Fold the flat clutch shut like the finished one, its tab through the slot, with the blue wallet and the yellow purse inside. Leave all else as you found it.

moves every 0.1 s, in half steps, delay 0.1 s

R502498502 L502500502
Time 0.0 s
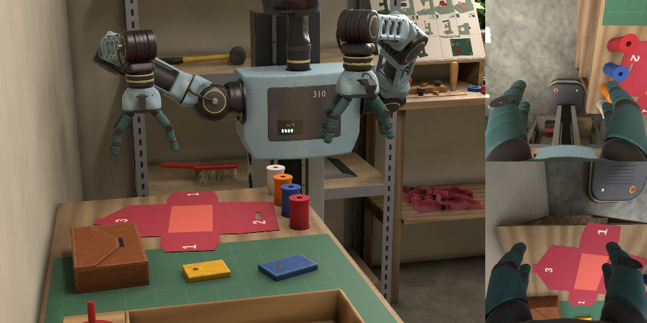C516 R443608651500600500598500518112t519434631i519566631m481566631r481434631e419567723 L557598632500600500402500482112t519566631i519434631m481434631r481566631e593559698

hold
hold
hold
L502498504
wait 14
B500501498
B501504494
B502507488
B504511482
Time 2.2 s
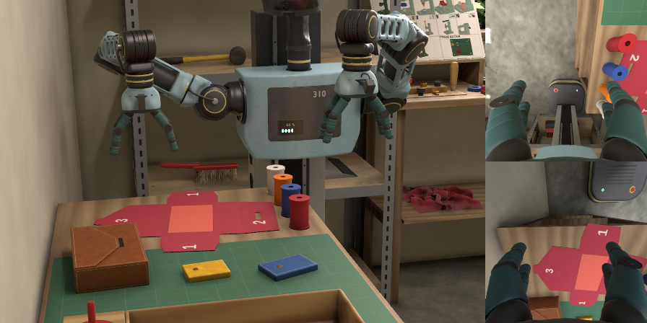C516 R443608652500600500598500518112t519434631i519566631m481566631r481434631e419567723 L556598632500600500402500483112t519566631i519434631m481434631r481566631e593559698

B505515476
B506519471
B507523465
B509526459
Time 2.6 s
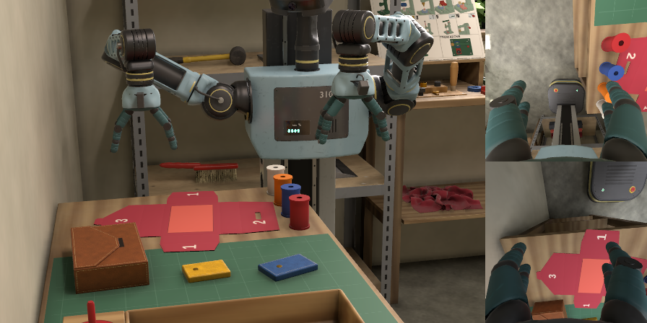C516 R442608658500600500600500510112t519434631i519566631m481566631r481434631e423567730 L554598629500600500400500490112t519566631i519434631m481434631r481566631e595559693

B511529453
B512532449
B512535444
B513538439
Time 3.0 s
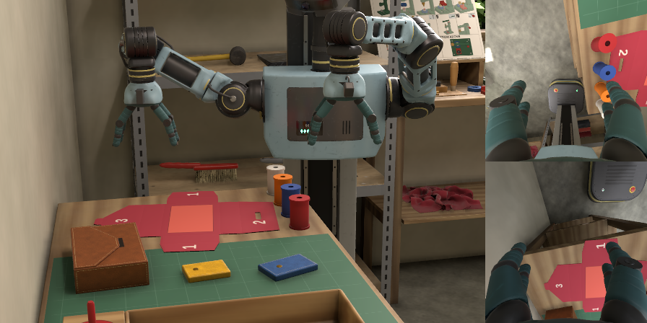C516 R442608669500600500600500496112t519434631i519566631m481566631r481434631e433567742 L549598625500600500400500504112t519566631i519434631m481434631r481566631e598559683

B515541435
B516543431
B517545428
L502500500 B518547424
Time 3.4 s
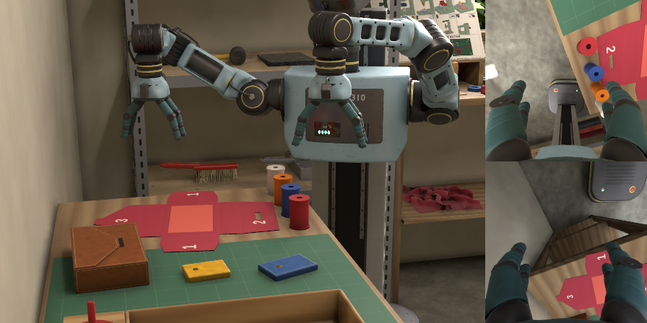C516 R445608685500600500597500476112t519434631i519566631m481566631r481434631e449567758 L541598621500600500403500524112t519566631i519434631m481434631r481566631e600559669

B519549421
B519551418
B520552416
B521553414
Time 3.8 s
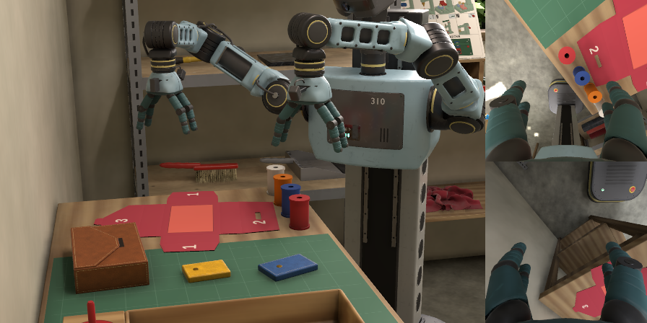C516 R452608702500600500589500454112t519434631i519566631m481566631r481434631e472567772 L530598617500600500411500546112t519566631i519434631m481434631r481566631e599559651

B521554413
B521555412
B521555412
B521555412
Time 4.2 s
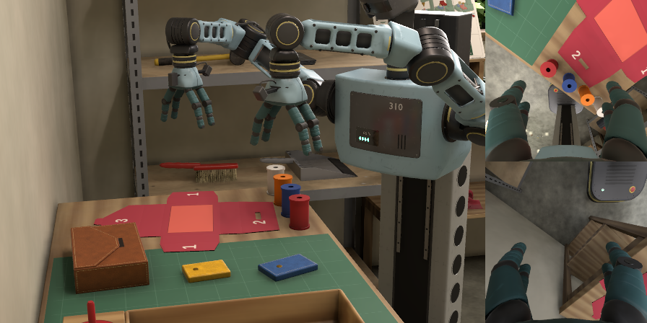C516 R464608719500600500574500433112t519434631i519566631m481566631r481434631e501567781 L518598617500600500426500567112t519566631i519434631m481434631r481566631e593559632

B521555412
B522554412
B521553413
B521552415
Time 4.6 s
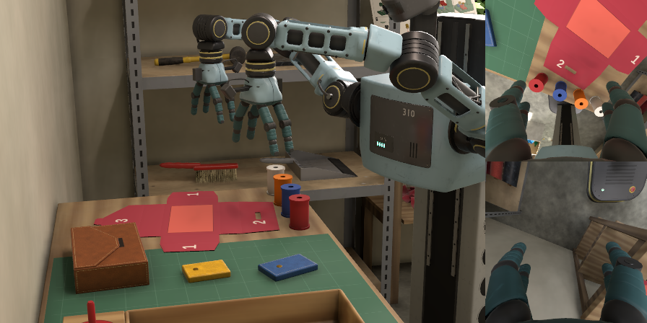C516 R480608732500600500555500416112t519434631i519566631m481566631r481434631e532567782 L506598619500600500445500584112t519566631i519434631m481434631r481566631e582559614

B520552417
B519551419
B518549422
B518546425
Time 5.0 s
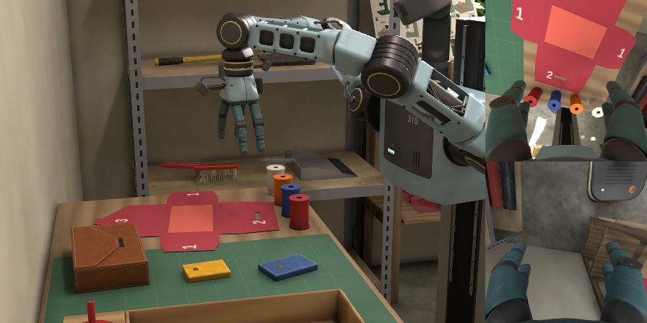C516 R497608740500600500533500406112t519434631i519566631m481566631r481434631e560567776 L495598624500600500467500594112t519566631i519434631m481434631r481566631e568559601

B517544428
B515542432
B514540436
B513537441
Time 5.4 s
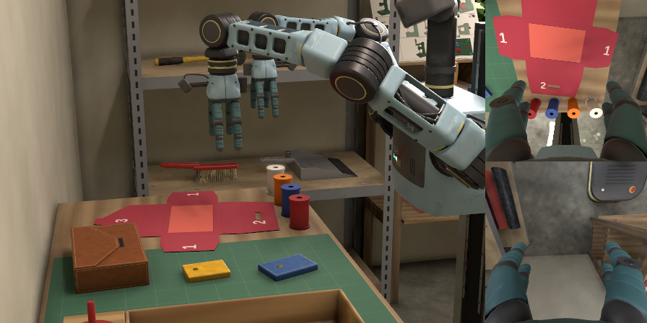C516 R513608744500600500513500401112t519434631i519566631m481566631r481434631e583567766 L488598631500600500487500599112t519566631i519434631m481434631r481566631e554559593

B513534445
B511531450
B510528455
B508525461
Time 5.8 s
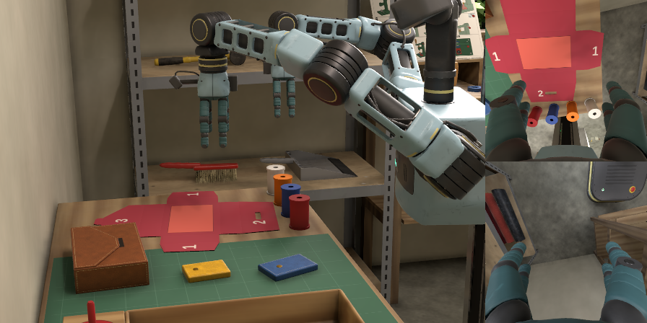C516 R525608744500600500497500400112t519434631i519566631m481566631r481434631e599567755 L483598637500600500503500600112t519566631i519434631m481434631r481566631e541559589

B507521467
B506518473
B505514478
B503510484
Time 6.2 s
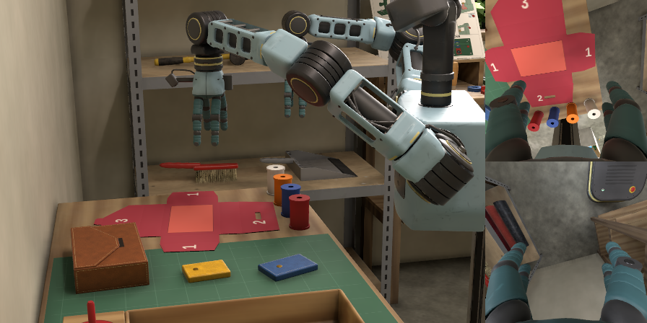C516 R533608743500600500488500401112t519434631i519566631m481566631r481434631e608567746 L480598640500600500512500599112t519566631i519434631m481434631r481566631e534559587

B502506490
hold
hold
hold
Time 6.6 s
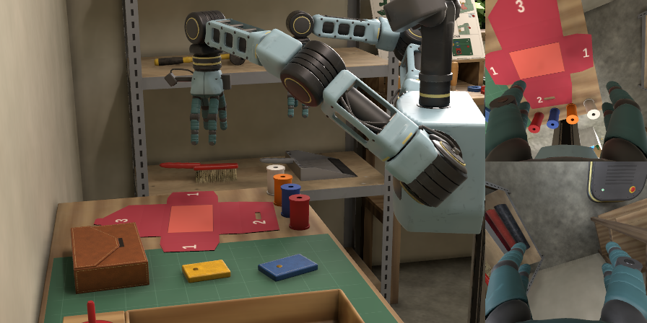C516 R535608743500600500485500401112t519434631i519566631m481566631r481434631e610567743 L480598642500600500515500599112t519566631i519434631m481434631r481566631e531559587

hold
R496502498500500504500
R488506497499502510500
R476514498498504516500e503512506
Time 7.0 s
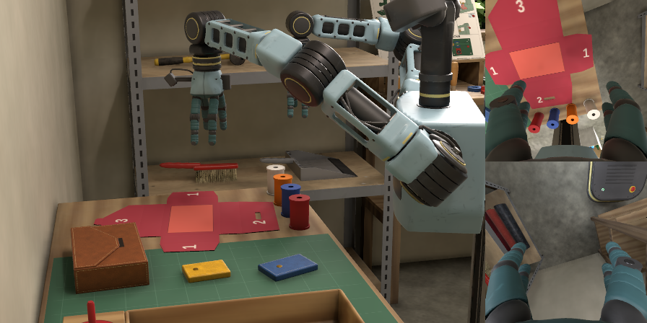C516 R534608743499600500485500401112t519434631i519566631m481566631r481434631e610567743 L480598642500600500515500599112t519566631i519434631m481434631r481566631e531559587

R464520498496506524500e505518509
R448526495495506534500e507524511
R435528491492506541500e509532515
R421528484489508551500e510540517
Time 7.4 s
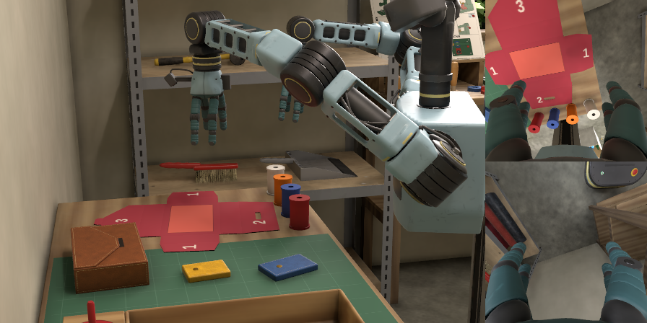C516 R528612743486599498483495402112t519434631i519566631m481566631r481434631e611569745 L480598642500600500515500599112t519566631i519434631m481434631r481566631e531559587

R408524477484508559500e506548521
R395518463481506566500e508554521
R387506448476504574500
R381488430470502581500
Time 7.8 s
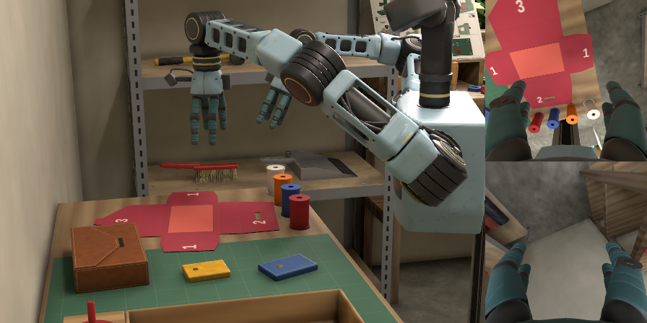C516 R513616739457590491482482403112t519434631i519566631m481566631r481434631e612576747 L480598642500600500515500599112t519566631i519434631m481434631r481566631e531559587

R381466409463500589500
R387442390454496594500e486572521
R399414381446496597500e478570518
R419388387432500596500e476566516
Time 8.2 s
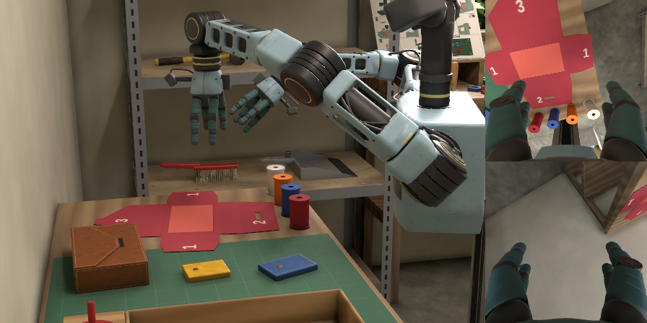C516 R495612728426564479493461408112t519434631i519566631m481566631r481434631e611585751 L480598642500600500515500599112t519566631i519434631m481434631r481566631e531559587

R444370416414506590500e481552510 Le500502504
R473366447398504578500e489536505
R503372468391490565500e498526504
R531384473390472553500e502522502
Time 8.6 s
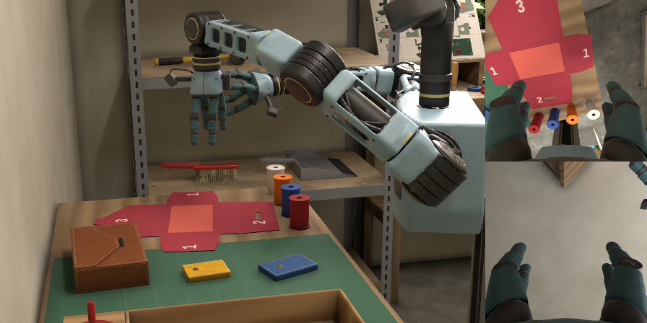C516 R483590713406504465521426436112t519434631i519566631m481566631r481434631e609594753 L480598642500600500515500599112t519566631i519434631m481434631r481566631e531559587

R558398462393448543500e502522502 Le498500502
R586416444402424534500e502518502
R610432427415402524500e500520502
R630450411444384516500e490522503 Le500506504
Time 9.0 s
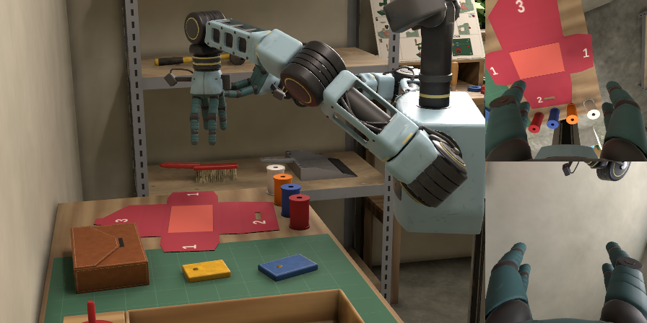C516 R492573708421460453549413493112t519434631i519566631m481566631r481434631e610597753 L480598642500600500515500599112t519566631i519434631m481434631r481566631e531559587

R629466397490382517500e471520505
R607480394538402524500
R574502401577428530500e435502505
R545528412597448530500e427486503 Le498498500
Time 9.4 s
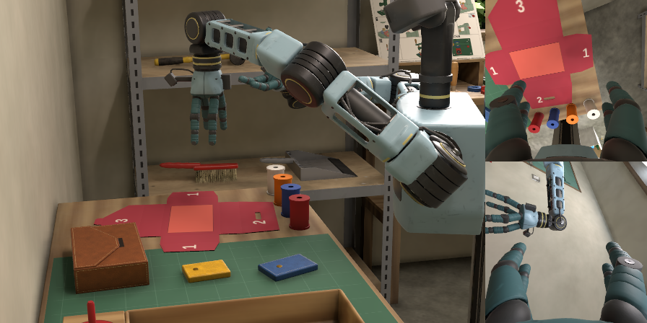C516 R511567692462450422551418527112t519434631i519566631m481566631r481434631e607600753 L480598642500600500515500599112t519566631i519434631m481434631r481566631e531559587

R528560426610458523500e426472498
R524596442622458510500e426454495
R519628468635462494500e429438491
R513640507637474480500e441436488
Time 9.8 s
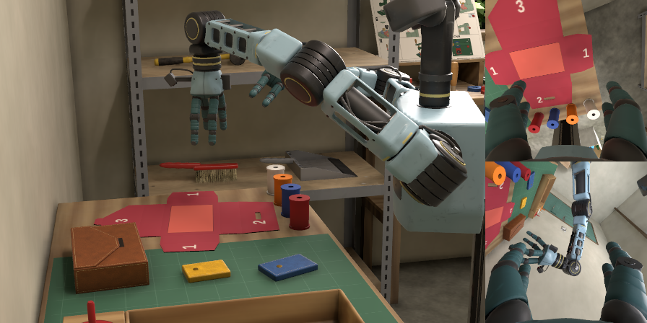C516 R517578680489499401557418495112t519434631i519566631m481566631r481434631e597598753 L480598642500600500515500599112t519566631i519434631m481434631r481566631e531559587

R505632547636488472500e445430482
R496612582632504471500e456428479
R491584608625516473500e464430478
R488554621617528476500e474434477
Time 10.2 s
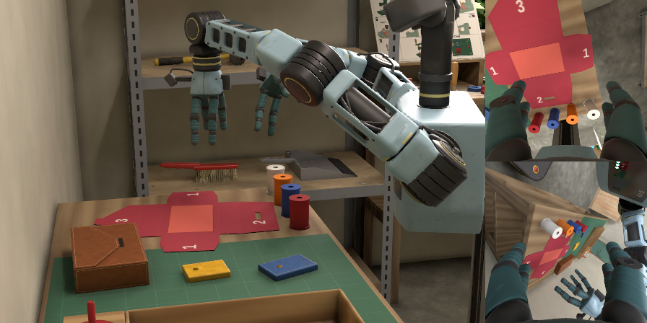C516 R518600688501565424548433444112t519434631i519566631m481566631r481434631e589588751 L480598642500600500515500599112t519566631i519434631m481434631r481566631e531559587

R489526626606534481500e480440478
R494504620594538485500e486446478
R497488610579538490500e490450479
R501478593565534493500
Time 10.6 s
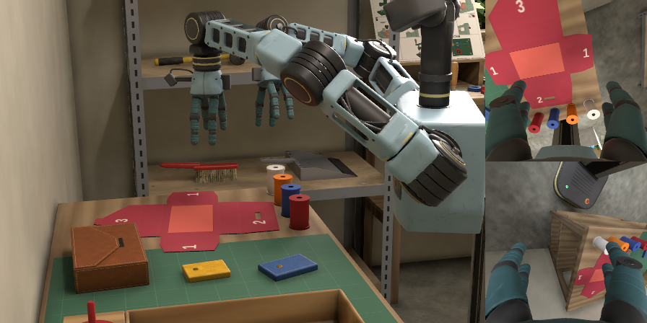C516 R516606708500595470529471409112t519434631i519566631m481566631r481434631e585578748 L480598642500600500515500599112t519566631i519434631m481434631r481566631e531559587

R503476573553530497500
R503478551538522498500
R503484530
R503492512512506499500
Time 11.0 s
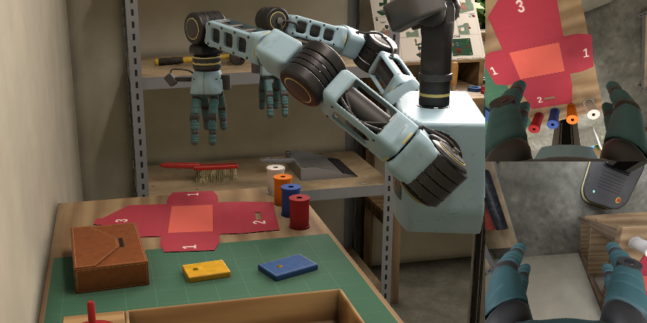C516 R516603720500600495514495401112t519434631i519566631m481566631r481434631e585573746 L480598642500600500515500599112t519566631i519434631m481434631r481566631e531559587

hold
hold
hold
hold
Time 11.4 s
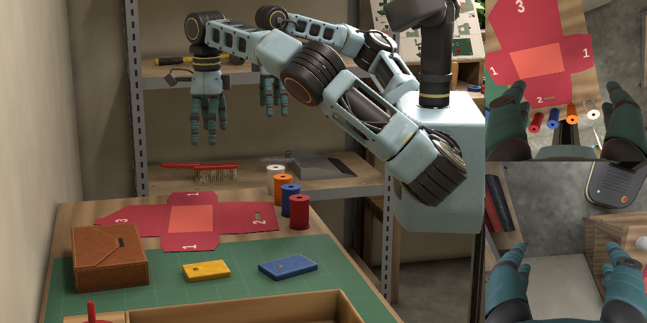C516 R516602722500600500511500401112t519434631i519566631m481566631r481434631e585572746 L480598642500600500515500599112t519566631i519434631m481434631r481566631e531559587

hold
R502498496
hold
R503496494
hold
R502498496
hold
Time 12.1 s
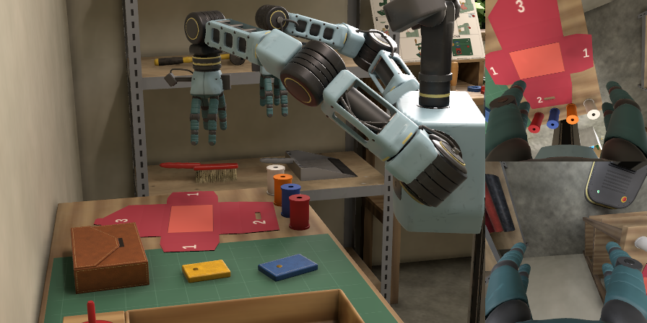C516 R517602722500600500511500401112t519434631i519566631m481566631r481434631e585572745 L480598642500600500515500599112t519566631i519434631m481434631r481566631e531559587

hold
R499500486 L508512485500506500500t500497501i500503501m500503501r500497501
R497502468 L513528467500512500500t500491503i500513504m500513504r500487504
R490504437500502500500 L526544438500522500500t500496500i500504500m500504500r500495500
R485508410 L537552411500530500500t500493502i500512503m500512503r500488503
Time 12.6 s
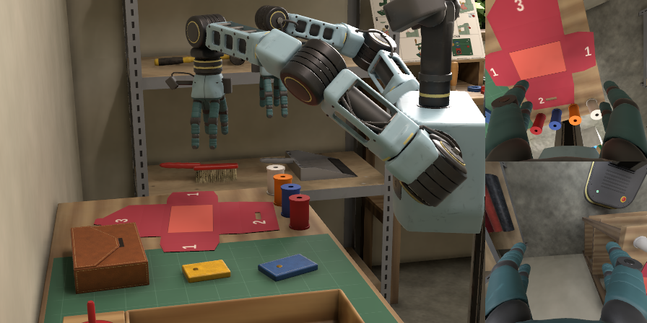C516 R516602720500600500511500401112t519434631i519566631m481566631r481434631e584572745 L481601639500600500518500598104t519561633i519440633m481440633r481560633e531558584

R480510381e455460463 L548548388502536500500t500482503i500529503m500529503r500471503
R476514363500504502500e445454452 L553540373500540500500t500498500i500503500m500503500r500497500
R473514351e438450439 L558528365500540498500t500493500i500512500m500512500r500488500
R472516344498504502500e431454431 L560518361500540498500t500511496i500482495m500482495r500518495
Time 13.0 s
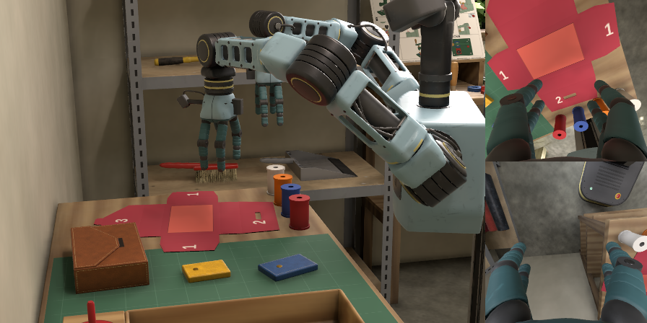C516 R513604705500600501510501401112t519434631i519566631m481566631r481434631e578566740 L486607625499600500534500594077t519550635i519457636m481457636r481543636e533554563

R472516342e425458422 L561510359500540498500
R472516342498504500500e424462414 L561508359500540498500e545536358
R472516342e423468406 L559506359498540498500t500504499e546550362
R472518342e426474398 L559506359498540500500
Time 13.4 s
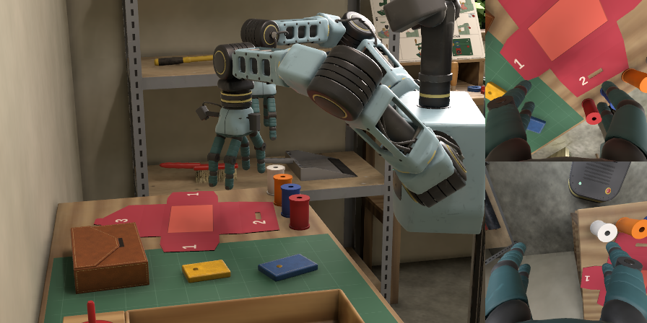C516 R508607678500600501508501400112t519434631i519566631m481566631r481434631e567559729 L496610601499600501556500583103t519560631i519440631m481440631r481559631e539555540

R472518342498502502500 L559506359498540500500e553584373
R472518342498502502500 L559508359498540500500
R472520342498504502500 L556512361498540498500
R471524346 L554518365498538498500
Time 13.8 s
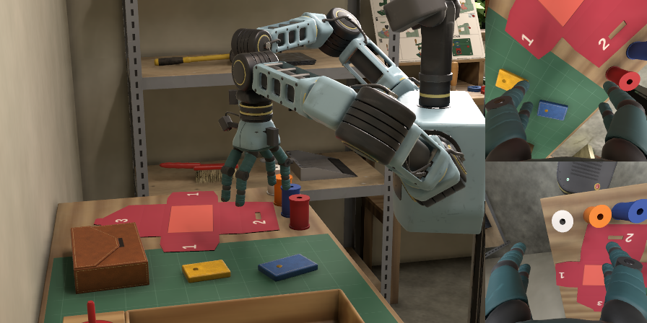C516 R504609657501600501507501400112t519434631i519566631m481566631r481434631e556555712 L504611582499600501570500571106t519561631i519439631m481439631r481561631e548567519

R476540361498504502500 L551532378496534498500
R478556379 L545542396496528498500
R484576402 L536544419496520498500
R486584422498502502500 L526540442496514498500
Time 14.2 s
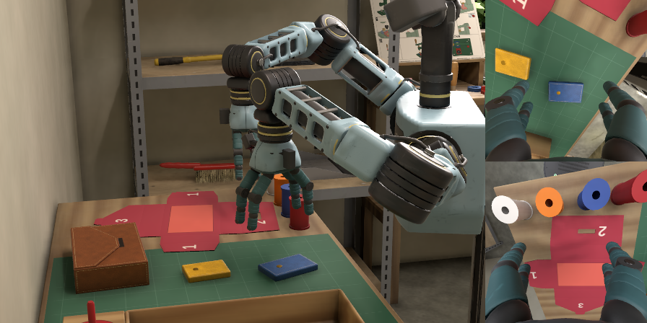C516 R499616632501600501505501400112t519434631i519566631m481566631r481434631e547557694 L513616560499600501584500555106t519561631i519439631m481439631r481561631e559584506

R490578445 L516526465
R494566461
R496556478 L505504494
R501552490498500502500
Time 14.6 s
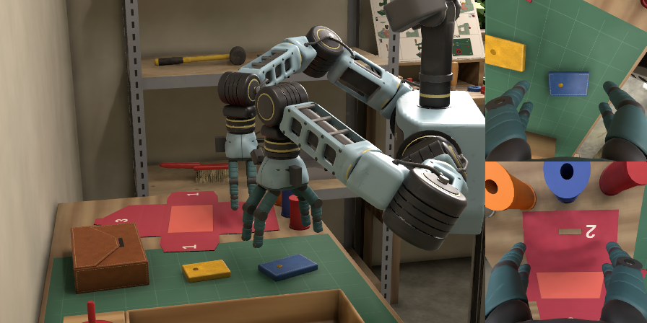C516 R497628623501600501504501400112t519434631i519566631m481566631r481434631e542563684 L515621555500600500586500551106t519561631i519439631m481439631r481561631e563593502

R502544498 L502500500500500500500
R502534500
R502524502
R502516500
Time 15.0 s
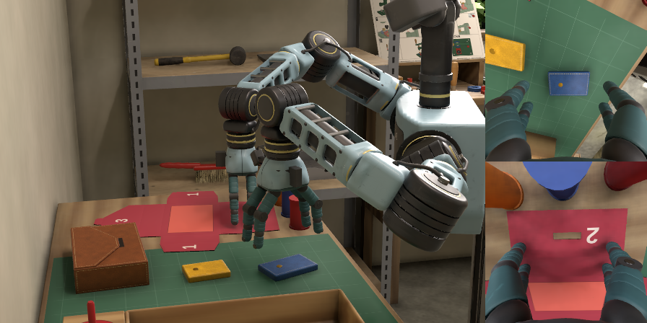C516 R497635622500600500504500400112t519434631i519566631m481566631r481434631e541565684 L515621554500600500586500551106t519561631i519439631m481439631r481561631e563594502

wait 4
R502502502
L502496502
hold
hold
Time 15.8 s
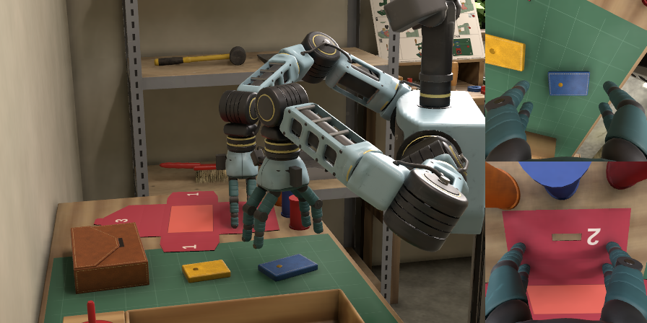C516 R497636622500600500504500400112t519434631i519566631m481566631r481434631e540566684 L515621554500600500586500551106t519561631i519439631m481439631r481561631e563593502

hold
hold
R502504502 L508520501500498500500
L512542499500496500500
R498506496t500501500 L514566497
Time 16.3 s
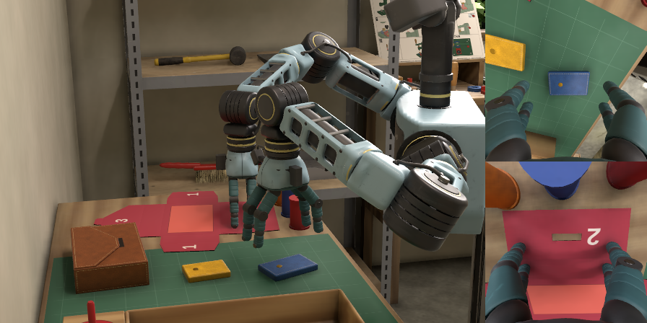C516 R497636622500600500504500400112t519434631i519566631m481566631r481434631e540566684 L515621554500600500586500551106t519561631i519439631m481439631r481561631e563594502

R497504490500502500500r500501500 L510574499
R496504483 L508568501
R498504482t500501501 L504554500t500494500i500506500m500506500r500493500
R500504480500502500500r500501501 L504534500t500488500i500512500m500512500r500487500
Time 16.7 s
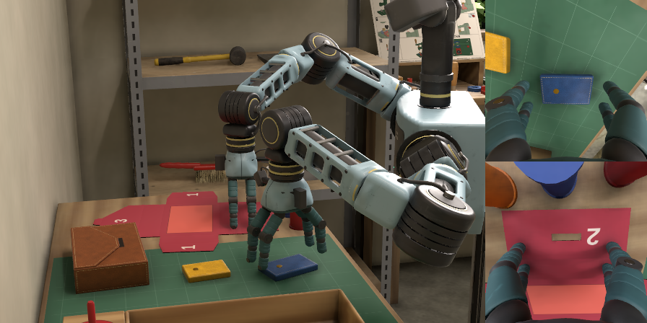C516 R497636621500600500503500400112t519434631i519566631m481566631r481433631e540567682 L517632554500600500585500552106t519561631i519439631m481439631r481561631e566600501

R502504480500504500500 Lt500488500i500512500m500512500r500488500
R504504478t500502501r500502501 Lt500498500i500502500m500502500r500498500
R506504481 Lt500496501i500507501m500507501r500493501
R506504484500502500500i500501500m500501500 Lt500491501i500516501m500516501r500484501
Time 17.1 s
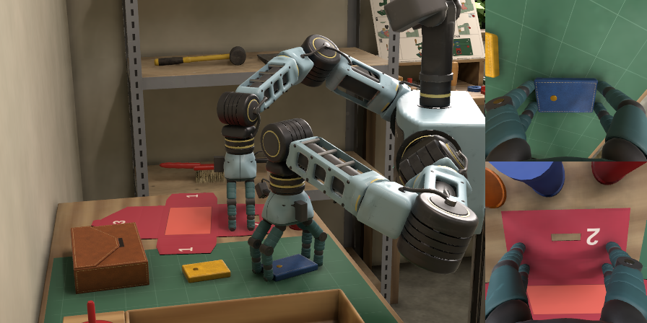C516 R496636617500600500502500400112t519433631i519566631m481566631r481433631e540567679 L517636554500600500585500552088t519551631i519448631m481447631r481551631e568602501

Lt500486501i500523501m500523501r500478501
Rr500502501 L500496500
L500492500
L500476500r500479500
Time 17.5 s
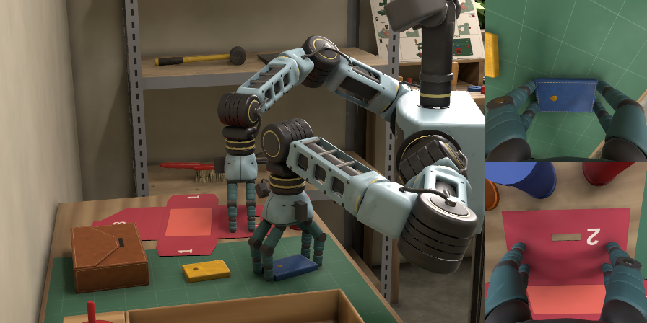C516 R497636616500600500501500400112t519434631i519566631m481566631r481433631e540568678 L517636554500600500585500552084t519550631i519450631m481449631r481550631e568602501

Rt500502500 L502458502
Ri500501499m500501499r500503501 L502438502
L502424502
Rt500502501 L502426502
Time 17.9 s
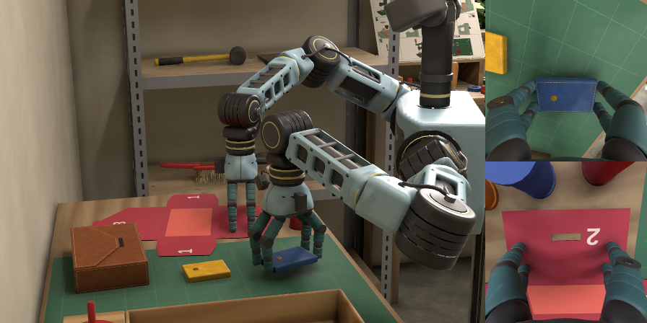C516 R497636616500600500501500400112t519434631i519566631m481566631r481434631e540568678 L517631554500600500585500552084t519550631i519450631m481449631r481550631e567600501

L502438500
L502460500
hold
hold
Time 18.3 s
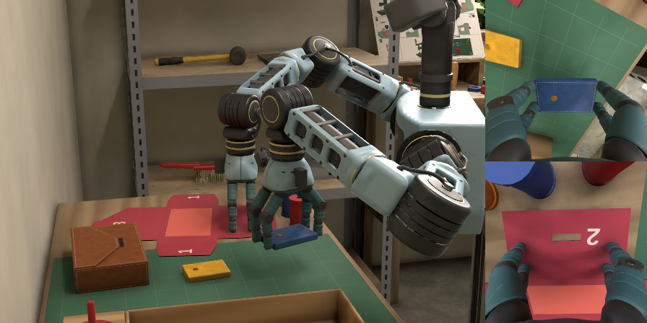C516 R497636616500600500501500400112t519434631i519566631m481566631r481434631e540568678 L517621554500600500585500552084t519550631i519450631m481449631r481550631e564595502

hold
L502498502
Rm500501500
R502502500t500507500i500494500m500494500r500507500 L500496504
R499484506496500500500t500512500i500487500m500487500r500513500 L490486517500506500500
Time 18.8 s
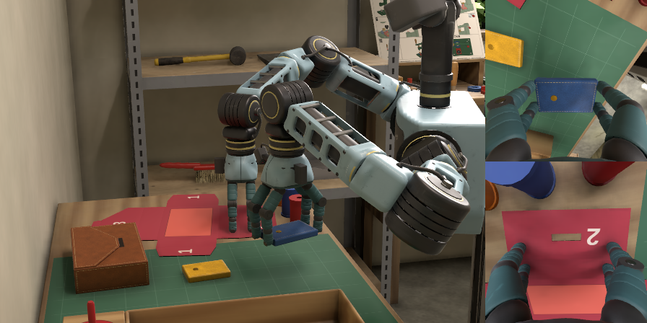C516 R497636616500600500501500400112t519434631i519566631m481566631r481434631e540568678 L517620554500600500585500552084t519550631i519450631m481449631r481550631e564595502

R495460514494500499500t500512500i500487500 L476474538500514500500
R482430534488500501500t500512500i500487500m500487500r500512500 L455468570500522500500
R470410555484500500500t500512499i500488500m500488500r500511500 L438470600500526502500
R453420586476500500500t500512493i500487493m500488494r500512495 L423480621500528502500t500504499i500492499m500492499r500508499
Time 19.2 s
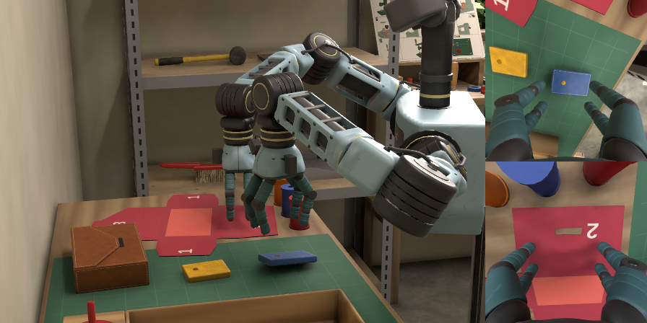C516 R495630618500600497501497400085t519450631i519551631m481552631r481448631e540566680 L512616560501600500589499546058t519540632i519466632m481465632r481534632e560589504

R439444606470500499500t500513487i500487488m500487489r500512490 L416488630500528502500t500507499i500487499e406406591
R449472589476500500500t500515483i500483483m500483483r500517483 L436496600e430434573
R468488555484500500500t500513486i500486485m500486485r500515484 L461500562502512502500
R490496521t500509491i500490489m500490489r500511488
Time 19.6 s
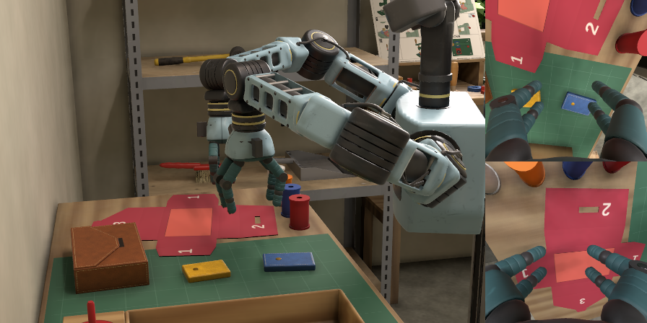C516 R486621632500598482501482402048t519469616i519533618m481533619r481466619e541566694 L500615578501600499594499534073t519545631i519456632m481456632r481544631e546574516

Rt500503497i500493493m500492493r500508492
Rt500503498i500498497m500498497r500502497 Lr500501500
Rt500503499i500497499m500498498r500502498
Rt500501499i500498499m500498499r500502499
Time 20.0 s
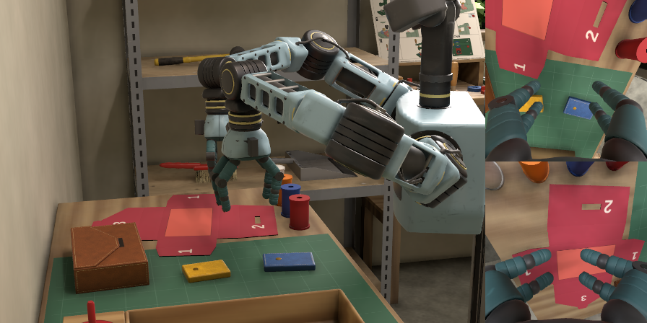C516 R486621633500598481501481402034t519475610i519525609m481525610r481475610e541566697 L499615579500600500595500533074t519545631i519455631m481455631r481545631e544572519

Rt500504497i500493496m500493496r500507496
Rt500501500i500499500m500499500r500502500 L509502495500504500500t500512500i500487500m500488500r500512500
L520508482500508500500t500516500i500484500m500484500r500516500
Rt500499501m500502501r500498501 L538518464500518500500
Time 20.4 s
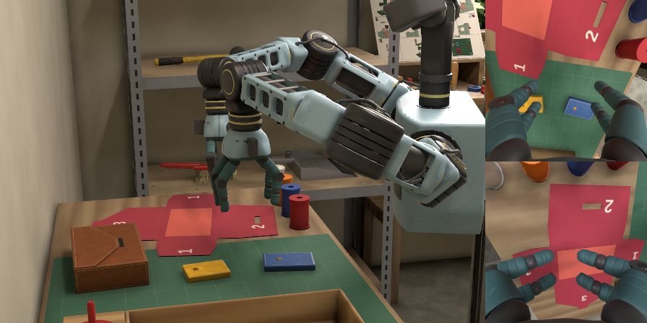C516 R486621633500598481501481402027t519478609i519521608m481522608r481479608e541566697 L500615579500600500595500532087t519552632i519449632m481449632r481551632e544572518

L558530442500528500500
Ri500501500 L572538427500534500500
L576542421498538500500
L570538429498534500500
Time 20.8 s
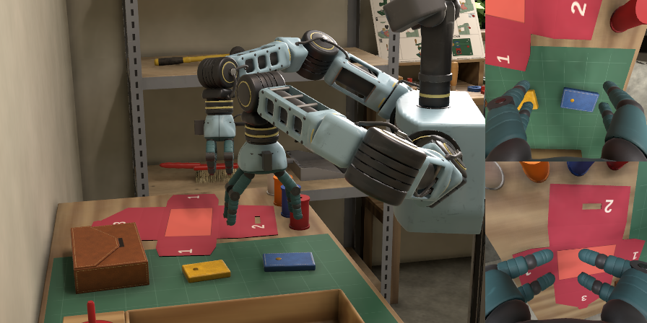C516 R486621633500598481501481402030t519477609i519523609m481523609r481477609e541566697 L508620570499600501598500518106t519561631i519439631m481439631r481561631e551580511

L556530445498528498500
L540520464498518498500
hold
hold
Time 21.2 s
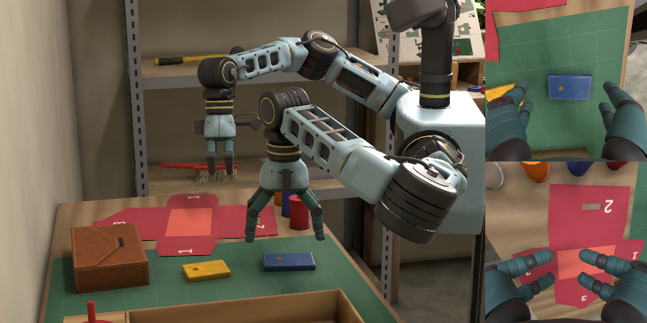C516 R486621633500598481501481402030t519477609i519523609m481523609r481477609e541566697 L516624561500600500600500503106t519561631i519439631m481439631r481561631e560591504

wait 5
L504498500
hold
hold
hold
L504516500
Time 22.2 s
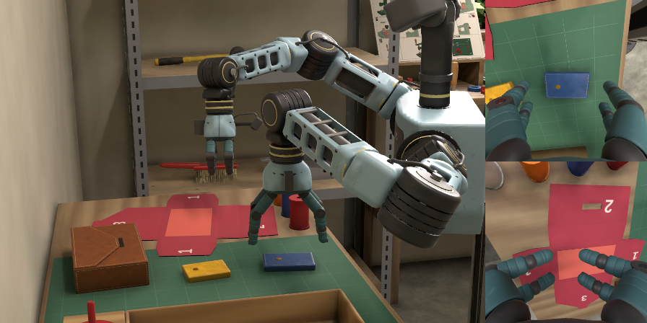C516 R486621633500598481501481402030t519477609i519523609m481523609r481477609e541566697 L517625561500600500600500503106t519561631i519439631m481439631r481561631e561593503

L504534500
L506548501
L506552501
L506548501
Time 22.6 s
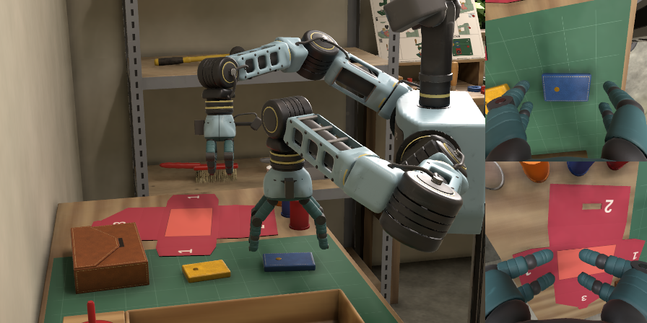C516 R486621633500598481501481402030t519477609i519523609m481523609r481477609e541566697 L517629560500600500600500503106t519561631i519439631m481439631r481561631e562595503

L504540500
L504526500
hold
hold
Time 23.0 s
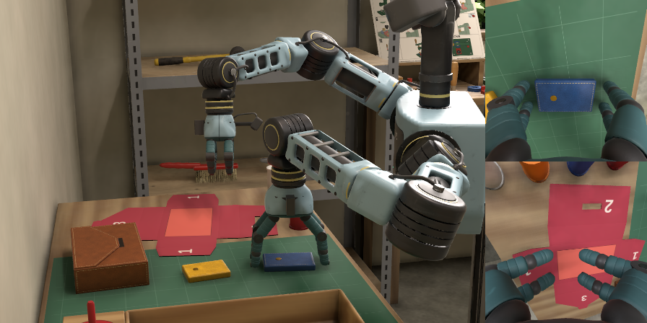C516 R486621633500598481501481402030t519477609i519523609m481523609r481477609e541566697 L518635560500600500600500503106t519561631i519439631m481439631r481561631e564597502

Lt500494500i500505500m500505500r500494500
Lt500488500i500511500m500511500r500488500
Lt500489500i500511500m500511500r500489500
Lt500490500i500511500m500510500r500490500
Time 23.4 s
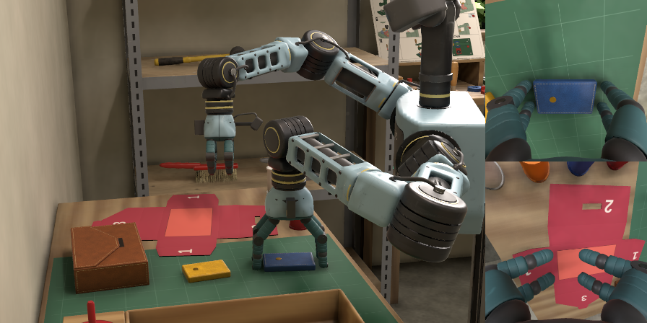C516 R486621633500598481501481402030t519477609i519523609m481523609r481477609e541566697 L518636560500600500600500503095t519555631i519444632m481443632r481556631e564598502

Lt500500499i500499500m500499500r500501500
Lt500495501i500507501m500507501r500493501
Lt500490501i500516501m500516501r500484501
Lt500485501i500523501m500523501r500478500
hold
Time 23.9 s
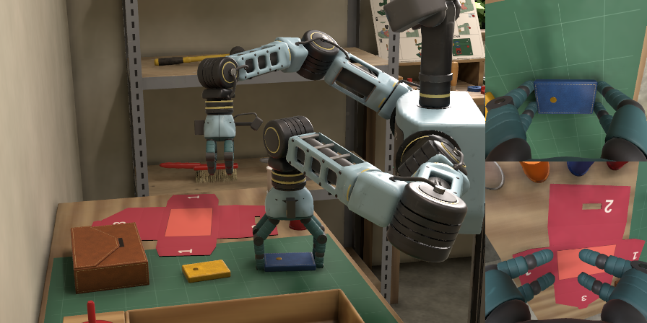C516 R486621633500598481501481402030t519477609i519523609m481523609r481477609e541566697 L518636560500600500600500503086t519550631i519448631m481448632r481550632e564598502

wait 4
L502496502
L502490502
L502476502
L502458500
L502438500
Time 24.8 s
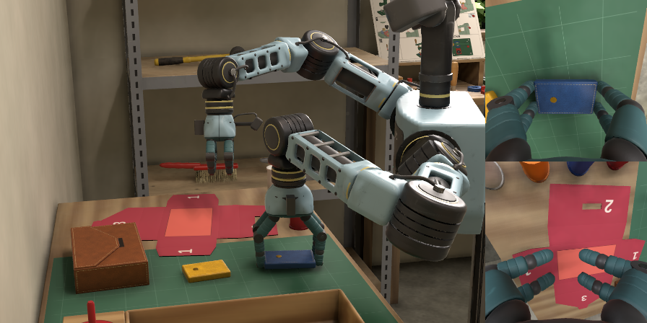C516 R486621633500598481501481402030t519477609i519523609m481523609r481477609e541566697 L518634560500600500600500503084t519550631i519449632m481449632r481550632e564597502

L502422500
L502426502
L502438502
L502460502
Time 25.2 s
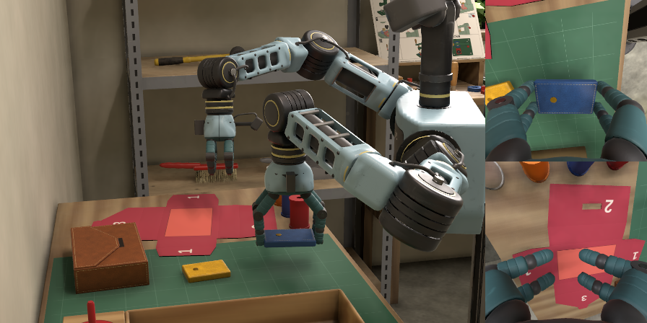C516 R486621633500598481501481402030t519477609i519523609m481523609r481477609e541566697 L518624560500600500600500503084t519550631i519449632m481449632r481550632e562594503

hold
hold
hold
hold
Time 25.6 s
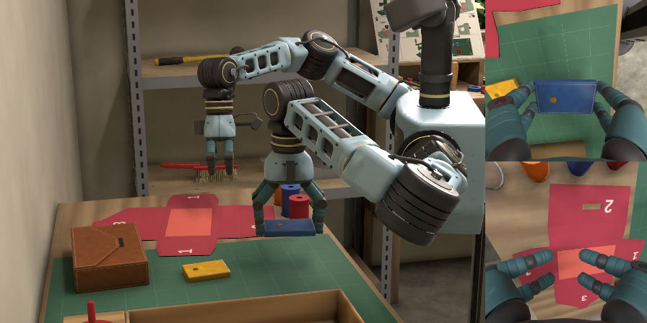C516 R486621633500598481501481402030t519477609i519523609m481523609r481477609e541566697 L518620560500600500600500503084t519550631i519449632m481449632r481550632e561592503

R492498517496500500500 L490484517e487472509
R480498536490500501500 L476472534
R463498567482500500500 L453466564
R449500591476498500500 L435470590
R437506606472498499500 L418480612
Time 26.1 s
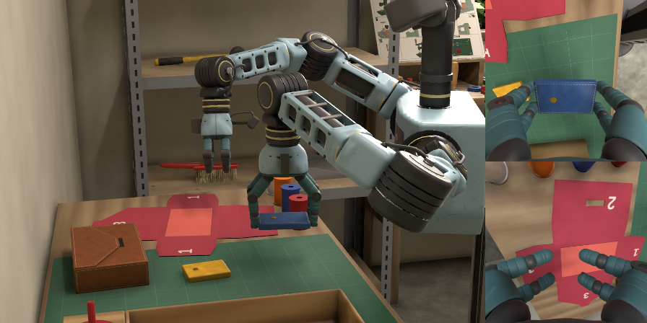C516 R483621637500597477501477403030t519477609i519523609m481523609r481477609e541568700 L515617564500600500600500503084t519550631i519449632m481449632r481550632e557586506

R435514608470498499500 L411488624e408414597
R444528597476500502500 L407496627e408426609
R456538578482500502500 L406498629e411440620
R470542557 L406500631e415458626
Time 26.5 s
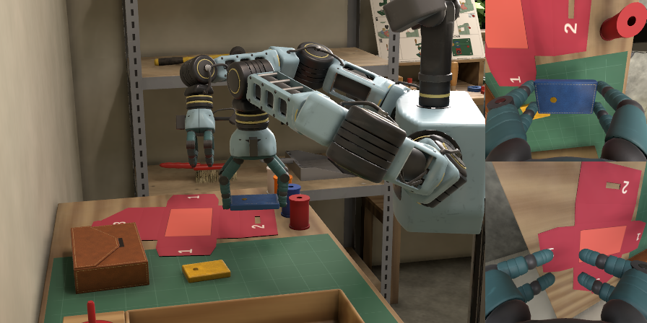C516 R474622651501593464502464407030t519477609i519523609m481523609r481477609e540575709 L503614579501600499600499503084t519550631i519449632m481449632r481550632e543572520

R478542540494500501500 L404500631e420472635
R488530523 L404502631
R495516512 L406504629
L413522620
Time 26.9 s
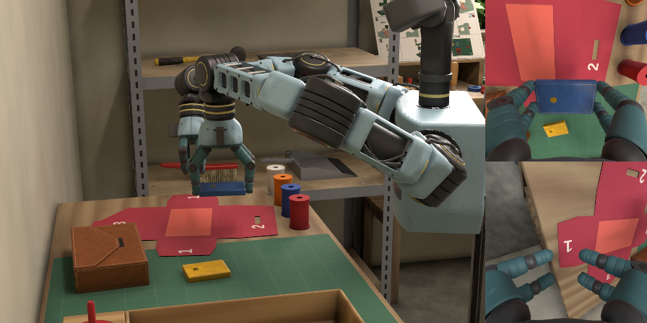C516 R468629660501591458502457410030t519477609i519523609m481523609r481477609e539581712 L486614602501600499600499503084t519550631i519449632m481449632r481550632e530566540

L423542607
L441570582
L458588560502502502500
L474586538
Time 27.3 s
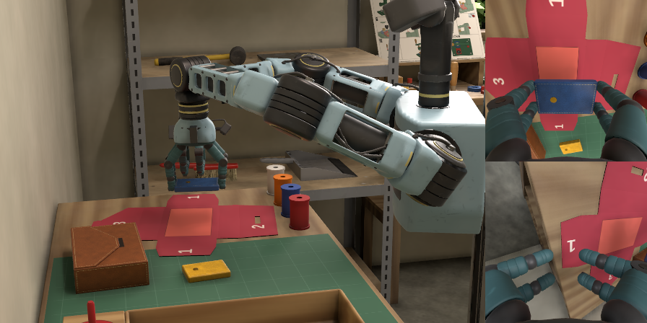C516 R468630661501590457502457410030t519477609i519523609m481523609r481477609e539581712 L474618617501600499600499503084t519550631i519449632m481449632r481550632e522569560

L486574523
L493556511
L498540504e496512504
L500526500
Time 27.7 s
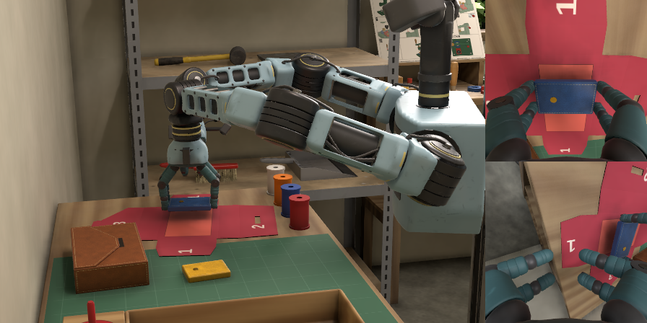C516 R468630661501591458502458409030t519477609i519523609m481523609r481477609e539581712 L469632624501600499600499502084t519550631i519449632m481449632r481550632e518575565

R502500500 L502516498t500490501i500516501m500516501r500484501
Lt500497501i500505501m500505501r500495501
L502504498t500501500i500499500m500499500r500501500
Lt500503500i500497500m500497500r500503500
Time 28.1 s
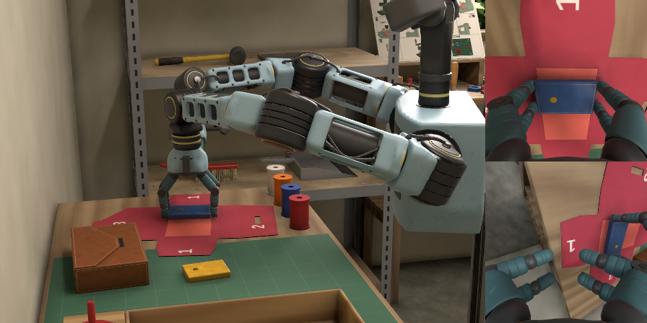C516 R468630661501591457502457410030t519477609i519523609m481523609r481477609e539581712 L469635624500600500600500502085t519550631i519449632m481449632r481550632e518575565

Lt500505500i500495500m500495500r500505500
Lt500508500i500493500m500493500r500507500
Lt500506500i500496500m500496500
Lt500502500
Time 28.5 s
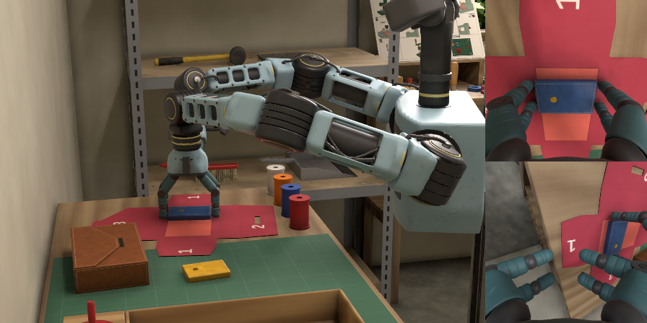C516 R468630661501591457502457410030t519477609i519523609m481523609r481477609e539581712 L469636624500600500600500502097t519556631i519443632m481443632r481555632e518576565

hold
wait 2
L502494498
L502486498
L502470500
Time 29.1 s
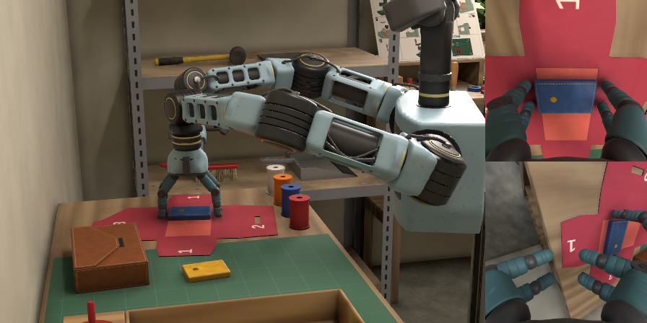C516 R468630661501591457502457410030t519477609i519523609m481523609r481477609e539581712 L469636624500600500600500502101t519558631i519441632m481441632r481559632e518576565

L502456498
L503444492500498502500
L504436480500496502500t500496500i500504500m500504500r500496500
L509424455500492500500
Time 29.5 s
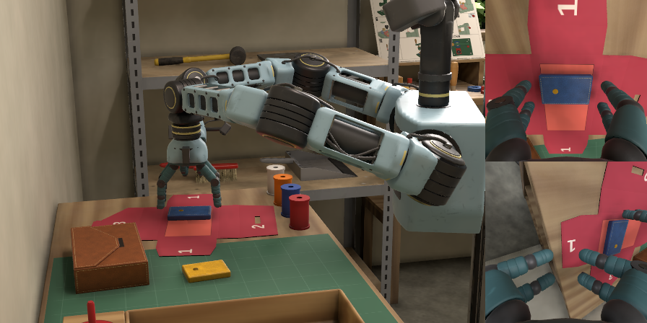C516 R468630661501591457502457410030t519477609i519523609m481523609r481477609e539581712 L469629624500600500600500502100t519558631i519442632m481442632r481559632e519574565

L513418427500490500500t500496500
L519432393500486500500t500499500
L522456367500486500500t500494501i500509501m500508501r500491501e537480393
L525478352500484500500t500498500i500503500m500502500r500497500
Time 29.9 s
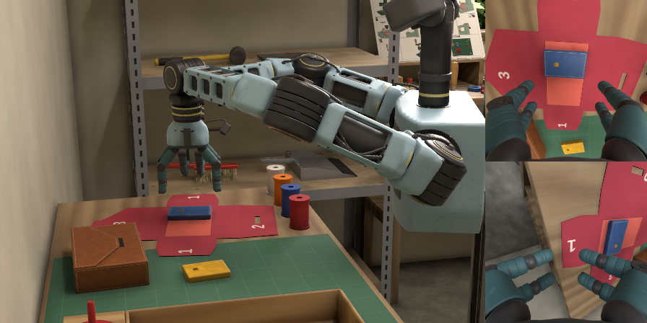C516 R468630661501590457502457410030t519477609i519523609m481523609r481477609e539581712 L470618615500600500600500507092t519554631i519445632m481445632r481555632e522569558

L526492344500484498500t500493500i500510501m500510501r500490501
L526498342500484498500t500503499i500497499m500497499r500503499
L526500340498484498500
L526502340498484498500m500495499e558524399
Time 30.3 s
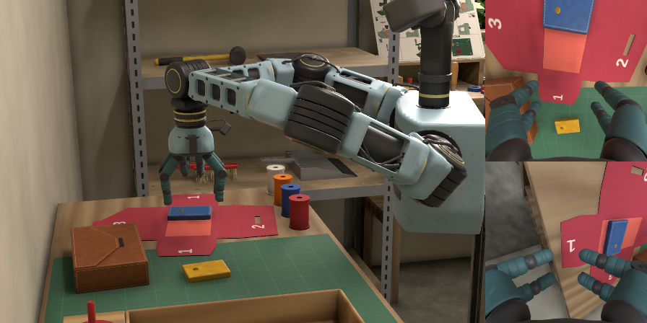C516 R468630660501590457502457410030t519477609i519523609m481523609r481477609e539581712 L474616588499600501599501516084t519551631i519451632m481450632r481549632e529569538

L526502344498484498500
L524510360498486498500
L522518380498488500500
L517526407498490500500
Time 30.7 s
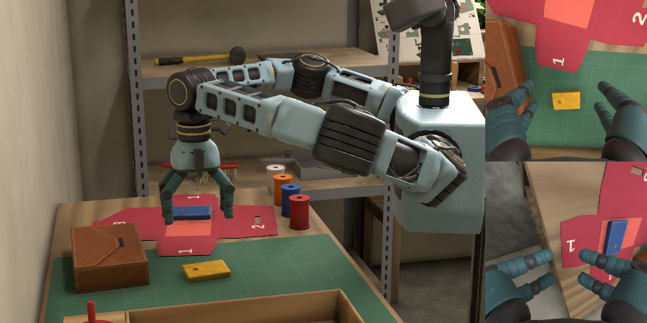C516 R468630660501591458502458409030t519477609i519523609m481523609r481477609e539581712 L478616565500600501597500524090t519553631i519447631m481447631r481553631e539573522

L513528431498492500500
L508522459
L506514479
hold
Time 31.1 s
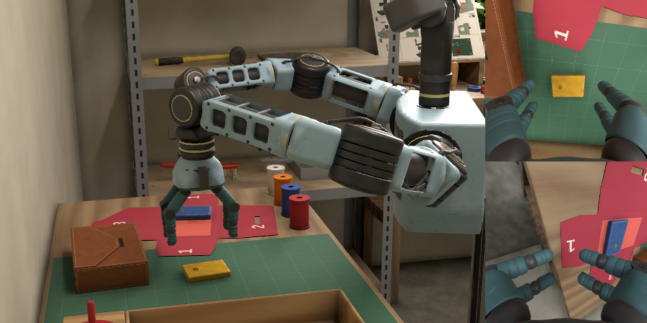C516 R468630660501591458502458409030t519477609i519523609m481523609r481477609e539581712 L479620554500600500596500528090t519553631i519447631m481447631r481553631e544578515

hold
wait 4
R504498504
hold
hold
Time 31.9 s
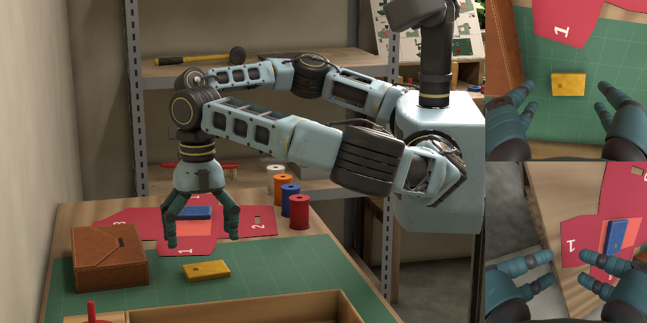C516 R468630660501591458502458409030t519477609i519523609m481523609r481477609e539581712 L480621553500600500596500528090t519553631i519447631m481447631r481553631e545579515

hold
hold
L506520499500498500500
L510542497
L512566497
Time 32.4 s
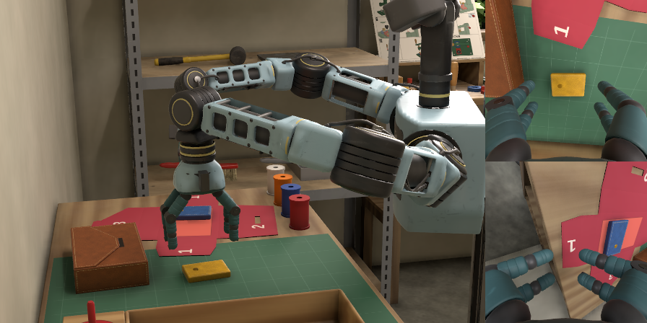C516 R468630661501591458502458409030t519477609i519523609m481523609r481477609e540581712 L480621553500600500596500529090t519553631i519447631m481447631r481553631e545579515

L510574499500498500500e505518490
L508568501
L506554501
L504534500
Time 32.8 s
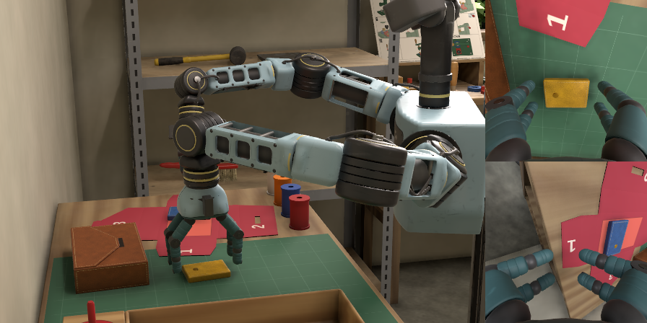C516 R468630661501591458502458409030t519477609i519523609m481523609r481477609e540581712 L481633553500600500595500530090t519553631i519447631m481447631r481553631e546582513

hold
hold
Lt500494500i500506500m500505500r500494500
R502500502 Lt500488495i500512495m500511496r500488495
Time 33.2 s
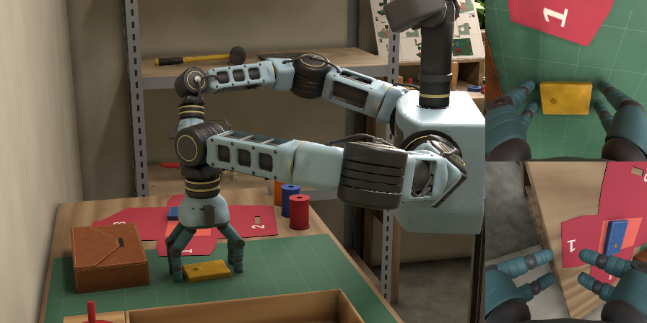C516 R468630661501591458502458409030t519477609i519523609m481523609r481477609e540581712 L481636552500600500595500530090t519553631i519447631m481447631r481553631e546583512

Lt500488492i500512493m500511495r500488493
Lt500492493i500507494m500511489r500492493
Lt500497500i500504501m500505498r500496499
Lt500493503i500512503m500510503r500490503
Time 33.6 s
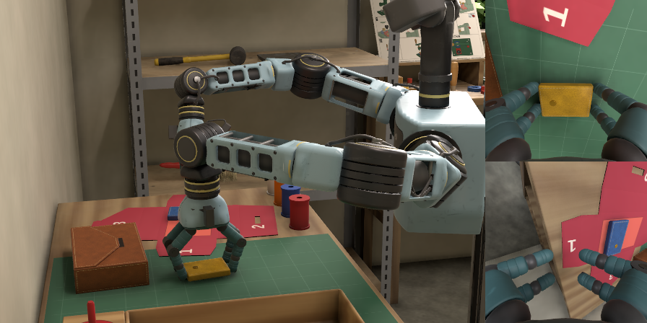C516 R468630661501591458502458409030t519477609i519523609m481523609r481477609e540581712 L481637552500600500595500530071t519543624i519455625m481456625r481543625e546583512

Lt500488502i500519501m500518504r500483502
Lt500485500i500524498m500523501r500478500
Lr500479498
hold
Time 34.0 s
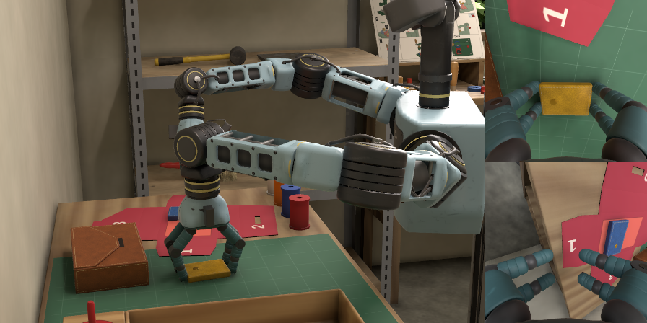C516 R468630661501591458502458409030t519477609i519523609m481523609r481477609e540581712 L481637552500600500595500530069t519542627i519457628m481456629r481542628e546583512

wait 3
L502494502
L502490502
L502474502
L502458500
L502436500
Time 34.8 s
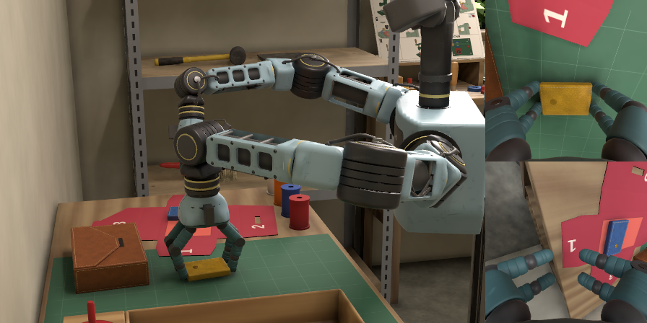C516 R468630661501591458502458409030t519477609i519523609m481523609r481477609e540581712 L481635553500600500595500530069t519542627i519457628m481457629r481542628e546583512

L502422500
L502426502
L502438502
L502460502
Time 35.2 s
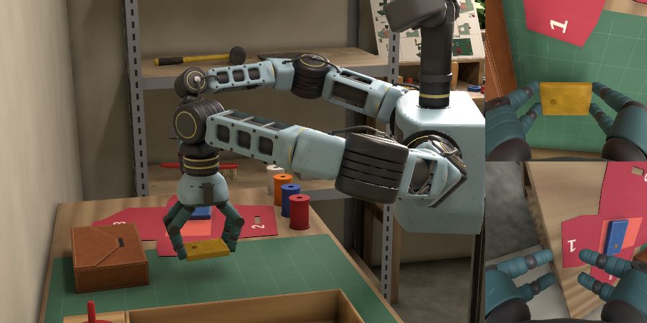C516 R468630661501591458502458409030t519477609i519523609m481523609r481477609e540581712 L481625552500600500595500530069t519542627i519457628m481457629r481542628e546581513

hold
hold
hold
hold
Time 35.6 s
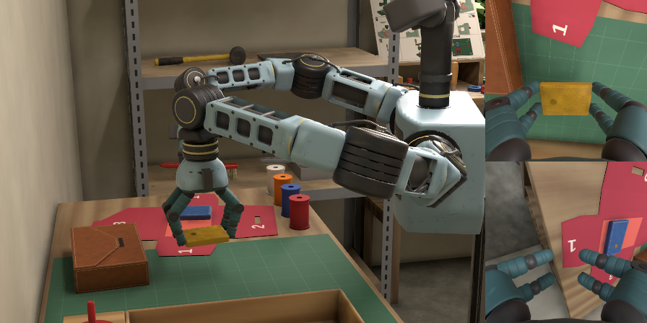C516 R468630661501591458502458409030t519477609i519523609m481523609r481477609e540581712 L481620553500600500595500530069t519542627i519457628m481457629r481542628e546579514

R503508492 L500484518500504500500
R502516482 L494470542500508500500
R502522476 L486464579500514500500e463460549
R502522476 L479468612500518500500e447452569
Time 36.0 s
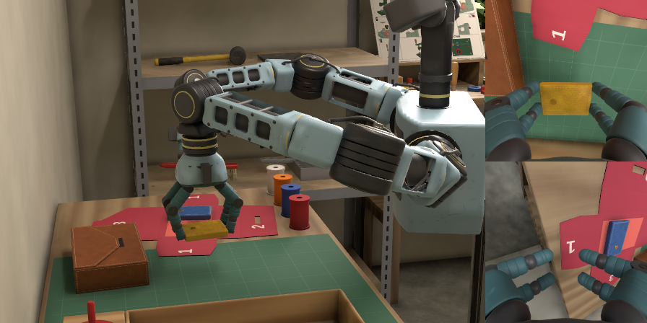C516 R468631659501591458502458409030t519477609i519523609m481523609r481477609e539582712 L480618556500600500596500528069t519542627i519457628m481457629r481542628e545578515

L474478638500520500500e437454586
R503508492 L471488652500522502500e432462598
L470494658500522502500e433470608
L470502658502522502500e434480614
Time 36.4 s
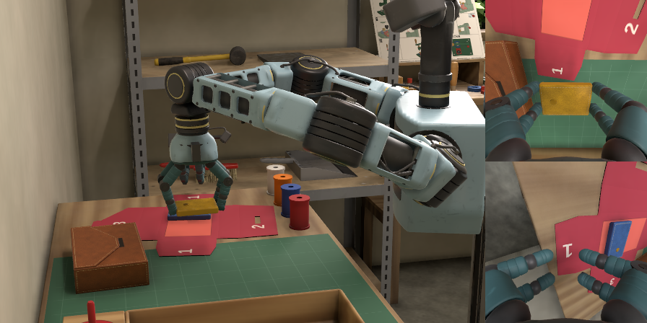C516 R468634657501591458502458409030t519477609i519523609m481523609r481477609e538582711 L476615576500600499599500517069t519542627i519457628m481457629r481542628e536571527

L473520650502522500500e440492613
L476542634502520500500
L482570603
L487588573502510502500
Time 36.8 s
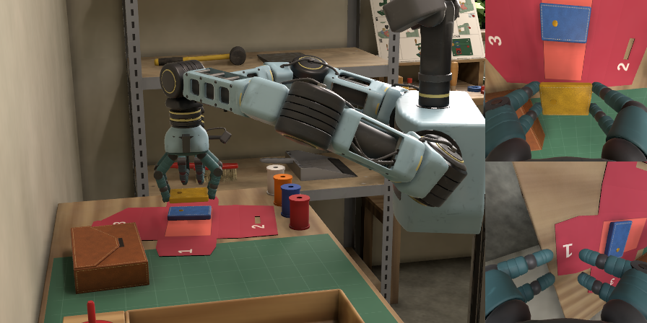C516 R468634657501591458502458409030t519477609i519523609m481523609r481477609e538582711 L472617596501600499600499507069t519542627i519457628m481457629r481542628e527568544

L493588546
L495574528502504502500
L501556514
L501540506
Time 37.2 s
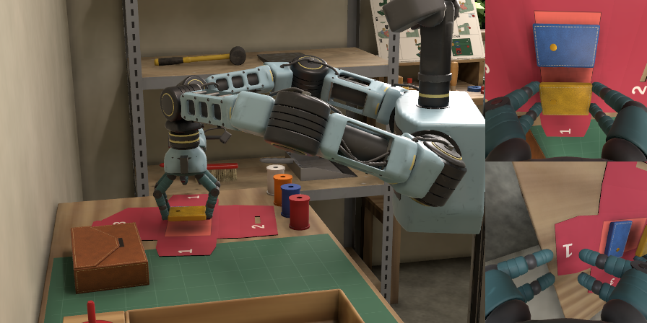C516 R468634657501591458502458409030t519477609i519523609m481523609r481477609e538582711 L470630606500600499600500503069t519542627i519457628m481457629r481542628e522573550

L502526502
L502516500t500489500i500517499m500517499r500484499
Lt500496500i500506500m500506500r500495500
L502504498t500501502i500499502m500499502r500501502
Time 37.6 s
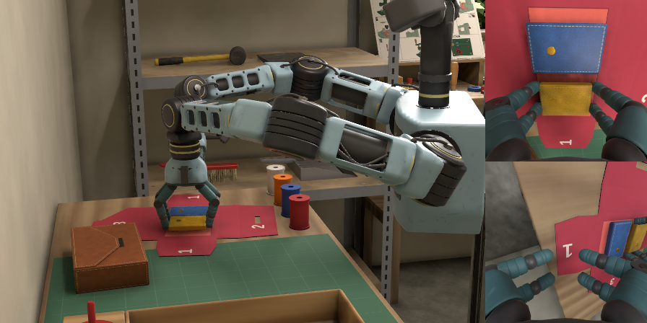C516 R468634657501591458502458409030t519477609i519523609m481523609r481477609e538582711 L469635607500600500600500502069t519542627i519457628m481457629r481542628e521575550

Lt500503504i500497503m500497502r500503503
Lt500505503i500495502m500495501r500505502
Lt500508502i500493501m500493501r500507501
Li500496500
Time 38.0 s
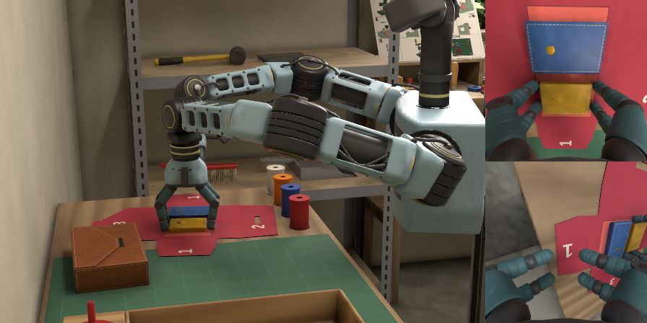C516 R468634657501591457502457410030t519477609i519523609m481523609r481477609e538582711 L470636607500600500600500502077t519546631i519453631m481453631r481546631e521575550

Lt500505500i500498500m500497500
L502500500
Lm500501500
L502498500
L502494500
L502486500t500499500
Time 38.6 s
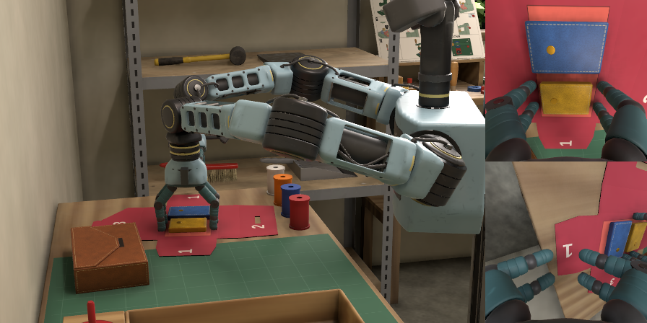C516 R468634657501591458502458410030t519477609i519523609m481523609r481477609e538583711 L469636607500600500600500502087t519553631i519449631m481448631r481551631e521575550

L502472500
L502458498500498500500
L503448488502486496500t500499500
L502446476507472493500t500494500i500507500m500506500r500494500e511482491
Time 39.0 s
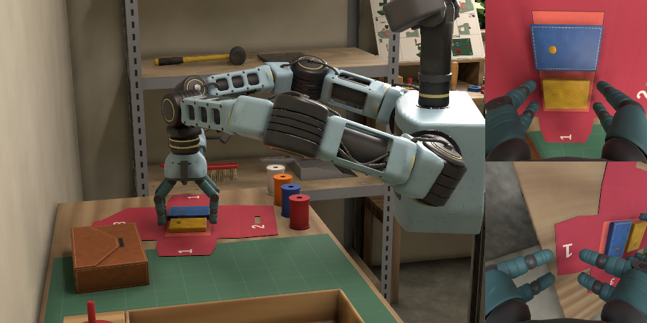C516 R468634657501591458502458410030t519477609i519523609m481523609r481477609e538582711 L469632607500600500600500503087t519552631i519449631m481449631r481551631e521574550

L502446458511452489500t500488492i500513489m500512491r500488490
L501452448516436485500t500488489i500513488m500512490r500487489
L502462444518424484500t500483483i500517483m500517483r500483483
L502474444518418482500t500486487i500513487m500514486r500486487
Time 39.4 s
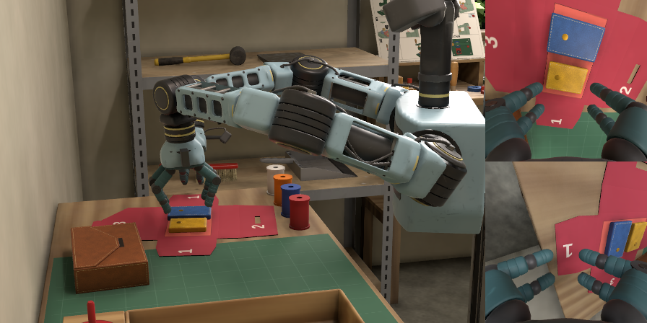C516 R468634657501590457502457410030t519477609i519523609m481523609r481477609e538582711 L470624601505600507596493528060t519538622i519462622m481461624r481539623e524572547

L501484446518416482500t500490490i500510490m500511489r500489490
L503490446518414482500t500493494i500507494m500508493r500492493
L503496446518414482500t500499499i500503499m500503498r500497498e528508445
L504500444520414482500t500498499i500502498m500501498r500499498
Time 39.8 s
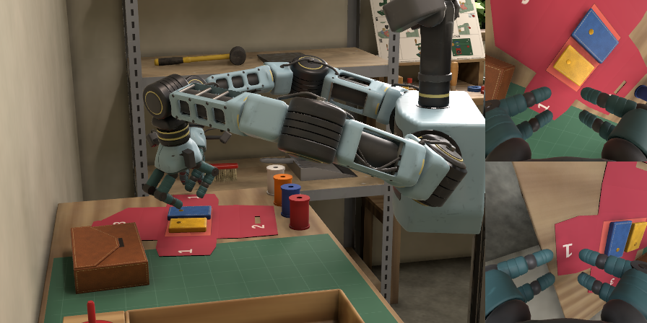C516 R468634657501591457502457410030t519477609i519523609m481523609r481477609e538583711 L470621593508598520573480566033t519524610i519475610m481475611r481525610e527573538

L503504446520414480500i500502499m500501499r500499499
L505508448520416482500t500495497i500506497m500506497r500495497
L505516452518424482500t500498499i500502499m500501499r500499499
L505524454516432485500t500501500i500499500
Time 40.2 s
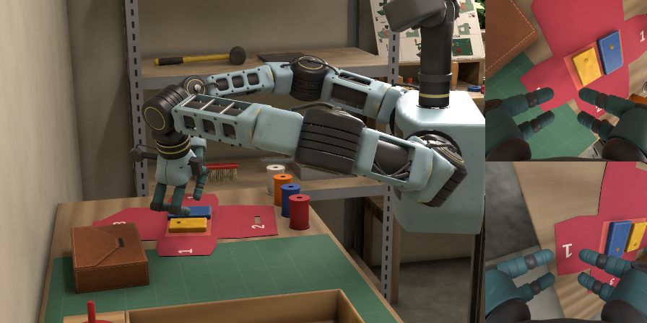C516 R468634657501591457502457410030t519477609i519523609m481523609r481477609e538582711 L470622584505594534533466588027t519522608i519479608m481478609r481522608e532575528

L504538456511448487500t500502501i500498501r500501501
L504550458507460491500
L504556464505474494500e519522474
L503552472504480496500
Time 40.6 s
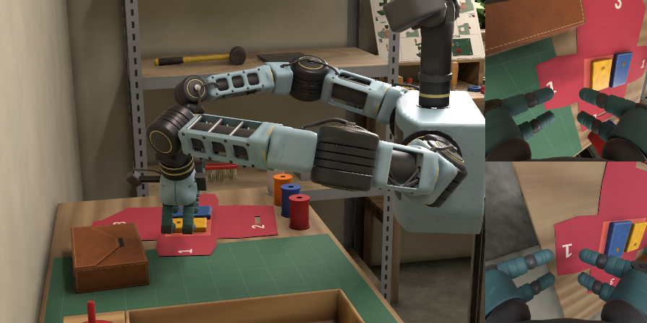C516 R468634657501591458502458409030t519477609i519523609m481523609r481477609e538583711 L470627578501591541507459591029t519523609i519477609m481477609r481523609e537579520

L504536482
hold
hold
hold
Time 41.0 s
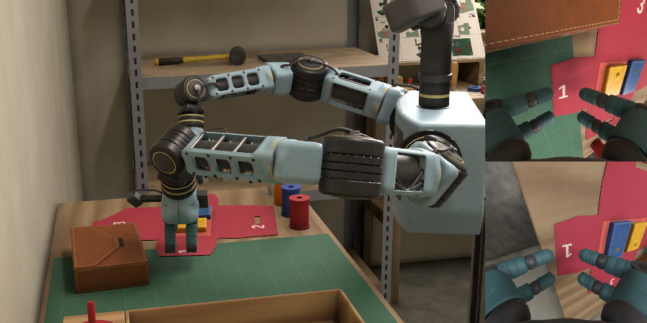C516 R468634657501591458502458409030t519477609i519523609m481523609r481477609e538583711 L470634575499590543498457590030t519523609i519477609m481477609r481523609e540582517

hold
hold
R504514498 L504512504
R504526496 L503524506e492518499
R504532496 L503532506
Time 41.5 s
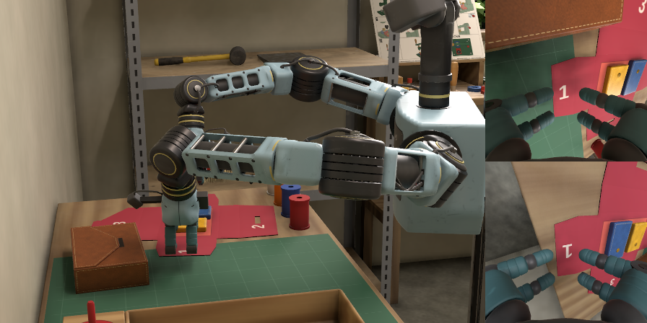C516 R468635656501591458502458409030t519477609i519523609m481523609r481477609e538583711 L470635575499591543498457590030t519523609i519477609m481477609r481523609e540582517

R503528494 L503528506
R503520494 L501520506
R503514492 L503512508
R503508492 L503506510
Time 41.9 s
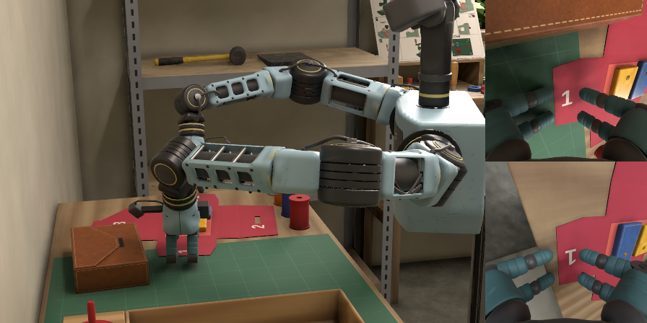C516 R468639655501591458502458409030t519477609i519523609m481523609r481477609e538584711 L470639575499591542498458591030t519523609i519477609m481477609r481523609e539585517

R503506490 L503504512
R503504488t500499501 L501504514m500500501
R501504488r500499501 L501502514i500499501
R501498490t500498501 L501496512
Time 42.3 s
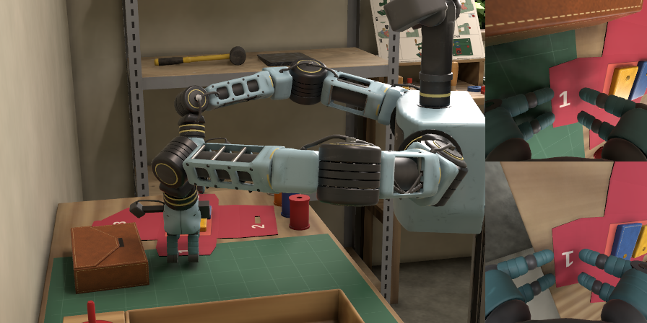C516 R468639654500591458502458409029t519478608i519523609m481523609r481478608e537585710 L470639577499591542498458591029t519523609i519478608m481478608r481523609e538585517

R501492494r500499502 L501490508i500498501m500499502
R503484494t500498502r500499502 L501482508
R503476492 L501476508500500500500
R505470488 L503470512
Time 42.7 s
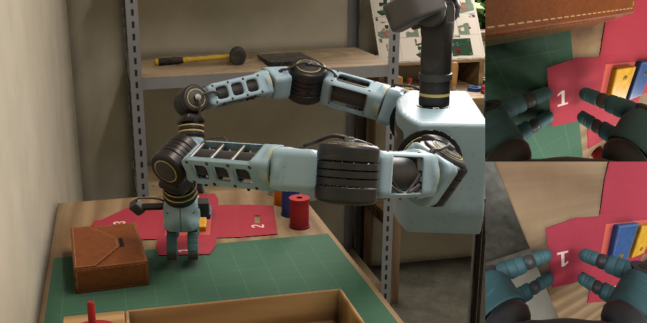C516 R468638653501591458502458409032t519475610i519523609m481523609r481475610e537584709 L470638578499591542498458591031t519523609i519475609m481475610r481523609e538584518

R506466484t500502499 L502468516i500501500
R504468478r500503499 L502468524i500502500m500504499
R503470472r500504498 L501470530i500503499m500505498
R504476464t500504498r500505498 L502476538i500504499
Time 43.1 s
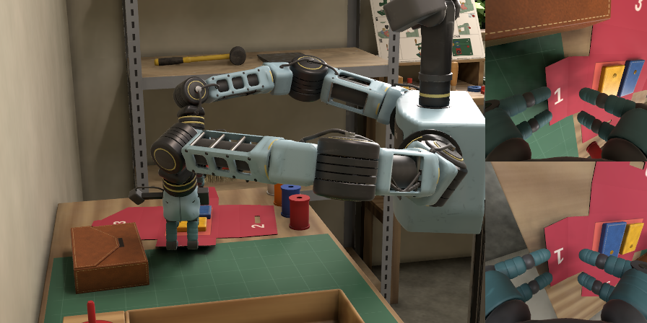C516 R468633652500591458502458409033t519474610i519523609m481523609r481474611e538582709 L470633580499591542498458591033t519523609i519474610m481473611r481523609e538583519

R504484460t500504499r500505498 L502484540i500504499m500506498
R502492456t500504499 L502492542m500505499
R502500456r500503500 L502498542
R502504460t500500501r500501501 L500504540
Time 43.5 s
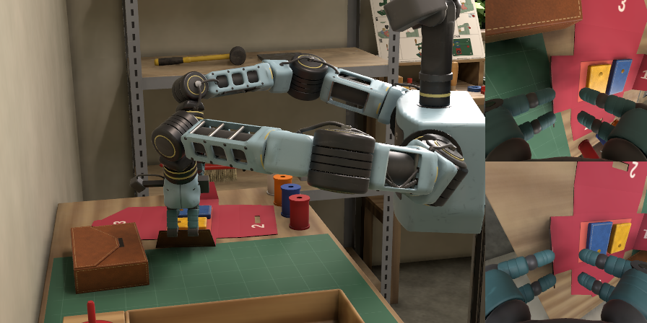C516 R469630646501591458502458409027t519480607i519523609m481523609r481479607e537581705 L470630585499591542498458591027t519523609i519480607m481479607r481523609e536581521

R503506468t500498502r500499502 L501504534i500497502
R502496480t500497502r500498502 L502496522i500496503m500498502
R505484494t500496503r500497503 L499484508i500495503m500497503
R510482519t500495503r500496503 L494480483i500495503m500497503
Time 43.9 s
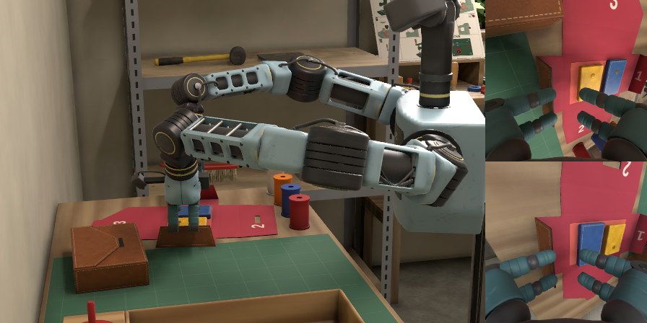C516 R469630641501591458502458409027t519480608i519523609m481523609r481480608e536581701 L470630590499591542498458591027t519523609i519480608m481480608r481523609e534580524

R520486544t500496502 L486486458i500496502m500497501e504498496
R526504561r500498500 L480504444
R530522565t500500499 L476522439i500500499
R531540553t500501499r500500499 L475540449i500501499
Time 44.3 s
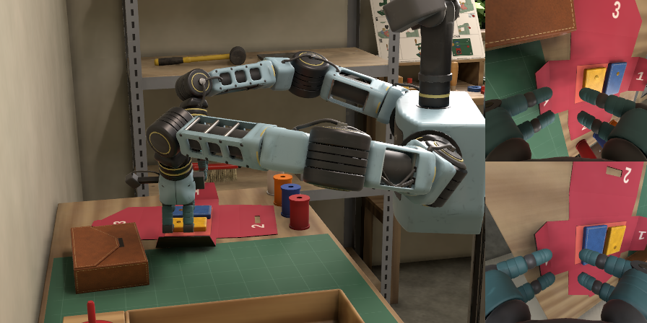C516 R471629647500591458502458409032t519476610i519523609m481523609r481477610e538579707 L468629584499591542498458591031t519523609i519476610m481477610r481523609e535580523

R529552535 L475552465
R527548509 L479550492
R523540488 L481540512
R516524484 L488524519
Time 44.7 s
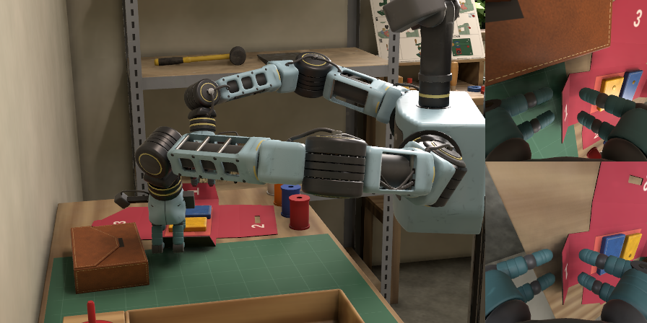C516 R475636652500590457502457410031t519476609i519523609m481523609r481477609e541581715 L464636579500591542498458591030t519523609i519476609m481477610r481523609e534583523

hold
hold
R504500498
hold
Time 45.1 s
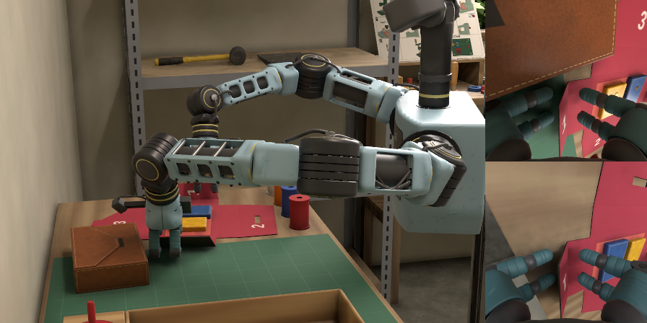C516 R476638650501591458502458409031t519476609i519523609m481523609r481477609e541582715 L462638581499591542498458591030t519523609i519477609m481477610r481523609e532584524

hold
R503500488 L502500520
R502498476 L500498536
R503486470 L500486542
R503470472 L500470536
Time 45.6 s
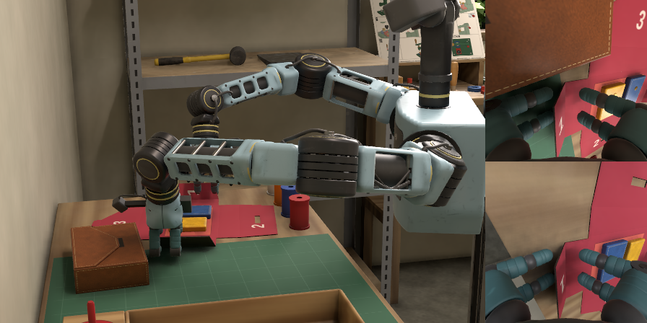C516 R477638649501591458502458409031t519476609i519523609m481523609r481477609e540582714 L462638583499591542498458591030t519523609i519477609m481477610r481523609e531584525

R503456468 L502454536
R504448460 L504446543
R503452448 L503450553m500501499e484474535
R504460440500500500500 L502460562e482474540
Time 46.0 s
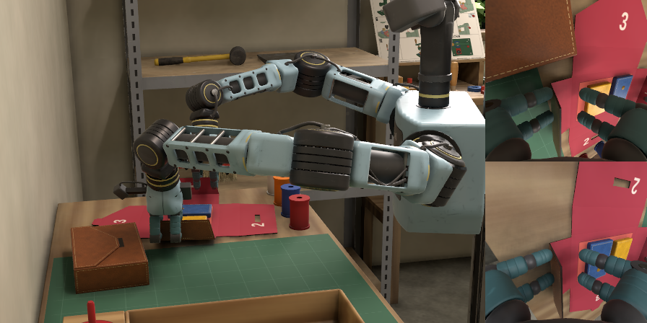C516 R477633644501591458502458409031t519476609i519523609m481523609r481476609e540580711 L462633589499591542498458591031t519523609i519476609m481476610r481523609e530581528

R505476434 L501474568m500502499
R505490432 L501490570
R503504434t500501500r500501500 L501504568m500502500
R502516438r500501500 L500516562m500501500
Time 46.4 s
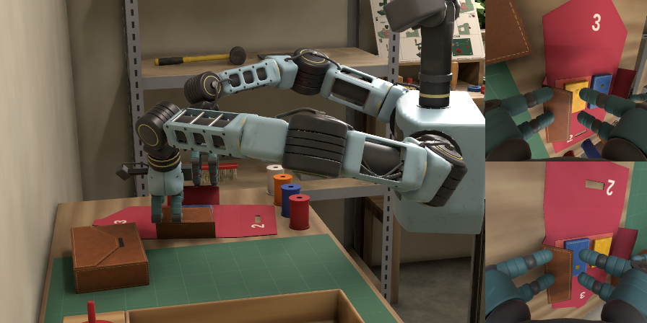C516 R477628634501591458502458409030t519477609i519523609m481523609r481477609e538577704 L462628598499591542498458591030t519523609i519477609m481477609r481523609e527578534

R501524446 L500522556
R503528454 L501526548m500499500
R504530464 L502530538
R503530472 L503530530
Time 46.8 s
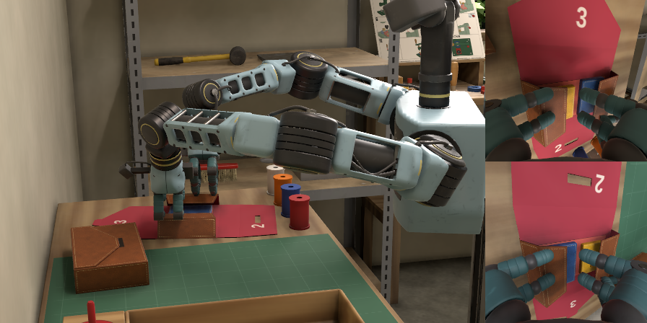C516 R477631625501591458502458409029t519478609i519523609m481523609r481477609e535579697 L461631608499591542498458591030t519523609i519477609m481478609r481523609e524578539

R504524480t500499500 L502524520
Rr500499500
Lm500500501
R502500500t500496501i500502501m500502501r500496502 L502500502i500499501
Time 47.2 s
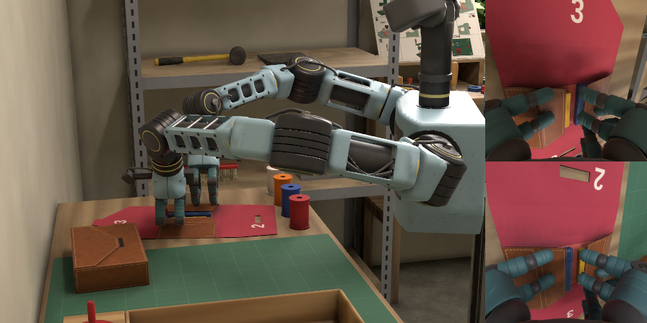C516 R477635621501591458502458409029t519478608i519523609m481523609r481478608e535580695 L462635611499591542498458591029t519523609i519478608m481477608r481523609e522579541

R501484508e504490500 L501486492
R500464518t500494503i500503502m500503502r500494504 L502468482i500499502m500499501
R500448536t500495503r500494503 L502452464
R501440550t500496503i500503502m500503502r500494503 L505446450i500499501
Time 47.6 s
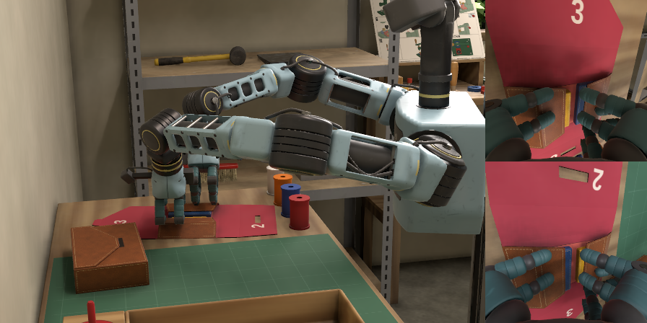C516 R477633622501591458502458409034t519475610i519525610m481525610r481475610e535579695 L461634610499591542498458591029t519523609i519477609m481477609r481523609e523579541

R503436555t500498502r500495503 L504442444
R505436551t500495504i500507505m500507505r500490506 L504442444e518482480
R522446524508500499500t500486514i500519519m500519519r500481518 L506446444
R543460496516500500500t500476517i500523518m500523518r500478516 L512452441498500500500t500495500i500505499m500505500r500495500
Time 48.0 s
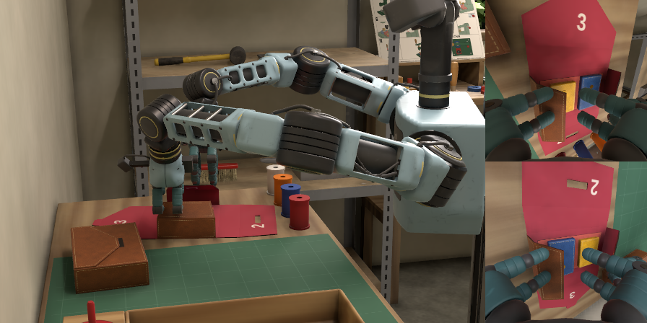C516 R477624629501591458502458409042t519471613i519528613m481529613r481469614e538575700 L462625602499591542498458591030t519523609i519477610m481477609r481523609e526577536

R570470467528500501500t500481513i500518512r500485511 L531464437488500499500t500498499i500504498m500503498r500497498
R588476449538500502500i500510504m500510504r500492504 L553476435476500500500t500496500i500504499m500504500r500496500
R591490437542500500500 L573486437466498499500t500498499i500504498m500504498r500497498
R581510434544500500500 L584492440460498498500t500498501i500502501m500502501r500498501
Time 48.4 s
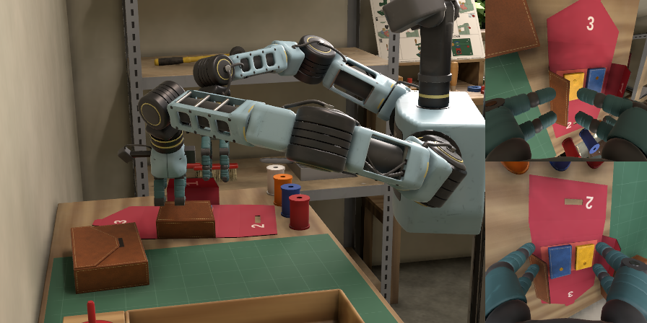C516 R483619628500594466502466406086t519448630i519550630m481550630r481449630e541568697 L464619594499592540498460592024t519520608i519480609m481480609r481520608e531574531

R555538433540500500500 L588496443458498498500t500498499i500504499m500503499r500497499
R530558439534500499500 L588500447458498498500t500500501i500500501m500500501r500500501e541476472
R513564447526500501500 L577502454464498498500
R506560458520500500500 L562502464470498497500
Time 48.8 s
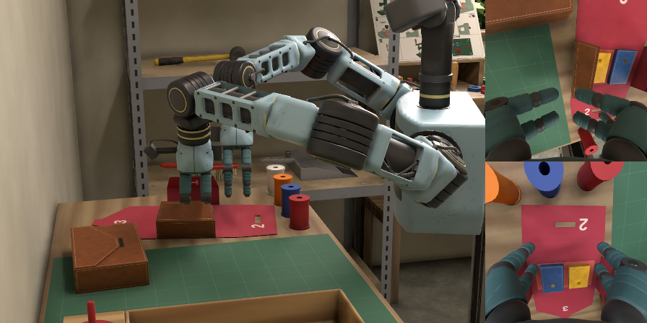C516 R495622617500600491502491400090t519447631i519553631m481553631r481447631e542564683 L478618583499598518497482598018t519518608i519484608m481483608r481517608e538571525

R503556474 L542500478
R501552488
R500544498
R502536500 L504498500498500500500
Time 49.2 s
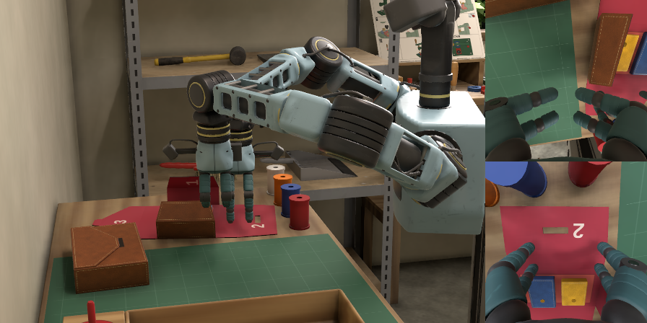C516 R496632612501600500502500400090t519447631i519553631m481553631r481447631e540568674 L486618578500600506495494600020t519518609i519483609m481483609r481518609e541569522

R502526500
R504518500
hold
R502510502
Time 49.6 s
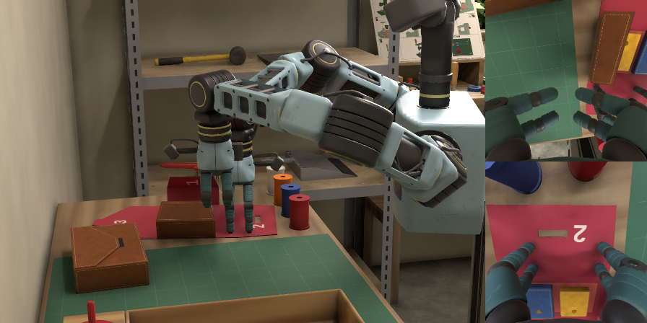C516 R496636611500600500502500400090t519447631i519553631m481553631r481447631e539569673 L486618578500600505495495600020t519518609i519483609m481483609r481518609e542569522

hold
hold
R492508517500492500500
R483508532500486500500t500501500
R474508554500478500500
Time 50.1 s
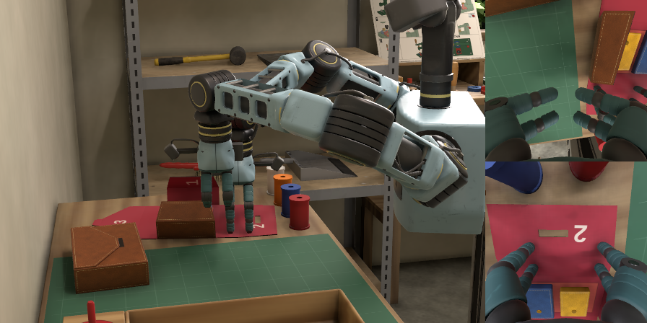C516 R495636612500600500503500400091t519447631i519554631m481554631r481447631e539570673 L486618578500600506495494600020t519518609i519483609m481483609r481518609e541569523

R471508567498472500500i500499501
R472508576498466500500m500498501
R474508580498462500500t500499500i500498501
R476508580498460500500t500498500i500497501m500498501
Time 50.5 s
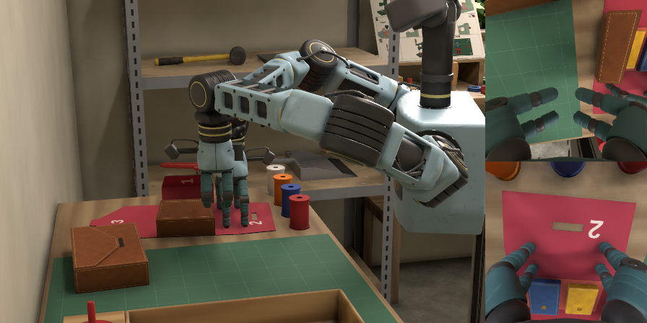C516 R491636620500600500515500401090t519449631i519555631m481554631r481447631e538570679 L486618578500600506495494600020t519518609i519483609m481483609r481518609e541569523

R476508580498460500500m500497501
R478508580498458500500
R478508578500458500500t499497500i500497500r500499500
R480508576500456500500i500497500
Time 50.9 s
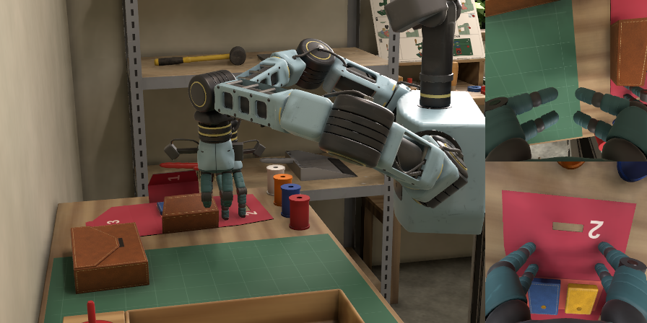C516 R487636633500600500538500407090t519449631i519554631m481554631r481447631e538570688 L486618578500600506495494600020t519518609i519483609m481483609r481518609e541569523

R482510577500456500500i500497500m500497500
R482510575500454500500t500496499
R485510573500454500500
R487508567500454500500
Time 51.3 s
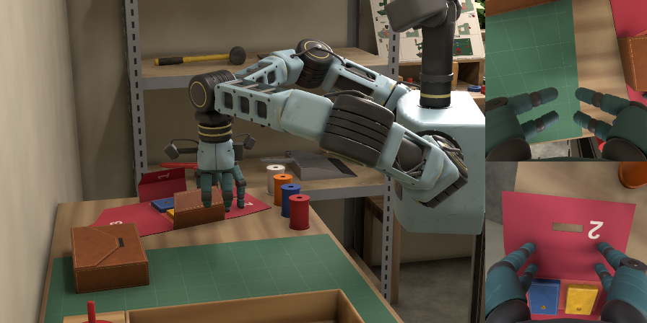C516 R484636644500600500558500419090t518447631i519553631m481554631r481447631e538572696 L486618578500600506495494600020t519518609i519483609m481483609r481518609e541569523

R490508563500454500500t500499500
R494508560500456498500t500501501i500497501
R496508558500456498500t500502501
R501508552500456498500m500498501
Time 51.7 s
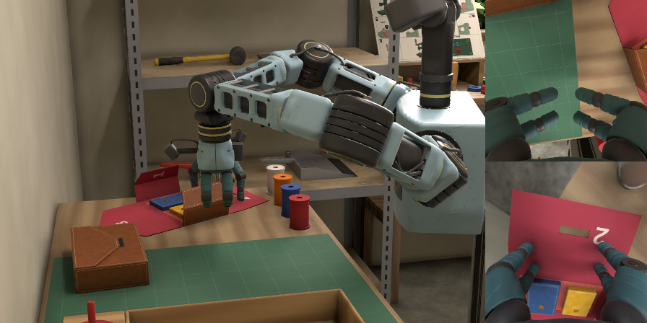C516 R482636652499600499576500435092t518445631i519553631m481552631r481449631e539573703 L486618578500600506495494600020t519518609i519483609m481483609r481518609e541569523

R503508547500454498500r500498500
R506508539500454498500t500501500r500498500
R509508531500454500500t500502500
R508510521500456500500m500499500r500499500e505502515
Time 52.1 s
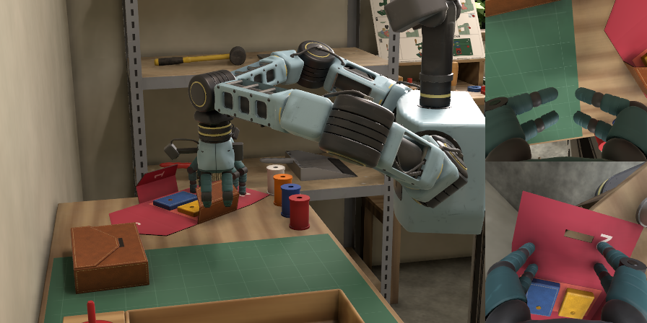C516 R483636659500600500589500455089t518448631i519553631m481552631r481446631e541574708 L486618578500600506495494600020t519518609i519483609m481483609r481518609e541569522

R507510513500456500500r500501500
R504510504500456498500t501498500
R500510496500454500500
R499508490500454500500t500499500
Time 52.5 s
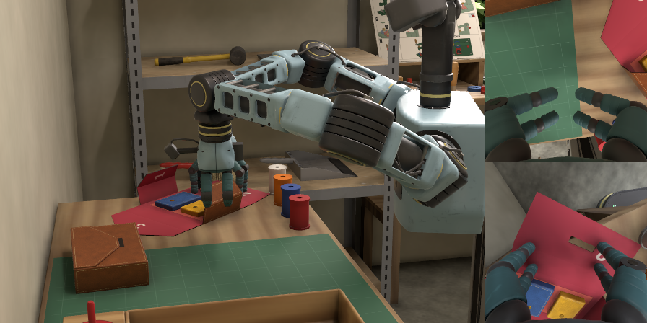C516 R483636661500600500597500474089t519447631i519553631m481552631r481446631e541574710 L486618578500600505495495600020t519518609i519483609m481483609r481518609e541569523

R499508488500454500500
R499508488500458500500m500500501
R499508488500464500500m500501500r500502500 L502502502
R499502492500474500500 L503514506
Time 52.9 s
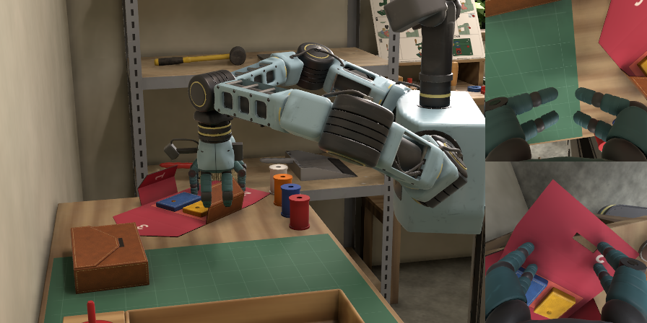C516 R483636658500600500600500499091t519446631i519553631m481552631r481446631e540575709 L486618578500600505495495600020t519518609i519483609m481483609r481518609e541569522

R500492498t499495500i500504500m500508500r500496500 L503528512
R498480516498492500500t499486500i500514500m500517499r500486500 L504542517500498500500
R494468540496498500500t499486500i500516500m500517499r500484500 L504550521
R487470569490500501500t500493500i500509500m500508500r500491500 L506556521
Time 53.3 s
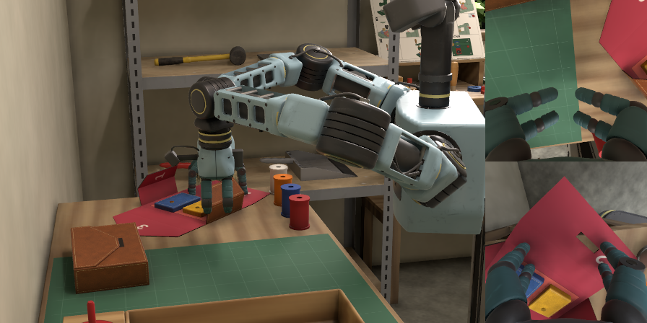C516 R482635659501600500600499508109t518436631i519561632m481563631r481438631e540575708 L486623579500600505495495600020t519518609i519483609m481483609r481518609e541570523

R478480594482502500500t501500500i500502499m500501500r500498500 L506556521500498500500
R473492612478502500500m500498500r500502500 L504556517e482524502
R470498618476502498500t500501500m500498500 L505554515
R474510600480502498500 L503550508
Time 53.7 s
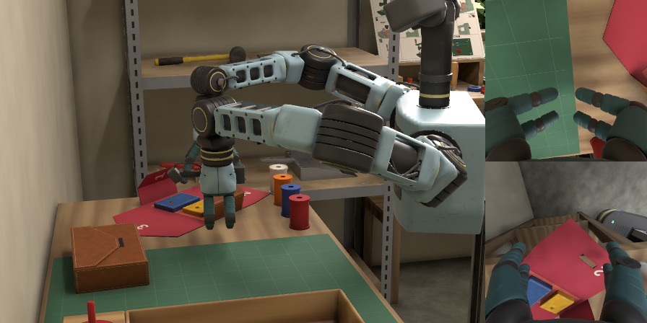C516 R479631672501600491600500507112t519434631i519566631m481567631r481434631e543577716 L487632582500600505494495600020t519518609i519483609m481483609r481518609e539572523

R482520575486502499500 L504544504
R490520543 L502530502
R496512522
L502506500
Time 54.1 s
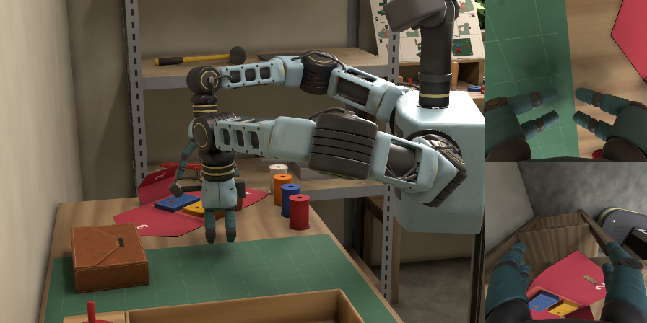C516 R476634683502598483600499506112t518434631i519566631m481566631r481434631e546581723 L487638583501600505494495600020t519518609i519483609m481483609r481518609e537576523

hold
hold
hold
L487494507500508502500t500509503i500490503m500490503r500510503
L470486515498518502500t500521513i500477516m500477516r500523516
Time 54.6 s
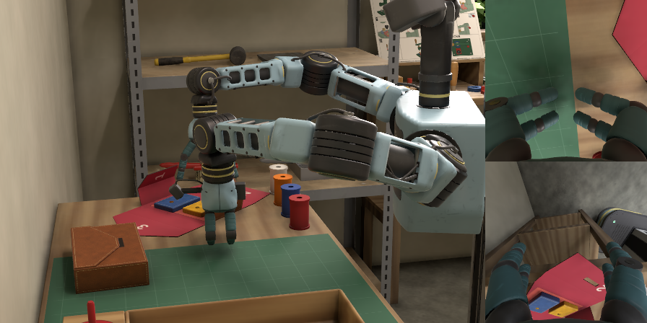C516 R475634684501599483600500506112t518434631i519566631m481566631r481434631e546581723 L487639583500600505494495600020t519519610i519482609m481482609r481518609e537576523

L451478525498530502500t500520514i500479515m500479515
L436474532498538502500
L430472535498544502500
L428470539498544502500
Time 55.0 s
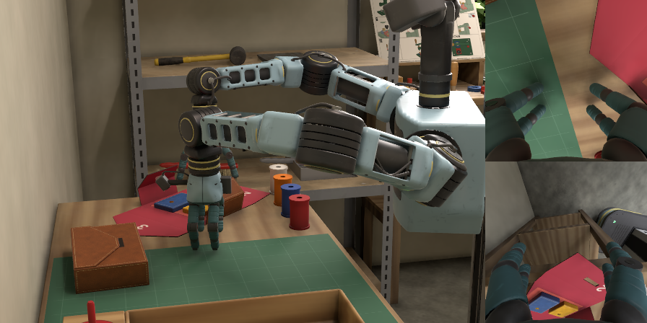C516 R475634684501599483600500506112t518434631i519566631m481566631r481434631e546581723 L479636587501600504510496599063t519540624i519461624m481461624r481540624e533575528

L428470539496546502500
L427472543498546502500
L433478547498544504500
L440486552498542504500
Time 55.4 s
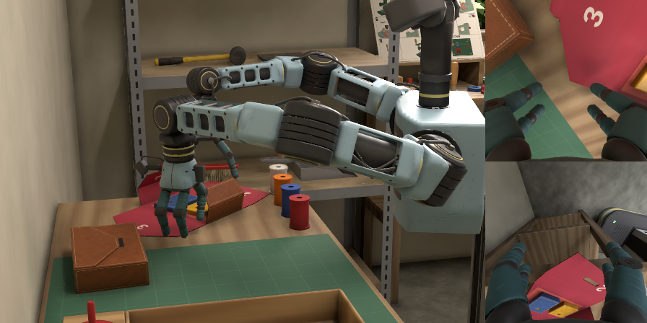C516 R475634684501599483600500506112t518434631i519566631m481566631r481434631e546581723 L469632592502600502531497595065t519540624i519460625m481460625r481541625e525574540

L450496559498536504500
L457504564498534502500
L463510569498530502500
L469514567498528502500
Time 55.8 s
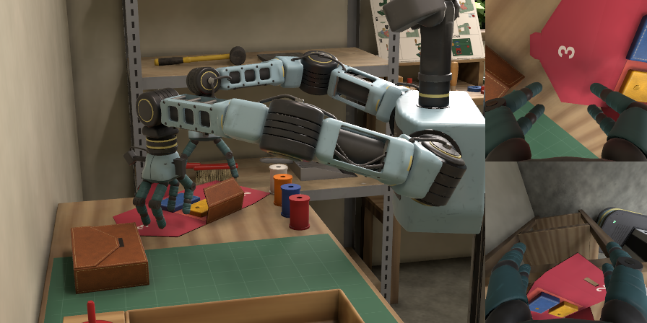C516 R475634684501599483600500506112t518434631i519566631m481566631r481434631e546581723 L459631602501600501552499586065t519540624i519460625m481460625r481541625e520576553

L476522554500522504500
L484530539500516502500
L492532521
L497530510
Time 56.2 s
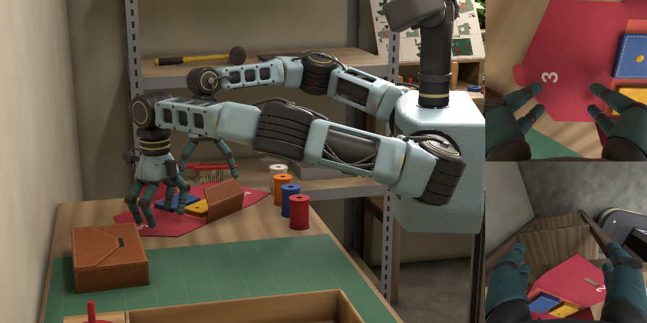C516 R475634684501599483600500506112t518434631i519566631m481566631r481434631e546581723 L455634610501600500562500579065t519540624i519460625m481460625r481541625e517580564

L502522502
L502516500
hold
L502510498500500500500
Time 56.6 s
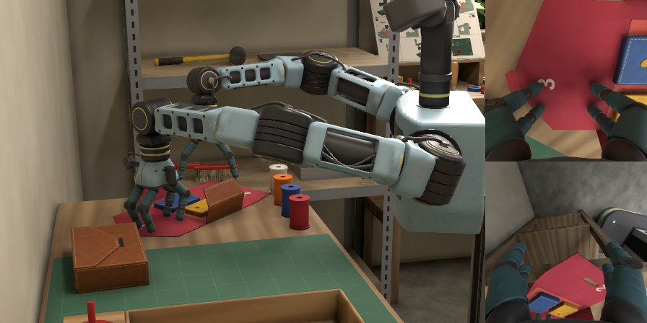C516 R475634684501599483600500506112t518434631i519566631m481566631r481434631e546581723 L454637611500600500562500578065t519540624i519459624m481459625r481541625e516582565

hold
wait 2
L515510489500492500500e504492482
L528510483500482500500t500500501
L543510474500474500500
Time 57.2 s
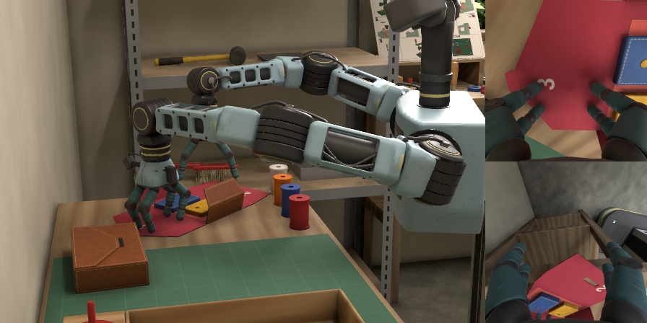C516 R475634684501598483600500506112t518434631i519566631m481566631r481434631e546581723 L455637611500600500561500579065t519540624i519459624m481459624r481540624e516582565

L551510471500470498500
L555510471500468498500
L557510474498468498500
L559510476498468498500m500501501
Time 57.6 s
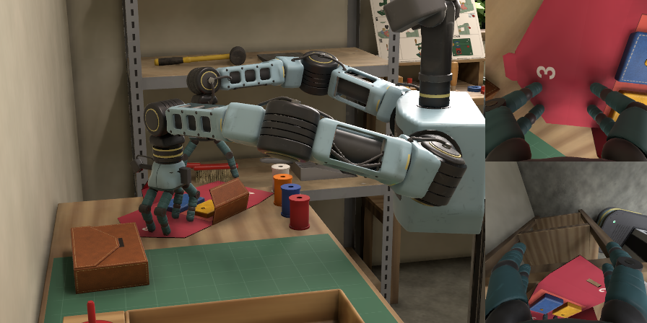C516 R475634684501598483600500506112t518434631i519566631m481566631r481434631e546582723 L462637607500600500548500588065t519541625i519459625m481459624r481540624e518578557

L561510478498468498500r500501501
L561510478498468498500
L560510480500466498500
L558512484500466498500
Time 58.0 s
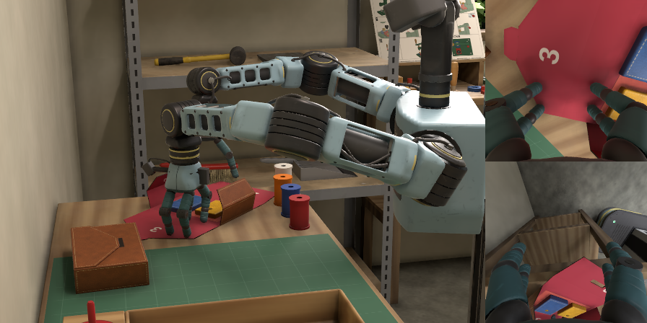C516 R475634684501598483600500506112t518434631i519566631m481566631r481434631e546582723 L469637605499600500534500594065t519541625i519460625m481459625r481540625e522575549

L558512486500468498500e519484468
L558512488498468498500
L559510490498468498500r500503501
L559510492498468498500r500504501
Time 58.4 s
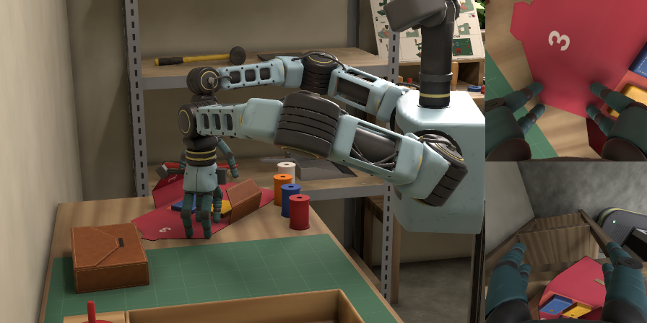C516 R475634684501598483600500506112t518434631i519566631m481566631r481434631e546581723 L477637603499600501517499598064t519541625i519460624m481460625r481538625e525572543

L557510494498468498500r500505501
L553510495498470498500m500500499
L549510497496472498500
L536510498
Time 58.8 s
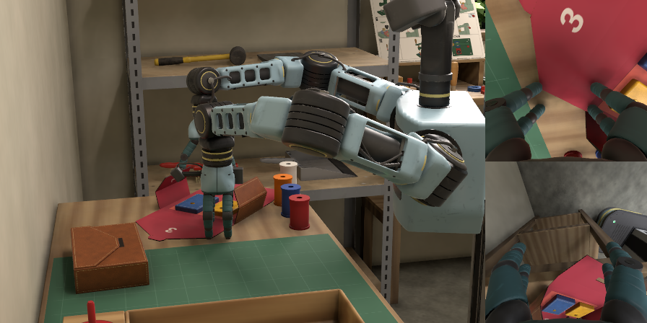C516 R475634684501598483600500506112t518434631i519566631m481566631r481434631e546581723 L486637602500600502498498600065t519541625i519460625m481460625r481541625e528570538

Lm500499500
L512510497496496498500
hold
hold
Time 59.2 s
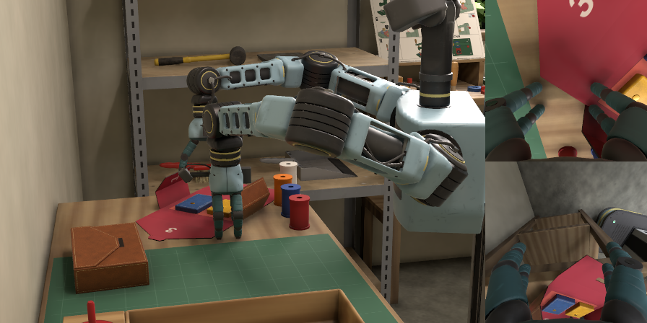C516 R475634684501598483600500506112t518434631i519566631m481566631r481434631e546581723 L489637602500600502492498600065t519541625i519460625m481460625r481543625e529570537

Lr500499500
R504500496 L504508498t499499500
R512498483502510500500 L504502498r500498500
R524494466506520499500 L502496496t500498500
R536490447508530499500 L495492487r500497500
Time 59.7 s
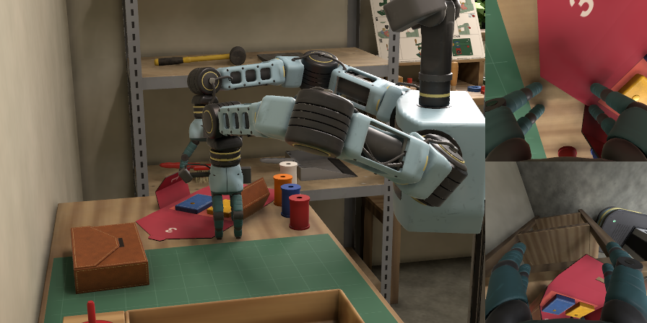C516 R476634683501599483600500504112t518434631i519566631m481566631r481434631e546581723 L489637602500600502492498600065t518541624i519460625m481459625r481543625e529570537

R543488436510538497500 L488486477t500495495i500507492m500507492r500490492
R547488428512542497500 L481482468t500487486i500514486m500514486r500485486
R550488427512544497500e499462474 L480476464t500488487r500487487
R550488427512544497500 L488464463t500491491i500509491m500509491r500491491
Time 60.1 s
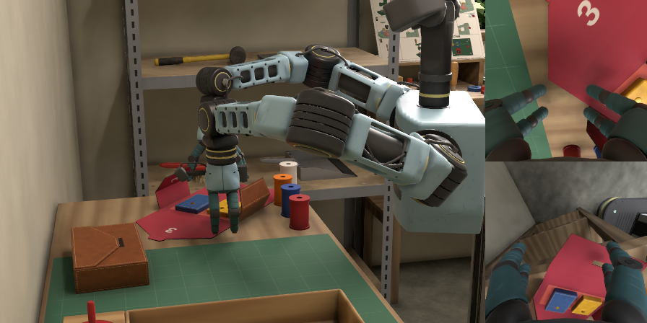C516 R482633674499599489599499484112t518434631i519566631m481566631r481434631e547577722 L487636599501600500492500600045t519531615i519469616m481469616r481531616e530570536

R550488427513544495500 L498448464t500499500i500502499m500502499r500498499
R550488427513544495500 L508436465t500496498i500507497m500507497r500493497
R547492430510542497500 L513432467t500498498i500502498m500503498r500498498
R538508444508534497500 L515438473m500501498e524482486
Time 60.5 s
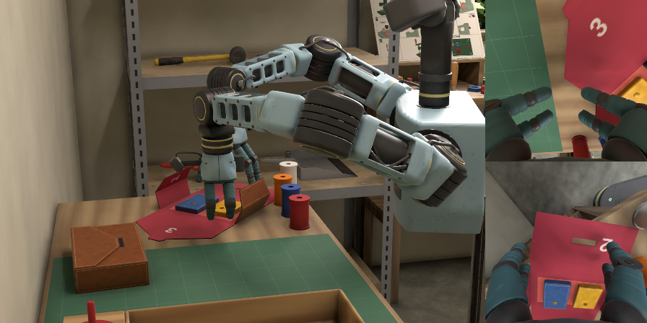C516 R490631662499600496592499461112t518434631i519566631m481566631r481434631e546571717 L486628593500600500492500600032t518525610i519476611m481476610r481524610e533569532

R528522461506522499500 L512450479i500502498m500502498r500498498
R516530480502512498500 L509468489t500499500i500500499m500500499r500500499
R509530491 Lr500500501
R504524498 Li500499501m500499501r500501501
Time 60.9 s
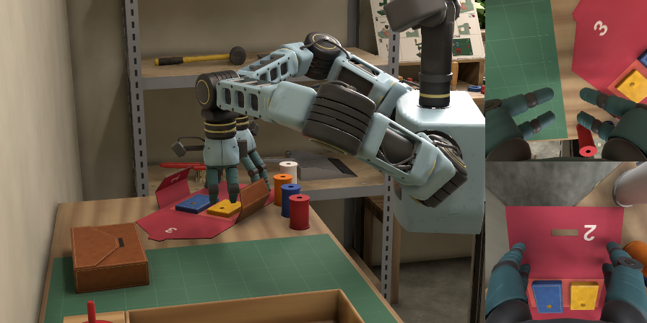C516 R494634656500600500586500449112t518434631i519566631m481566631r481434631e545569713 L488620590500600500492500600030t518523609i519477608m481477608r481522608e536567530

R502518500
R502510500 L502498500
hold
Rt500501500
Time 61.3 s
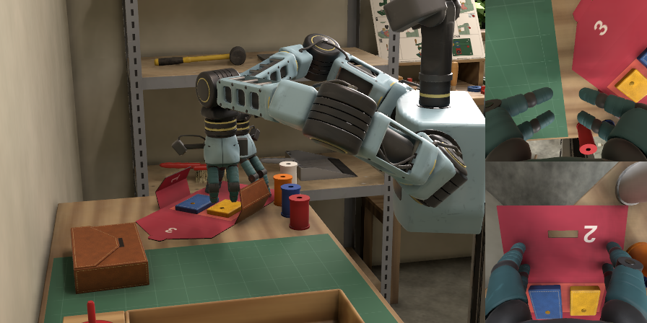C516 R494636656500600500586500449112t518433631i519566631m481566631r481434631e544570713 L488620589501600500492500600030t518523609i519476609m481477609r481523609e536567530

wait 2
R502508502
R500508500t500501501
R490508499500496500500r500501501
R480508496500490500500t500502501i500499501
R474508495500484500500
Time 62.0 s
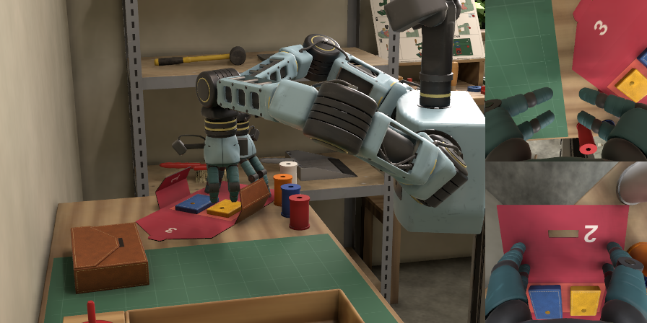C516 R493636656500600500586500450112t519434631i519567631m481567631r481434631e544570712 L488620589501600500492500600030t518523609i519476609m481476609r481523609e536567530

R474508497500478498500
R476508500500476498500 L500500500
R480510500500474498500i500497501
R482510500500474500500m500498501
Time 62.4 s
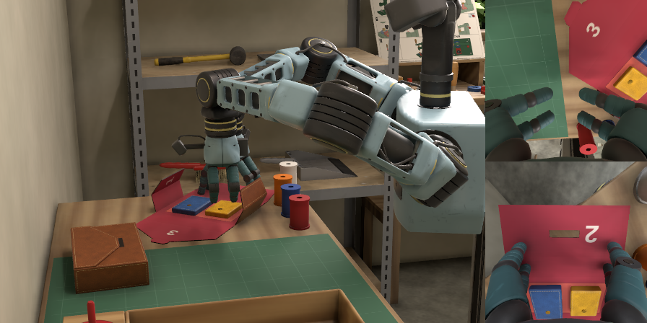C516 R490636655500600500591500459112t519435631i519568631m481567631r481434632e542572710 L488620589501600500492500600030t518523609i519476609m481476609r481523609e536567530

R484508502498474500500i500497501
hold
Rt499500500i500496501r500500499
R498508502500494498500m500497501
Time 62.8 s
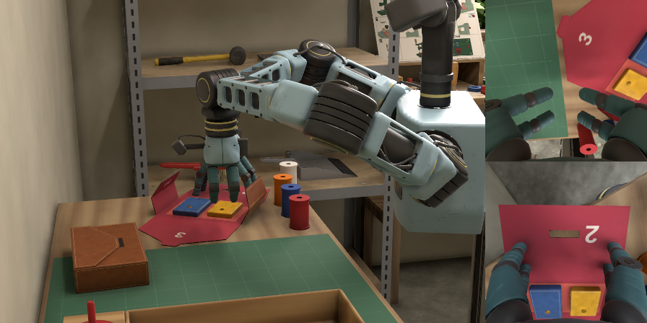C516 R487636655500600500595500469112t519435631i519567631m481567631r481434632e541573709 L488620589501600500492500600030t518523609i519476609m481476609r481523609e536567530

Rr500499499
Rt500499500
Ri500496501
R500508502500496500500
R496508504500490500500i500496502r500500501
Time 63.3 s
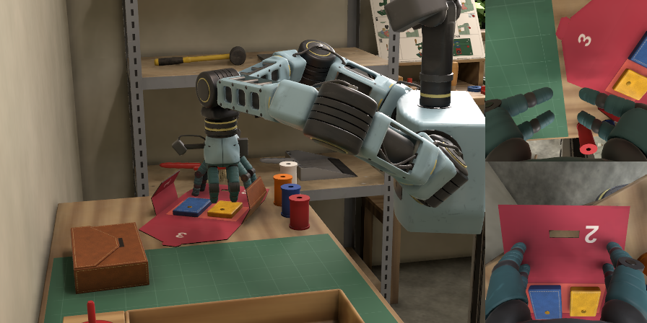C516 R487636655500600500595500470112t519434631i519566631m481567631r481434630e541573709 L488620589501600500492500600030t518523609i519476609m481476609r481523609e536567530

R492510503500484500500
R489510505498478498500
R489510505498476500500t499500500m500497502
R489510505500474500500
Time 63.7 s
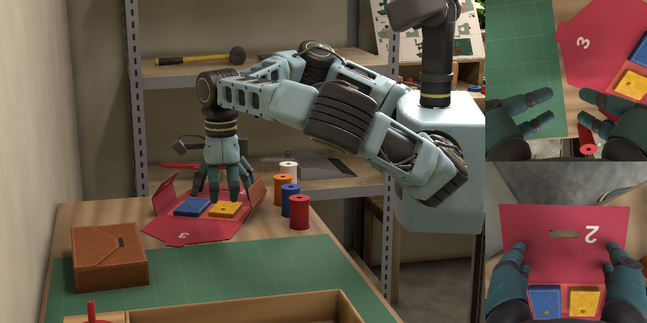C516 R486636655500600500597500475112t519434631i519566631m481566631r481433631e541574708 L488620589501600500492500600030t518523609i519476609m481476609r481523609e536567530

R489510505500474500500
R487510505500474498500t499500499m500497501r500501500
R483510504500474498500
R479510506500474500500
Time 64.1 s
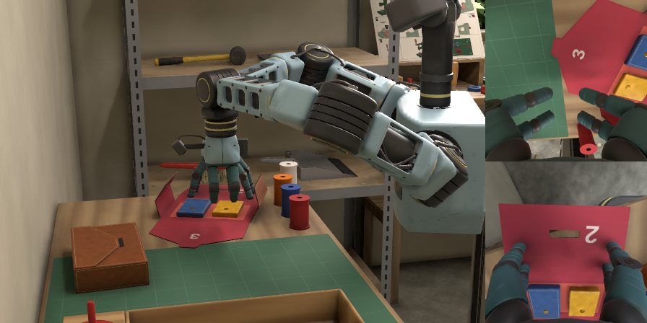C516 R485636655500600500599500488112t519434631i519566631m481566631r481433631e540575708 L488620589501600500492500600030t518523609i519476609m481476609r481523609e536567530

R475510506500476500500t499501500r500502500
R475510506500476500500
R473510505500476500500
R476508504500474500500t500500501m500496501r500501501
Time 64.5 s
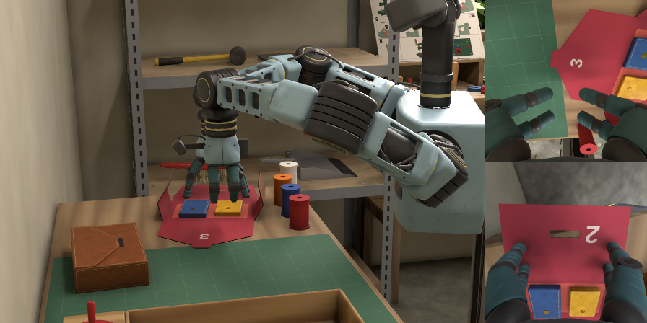C516 R481636656500600500600500500112t518434630i519567631m481567631r481434631e539577706 L488620589501600500492500600030t518523609i519476609m481476609r481523609e536567530

R476508504500476500500
R481510504
Ri500495502m500496501
hold
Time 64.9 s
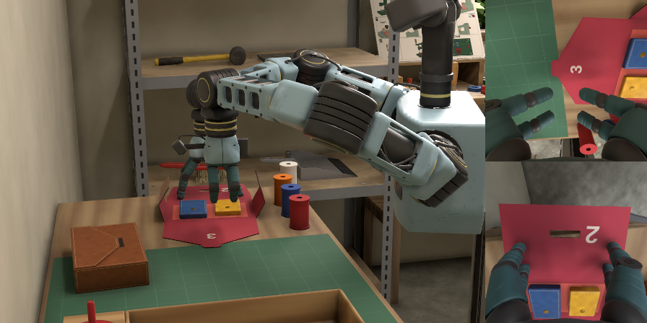C516 R478636656500600500599500511112t518434631i519567631m481566631r481434631e537578704 L488620589501600500492500600030t518523609i519476609m481476609r481523609e536567530

hold
hold
L505492513500484502500
Ri500494502 L511484527500466502500
Rm500497502 L521478546502442504500
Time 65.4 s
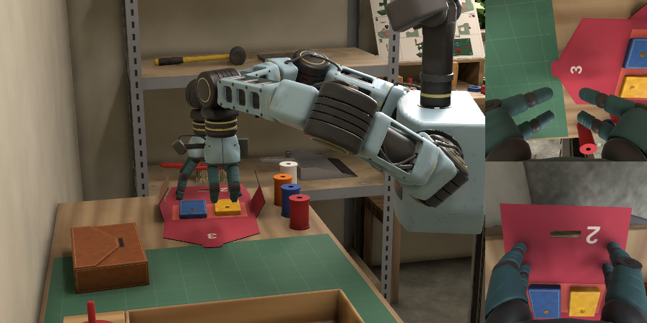C516 R477636656500600500599500512112t518434631i519567631m481566631r481434631e537578704 L489620590500600500490500600030t518523609i519476609m481476609r481523609e536566530

L528478561504422504500
L531484570504408504500e504462539
L533490574506402505500e506458545
L535496576506398505500e507456551
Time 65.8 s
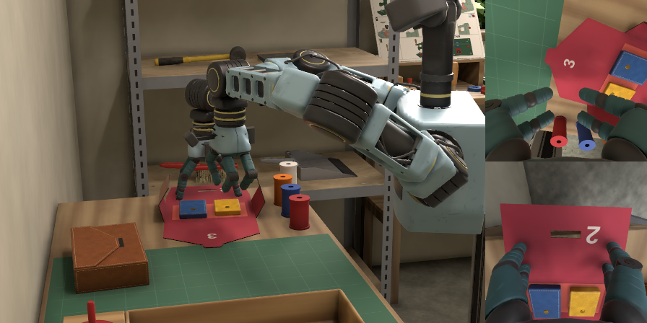C516 R477636656500600500599500512112t518434631i519566631m481566631r481434631e537578704 L492616598498600501456498590030t518523609i519476609m481476609r481523609e536562534

L534498578506398505500e508456555
L534500578506396505500e508456561
L535504576506398505500e509458565
L535512576506402503500e511460569
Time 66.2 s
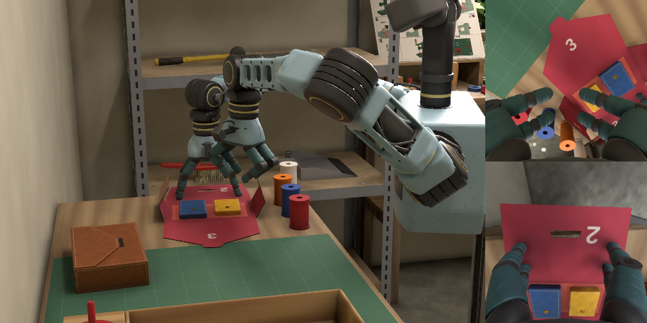C516 R477636656500600500599500512112t518434631i519566631m481566631r481434631e537578704 L497616608495600501419495559030t518523609i519476609m481476609r481523609e538555543

Rm500497501 L533518572506408503500
Rt500499499 L530528565504426502500
L525534555502446502500
L516542536502468500500
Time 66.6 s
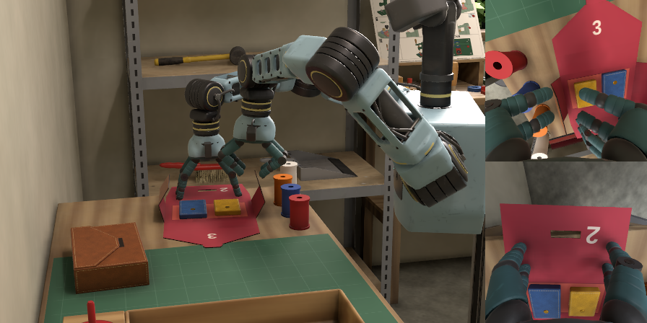C516 R477636656500600500599500512112t518434631i519566631m481566631r481434631e537578704 L502618621492600500400492506030t518523609i519476609m481476609r481523609e540549554

L506544519502484500500
Rt500499500 L493538505502494504500
L480530500501498510500
Rm500497500 L470522499500500518500
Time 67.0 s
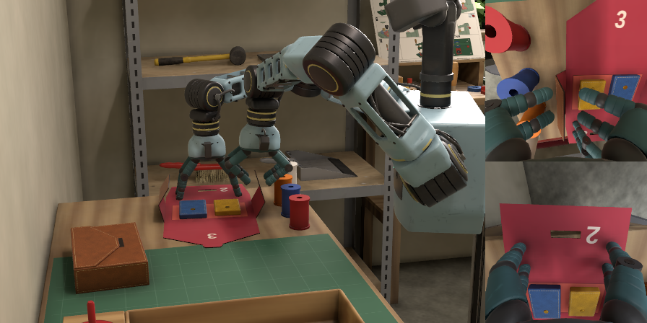C516 R477636656500600499599500512112t519434631i519566631m481566631r481434631e537578704 L504625625491600499401491492030t518523609i519476609m481476609r481523609e539549559

L462516496499500528500e503496506
L454512495496500538500e503496506
L450510495496500544500e501498506
Rt500499500m500498501 L446514497496500542500e493504505
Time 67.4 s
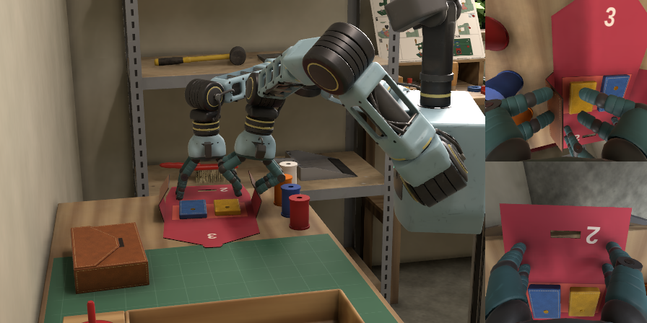C516 R477636656500600499599500512112t519434631i519566631m481566631r481434631e537578704 L499627625482598499402481491030t518523609i519476609m481476609r481523609e539548560

L446518497499502534500
L450522497500502524500
L456526498
L464528498499500506500
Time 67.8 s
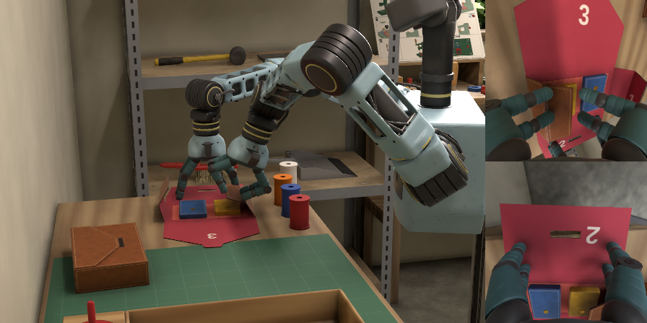C516 R477636656500600500599500512112t519434631i519566631m481566631r481434631e537578704 L490630624460592497409460492030t518523609i519476609m481477609r481523609e538549561

L470530497
Rm500498501 L480524498i500501500
Rm500498502 L488516499
Ri500495501
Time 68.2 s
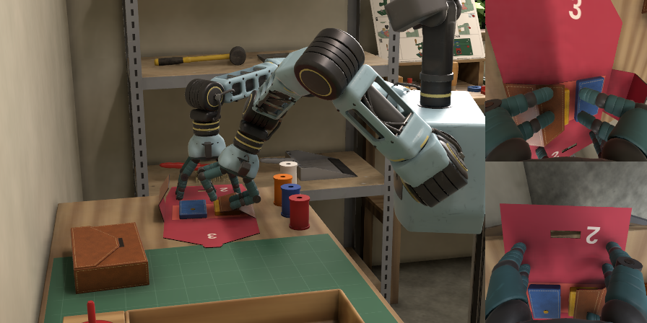C516 R477636656500600500599500512112t519434631i519566631m481566631r481434631e537578704 L485634624458591497410458492030t518523609i519477609m481477609r481523609e535551563

L498502500
L508488501i500499500
L520470502
L538456502
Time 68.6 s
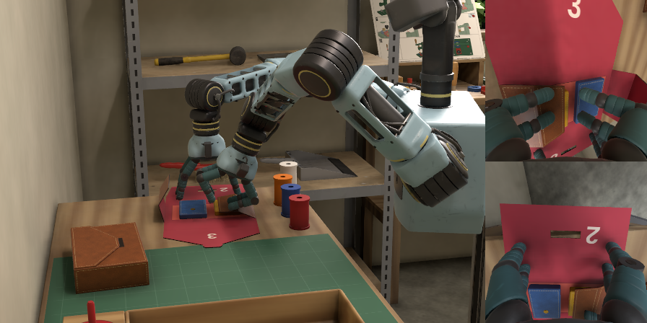C516 R477636656500600499599500512112t519434631i519565631m481566632r481434631e537578704 L484634624458591497410458492029t518523609i519478609m481477609r481523609e535551563

R500510502i500497502 L550448503
Rm500498500 L556444504
L552444503500502500500t500495500i500505500m500505500r500495500
R500502502i500497501 L537456490496512496500t500498499i500503499m500503499r500497499e514496463
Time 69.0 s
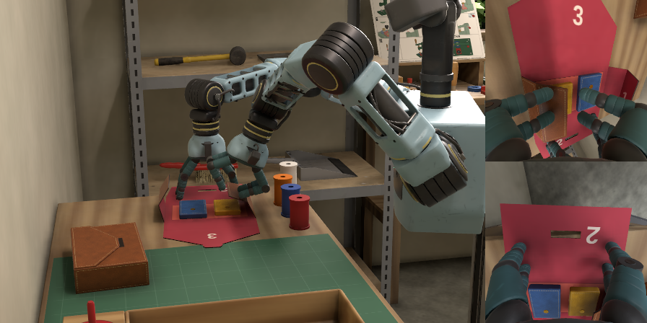C516 R477636656500600499599500512112t519434631i519565631m481566632r481434631e537578704 L491627624458591497410457492030t518523609i519477609m481477609r481523609e539548560

R498494504i500498501 L517470474495528493500t500496498i500506497m500507497r500493497
R496482520 L499482450491548489500t500499499i500501499m500502499r500498499
R496472542496500500500m500499500 L491486431487566485500t500497499i500504498m500504498r500496498
R497470572490502499500i500501500m500501500 L490488417486580482500t500500501i500501500m500501500r500499500
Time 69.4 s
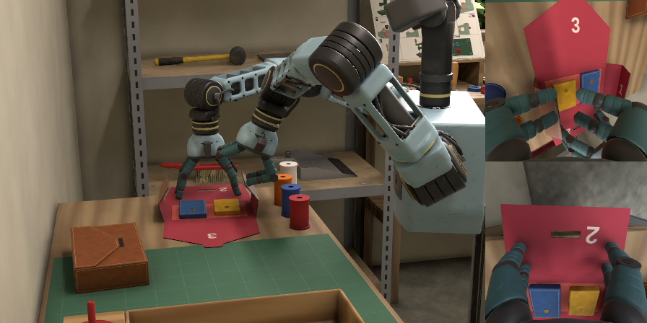C516 R477636657500600500599500513112t519433631i519564632m481565631r481434631e537578704 L495621621460592500409460504021t518519608i519482607m481482608r481518608e541548552

R496478598484504498500t500501500i500502499r500499500 L489492412484586482500t500498499i500504499m500504498r500496498
R492488616478506498500i500502499e531510575 L487502412484590482500t500500501i500500502m500500501r500500501
R490496622476506498500 L484514416484590482500i500499502m500498502r500502502
R491508604480506498500 L484528418484590482500i500498502
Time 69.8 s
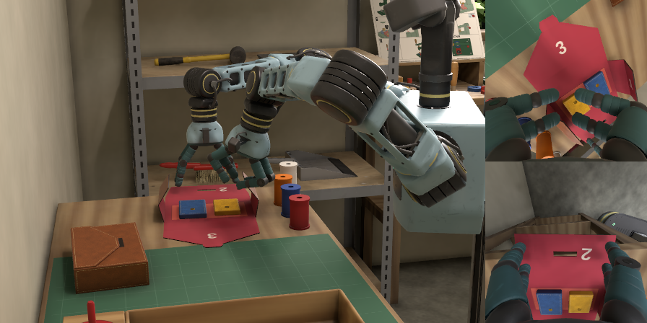C516 R476632670501600493599500511112t519434631i519565632m481566631r481434631e541578713 L493620608471595508416470546017t518517608i519484607m481485607r481515607e541557535

R496518578486504499500 L484538418484590482500e495556453
R499520546 L482548420482590482500
L482554422482590482500
L483556430484588482500
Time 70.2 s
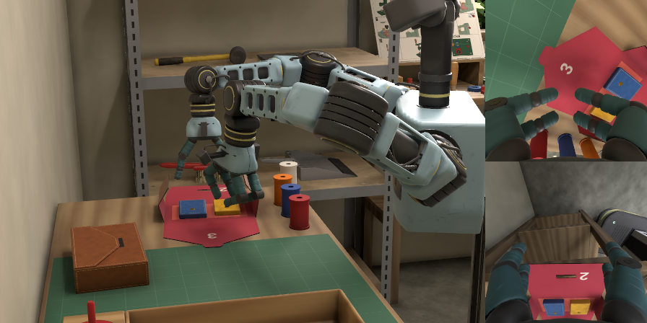C516 R474634683502599483600500509112t519434631i519566631m481566631r481433631e545581721 L490625596485598511446483583019t518518609i519483609m481482609r481518609e540567526

L486556438486580482500
L491554455489558489500
L495552469493534493500
L500538484
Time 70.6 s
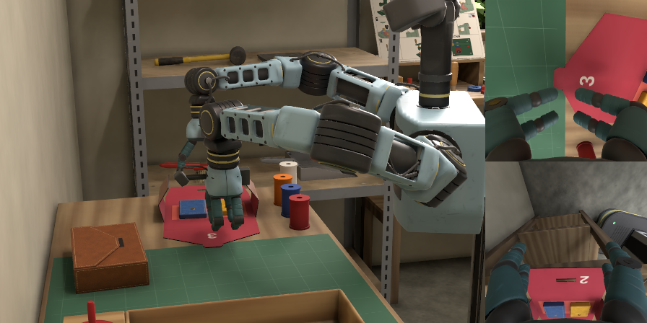C516 R474634684502599483600500509112t519434631i519566631m481566631r481433631e545582722 L488634586499600506485493599019t518518609i519482609m481482609r481518609e538573523

hold
L502508498
hold
hold
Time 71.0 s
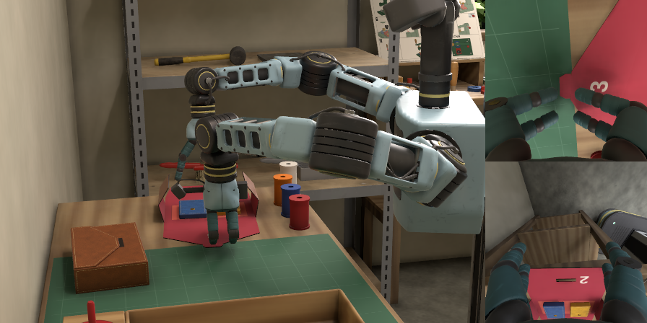C516 R474634684502599483600500509112t519434631i519566631m481566631r481433631e545581722 L488639583500600505492495600019t518518609i519482609m481482609r481518609e537575523

R502516498 L502506502
R502534496 L504514504
R503546492 L503516506
R503546490 L503514506
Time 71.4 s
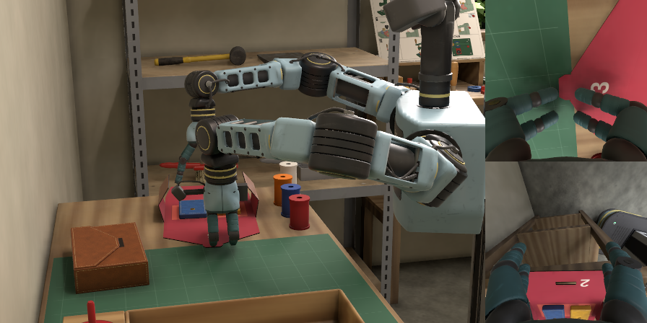C516 R474637684502599483600500509112t519434631i519566631m481566631r481433631e545582722 L488640584500600505492495600019t518518609i519482609m481482609r481518609e537575523

R504532484 L501508508
R504518480 L501504508
R504498482
R503484488 Lt500501501
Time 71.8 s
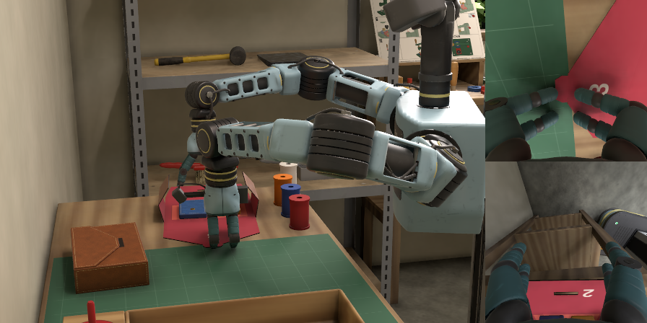C516 R474642682502599483600500509112t519434631i519566631m481566631r481433631e544584722 L488641585500600505492495600019t518517608i519482609m481482609r481517608e536576524

R503472494 Lr500501501
R503462494
R503454490r500501500
R502444484
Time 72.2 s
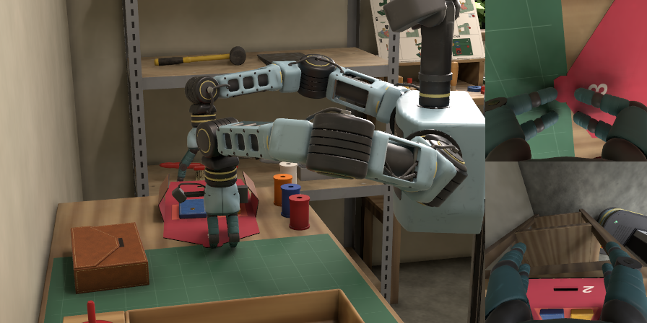C516 R475638681502599483600500509112t519434631i519566631m481566631r481433631e544583721 L488641585500600505492495600019t518517608i519482609m481482609r481517608e536576524

R503436474
R504432464 Lt500502501
R507434450 Lt500502502
R506436440 Li500501501r500502502
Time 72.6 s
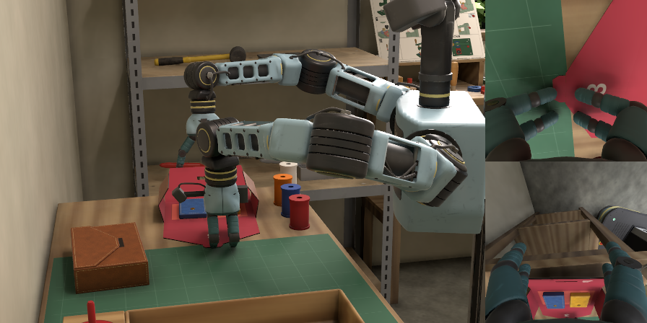C516 R475630678502599483600500509112t519434631i519566631m481566631r481434631e544580719 L488641585500600505491495600020t518518609i519481609m481482609r481518609e536576524

R507444432
R507454426
R508468422500500500500m500499500 Li500501500
R508480422 Lr500501501
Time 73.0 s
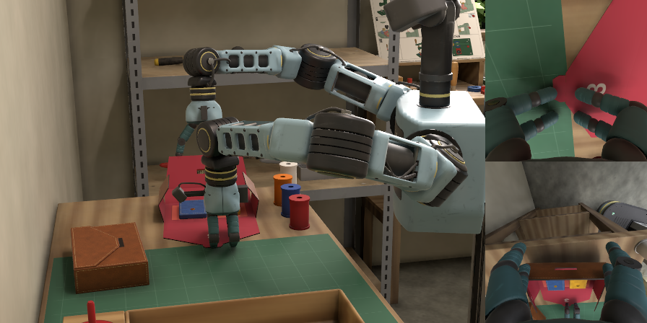C516 R476620667502599483600500509112t519434631i519566631m481567631r481434631e542576714 L488641585500600505491495600021t518518609i519481610m481482609r481518609e536576524

R507490428 Li500501500
R507498434r500501500
R506504440504500500500e490492459
R508510444508500501500
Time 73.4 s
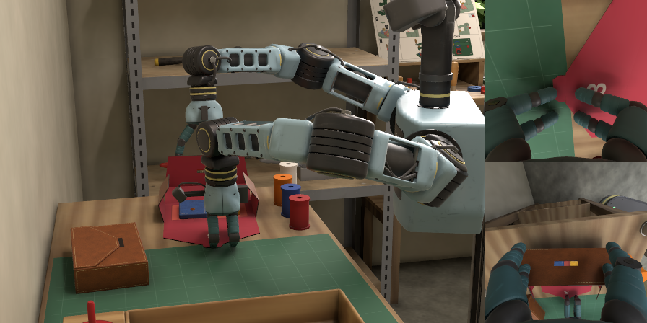C516 R477618656502599483600500509112t519434631i519566631m481566631r481434631e540574707 L488641585500600505492495600021t518518609i519481609m481482609r481518609e536576524

R507512446512500501500
R507514448514500501500 Li500502499r500501500
R505514450514500501500
R505514454514500501500r500501500
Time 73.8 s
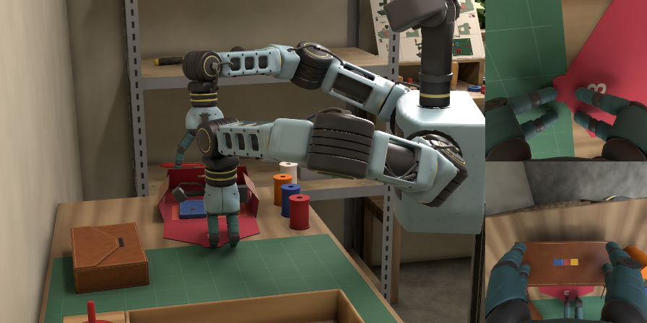C516 R477620648501599489600500508112t519434631i519566631m481566631r481434631e538573700 L488641585500600505491495600021t518518609i519481609m481482609r481518609e536576524

R505518454514500501500
R506518460514500501500
R505518466512500501500m500498501r500501501 Lt501501500
R505518474510500501500
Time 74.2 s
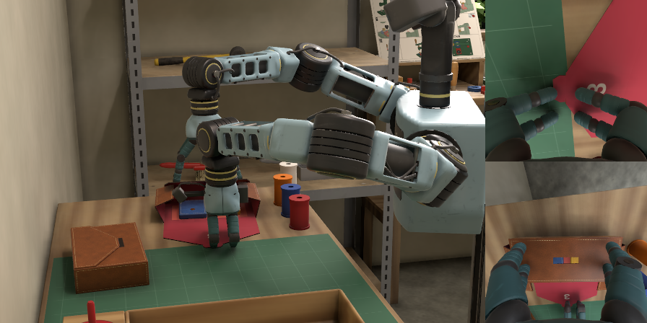C516 R478622642501600497600500508112t519434631i519566631m481567631r481434630e537573693 L488641585500600505491495600021t518518609i519481609m481482609r481519609e536576524

R504522482 Lr500499500
R501524492 L502502502500500500500t500501501
R500522498r500502501
R500516500
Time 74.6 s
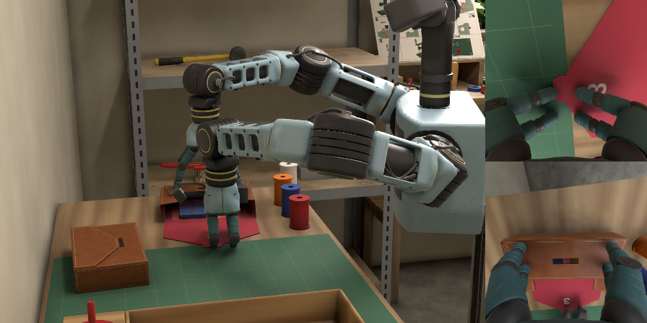C516 R478625639500600500600500508112t519434631i519566631m481566631r481433631e536574689 L488641585500600505491495599020t519518609i519482609m481482609r481518609e536576524

R502512502
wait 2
Lt499500501i500502499
hold
Rr500503501
R500512502 Lt500500501
L502504502
L502504504498500500500i500503500
L501504508
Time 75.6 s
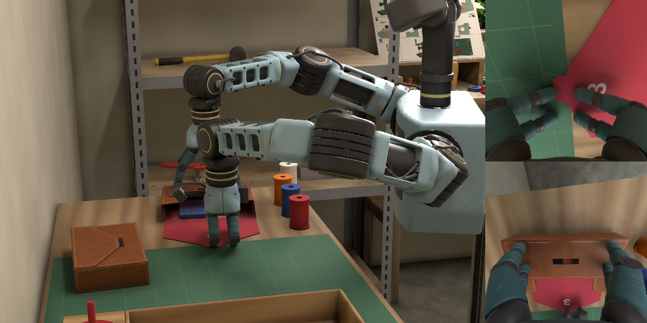C516 R478626639500600500600500508112t519434631i519566631m481566631r481434631e536574689 L488641585499600505491495599020t519518609i519482609m481482609r481518609e536576524

L501504512
L501504512i500503499
L501504512498500500500
L501502510499500506500
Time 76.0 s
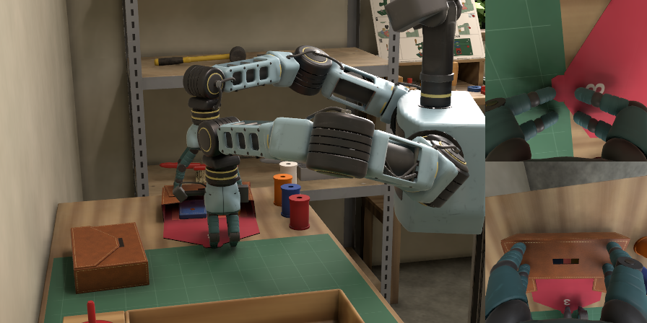C516 R478626639500600500600500508112t519434631i519566631m481566631r481434631e536574689 L488641586499600505491495599022t519518610i519480610m481482609r481518609e535575524

Rt500501501m500498501 L501502510499502512500i500506498
L501502508498502516500t500501500i500507498
Rr500503502 L499500506498502518500i500509497
L499500506498500518500t500500499
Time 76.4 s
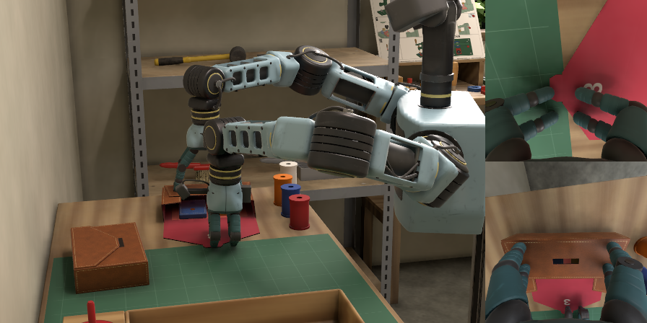C516 R478626639500600500600500508112t519434631i519567631m481567631r481434631e536574689 L488641586493600504491496600025t519518610i519478611m481482609r481517608e536575524

Rm500497501 L499498506498500518500i500511495r500501501
L499498508498500518500
Ri500498501r500504501 L497496510498502516500i500512494r500502502
L497496512i500513494
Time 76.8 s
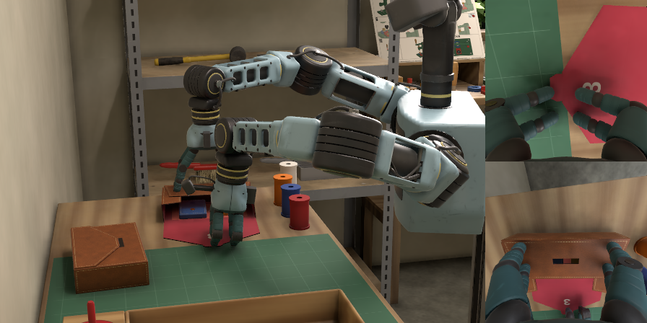C516 R478626639499600500600501508112t519434631i519566631m481566631r481434632e536574689 L487641586484599503491496600024t519518609i519478612m481482609r481517608e538575523

L497494514500502504500i500513493
L499494514500500496500i500513492r500502502
L501492514501500492500i500513492
L501490510501500488500i500513491r500500499
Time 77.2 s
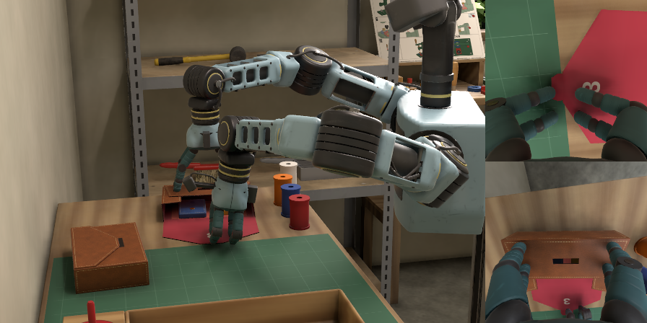C516 R478626639500600501600500508112t519434631i519566631m481566631r481434631e536574689 L487640587481598503492496600023t519518609i519479611m481482609r481519610e538574523

Rt499500500 L502488504502502484500i500513491r500499499
Rr500504501 L505492490502502480500i500512493
L504496476502502478500i500501500
L505506470502500478500i500493505
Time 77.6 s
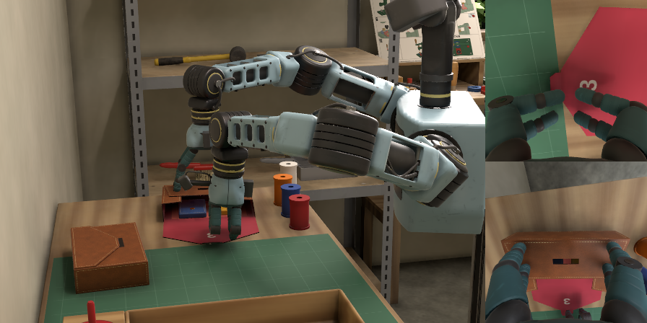C516 R478626639500600500600500508112t518434631i519566631m481566631r481434631e536574689 L487638587490599504492496600011t519518609i519491603m481482609r481518609e537574524

L505514474502500482500i500491506
L502514484
L503510492
Rt500501499
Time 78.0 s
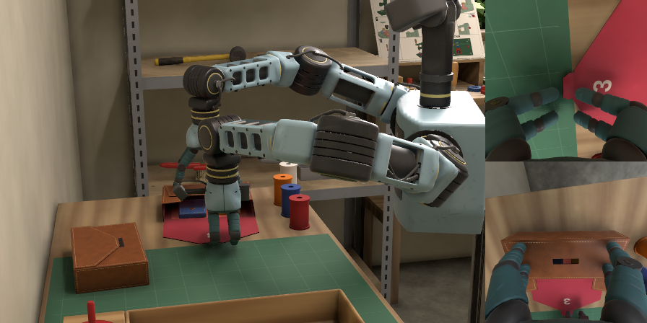C516 R478626639500600500600500508112t518434631i519566631m481566631r481434631e536574689 L488640584499600505491495600018t519518609i519484608m481482609r481518609e537576522

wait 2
Ri500497501m500497502
Rt500501501
Rr500504502
L500500500
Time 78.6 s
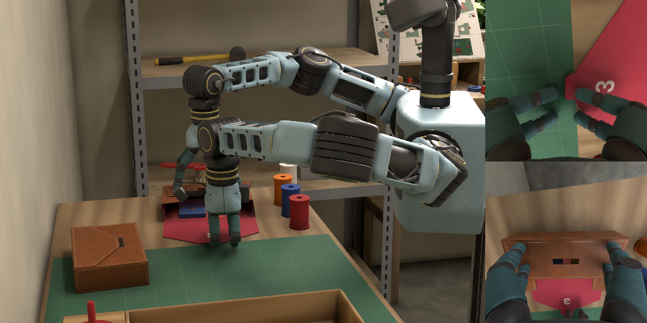C516 R478626639500600500600500508112t518434630i519566631m481566631r481434631e536574688 L488640583500600505491495600019t519518609i519483609m481482609r481518609e537577522

Rt500501501 L498500500
Rm500497501
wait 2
L499504508
Rm500497500 L497508514500502500500
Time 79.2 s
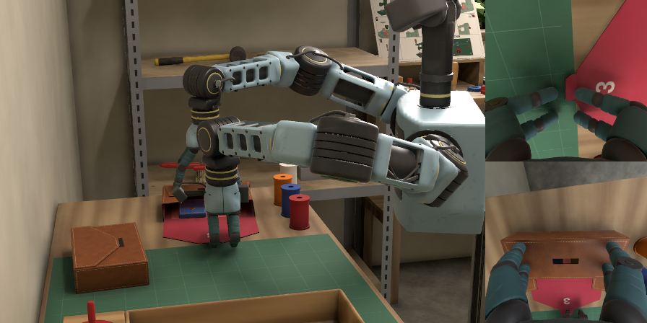C516 R478626639500600500600500508112t519434631i519566631m481566632r481434631e536574689 L488640583499600505491495600019t519518609i519483609m481482609r481518609e537577522

Rt500502501r500505502 L496508516
L497506514
L499500512
L499498512
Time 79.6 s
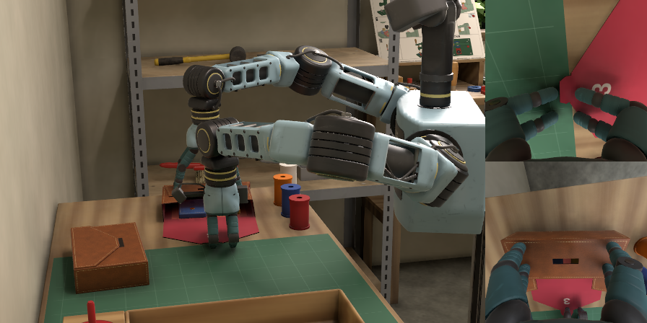C516 R478626639500600500600500508112t519434631i519566631m481566631r481434631e536574689 L487641585500600505492495600019t519518609i519483609m481482609r481518609e536576524

L499496514
L498494516
Rm500497502 L500494516
L500494518
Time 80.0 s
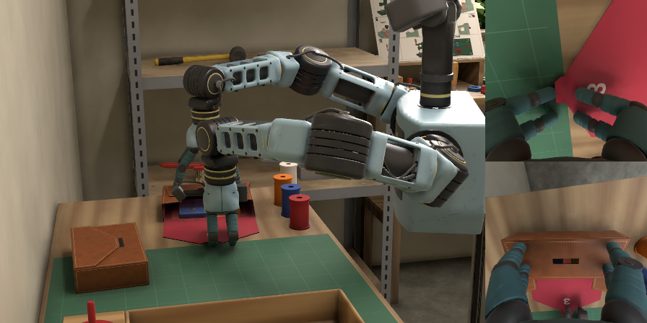C516 R478626639500600501600500508112t519434631i519566631m481566630r481434631e536574689 L487641586499600505492495600022t519518609i519480610m481482609r481518609e535576525

L500496518i500503499
L498496518e492490515
L498498518i500503498e492490515
L498500516
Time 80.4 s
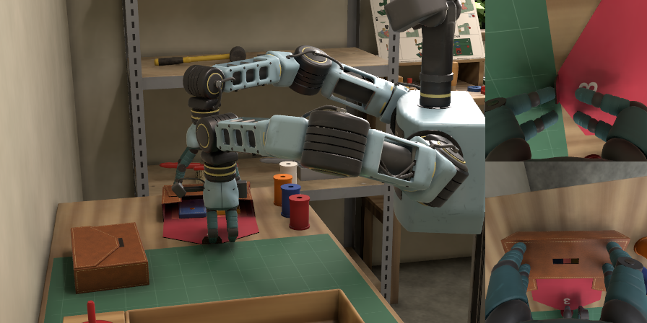C516 R478626639500600500600500508112t519434631i519566631m481566631r481434631e536574689 L487640589499600505492495600021t519518609i519481610m481482609r481518609e534575527

L500502516i500503498
L500502516i500503499
L501504514
Rm500496501 L499506512i500504499
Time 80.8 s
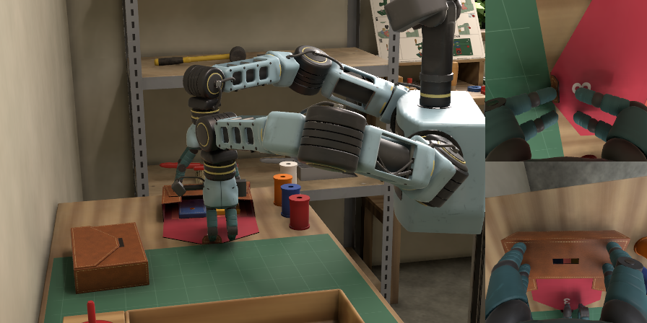C516 R478626639500600500600500508112t519434631i519566631m481566631r481434631e536574689 L487640591499600505492495600021t519518609i519481609m481482609r481518609e533574528

hold
L499506506
hold
Rt499502501
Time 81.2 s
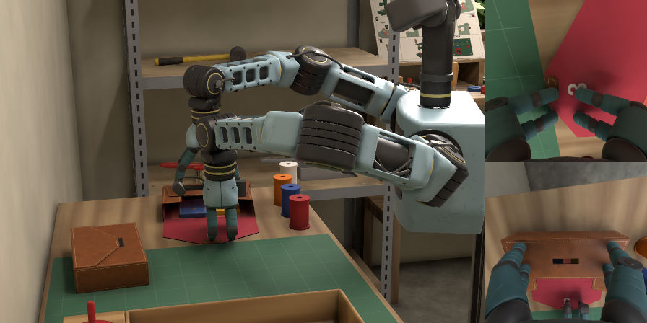C516 R478626639500600500600500508112t519434631i519566631m481566631r481434631e536574689 L487641592499600505492495600018t519518609i519484608m481482609r481518609e532574529

Li500500501
L500502500
L500498496i500499501
L501492490i500499502
L502492482i500498502
Rm500497502 L503492474i500498502
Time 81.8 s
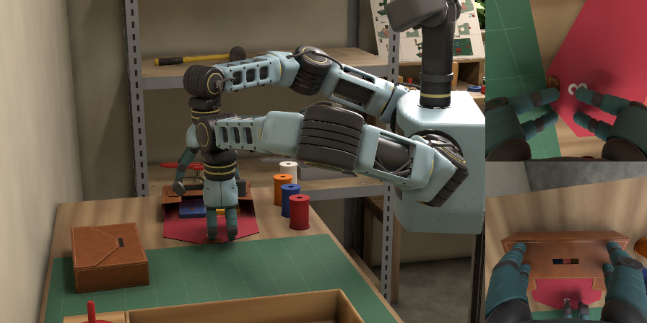C516 R478626639500600500600500508112t518434631i519566631m481566631r481434631e536574689 L487641592499600505492495600018t519518609i519484608m481482609r481518609e532574529

Rt500502500 L503500470
L503504472
L502506480i500499499
Ri500497502
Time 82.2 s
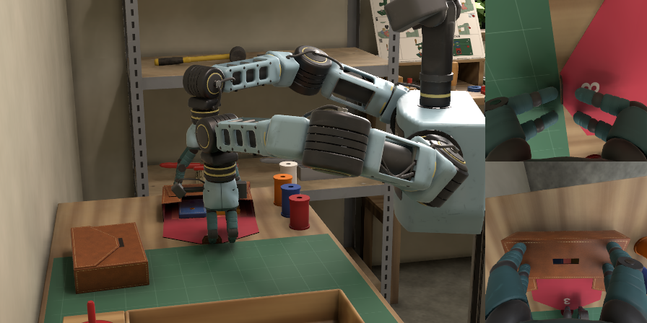C516 R478626639500600500600500508112t518434631i519566631m481566631r481434631e536574689 L487640587499600505492495600020t519518609i519482610m481482609r481518609e534575526

Rm500496501r500505501 L502500496
hold
Rt500501501i500496501
hold
Lt500495500i500505500m500505500r500495500
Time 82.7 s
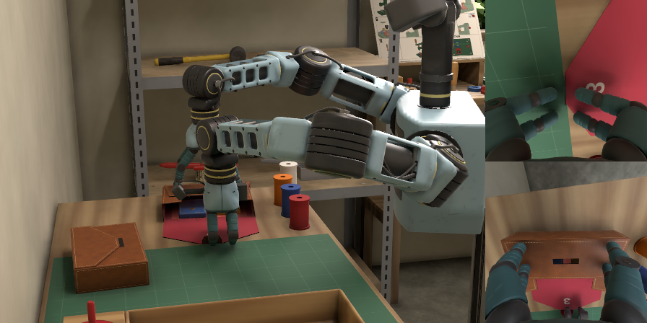C516 R478626639500600500600500508112t519434631i519566631m481566631r481434631e536574688 L487640586500600505492495600020t519518609i519482609m481482609r481518609e535576525

Rr500505502 L500502500
Rt500502501 L500504500t500495500m500505500r500495500
Lt500495500i500505500m500505500r500495500
L500502500t500495500i500505500m500505500r500495500
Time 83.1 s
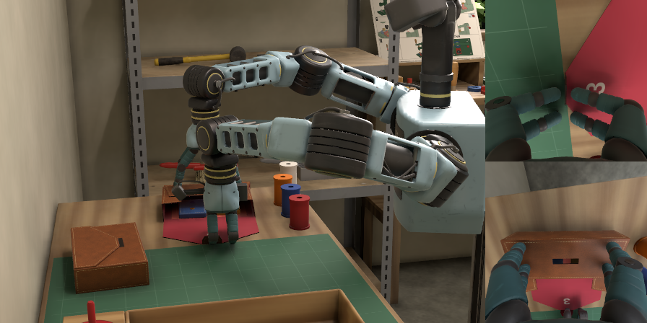C516 R478626639500600500600500508112t519434631i519566631m481566631r481434631e536574689 L487641586500600505492495600010t519513609i519486609m481487609r481513609e535576525

Lt500495500i500505500m500505500r500495500
Lt500495500i500505500m500505500r500495500
R502510502r500505502 Lt500495500i500505500m500505500r500495500
R502506502 Lt500500499i500501500m500501500r500499500
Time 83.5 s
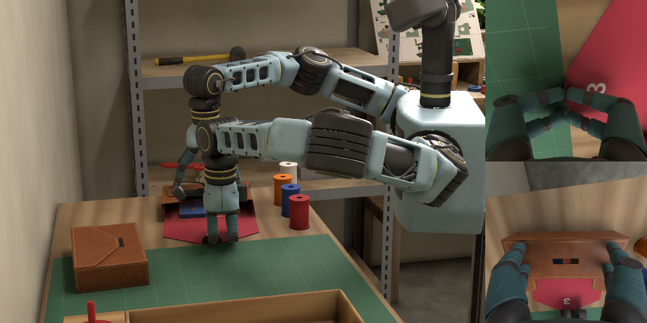C516 R478626639500600500600500508112t519434631i519566631m481566631r481434631e536574689 L487641586500600505492495600000t519507609i519492609m481493609r481507609e535576525

R501506506 L500494500t500497496i500506495m500505495r500495495
R501506510r500505502 L502486502t500494493i500511490m500510490r500490490
R501506514t500502501 L501470506t500491493i500514488m500513488r500487488
R500508516r500504502 L501456510i500512490
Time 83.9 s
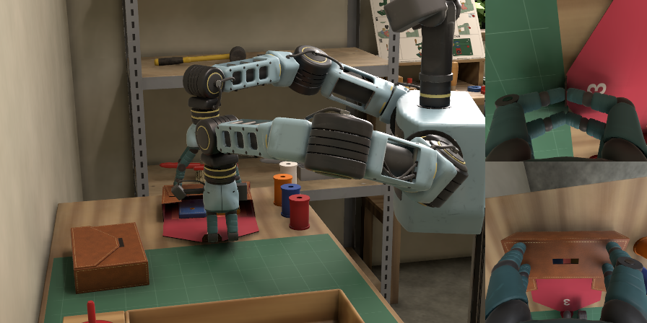C516 R478626639500600500600500508112t519434631i519566631m481566631r481434631e536574689 L487640586499600505492495600000t519506607i519493608m481494607r481505607e535576525

Rt500502501 L500440516492500499500i500512490
Rr500504502 L500430524482500498500e487454549
L498422536474500497500
L497420548470500497500
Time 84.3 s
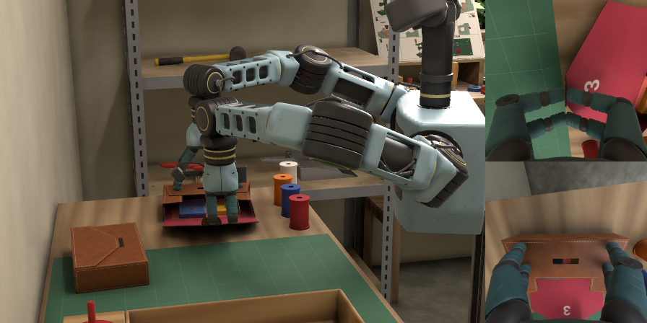C516 R478626640500600500600500508112t518434631i519566631m481566631r481434631e536574690 L487632587500600502492498600000t519505607i519494608m481495607r481505607e535572527

Rm500497501 L496424558472500497500
L495430568476500498500
Rt500502500i500497501r500503501 L497442572
L497454568
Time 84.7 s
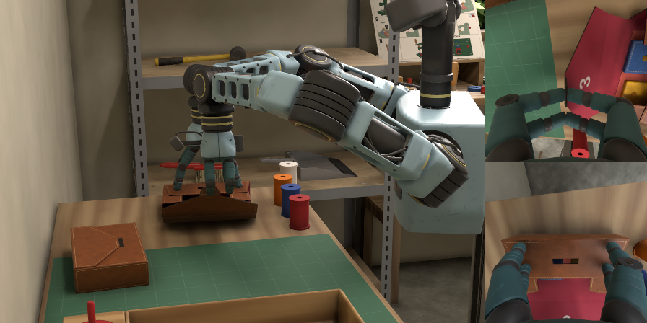C516 R478626640500600500600500508112t518434631i519566631m481566631r481434632e536574690 L486619596502599486492514599000t519506608i519494607m481495607r481505607e531564541

L500476542
Rm500498501 L501496510
L504518478
L504532458t500494496i500509493m500509493r500491493
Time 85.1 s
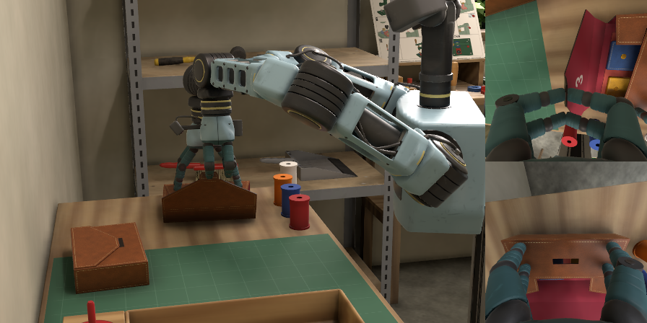C516 R478626641500600500600500508112t518434631i519566631m481566631r481434631e536574690 L486615602502599484492516598000t519506608i519494607m481495607r481505607e529561549

L505540452504502500500t500498499i500503498m500503498r500497498
Rt500502501 L505540454510498501500t500501501i500499502m500499502r500501502e516518443
L504520462512486505500t500498498i500505498m500504498r500496498
R502506504 L501496470513468509500t500493495i500511493m500510493r500490493
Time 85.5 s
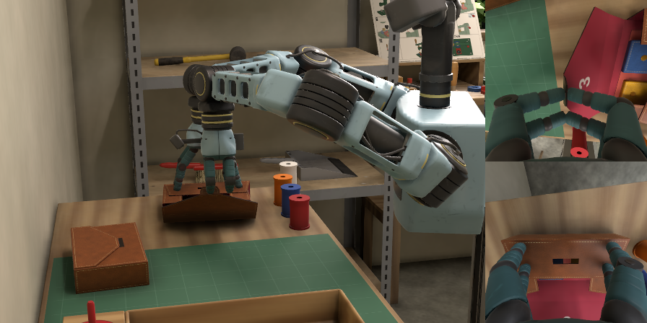C516 R478626641500600500600500508112t518434631i519566631m481566631r481434631e536574690 L487620595501599487491513599000t519507609i519492609m481493609r481506608e531564542

Ri500497502 L499484474515446514500t500490492i500514488m500514488r500486488
Rr500502501 L496484476516428518500
Rr500503501 L493492471518414522500t500490492i500513488
Rt500499500i500499500 L491498467520406524500e537500453
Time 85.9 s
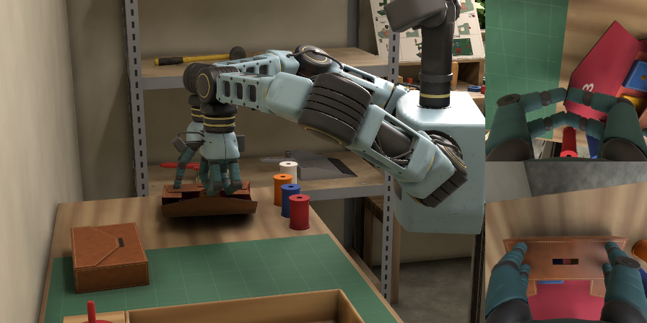C516 R478625641500600499600500508112t518436632i519564632m481566631r481433631e537574690 L486619591496600494464504593000t519507609i519494608m481495608r481505608e535564535

Ri500502499 L490500465520404524500e533510451
L490502465522402524500t500489490e531520449
Ri500502499m500496502 L489504467522402524500
Rr500506502 L489506469521400526500i500516485e524526458
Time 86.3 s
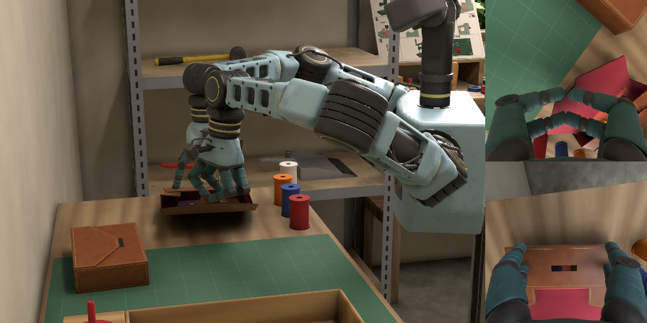C516 R478625641500600499600500508112t518434631i519565632m481568630r481432630e536574691 L485620586485599501424488564001t519508610i519491611m481495608r481505608e540565527

Rm500495503r500507503 L491506469519400526500i500518483e520526464
L491510471520402524500i500520481
Rm500495502 L490518475518414520500i500522478
R502508502502498502500 L490526479515430516500t500488490i500523480m500512490r500488490
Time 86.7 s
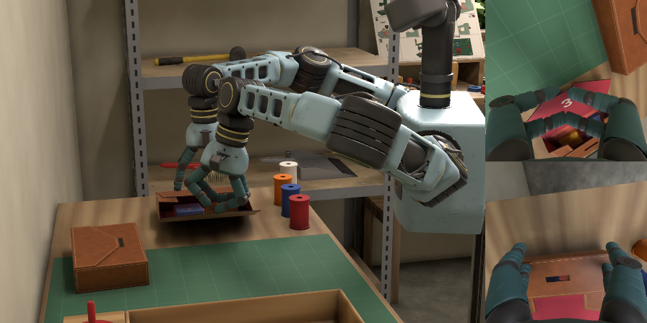C516 R478626641501600499600499508112t518434631i519566631m481564633r481435632e536574690 L483621582471596501406471520009t519509610i519484614m481495608r481505608e544570520

Rm500500499 L491538485509450509500e495526487
Rm500503499r500501501 L495544491t500490494m500513489r500487489
Rm500504498r500501500 L500536496t500494500i500521481
Rr500501500 Lt500498503m500513488
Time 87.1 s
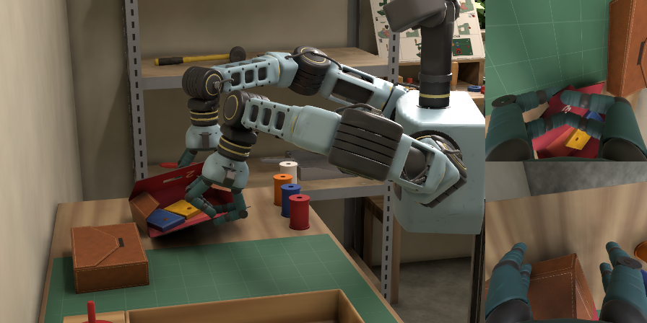C516 R478627641500600500600500508112t518434631i519566631m481563632r481435632e536574691 L482626579466594498406466495000t519500601i519487614m481495608r481505608e544573518

Lt500499503m500513489
hold
hold
hold
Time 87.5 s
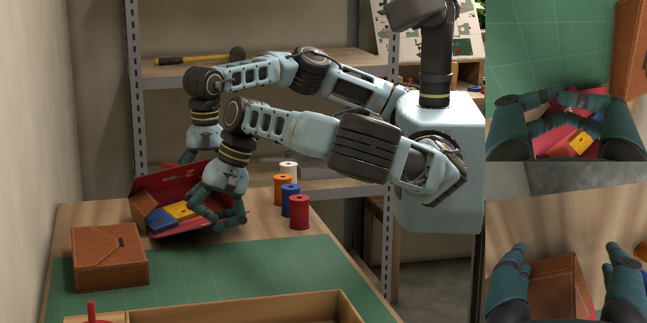C516 R478627641500600500600500508112t518434631i519566631m481566631r481435631e536574691 L482628579466594497406466493000t519498600i519489614m481495608r481505608e544575517

R500498516r500501500 L502502504i500519481r500488489
R501496530 L502504504t500507507i500512487m500505496r500495496
R500492544496500500500 L502504504t500518511i500495496m500489503r500512503
R499484552492500499500 L502504502t500525512i500483500m500477506r500524506
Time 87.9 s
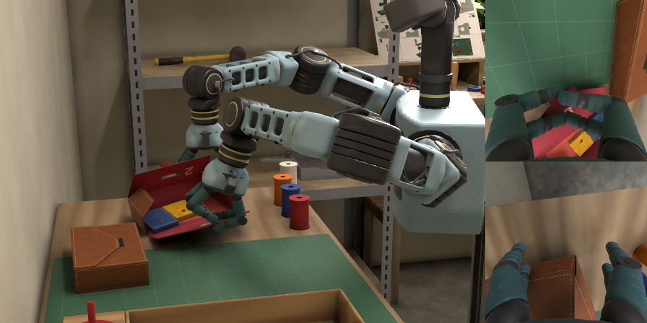C516 R478627643500600500600500508112t518434631i519566631m481566631r481435631e536574692 L481629579466594497406466493000t519499601i519489614m481494608r481506608e544575517

R499472554484500498500 L502504502t500528512i500480500m500476506r500523506
R498462556478500498500 L502504500t500523506i500483501
R499458552476500498500r500499500 L502504500t500510502i500493500m500492501
R499460548476500498500 Lt500502500
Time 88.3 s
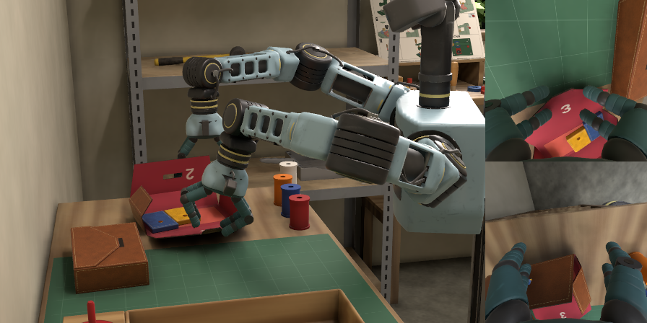C516 R477623650501600493600500508112t518434631i519566631m481566631r481435631e538574700 L481630579466594498406466493041t519529614i519471614m481473614r481527614e544575517

R501470532 Lr500502500
hold
R501492508
hold
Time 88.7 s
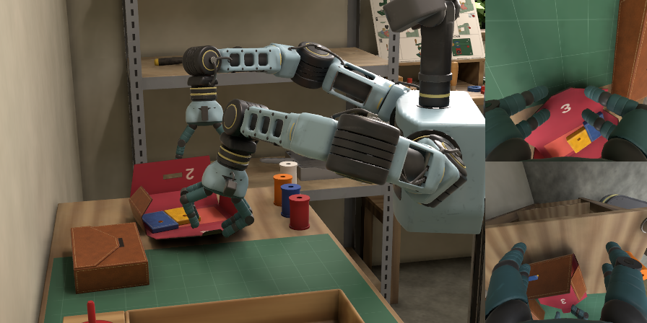C516 R477618656502599483600500508112t518434631i519566631m481566631r481434631e540574706 L481630579466594497406466493044t519530614i519470614m481470614r481530614e544575517

hold
L502496500t500507506i500491507m500491507r500508507
R502500500 L503488494t500515515i500482517m500482517r500518517
L503476488500498500500t500509510i500492508m500492508r500508508
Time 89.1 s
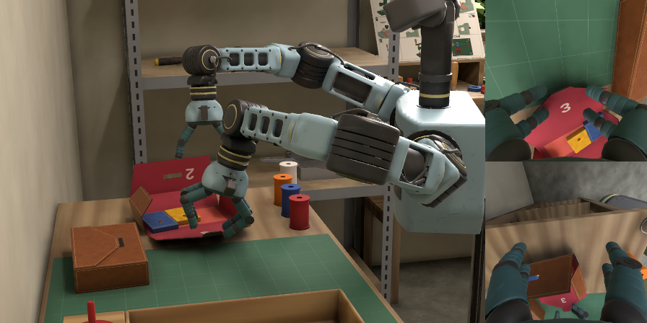C516 R477618656502599483600499508112t518434631i519566631m481566631r481434631e540574706 L481630579466594497406466493054t519535618i519465618m481465618r481535618e544575517

L503466486500496496500t500513509i500490509m500490510r500511509
L501460488503492488500t500520505i500480505m500477505r500520505
L501458494504486478500t500519504i500478504r500522504
L498458500505482470500i500484501m500484500r500516501
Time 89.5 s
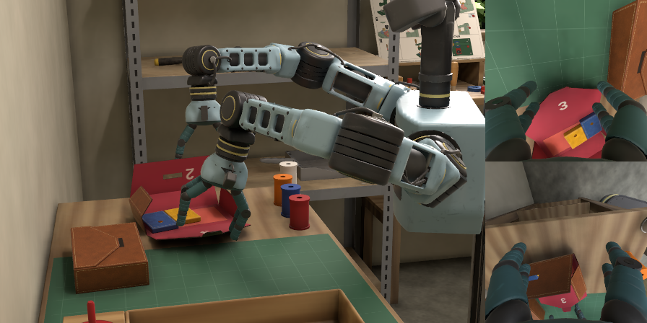C516 R477618656502599483600499508112t518434631i519566631m481566631r481434631e540574706 L482625577469595498405469490096t519557631i519445631m481444632r481555631e545575517

L498456504506478464500t500506500
L497454508506476462500
L499458508508478465500m500499500
L501462508507482469500
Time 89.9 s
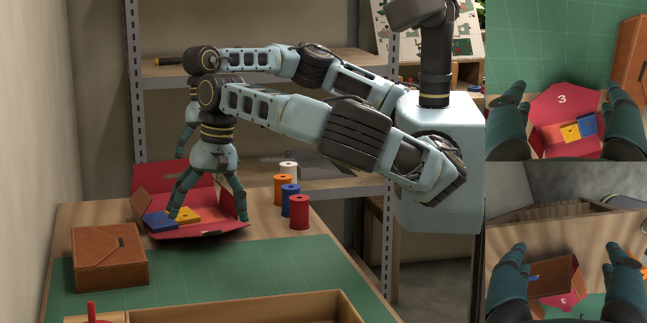C516 R477618656502599483600499508112t518434631i519566631m481566631r481434631e540574706 L481618577488599498403488478112t519566631i519434631m481434631r481566631e541571522

L501476506504488478500
hold
L502494502
hold
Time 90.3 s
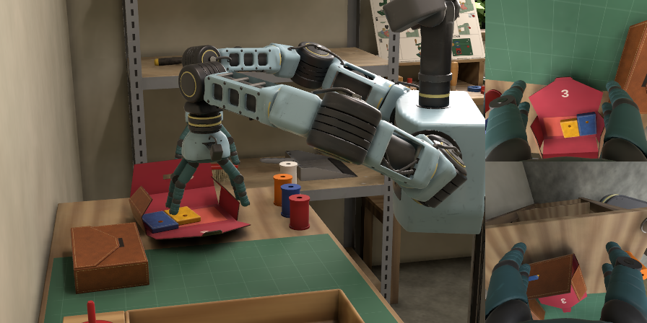C516 R477618656502599483600499508112t518434631i519566631m481566631r481434631e540574706 L481615578500600500404500472112t519566631i519434631m481434631r481566631e538569526

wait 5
L504498500
hold
hold
hold
R494498516500494500500 L496510518500498500500
R487498531500490500500 L490522537500496500500
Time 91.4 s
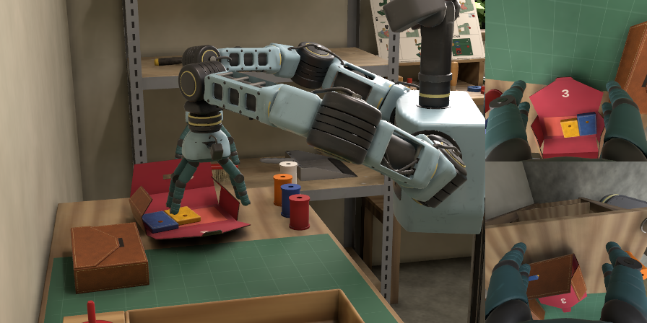C516 R477618656502599483600499508112t518434631i519566631m481566631r481434631e540574706 L482615578500600500404500472112t519566631i519434631m481434631r481566631e538569526

R480498540498484500500 L484536561500492500500e467492545
R480498542498484500500 L478546576500490500500
R487498531500488502500 L478554580500490502500
R494500519 L480562574500490502500
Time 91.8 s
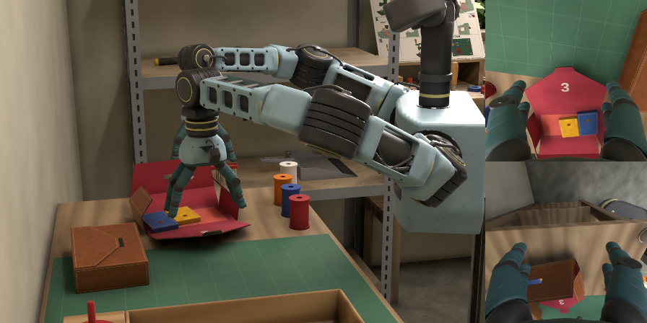C516 R474618661503598482599499515112t518434631i519566631m481566631r481434631e539575706 L479619585501600500405501468112t519566631i519434631m481434631r481566631e534568532

L487564553
L493560531
L499552514
L501542506502500500500
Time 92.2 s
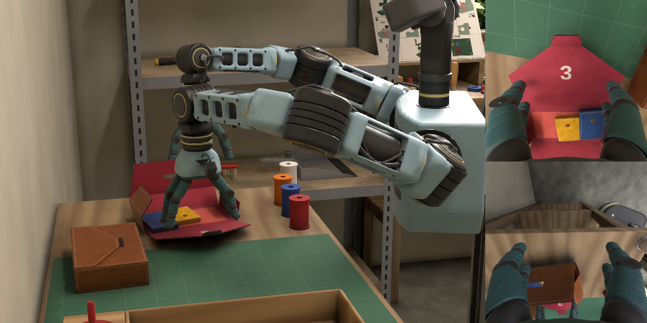C516 R473618663503598483598500518112t518434631i519566631m481566631r481434631e539575706 L476629594500600499407500464112t519566631i519434631m481434631r481566631e528570538

L502532502
L502526500
L502520500
L502516500t499500499
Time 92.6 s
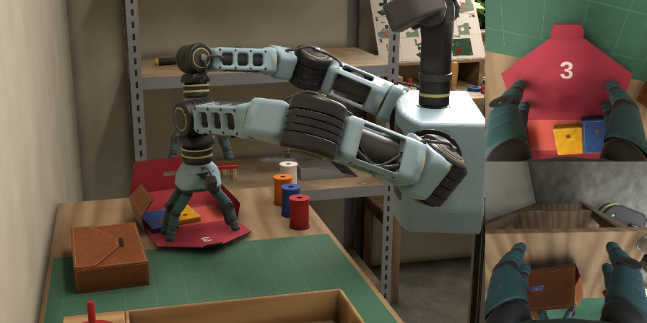C516 R473618663503599483598500518112t518434631i519566631m481566631r481434631e539575706 L476635595500600500407500464112t519566631i519434631m481434631r481566631e527572538

hold
hold
Lt500499500
hold
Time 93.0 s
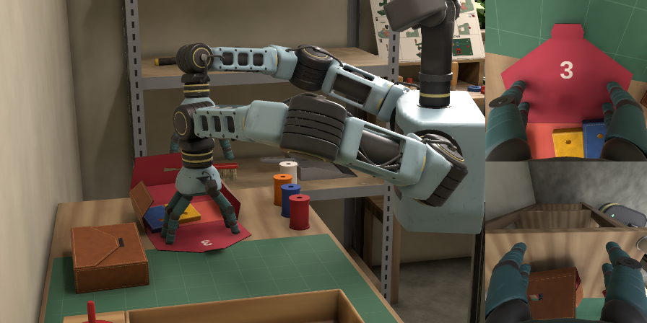C516 R473618663503599483598500518112t518434631i519566631m481566631r481434631e539575706 L476636595500600500407500464112t518567630i519434631m481434631r481567631e527572538

hold
L512506505500506500500t500499501
L521508510500512500500
L529508515500516500500
L533508515500520500500t500498501r500498501
L533508515498520500500t500497501r500497501
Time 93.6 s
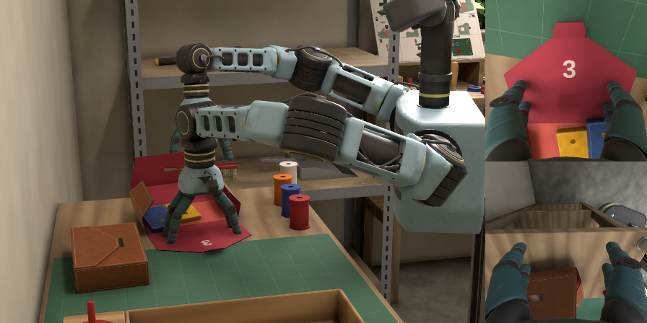C516 R473618663503599483598500518112t518434631i519566631m481566631r481434631e539575706 L478636596500600501405500468112t519568630i519436631m481435631r481568630e527572538

L529508515498522500500
L527508515500522500500t499496502i500497500r500496502
L525508515500520500500
L519508510i500496499m500499500r500496502
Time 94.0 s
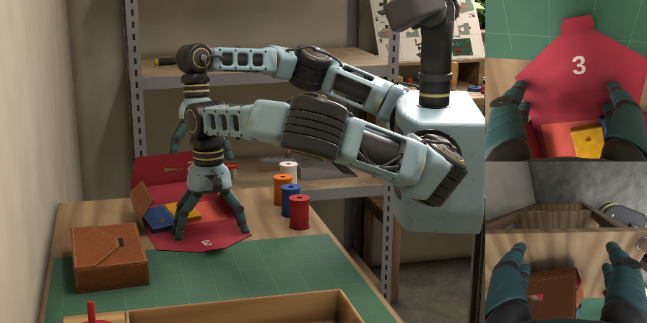C516 R473618663503599483598500518112t518434631i519566631m481566631r481434631e539575706 L482636599500600500402500479112t519567631i519436632m481435631r481568630e527572538

Lr500495501
L508510503500504500500
Lt500497501i500494497
Li500493497r500496502
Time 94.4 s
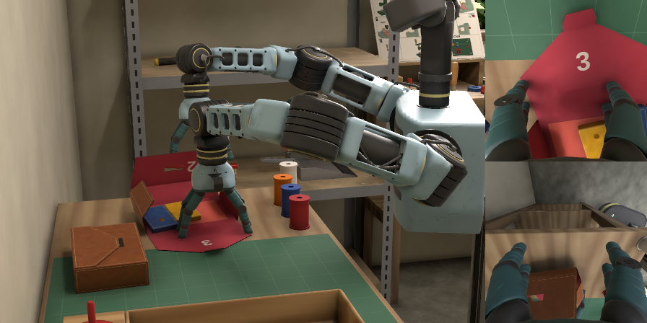C516 R473618663503599483598500518112t518434631i519566631m481566631r481434631e539575706 L483636600501600500401501484112t518566631i519437633m481434631r481567631e527572538

L506508501i500493497
R502498500 Lt500496501i500494497
L504500500
L504490500t500491501i500506500m500506500r500491501
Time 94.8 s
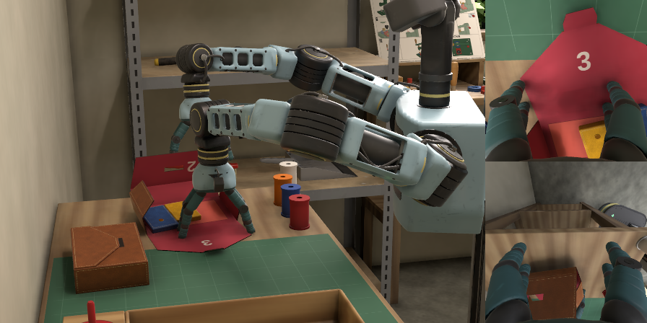C516 R473618663503599483598500518112t518434631i519566631m481566631r481434631e539575706 L484636600500600500401500485112t519567631i519431630m481434631r481567631e528572538

L502470500t500487501i500515502m500512500r500486501e506486505
L500450500t500488500i500515502m500511500r500488500
L496426502t500490499i500514500m500511499r500490499
L487414509t500490499i500512500m500511499r500490499
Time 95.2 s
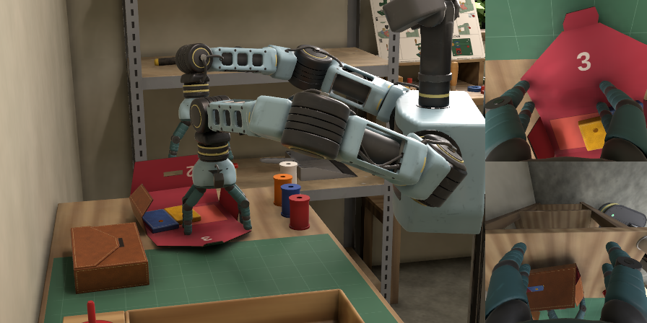C516 R473618663503599483598500518112t518434631i519566631m481566631r481434631e539575706 L484633600500600500401500485097t519555632i519441631m481443632r481555632e528570538

L473420531500492500500t500494499i500512498m500511498r500490498
L454438556500482500500t500495499i500505500m500505500r500495500
L442460577500474500500t500497501i500502501m500503501
L435480586500472502500t500498499i500502499m500502499r500498499
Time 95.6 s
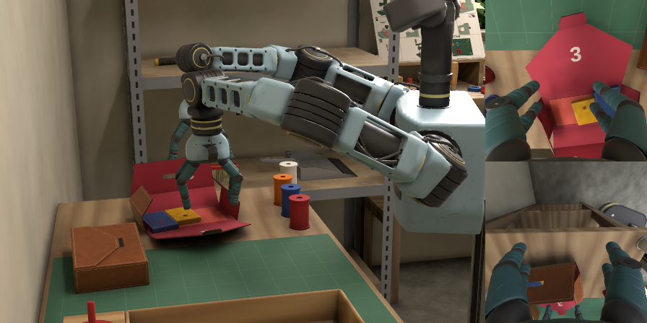C516 R473618663503599483598500518112t518434631i519566631m481566631r481434631e539575706 L480621603500600500402501482074t519545630i519455630m481455630r481545630e528567544

L441504582500474502500
L451526569500478502500
L469542547500484502500
L487550527
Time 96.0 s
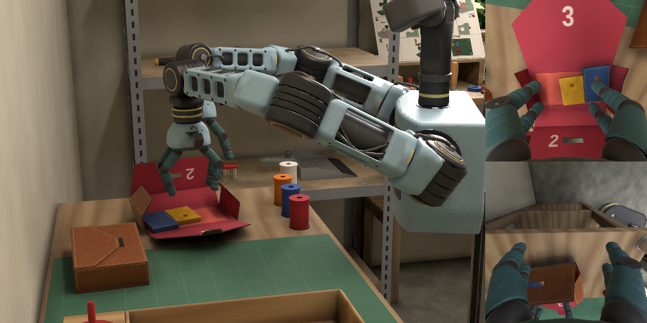C516 R473618663503599483598500518112t518434631i519566631m481566631r481434631e539575706 L470620616501600500405501468070t519543630i519457630m481457630r481543630e522568560

L507538515502498502500
L523522512502502502500
L533508511502504502500
L539502514500506500500
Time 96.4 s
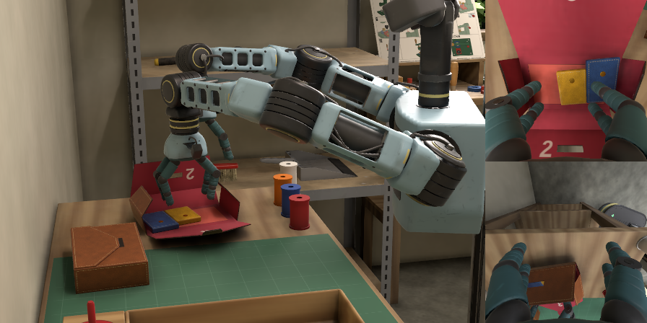C516 R473618663503598483598500518112t518434631i519566631m481566631r481434631e539575706 L469626620500600500406500465070t519543629i519457629m481457629r481543630e521570563

L541500514500508500500
L541500516500508500500
L543500514500510500500
L545500515500510500500e508486497
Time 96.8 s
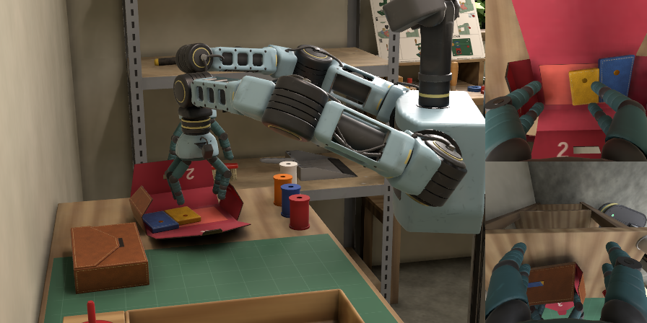C516 R473618663503598483598500518112t518434631i519566631m481566631r481434631e539575706 L475627622500600500405500468070t519543629i519457629m481457629r481543630e522569561

L545498515500510500500
L545498517500510500500
L543498516500510498500
L535498512500510498500t500497496i500504493m500504493r500496493
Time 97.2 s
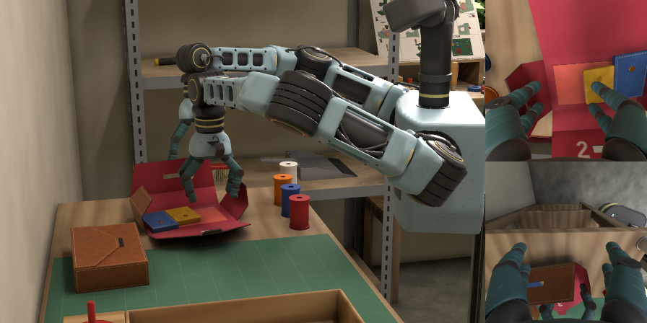C516 R473618663503598483598500518112t518434631i519566631m481566631r481434631e539575706 L482627624499600500404499473070t519543629i519457629m481457629r481543630e523567560

L514488503t500486484i500515483m500515483r500485483
L492474495t500486484m500514484r500486484
L485450486500502500500t500489487i500511487m500511487r500489487
L490434481500508500500t500492492i500508492m500508492r500492492
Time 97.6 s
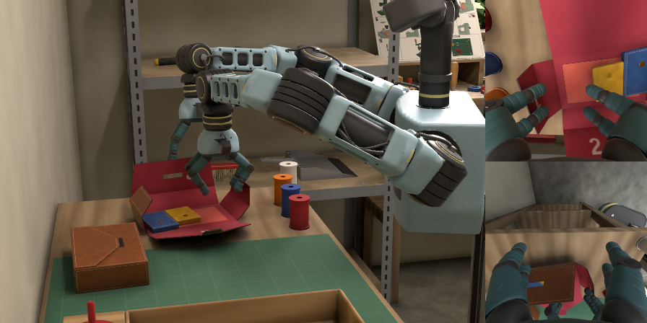C516 R473618663503598483598500518112t518434631i519566631m481566631r481434631e539575706 L485625626500600500403500477046t518531617i519469617m481469617r481531617e524566560

L502442462500530502500t500492496i500508496m500508496r500492496
L514464445502558502500m500505499
L524490426502580502500t500496498i500506497m500506497r500494497
L527506414502590502500t500497500i500504499m500504499r500496499
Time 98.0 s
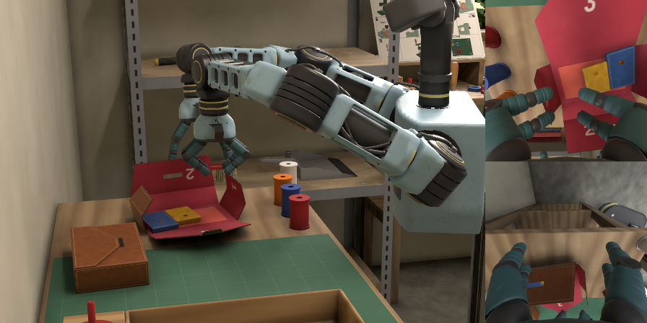C516 R473618663503598483598500518112t518434631i519566631m481566631r481434631e539575706 L484617621500600500401500490027t519521609i519478610m481478610r481522610e525564556

L529512410502594502500t500496498i500506497m500506497r500494497
L529514409502594502500t500500501i500500501m500500501r500500501e526528406
L531514409502596502500t500497499i500505498m500505498r500495498e531530409
L532516407500596502500t500500501i500499501m500499501r500501501
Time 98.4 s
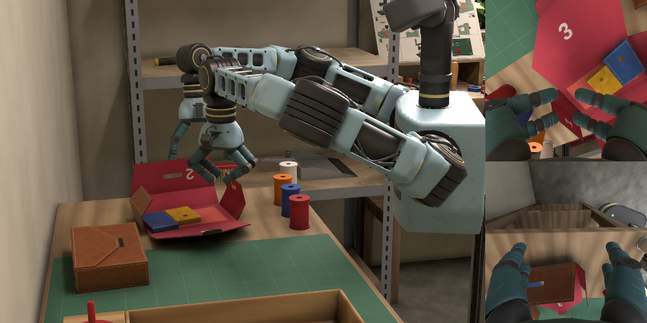C516 R473618663503598483598500518112t518434631i519566631m481566631r481434631e539575706 L488618607499600502408498538019t518518608i519483608m481483608r481517608e528568541

L532516407500596504500i500499501
L531516409500594504500
L529514414502588502500
L526512424500580502500
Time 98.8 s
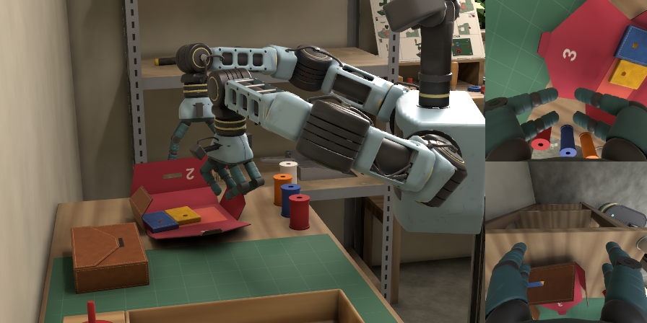C516 R473618663503598483598500518112t518434631i519566631m481566631r481434631e539575706 L492621593498600504439496579019t519517609i519483609m481483609r481517609e535574527

L520510444500562500500
L514506461500544500500
L510504479
hold
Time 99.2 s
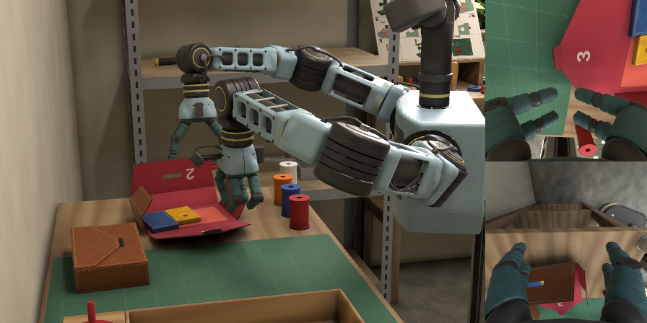C516 R473618663503599483598500518112t518434631i519566631m481566631r481434631e539575706 L496622583499600505472495596019t519517609i519482609m481482609r481518609e540579518

hold
L502498500
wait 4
R504500504 L502498504 B500500501
R505500509 L499498508500502502500 B500500504
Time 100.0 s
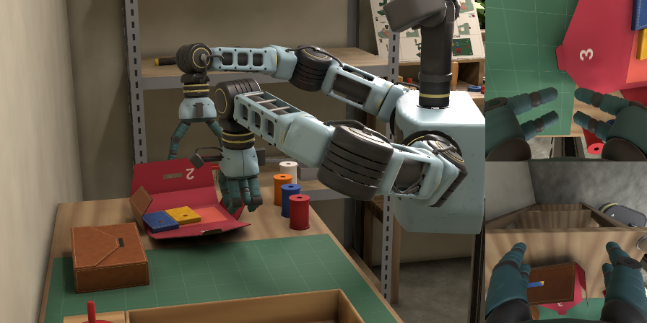C516 R473618663503599483598500518112t518434631i519566631m481566631r481434631e539575706 L496623581499600505477495597019t519517609i519482609m481482609r481518609e541580517

R507500515500502500500 L497498512500504502500 B500500507
R508498521500504500500 L496500518 B500500509
R511498527500506500500 L494500521500506500500 B500500511
R513498533500508500500 L493500527500508500500e481484524 B500500514
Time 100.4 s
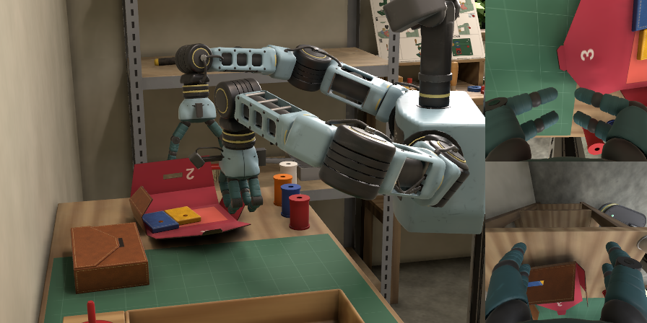C516 R473618662503599483598500519112t518434631i519566631m481566631r481434631e538575707 L496623581499600505476495597019t519517609i519482609m481482609r481518609e542580517

R514500540500508500500 L491498533500508500500 B500500516
R516498544500510500500 L488498537500510500500 B500500518
R517498548500510500500 L488498541500510500500 B500500519
R519498552500510500500e522494540 L488500543500510500500 B500500521
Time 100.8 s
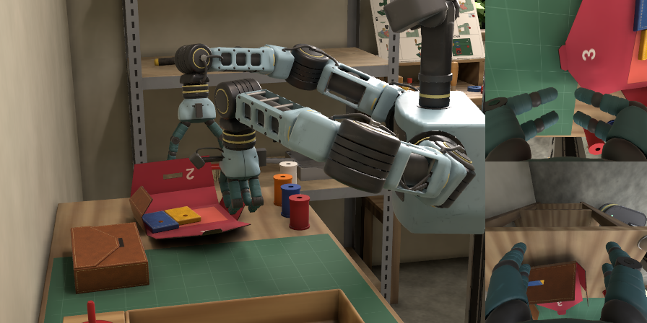C516 R472618662503599483598500519112t518434631i519566631m481566631r481434631e537575709 L496623580499600505476495597019t519517609i519482609m481482609r481518609e544577518

R519500554500510500500 L485500547500512500500 B500500522
R520500556500512498500 L485498549500512502500 B500500523
R520498558500512498500 L485498549500512502500 B500500524
R522498561500514498500 L485498551500512502500 B500500524
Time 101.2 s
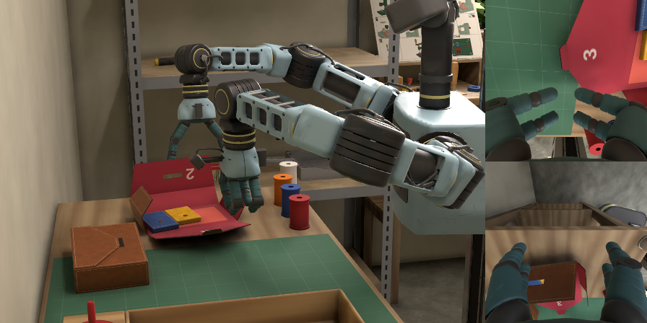C516 R472618661503599483598500519112t518434631i519566631m481566631r481434631e535574711 L496623580499600505476495597019t519517609i519482609m481482609r481518609e546576519

R522498561500512500500 L485500551500512500500 B500500524
R520500560500514500500 L483500551502514500500 B500500524
R520500560500512500500 L483500549502514500500 B500500524
R518500556500512500500 L483498547502512500500 B500500522
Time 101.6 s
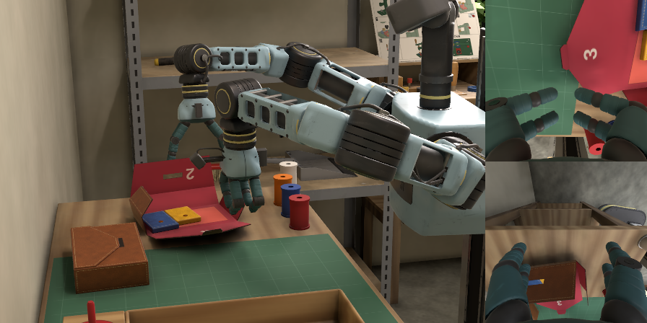C516 R472618661503598483598500519112t518434631i519566631m481566631r481434631e533575714 L497623580499600505475495597019t519518609i519482609m481482609r481518609e548574520

R519498554500512500500 L485498545500512502500 B500500521
R519498550500510500500 L488498543500510502500 B500500520
R517498548500510500500 L488500539500510502500 B500500518
R516498542500508500500 L490500535500508500500 B500500516
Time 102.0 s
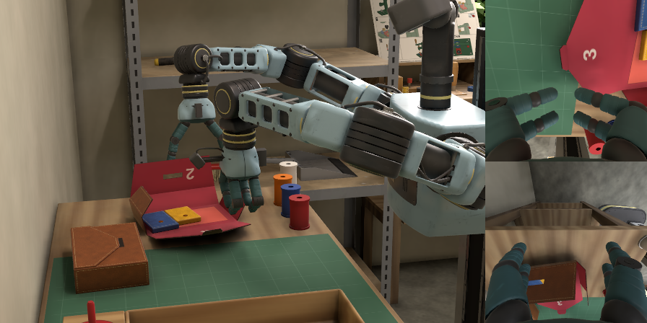C516 R472618661503598483598500519112t518434631i519566631m481566631r481434631e531576717 L496623580499600505476495597019t519518609i519482609m481482609r481518609e550574522

R512500537500508498500 L491500531500508500500e481492528 B500500514
R511500531500506498500 L491500525500506500500 B500500512
R510500525500506500500 L494498521502506500500 B500500509
R508498519 L496498516 B500500506
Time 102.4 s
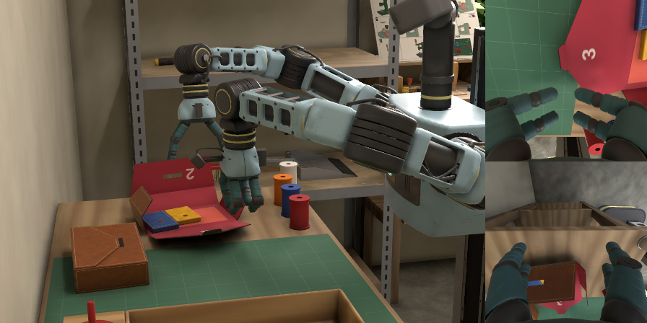C516 R473618662504598483598500519112t518434631i519566631m481566631r481434631e530577718 L496623580499600505476495597019t519518609i519482609m481482609r481518609e551573524

L499498510 B500500504
R503498506
L500500502
hold
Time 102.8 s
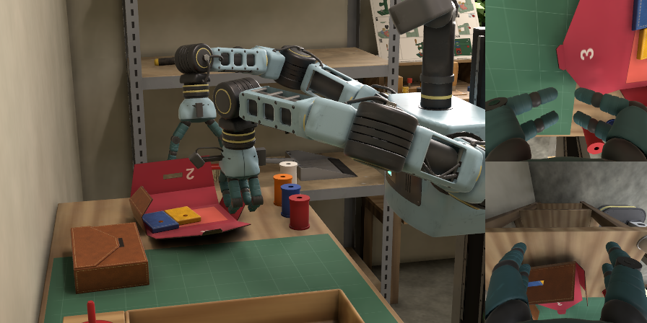C516 R473618663503598482598500519112t518434631i519566631m481566631r481434631e530577719 L496623581499600505476495597019t519518609i519482609m481482609r481518609e551572524

hold
hold
L502496518498498504500
L502492540495494510500
L502486577490490517500
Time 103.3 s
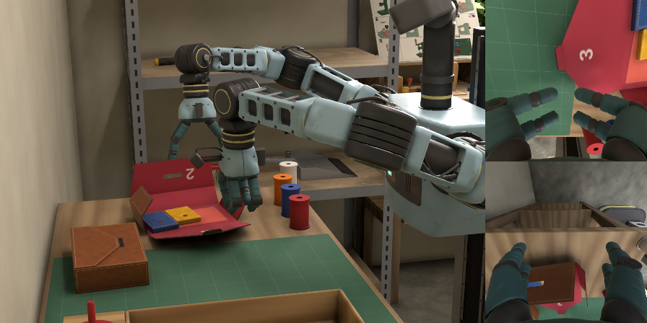C516 R473618663503598482598500519112t518434631i519566631m481566631r481434631e530577719 L496623582499600505476495597019t519518609i519482609m481482609r481518609e551572525

L504482603487486525500
L503480625485484531500
L502478635485484531500
L500484635487486527500
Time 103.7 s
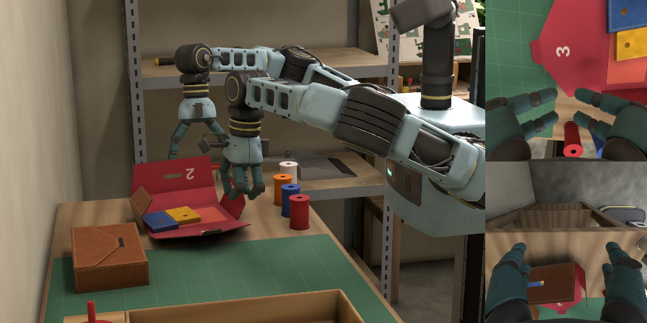C516 R473618663503598483598500519112t518434631i519566631m481566631r481434631e530577719 L496620595488599498470498595019t519518609i519482609m481482609r481518609e548568534

L495490630492490519500e479476627
L489498624
L486506613
L487522585500500504500
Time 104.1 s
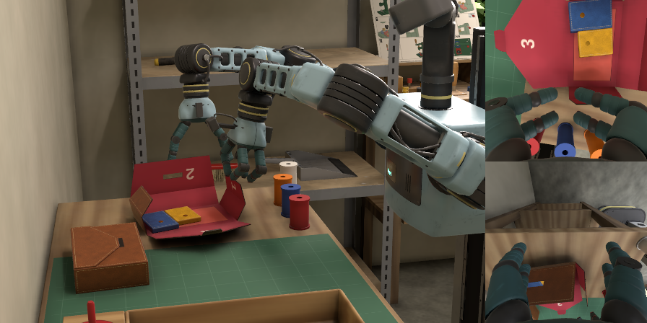C516 R473618663503598482598500519112t518434631i519566631m481566631r481434631e530577719 L494618616477597491464500593019t519518609i519482609m481482609r481518609e544563554

L491534553
L491536525
L493528507
L482520494
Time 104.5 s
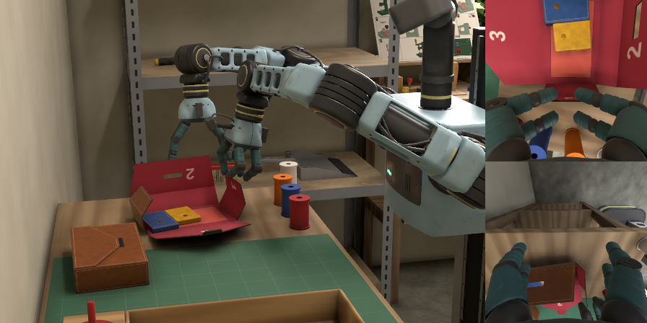C516 R473618663503598482598500519112t518434631i519566631m481566631r481434631e530577719 L492622627476597490464501593019t519518609i519482609m481482609r481518609e542566565

L469514487
L456514481
L450516479
L450524479
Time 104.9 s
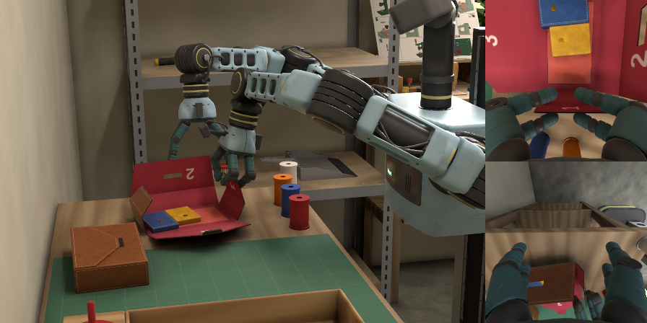C516 R473618663503598482598500519112t518434631i519566631m481566631r481434631e530577719 L488625626476597490464500593019t519518609i519482609m481482609r481518609e540568565

L454530479
L464532482
L473530485
L481526490
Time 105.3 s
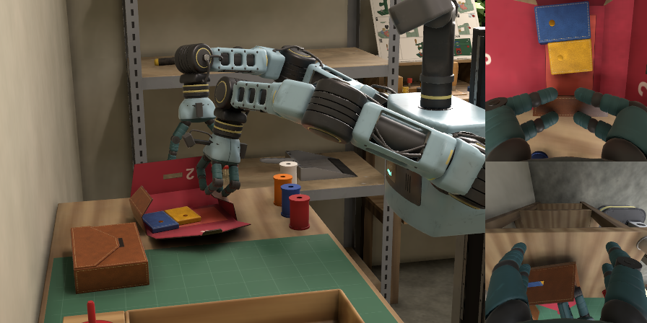C516 R473618663503598482598500519112t518434631i519566631m481566631r481434631e530577719 L481629624476597491464500593019t519518609i519482609m481482609r481518609e538572566

L487522493
L485518492r500501501
L483516490
L479514490
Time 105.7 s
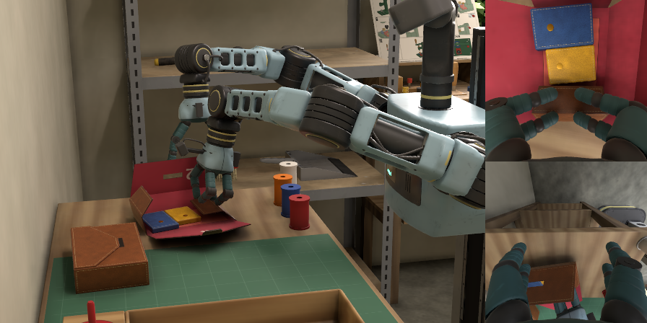C516 R473618663503598482598500519112t518434631i519566631m481566631r481434631e530577719 L477634622476597491464500593019t519518609i519482609m481482609r481518609e537575566

L479512490
L485510492
R500498496 L492504495
R491500489500496500500 L506486499
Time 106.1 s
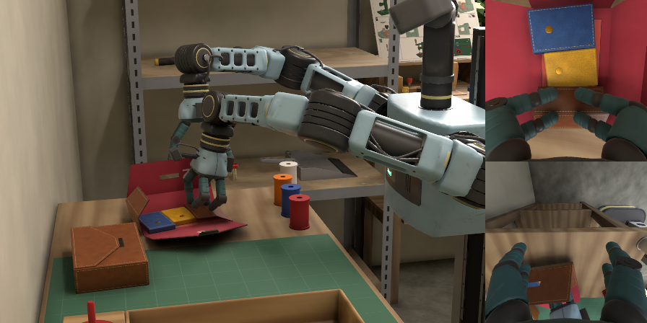C516 R473618663503598482598500519112t518434631i519566631m481566631r481434631e530577719 L474635621476597491464500593019t519518609i519482609m481482609r481518609e537577567

R478500478500492500500 L518468504r500501501
R467500467500488500500 L531452509
R460500460500488500500 L545444515
R456500457500486502500 L549436513
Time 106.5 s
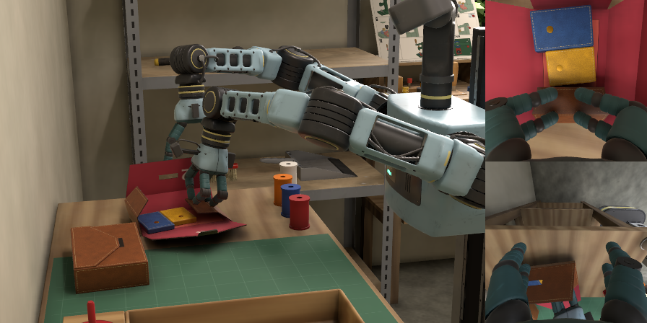C516 R470618661504598482598500522112t518434631i519566631m481566631r481434631e528577716 L476632621475596491464500593019t519518609i519482609m481482609r481518609e537575567

R456500455500486502500 L550434505500500498500
R456500455502486502500 L538444484503500494500
R456500455502486502500 L524460458503500490500r500500499
R460500460502486502500 L516474425505500486500
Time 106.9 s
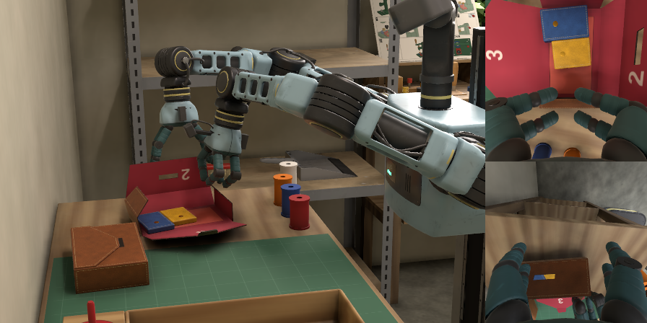C516 R464618655505598483596500528112t518434631i519566631m481566631r481434631e522577706 L482624623475596491464500593019t519518609i519482609m481482609r481518610e540569565

R465500466500488502500 L512482399506500482500
R478500478 L512492379508500481500
L515502369508500479500e519508395
L516512363508500481500
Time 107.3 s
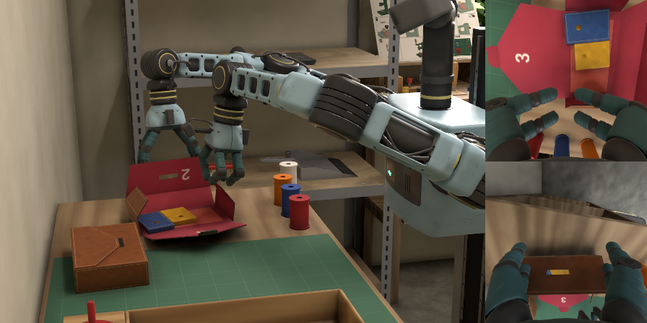C516 R457618649506598484593500535112t518434631i519566631m481566631r481434631e518577696 L485619609483598494464500593019t519518609i519482609m481482609r481518609e541568552

L518518361506500481500
L518524367506500481500
L514530379506500481500
L511538411
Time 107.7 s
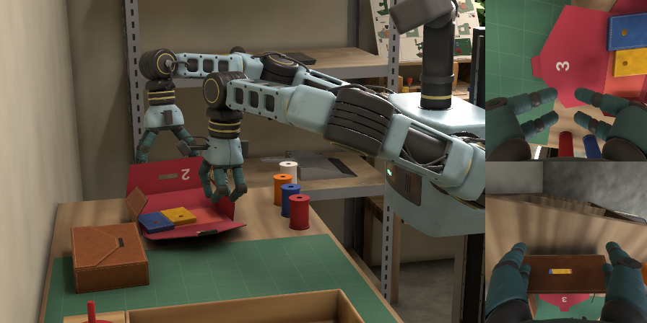C516 R456618648506598484593500536112t518434631i519566631m481566631r481434631e518578695 L487622588493600498464499593019t519518609i519482609m481482609r481518609e545570536

L508540442
L507532471
L505518488498500498500
L502508496
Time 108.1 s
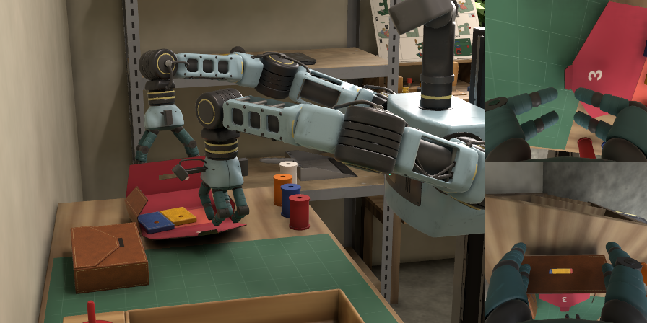C516 R456618648506598484593500536112t518434631i519566631m481566631r481434631e518578695 L488628577499600501464499593019t519518609i519482609m481482609r481518609e548575528

hold
hold
hold
hold
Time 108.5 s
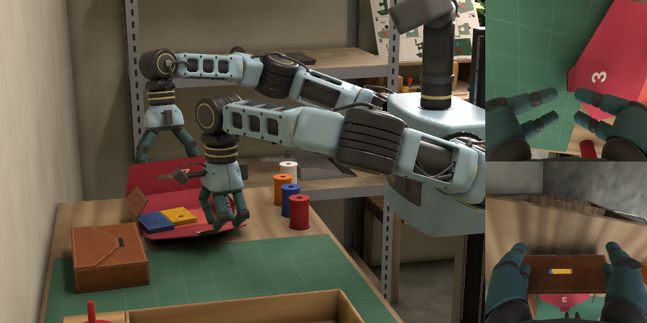C516 R456618648506598484593500536112t518434631i519566631m481566631r481434631e518578695 L488629576500600500464500593019t519518609i519482609m481482609r481518609e548575527

hold
R502498498
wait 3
R495498491 L492504501506500503500
R488496483 L484510502510498505500
R490496479 L481514504510498505500
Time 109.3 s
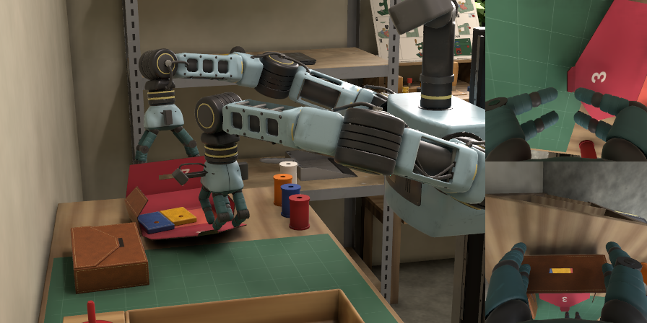C516 R456618648506598484593500536112t518434631i519566631m481566631r481434631e518578695 L488629576500600500464500593019t519518609i519482609m481482609r481518609e548575527

R496498479 L487514507
R503498486 L493510507
R507500489 L499506508502500500500
R510502481
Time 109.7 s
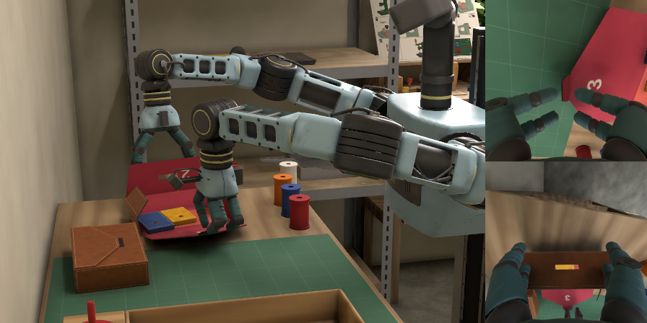C516 R454618645506598484593500536112t518434631i519566631m481566631r481434631e517578690 L485631577498600504464495593019t519518609i519482609m481482609r481518609e547577527

R515504467 L502502502
R518506458504500500500
R521508452508500503500
R521510452512500503500
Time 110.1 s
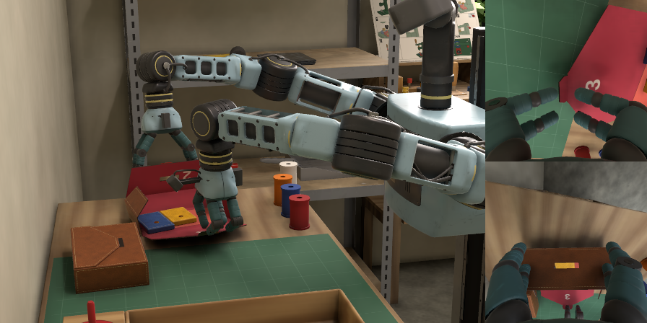C516 R456619641506599484593500536112t518434631i519566631m481566631r481434631e517578689 L485632578498600505464495593019t519518609i519482609m481482609r481518609e547577528

R521512454514500505500
R521512456514500505500
R521514456514500505500
R518516458514498505500
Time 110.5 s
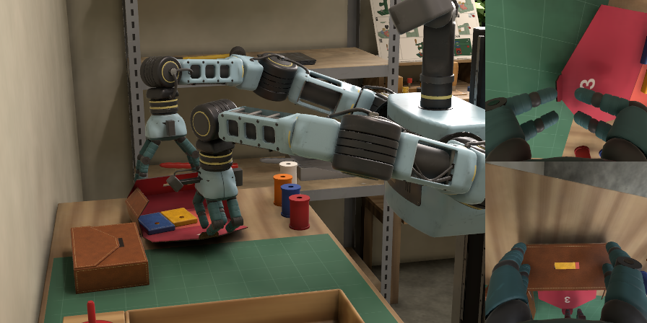C516 R459620634504600491593500536112t518434631i519566631m481566631r481434631e517577685 L485632578498600505464495593020t519518609i519482609m481482609r481518609e547577528

R516518463514498505500
R513518469512500505500
R513518475 Li500501500
R510524483506500503500
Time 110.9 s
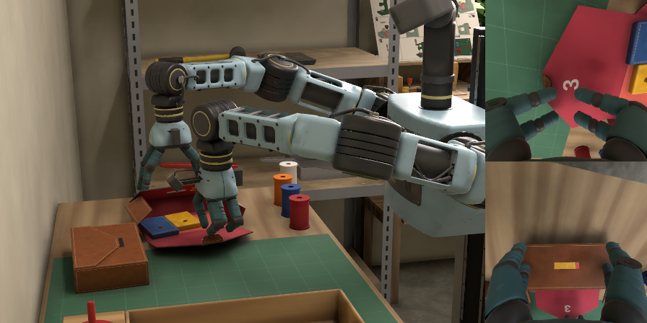C516 R461622628501600498593500536112t518434631i519566631m481566631r481434631e517576680 L485632578498600505464495593020t519518609i519481609m481482609r481518609e547577528

R507528491
R504526496 L502504498
R502520498m500499501 L503510494
L505522492
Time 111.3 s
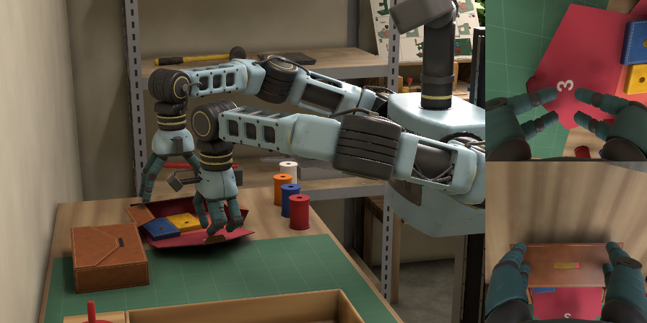C516 R462626626500600500593500536112t518434631i519566631m481566631r481433631e516577679 L485632578498600505464495593019t519518609i519482609m481482609r481518609e547577528

L505532490
L505538490
L505540492
Rr500501501 L502536496
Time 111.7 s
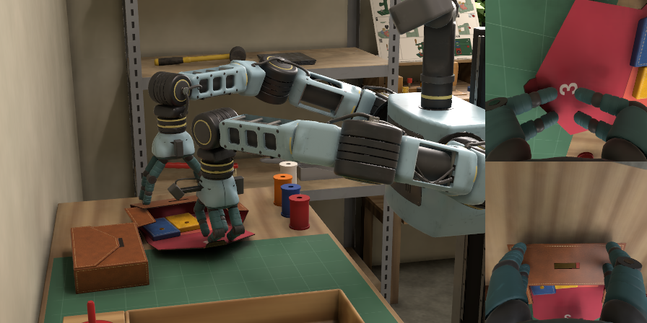C516 R462627625500600500593500536112t518434631i519566631m481567631r481433631e516577679 L486636577498600505464495593019t519518609i519482609m481482609r481518609e547579526

L502530500e498506500
Rr500502501
Rm500498500r500502500
hold
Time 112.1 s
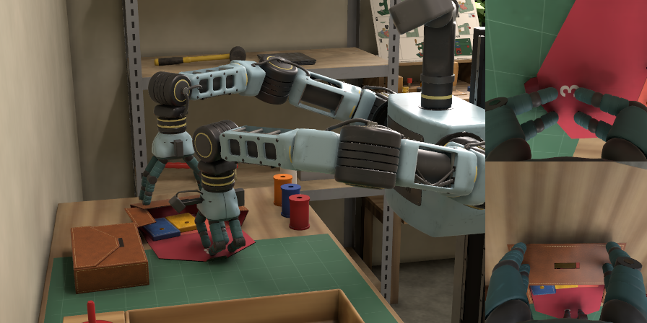C516 R462627625500600500593500536112t518434631i519566631m481567631r481434631e516577679 L486641576498600505464495593019t519518609i519482609m481482609r481518609e547580525

hold
Li500499501
hold
Rm500498501 Lm500499501
Rr500502501 L502506500
hold
R504502496 L502508500
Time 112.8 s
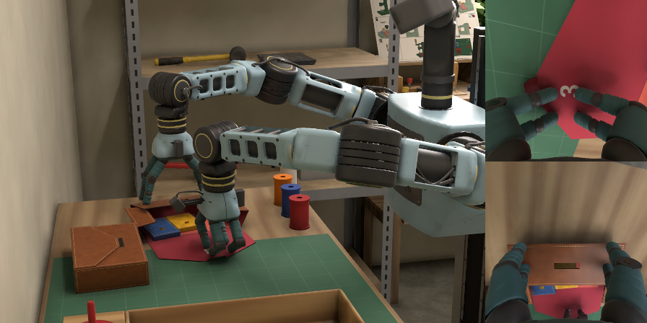C516 R462627625500600500593500536112t518434631i519566631m481567631r481434631e516577679 L486641576498600505464495593019t519518609i519482608m481482608r481518609e547580526

R507502493 Li500499502m500499502
R509502487 Li500498502
R510502483 L500508502m500499503
R510500481m500498501r500503502 Li500498503
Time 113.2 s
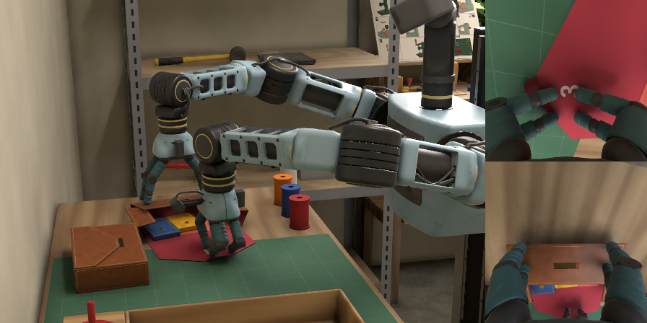C516 R462627625500600500593500536112t518434631i519566631m481566631r481433631e516577679 L486641576498600505464495593019t519518609i519483608m481483608r481518609e547580525

R510500479
R508500479 Lm500498503
R508500481r500503501 Lm500498503
R508502483m500499501 Li500497503
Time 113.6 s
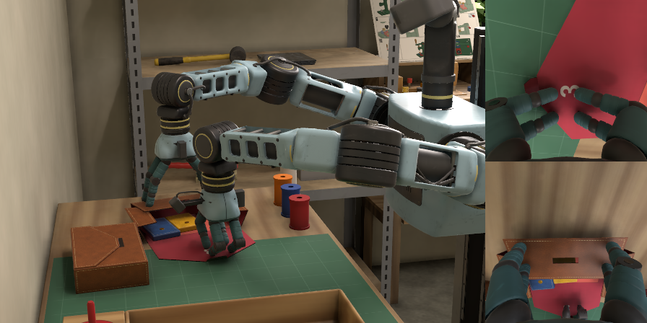C516 R464626621500600500593500536112t518434631i519566631m481565631r481434632e516577677 L486641576498600505464495593019t519518609i519483608m481482608r481518609e547580526

R508502485
R505504488 Lm500498504
R503504492 Li500497504
Rr500501500
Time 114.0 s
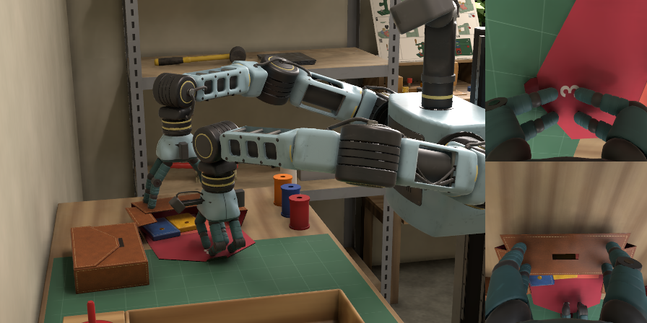C516 R465626619500600500593500536112t518434631i519566631m481565632r481435632e516577675 L486641576498600505464495593019t519518609i519483608m481482608r481518609e547580526

Rm500500499
hold
Rt500499499
hold
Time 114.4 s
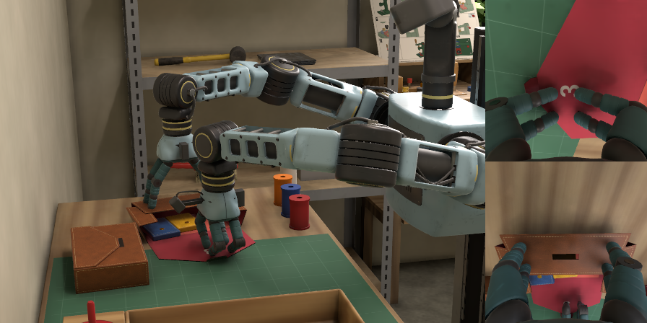C516 R465626618500600500593500536112t519434631i519566631m481565631r481435631e516577675 L486641576498600505464495593019t519518609i519483609m481482609r481518609e547580526

Rr500501500 Li500496503m500497504
hold
R500506500496500498500m500501500r500501500
R500508500492500497500r500500501
R502510498490500497500
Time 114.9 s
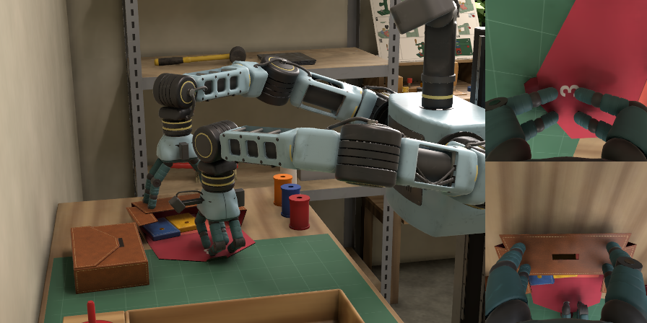C516 R465626618500600500593500536112t519433630i519566631m481566631r481435631e516577675 L486641576498600505464495593019t519518609i519482609m481482609r481518609e547580526

R502510496492500497500t500500501
R503510494494500497500t500501501
R503508490r500500499
R503508488
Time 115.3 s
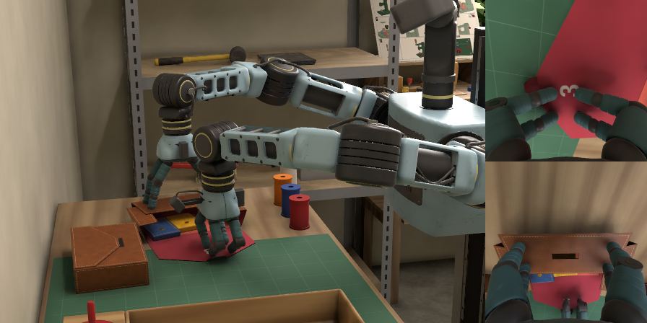C516 R465626618501600496593500536112t519433631i519567631m481567631r481434632e516578676 L486641576498600505464495593019t519518609i519482609m481482609r481518609e546580526

R505508488500500500500
R505510488
hold
R503510494500500498500
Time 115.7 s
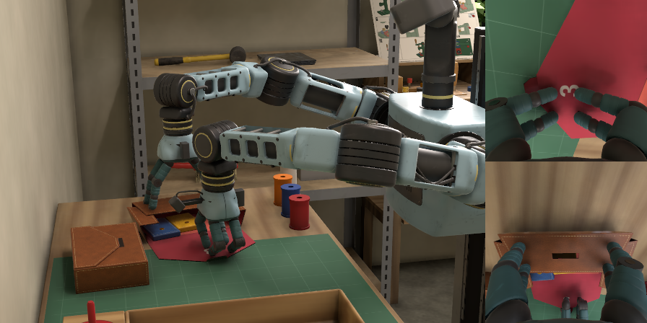C516 R466626617501600497593501536112t519433631i519567631m481567631r481434631e516578675 L486641576498600505464495593019t519518609i519482609m481482609r481518609e546580526

Rt499502500
Rt499502501i500498501
hold
Rt499503501 Li500496503
Ri500498501
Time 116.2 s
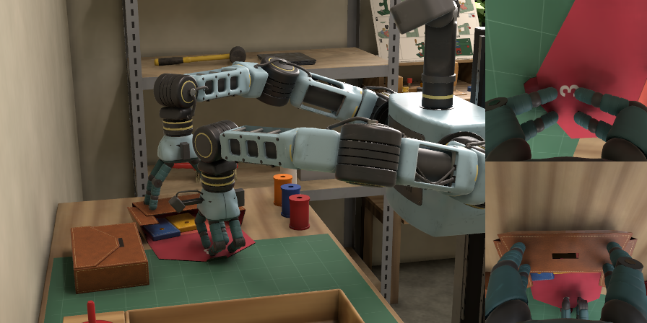C516 R466626616501600497593500536112t519433631i519567631m481567631r481434631e516578674 L486641576498600505464495593019t519518609i519482609m481482609r481518609e546580526

Rt499503501 L502508500
R502512496i500497501 L504504500
R503512494 L504500498500500500500
L507496491496500498500m500497503
L510496481490500497500
L513496469486500495500
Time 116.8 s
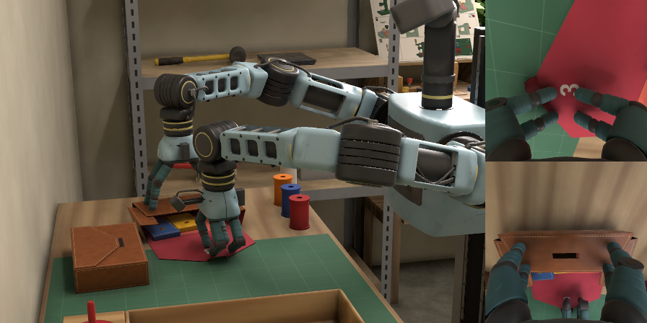C516 R466626616501600497593500536112t519434631i519567630m481567631r481434631e516578674 L486641576498600504464496593020t519518609i519481610m481482610r481518609e547580526

Ri500496501 L516498461484500494500i500499501m500498501
R502512498i500496502 L518500458488500495500i500502498m500500499
L516500457i500503498m500502498
Ri500495502 L514504465504500502500i500502498m500502497
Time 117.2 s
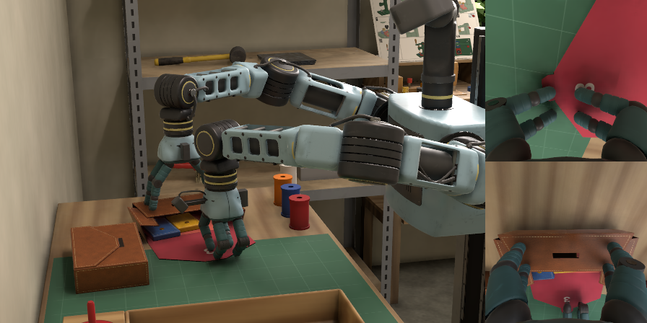C516 R466626616500600497593501536112t519434631i519567630m481567631r481434631e516577674 L489640571501600497464503593021t519518609i519480611m481480612r481518609e548579525

Ri500495502 L508506479512500505500
Rt499503502 L505506490516500506500m500501499
L502506498514500505500
Ri500495502 L500504500510500503500t500501500
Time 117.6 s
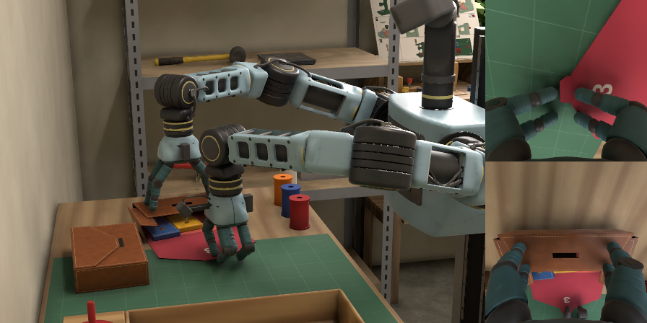C516 R466626616501600498593500536112t519433631i519567631m481567631r481434631e516577674 L490641566499600500464499593019t519518609i519482609m481482609r481518609e551580520

hold
Rt499504501i500494502
hold
hold
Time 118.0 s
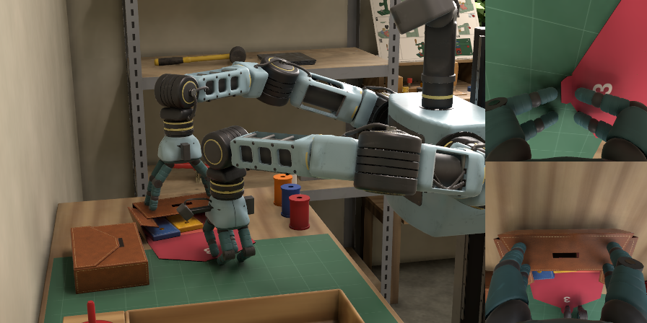C516 R466626615500600497593501536112t518434632i519567631m481567631r481434631e516577674 L490641566498600505464495593020t519518609i519482609m481482609r481518609e552581518

Ri500494503
hold
Ri500493503 L500502500
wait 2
L498502504
R502514500 L495502506t500500501
L495502510494500497500
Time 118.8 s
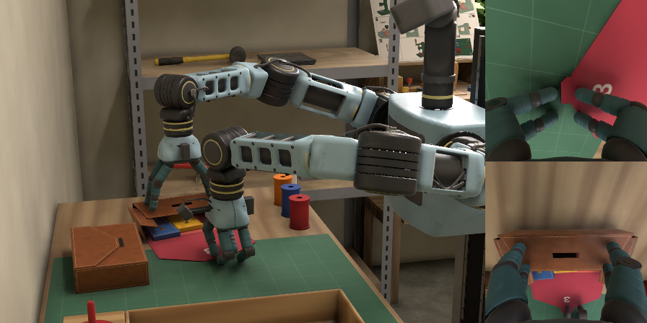C516 R466626615501600498593500536112t518434631i519567631m481567631r481434631e516578674 L490641566498600505464495593020t518518609i519482609m481482609r481518609e552581518

Ri500493502 L495500510488500497500
L497500512484500494500
Ri500493502 L497498512481500492500r500500501
L497498514481500492500
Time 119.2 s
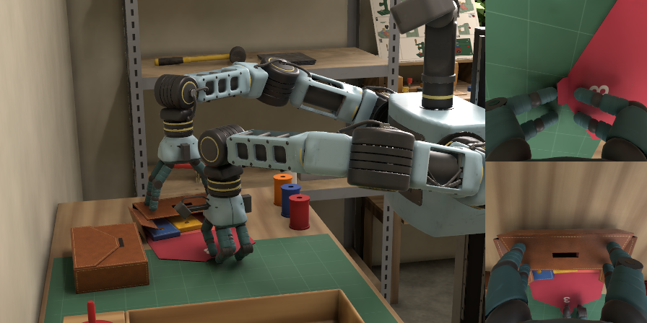C516 R466626615501600498593500536112t518433631i519566631m481567631r481434631e516578674 L490641568500600499464500593019t518517609i519482609m481482609r481518608e550580521

Rt500505502 L495498514483500492500t500502501
Ri500492503 L494500516486500495500
L494500516488500497500
L494502516i500501500
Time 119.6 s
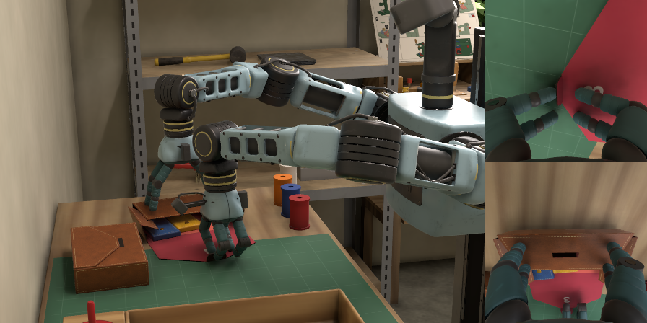C516 R466626615501600498593500536112t518433631i519566631m481567631r481434631e516578674 L489641569503600492464509593020t518518609i519481609m481482609r481518609e547579526

L494502516498500500500
L494502516504500500500
Rt500506502 L494502516508500503500t500502501r500501501
L497504514512502505500
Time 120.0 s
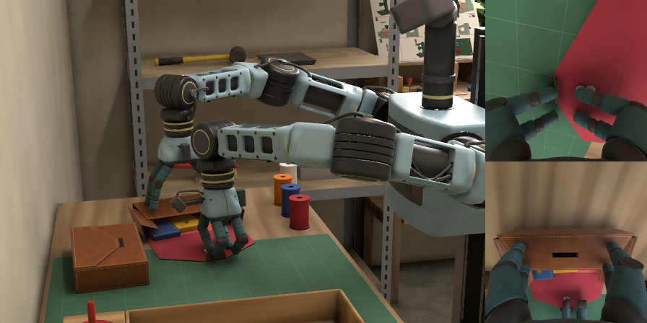C516 R466626615501600498593500536112t519433631i519566631m481567631r481434631e516578674 L488641571504599490464511593020t518518609i519481610m481482609r481517609e545579529

L497506512516502506500i500502499
L497506510518500506500
Rt499506502 L499506508518500506500r500501501
Li500504499r500502501
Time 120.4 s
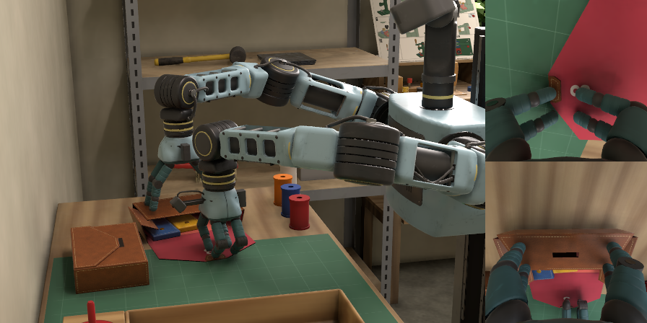C516 R466626615501600498593500536112t519433631i519567631m481567631r481434631e516578674 L487641573501600498464502593022t519519609i519481609m481482609r481518609e546580527

hold
Lt500500501
Ri500491503 L500504502498500498500
Ri500491504 L502502496484500494500
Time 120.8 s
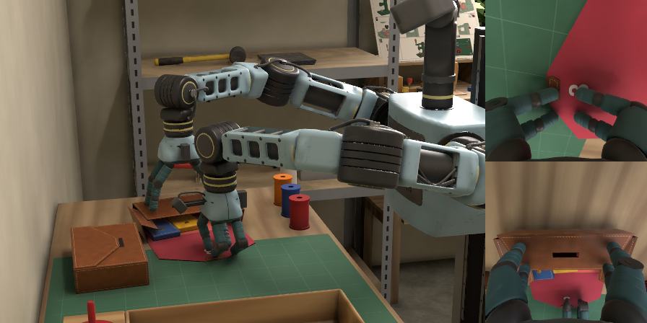C516 R466626615501600498593500536112t518434631i519567631m481567631r481434631e516578674 L487641573499600501464498593020t519519610i519483608m481482609r481519609e547580525

L505498488471500489500
L508498481469500489500i500500501e484482537
Re500500502 L509500475477500490500t500499500i500499501e494486521
R500512500498500500500t500507503i500491503 L511502471496500498500r500499500
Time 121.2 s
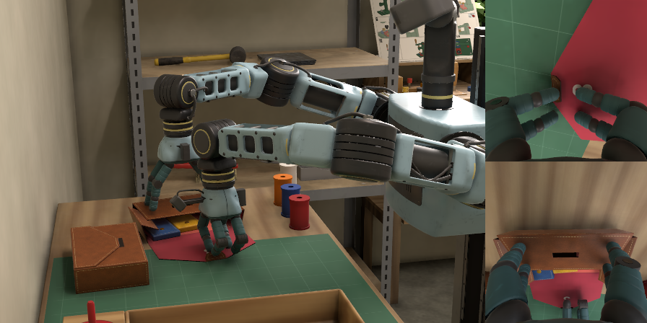C516 R466626615501600498593500536112t518434631i519566631m481567631r481434631e516578674 L488640572503599489464511593019t519519610i519484608m481482609r481519610e545579529

L511504473512500503500i500498501
L508504479516500506500t501500500
Li500499500
Ri500490503
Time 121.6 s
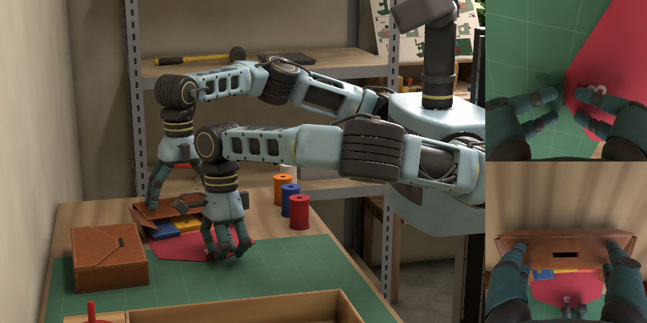C516 R466626615500600498593500536112t518434631i519567631m481567631r481434631e517577674 L490641568502600493464507593019t519518609i519482609m481482609r481518609e548578525

hold
hold
hold
R502512500500500498500 L502494500500500500500t499500500
R502510500502500500500 L502484500502500500500
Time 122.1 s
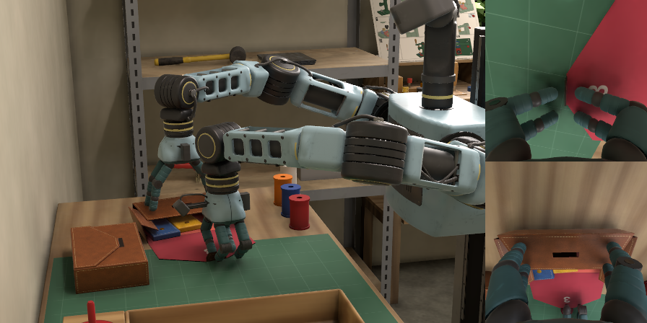C516 R466626615500600498593501536112t518434631i519567631m481567631r481434631e517577674 L490641568502600494464506593019t520518609i519482609m481482609r481518609e548579524

R502508500504500500500 L500466502504500500500
Ri500490503 L500450504506500503500
R502506500502500500500 L499436506508500503500
Rt500506502 L499428506510498505500
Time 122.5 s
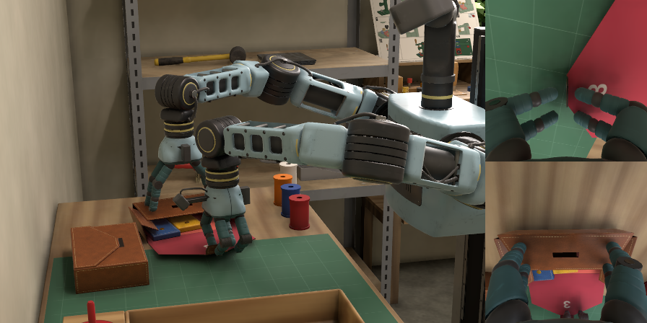C516 R466626615500600500593500536112t519434631i519566631m481567631r481434631e517576673 L490637568502600496464504593019t519518609i519482609m481482609r481518609e549578524

L500436502507484507500
L500452496507468509500t500495500i500505500m500505500r500495500
L501468490507446513500
L501480486508428517500t500495500i500505500m500505500r500495500e528484479
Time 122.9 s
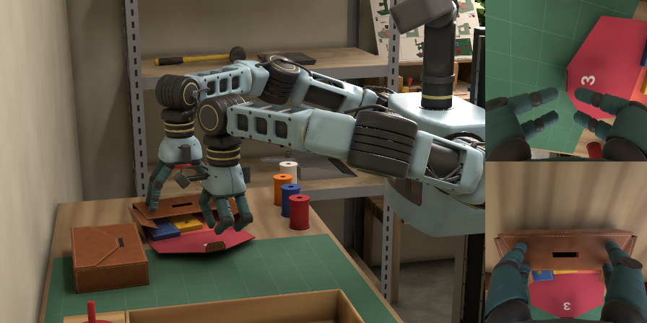C516 R466626615499600501593500536112t519435632i519565631m481567631r481434631e517576673 L489627568498600500458499591017t519517609i519483609m481483609r481517610e552575522

Rt500504501i500492502 L500486482508414519500t500495500i500505500m500505500r500495500e532482477
L498492480510406521500t500495500i500505500m500505500r500495500
Ri500493502 L496494479510404521500t500495500i500505500m500505500r500495500
L494496479510404521500t500495500i500505500m500505500r500495500
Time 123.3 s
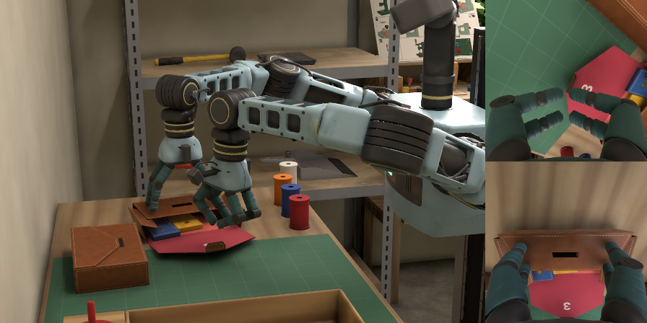C516 R466626615499600501593500536112t519435631i519565631m481567631r481434631e517576673 L489624566489599502429491570006t519511609i519489609m481488609r481512609e557572519

L494498481510404521500t500496500i500505500m500505500r500495500
Ri500494502 L494498483510402523500t500498499i500503498m500502498r500497498
Rt500504501i500494502 L495502485510402523500t500497498i500504497m500503498r500496497e516482498
Rt500503501i500494502 L497504486510406521500i500503498r500497498e512482503
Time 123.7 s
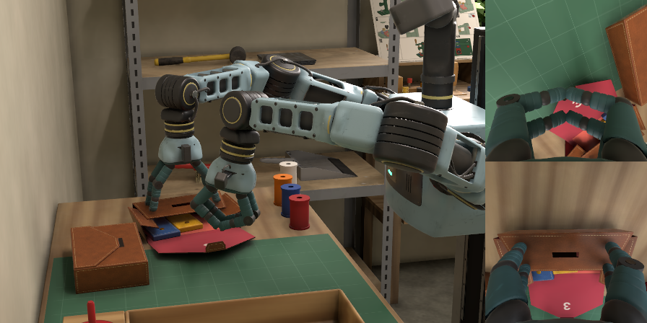C516 R466626615499600501593500536112t519435631i519565631m481567631r481434631e517576673 L488624563478597498406479526000t519506610i519493610m481493610r481507610e560571516

Ri500495503 L497512486508420519500i500503498
L495522485507438515500t500498499
L497536490503462508500t500499499
Ri500495502 L499542494502480504500i500502498
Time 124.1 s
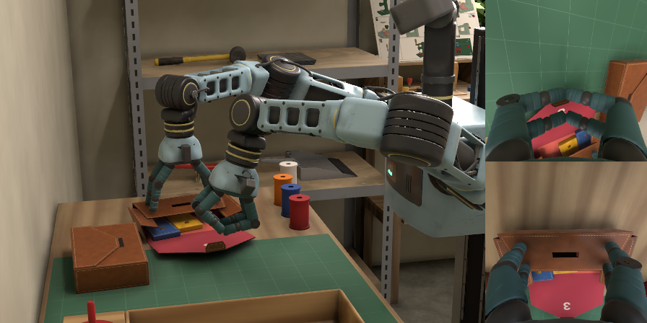C516 R466626615500600501593500536112t519435631i519565632m481567631r481434631e517576672 L487625560469595490408468478000t519505609i519493609m481494609r481506609e562568516

Rt499503502 L500534498r500498498
Ri500496501
Rt499502501
R500508502 Lm500502499
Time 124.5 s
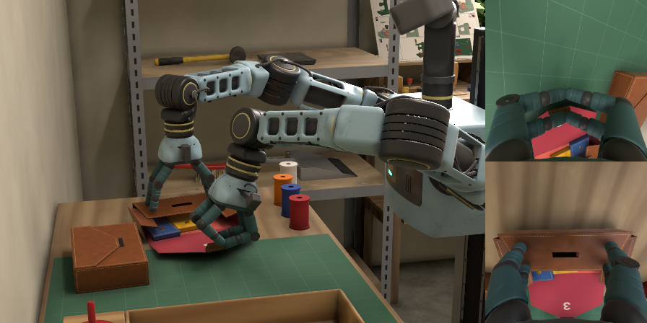C516 R466626615500600501593500536112t519434632i519565632m481567631r481434631e517576672 L486631559468594487412466466000t519506609i519493609m481494609r481506609e561570516

Ri500497501 Lt500499499
hold
L502504500500500498500
R502506502494500497500t500502501i500497501 L502518500503500490500
R500506502492500497500 L504534498508500483500t500499499
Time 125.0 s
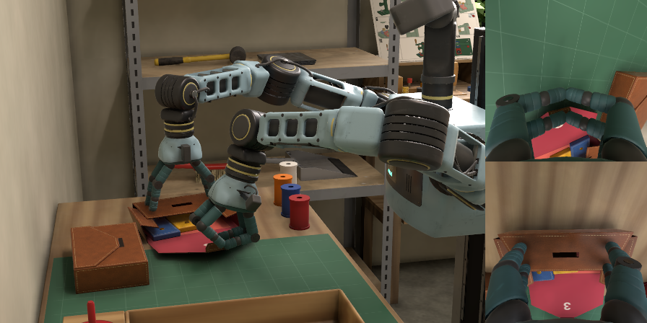C516 R466626615499600501593500536112t518435631i519565632m481567631r481434631e517576672 L486631559469594488412466466000t519506609i519493609m481494609r481506609e561570516

R500506502490500495500 L504548498510500477500i500501499
R500506502488498495500t500502501i500498501 L504550498510500477500
L502542502508500481500m500501499
Rt500501500 L499530508r500499498
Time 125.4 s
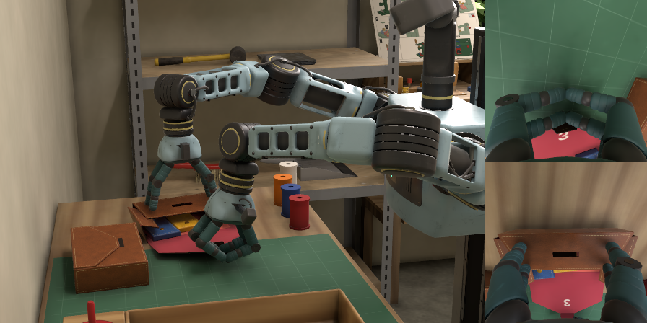C516 R466626615501600496593500536112t519435632i519565631m481567631r481434631e517577674 L487638558480598492409478465000t519506609i519493609m481494609r481506609e559573516

L497518514
R502508502 L494508518500500498500
Ri500498501 L494498516498500502500r500498499
L495486514497500506500
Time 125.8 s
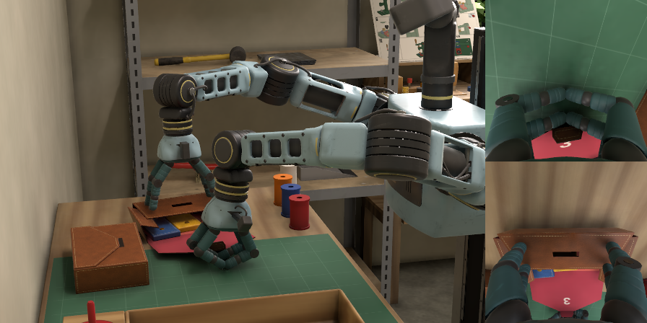C516 R466626615502600495593500536112t519435631i519566631m481567631r481434631e517577675 L487641560483598493408482464000t519506609i519493609m481494609r481507608e556575518

L495472512495500512500
Rt499501500 L495458514494500516500e509474507
Ri500498500 L492442519492500517500
L489430527492500517500
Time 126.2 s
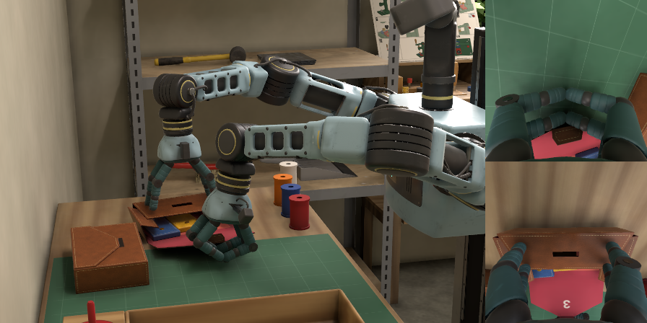C516 R466626615502600495593500536112t519434631i519566632m481567631r481434631e517577675 L486637561478597492410476464000t519506609i519493609m481493609r481507608e557573518

L486424535492500515500m500502499
Rt499501501 L483424545495500514500
Ri500499501 L480434554495500510500
L477446564
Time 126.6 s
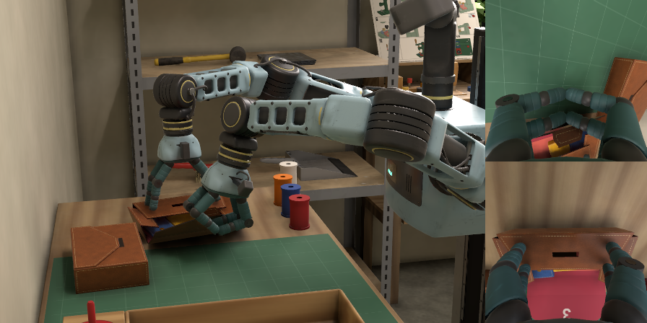C516 R466626615502600495593500536112t518434631i519565631m481567631r481434631e517577675 L483626566470595488412468465000t519506609i519493609m481494609r481507609e557568521

L475458570
L472468574
L472480576
L472492574
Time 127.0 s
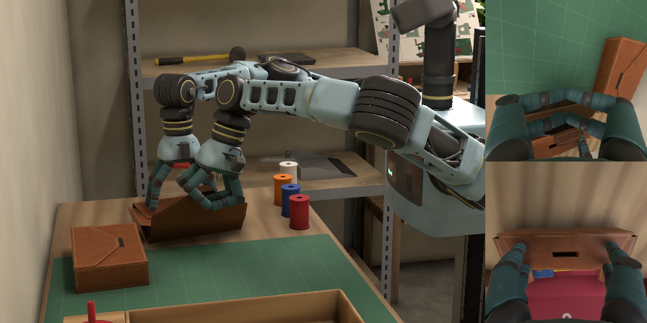C516 R466626615502600495593500536112t518434631i519565631m481567631r481434631e517577675 L479618576468594487413466465000t519506609i519493609m481494609r481507608e553564530

R500508502498500500500i500499500 L475500570
Ri500499500 L477504564
Rt500501500i500500501 L480506556
Ri500500501 L483508551
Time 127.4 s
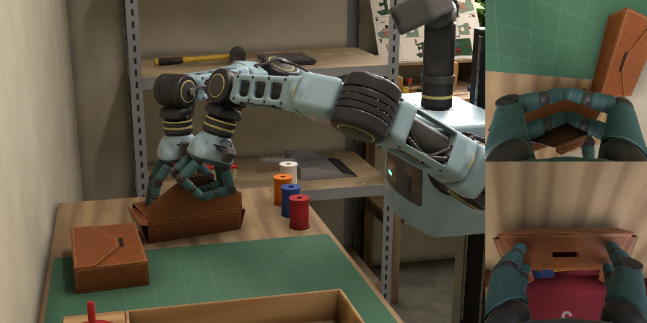C516 R466626615502600495593500536112t518434631i519566631m481567631r481434631e517577675 L475618587469594487412466466000t519506609i519493609m481494609r481507609e547564539

L483512547
Rt501500501 L486516543
Ri500500499 L486522537
L489526531
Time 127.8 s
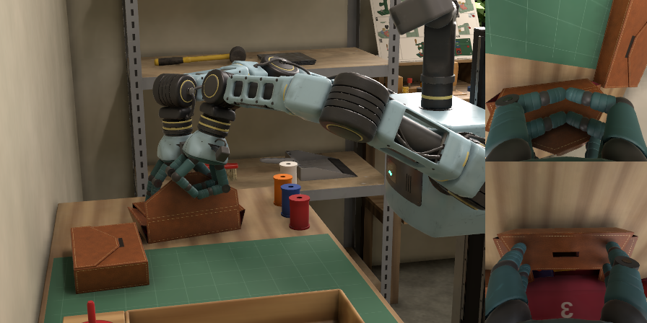C516 R466626615502600495593500536112t518434631i519566632m481567631r481434631e517577675 L473620594469594487412466466000t519506609i519493609m481494608r481507609e544566546

L491530525m500501499
Rt500501500 L492530521
L494530516
L495528512e493508513
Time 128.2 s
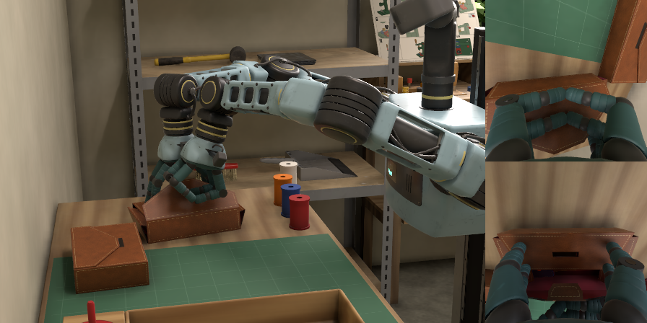C516 R466626615501600495593501536112t519434631i519566631m481567631r481434631e517577675 L471624598468594487412466466000t519506609i519493609m481495607r481507609e542568550

L497524508m500500501r500499499e495504510
Rt500501500 L500520504
hold
Ri500500501 Lm500499501
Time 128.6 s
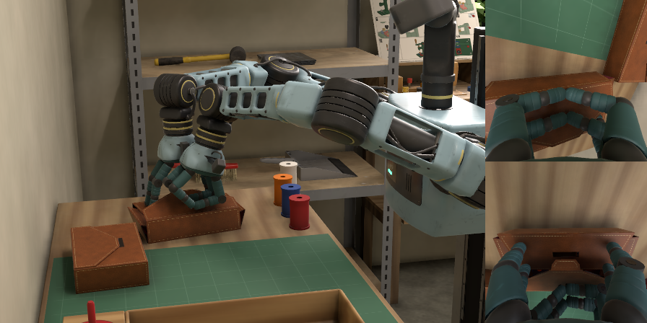C516 R466626615501600495593501536112t519434631i519566631m481567631r481434631e517577675 L471627600468594487413466466000t519506609i519493609m481495607r481507609e541569552

hold
hold
hold
R502508500 L500502500
L500502502
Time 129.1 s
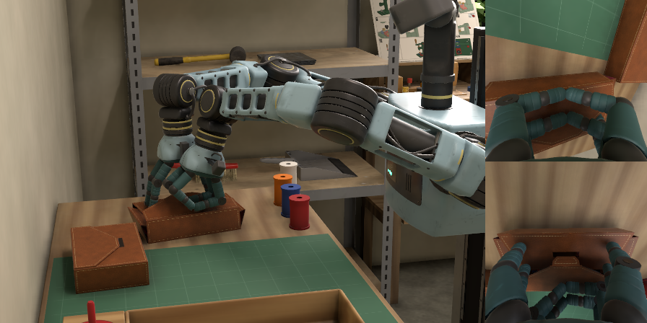C516 R466626615502600495593500536112t519434631i519566631m481567631r481434631e517577675 L471628600468594487413466466000t519506609i519493609m481495607r481507609e541569552

L500506502
L500508502
L500510504
L500512504
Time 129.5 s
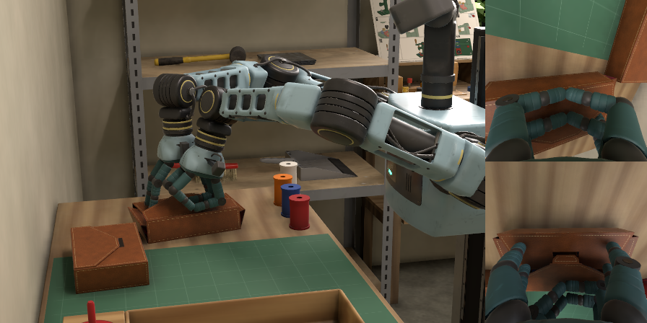C516 R466626615502600495593500536112t519434631i519566631m481567631r481434631e516577675 L470628600468594487413466466000t519506609i519493609m481494607r481507609e541569552

L500514504
Ri500499499 L500514502
Rr500500501
Li500501500
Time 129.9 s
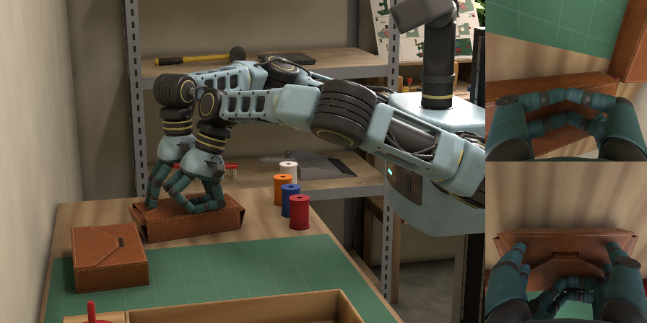C516 R466626615502600495593500536112t519434631i519566631m481567631r481434631e516577675 L470630601468594487413466466000t519506609i519493608m481494607r481507609e540570552

Lt500500499
hold
Rt499501501i500500501 Li500500501
hold
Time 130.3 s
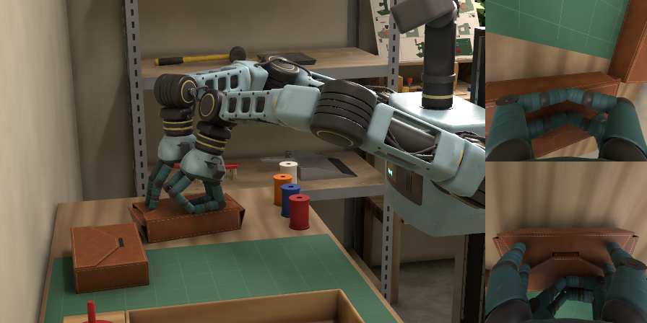C516 R466626615501600495593501536112t519434631i519566630m481567631r481434631e516577675 L470630601468594487413466466000t519507608i519494607m481494607r481507609e540570553

hold
L500508500496500500500
L500508500494498497500
L500508500490496497500
L500510500490496497500
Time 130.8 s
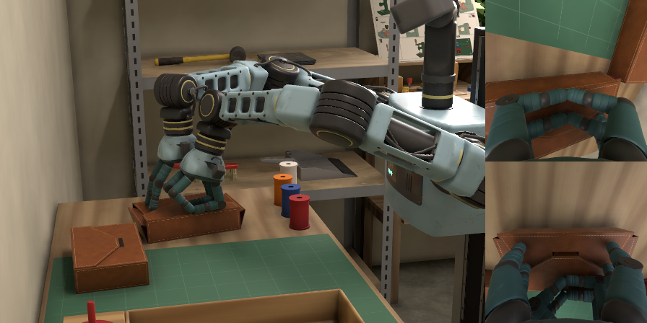C516 R466626615502600495593500536112t518434631i519566631m481567631r481434632e516577675 L470630601469594486412466466000t519507608i519494606m481494607r481507609e540570553

L500510500492498497500i500499501
hold
hold
Rt500502500 L500508500
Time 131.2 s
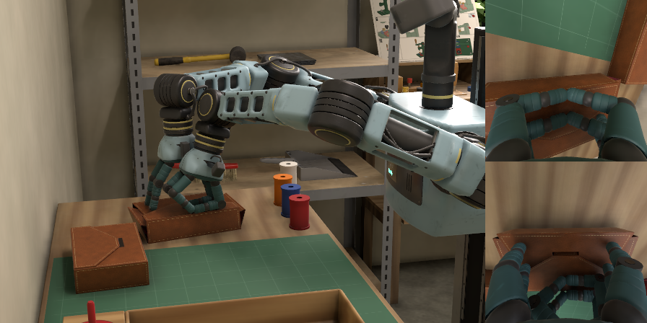C516 R466626615502600495593500536112t518434631i519566631m481567631r481434632e516577675 L470630600470594482412466466000t519507608i519494606m481495606r481507608e539570556

Rm500499501 Lt500499500
Lt500500499
R502504500 L500506500t500500501i500498502r500499500
R502484502 L504490498t500507508i500492509m500492510r500506507
R503462506t500507501i500494501m500494500r500506500 L513470495t500521516i500479517m500476519r500521517
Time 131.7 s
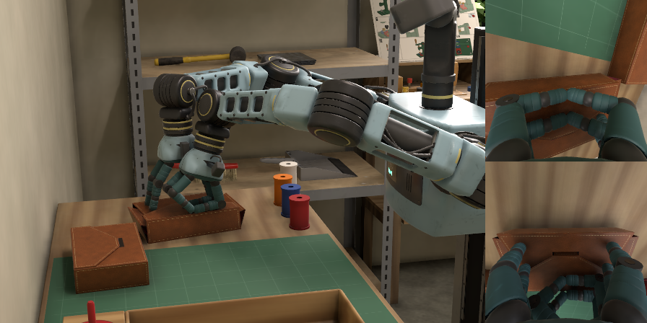C516 R466626615502600495593500536112t518434631i519566631m481566632r481434632e516577675 L470630600470594482412466466000t519508609i519494606m481495606r481508609e539570556

R520440522500504500500t500513500i500488500m500488499r500512499 L525448487500498496500t500535519i500466521m500464522r500534519
R542428540502506500500t500511500r500511499 L545432474503500492500t500529512i500462517m500465517r500527512
R570440563504510500500t500510499i500490499m500490499r500510499 L564428460508500483500t500517505i500463511m500466510r500520506
R592458580504512500500t500511498i500490500m500489500r500511500 L578426446512500477500i500482503m500468504
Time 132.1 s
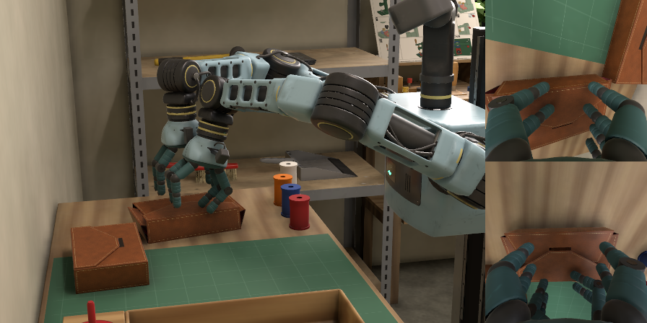C516 R469618619502600495594500534092t518447631i519555632m481555631r481445631e518573678 L474623598473595483412468465062t519541629i519463628m481468627r481537628e542567553

R608474589504514500500t500510496i500489497m500488496r500512496 L589426439517500472500t500501500i500497500m500488501r500505501
R615482594504514500500t500506497i500494498m500495500r500505500 L595430435519502468500i500504500m500501501
R617484596506514499500i500495496m500496497r500505497e554484620 L593436437519502468500i500504500m500507500
R617486596506514499500m500498498e559490613 L584442440517502470500m500506500
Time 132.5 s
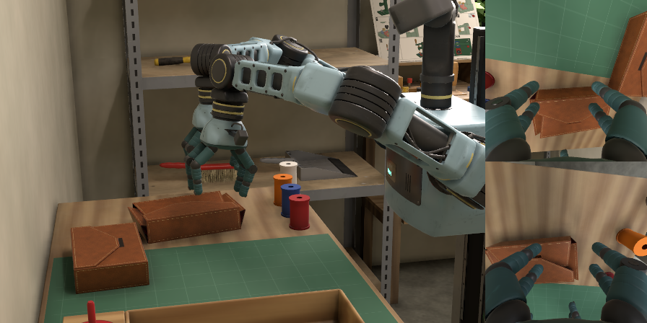C516 R485613633500600496596501527071t518458628i519545629m481544630r481455630e523568697 L487612590486599492408484464073t519544629i519454629m481452630r481544629e548563541

R617490596506516499500e564498607 L567454453513502475500t500499500i500502500m500504500r500499500
R615496596506514499500 L548466465510502483500
R609504592 L530480481505500488500
R602514587
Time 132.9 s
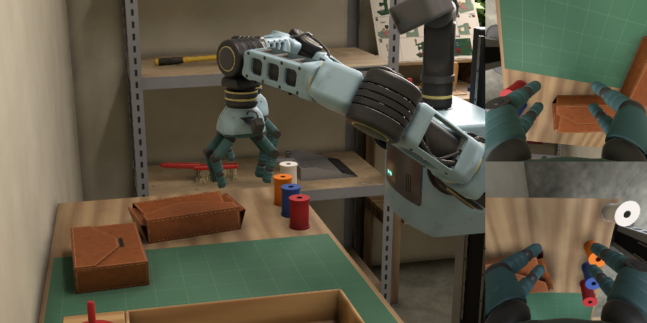C516 R503612648499600499598502520068t518458628i519542627m481542628r481458628e533567715 L498605583498600499407498464071t519543629i519456629m481456629r481543629e553562532

R596524582
R589528575
R576526564
R559522548
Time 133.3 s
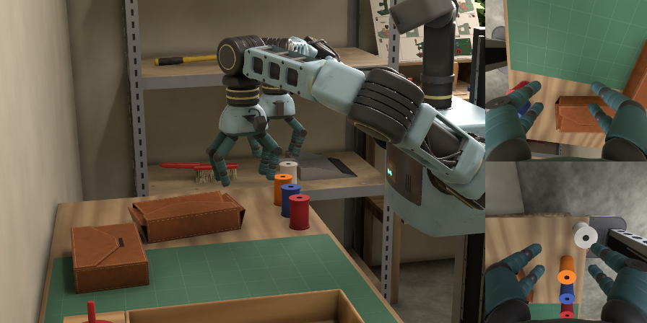C516 R517615660499600500598501519068t518458628i519542627m481542628r481458628e543574729 L499604582500600500407500463070t519543629i519457629m481456630r481543629e554562531

R537514530
R521508514
hold
hold
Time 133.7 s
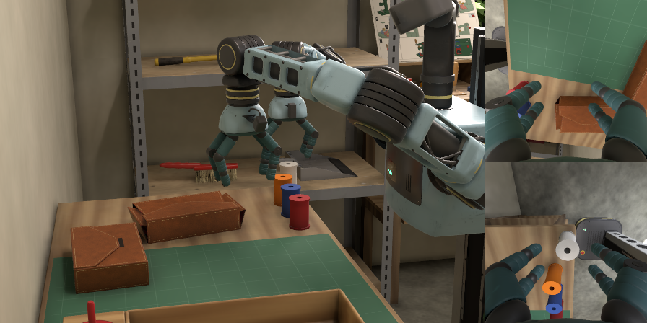C516 R523617665499600500598501519068t518458628i519542627m481542628r481458628e548579735 L499604582500600500407500463070t519543629i519457629m481456630r481543629e554562531

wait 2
L502498498
hold
R502498500500502500500 L502496496
hold
L504498496
hold
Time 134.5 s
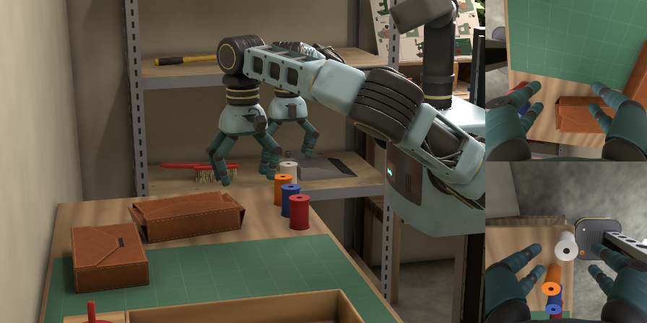C516 R523618665500600500598500518068t518458628i519542627m481542628r481458628e548579736 L499604582500600500407500463070t519543629i519457629m481456630r481543629e554562531

R502500498
hold
hold
R504514500t500505491i500494491m500495491r500505491
R504532500
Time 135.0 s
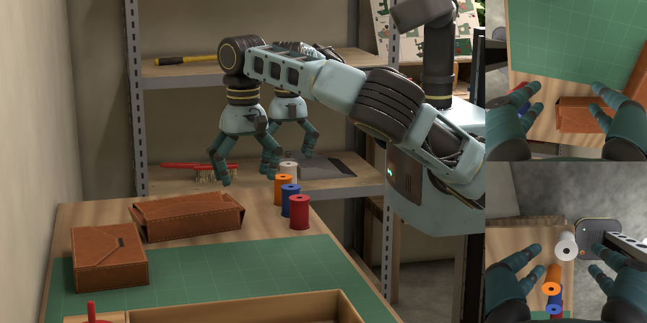C516 R523618665500600500598500518068t518458628i519542627m481542628r481458628e548579735 L499604582500600500407500463070t519543629i519457629m481456630r481543629e554562530

R506552501t500505492i500494492m500495492r500505492
R504562500t500506495i500494495m500494494r500506494e503518508
R504566500t500503499i500496499m500496499r500503499
R504562498t500503498i500497498m500497497r500503497
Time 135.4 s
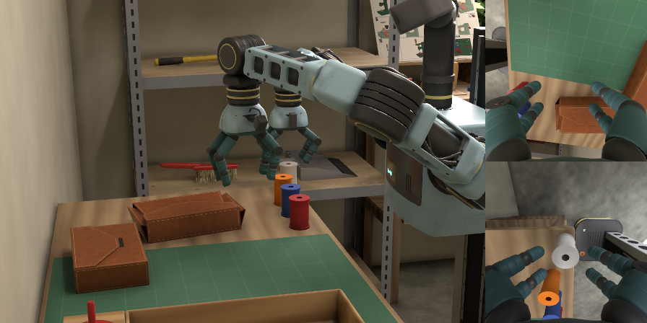C516 R523624666500600500598500518053t518465618i519535618m481535618r481465618e548582737 L499604582500600500407500463070t519543629i519457629m481456630r481543629e554562530

R502552498t500502499i500497499m500497499r500503499
R502542498t500499500i500501500m500501500r500499500
R502526500t500500499i500500499m500500499r500500499
hold
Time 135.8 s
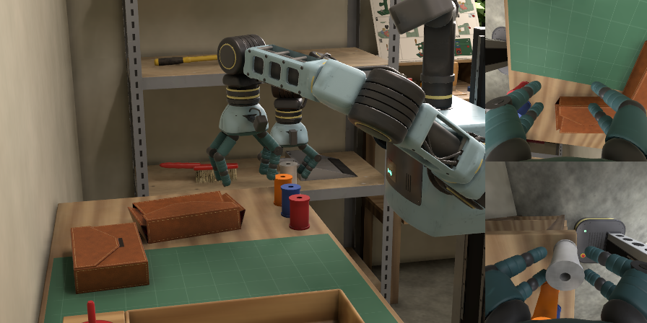C516 R524632665500600500598500518047t518468616i519531617m481532616r481468616e548584737 L499604582500600500407500463070t519543629i519457629m481456630r481543629e554562530

hold
Rt500505495i500495495m500494495r500505495
R502500498t500510493i500491493m500490493r500510493
Rt500509495i500491494m500491494
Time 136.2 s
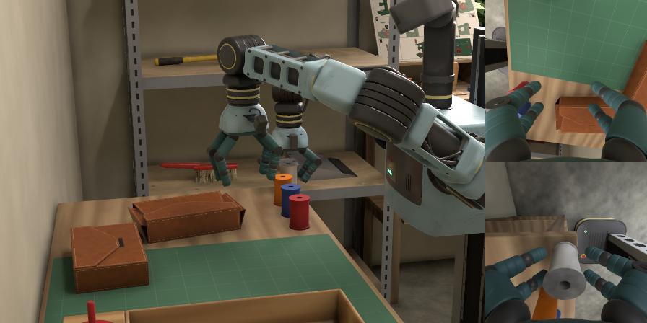C516 R524635666500600500598500518045t519470614i519531615m481531615r481469615e548585738 L499604582500600500407500463070t519543629i519457629m481456630r481543629e554562530

Rt500510498i500492497m500491497r500509497
Rt500505500i500491499m500491499r500509499
Rt500505500i500494500m500495500r500505500
Rt500500499i500497500m500495500r500505500
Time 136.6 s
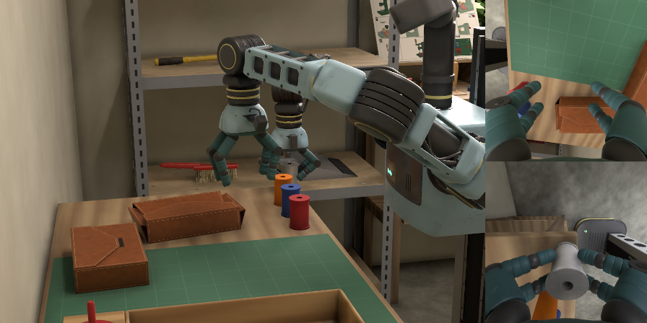C516 R524635665500600500598500518023t519481609i519520609m481520609r481480609e548585738 L499604582500600500407500463070t519543629i519457629m481456630r481543629e554562530

Rt500501499i500499499m500499499r500501499
Rt500503498i500496497m500497497r500503497
Rm500497497r500503497
Rt500504499i500496498m500496498r500504498
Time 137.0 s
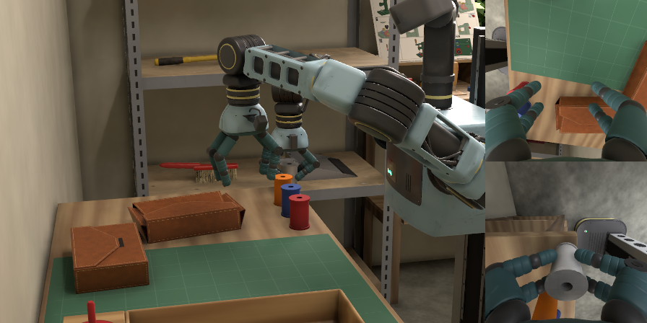C516 R524635665500600500598500518019t519483609i519517609m481516609r481483609e548585738 L499604582500600500407500463070t519543629i519457629m481456630r481543629e554562530

Ri500496498
Rt500502499
hold
hold
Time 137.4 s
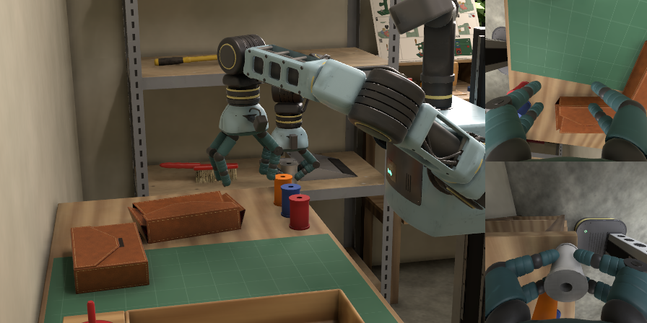C516 R524635665500600500598500518016t519484609i519517609m481515608r481484608e548585738 L499604582500600500407500463070t519543629i519457629m481456630r481543629e554562530

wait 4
R502496500
R502492500
R502490500
R502488498
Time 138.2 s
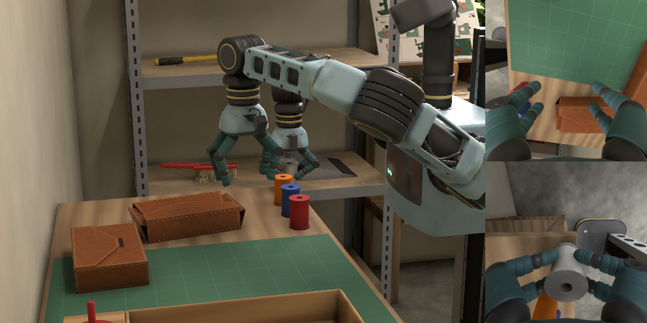C516 R524635666500600500598500518016t519484608i519516608m481515608r481484608e548585738 L499604582500600500407500463070t519543629i519457629m481456630r481543629e554562530

hold
hold
hold
hold
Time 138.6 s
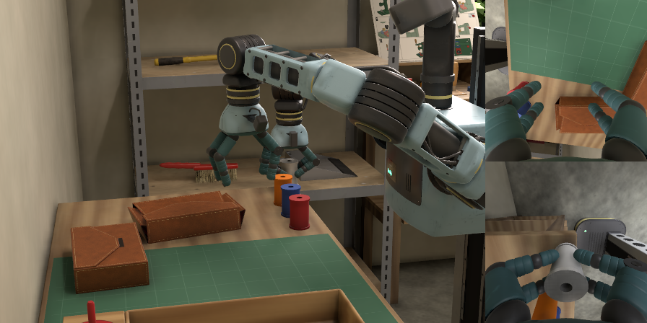C516 R524633665500600500598500518016t519484608i519516608m481515608r481484608e548584737 L499604582500600500407500463070t519543629i519457629m481456630r481543629e554562530

R491498491
R480498482
R471498473
R465498468
R467498469
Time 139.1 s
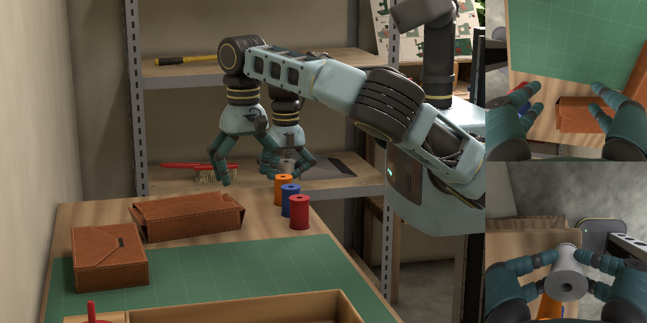C516 R521633663500600500598500518016t519484608i519516608m481515608r481484608e546583735 L499604582500600500407500463070t519543629i519457629m481456630r481543629e554562530

R471498471
R480504480
R489508489
R498510496
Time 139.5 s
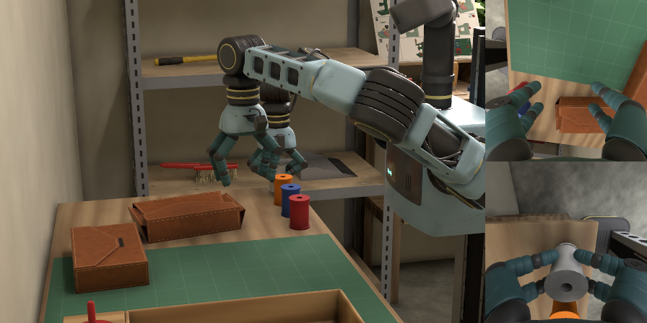C516 R516633659500600500598500518016t519484608i519516608m481515608r481484608e541580731 L499604582500600500407500463070t519543629i519457629m481456630r481543629e554562530

R502510498i500497499m500499500r500502499
Rt500501500i500499500r500501500
Rt500499500i500501500m500501500r500499500
Rt500497500i500503500m500503500r500497500
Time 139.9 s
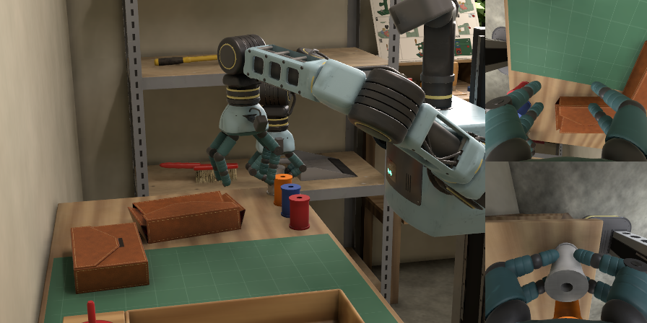C516 R516635658500600500598500518016t519484608i519517609m481515608r481484608e540580731 L499604582500600500407500463070t519543629i519457629m481456630r481543629e554562530

Rt500495500i500505500m500505500r500495500
Rt500485506i500515506m500515506r500485506
Rt500477516i500525520m500526520r500475520
Rt500468521i500532521m500533521r500467521
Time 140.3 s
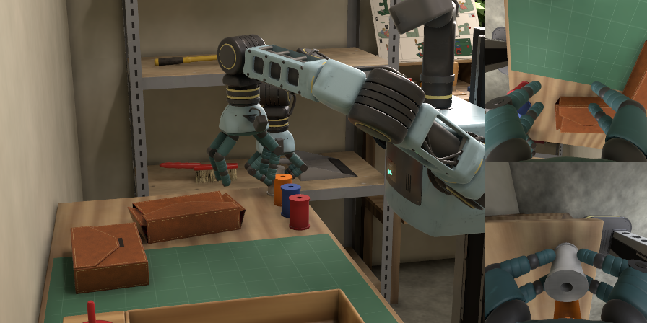C516 R516635658500600500598500518025t519480609i519521609m481519609r481480609e540580731 L499604582500600500407500463070t519543629i519457629m481456630r481543629e554562530

Rt500465514i500532514m500532515r500468515
hold
Rt500489501i500514501m500515501r500485501
hold
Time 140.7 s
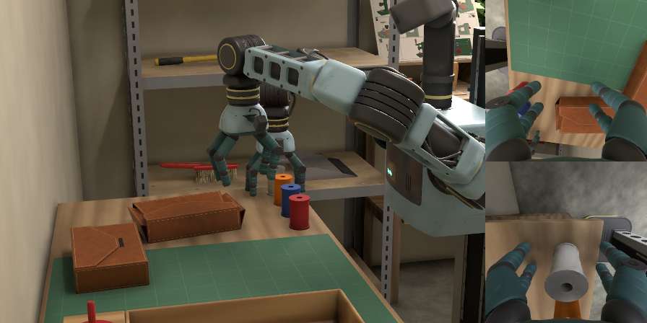C516 R516635658500600500598500518100t518440631i519556631m481555631r481444631e540580731 L499604582500600500407500463070t519543629i519457629m481456630r481543629e554562530

hold
hold
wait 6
R502496500
R502478500e504486496
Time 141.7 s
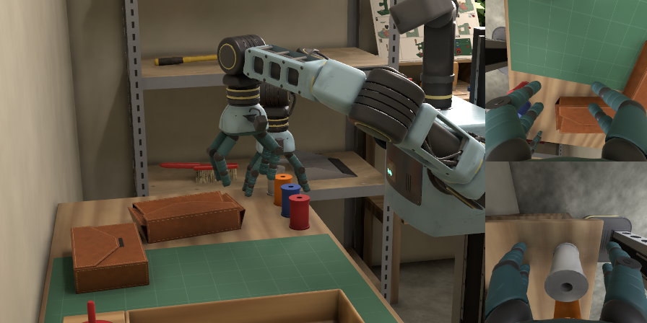C516 R516635658500600500598500518112t518434631i519566631m481566631r481433631e540580731 L499604582500600500407500463070t519543629i519457629m481456630r481543629e554562530

R502454500
R500426498
R500404498
R493392491502498500500
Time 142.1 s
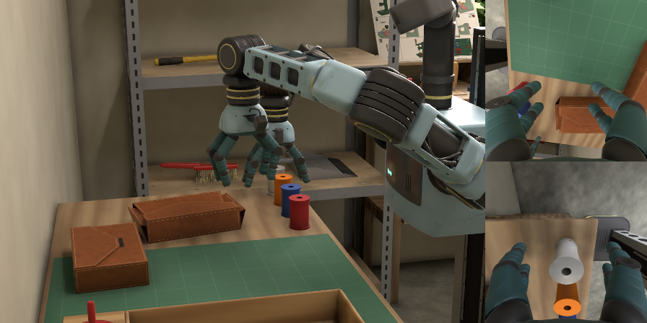C516 R515628659500600500598500518112t518434631i519566631m481566631r481433631e541578730 L499604582500600500407500463070t519543629i519457629m481456630r481543629e554562530

R480392482
R450418457506494501500e466444436
R421448432510490503500e445444406
R396476413514488503500e432450380
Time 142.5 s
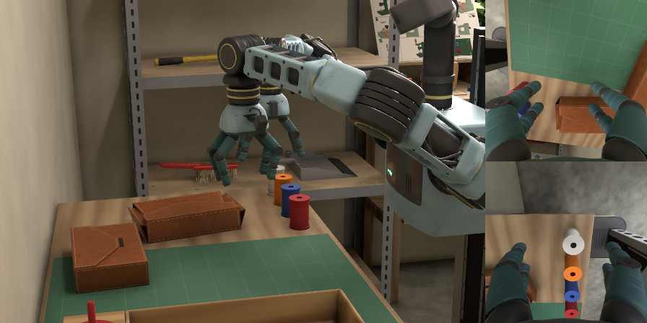C516 R511613655500600502598500519112t518434631i519566631m481566631r481433631e540572726 L499604582500600500407500463070t519543629i519457629m481456630r481543629e554562530

R383490402514486505500e429464366
R378496399514486505500
R378496399513486507500
R378498399513486507500
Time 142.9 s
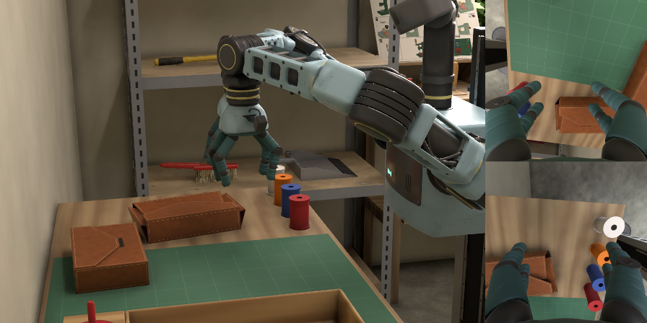C516 R493610641498600509596499526112t518434631i519566631m481566631r481433631e529565706 L499604582500600500407500463070t519543629i519457629m481456630r481543629e554562530

R380500399513486507500
R383506404513486507500
R394516413513488507500
R422538434509490507500
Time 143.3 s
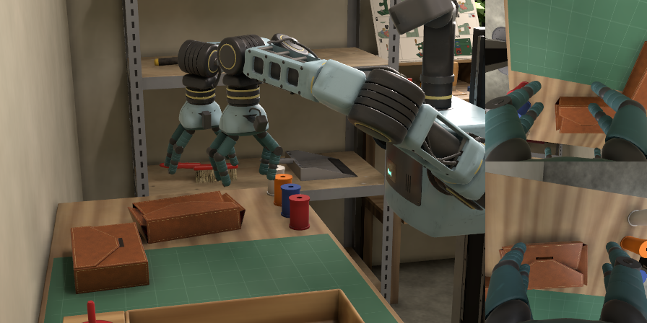C516 R474610626496599516594498533112t518434631i519566631m481566631r481433631e522566681 L499604582500600500407500463070t519543629i519457629m481456630r481543629e554562530

R450558457
R474568479 L502498502
R489564493
R496544500
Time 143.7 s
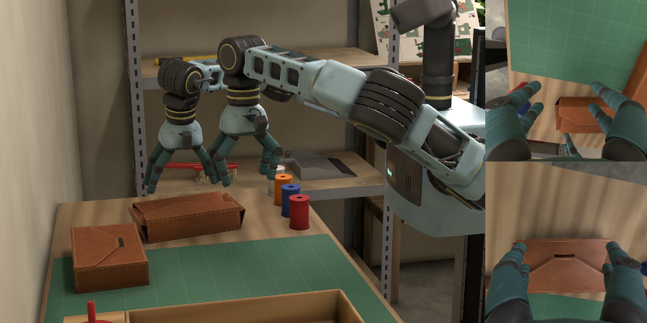C516 R466617619494598520593499536112t518434631i519566631m481566631r481433631e520573665 L499604581500600500407500463070t519543629i519457629m481456630r481543629e554562530

R500524500
R502510500
hold
hold
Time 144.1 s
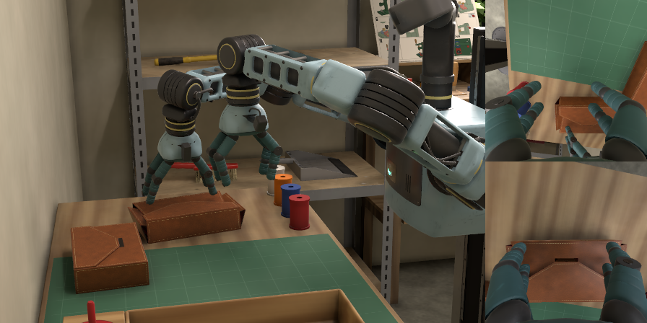C516 R465623618493598519593500537112t518434631i519566631m481566631r481433631e519575666 L499604582500600500407500463070t519543629i519457629m481456630r481543629e554562530

hold
R502506502502500500500
R502512502504500502500
R502516502
R502516502
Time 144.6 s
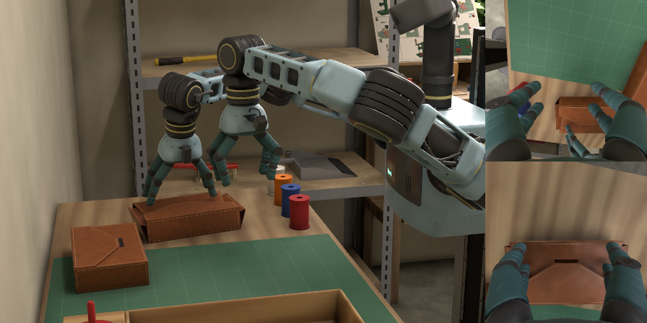C516 R465624618492598520593500536112t518434631i519566631m481566631r481433631e519575666 L499604582500600500407500463070t519543629i519457629m481456630r481543629e554562530

R502514502
R502512502
R502512502
R502512502r500501500
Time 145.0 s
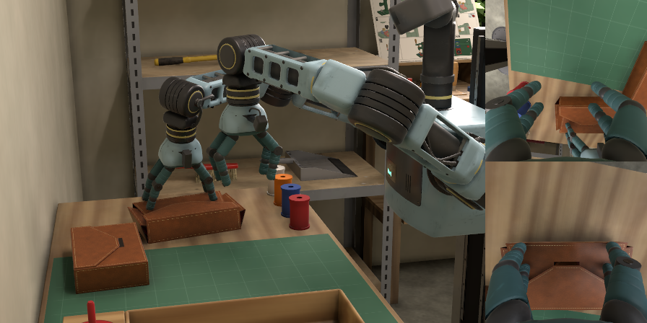C516 R465626618491597521593500537112t518434631i519566631m481567631r481433631e518576666 L499604582500600500407500463070t519543629i519457629m481456630r481543629e554562530

R502514502m500499500
R502514500
Rr500502500
hold
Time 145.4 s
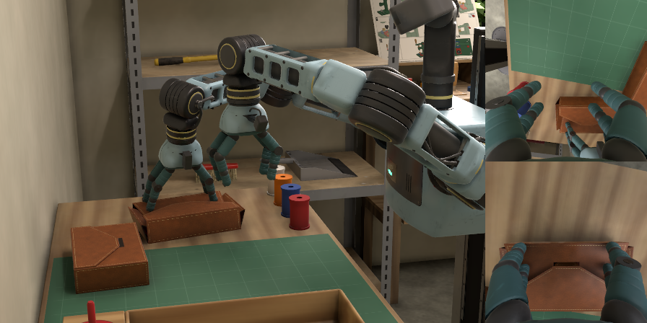C516 R465627618492597521593500536112t518434631i519566631m481567631r481433631e518576666 L499604582500600500407500463070t519543629i519457629m481456630r481543629e554562530

R502510502r500503501
Rm500498501
hold
Ri500499500
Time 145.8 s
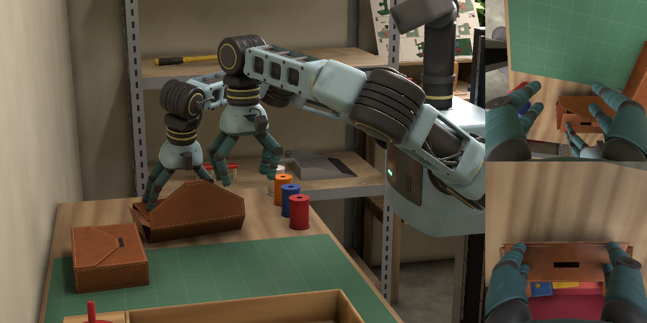C516 R465627618492597521593500537112t518434631i519566631m481567631r481433630e518576666 L499604582500600500407500463070t519543629i519457629m481456630r481543629e554562530

R502508502498500500500r500503502
R502508502492500497500r500504502
R500506504484500494500
R500504504479500492500t500500499
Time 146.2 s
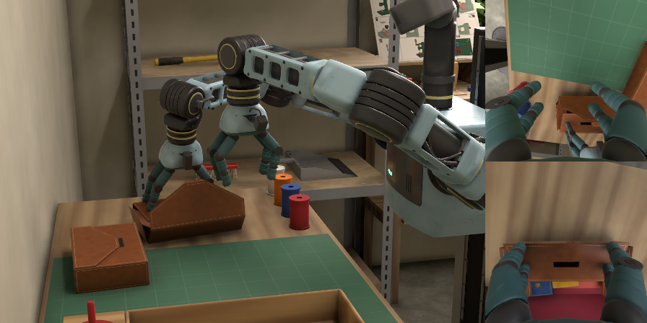C516 R465627618492598519593500536112t519434631i519566631m481566631r481433631e518576667 L499604582500600500407500463070t519543629i519457629m481456630r481543629e554562530

R500502504473500489500i500499500
R502502502473500489500t500501500
R502500502473500489500
R502502500479500492500m500498501
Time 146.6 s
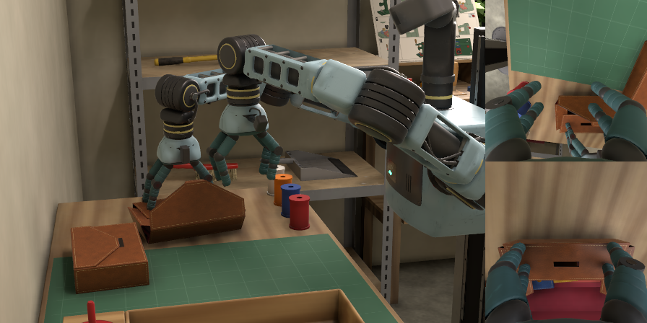C516 R465626619497600507593500536112t519434630i519567630m481566631r481434631e517577672 L499604582500600500407500463070t519543629i519457629m481456630r481543629e554562530

R502504500484500494500
Rr500503501
R502506500t500501501i500498501
hold
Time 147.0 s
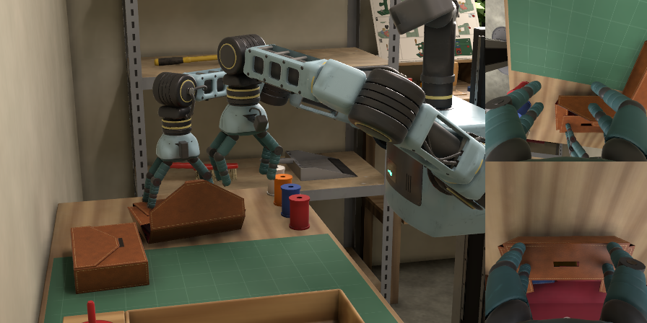C516 R465626619500600499593501537112t519434630i519567630m481566631r481435631e516577675 L499604582500600500407500463070t519543629i519457629m481456630r481543629e554562530

hold
Ri500498502
Rm500498500
Rr500501500 L500502500500500502500t500497496i500504493m500504493r500496493
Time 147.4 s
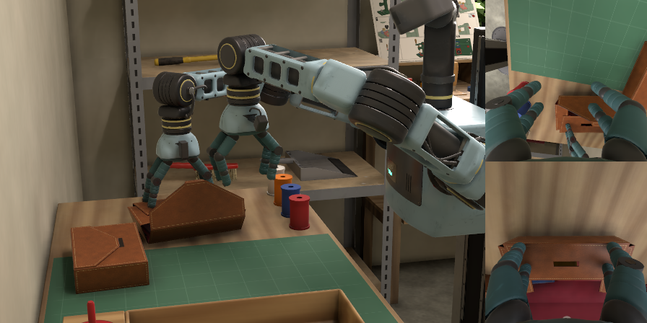C516 R465626619500600499593501537112t519434631i519567631m481566631r481435632e516577676 L499604582500600500407500463070t519543629i519457629m481456630r481543629e554562530

L488508499497500506500t500495491i500505491m500505491r500495491
Rt499502501 L476516496495500512500t500495491i500505491m500505491r500495491
L464522494492500517500t500495493i500506493m500506493r500494493
Rr500500501 L458526494492500521500t500494494i500507494m500507494r500493494
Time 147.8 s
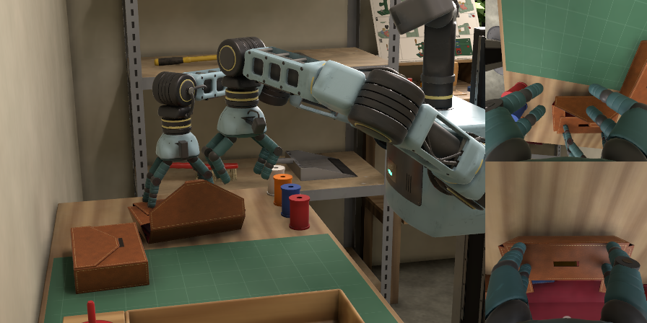C516 R465626619500600499593500537112t519434631i519567631m481565631r481435631e516577675 L497605581497600498407496463059t519537620i519462621m481462621r481538621e554562531

Ri500497500m500500501 L456526494492500523500t500493494i500507494m500507494r500493494
L456528494492500523500t500494494i500506494m500506494r500494494e497500506
L454528493492502523500t500495495i500505495m500505495r500495495
Rr500500499 L454528493492502523500i500504496m500504496
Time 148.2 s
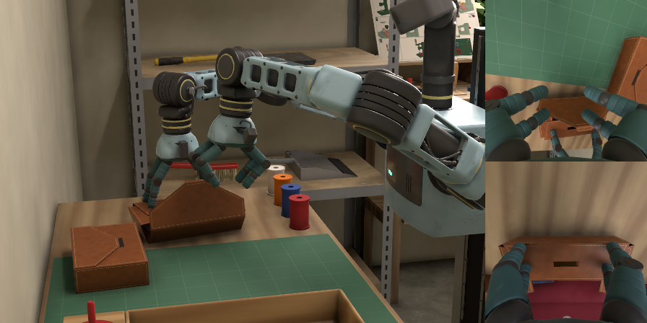C516 R465626618500600499593501536112t518434631i519566631m481565632r481435632e516577676 L490610580485599494408484464042t519529613i519471614m481471614r481529613e553563531

Rt500502500m500500499 L454528495492500523500t500497497m500503497r500497497
Rm500501499 L456530496492500523500t500497498i500503498m500503498r500497498
L464528500492500519500t500496499i500503498m500503498r500497498
Ri500497502r500499500 L471528505494500516500t500496500i500503499m500503499r500496499
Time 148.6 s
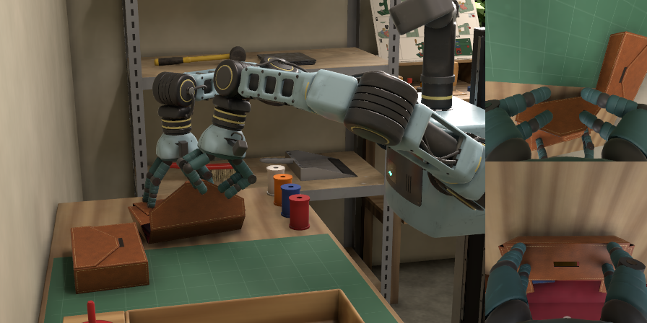C516 R465626618500600499593501536112t518434631i519567630m481566631r481435631e516578676 L482614579473596489411471465034t519525609i519474610m481474610r481525610e552563532

L479526512t500495500i500503499m500503499
Rt500502501 L484522515t500495499i500504499m500504499r500495499
Ri500496502 L491516511t500495500i500506500m500506500r500495500
L495508510t500495500i500505500m500505500r500495500
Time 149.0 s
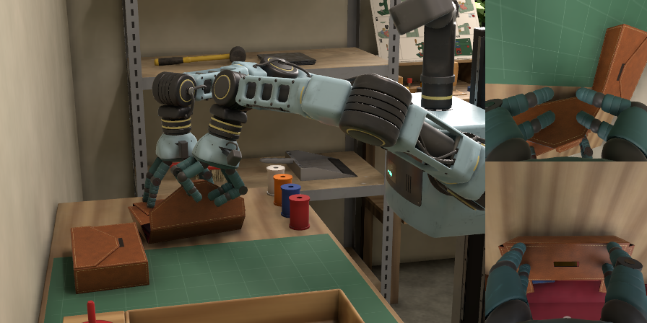C516 R465626618500600499593500537112t519434631i519567631m481566631r481434631e516578676 L478618581469594487412466466024t519519609i519478609m481478609r481521609e550565534

L495506512t500495500i500505500m500505500r500495500
L492506519t500495500i500505500m500505500r500495500
L489504529t500495500i500505500m500505500r500495500
L486502537t500495500i500505500m500505500r500495500
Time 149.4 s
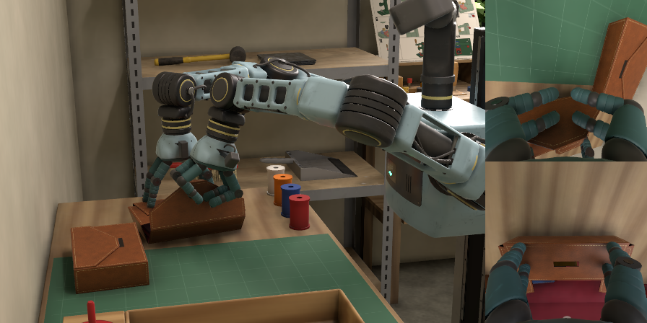C516 R465626618500600499593500537112t519434631i519566631m481566631r481434631e516578675 L477619583469594487412466466012t519512609i519484609m481485609r481515609e549565535

Rt500502502 L485504545t500495500i500505500m500505500r500495500
Ri500496501m500501500 L483508551t500495500i500505500m500505500r500495500
L480514554t500496500i500505500m500505500r500495500
Ri500496501 L480520554t500497500i500505500m500505500r500495500
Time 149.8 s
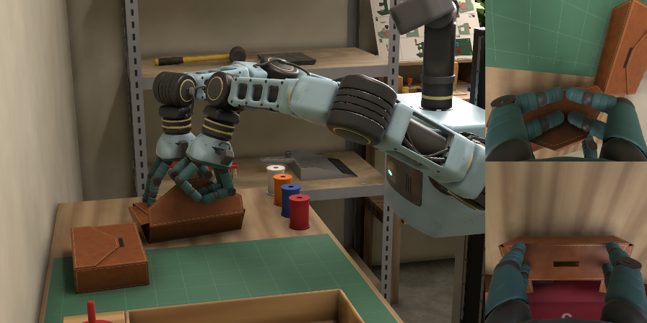C516 R465626618500600499593500537112t519434632i519566631m481566631r481434631e516578675 L475620589469594487412466466000t519506609i519490609m481490609r481509609e546566541

L481526548i500505500m500505500r500495500
Rt500502500 L484530543t500498498i500503498m500502498r500498498
L489528533t500497498i500503497m500502498r500498498
L492526523
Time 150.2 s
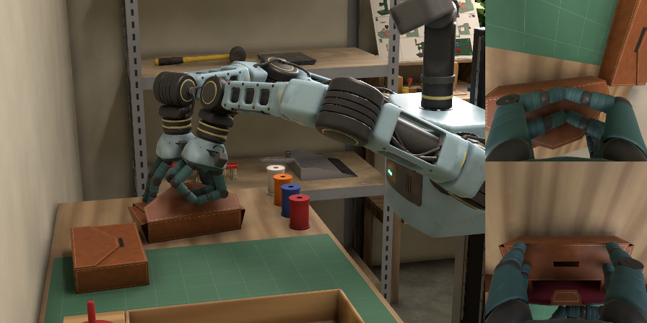C516 R465626619500600499593501537112t519434631i519566631m481567631r481434631e516578676 L472624597469594487412466466000t519505609i519493610m481494609r481507609e542568548

L494522516
Rt500503501 L497516510
Ri500496502m500499501
L500506502t500499499
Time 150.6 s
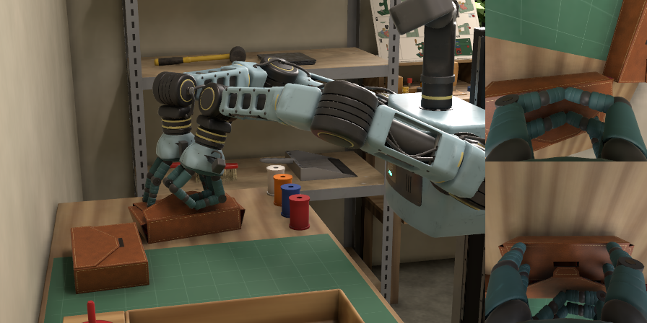C516 R465626619500600499593501537112t519434631i519566631m481567631r481434631e516578676 L471627600469594487412466466000t519504609i519492609m481494608r481506609e541570551

Rm500499500 Li500502498
Rr500501500
hold
Rt499502501
hold
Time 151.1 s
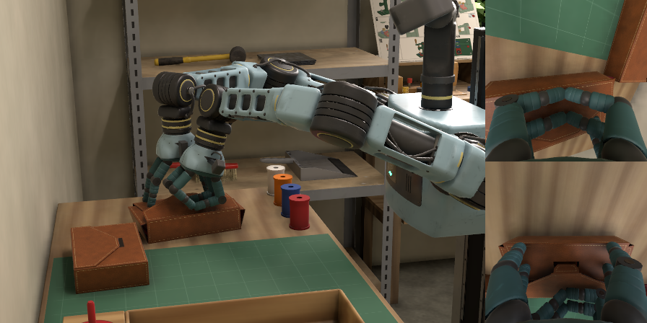C516 R465626619500600499593500537112t518434631i519566631m481566631r481434631e516578676 L471628600468594488412466466000t519505609i519492609m481494608r481506609e540570551

L502506500496498500500t500499499m500501500
L502510500492498497500
L502512500490496497500
L502512500490496497500
Rt500503501i500495502 L500510500492498497500
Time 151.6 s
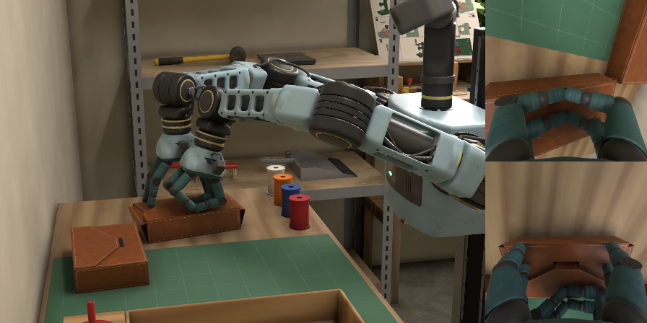C516 R465626619500600499593500536112t518434631i519566631m481566631r481434631e516578676 L471629600470594484412466466000t519505609i519492609m481494608r481507609e540570553

Rm500499501 L500508500t500500499r500499499
Lm500500499
L500506500i500501498
Lt500499499
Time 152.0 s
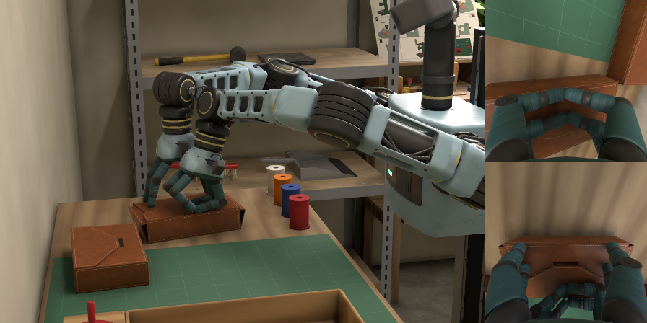C516 R465626619500600499593500536112t518434631i519566631m481566631r481434631e516578675 L471630600471594482412466466000t519506609i519492609m481494606r481507609e539571555

Li500501499m500499501
hold
Rm500498500 Lr500499499
R502506500t500503501r500500501
R502500500i500496501 L500504500504502502500
R502494500 L500506500510504505500
R500488498i500496501m500499500 L500506500512504505500
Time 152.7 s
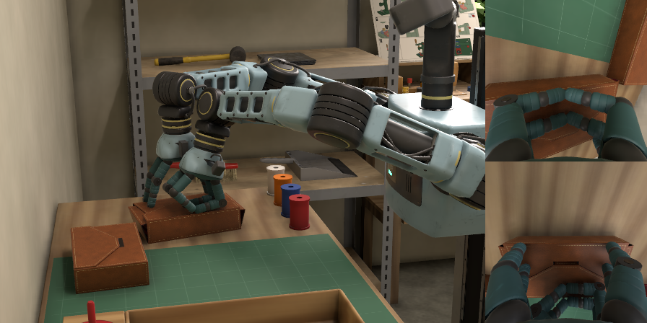C516 R465625619500600499593500537112t518434631i519566631m481565631r481434631e516578675 L471630600470594482412466466000t519505608i519492608m481494606r481507609e539571555

R500484498m500501500 L500504500512504505500
R500484500t501500500i500499501
R502490500t500498499i500503499r500500499 L500504500506502503500
Lm500500501
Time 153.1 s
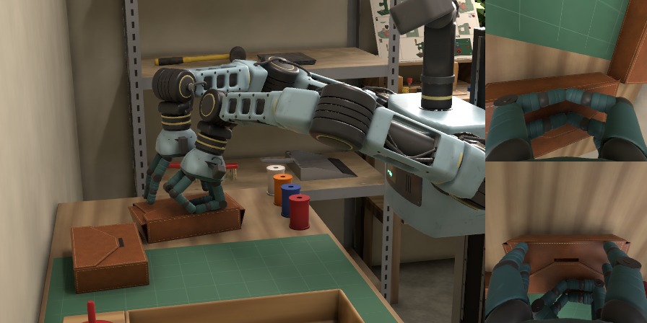C516 R465624618500600498593500536110t519436632i519563632m481566631r481434632e517577675 L471630600468594488412466466000t519505608i519493607m481494606r481507609e540571551

Lr500498499
Rt500499500
hold
Li500500501
hold
Lt500499500
R500500500 Lt500500499
Lt500500499
Lt500500499
Lt500500501
Lt500500501
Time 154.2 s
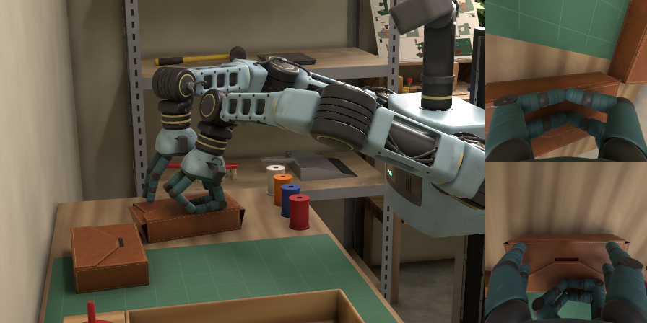C516 R465623618500600498593500537112t519434631i519566631m481566631r481434631e517577675 L471630600468594489412466466000t519506608i519493606m481494607r481507609e540571550

Li500499501m500501501
Lt500499500
Rt500498499i500502499m500502499r500498499
Rt500491496i500510496m500509496r500491496 Lm500500501
Rt500481489i500519489m500519489r500481489 Li500500502
Rt500477485i500524485m500524485r500476485
Rt500481486i500520485m500520485r500480485
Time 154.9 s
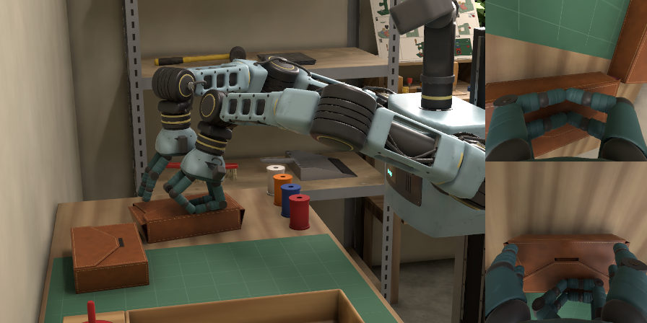C516 R465623618500600498593500537112t519420624i519578625m481578625r481422625e517577675 L471630600468594489412466466000t519506608i519493606m481494607r481507609e540571550

Ri500512490m500512490r500488490
hold
hold
hold
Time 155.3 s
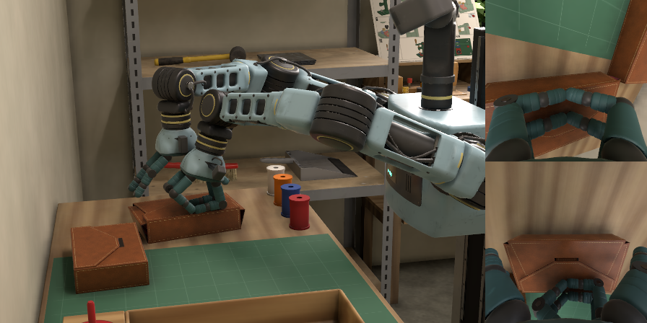C516 R465623618500600498593500537112t519406613i519593614m481594614r481409616e517577675 L471630600468594489412466466000t519506608i519493606m481494607r481507609e540571550

R490506495502500496500
R483512488503500494500
R474522483503500492500
R472530483503500492500
R475534485503500492500
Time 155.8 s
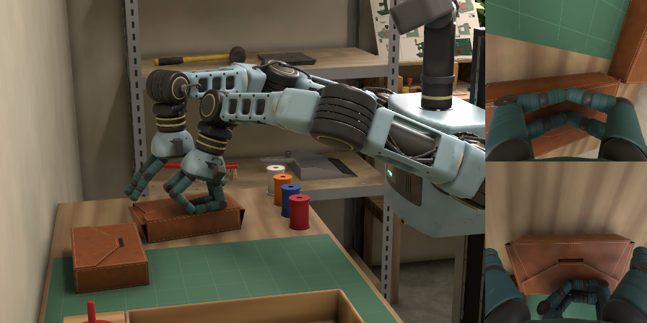C516 R463625617503600499593497537112t519405613i519593614m481594613r481409616e516579669 L471630600468594489412466466000t519506608i519493606m481494607r481507609e540571550

R483534490503500494500
R493530493503500494500
R500522498503500494500
R508514501503500494500
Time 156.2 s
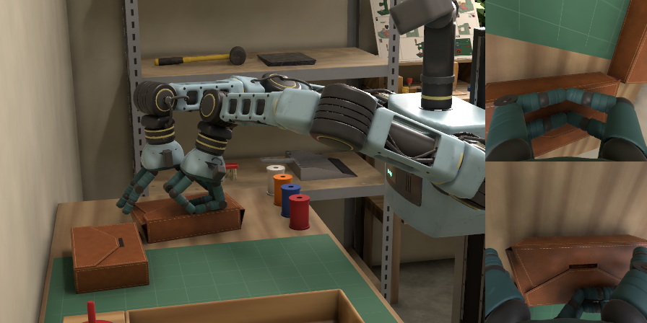C516 R459630615507600501593493536112t519405613i519593614m481594613r481409616e517585659 L471630600468594489412466466000t519506608i519493606m481494607r481507609e540571550

R512508503503500494500
R516504506503500494500
R517500508r500496497
R519500508502500496500r500495496
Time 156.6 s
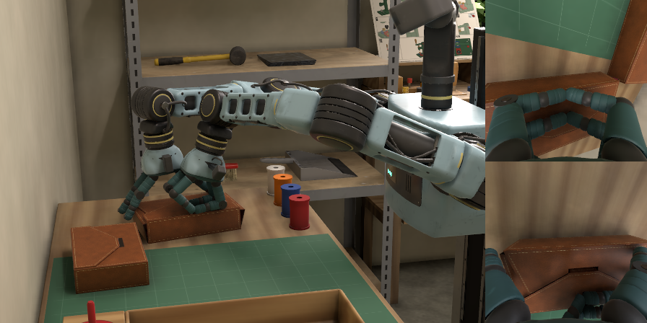C516 R460632615510599502593490536112t519405613i519593614m481594613r481409615e518586657 L471630600468594489412466466000t519506608i519493606m481494607r481507609e540571550

R519500508502500496500
Lm500499501r500499499
Rt500503503r500502502
Rt500504504r500503503
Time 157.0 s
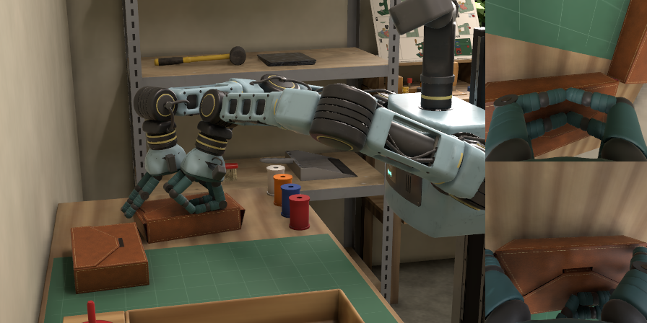C516 R462631616512599503592488536112t519403610i519593614m481594613r481402609e517585661 L471630600468594489412466466000t519506608i519493606m481494607r481507609e540571550

Rr500504504 Lm500500501
Rt500505505r500504504 Li500500501r500498499
Rr500504504
Rt500505505r500504504
R498500498500500500500t500506505r500505504
R490498495500500502500
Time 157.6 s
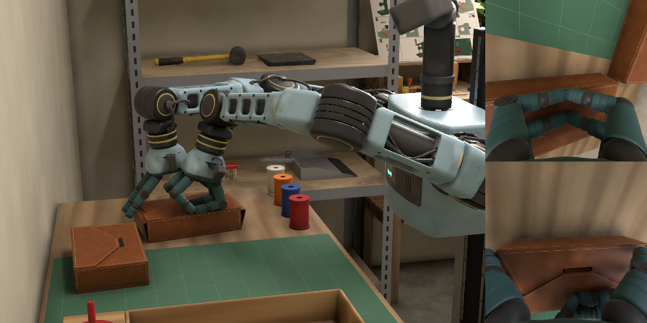C516 R462631616512599503593488536112t519404611i519593614m481594613r481403611e517585661 L471630600468594489412466466000t519506608i519493606m481494607r481507609e540571550

R488490495497500508500r500505504
R490484497495500512500t499503502
R506474503489500513500t499501501r500500499
R523470510483500510500t500497498r500497498e490458596
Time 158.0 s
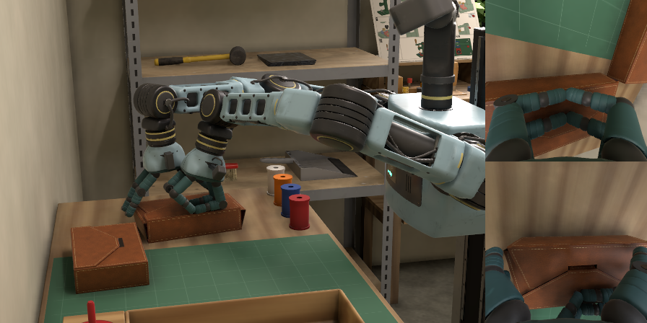C516 R460630616508600501593492536112t518410616i519593614m481594613r481410616e517585660 L471630600468594489412466466000t519506608i519493606m481494607r481507609e540571550

R535472514483500508500t500496497r500495497
R537476514485500505500t500497497
R527484509t500498498r500498498
hold
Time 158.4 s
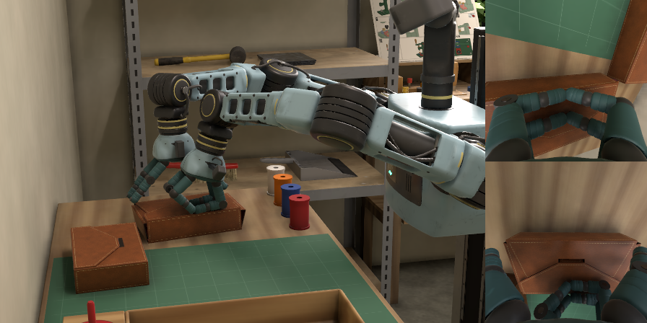C516 R465626617503600493593500536112t518407614i519593614m481594613r481406613e516578674 L471630600468594489412466466000t519506608i519493606m481494607r481507609e540571550

hold
hold
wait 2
R519506506496502504500
R535514512489504509500 L498506500
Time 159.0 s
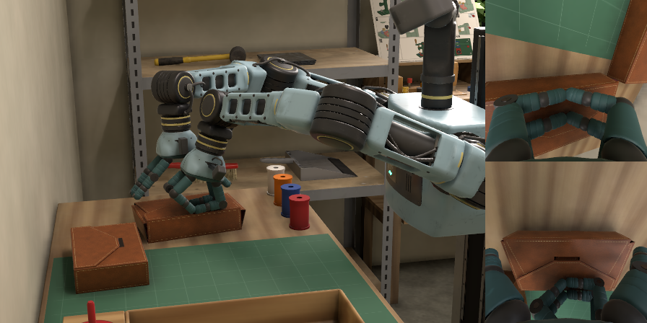C516 R466625617503600492593500536112t518406613i519593614m481594613r481405613e516577677 L471630600468594489412466466000t519506608i519493606m481494607r481507609e540571550

R543520514482504514500 L498508500m500501501
R539522512480502516500
R527522509484500515500
R516522504489500511500 Lm500500501
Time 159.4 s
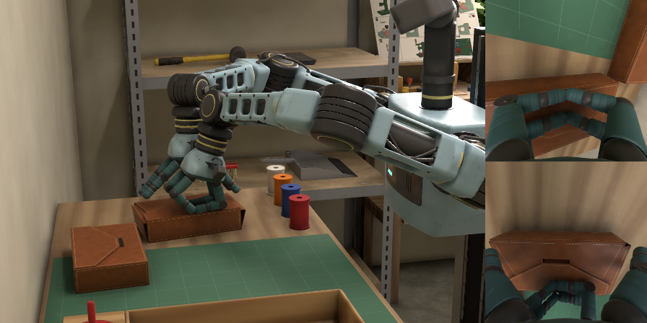C516 R471627619496599485594509534112t518406613i519593614m481594613r481405613e517577689 L471630600468594489412466466000t519506608i519493606m481494606r481507609e540571550

R500518498
R488512495
R483506492
R481502492 Lt500497498i500502500m500502500r500495497
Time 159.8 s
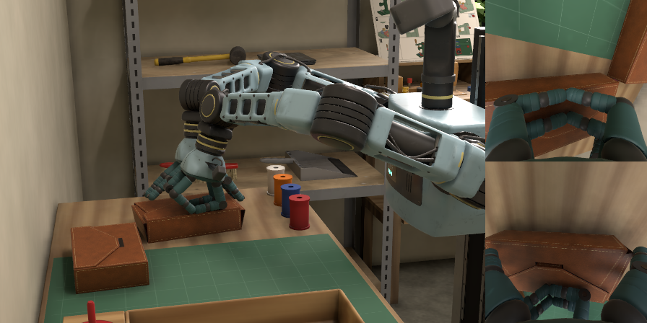C516 R472630619492598480593515534112t518406613i519593614m481594613r481405613e518578694 L471630600468594489412466466000t519506608i519493606m481494606r481507609e540571550

R483500492 Lt500493495i500508496m500508495r500490492
R484500494i500501499 Lt500490492i500512492m500512491r500485487
R488500495 Lr500486488
R490500495
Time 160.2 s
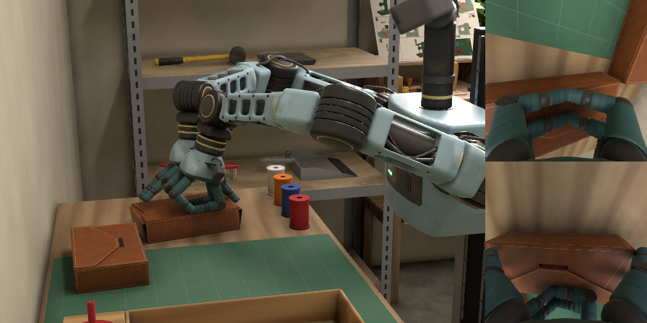C516 R469630618492598480593514534112t518406613i519595612m481594613r481405613e517578692 L470630600468594489413466466000t519505607i519495605m481496606r481506608e540571550

hold
Ri500499501 Li500511492
R496502498i500498502 Lt500490493i500512492m500511492
hold
Ri500497503
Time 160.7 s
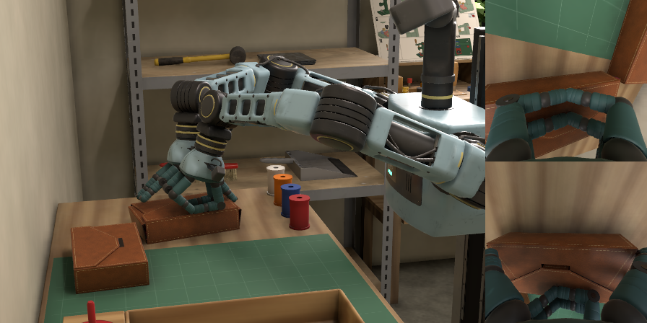C516 R468630618492598480593514534112t518406613i519597611m481595613r481405613e517578691 L470630600467594489413466466000t519505607i519495605m481496606r481506608e540571550

Ri500496503 Lt500490493i500512492
R500500498i500496504
R510496503i500496504
R519490506500500500500i500496503 L502504500t500490493m500510492
R523472508 L502494500t500495496i500506496m500505496r500492493
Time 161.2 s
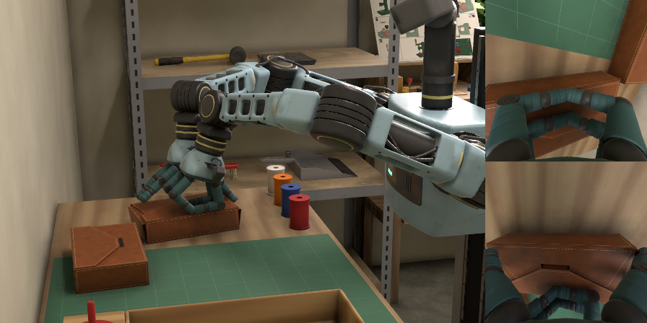C516 R468630618492598480593514534112t518406613i519596611m481594613r481405613e517578691 L470630600468594489413466466000t519505608i519495606m481496606r481506608e540571550

R521452512i500498502 L504480500t500502499i500499500m500498500r500499497
R514426522i500502498 L509454495t500518501i500482503m500481503r500517501
R509410533i500503498 L517428488t500523508i500470512m500470512r500529510
R499404550i500502498 L537410474t500530519i500466522m500466522r500534521
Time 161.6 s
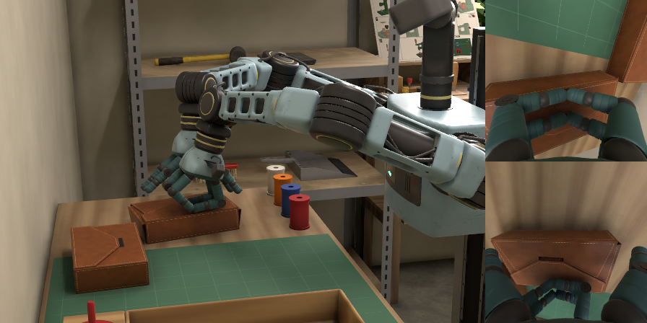C516 R471625620492598480593514534112t518406613i519592615m481594613r481405613e519576694 L470628600468594489412466466003t519510608i519491607m481491607r481509608e541570550

R489410565 L557404458t500522518r500524518e545450454
R482424579e519478528 L578406444
R479440584 L593416433t500506504m500495504
R482458577 L602432430
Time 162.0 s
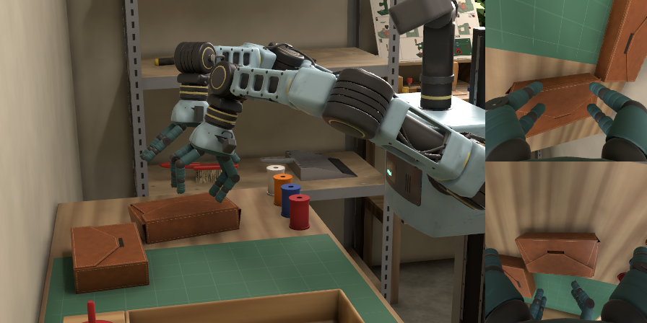C516 R470612627492598480593514534112t518406613i519594613m481594613r481405613e522572698 L476616596467594489413465466064t519540627i519460627m481460627r481541627e547563544

R486472563 L601450432
R490484539 L588468443
R494492521 L571482455
L547490471
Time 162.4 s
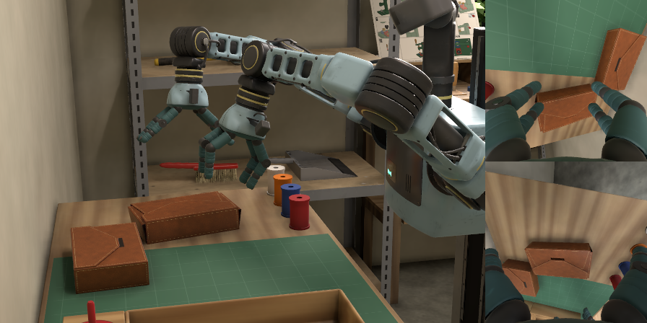C516 R467605640493598480593514534112t518406613i519593614m481594613r481405613e524571703 L492605585466594490413465466070t519544629i519457629m481457629r481543629e558558530

hold
hold
hold
hold
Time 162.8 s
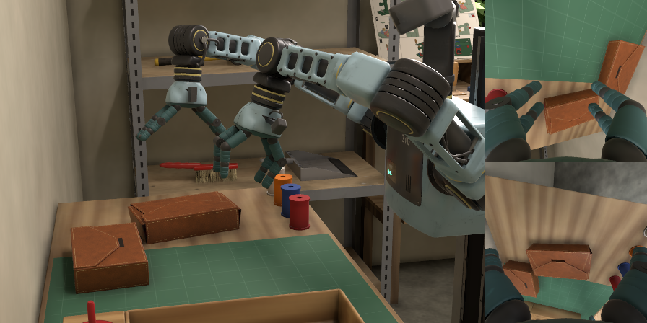C516 R466605641493598480593514534112t518406613i519593614m481594613r481405613e524571703 L498604581467594489413466466070t519544629i519457629m481457629r481543629e562558526

hold
hold
R504498498 L502500500
hold
L504500502
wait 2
L502500500
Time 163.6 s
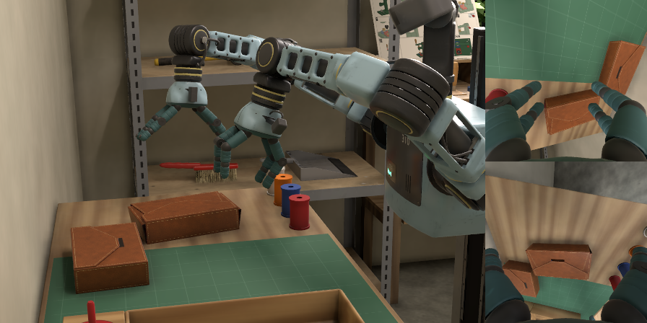C516 R467604640493598481593514534112t518406613i519593614m481594613r481405613e524571703 L498604581468594489413466466070t519544629i519457629m481457629r481543629e562558526

hold
hold
hold
hold
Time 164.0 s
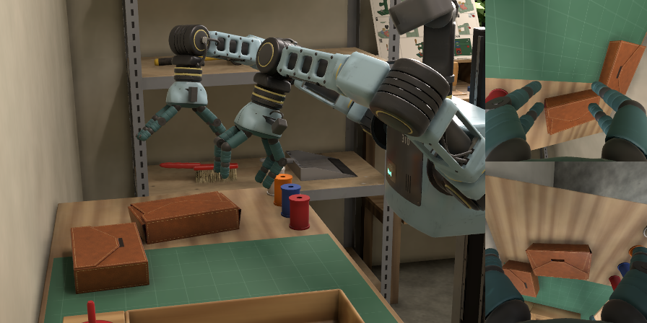C516 R467604640493598481593514534112t518406613i519593614m481594613r481405613e524571703 L498604581468594489413466466070t519544629i519457629m481457629r481543629e562558526

hold
hold
hold
hold
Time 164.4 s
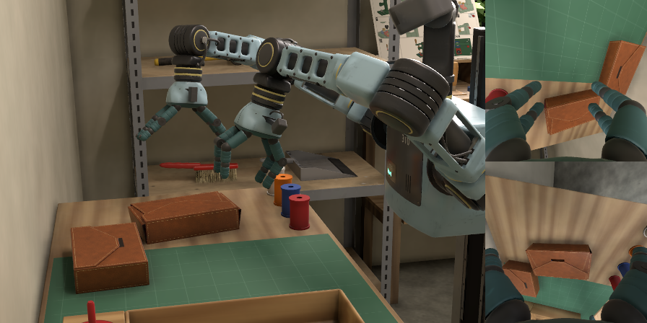C516 R467604640493598481593514534112t518406613i519593614m481594613r481405613e524571703 L498604581468594489413466466070t519544629i519457629m481457629r481543629e562558526

done
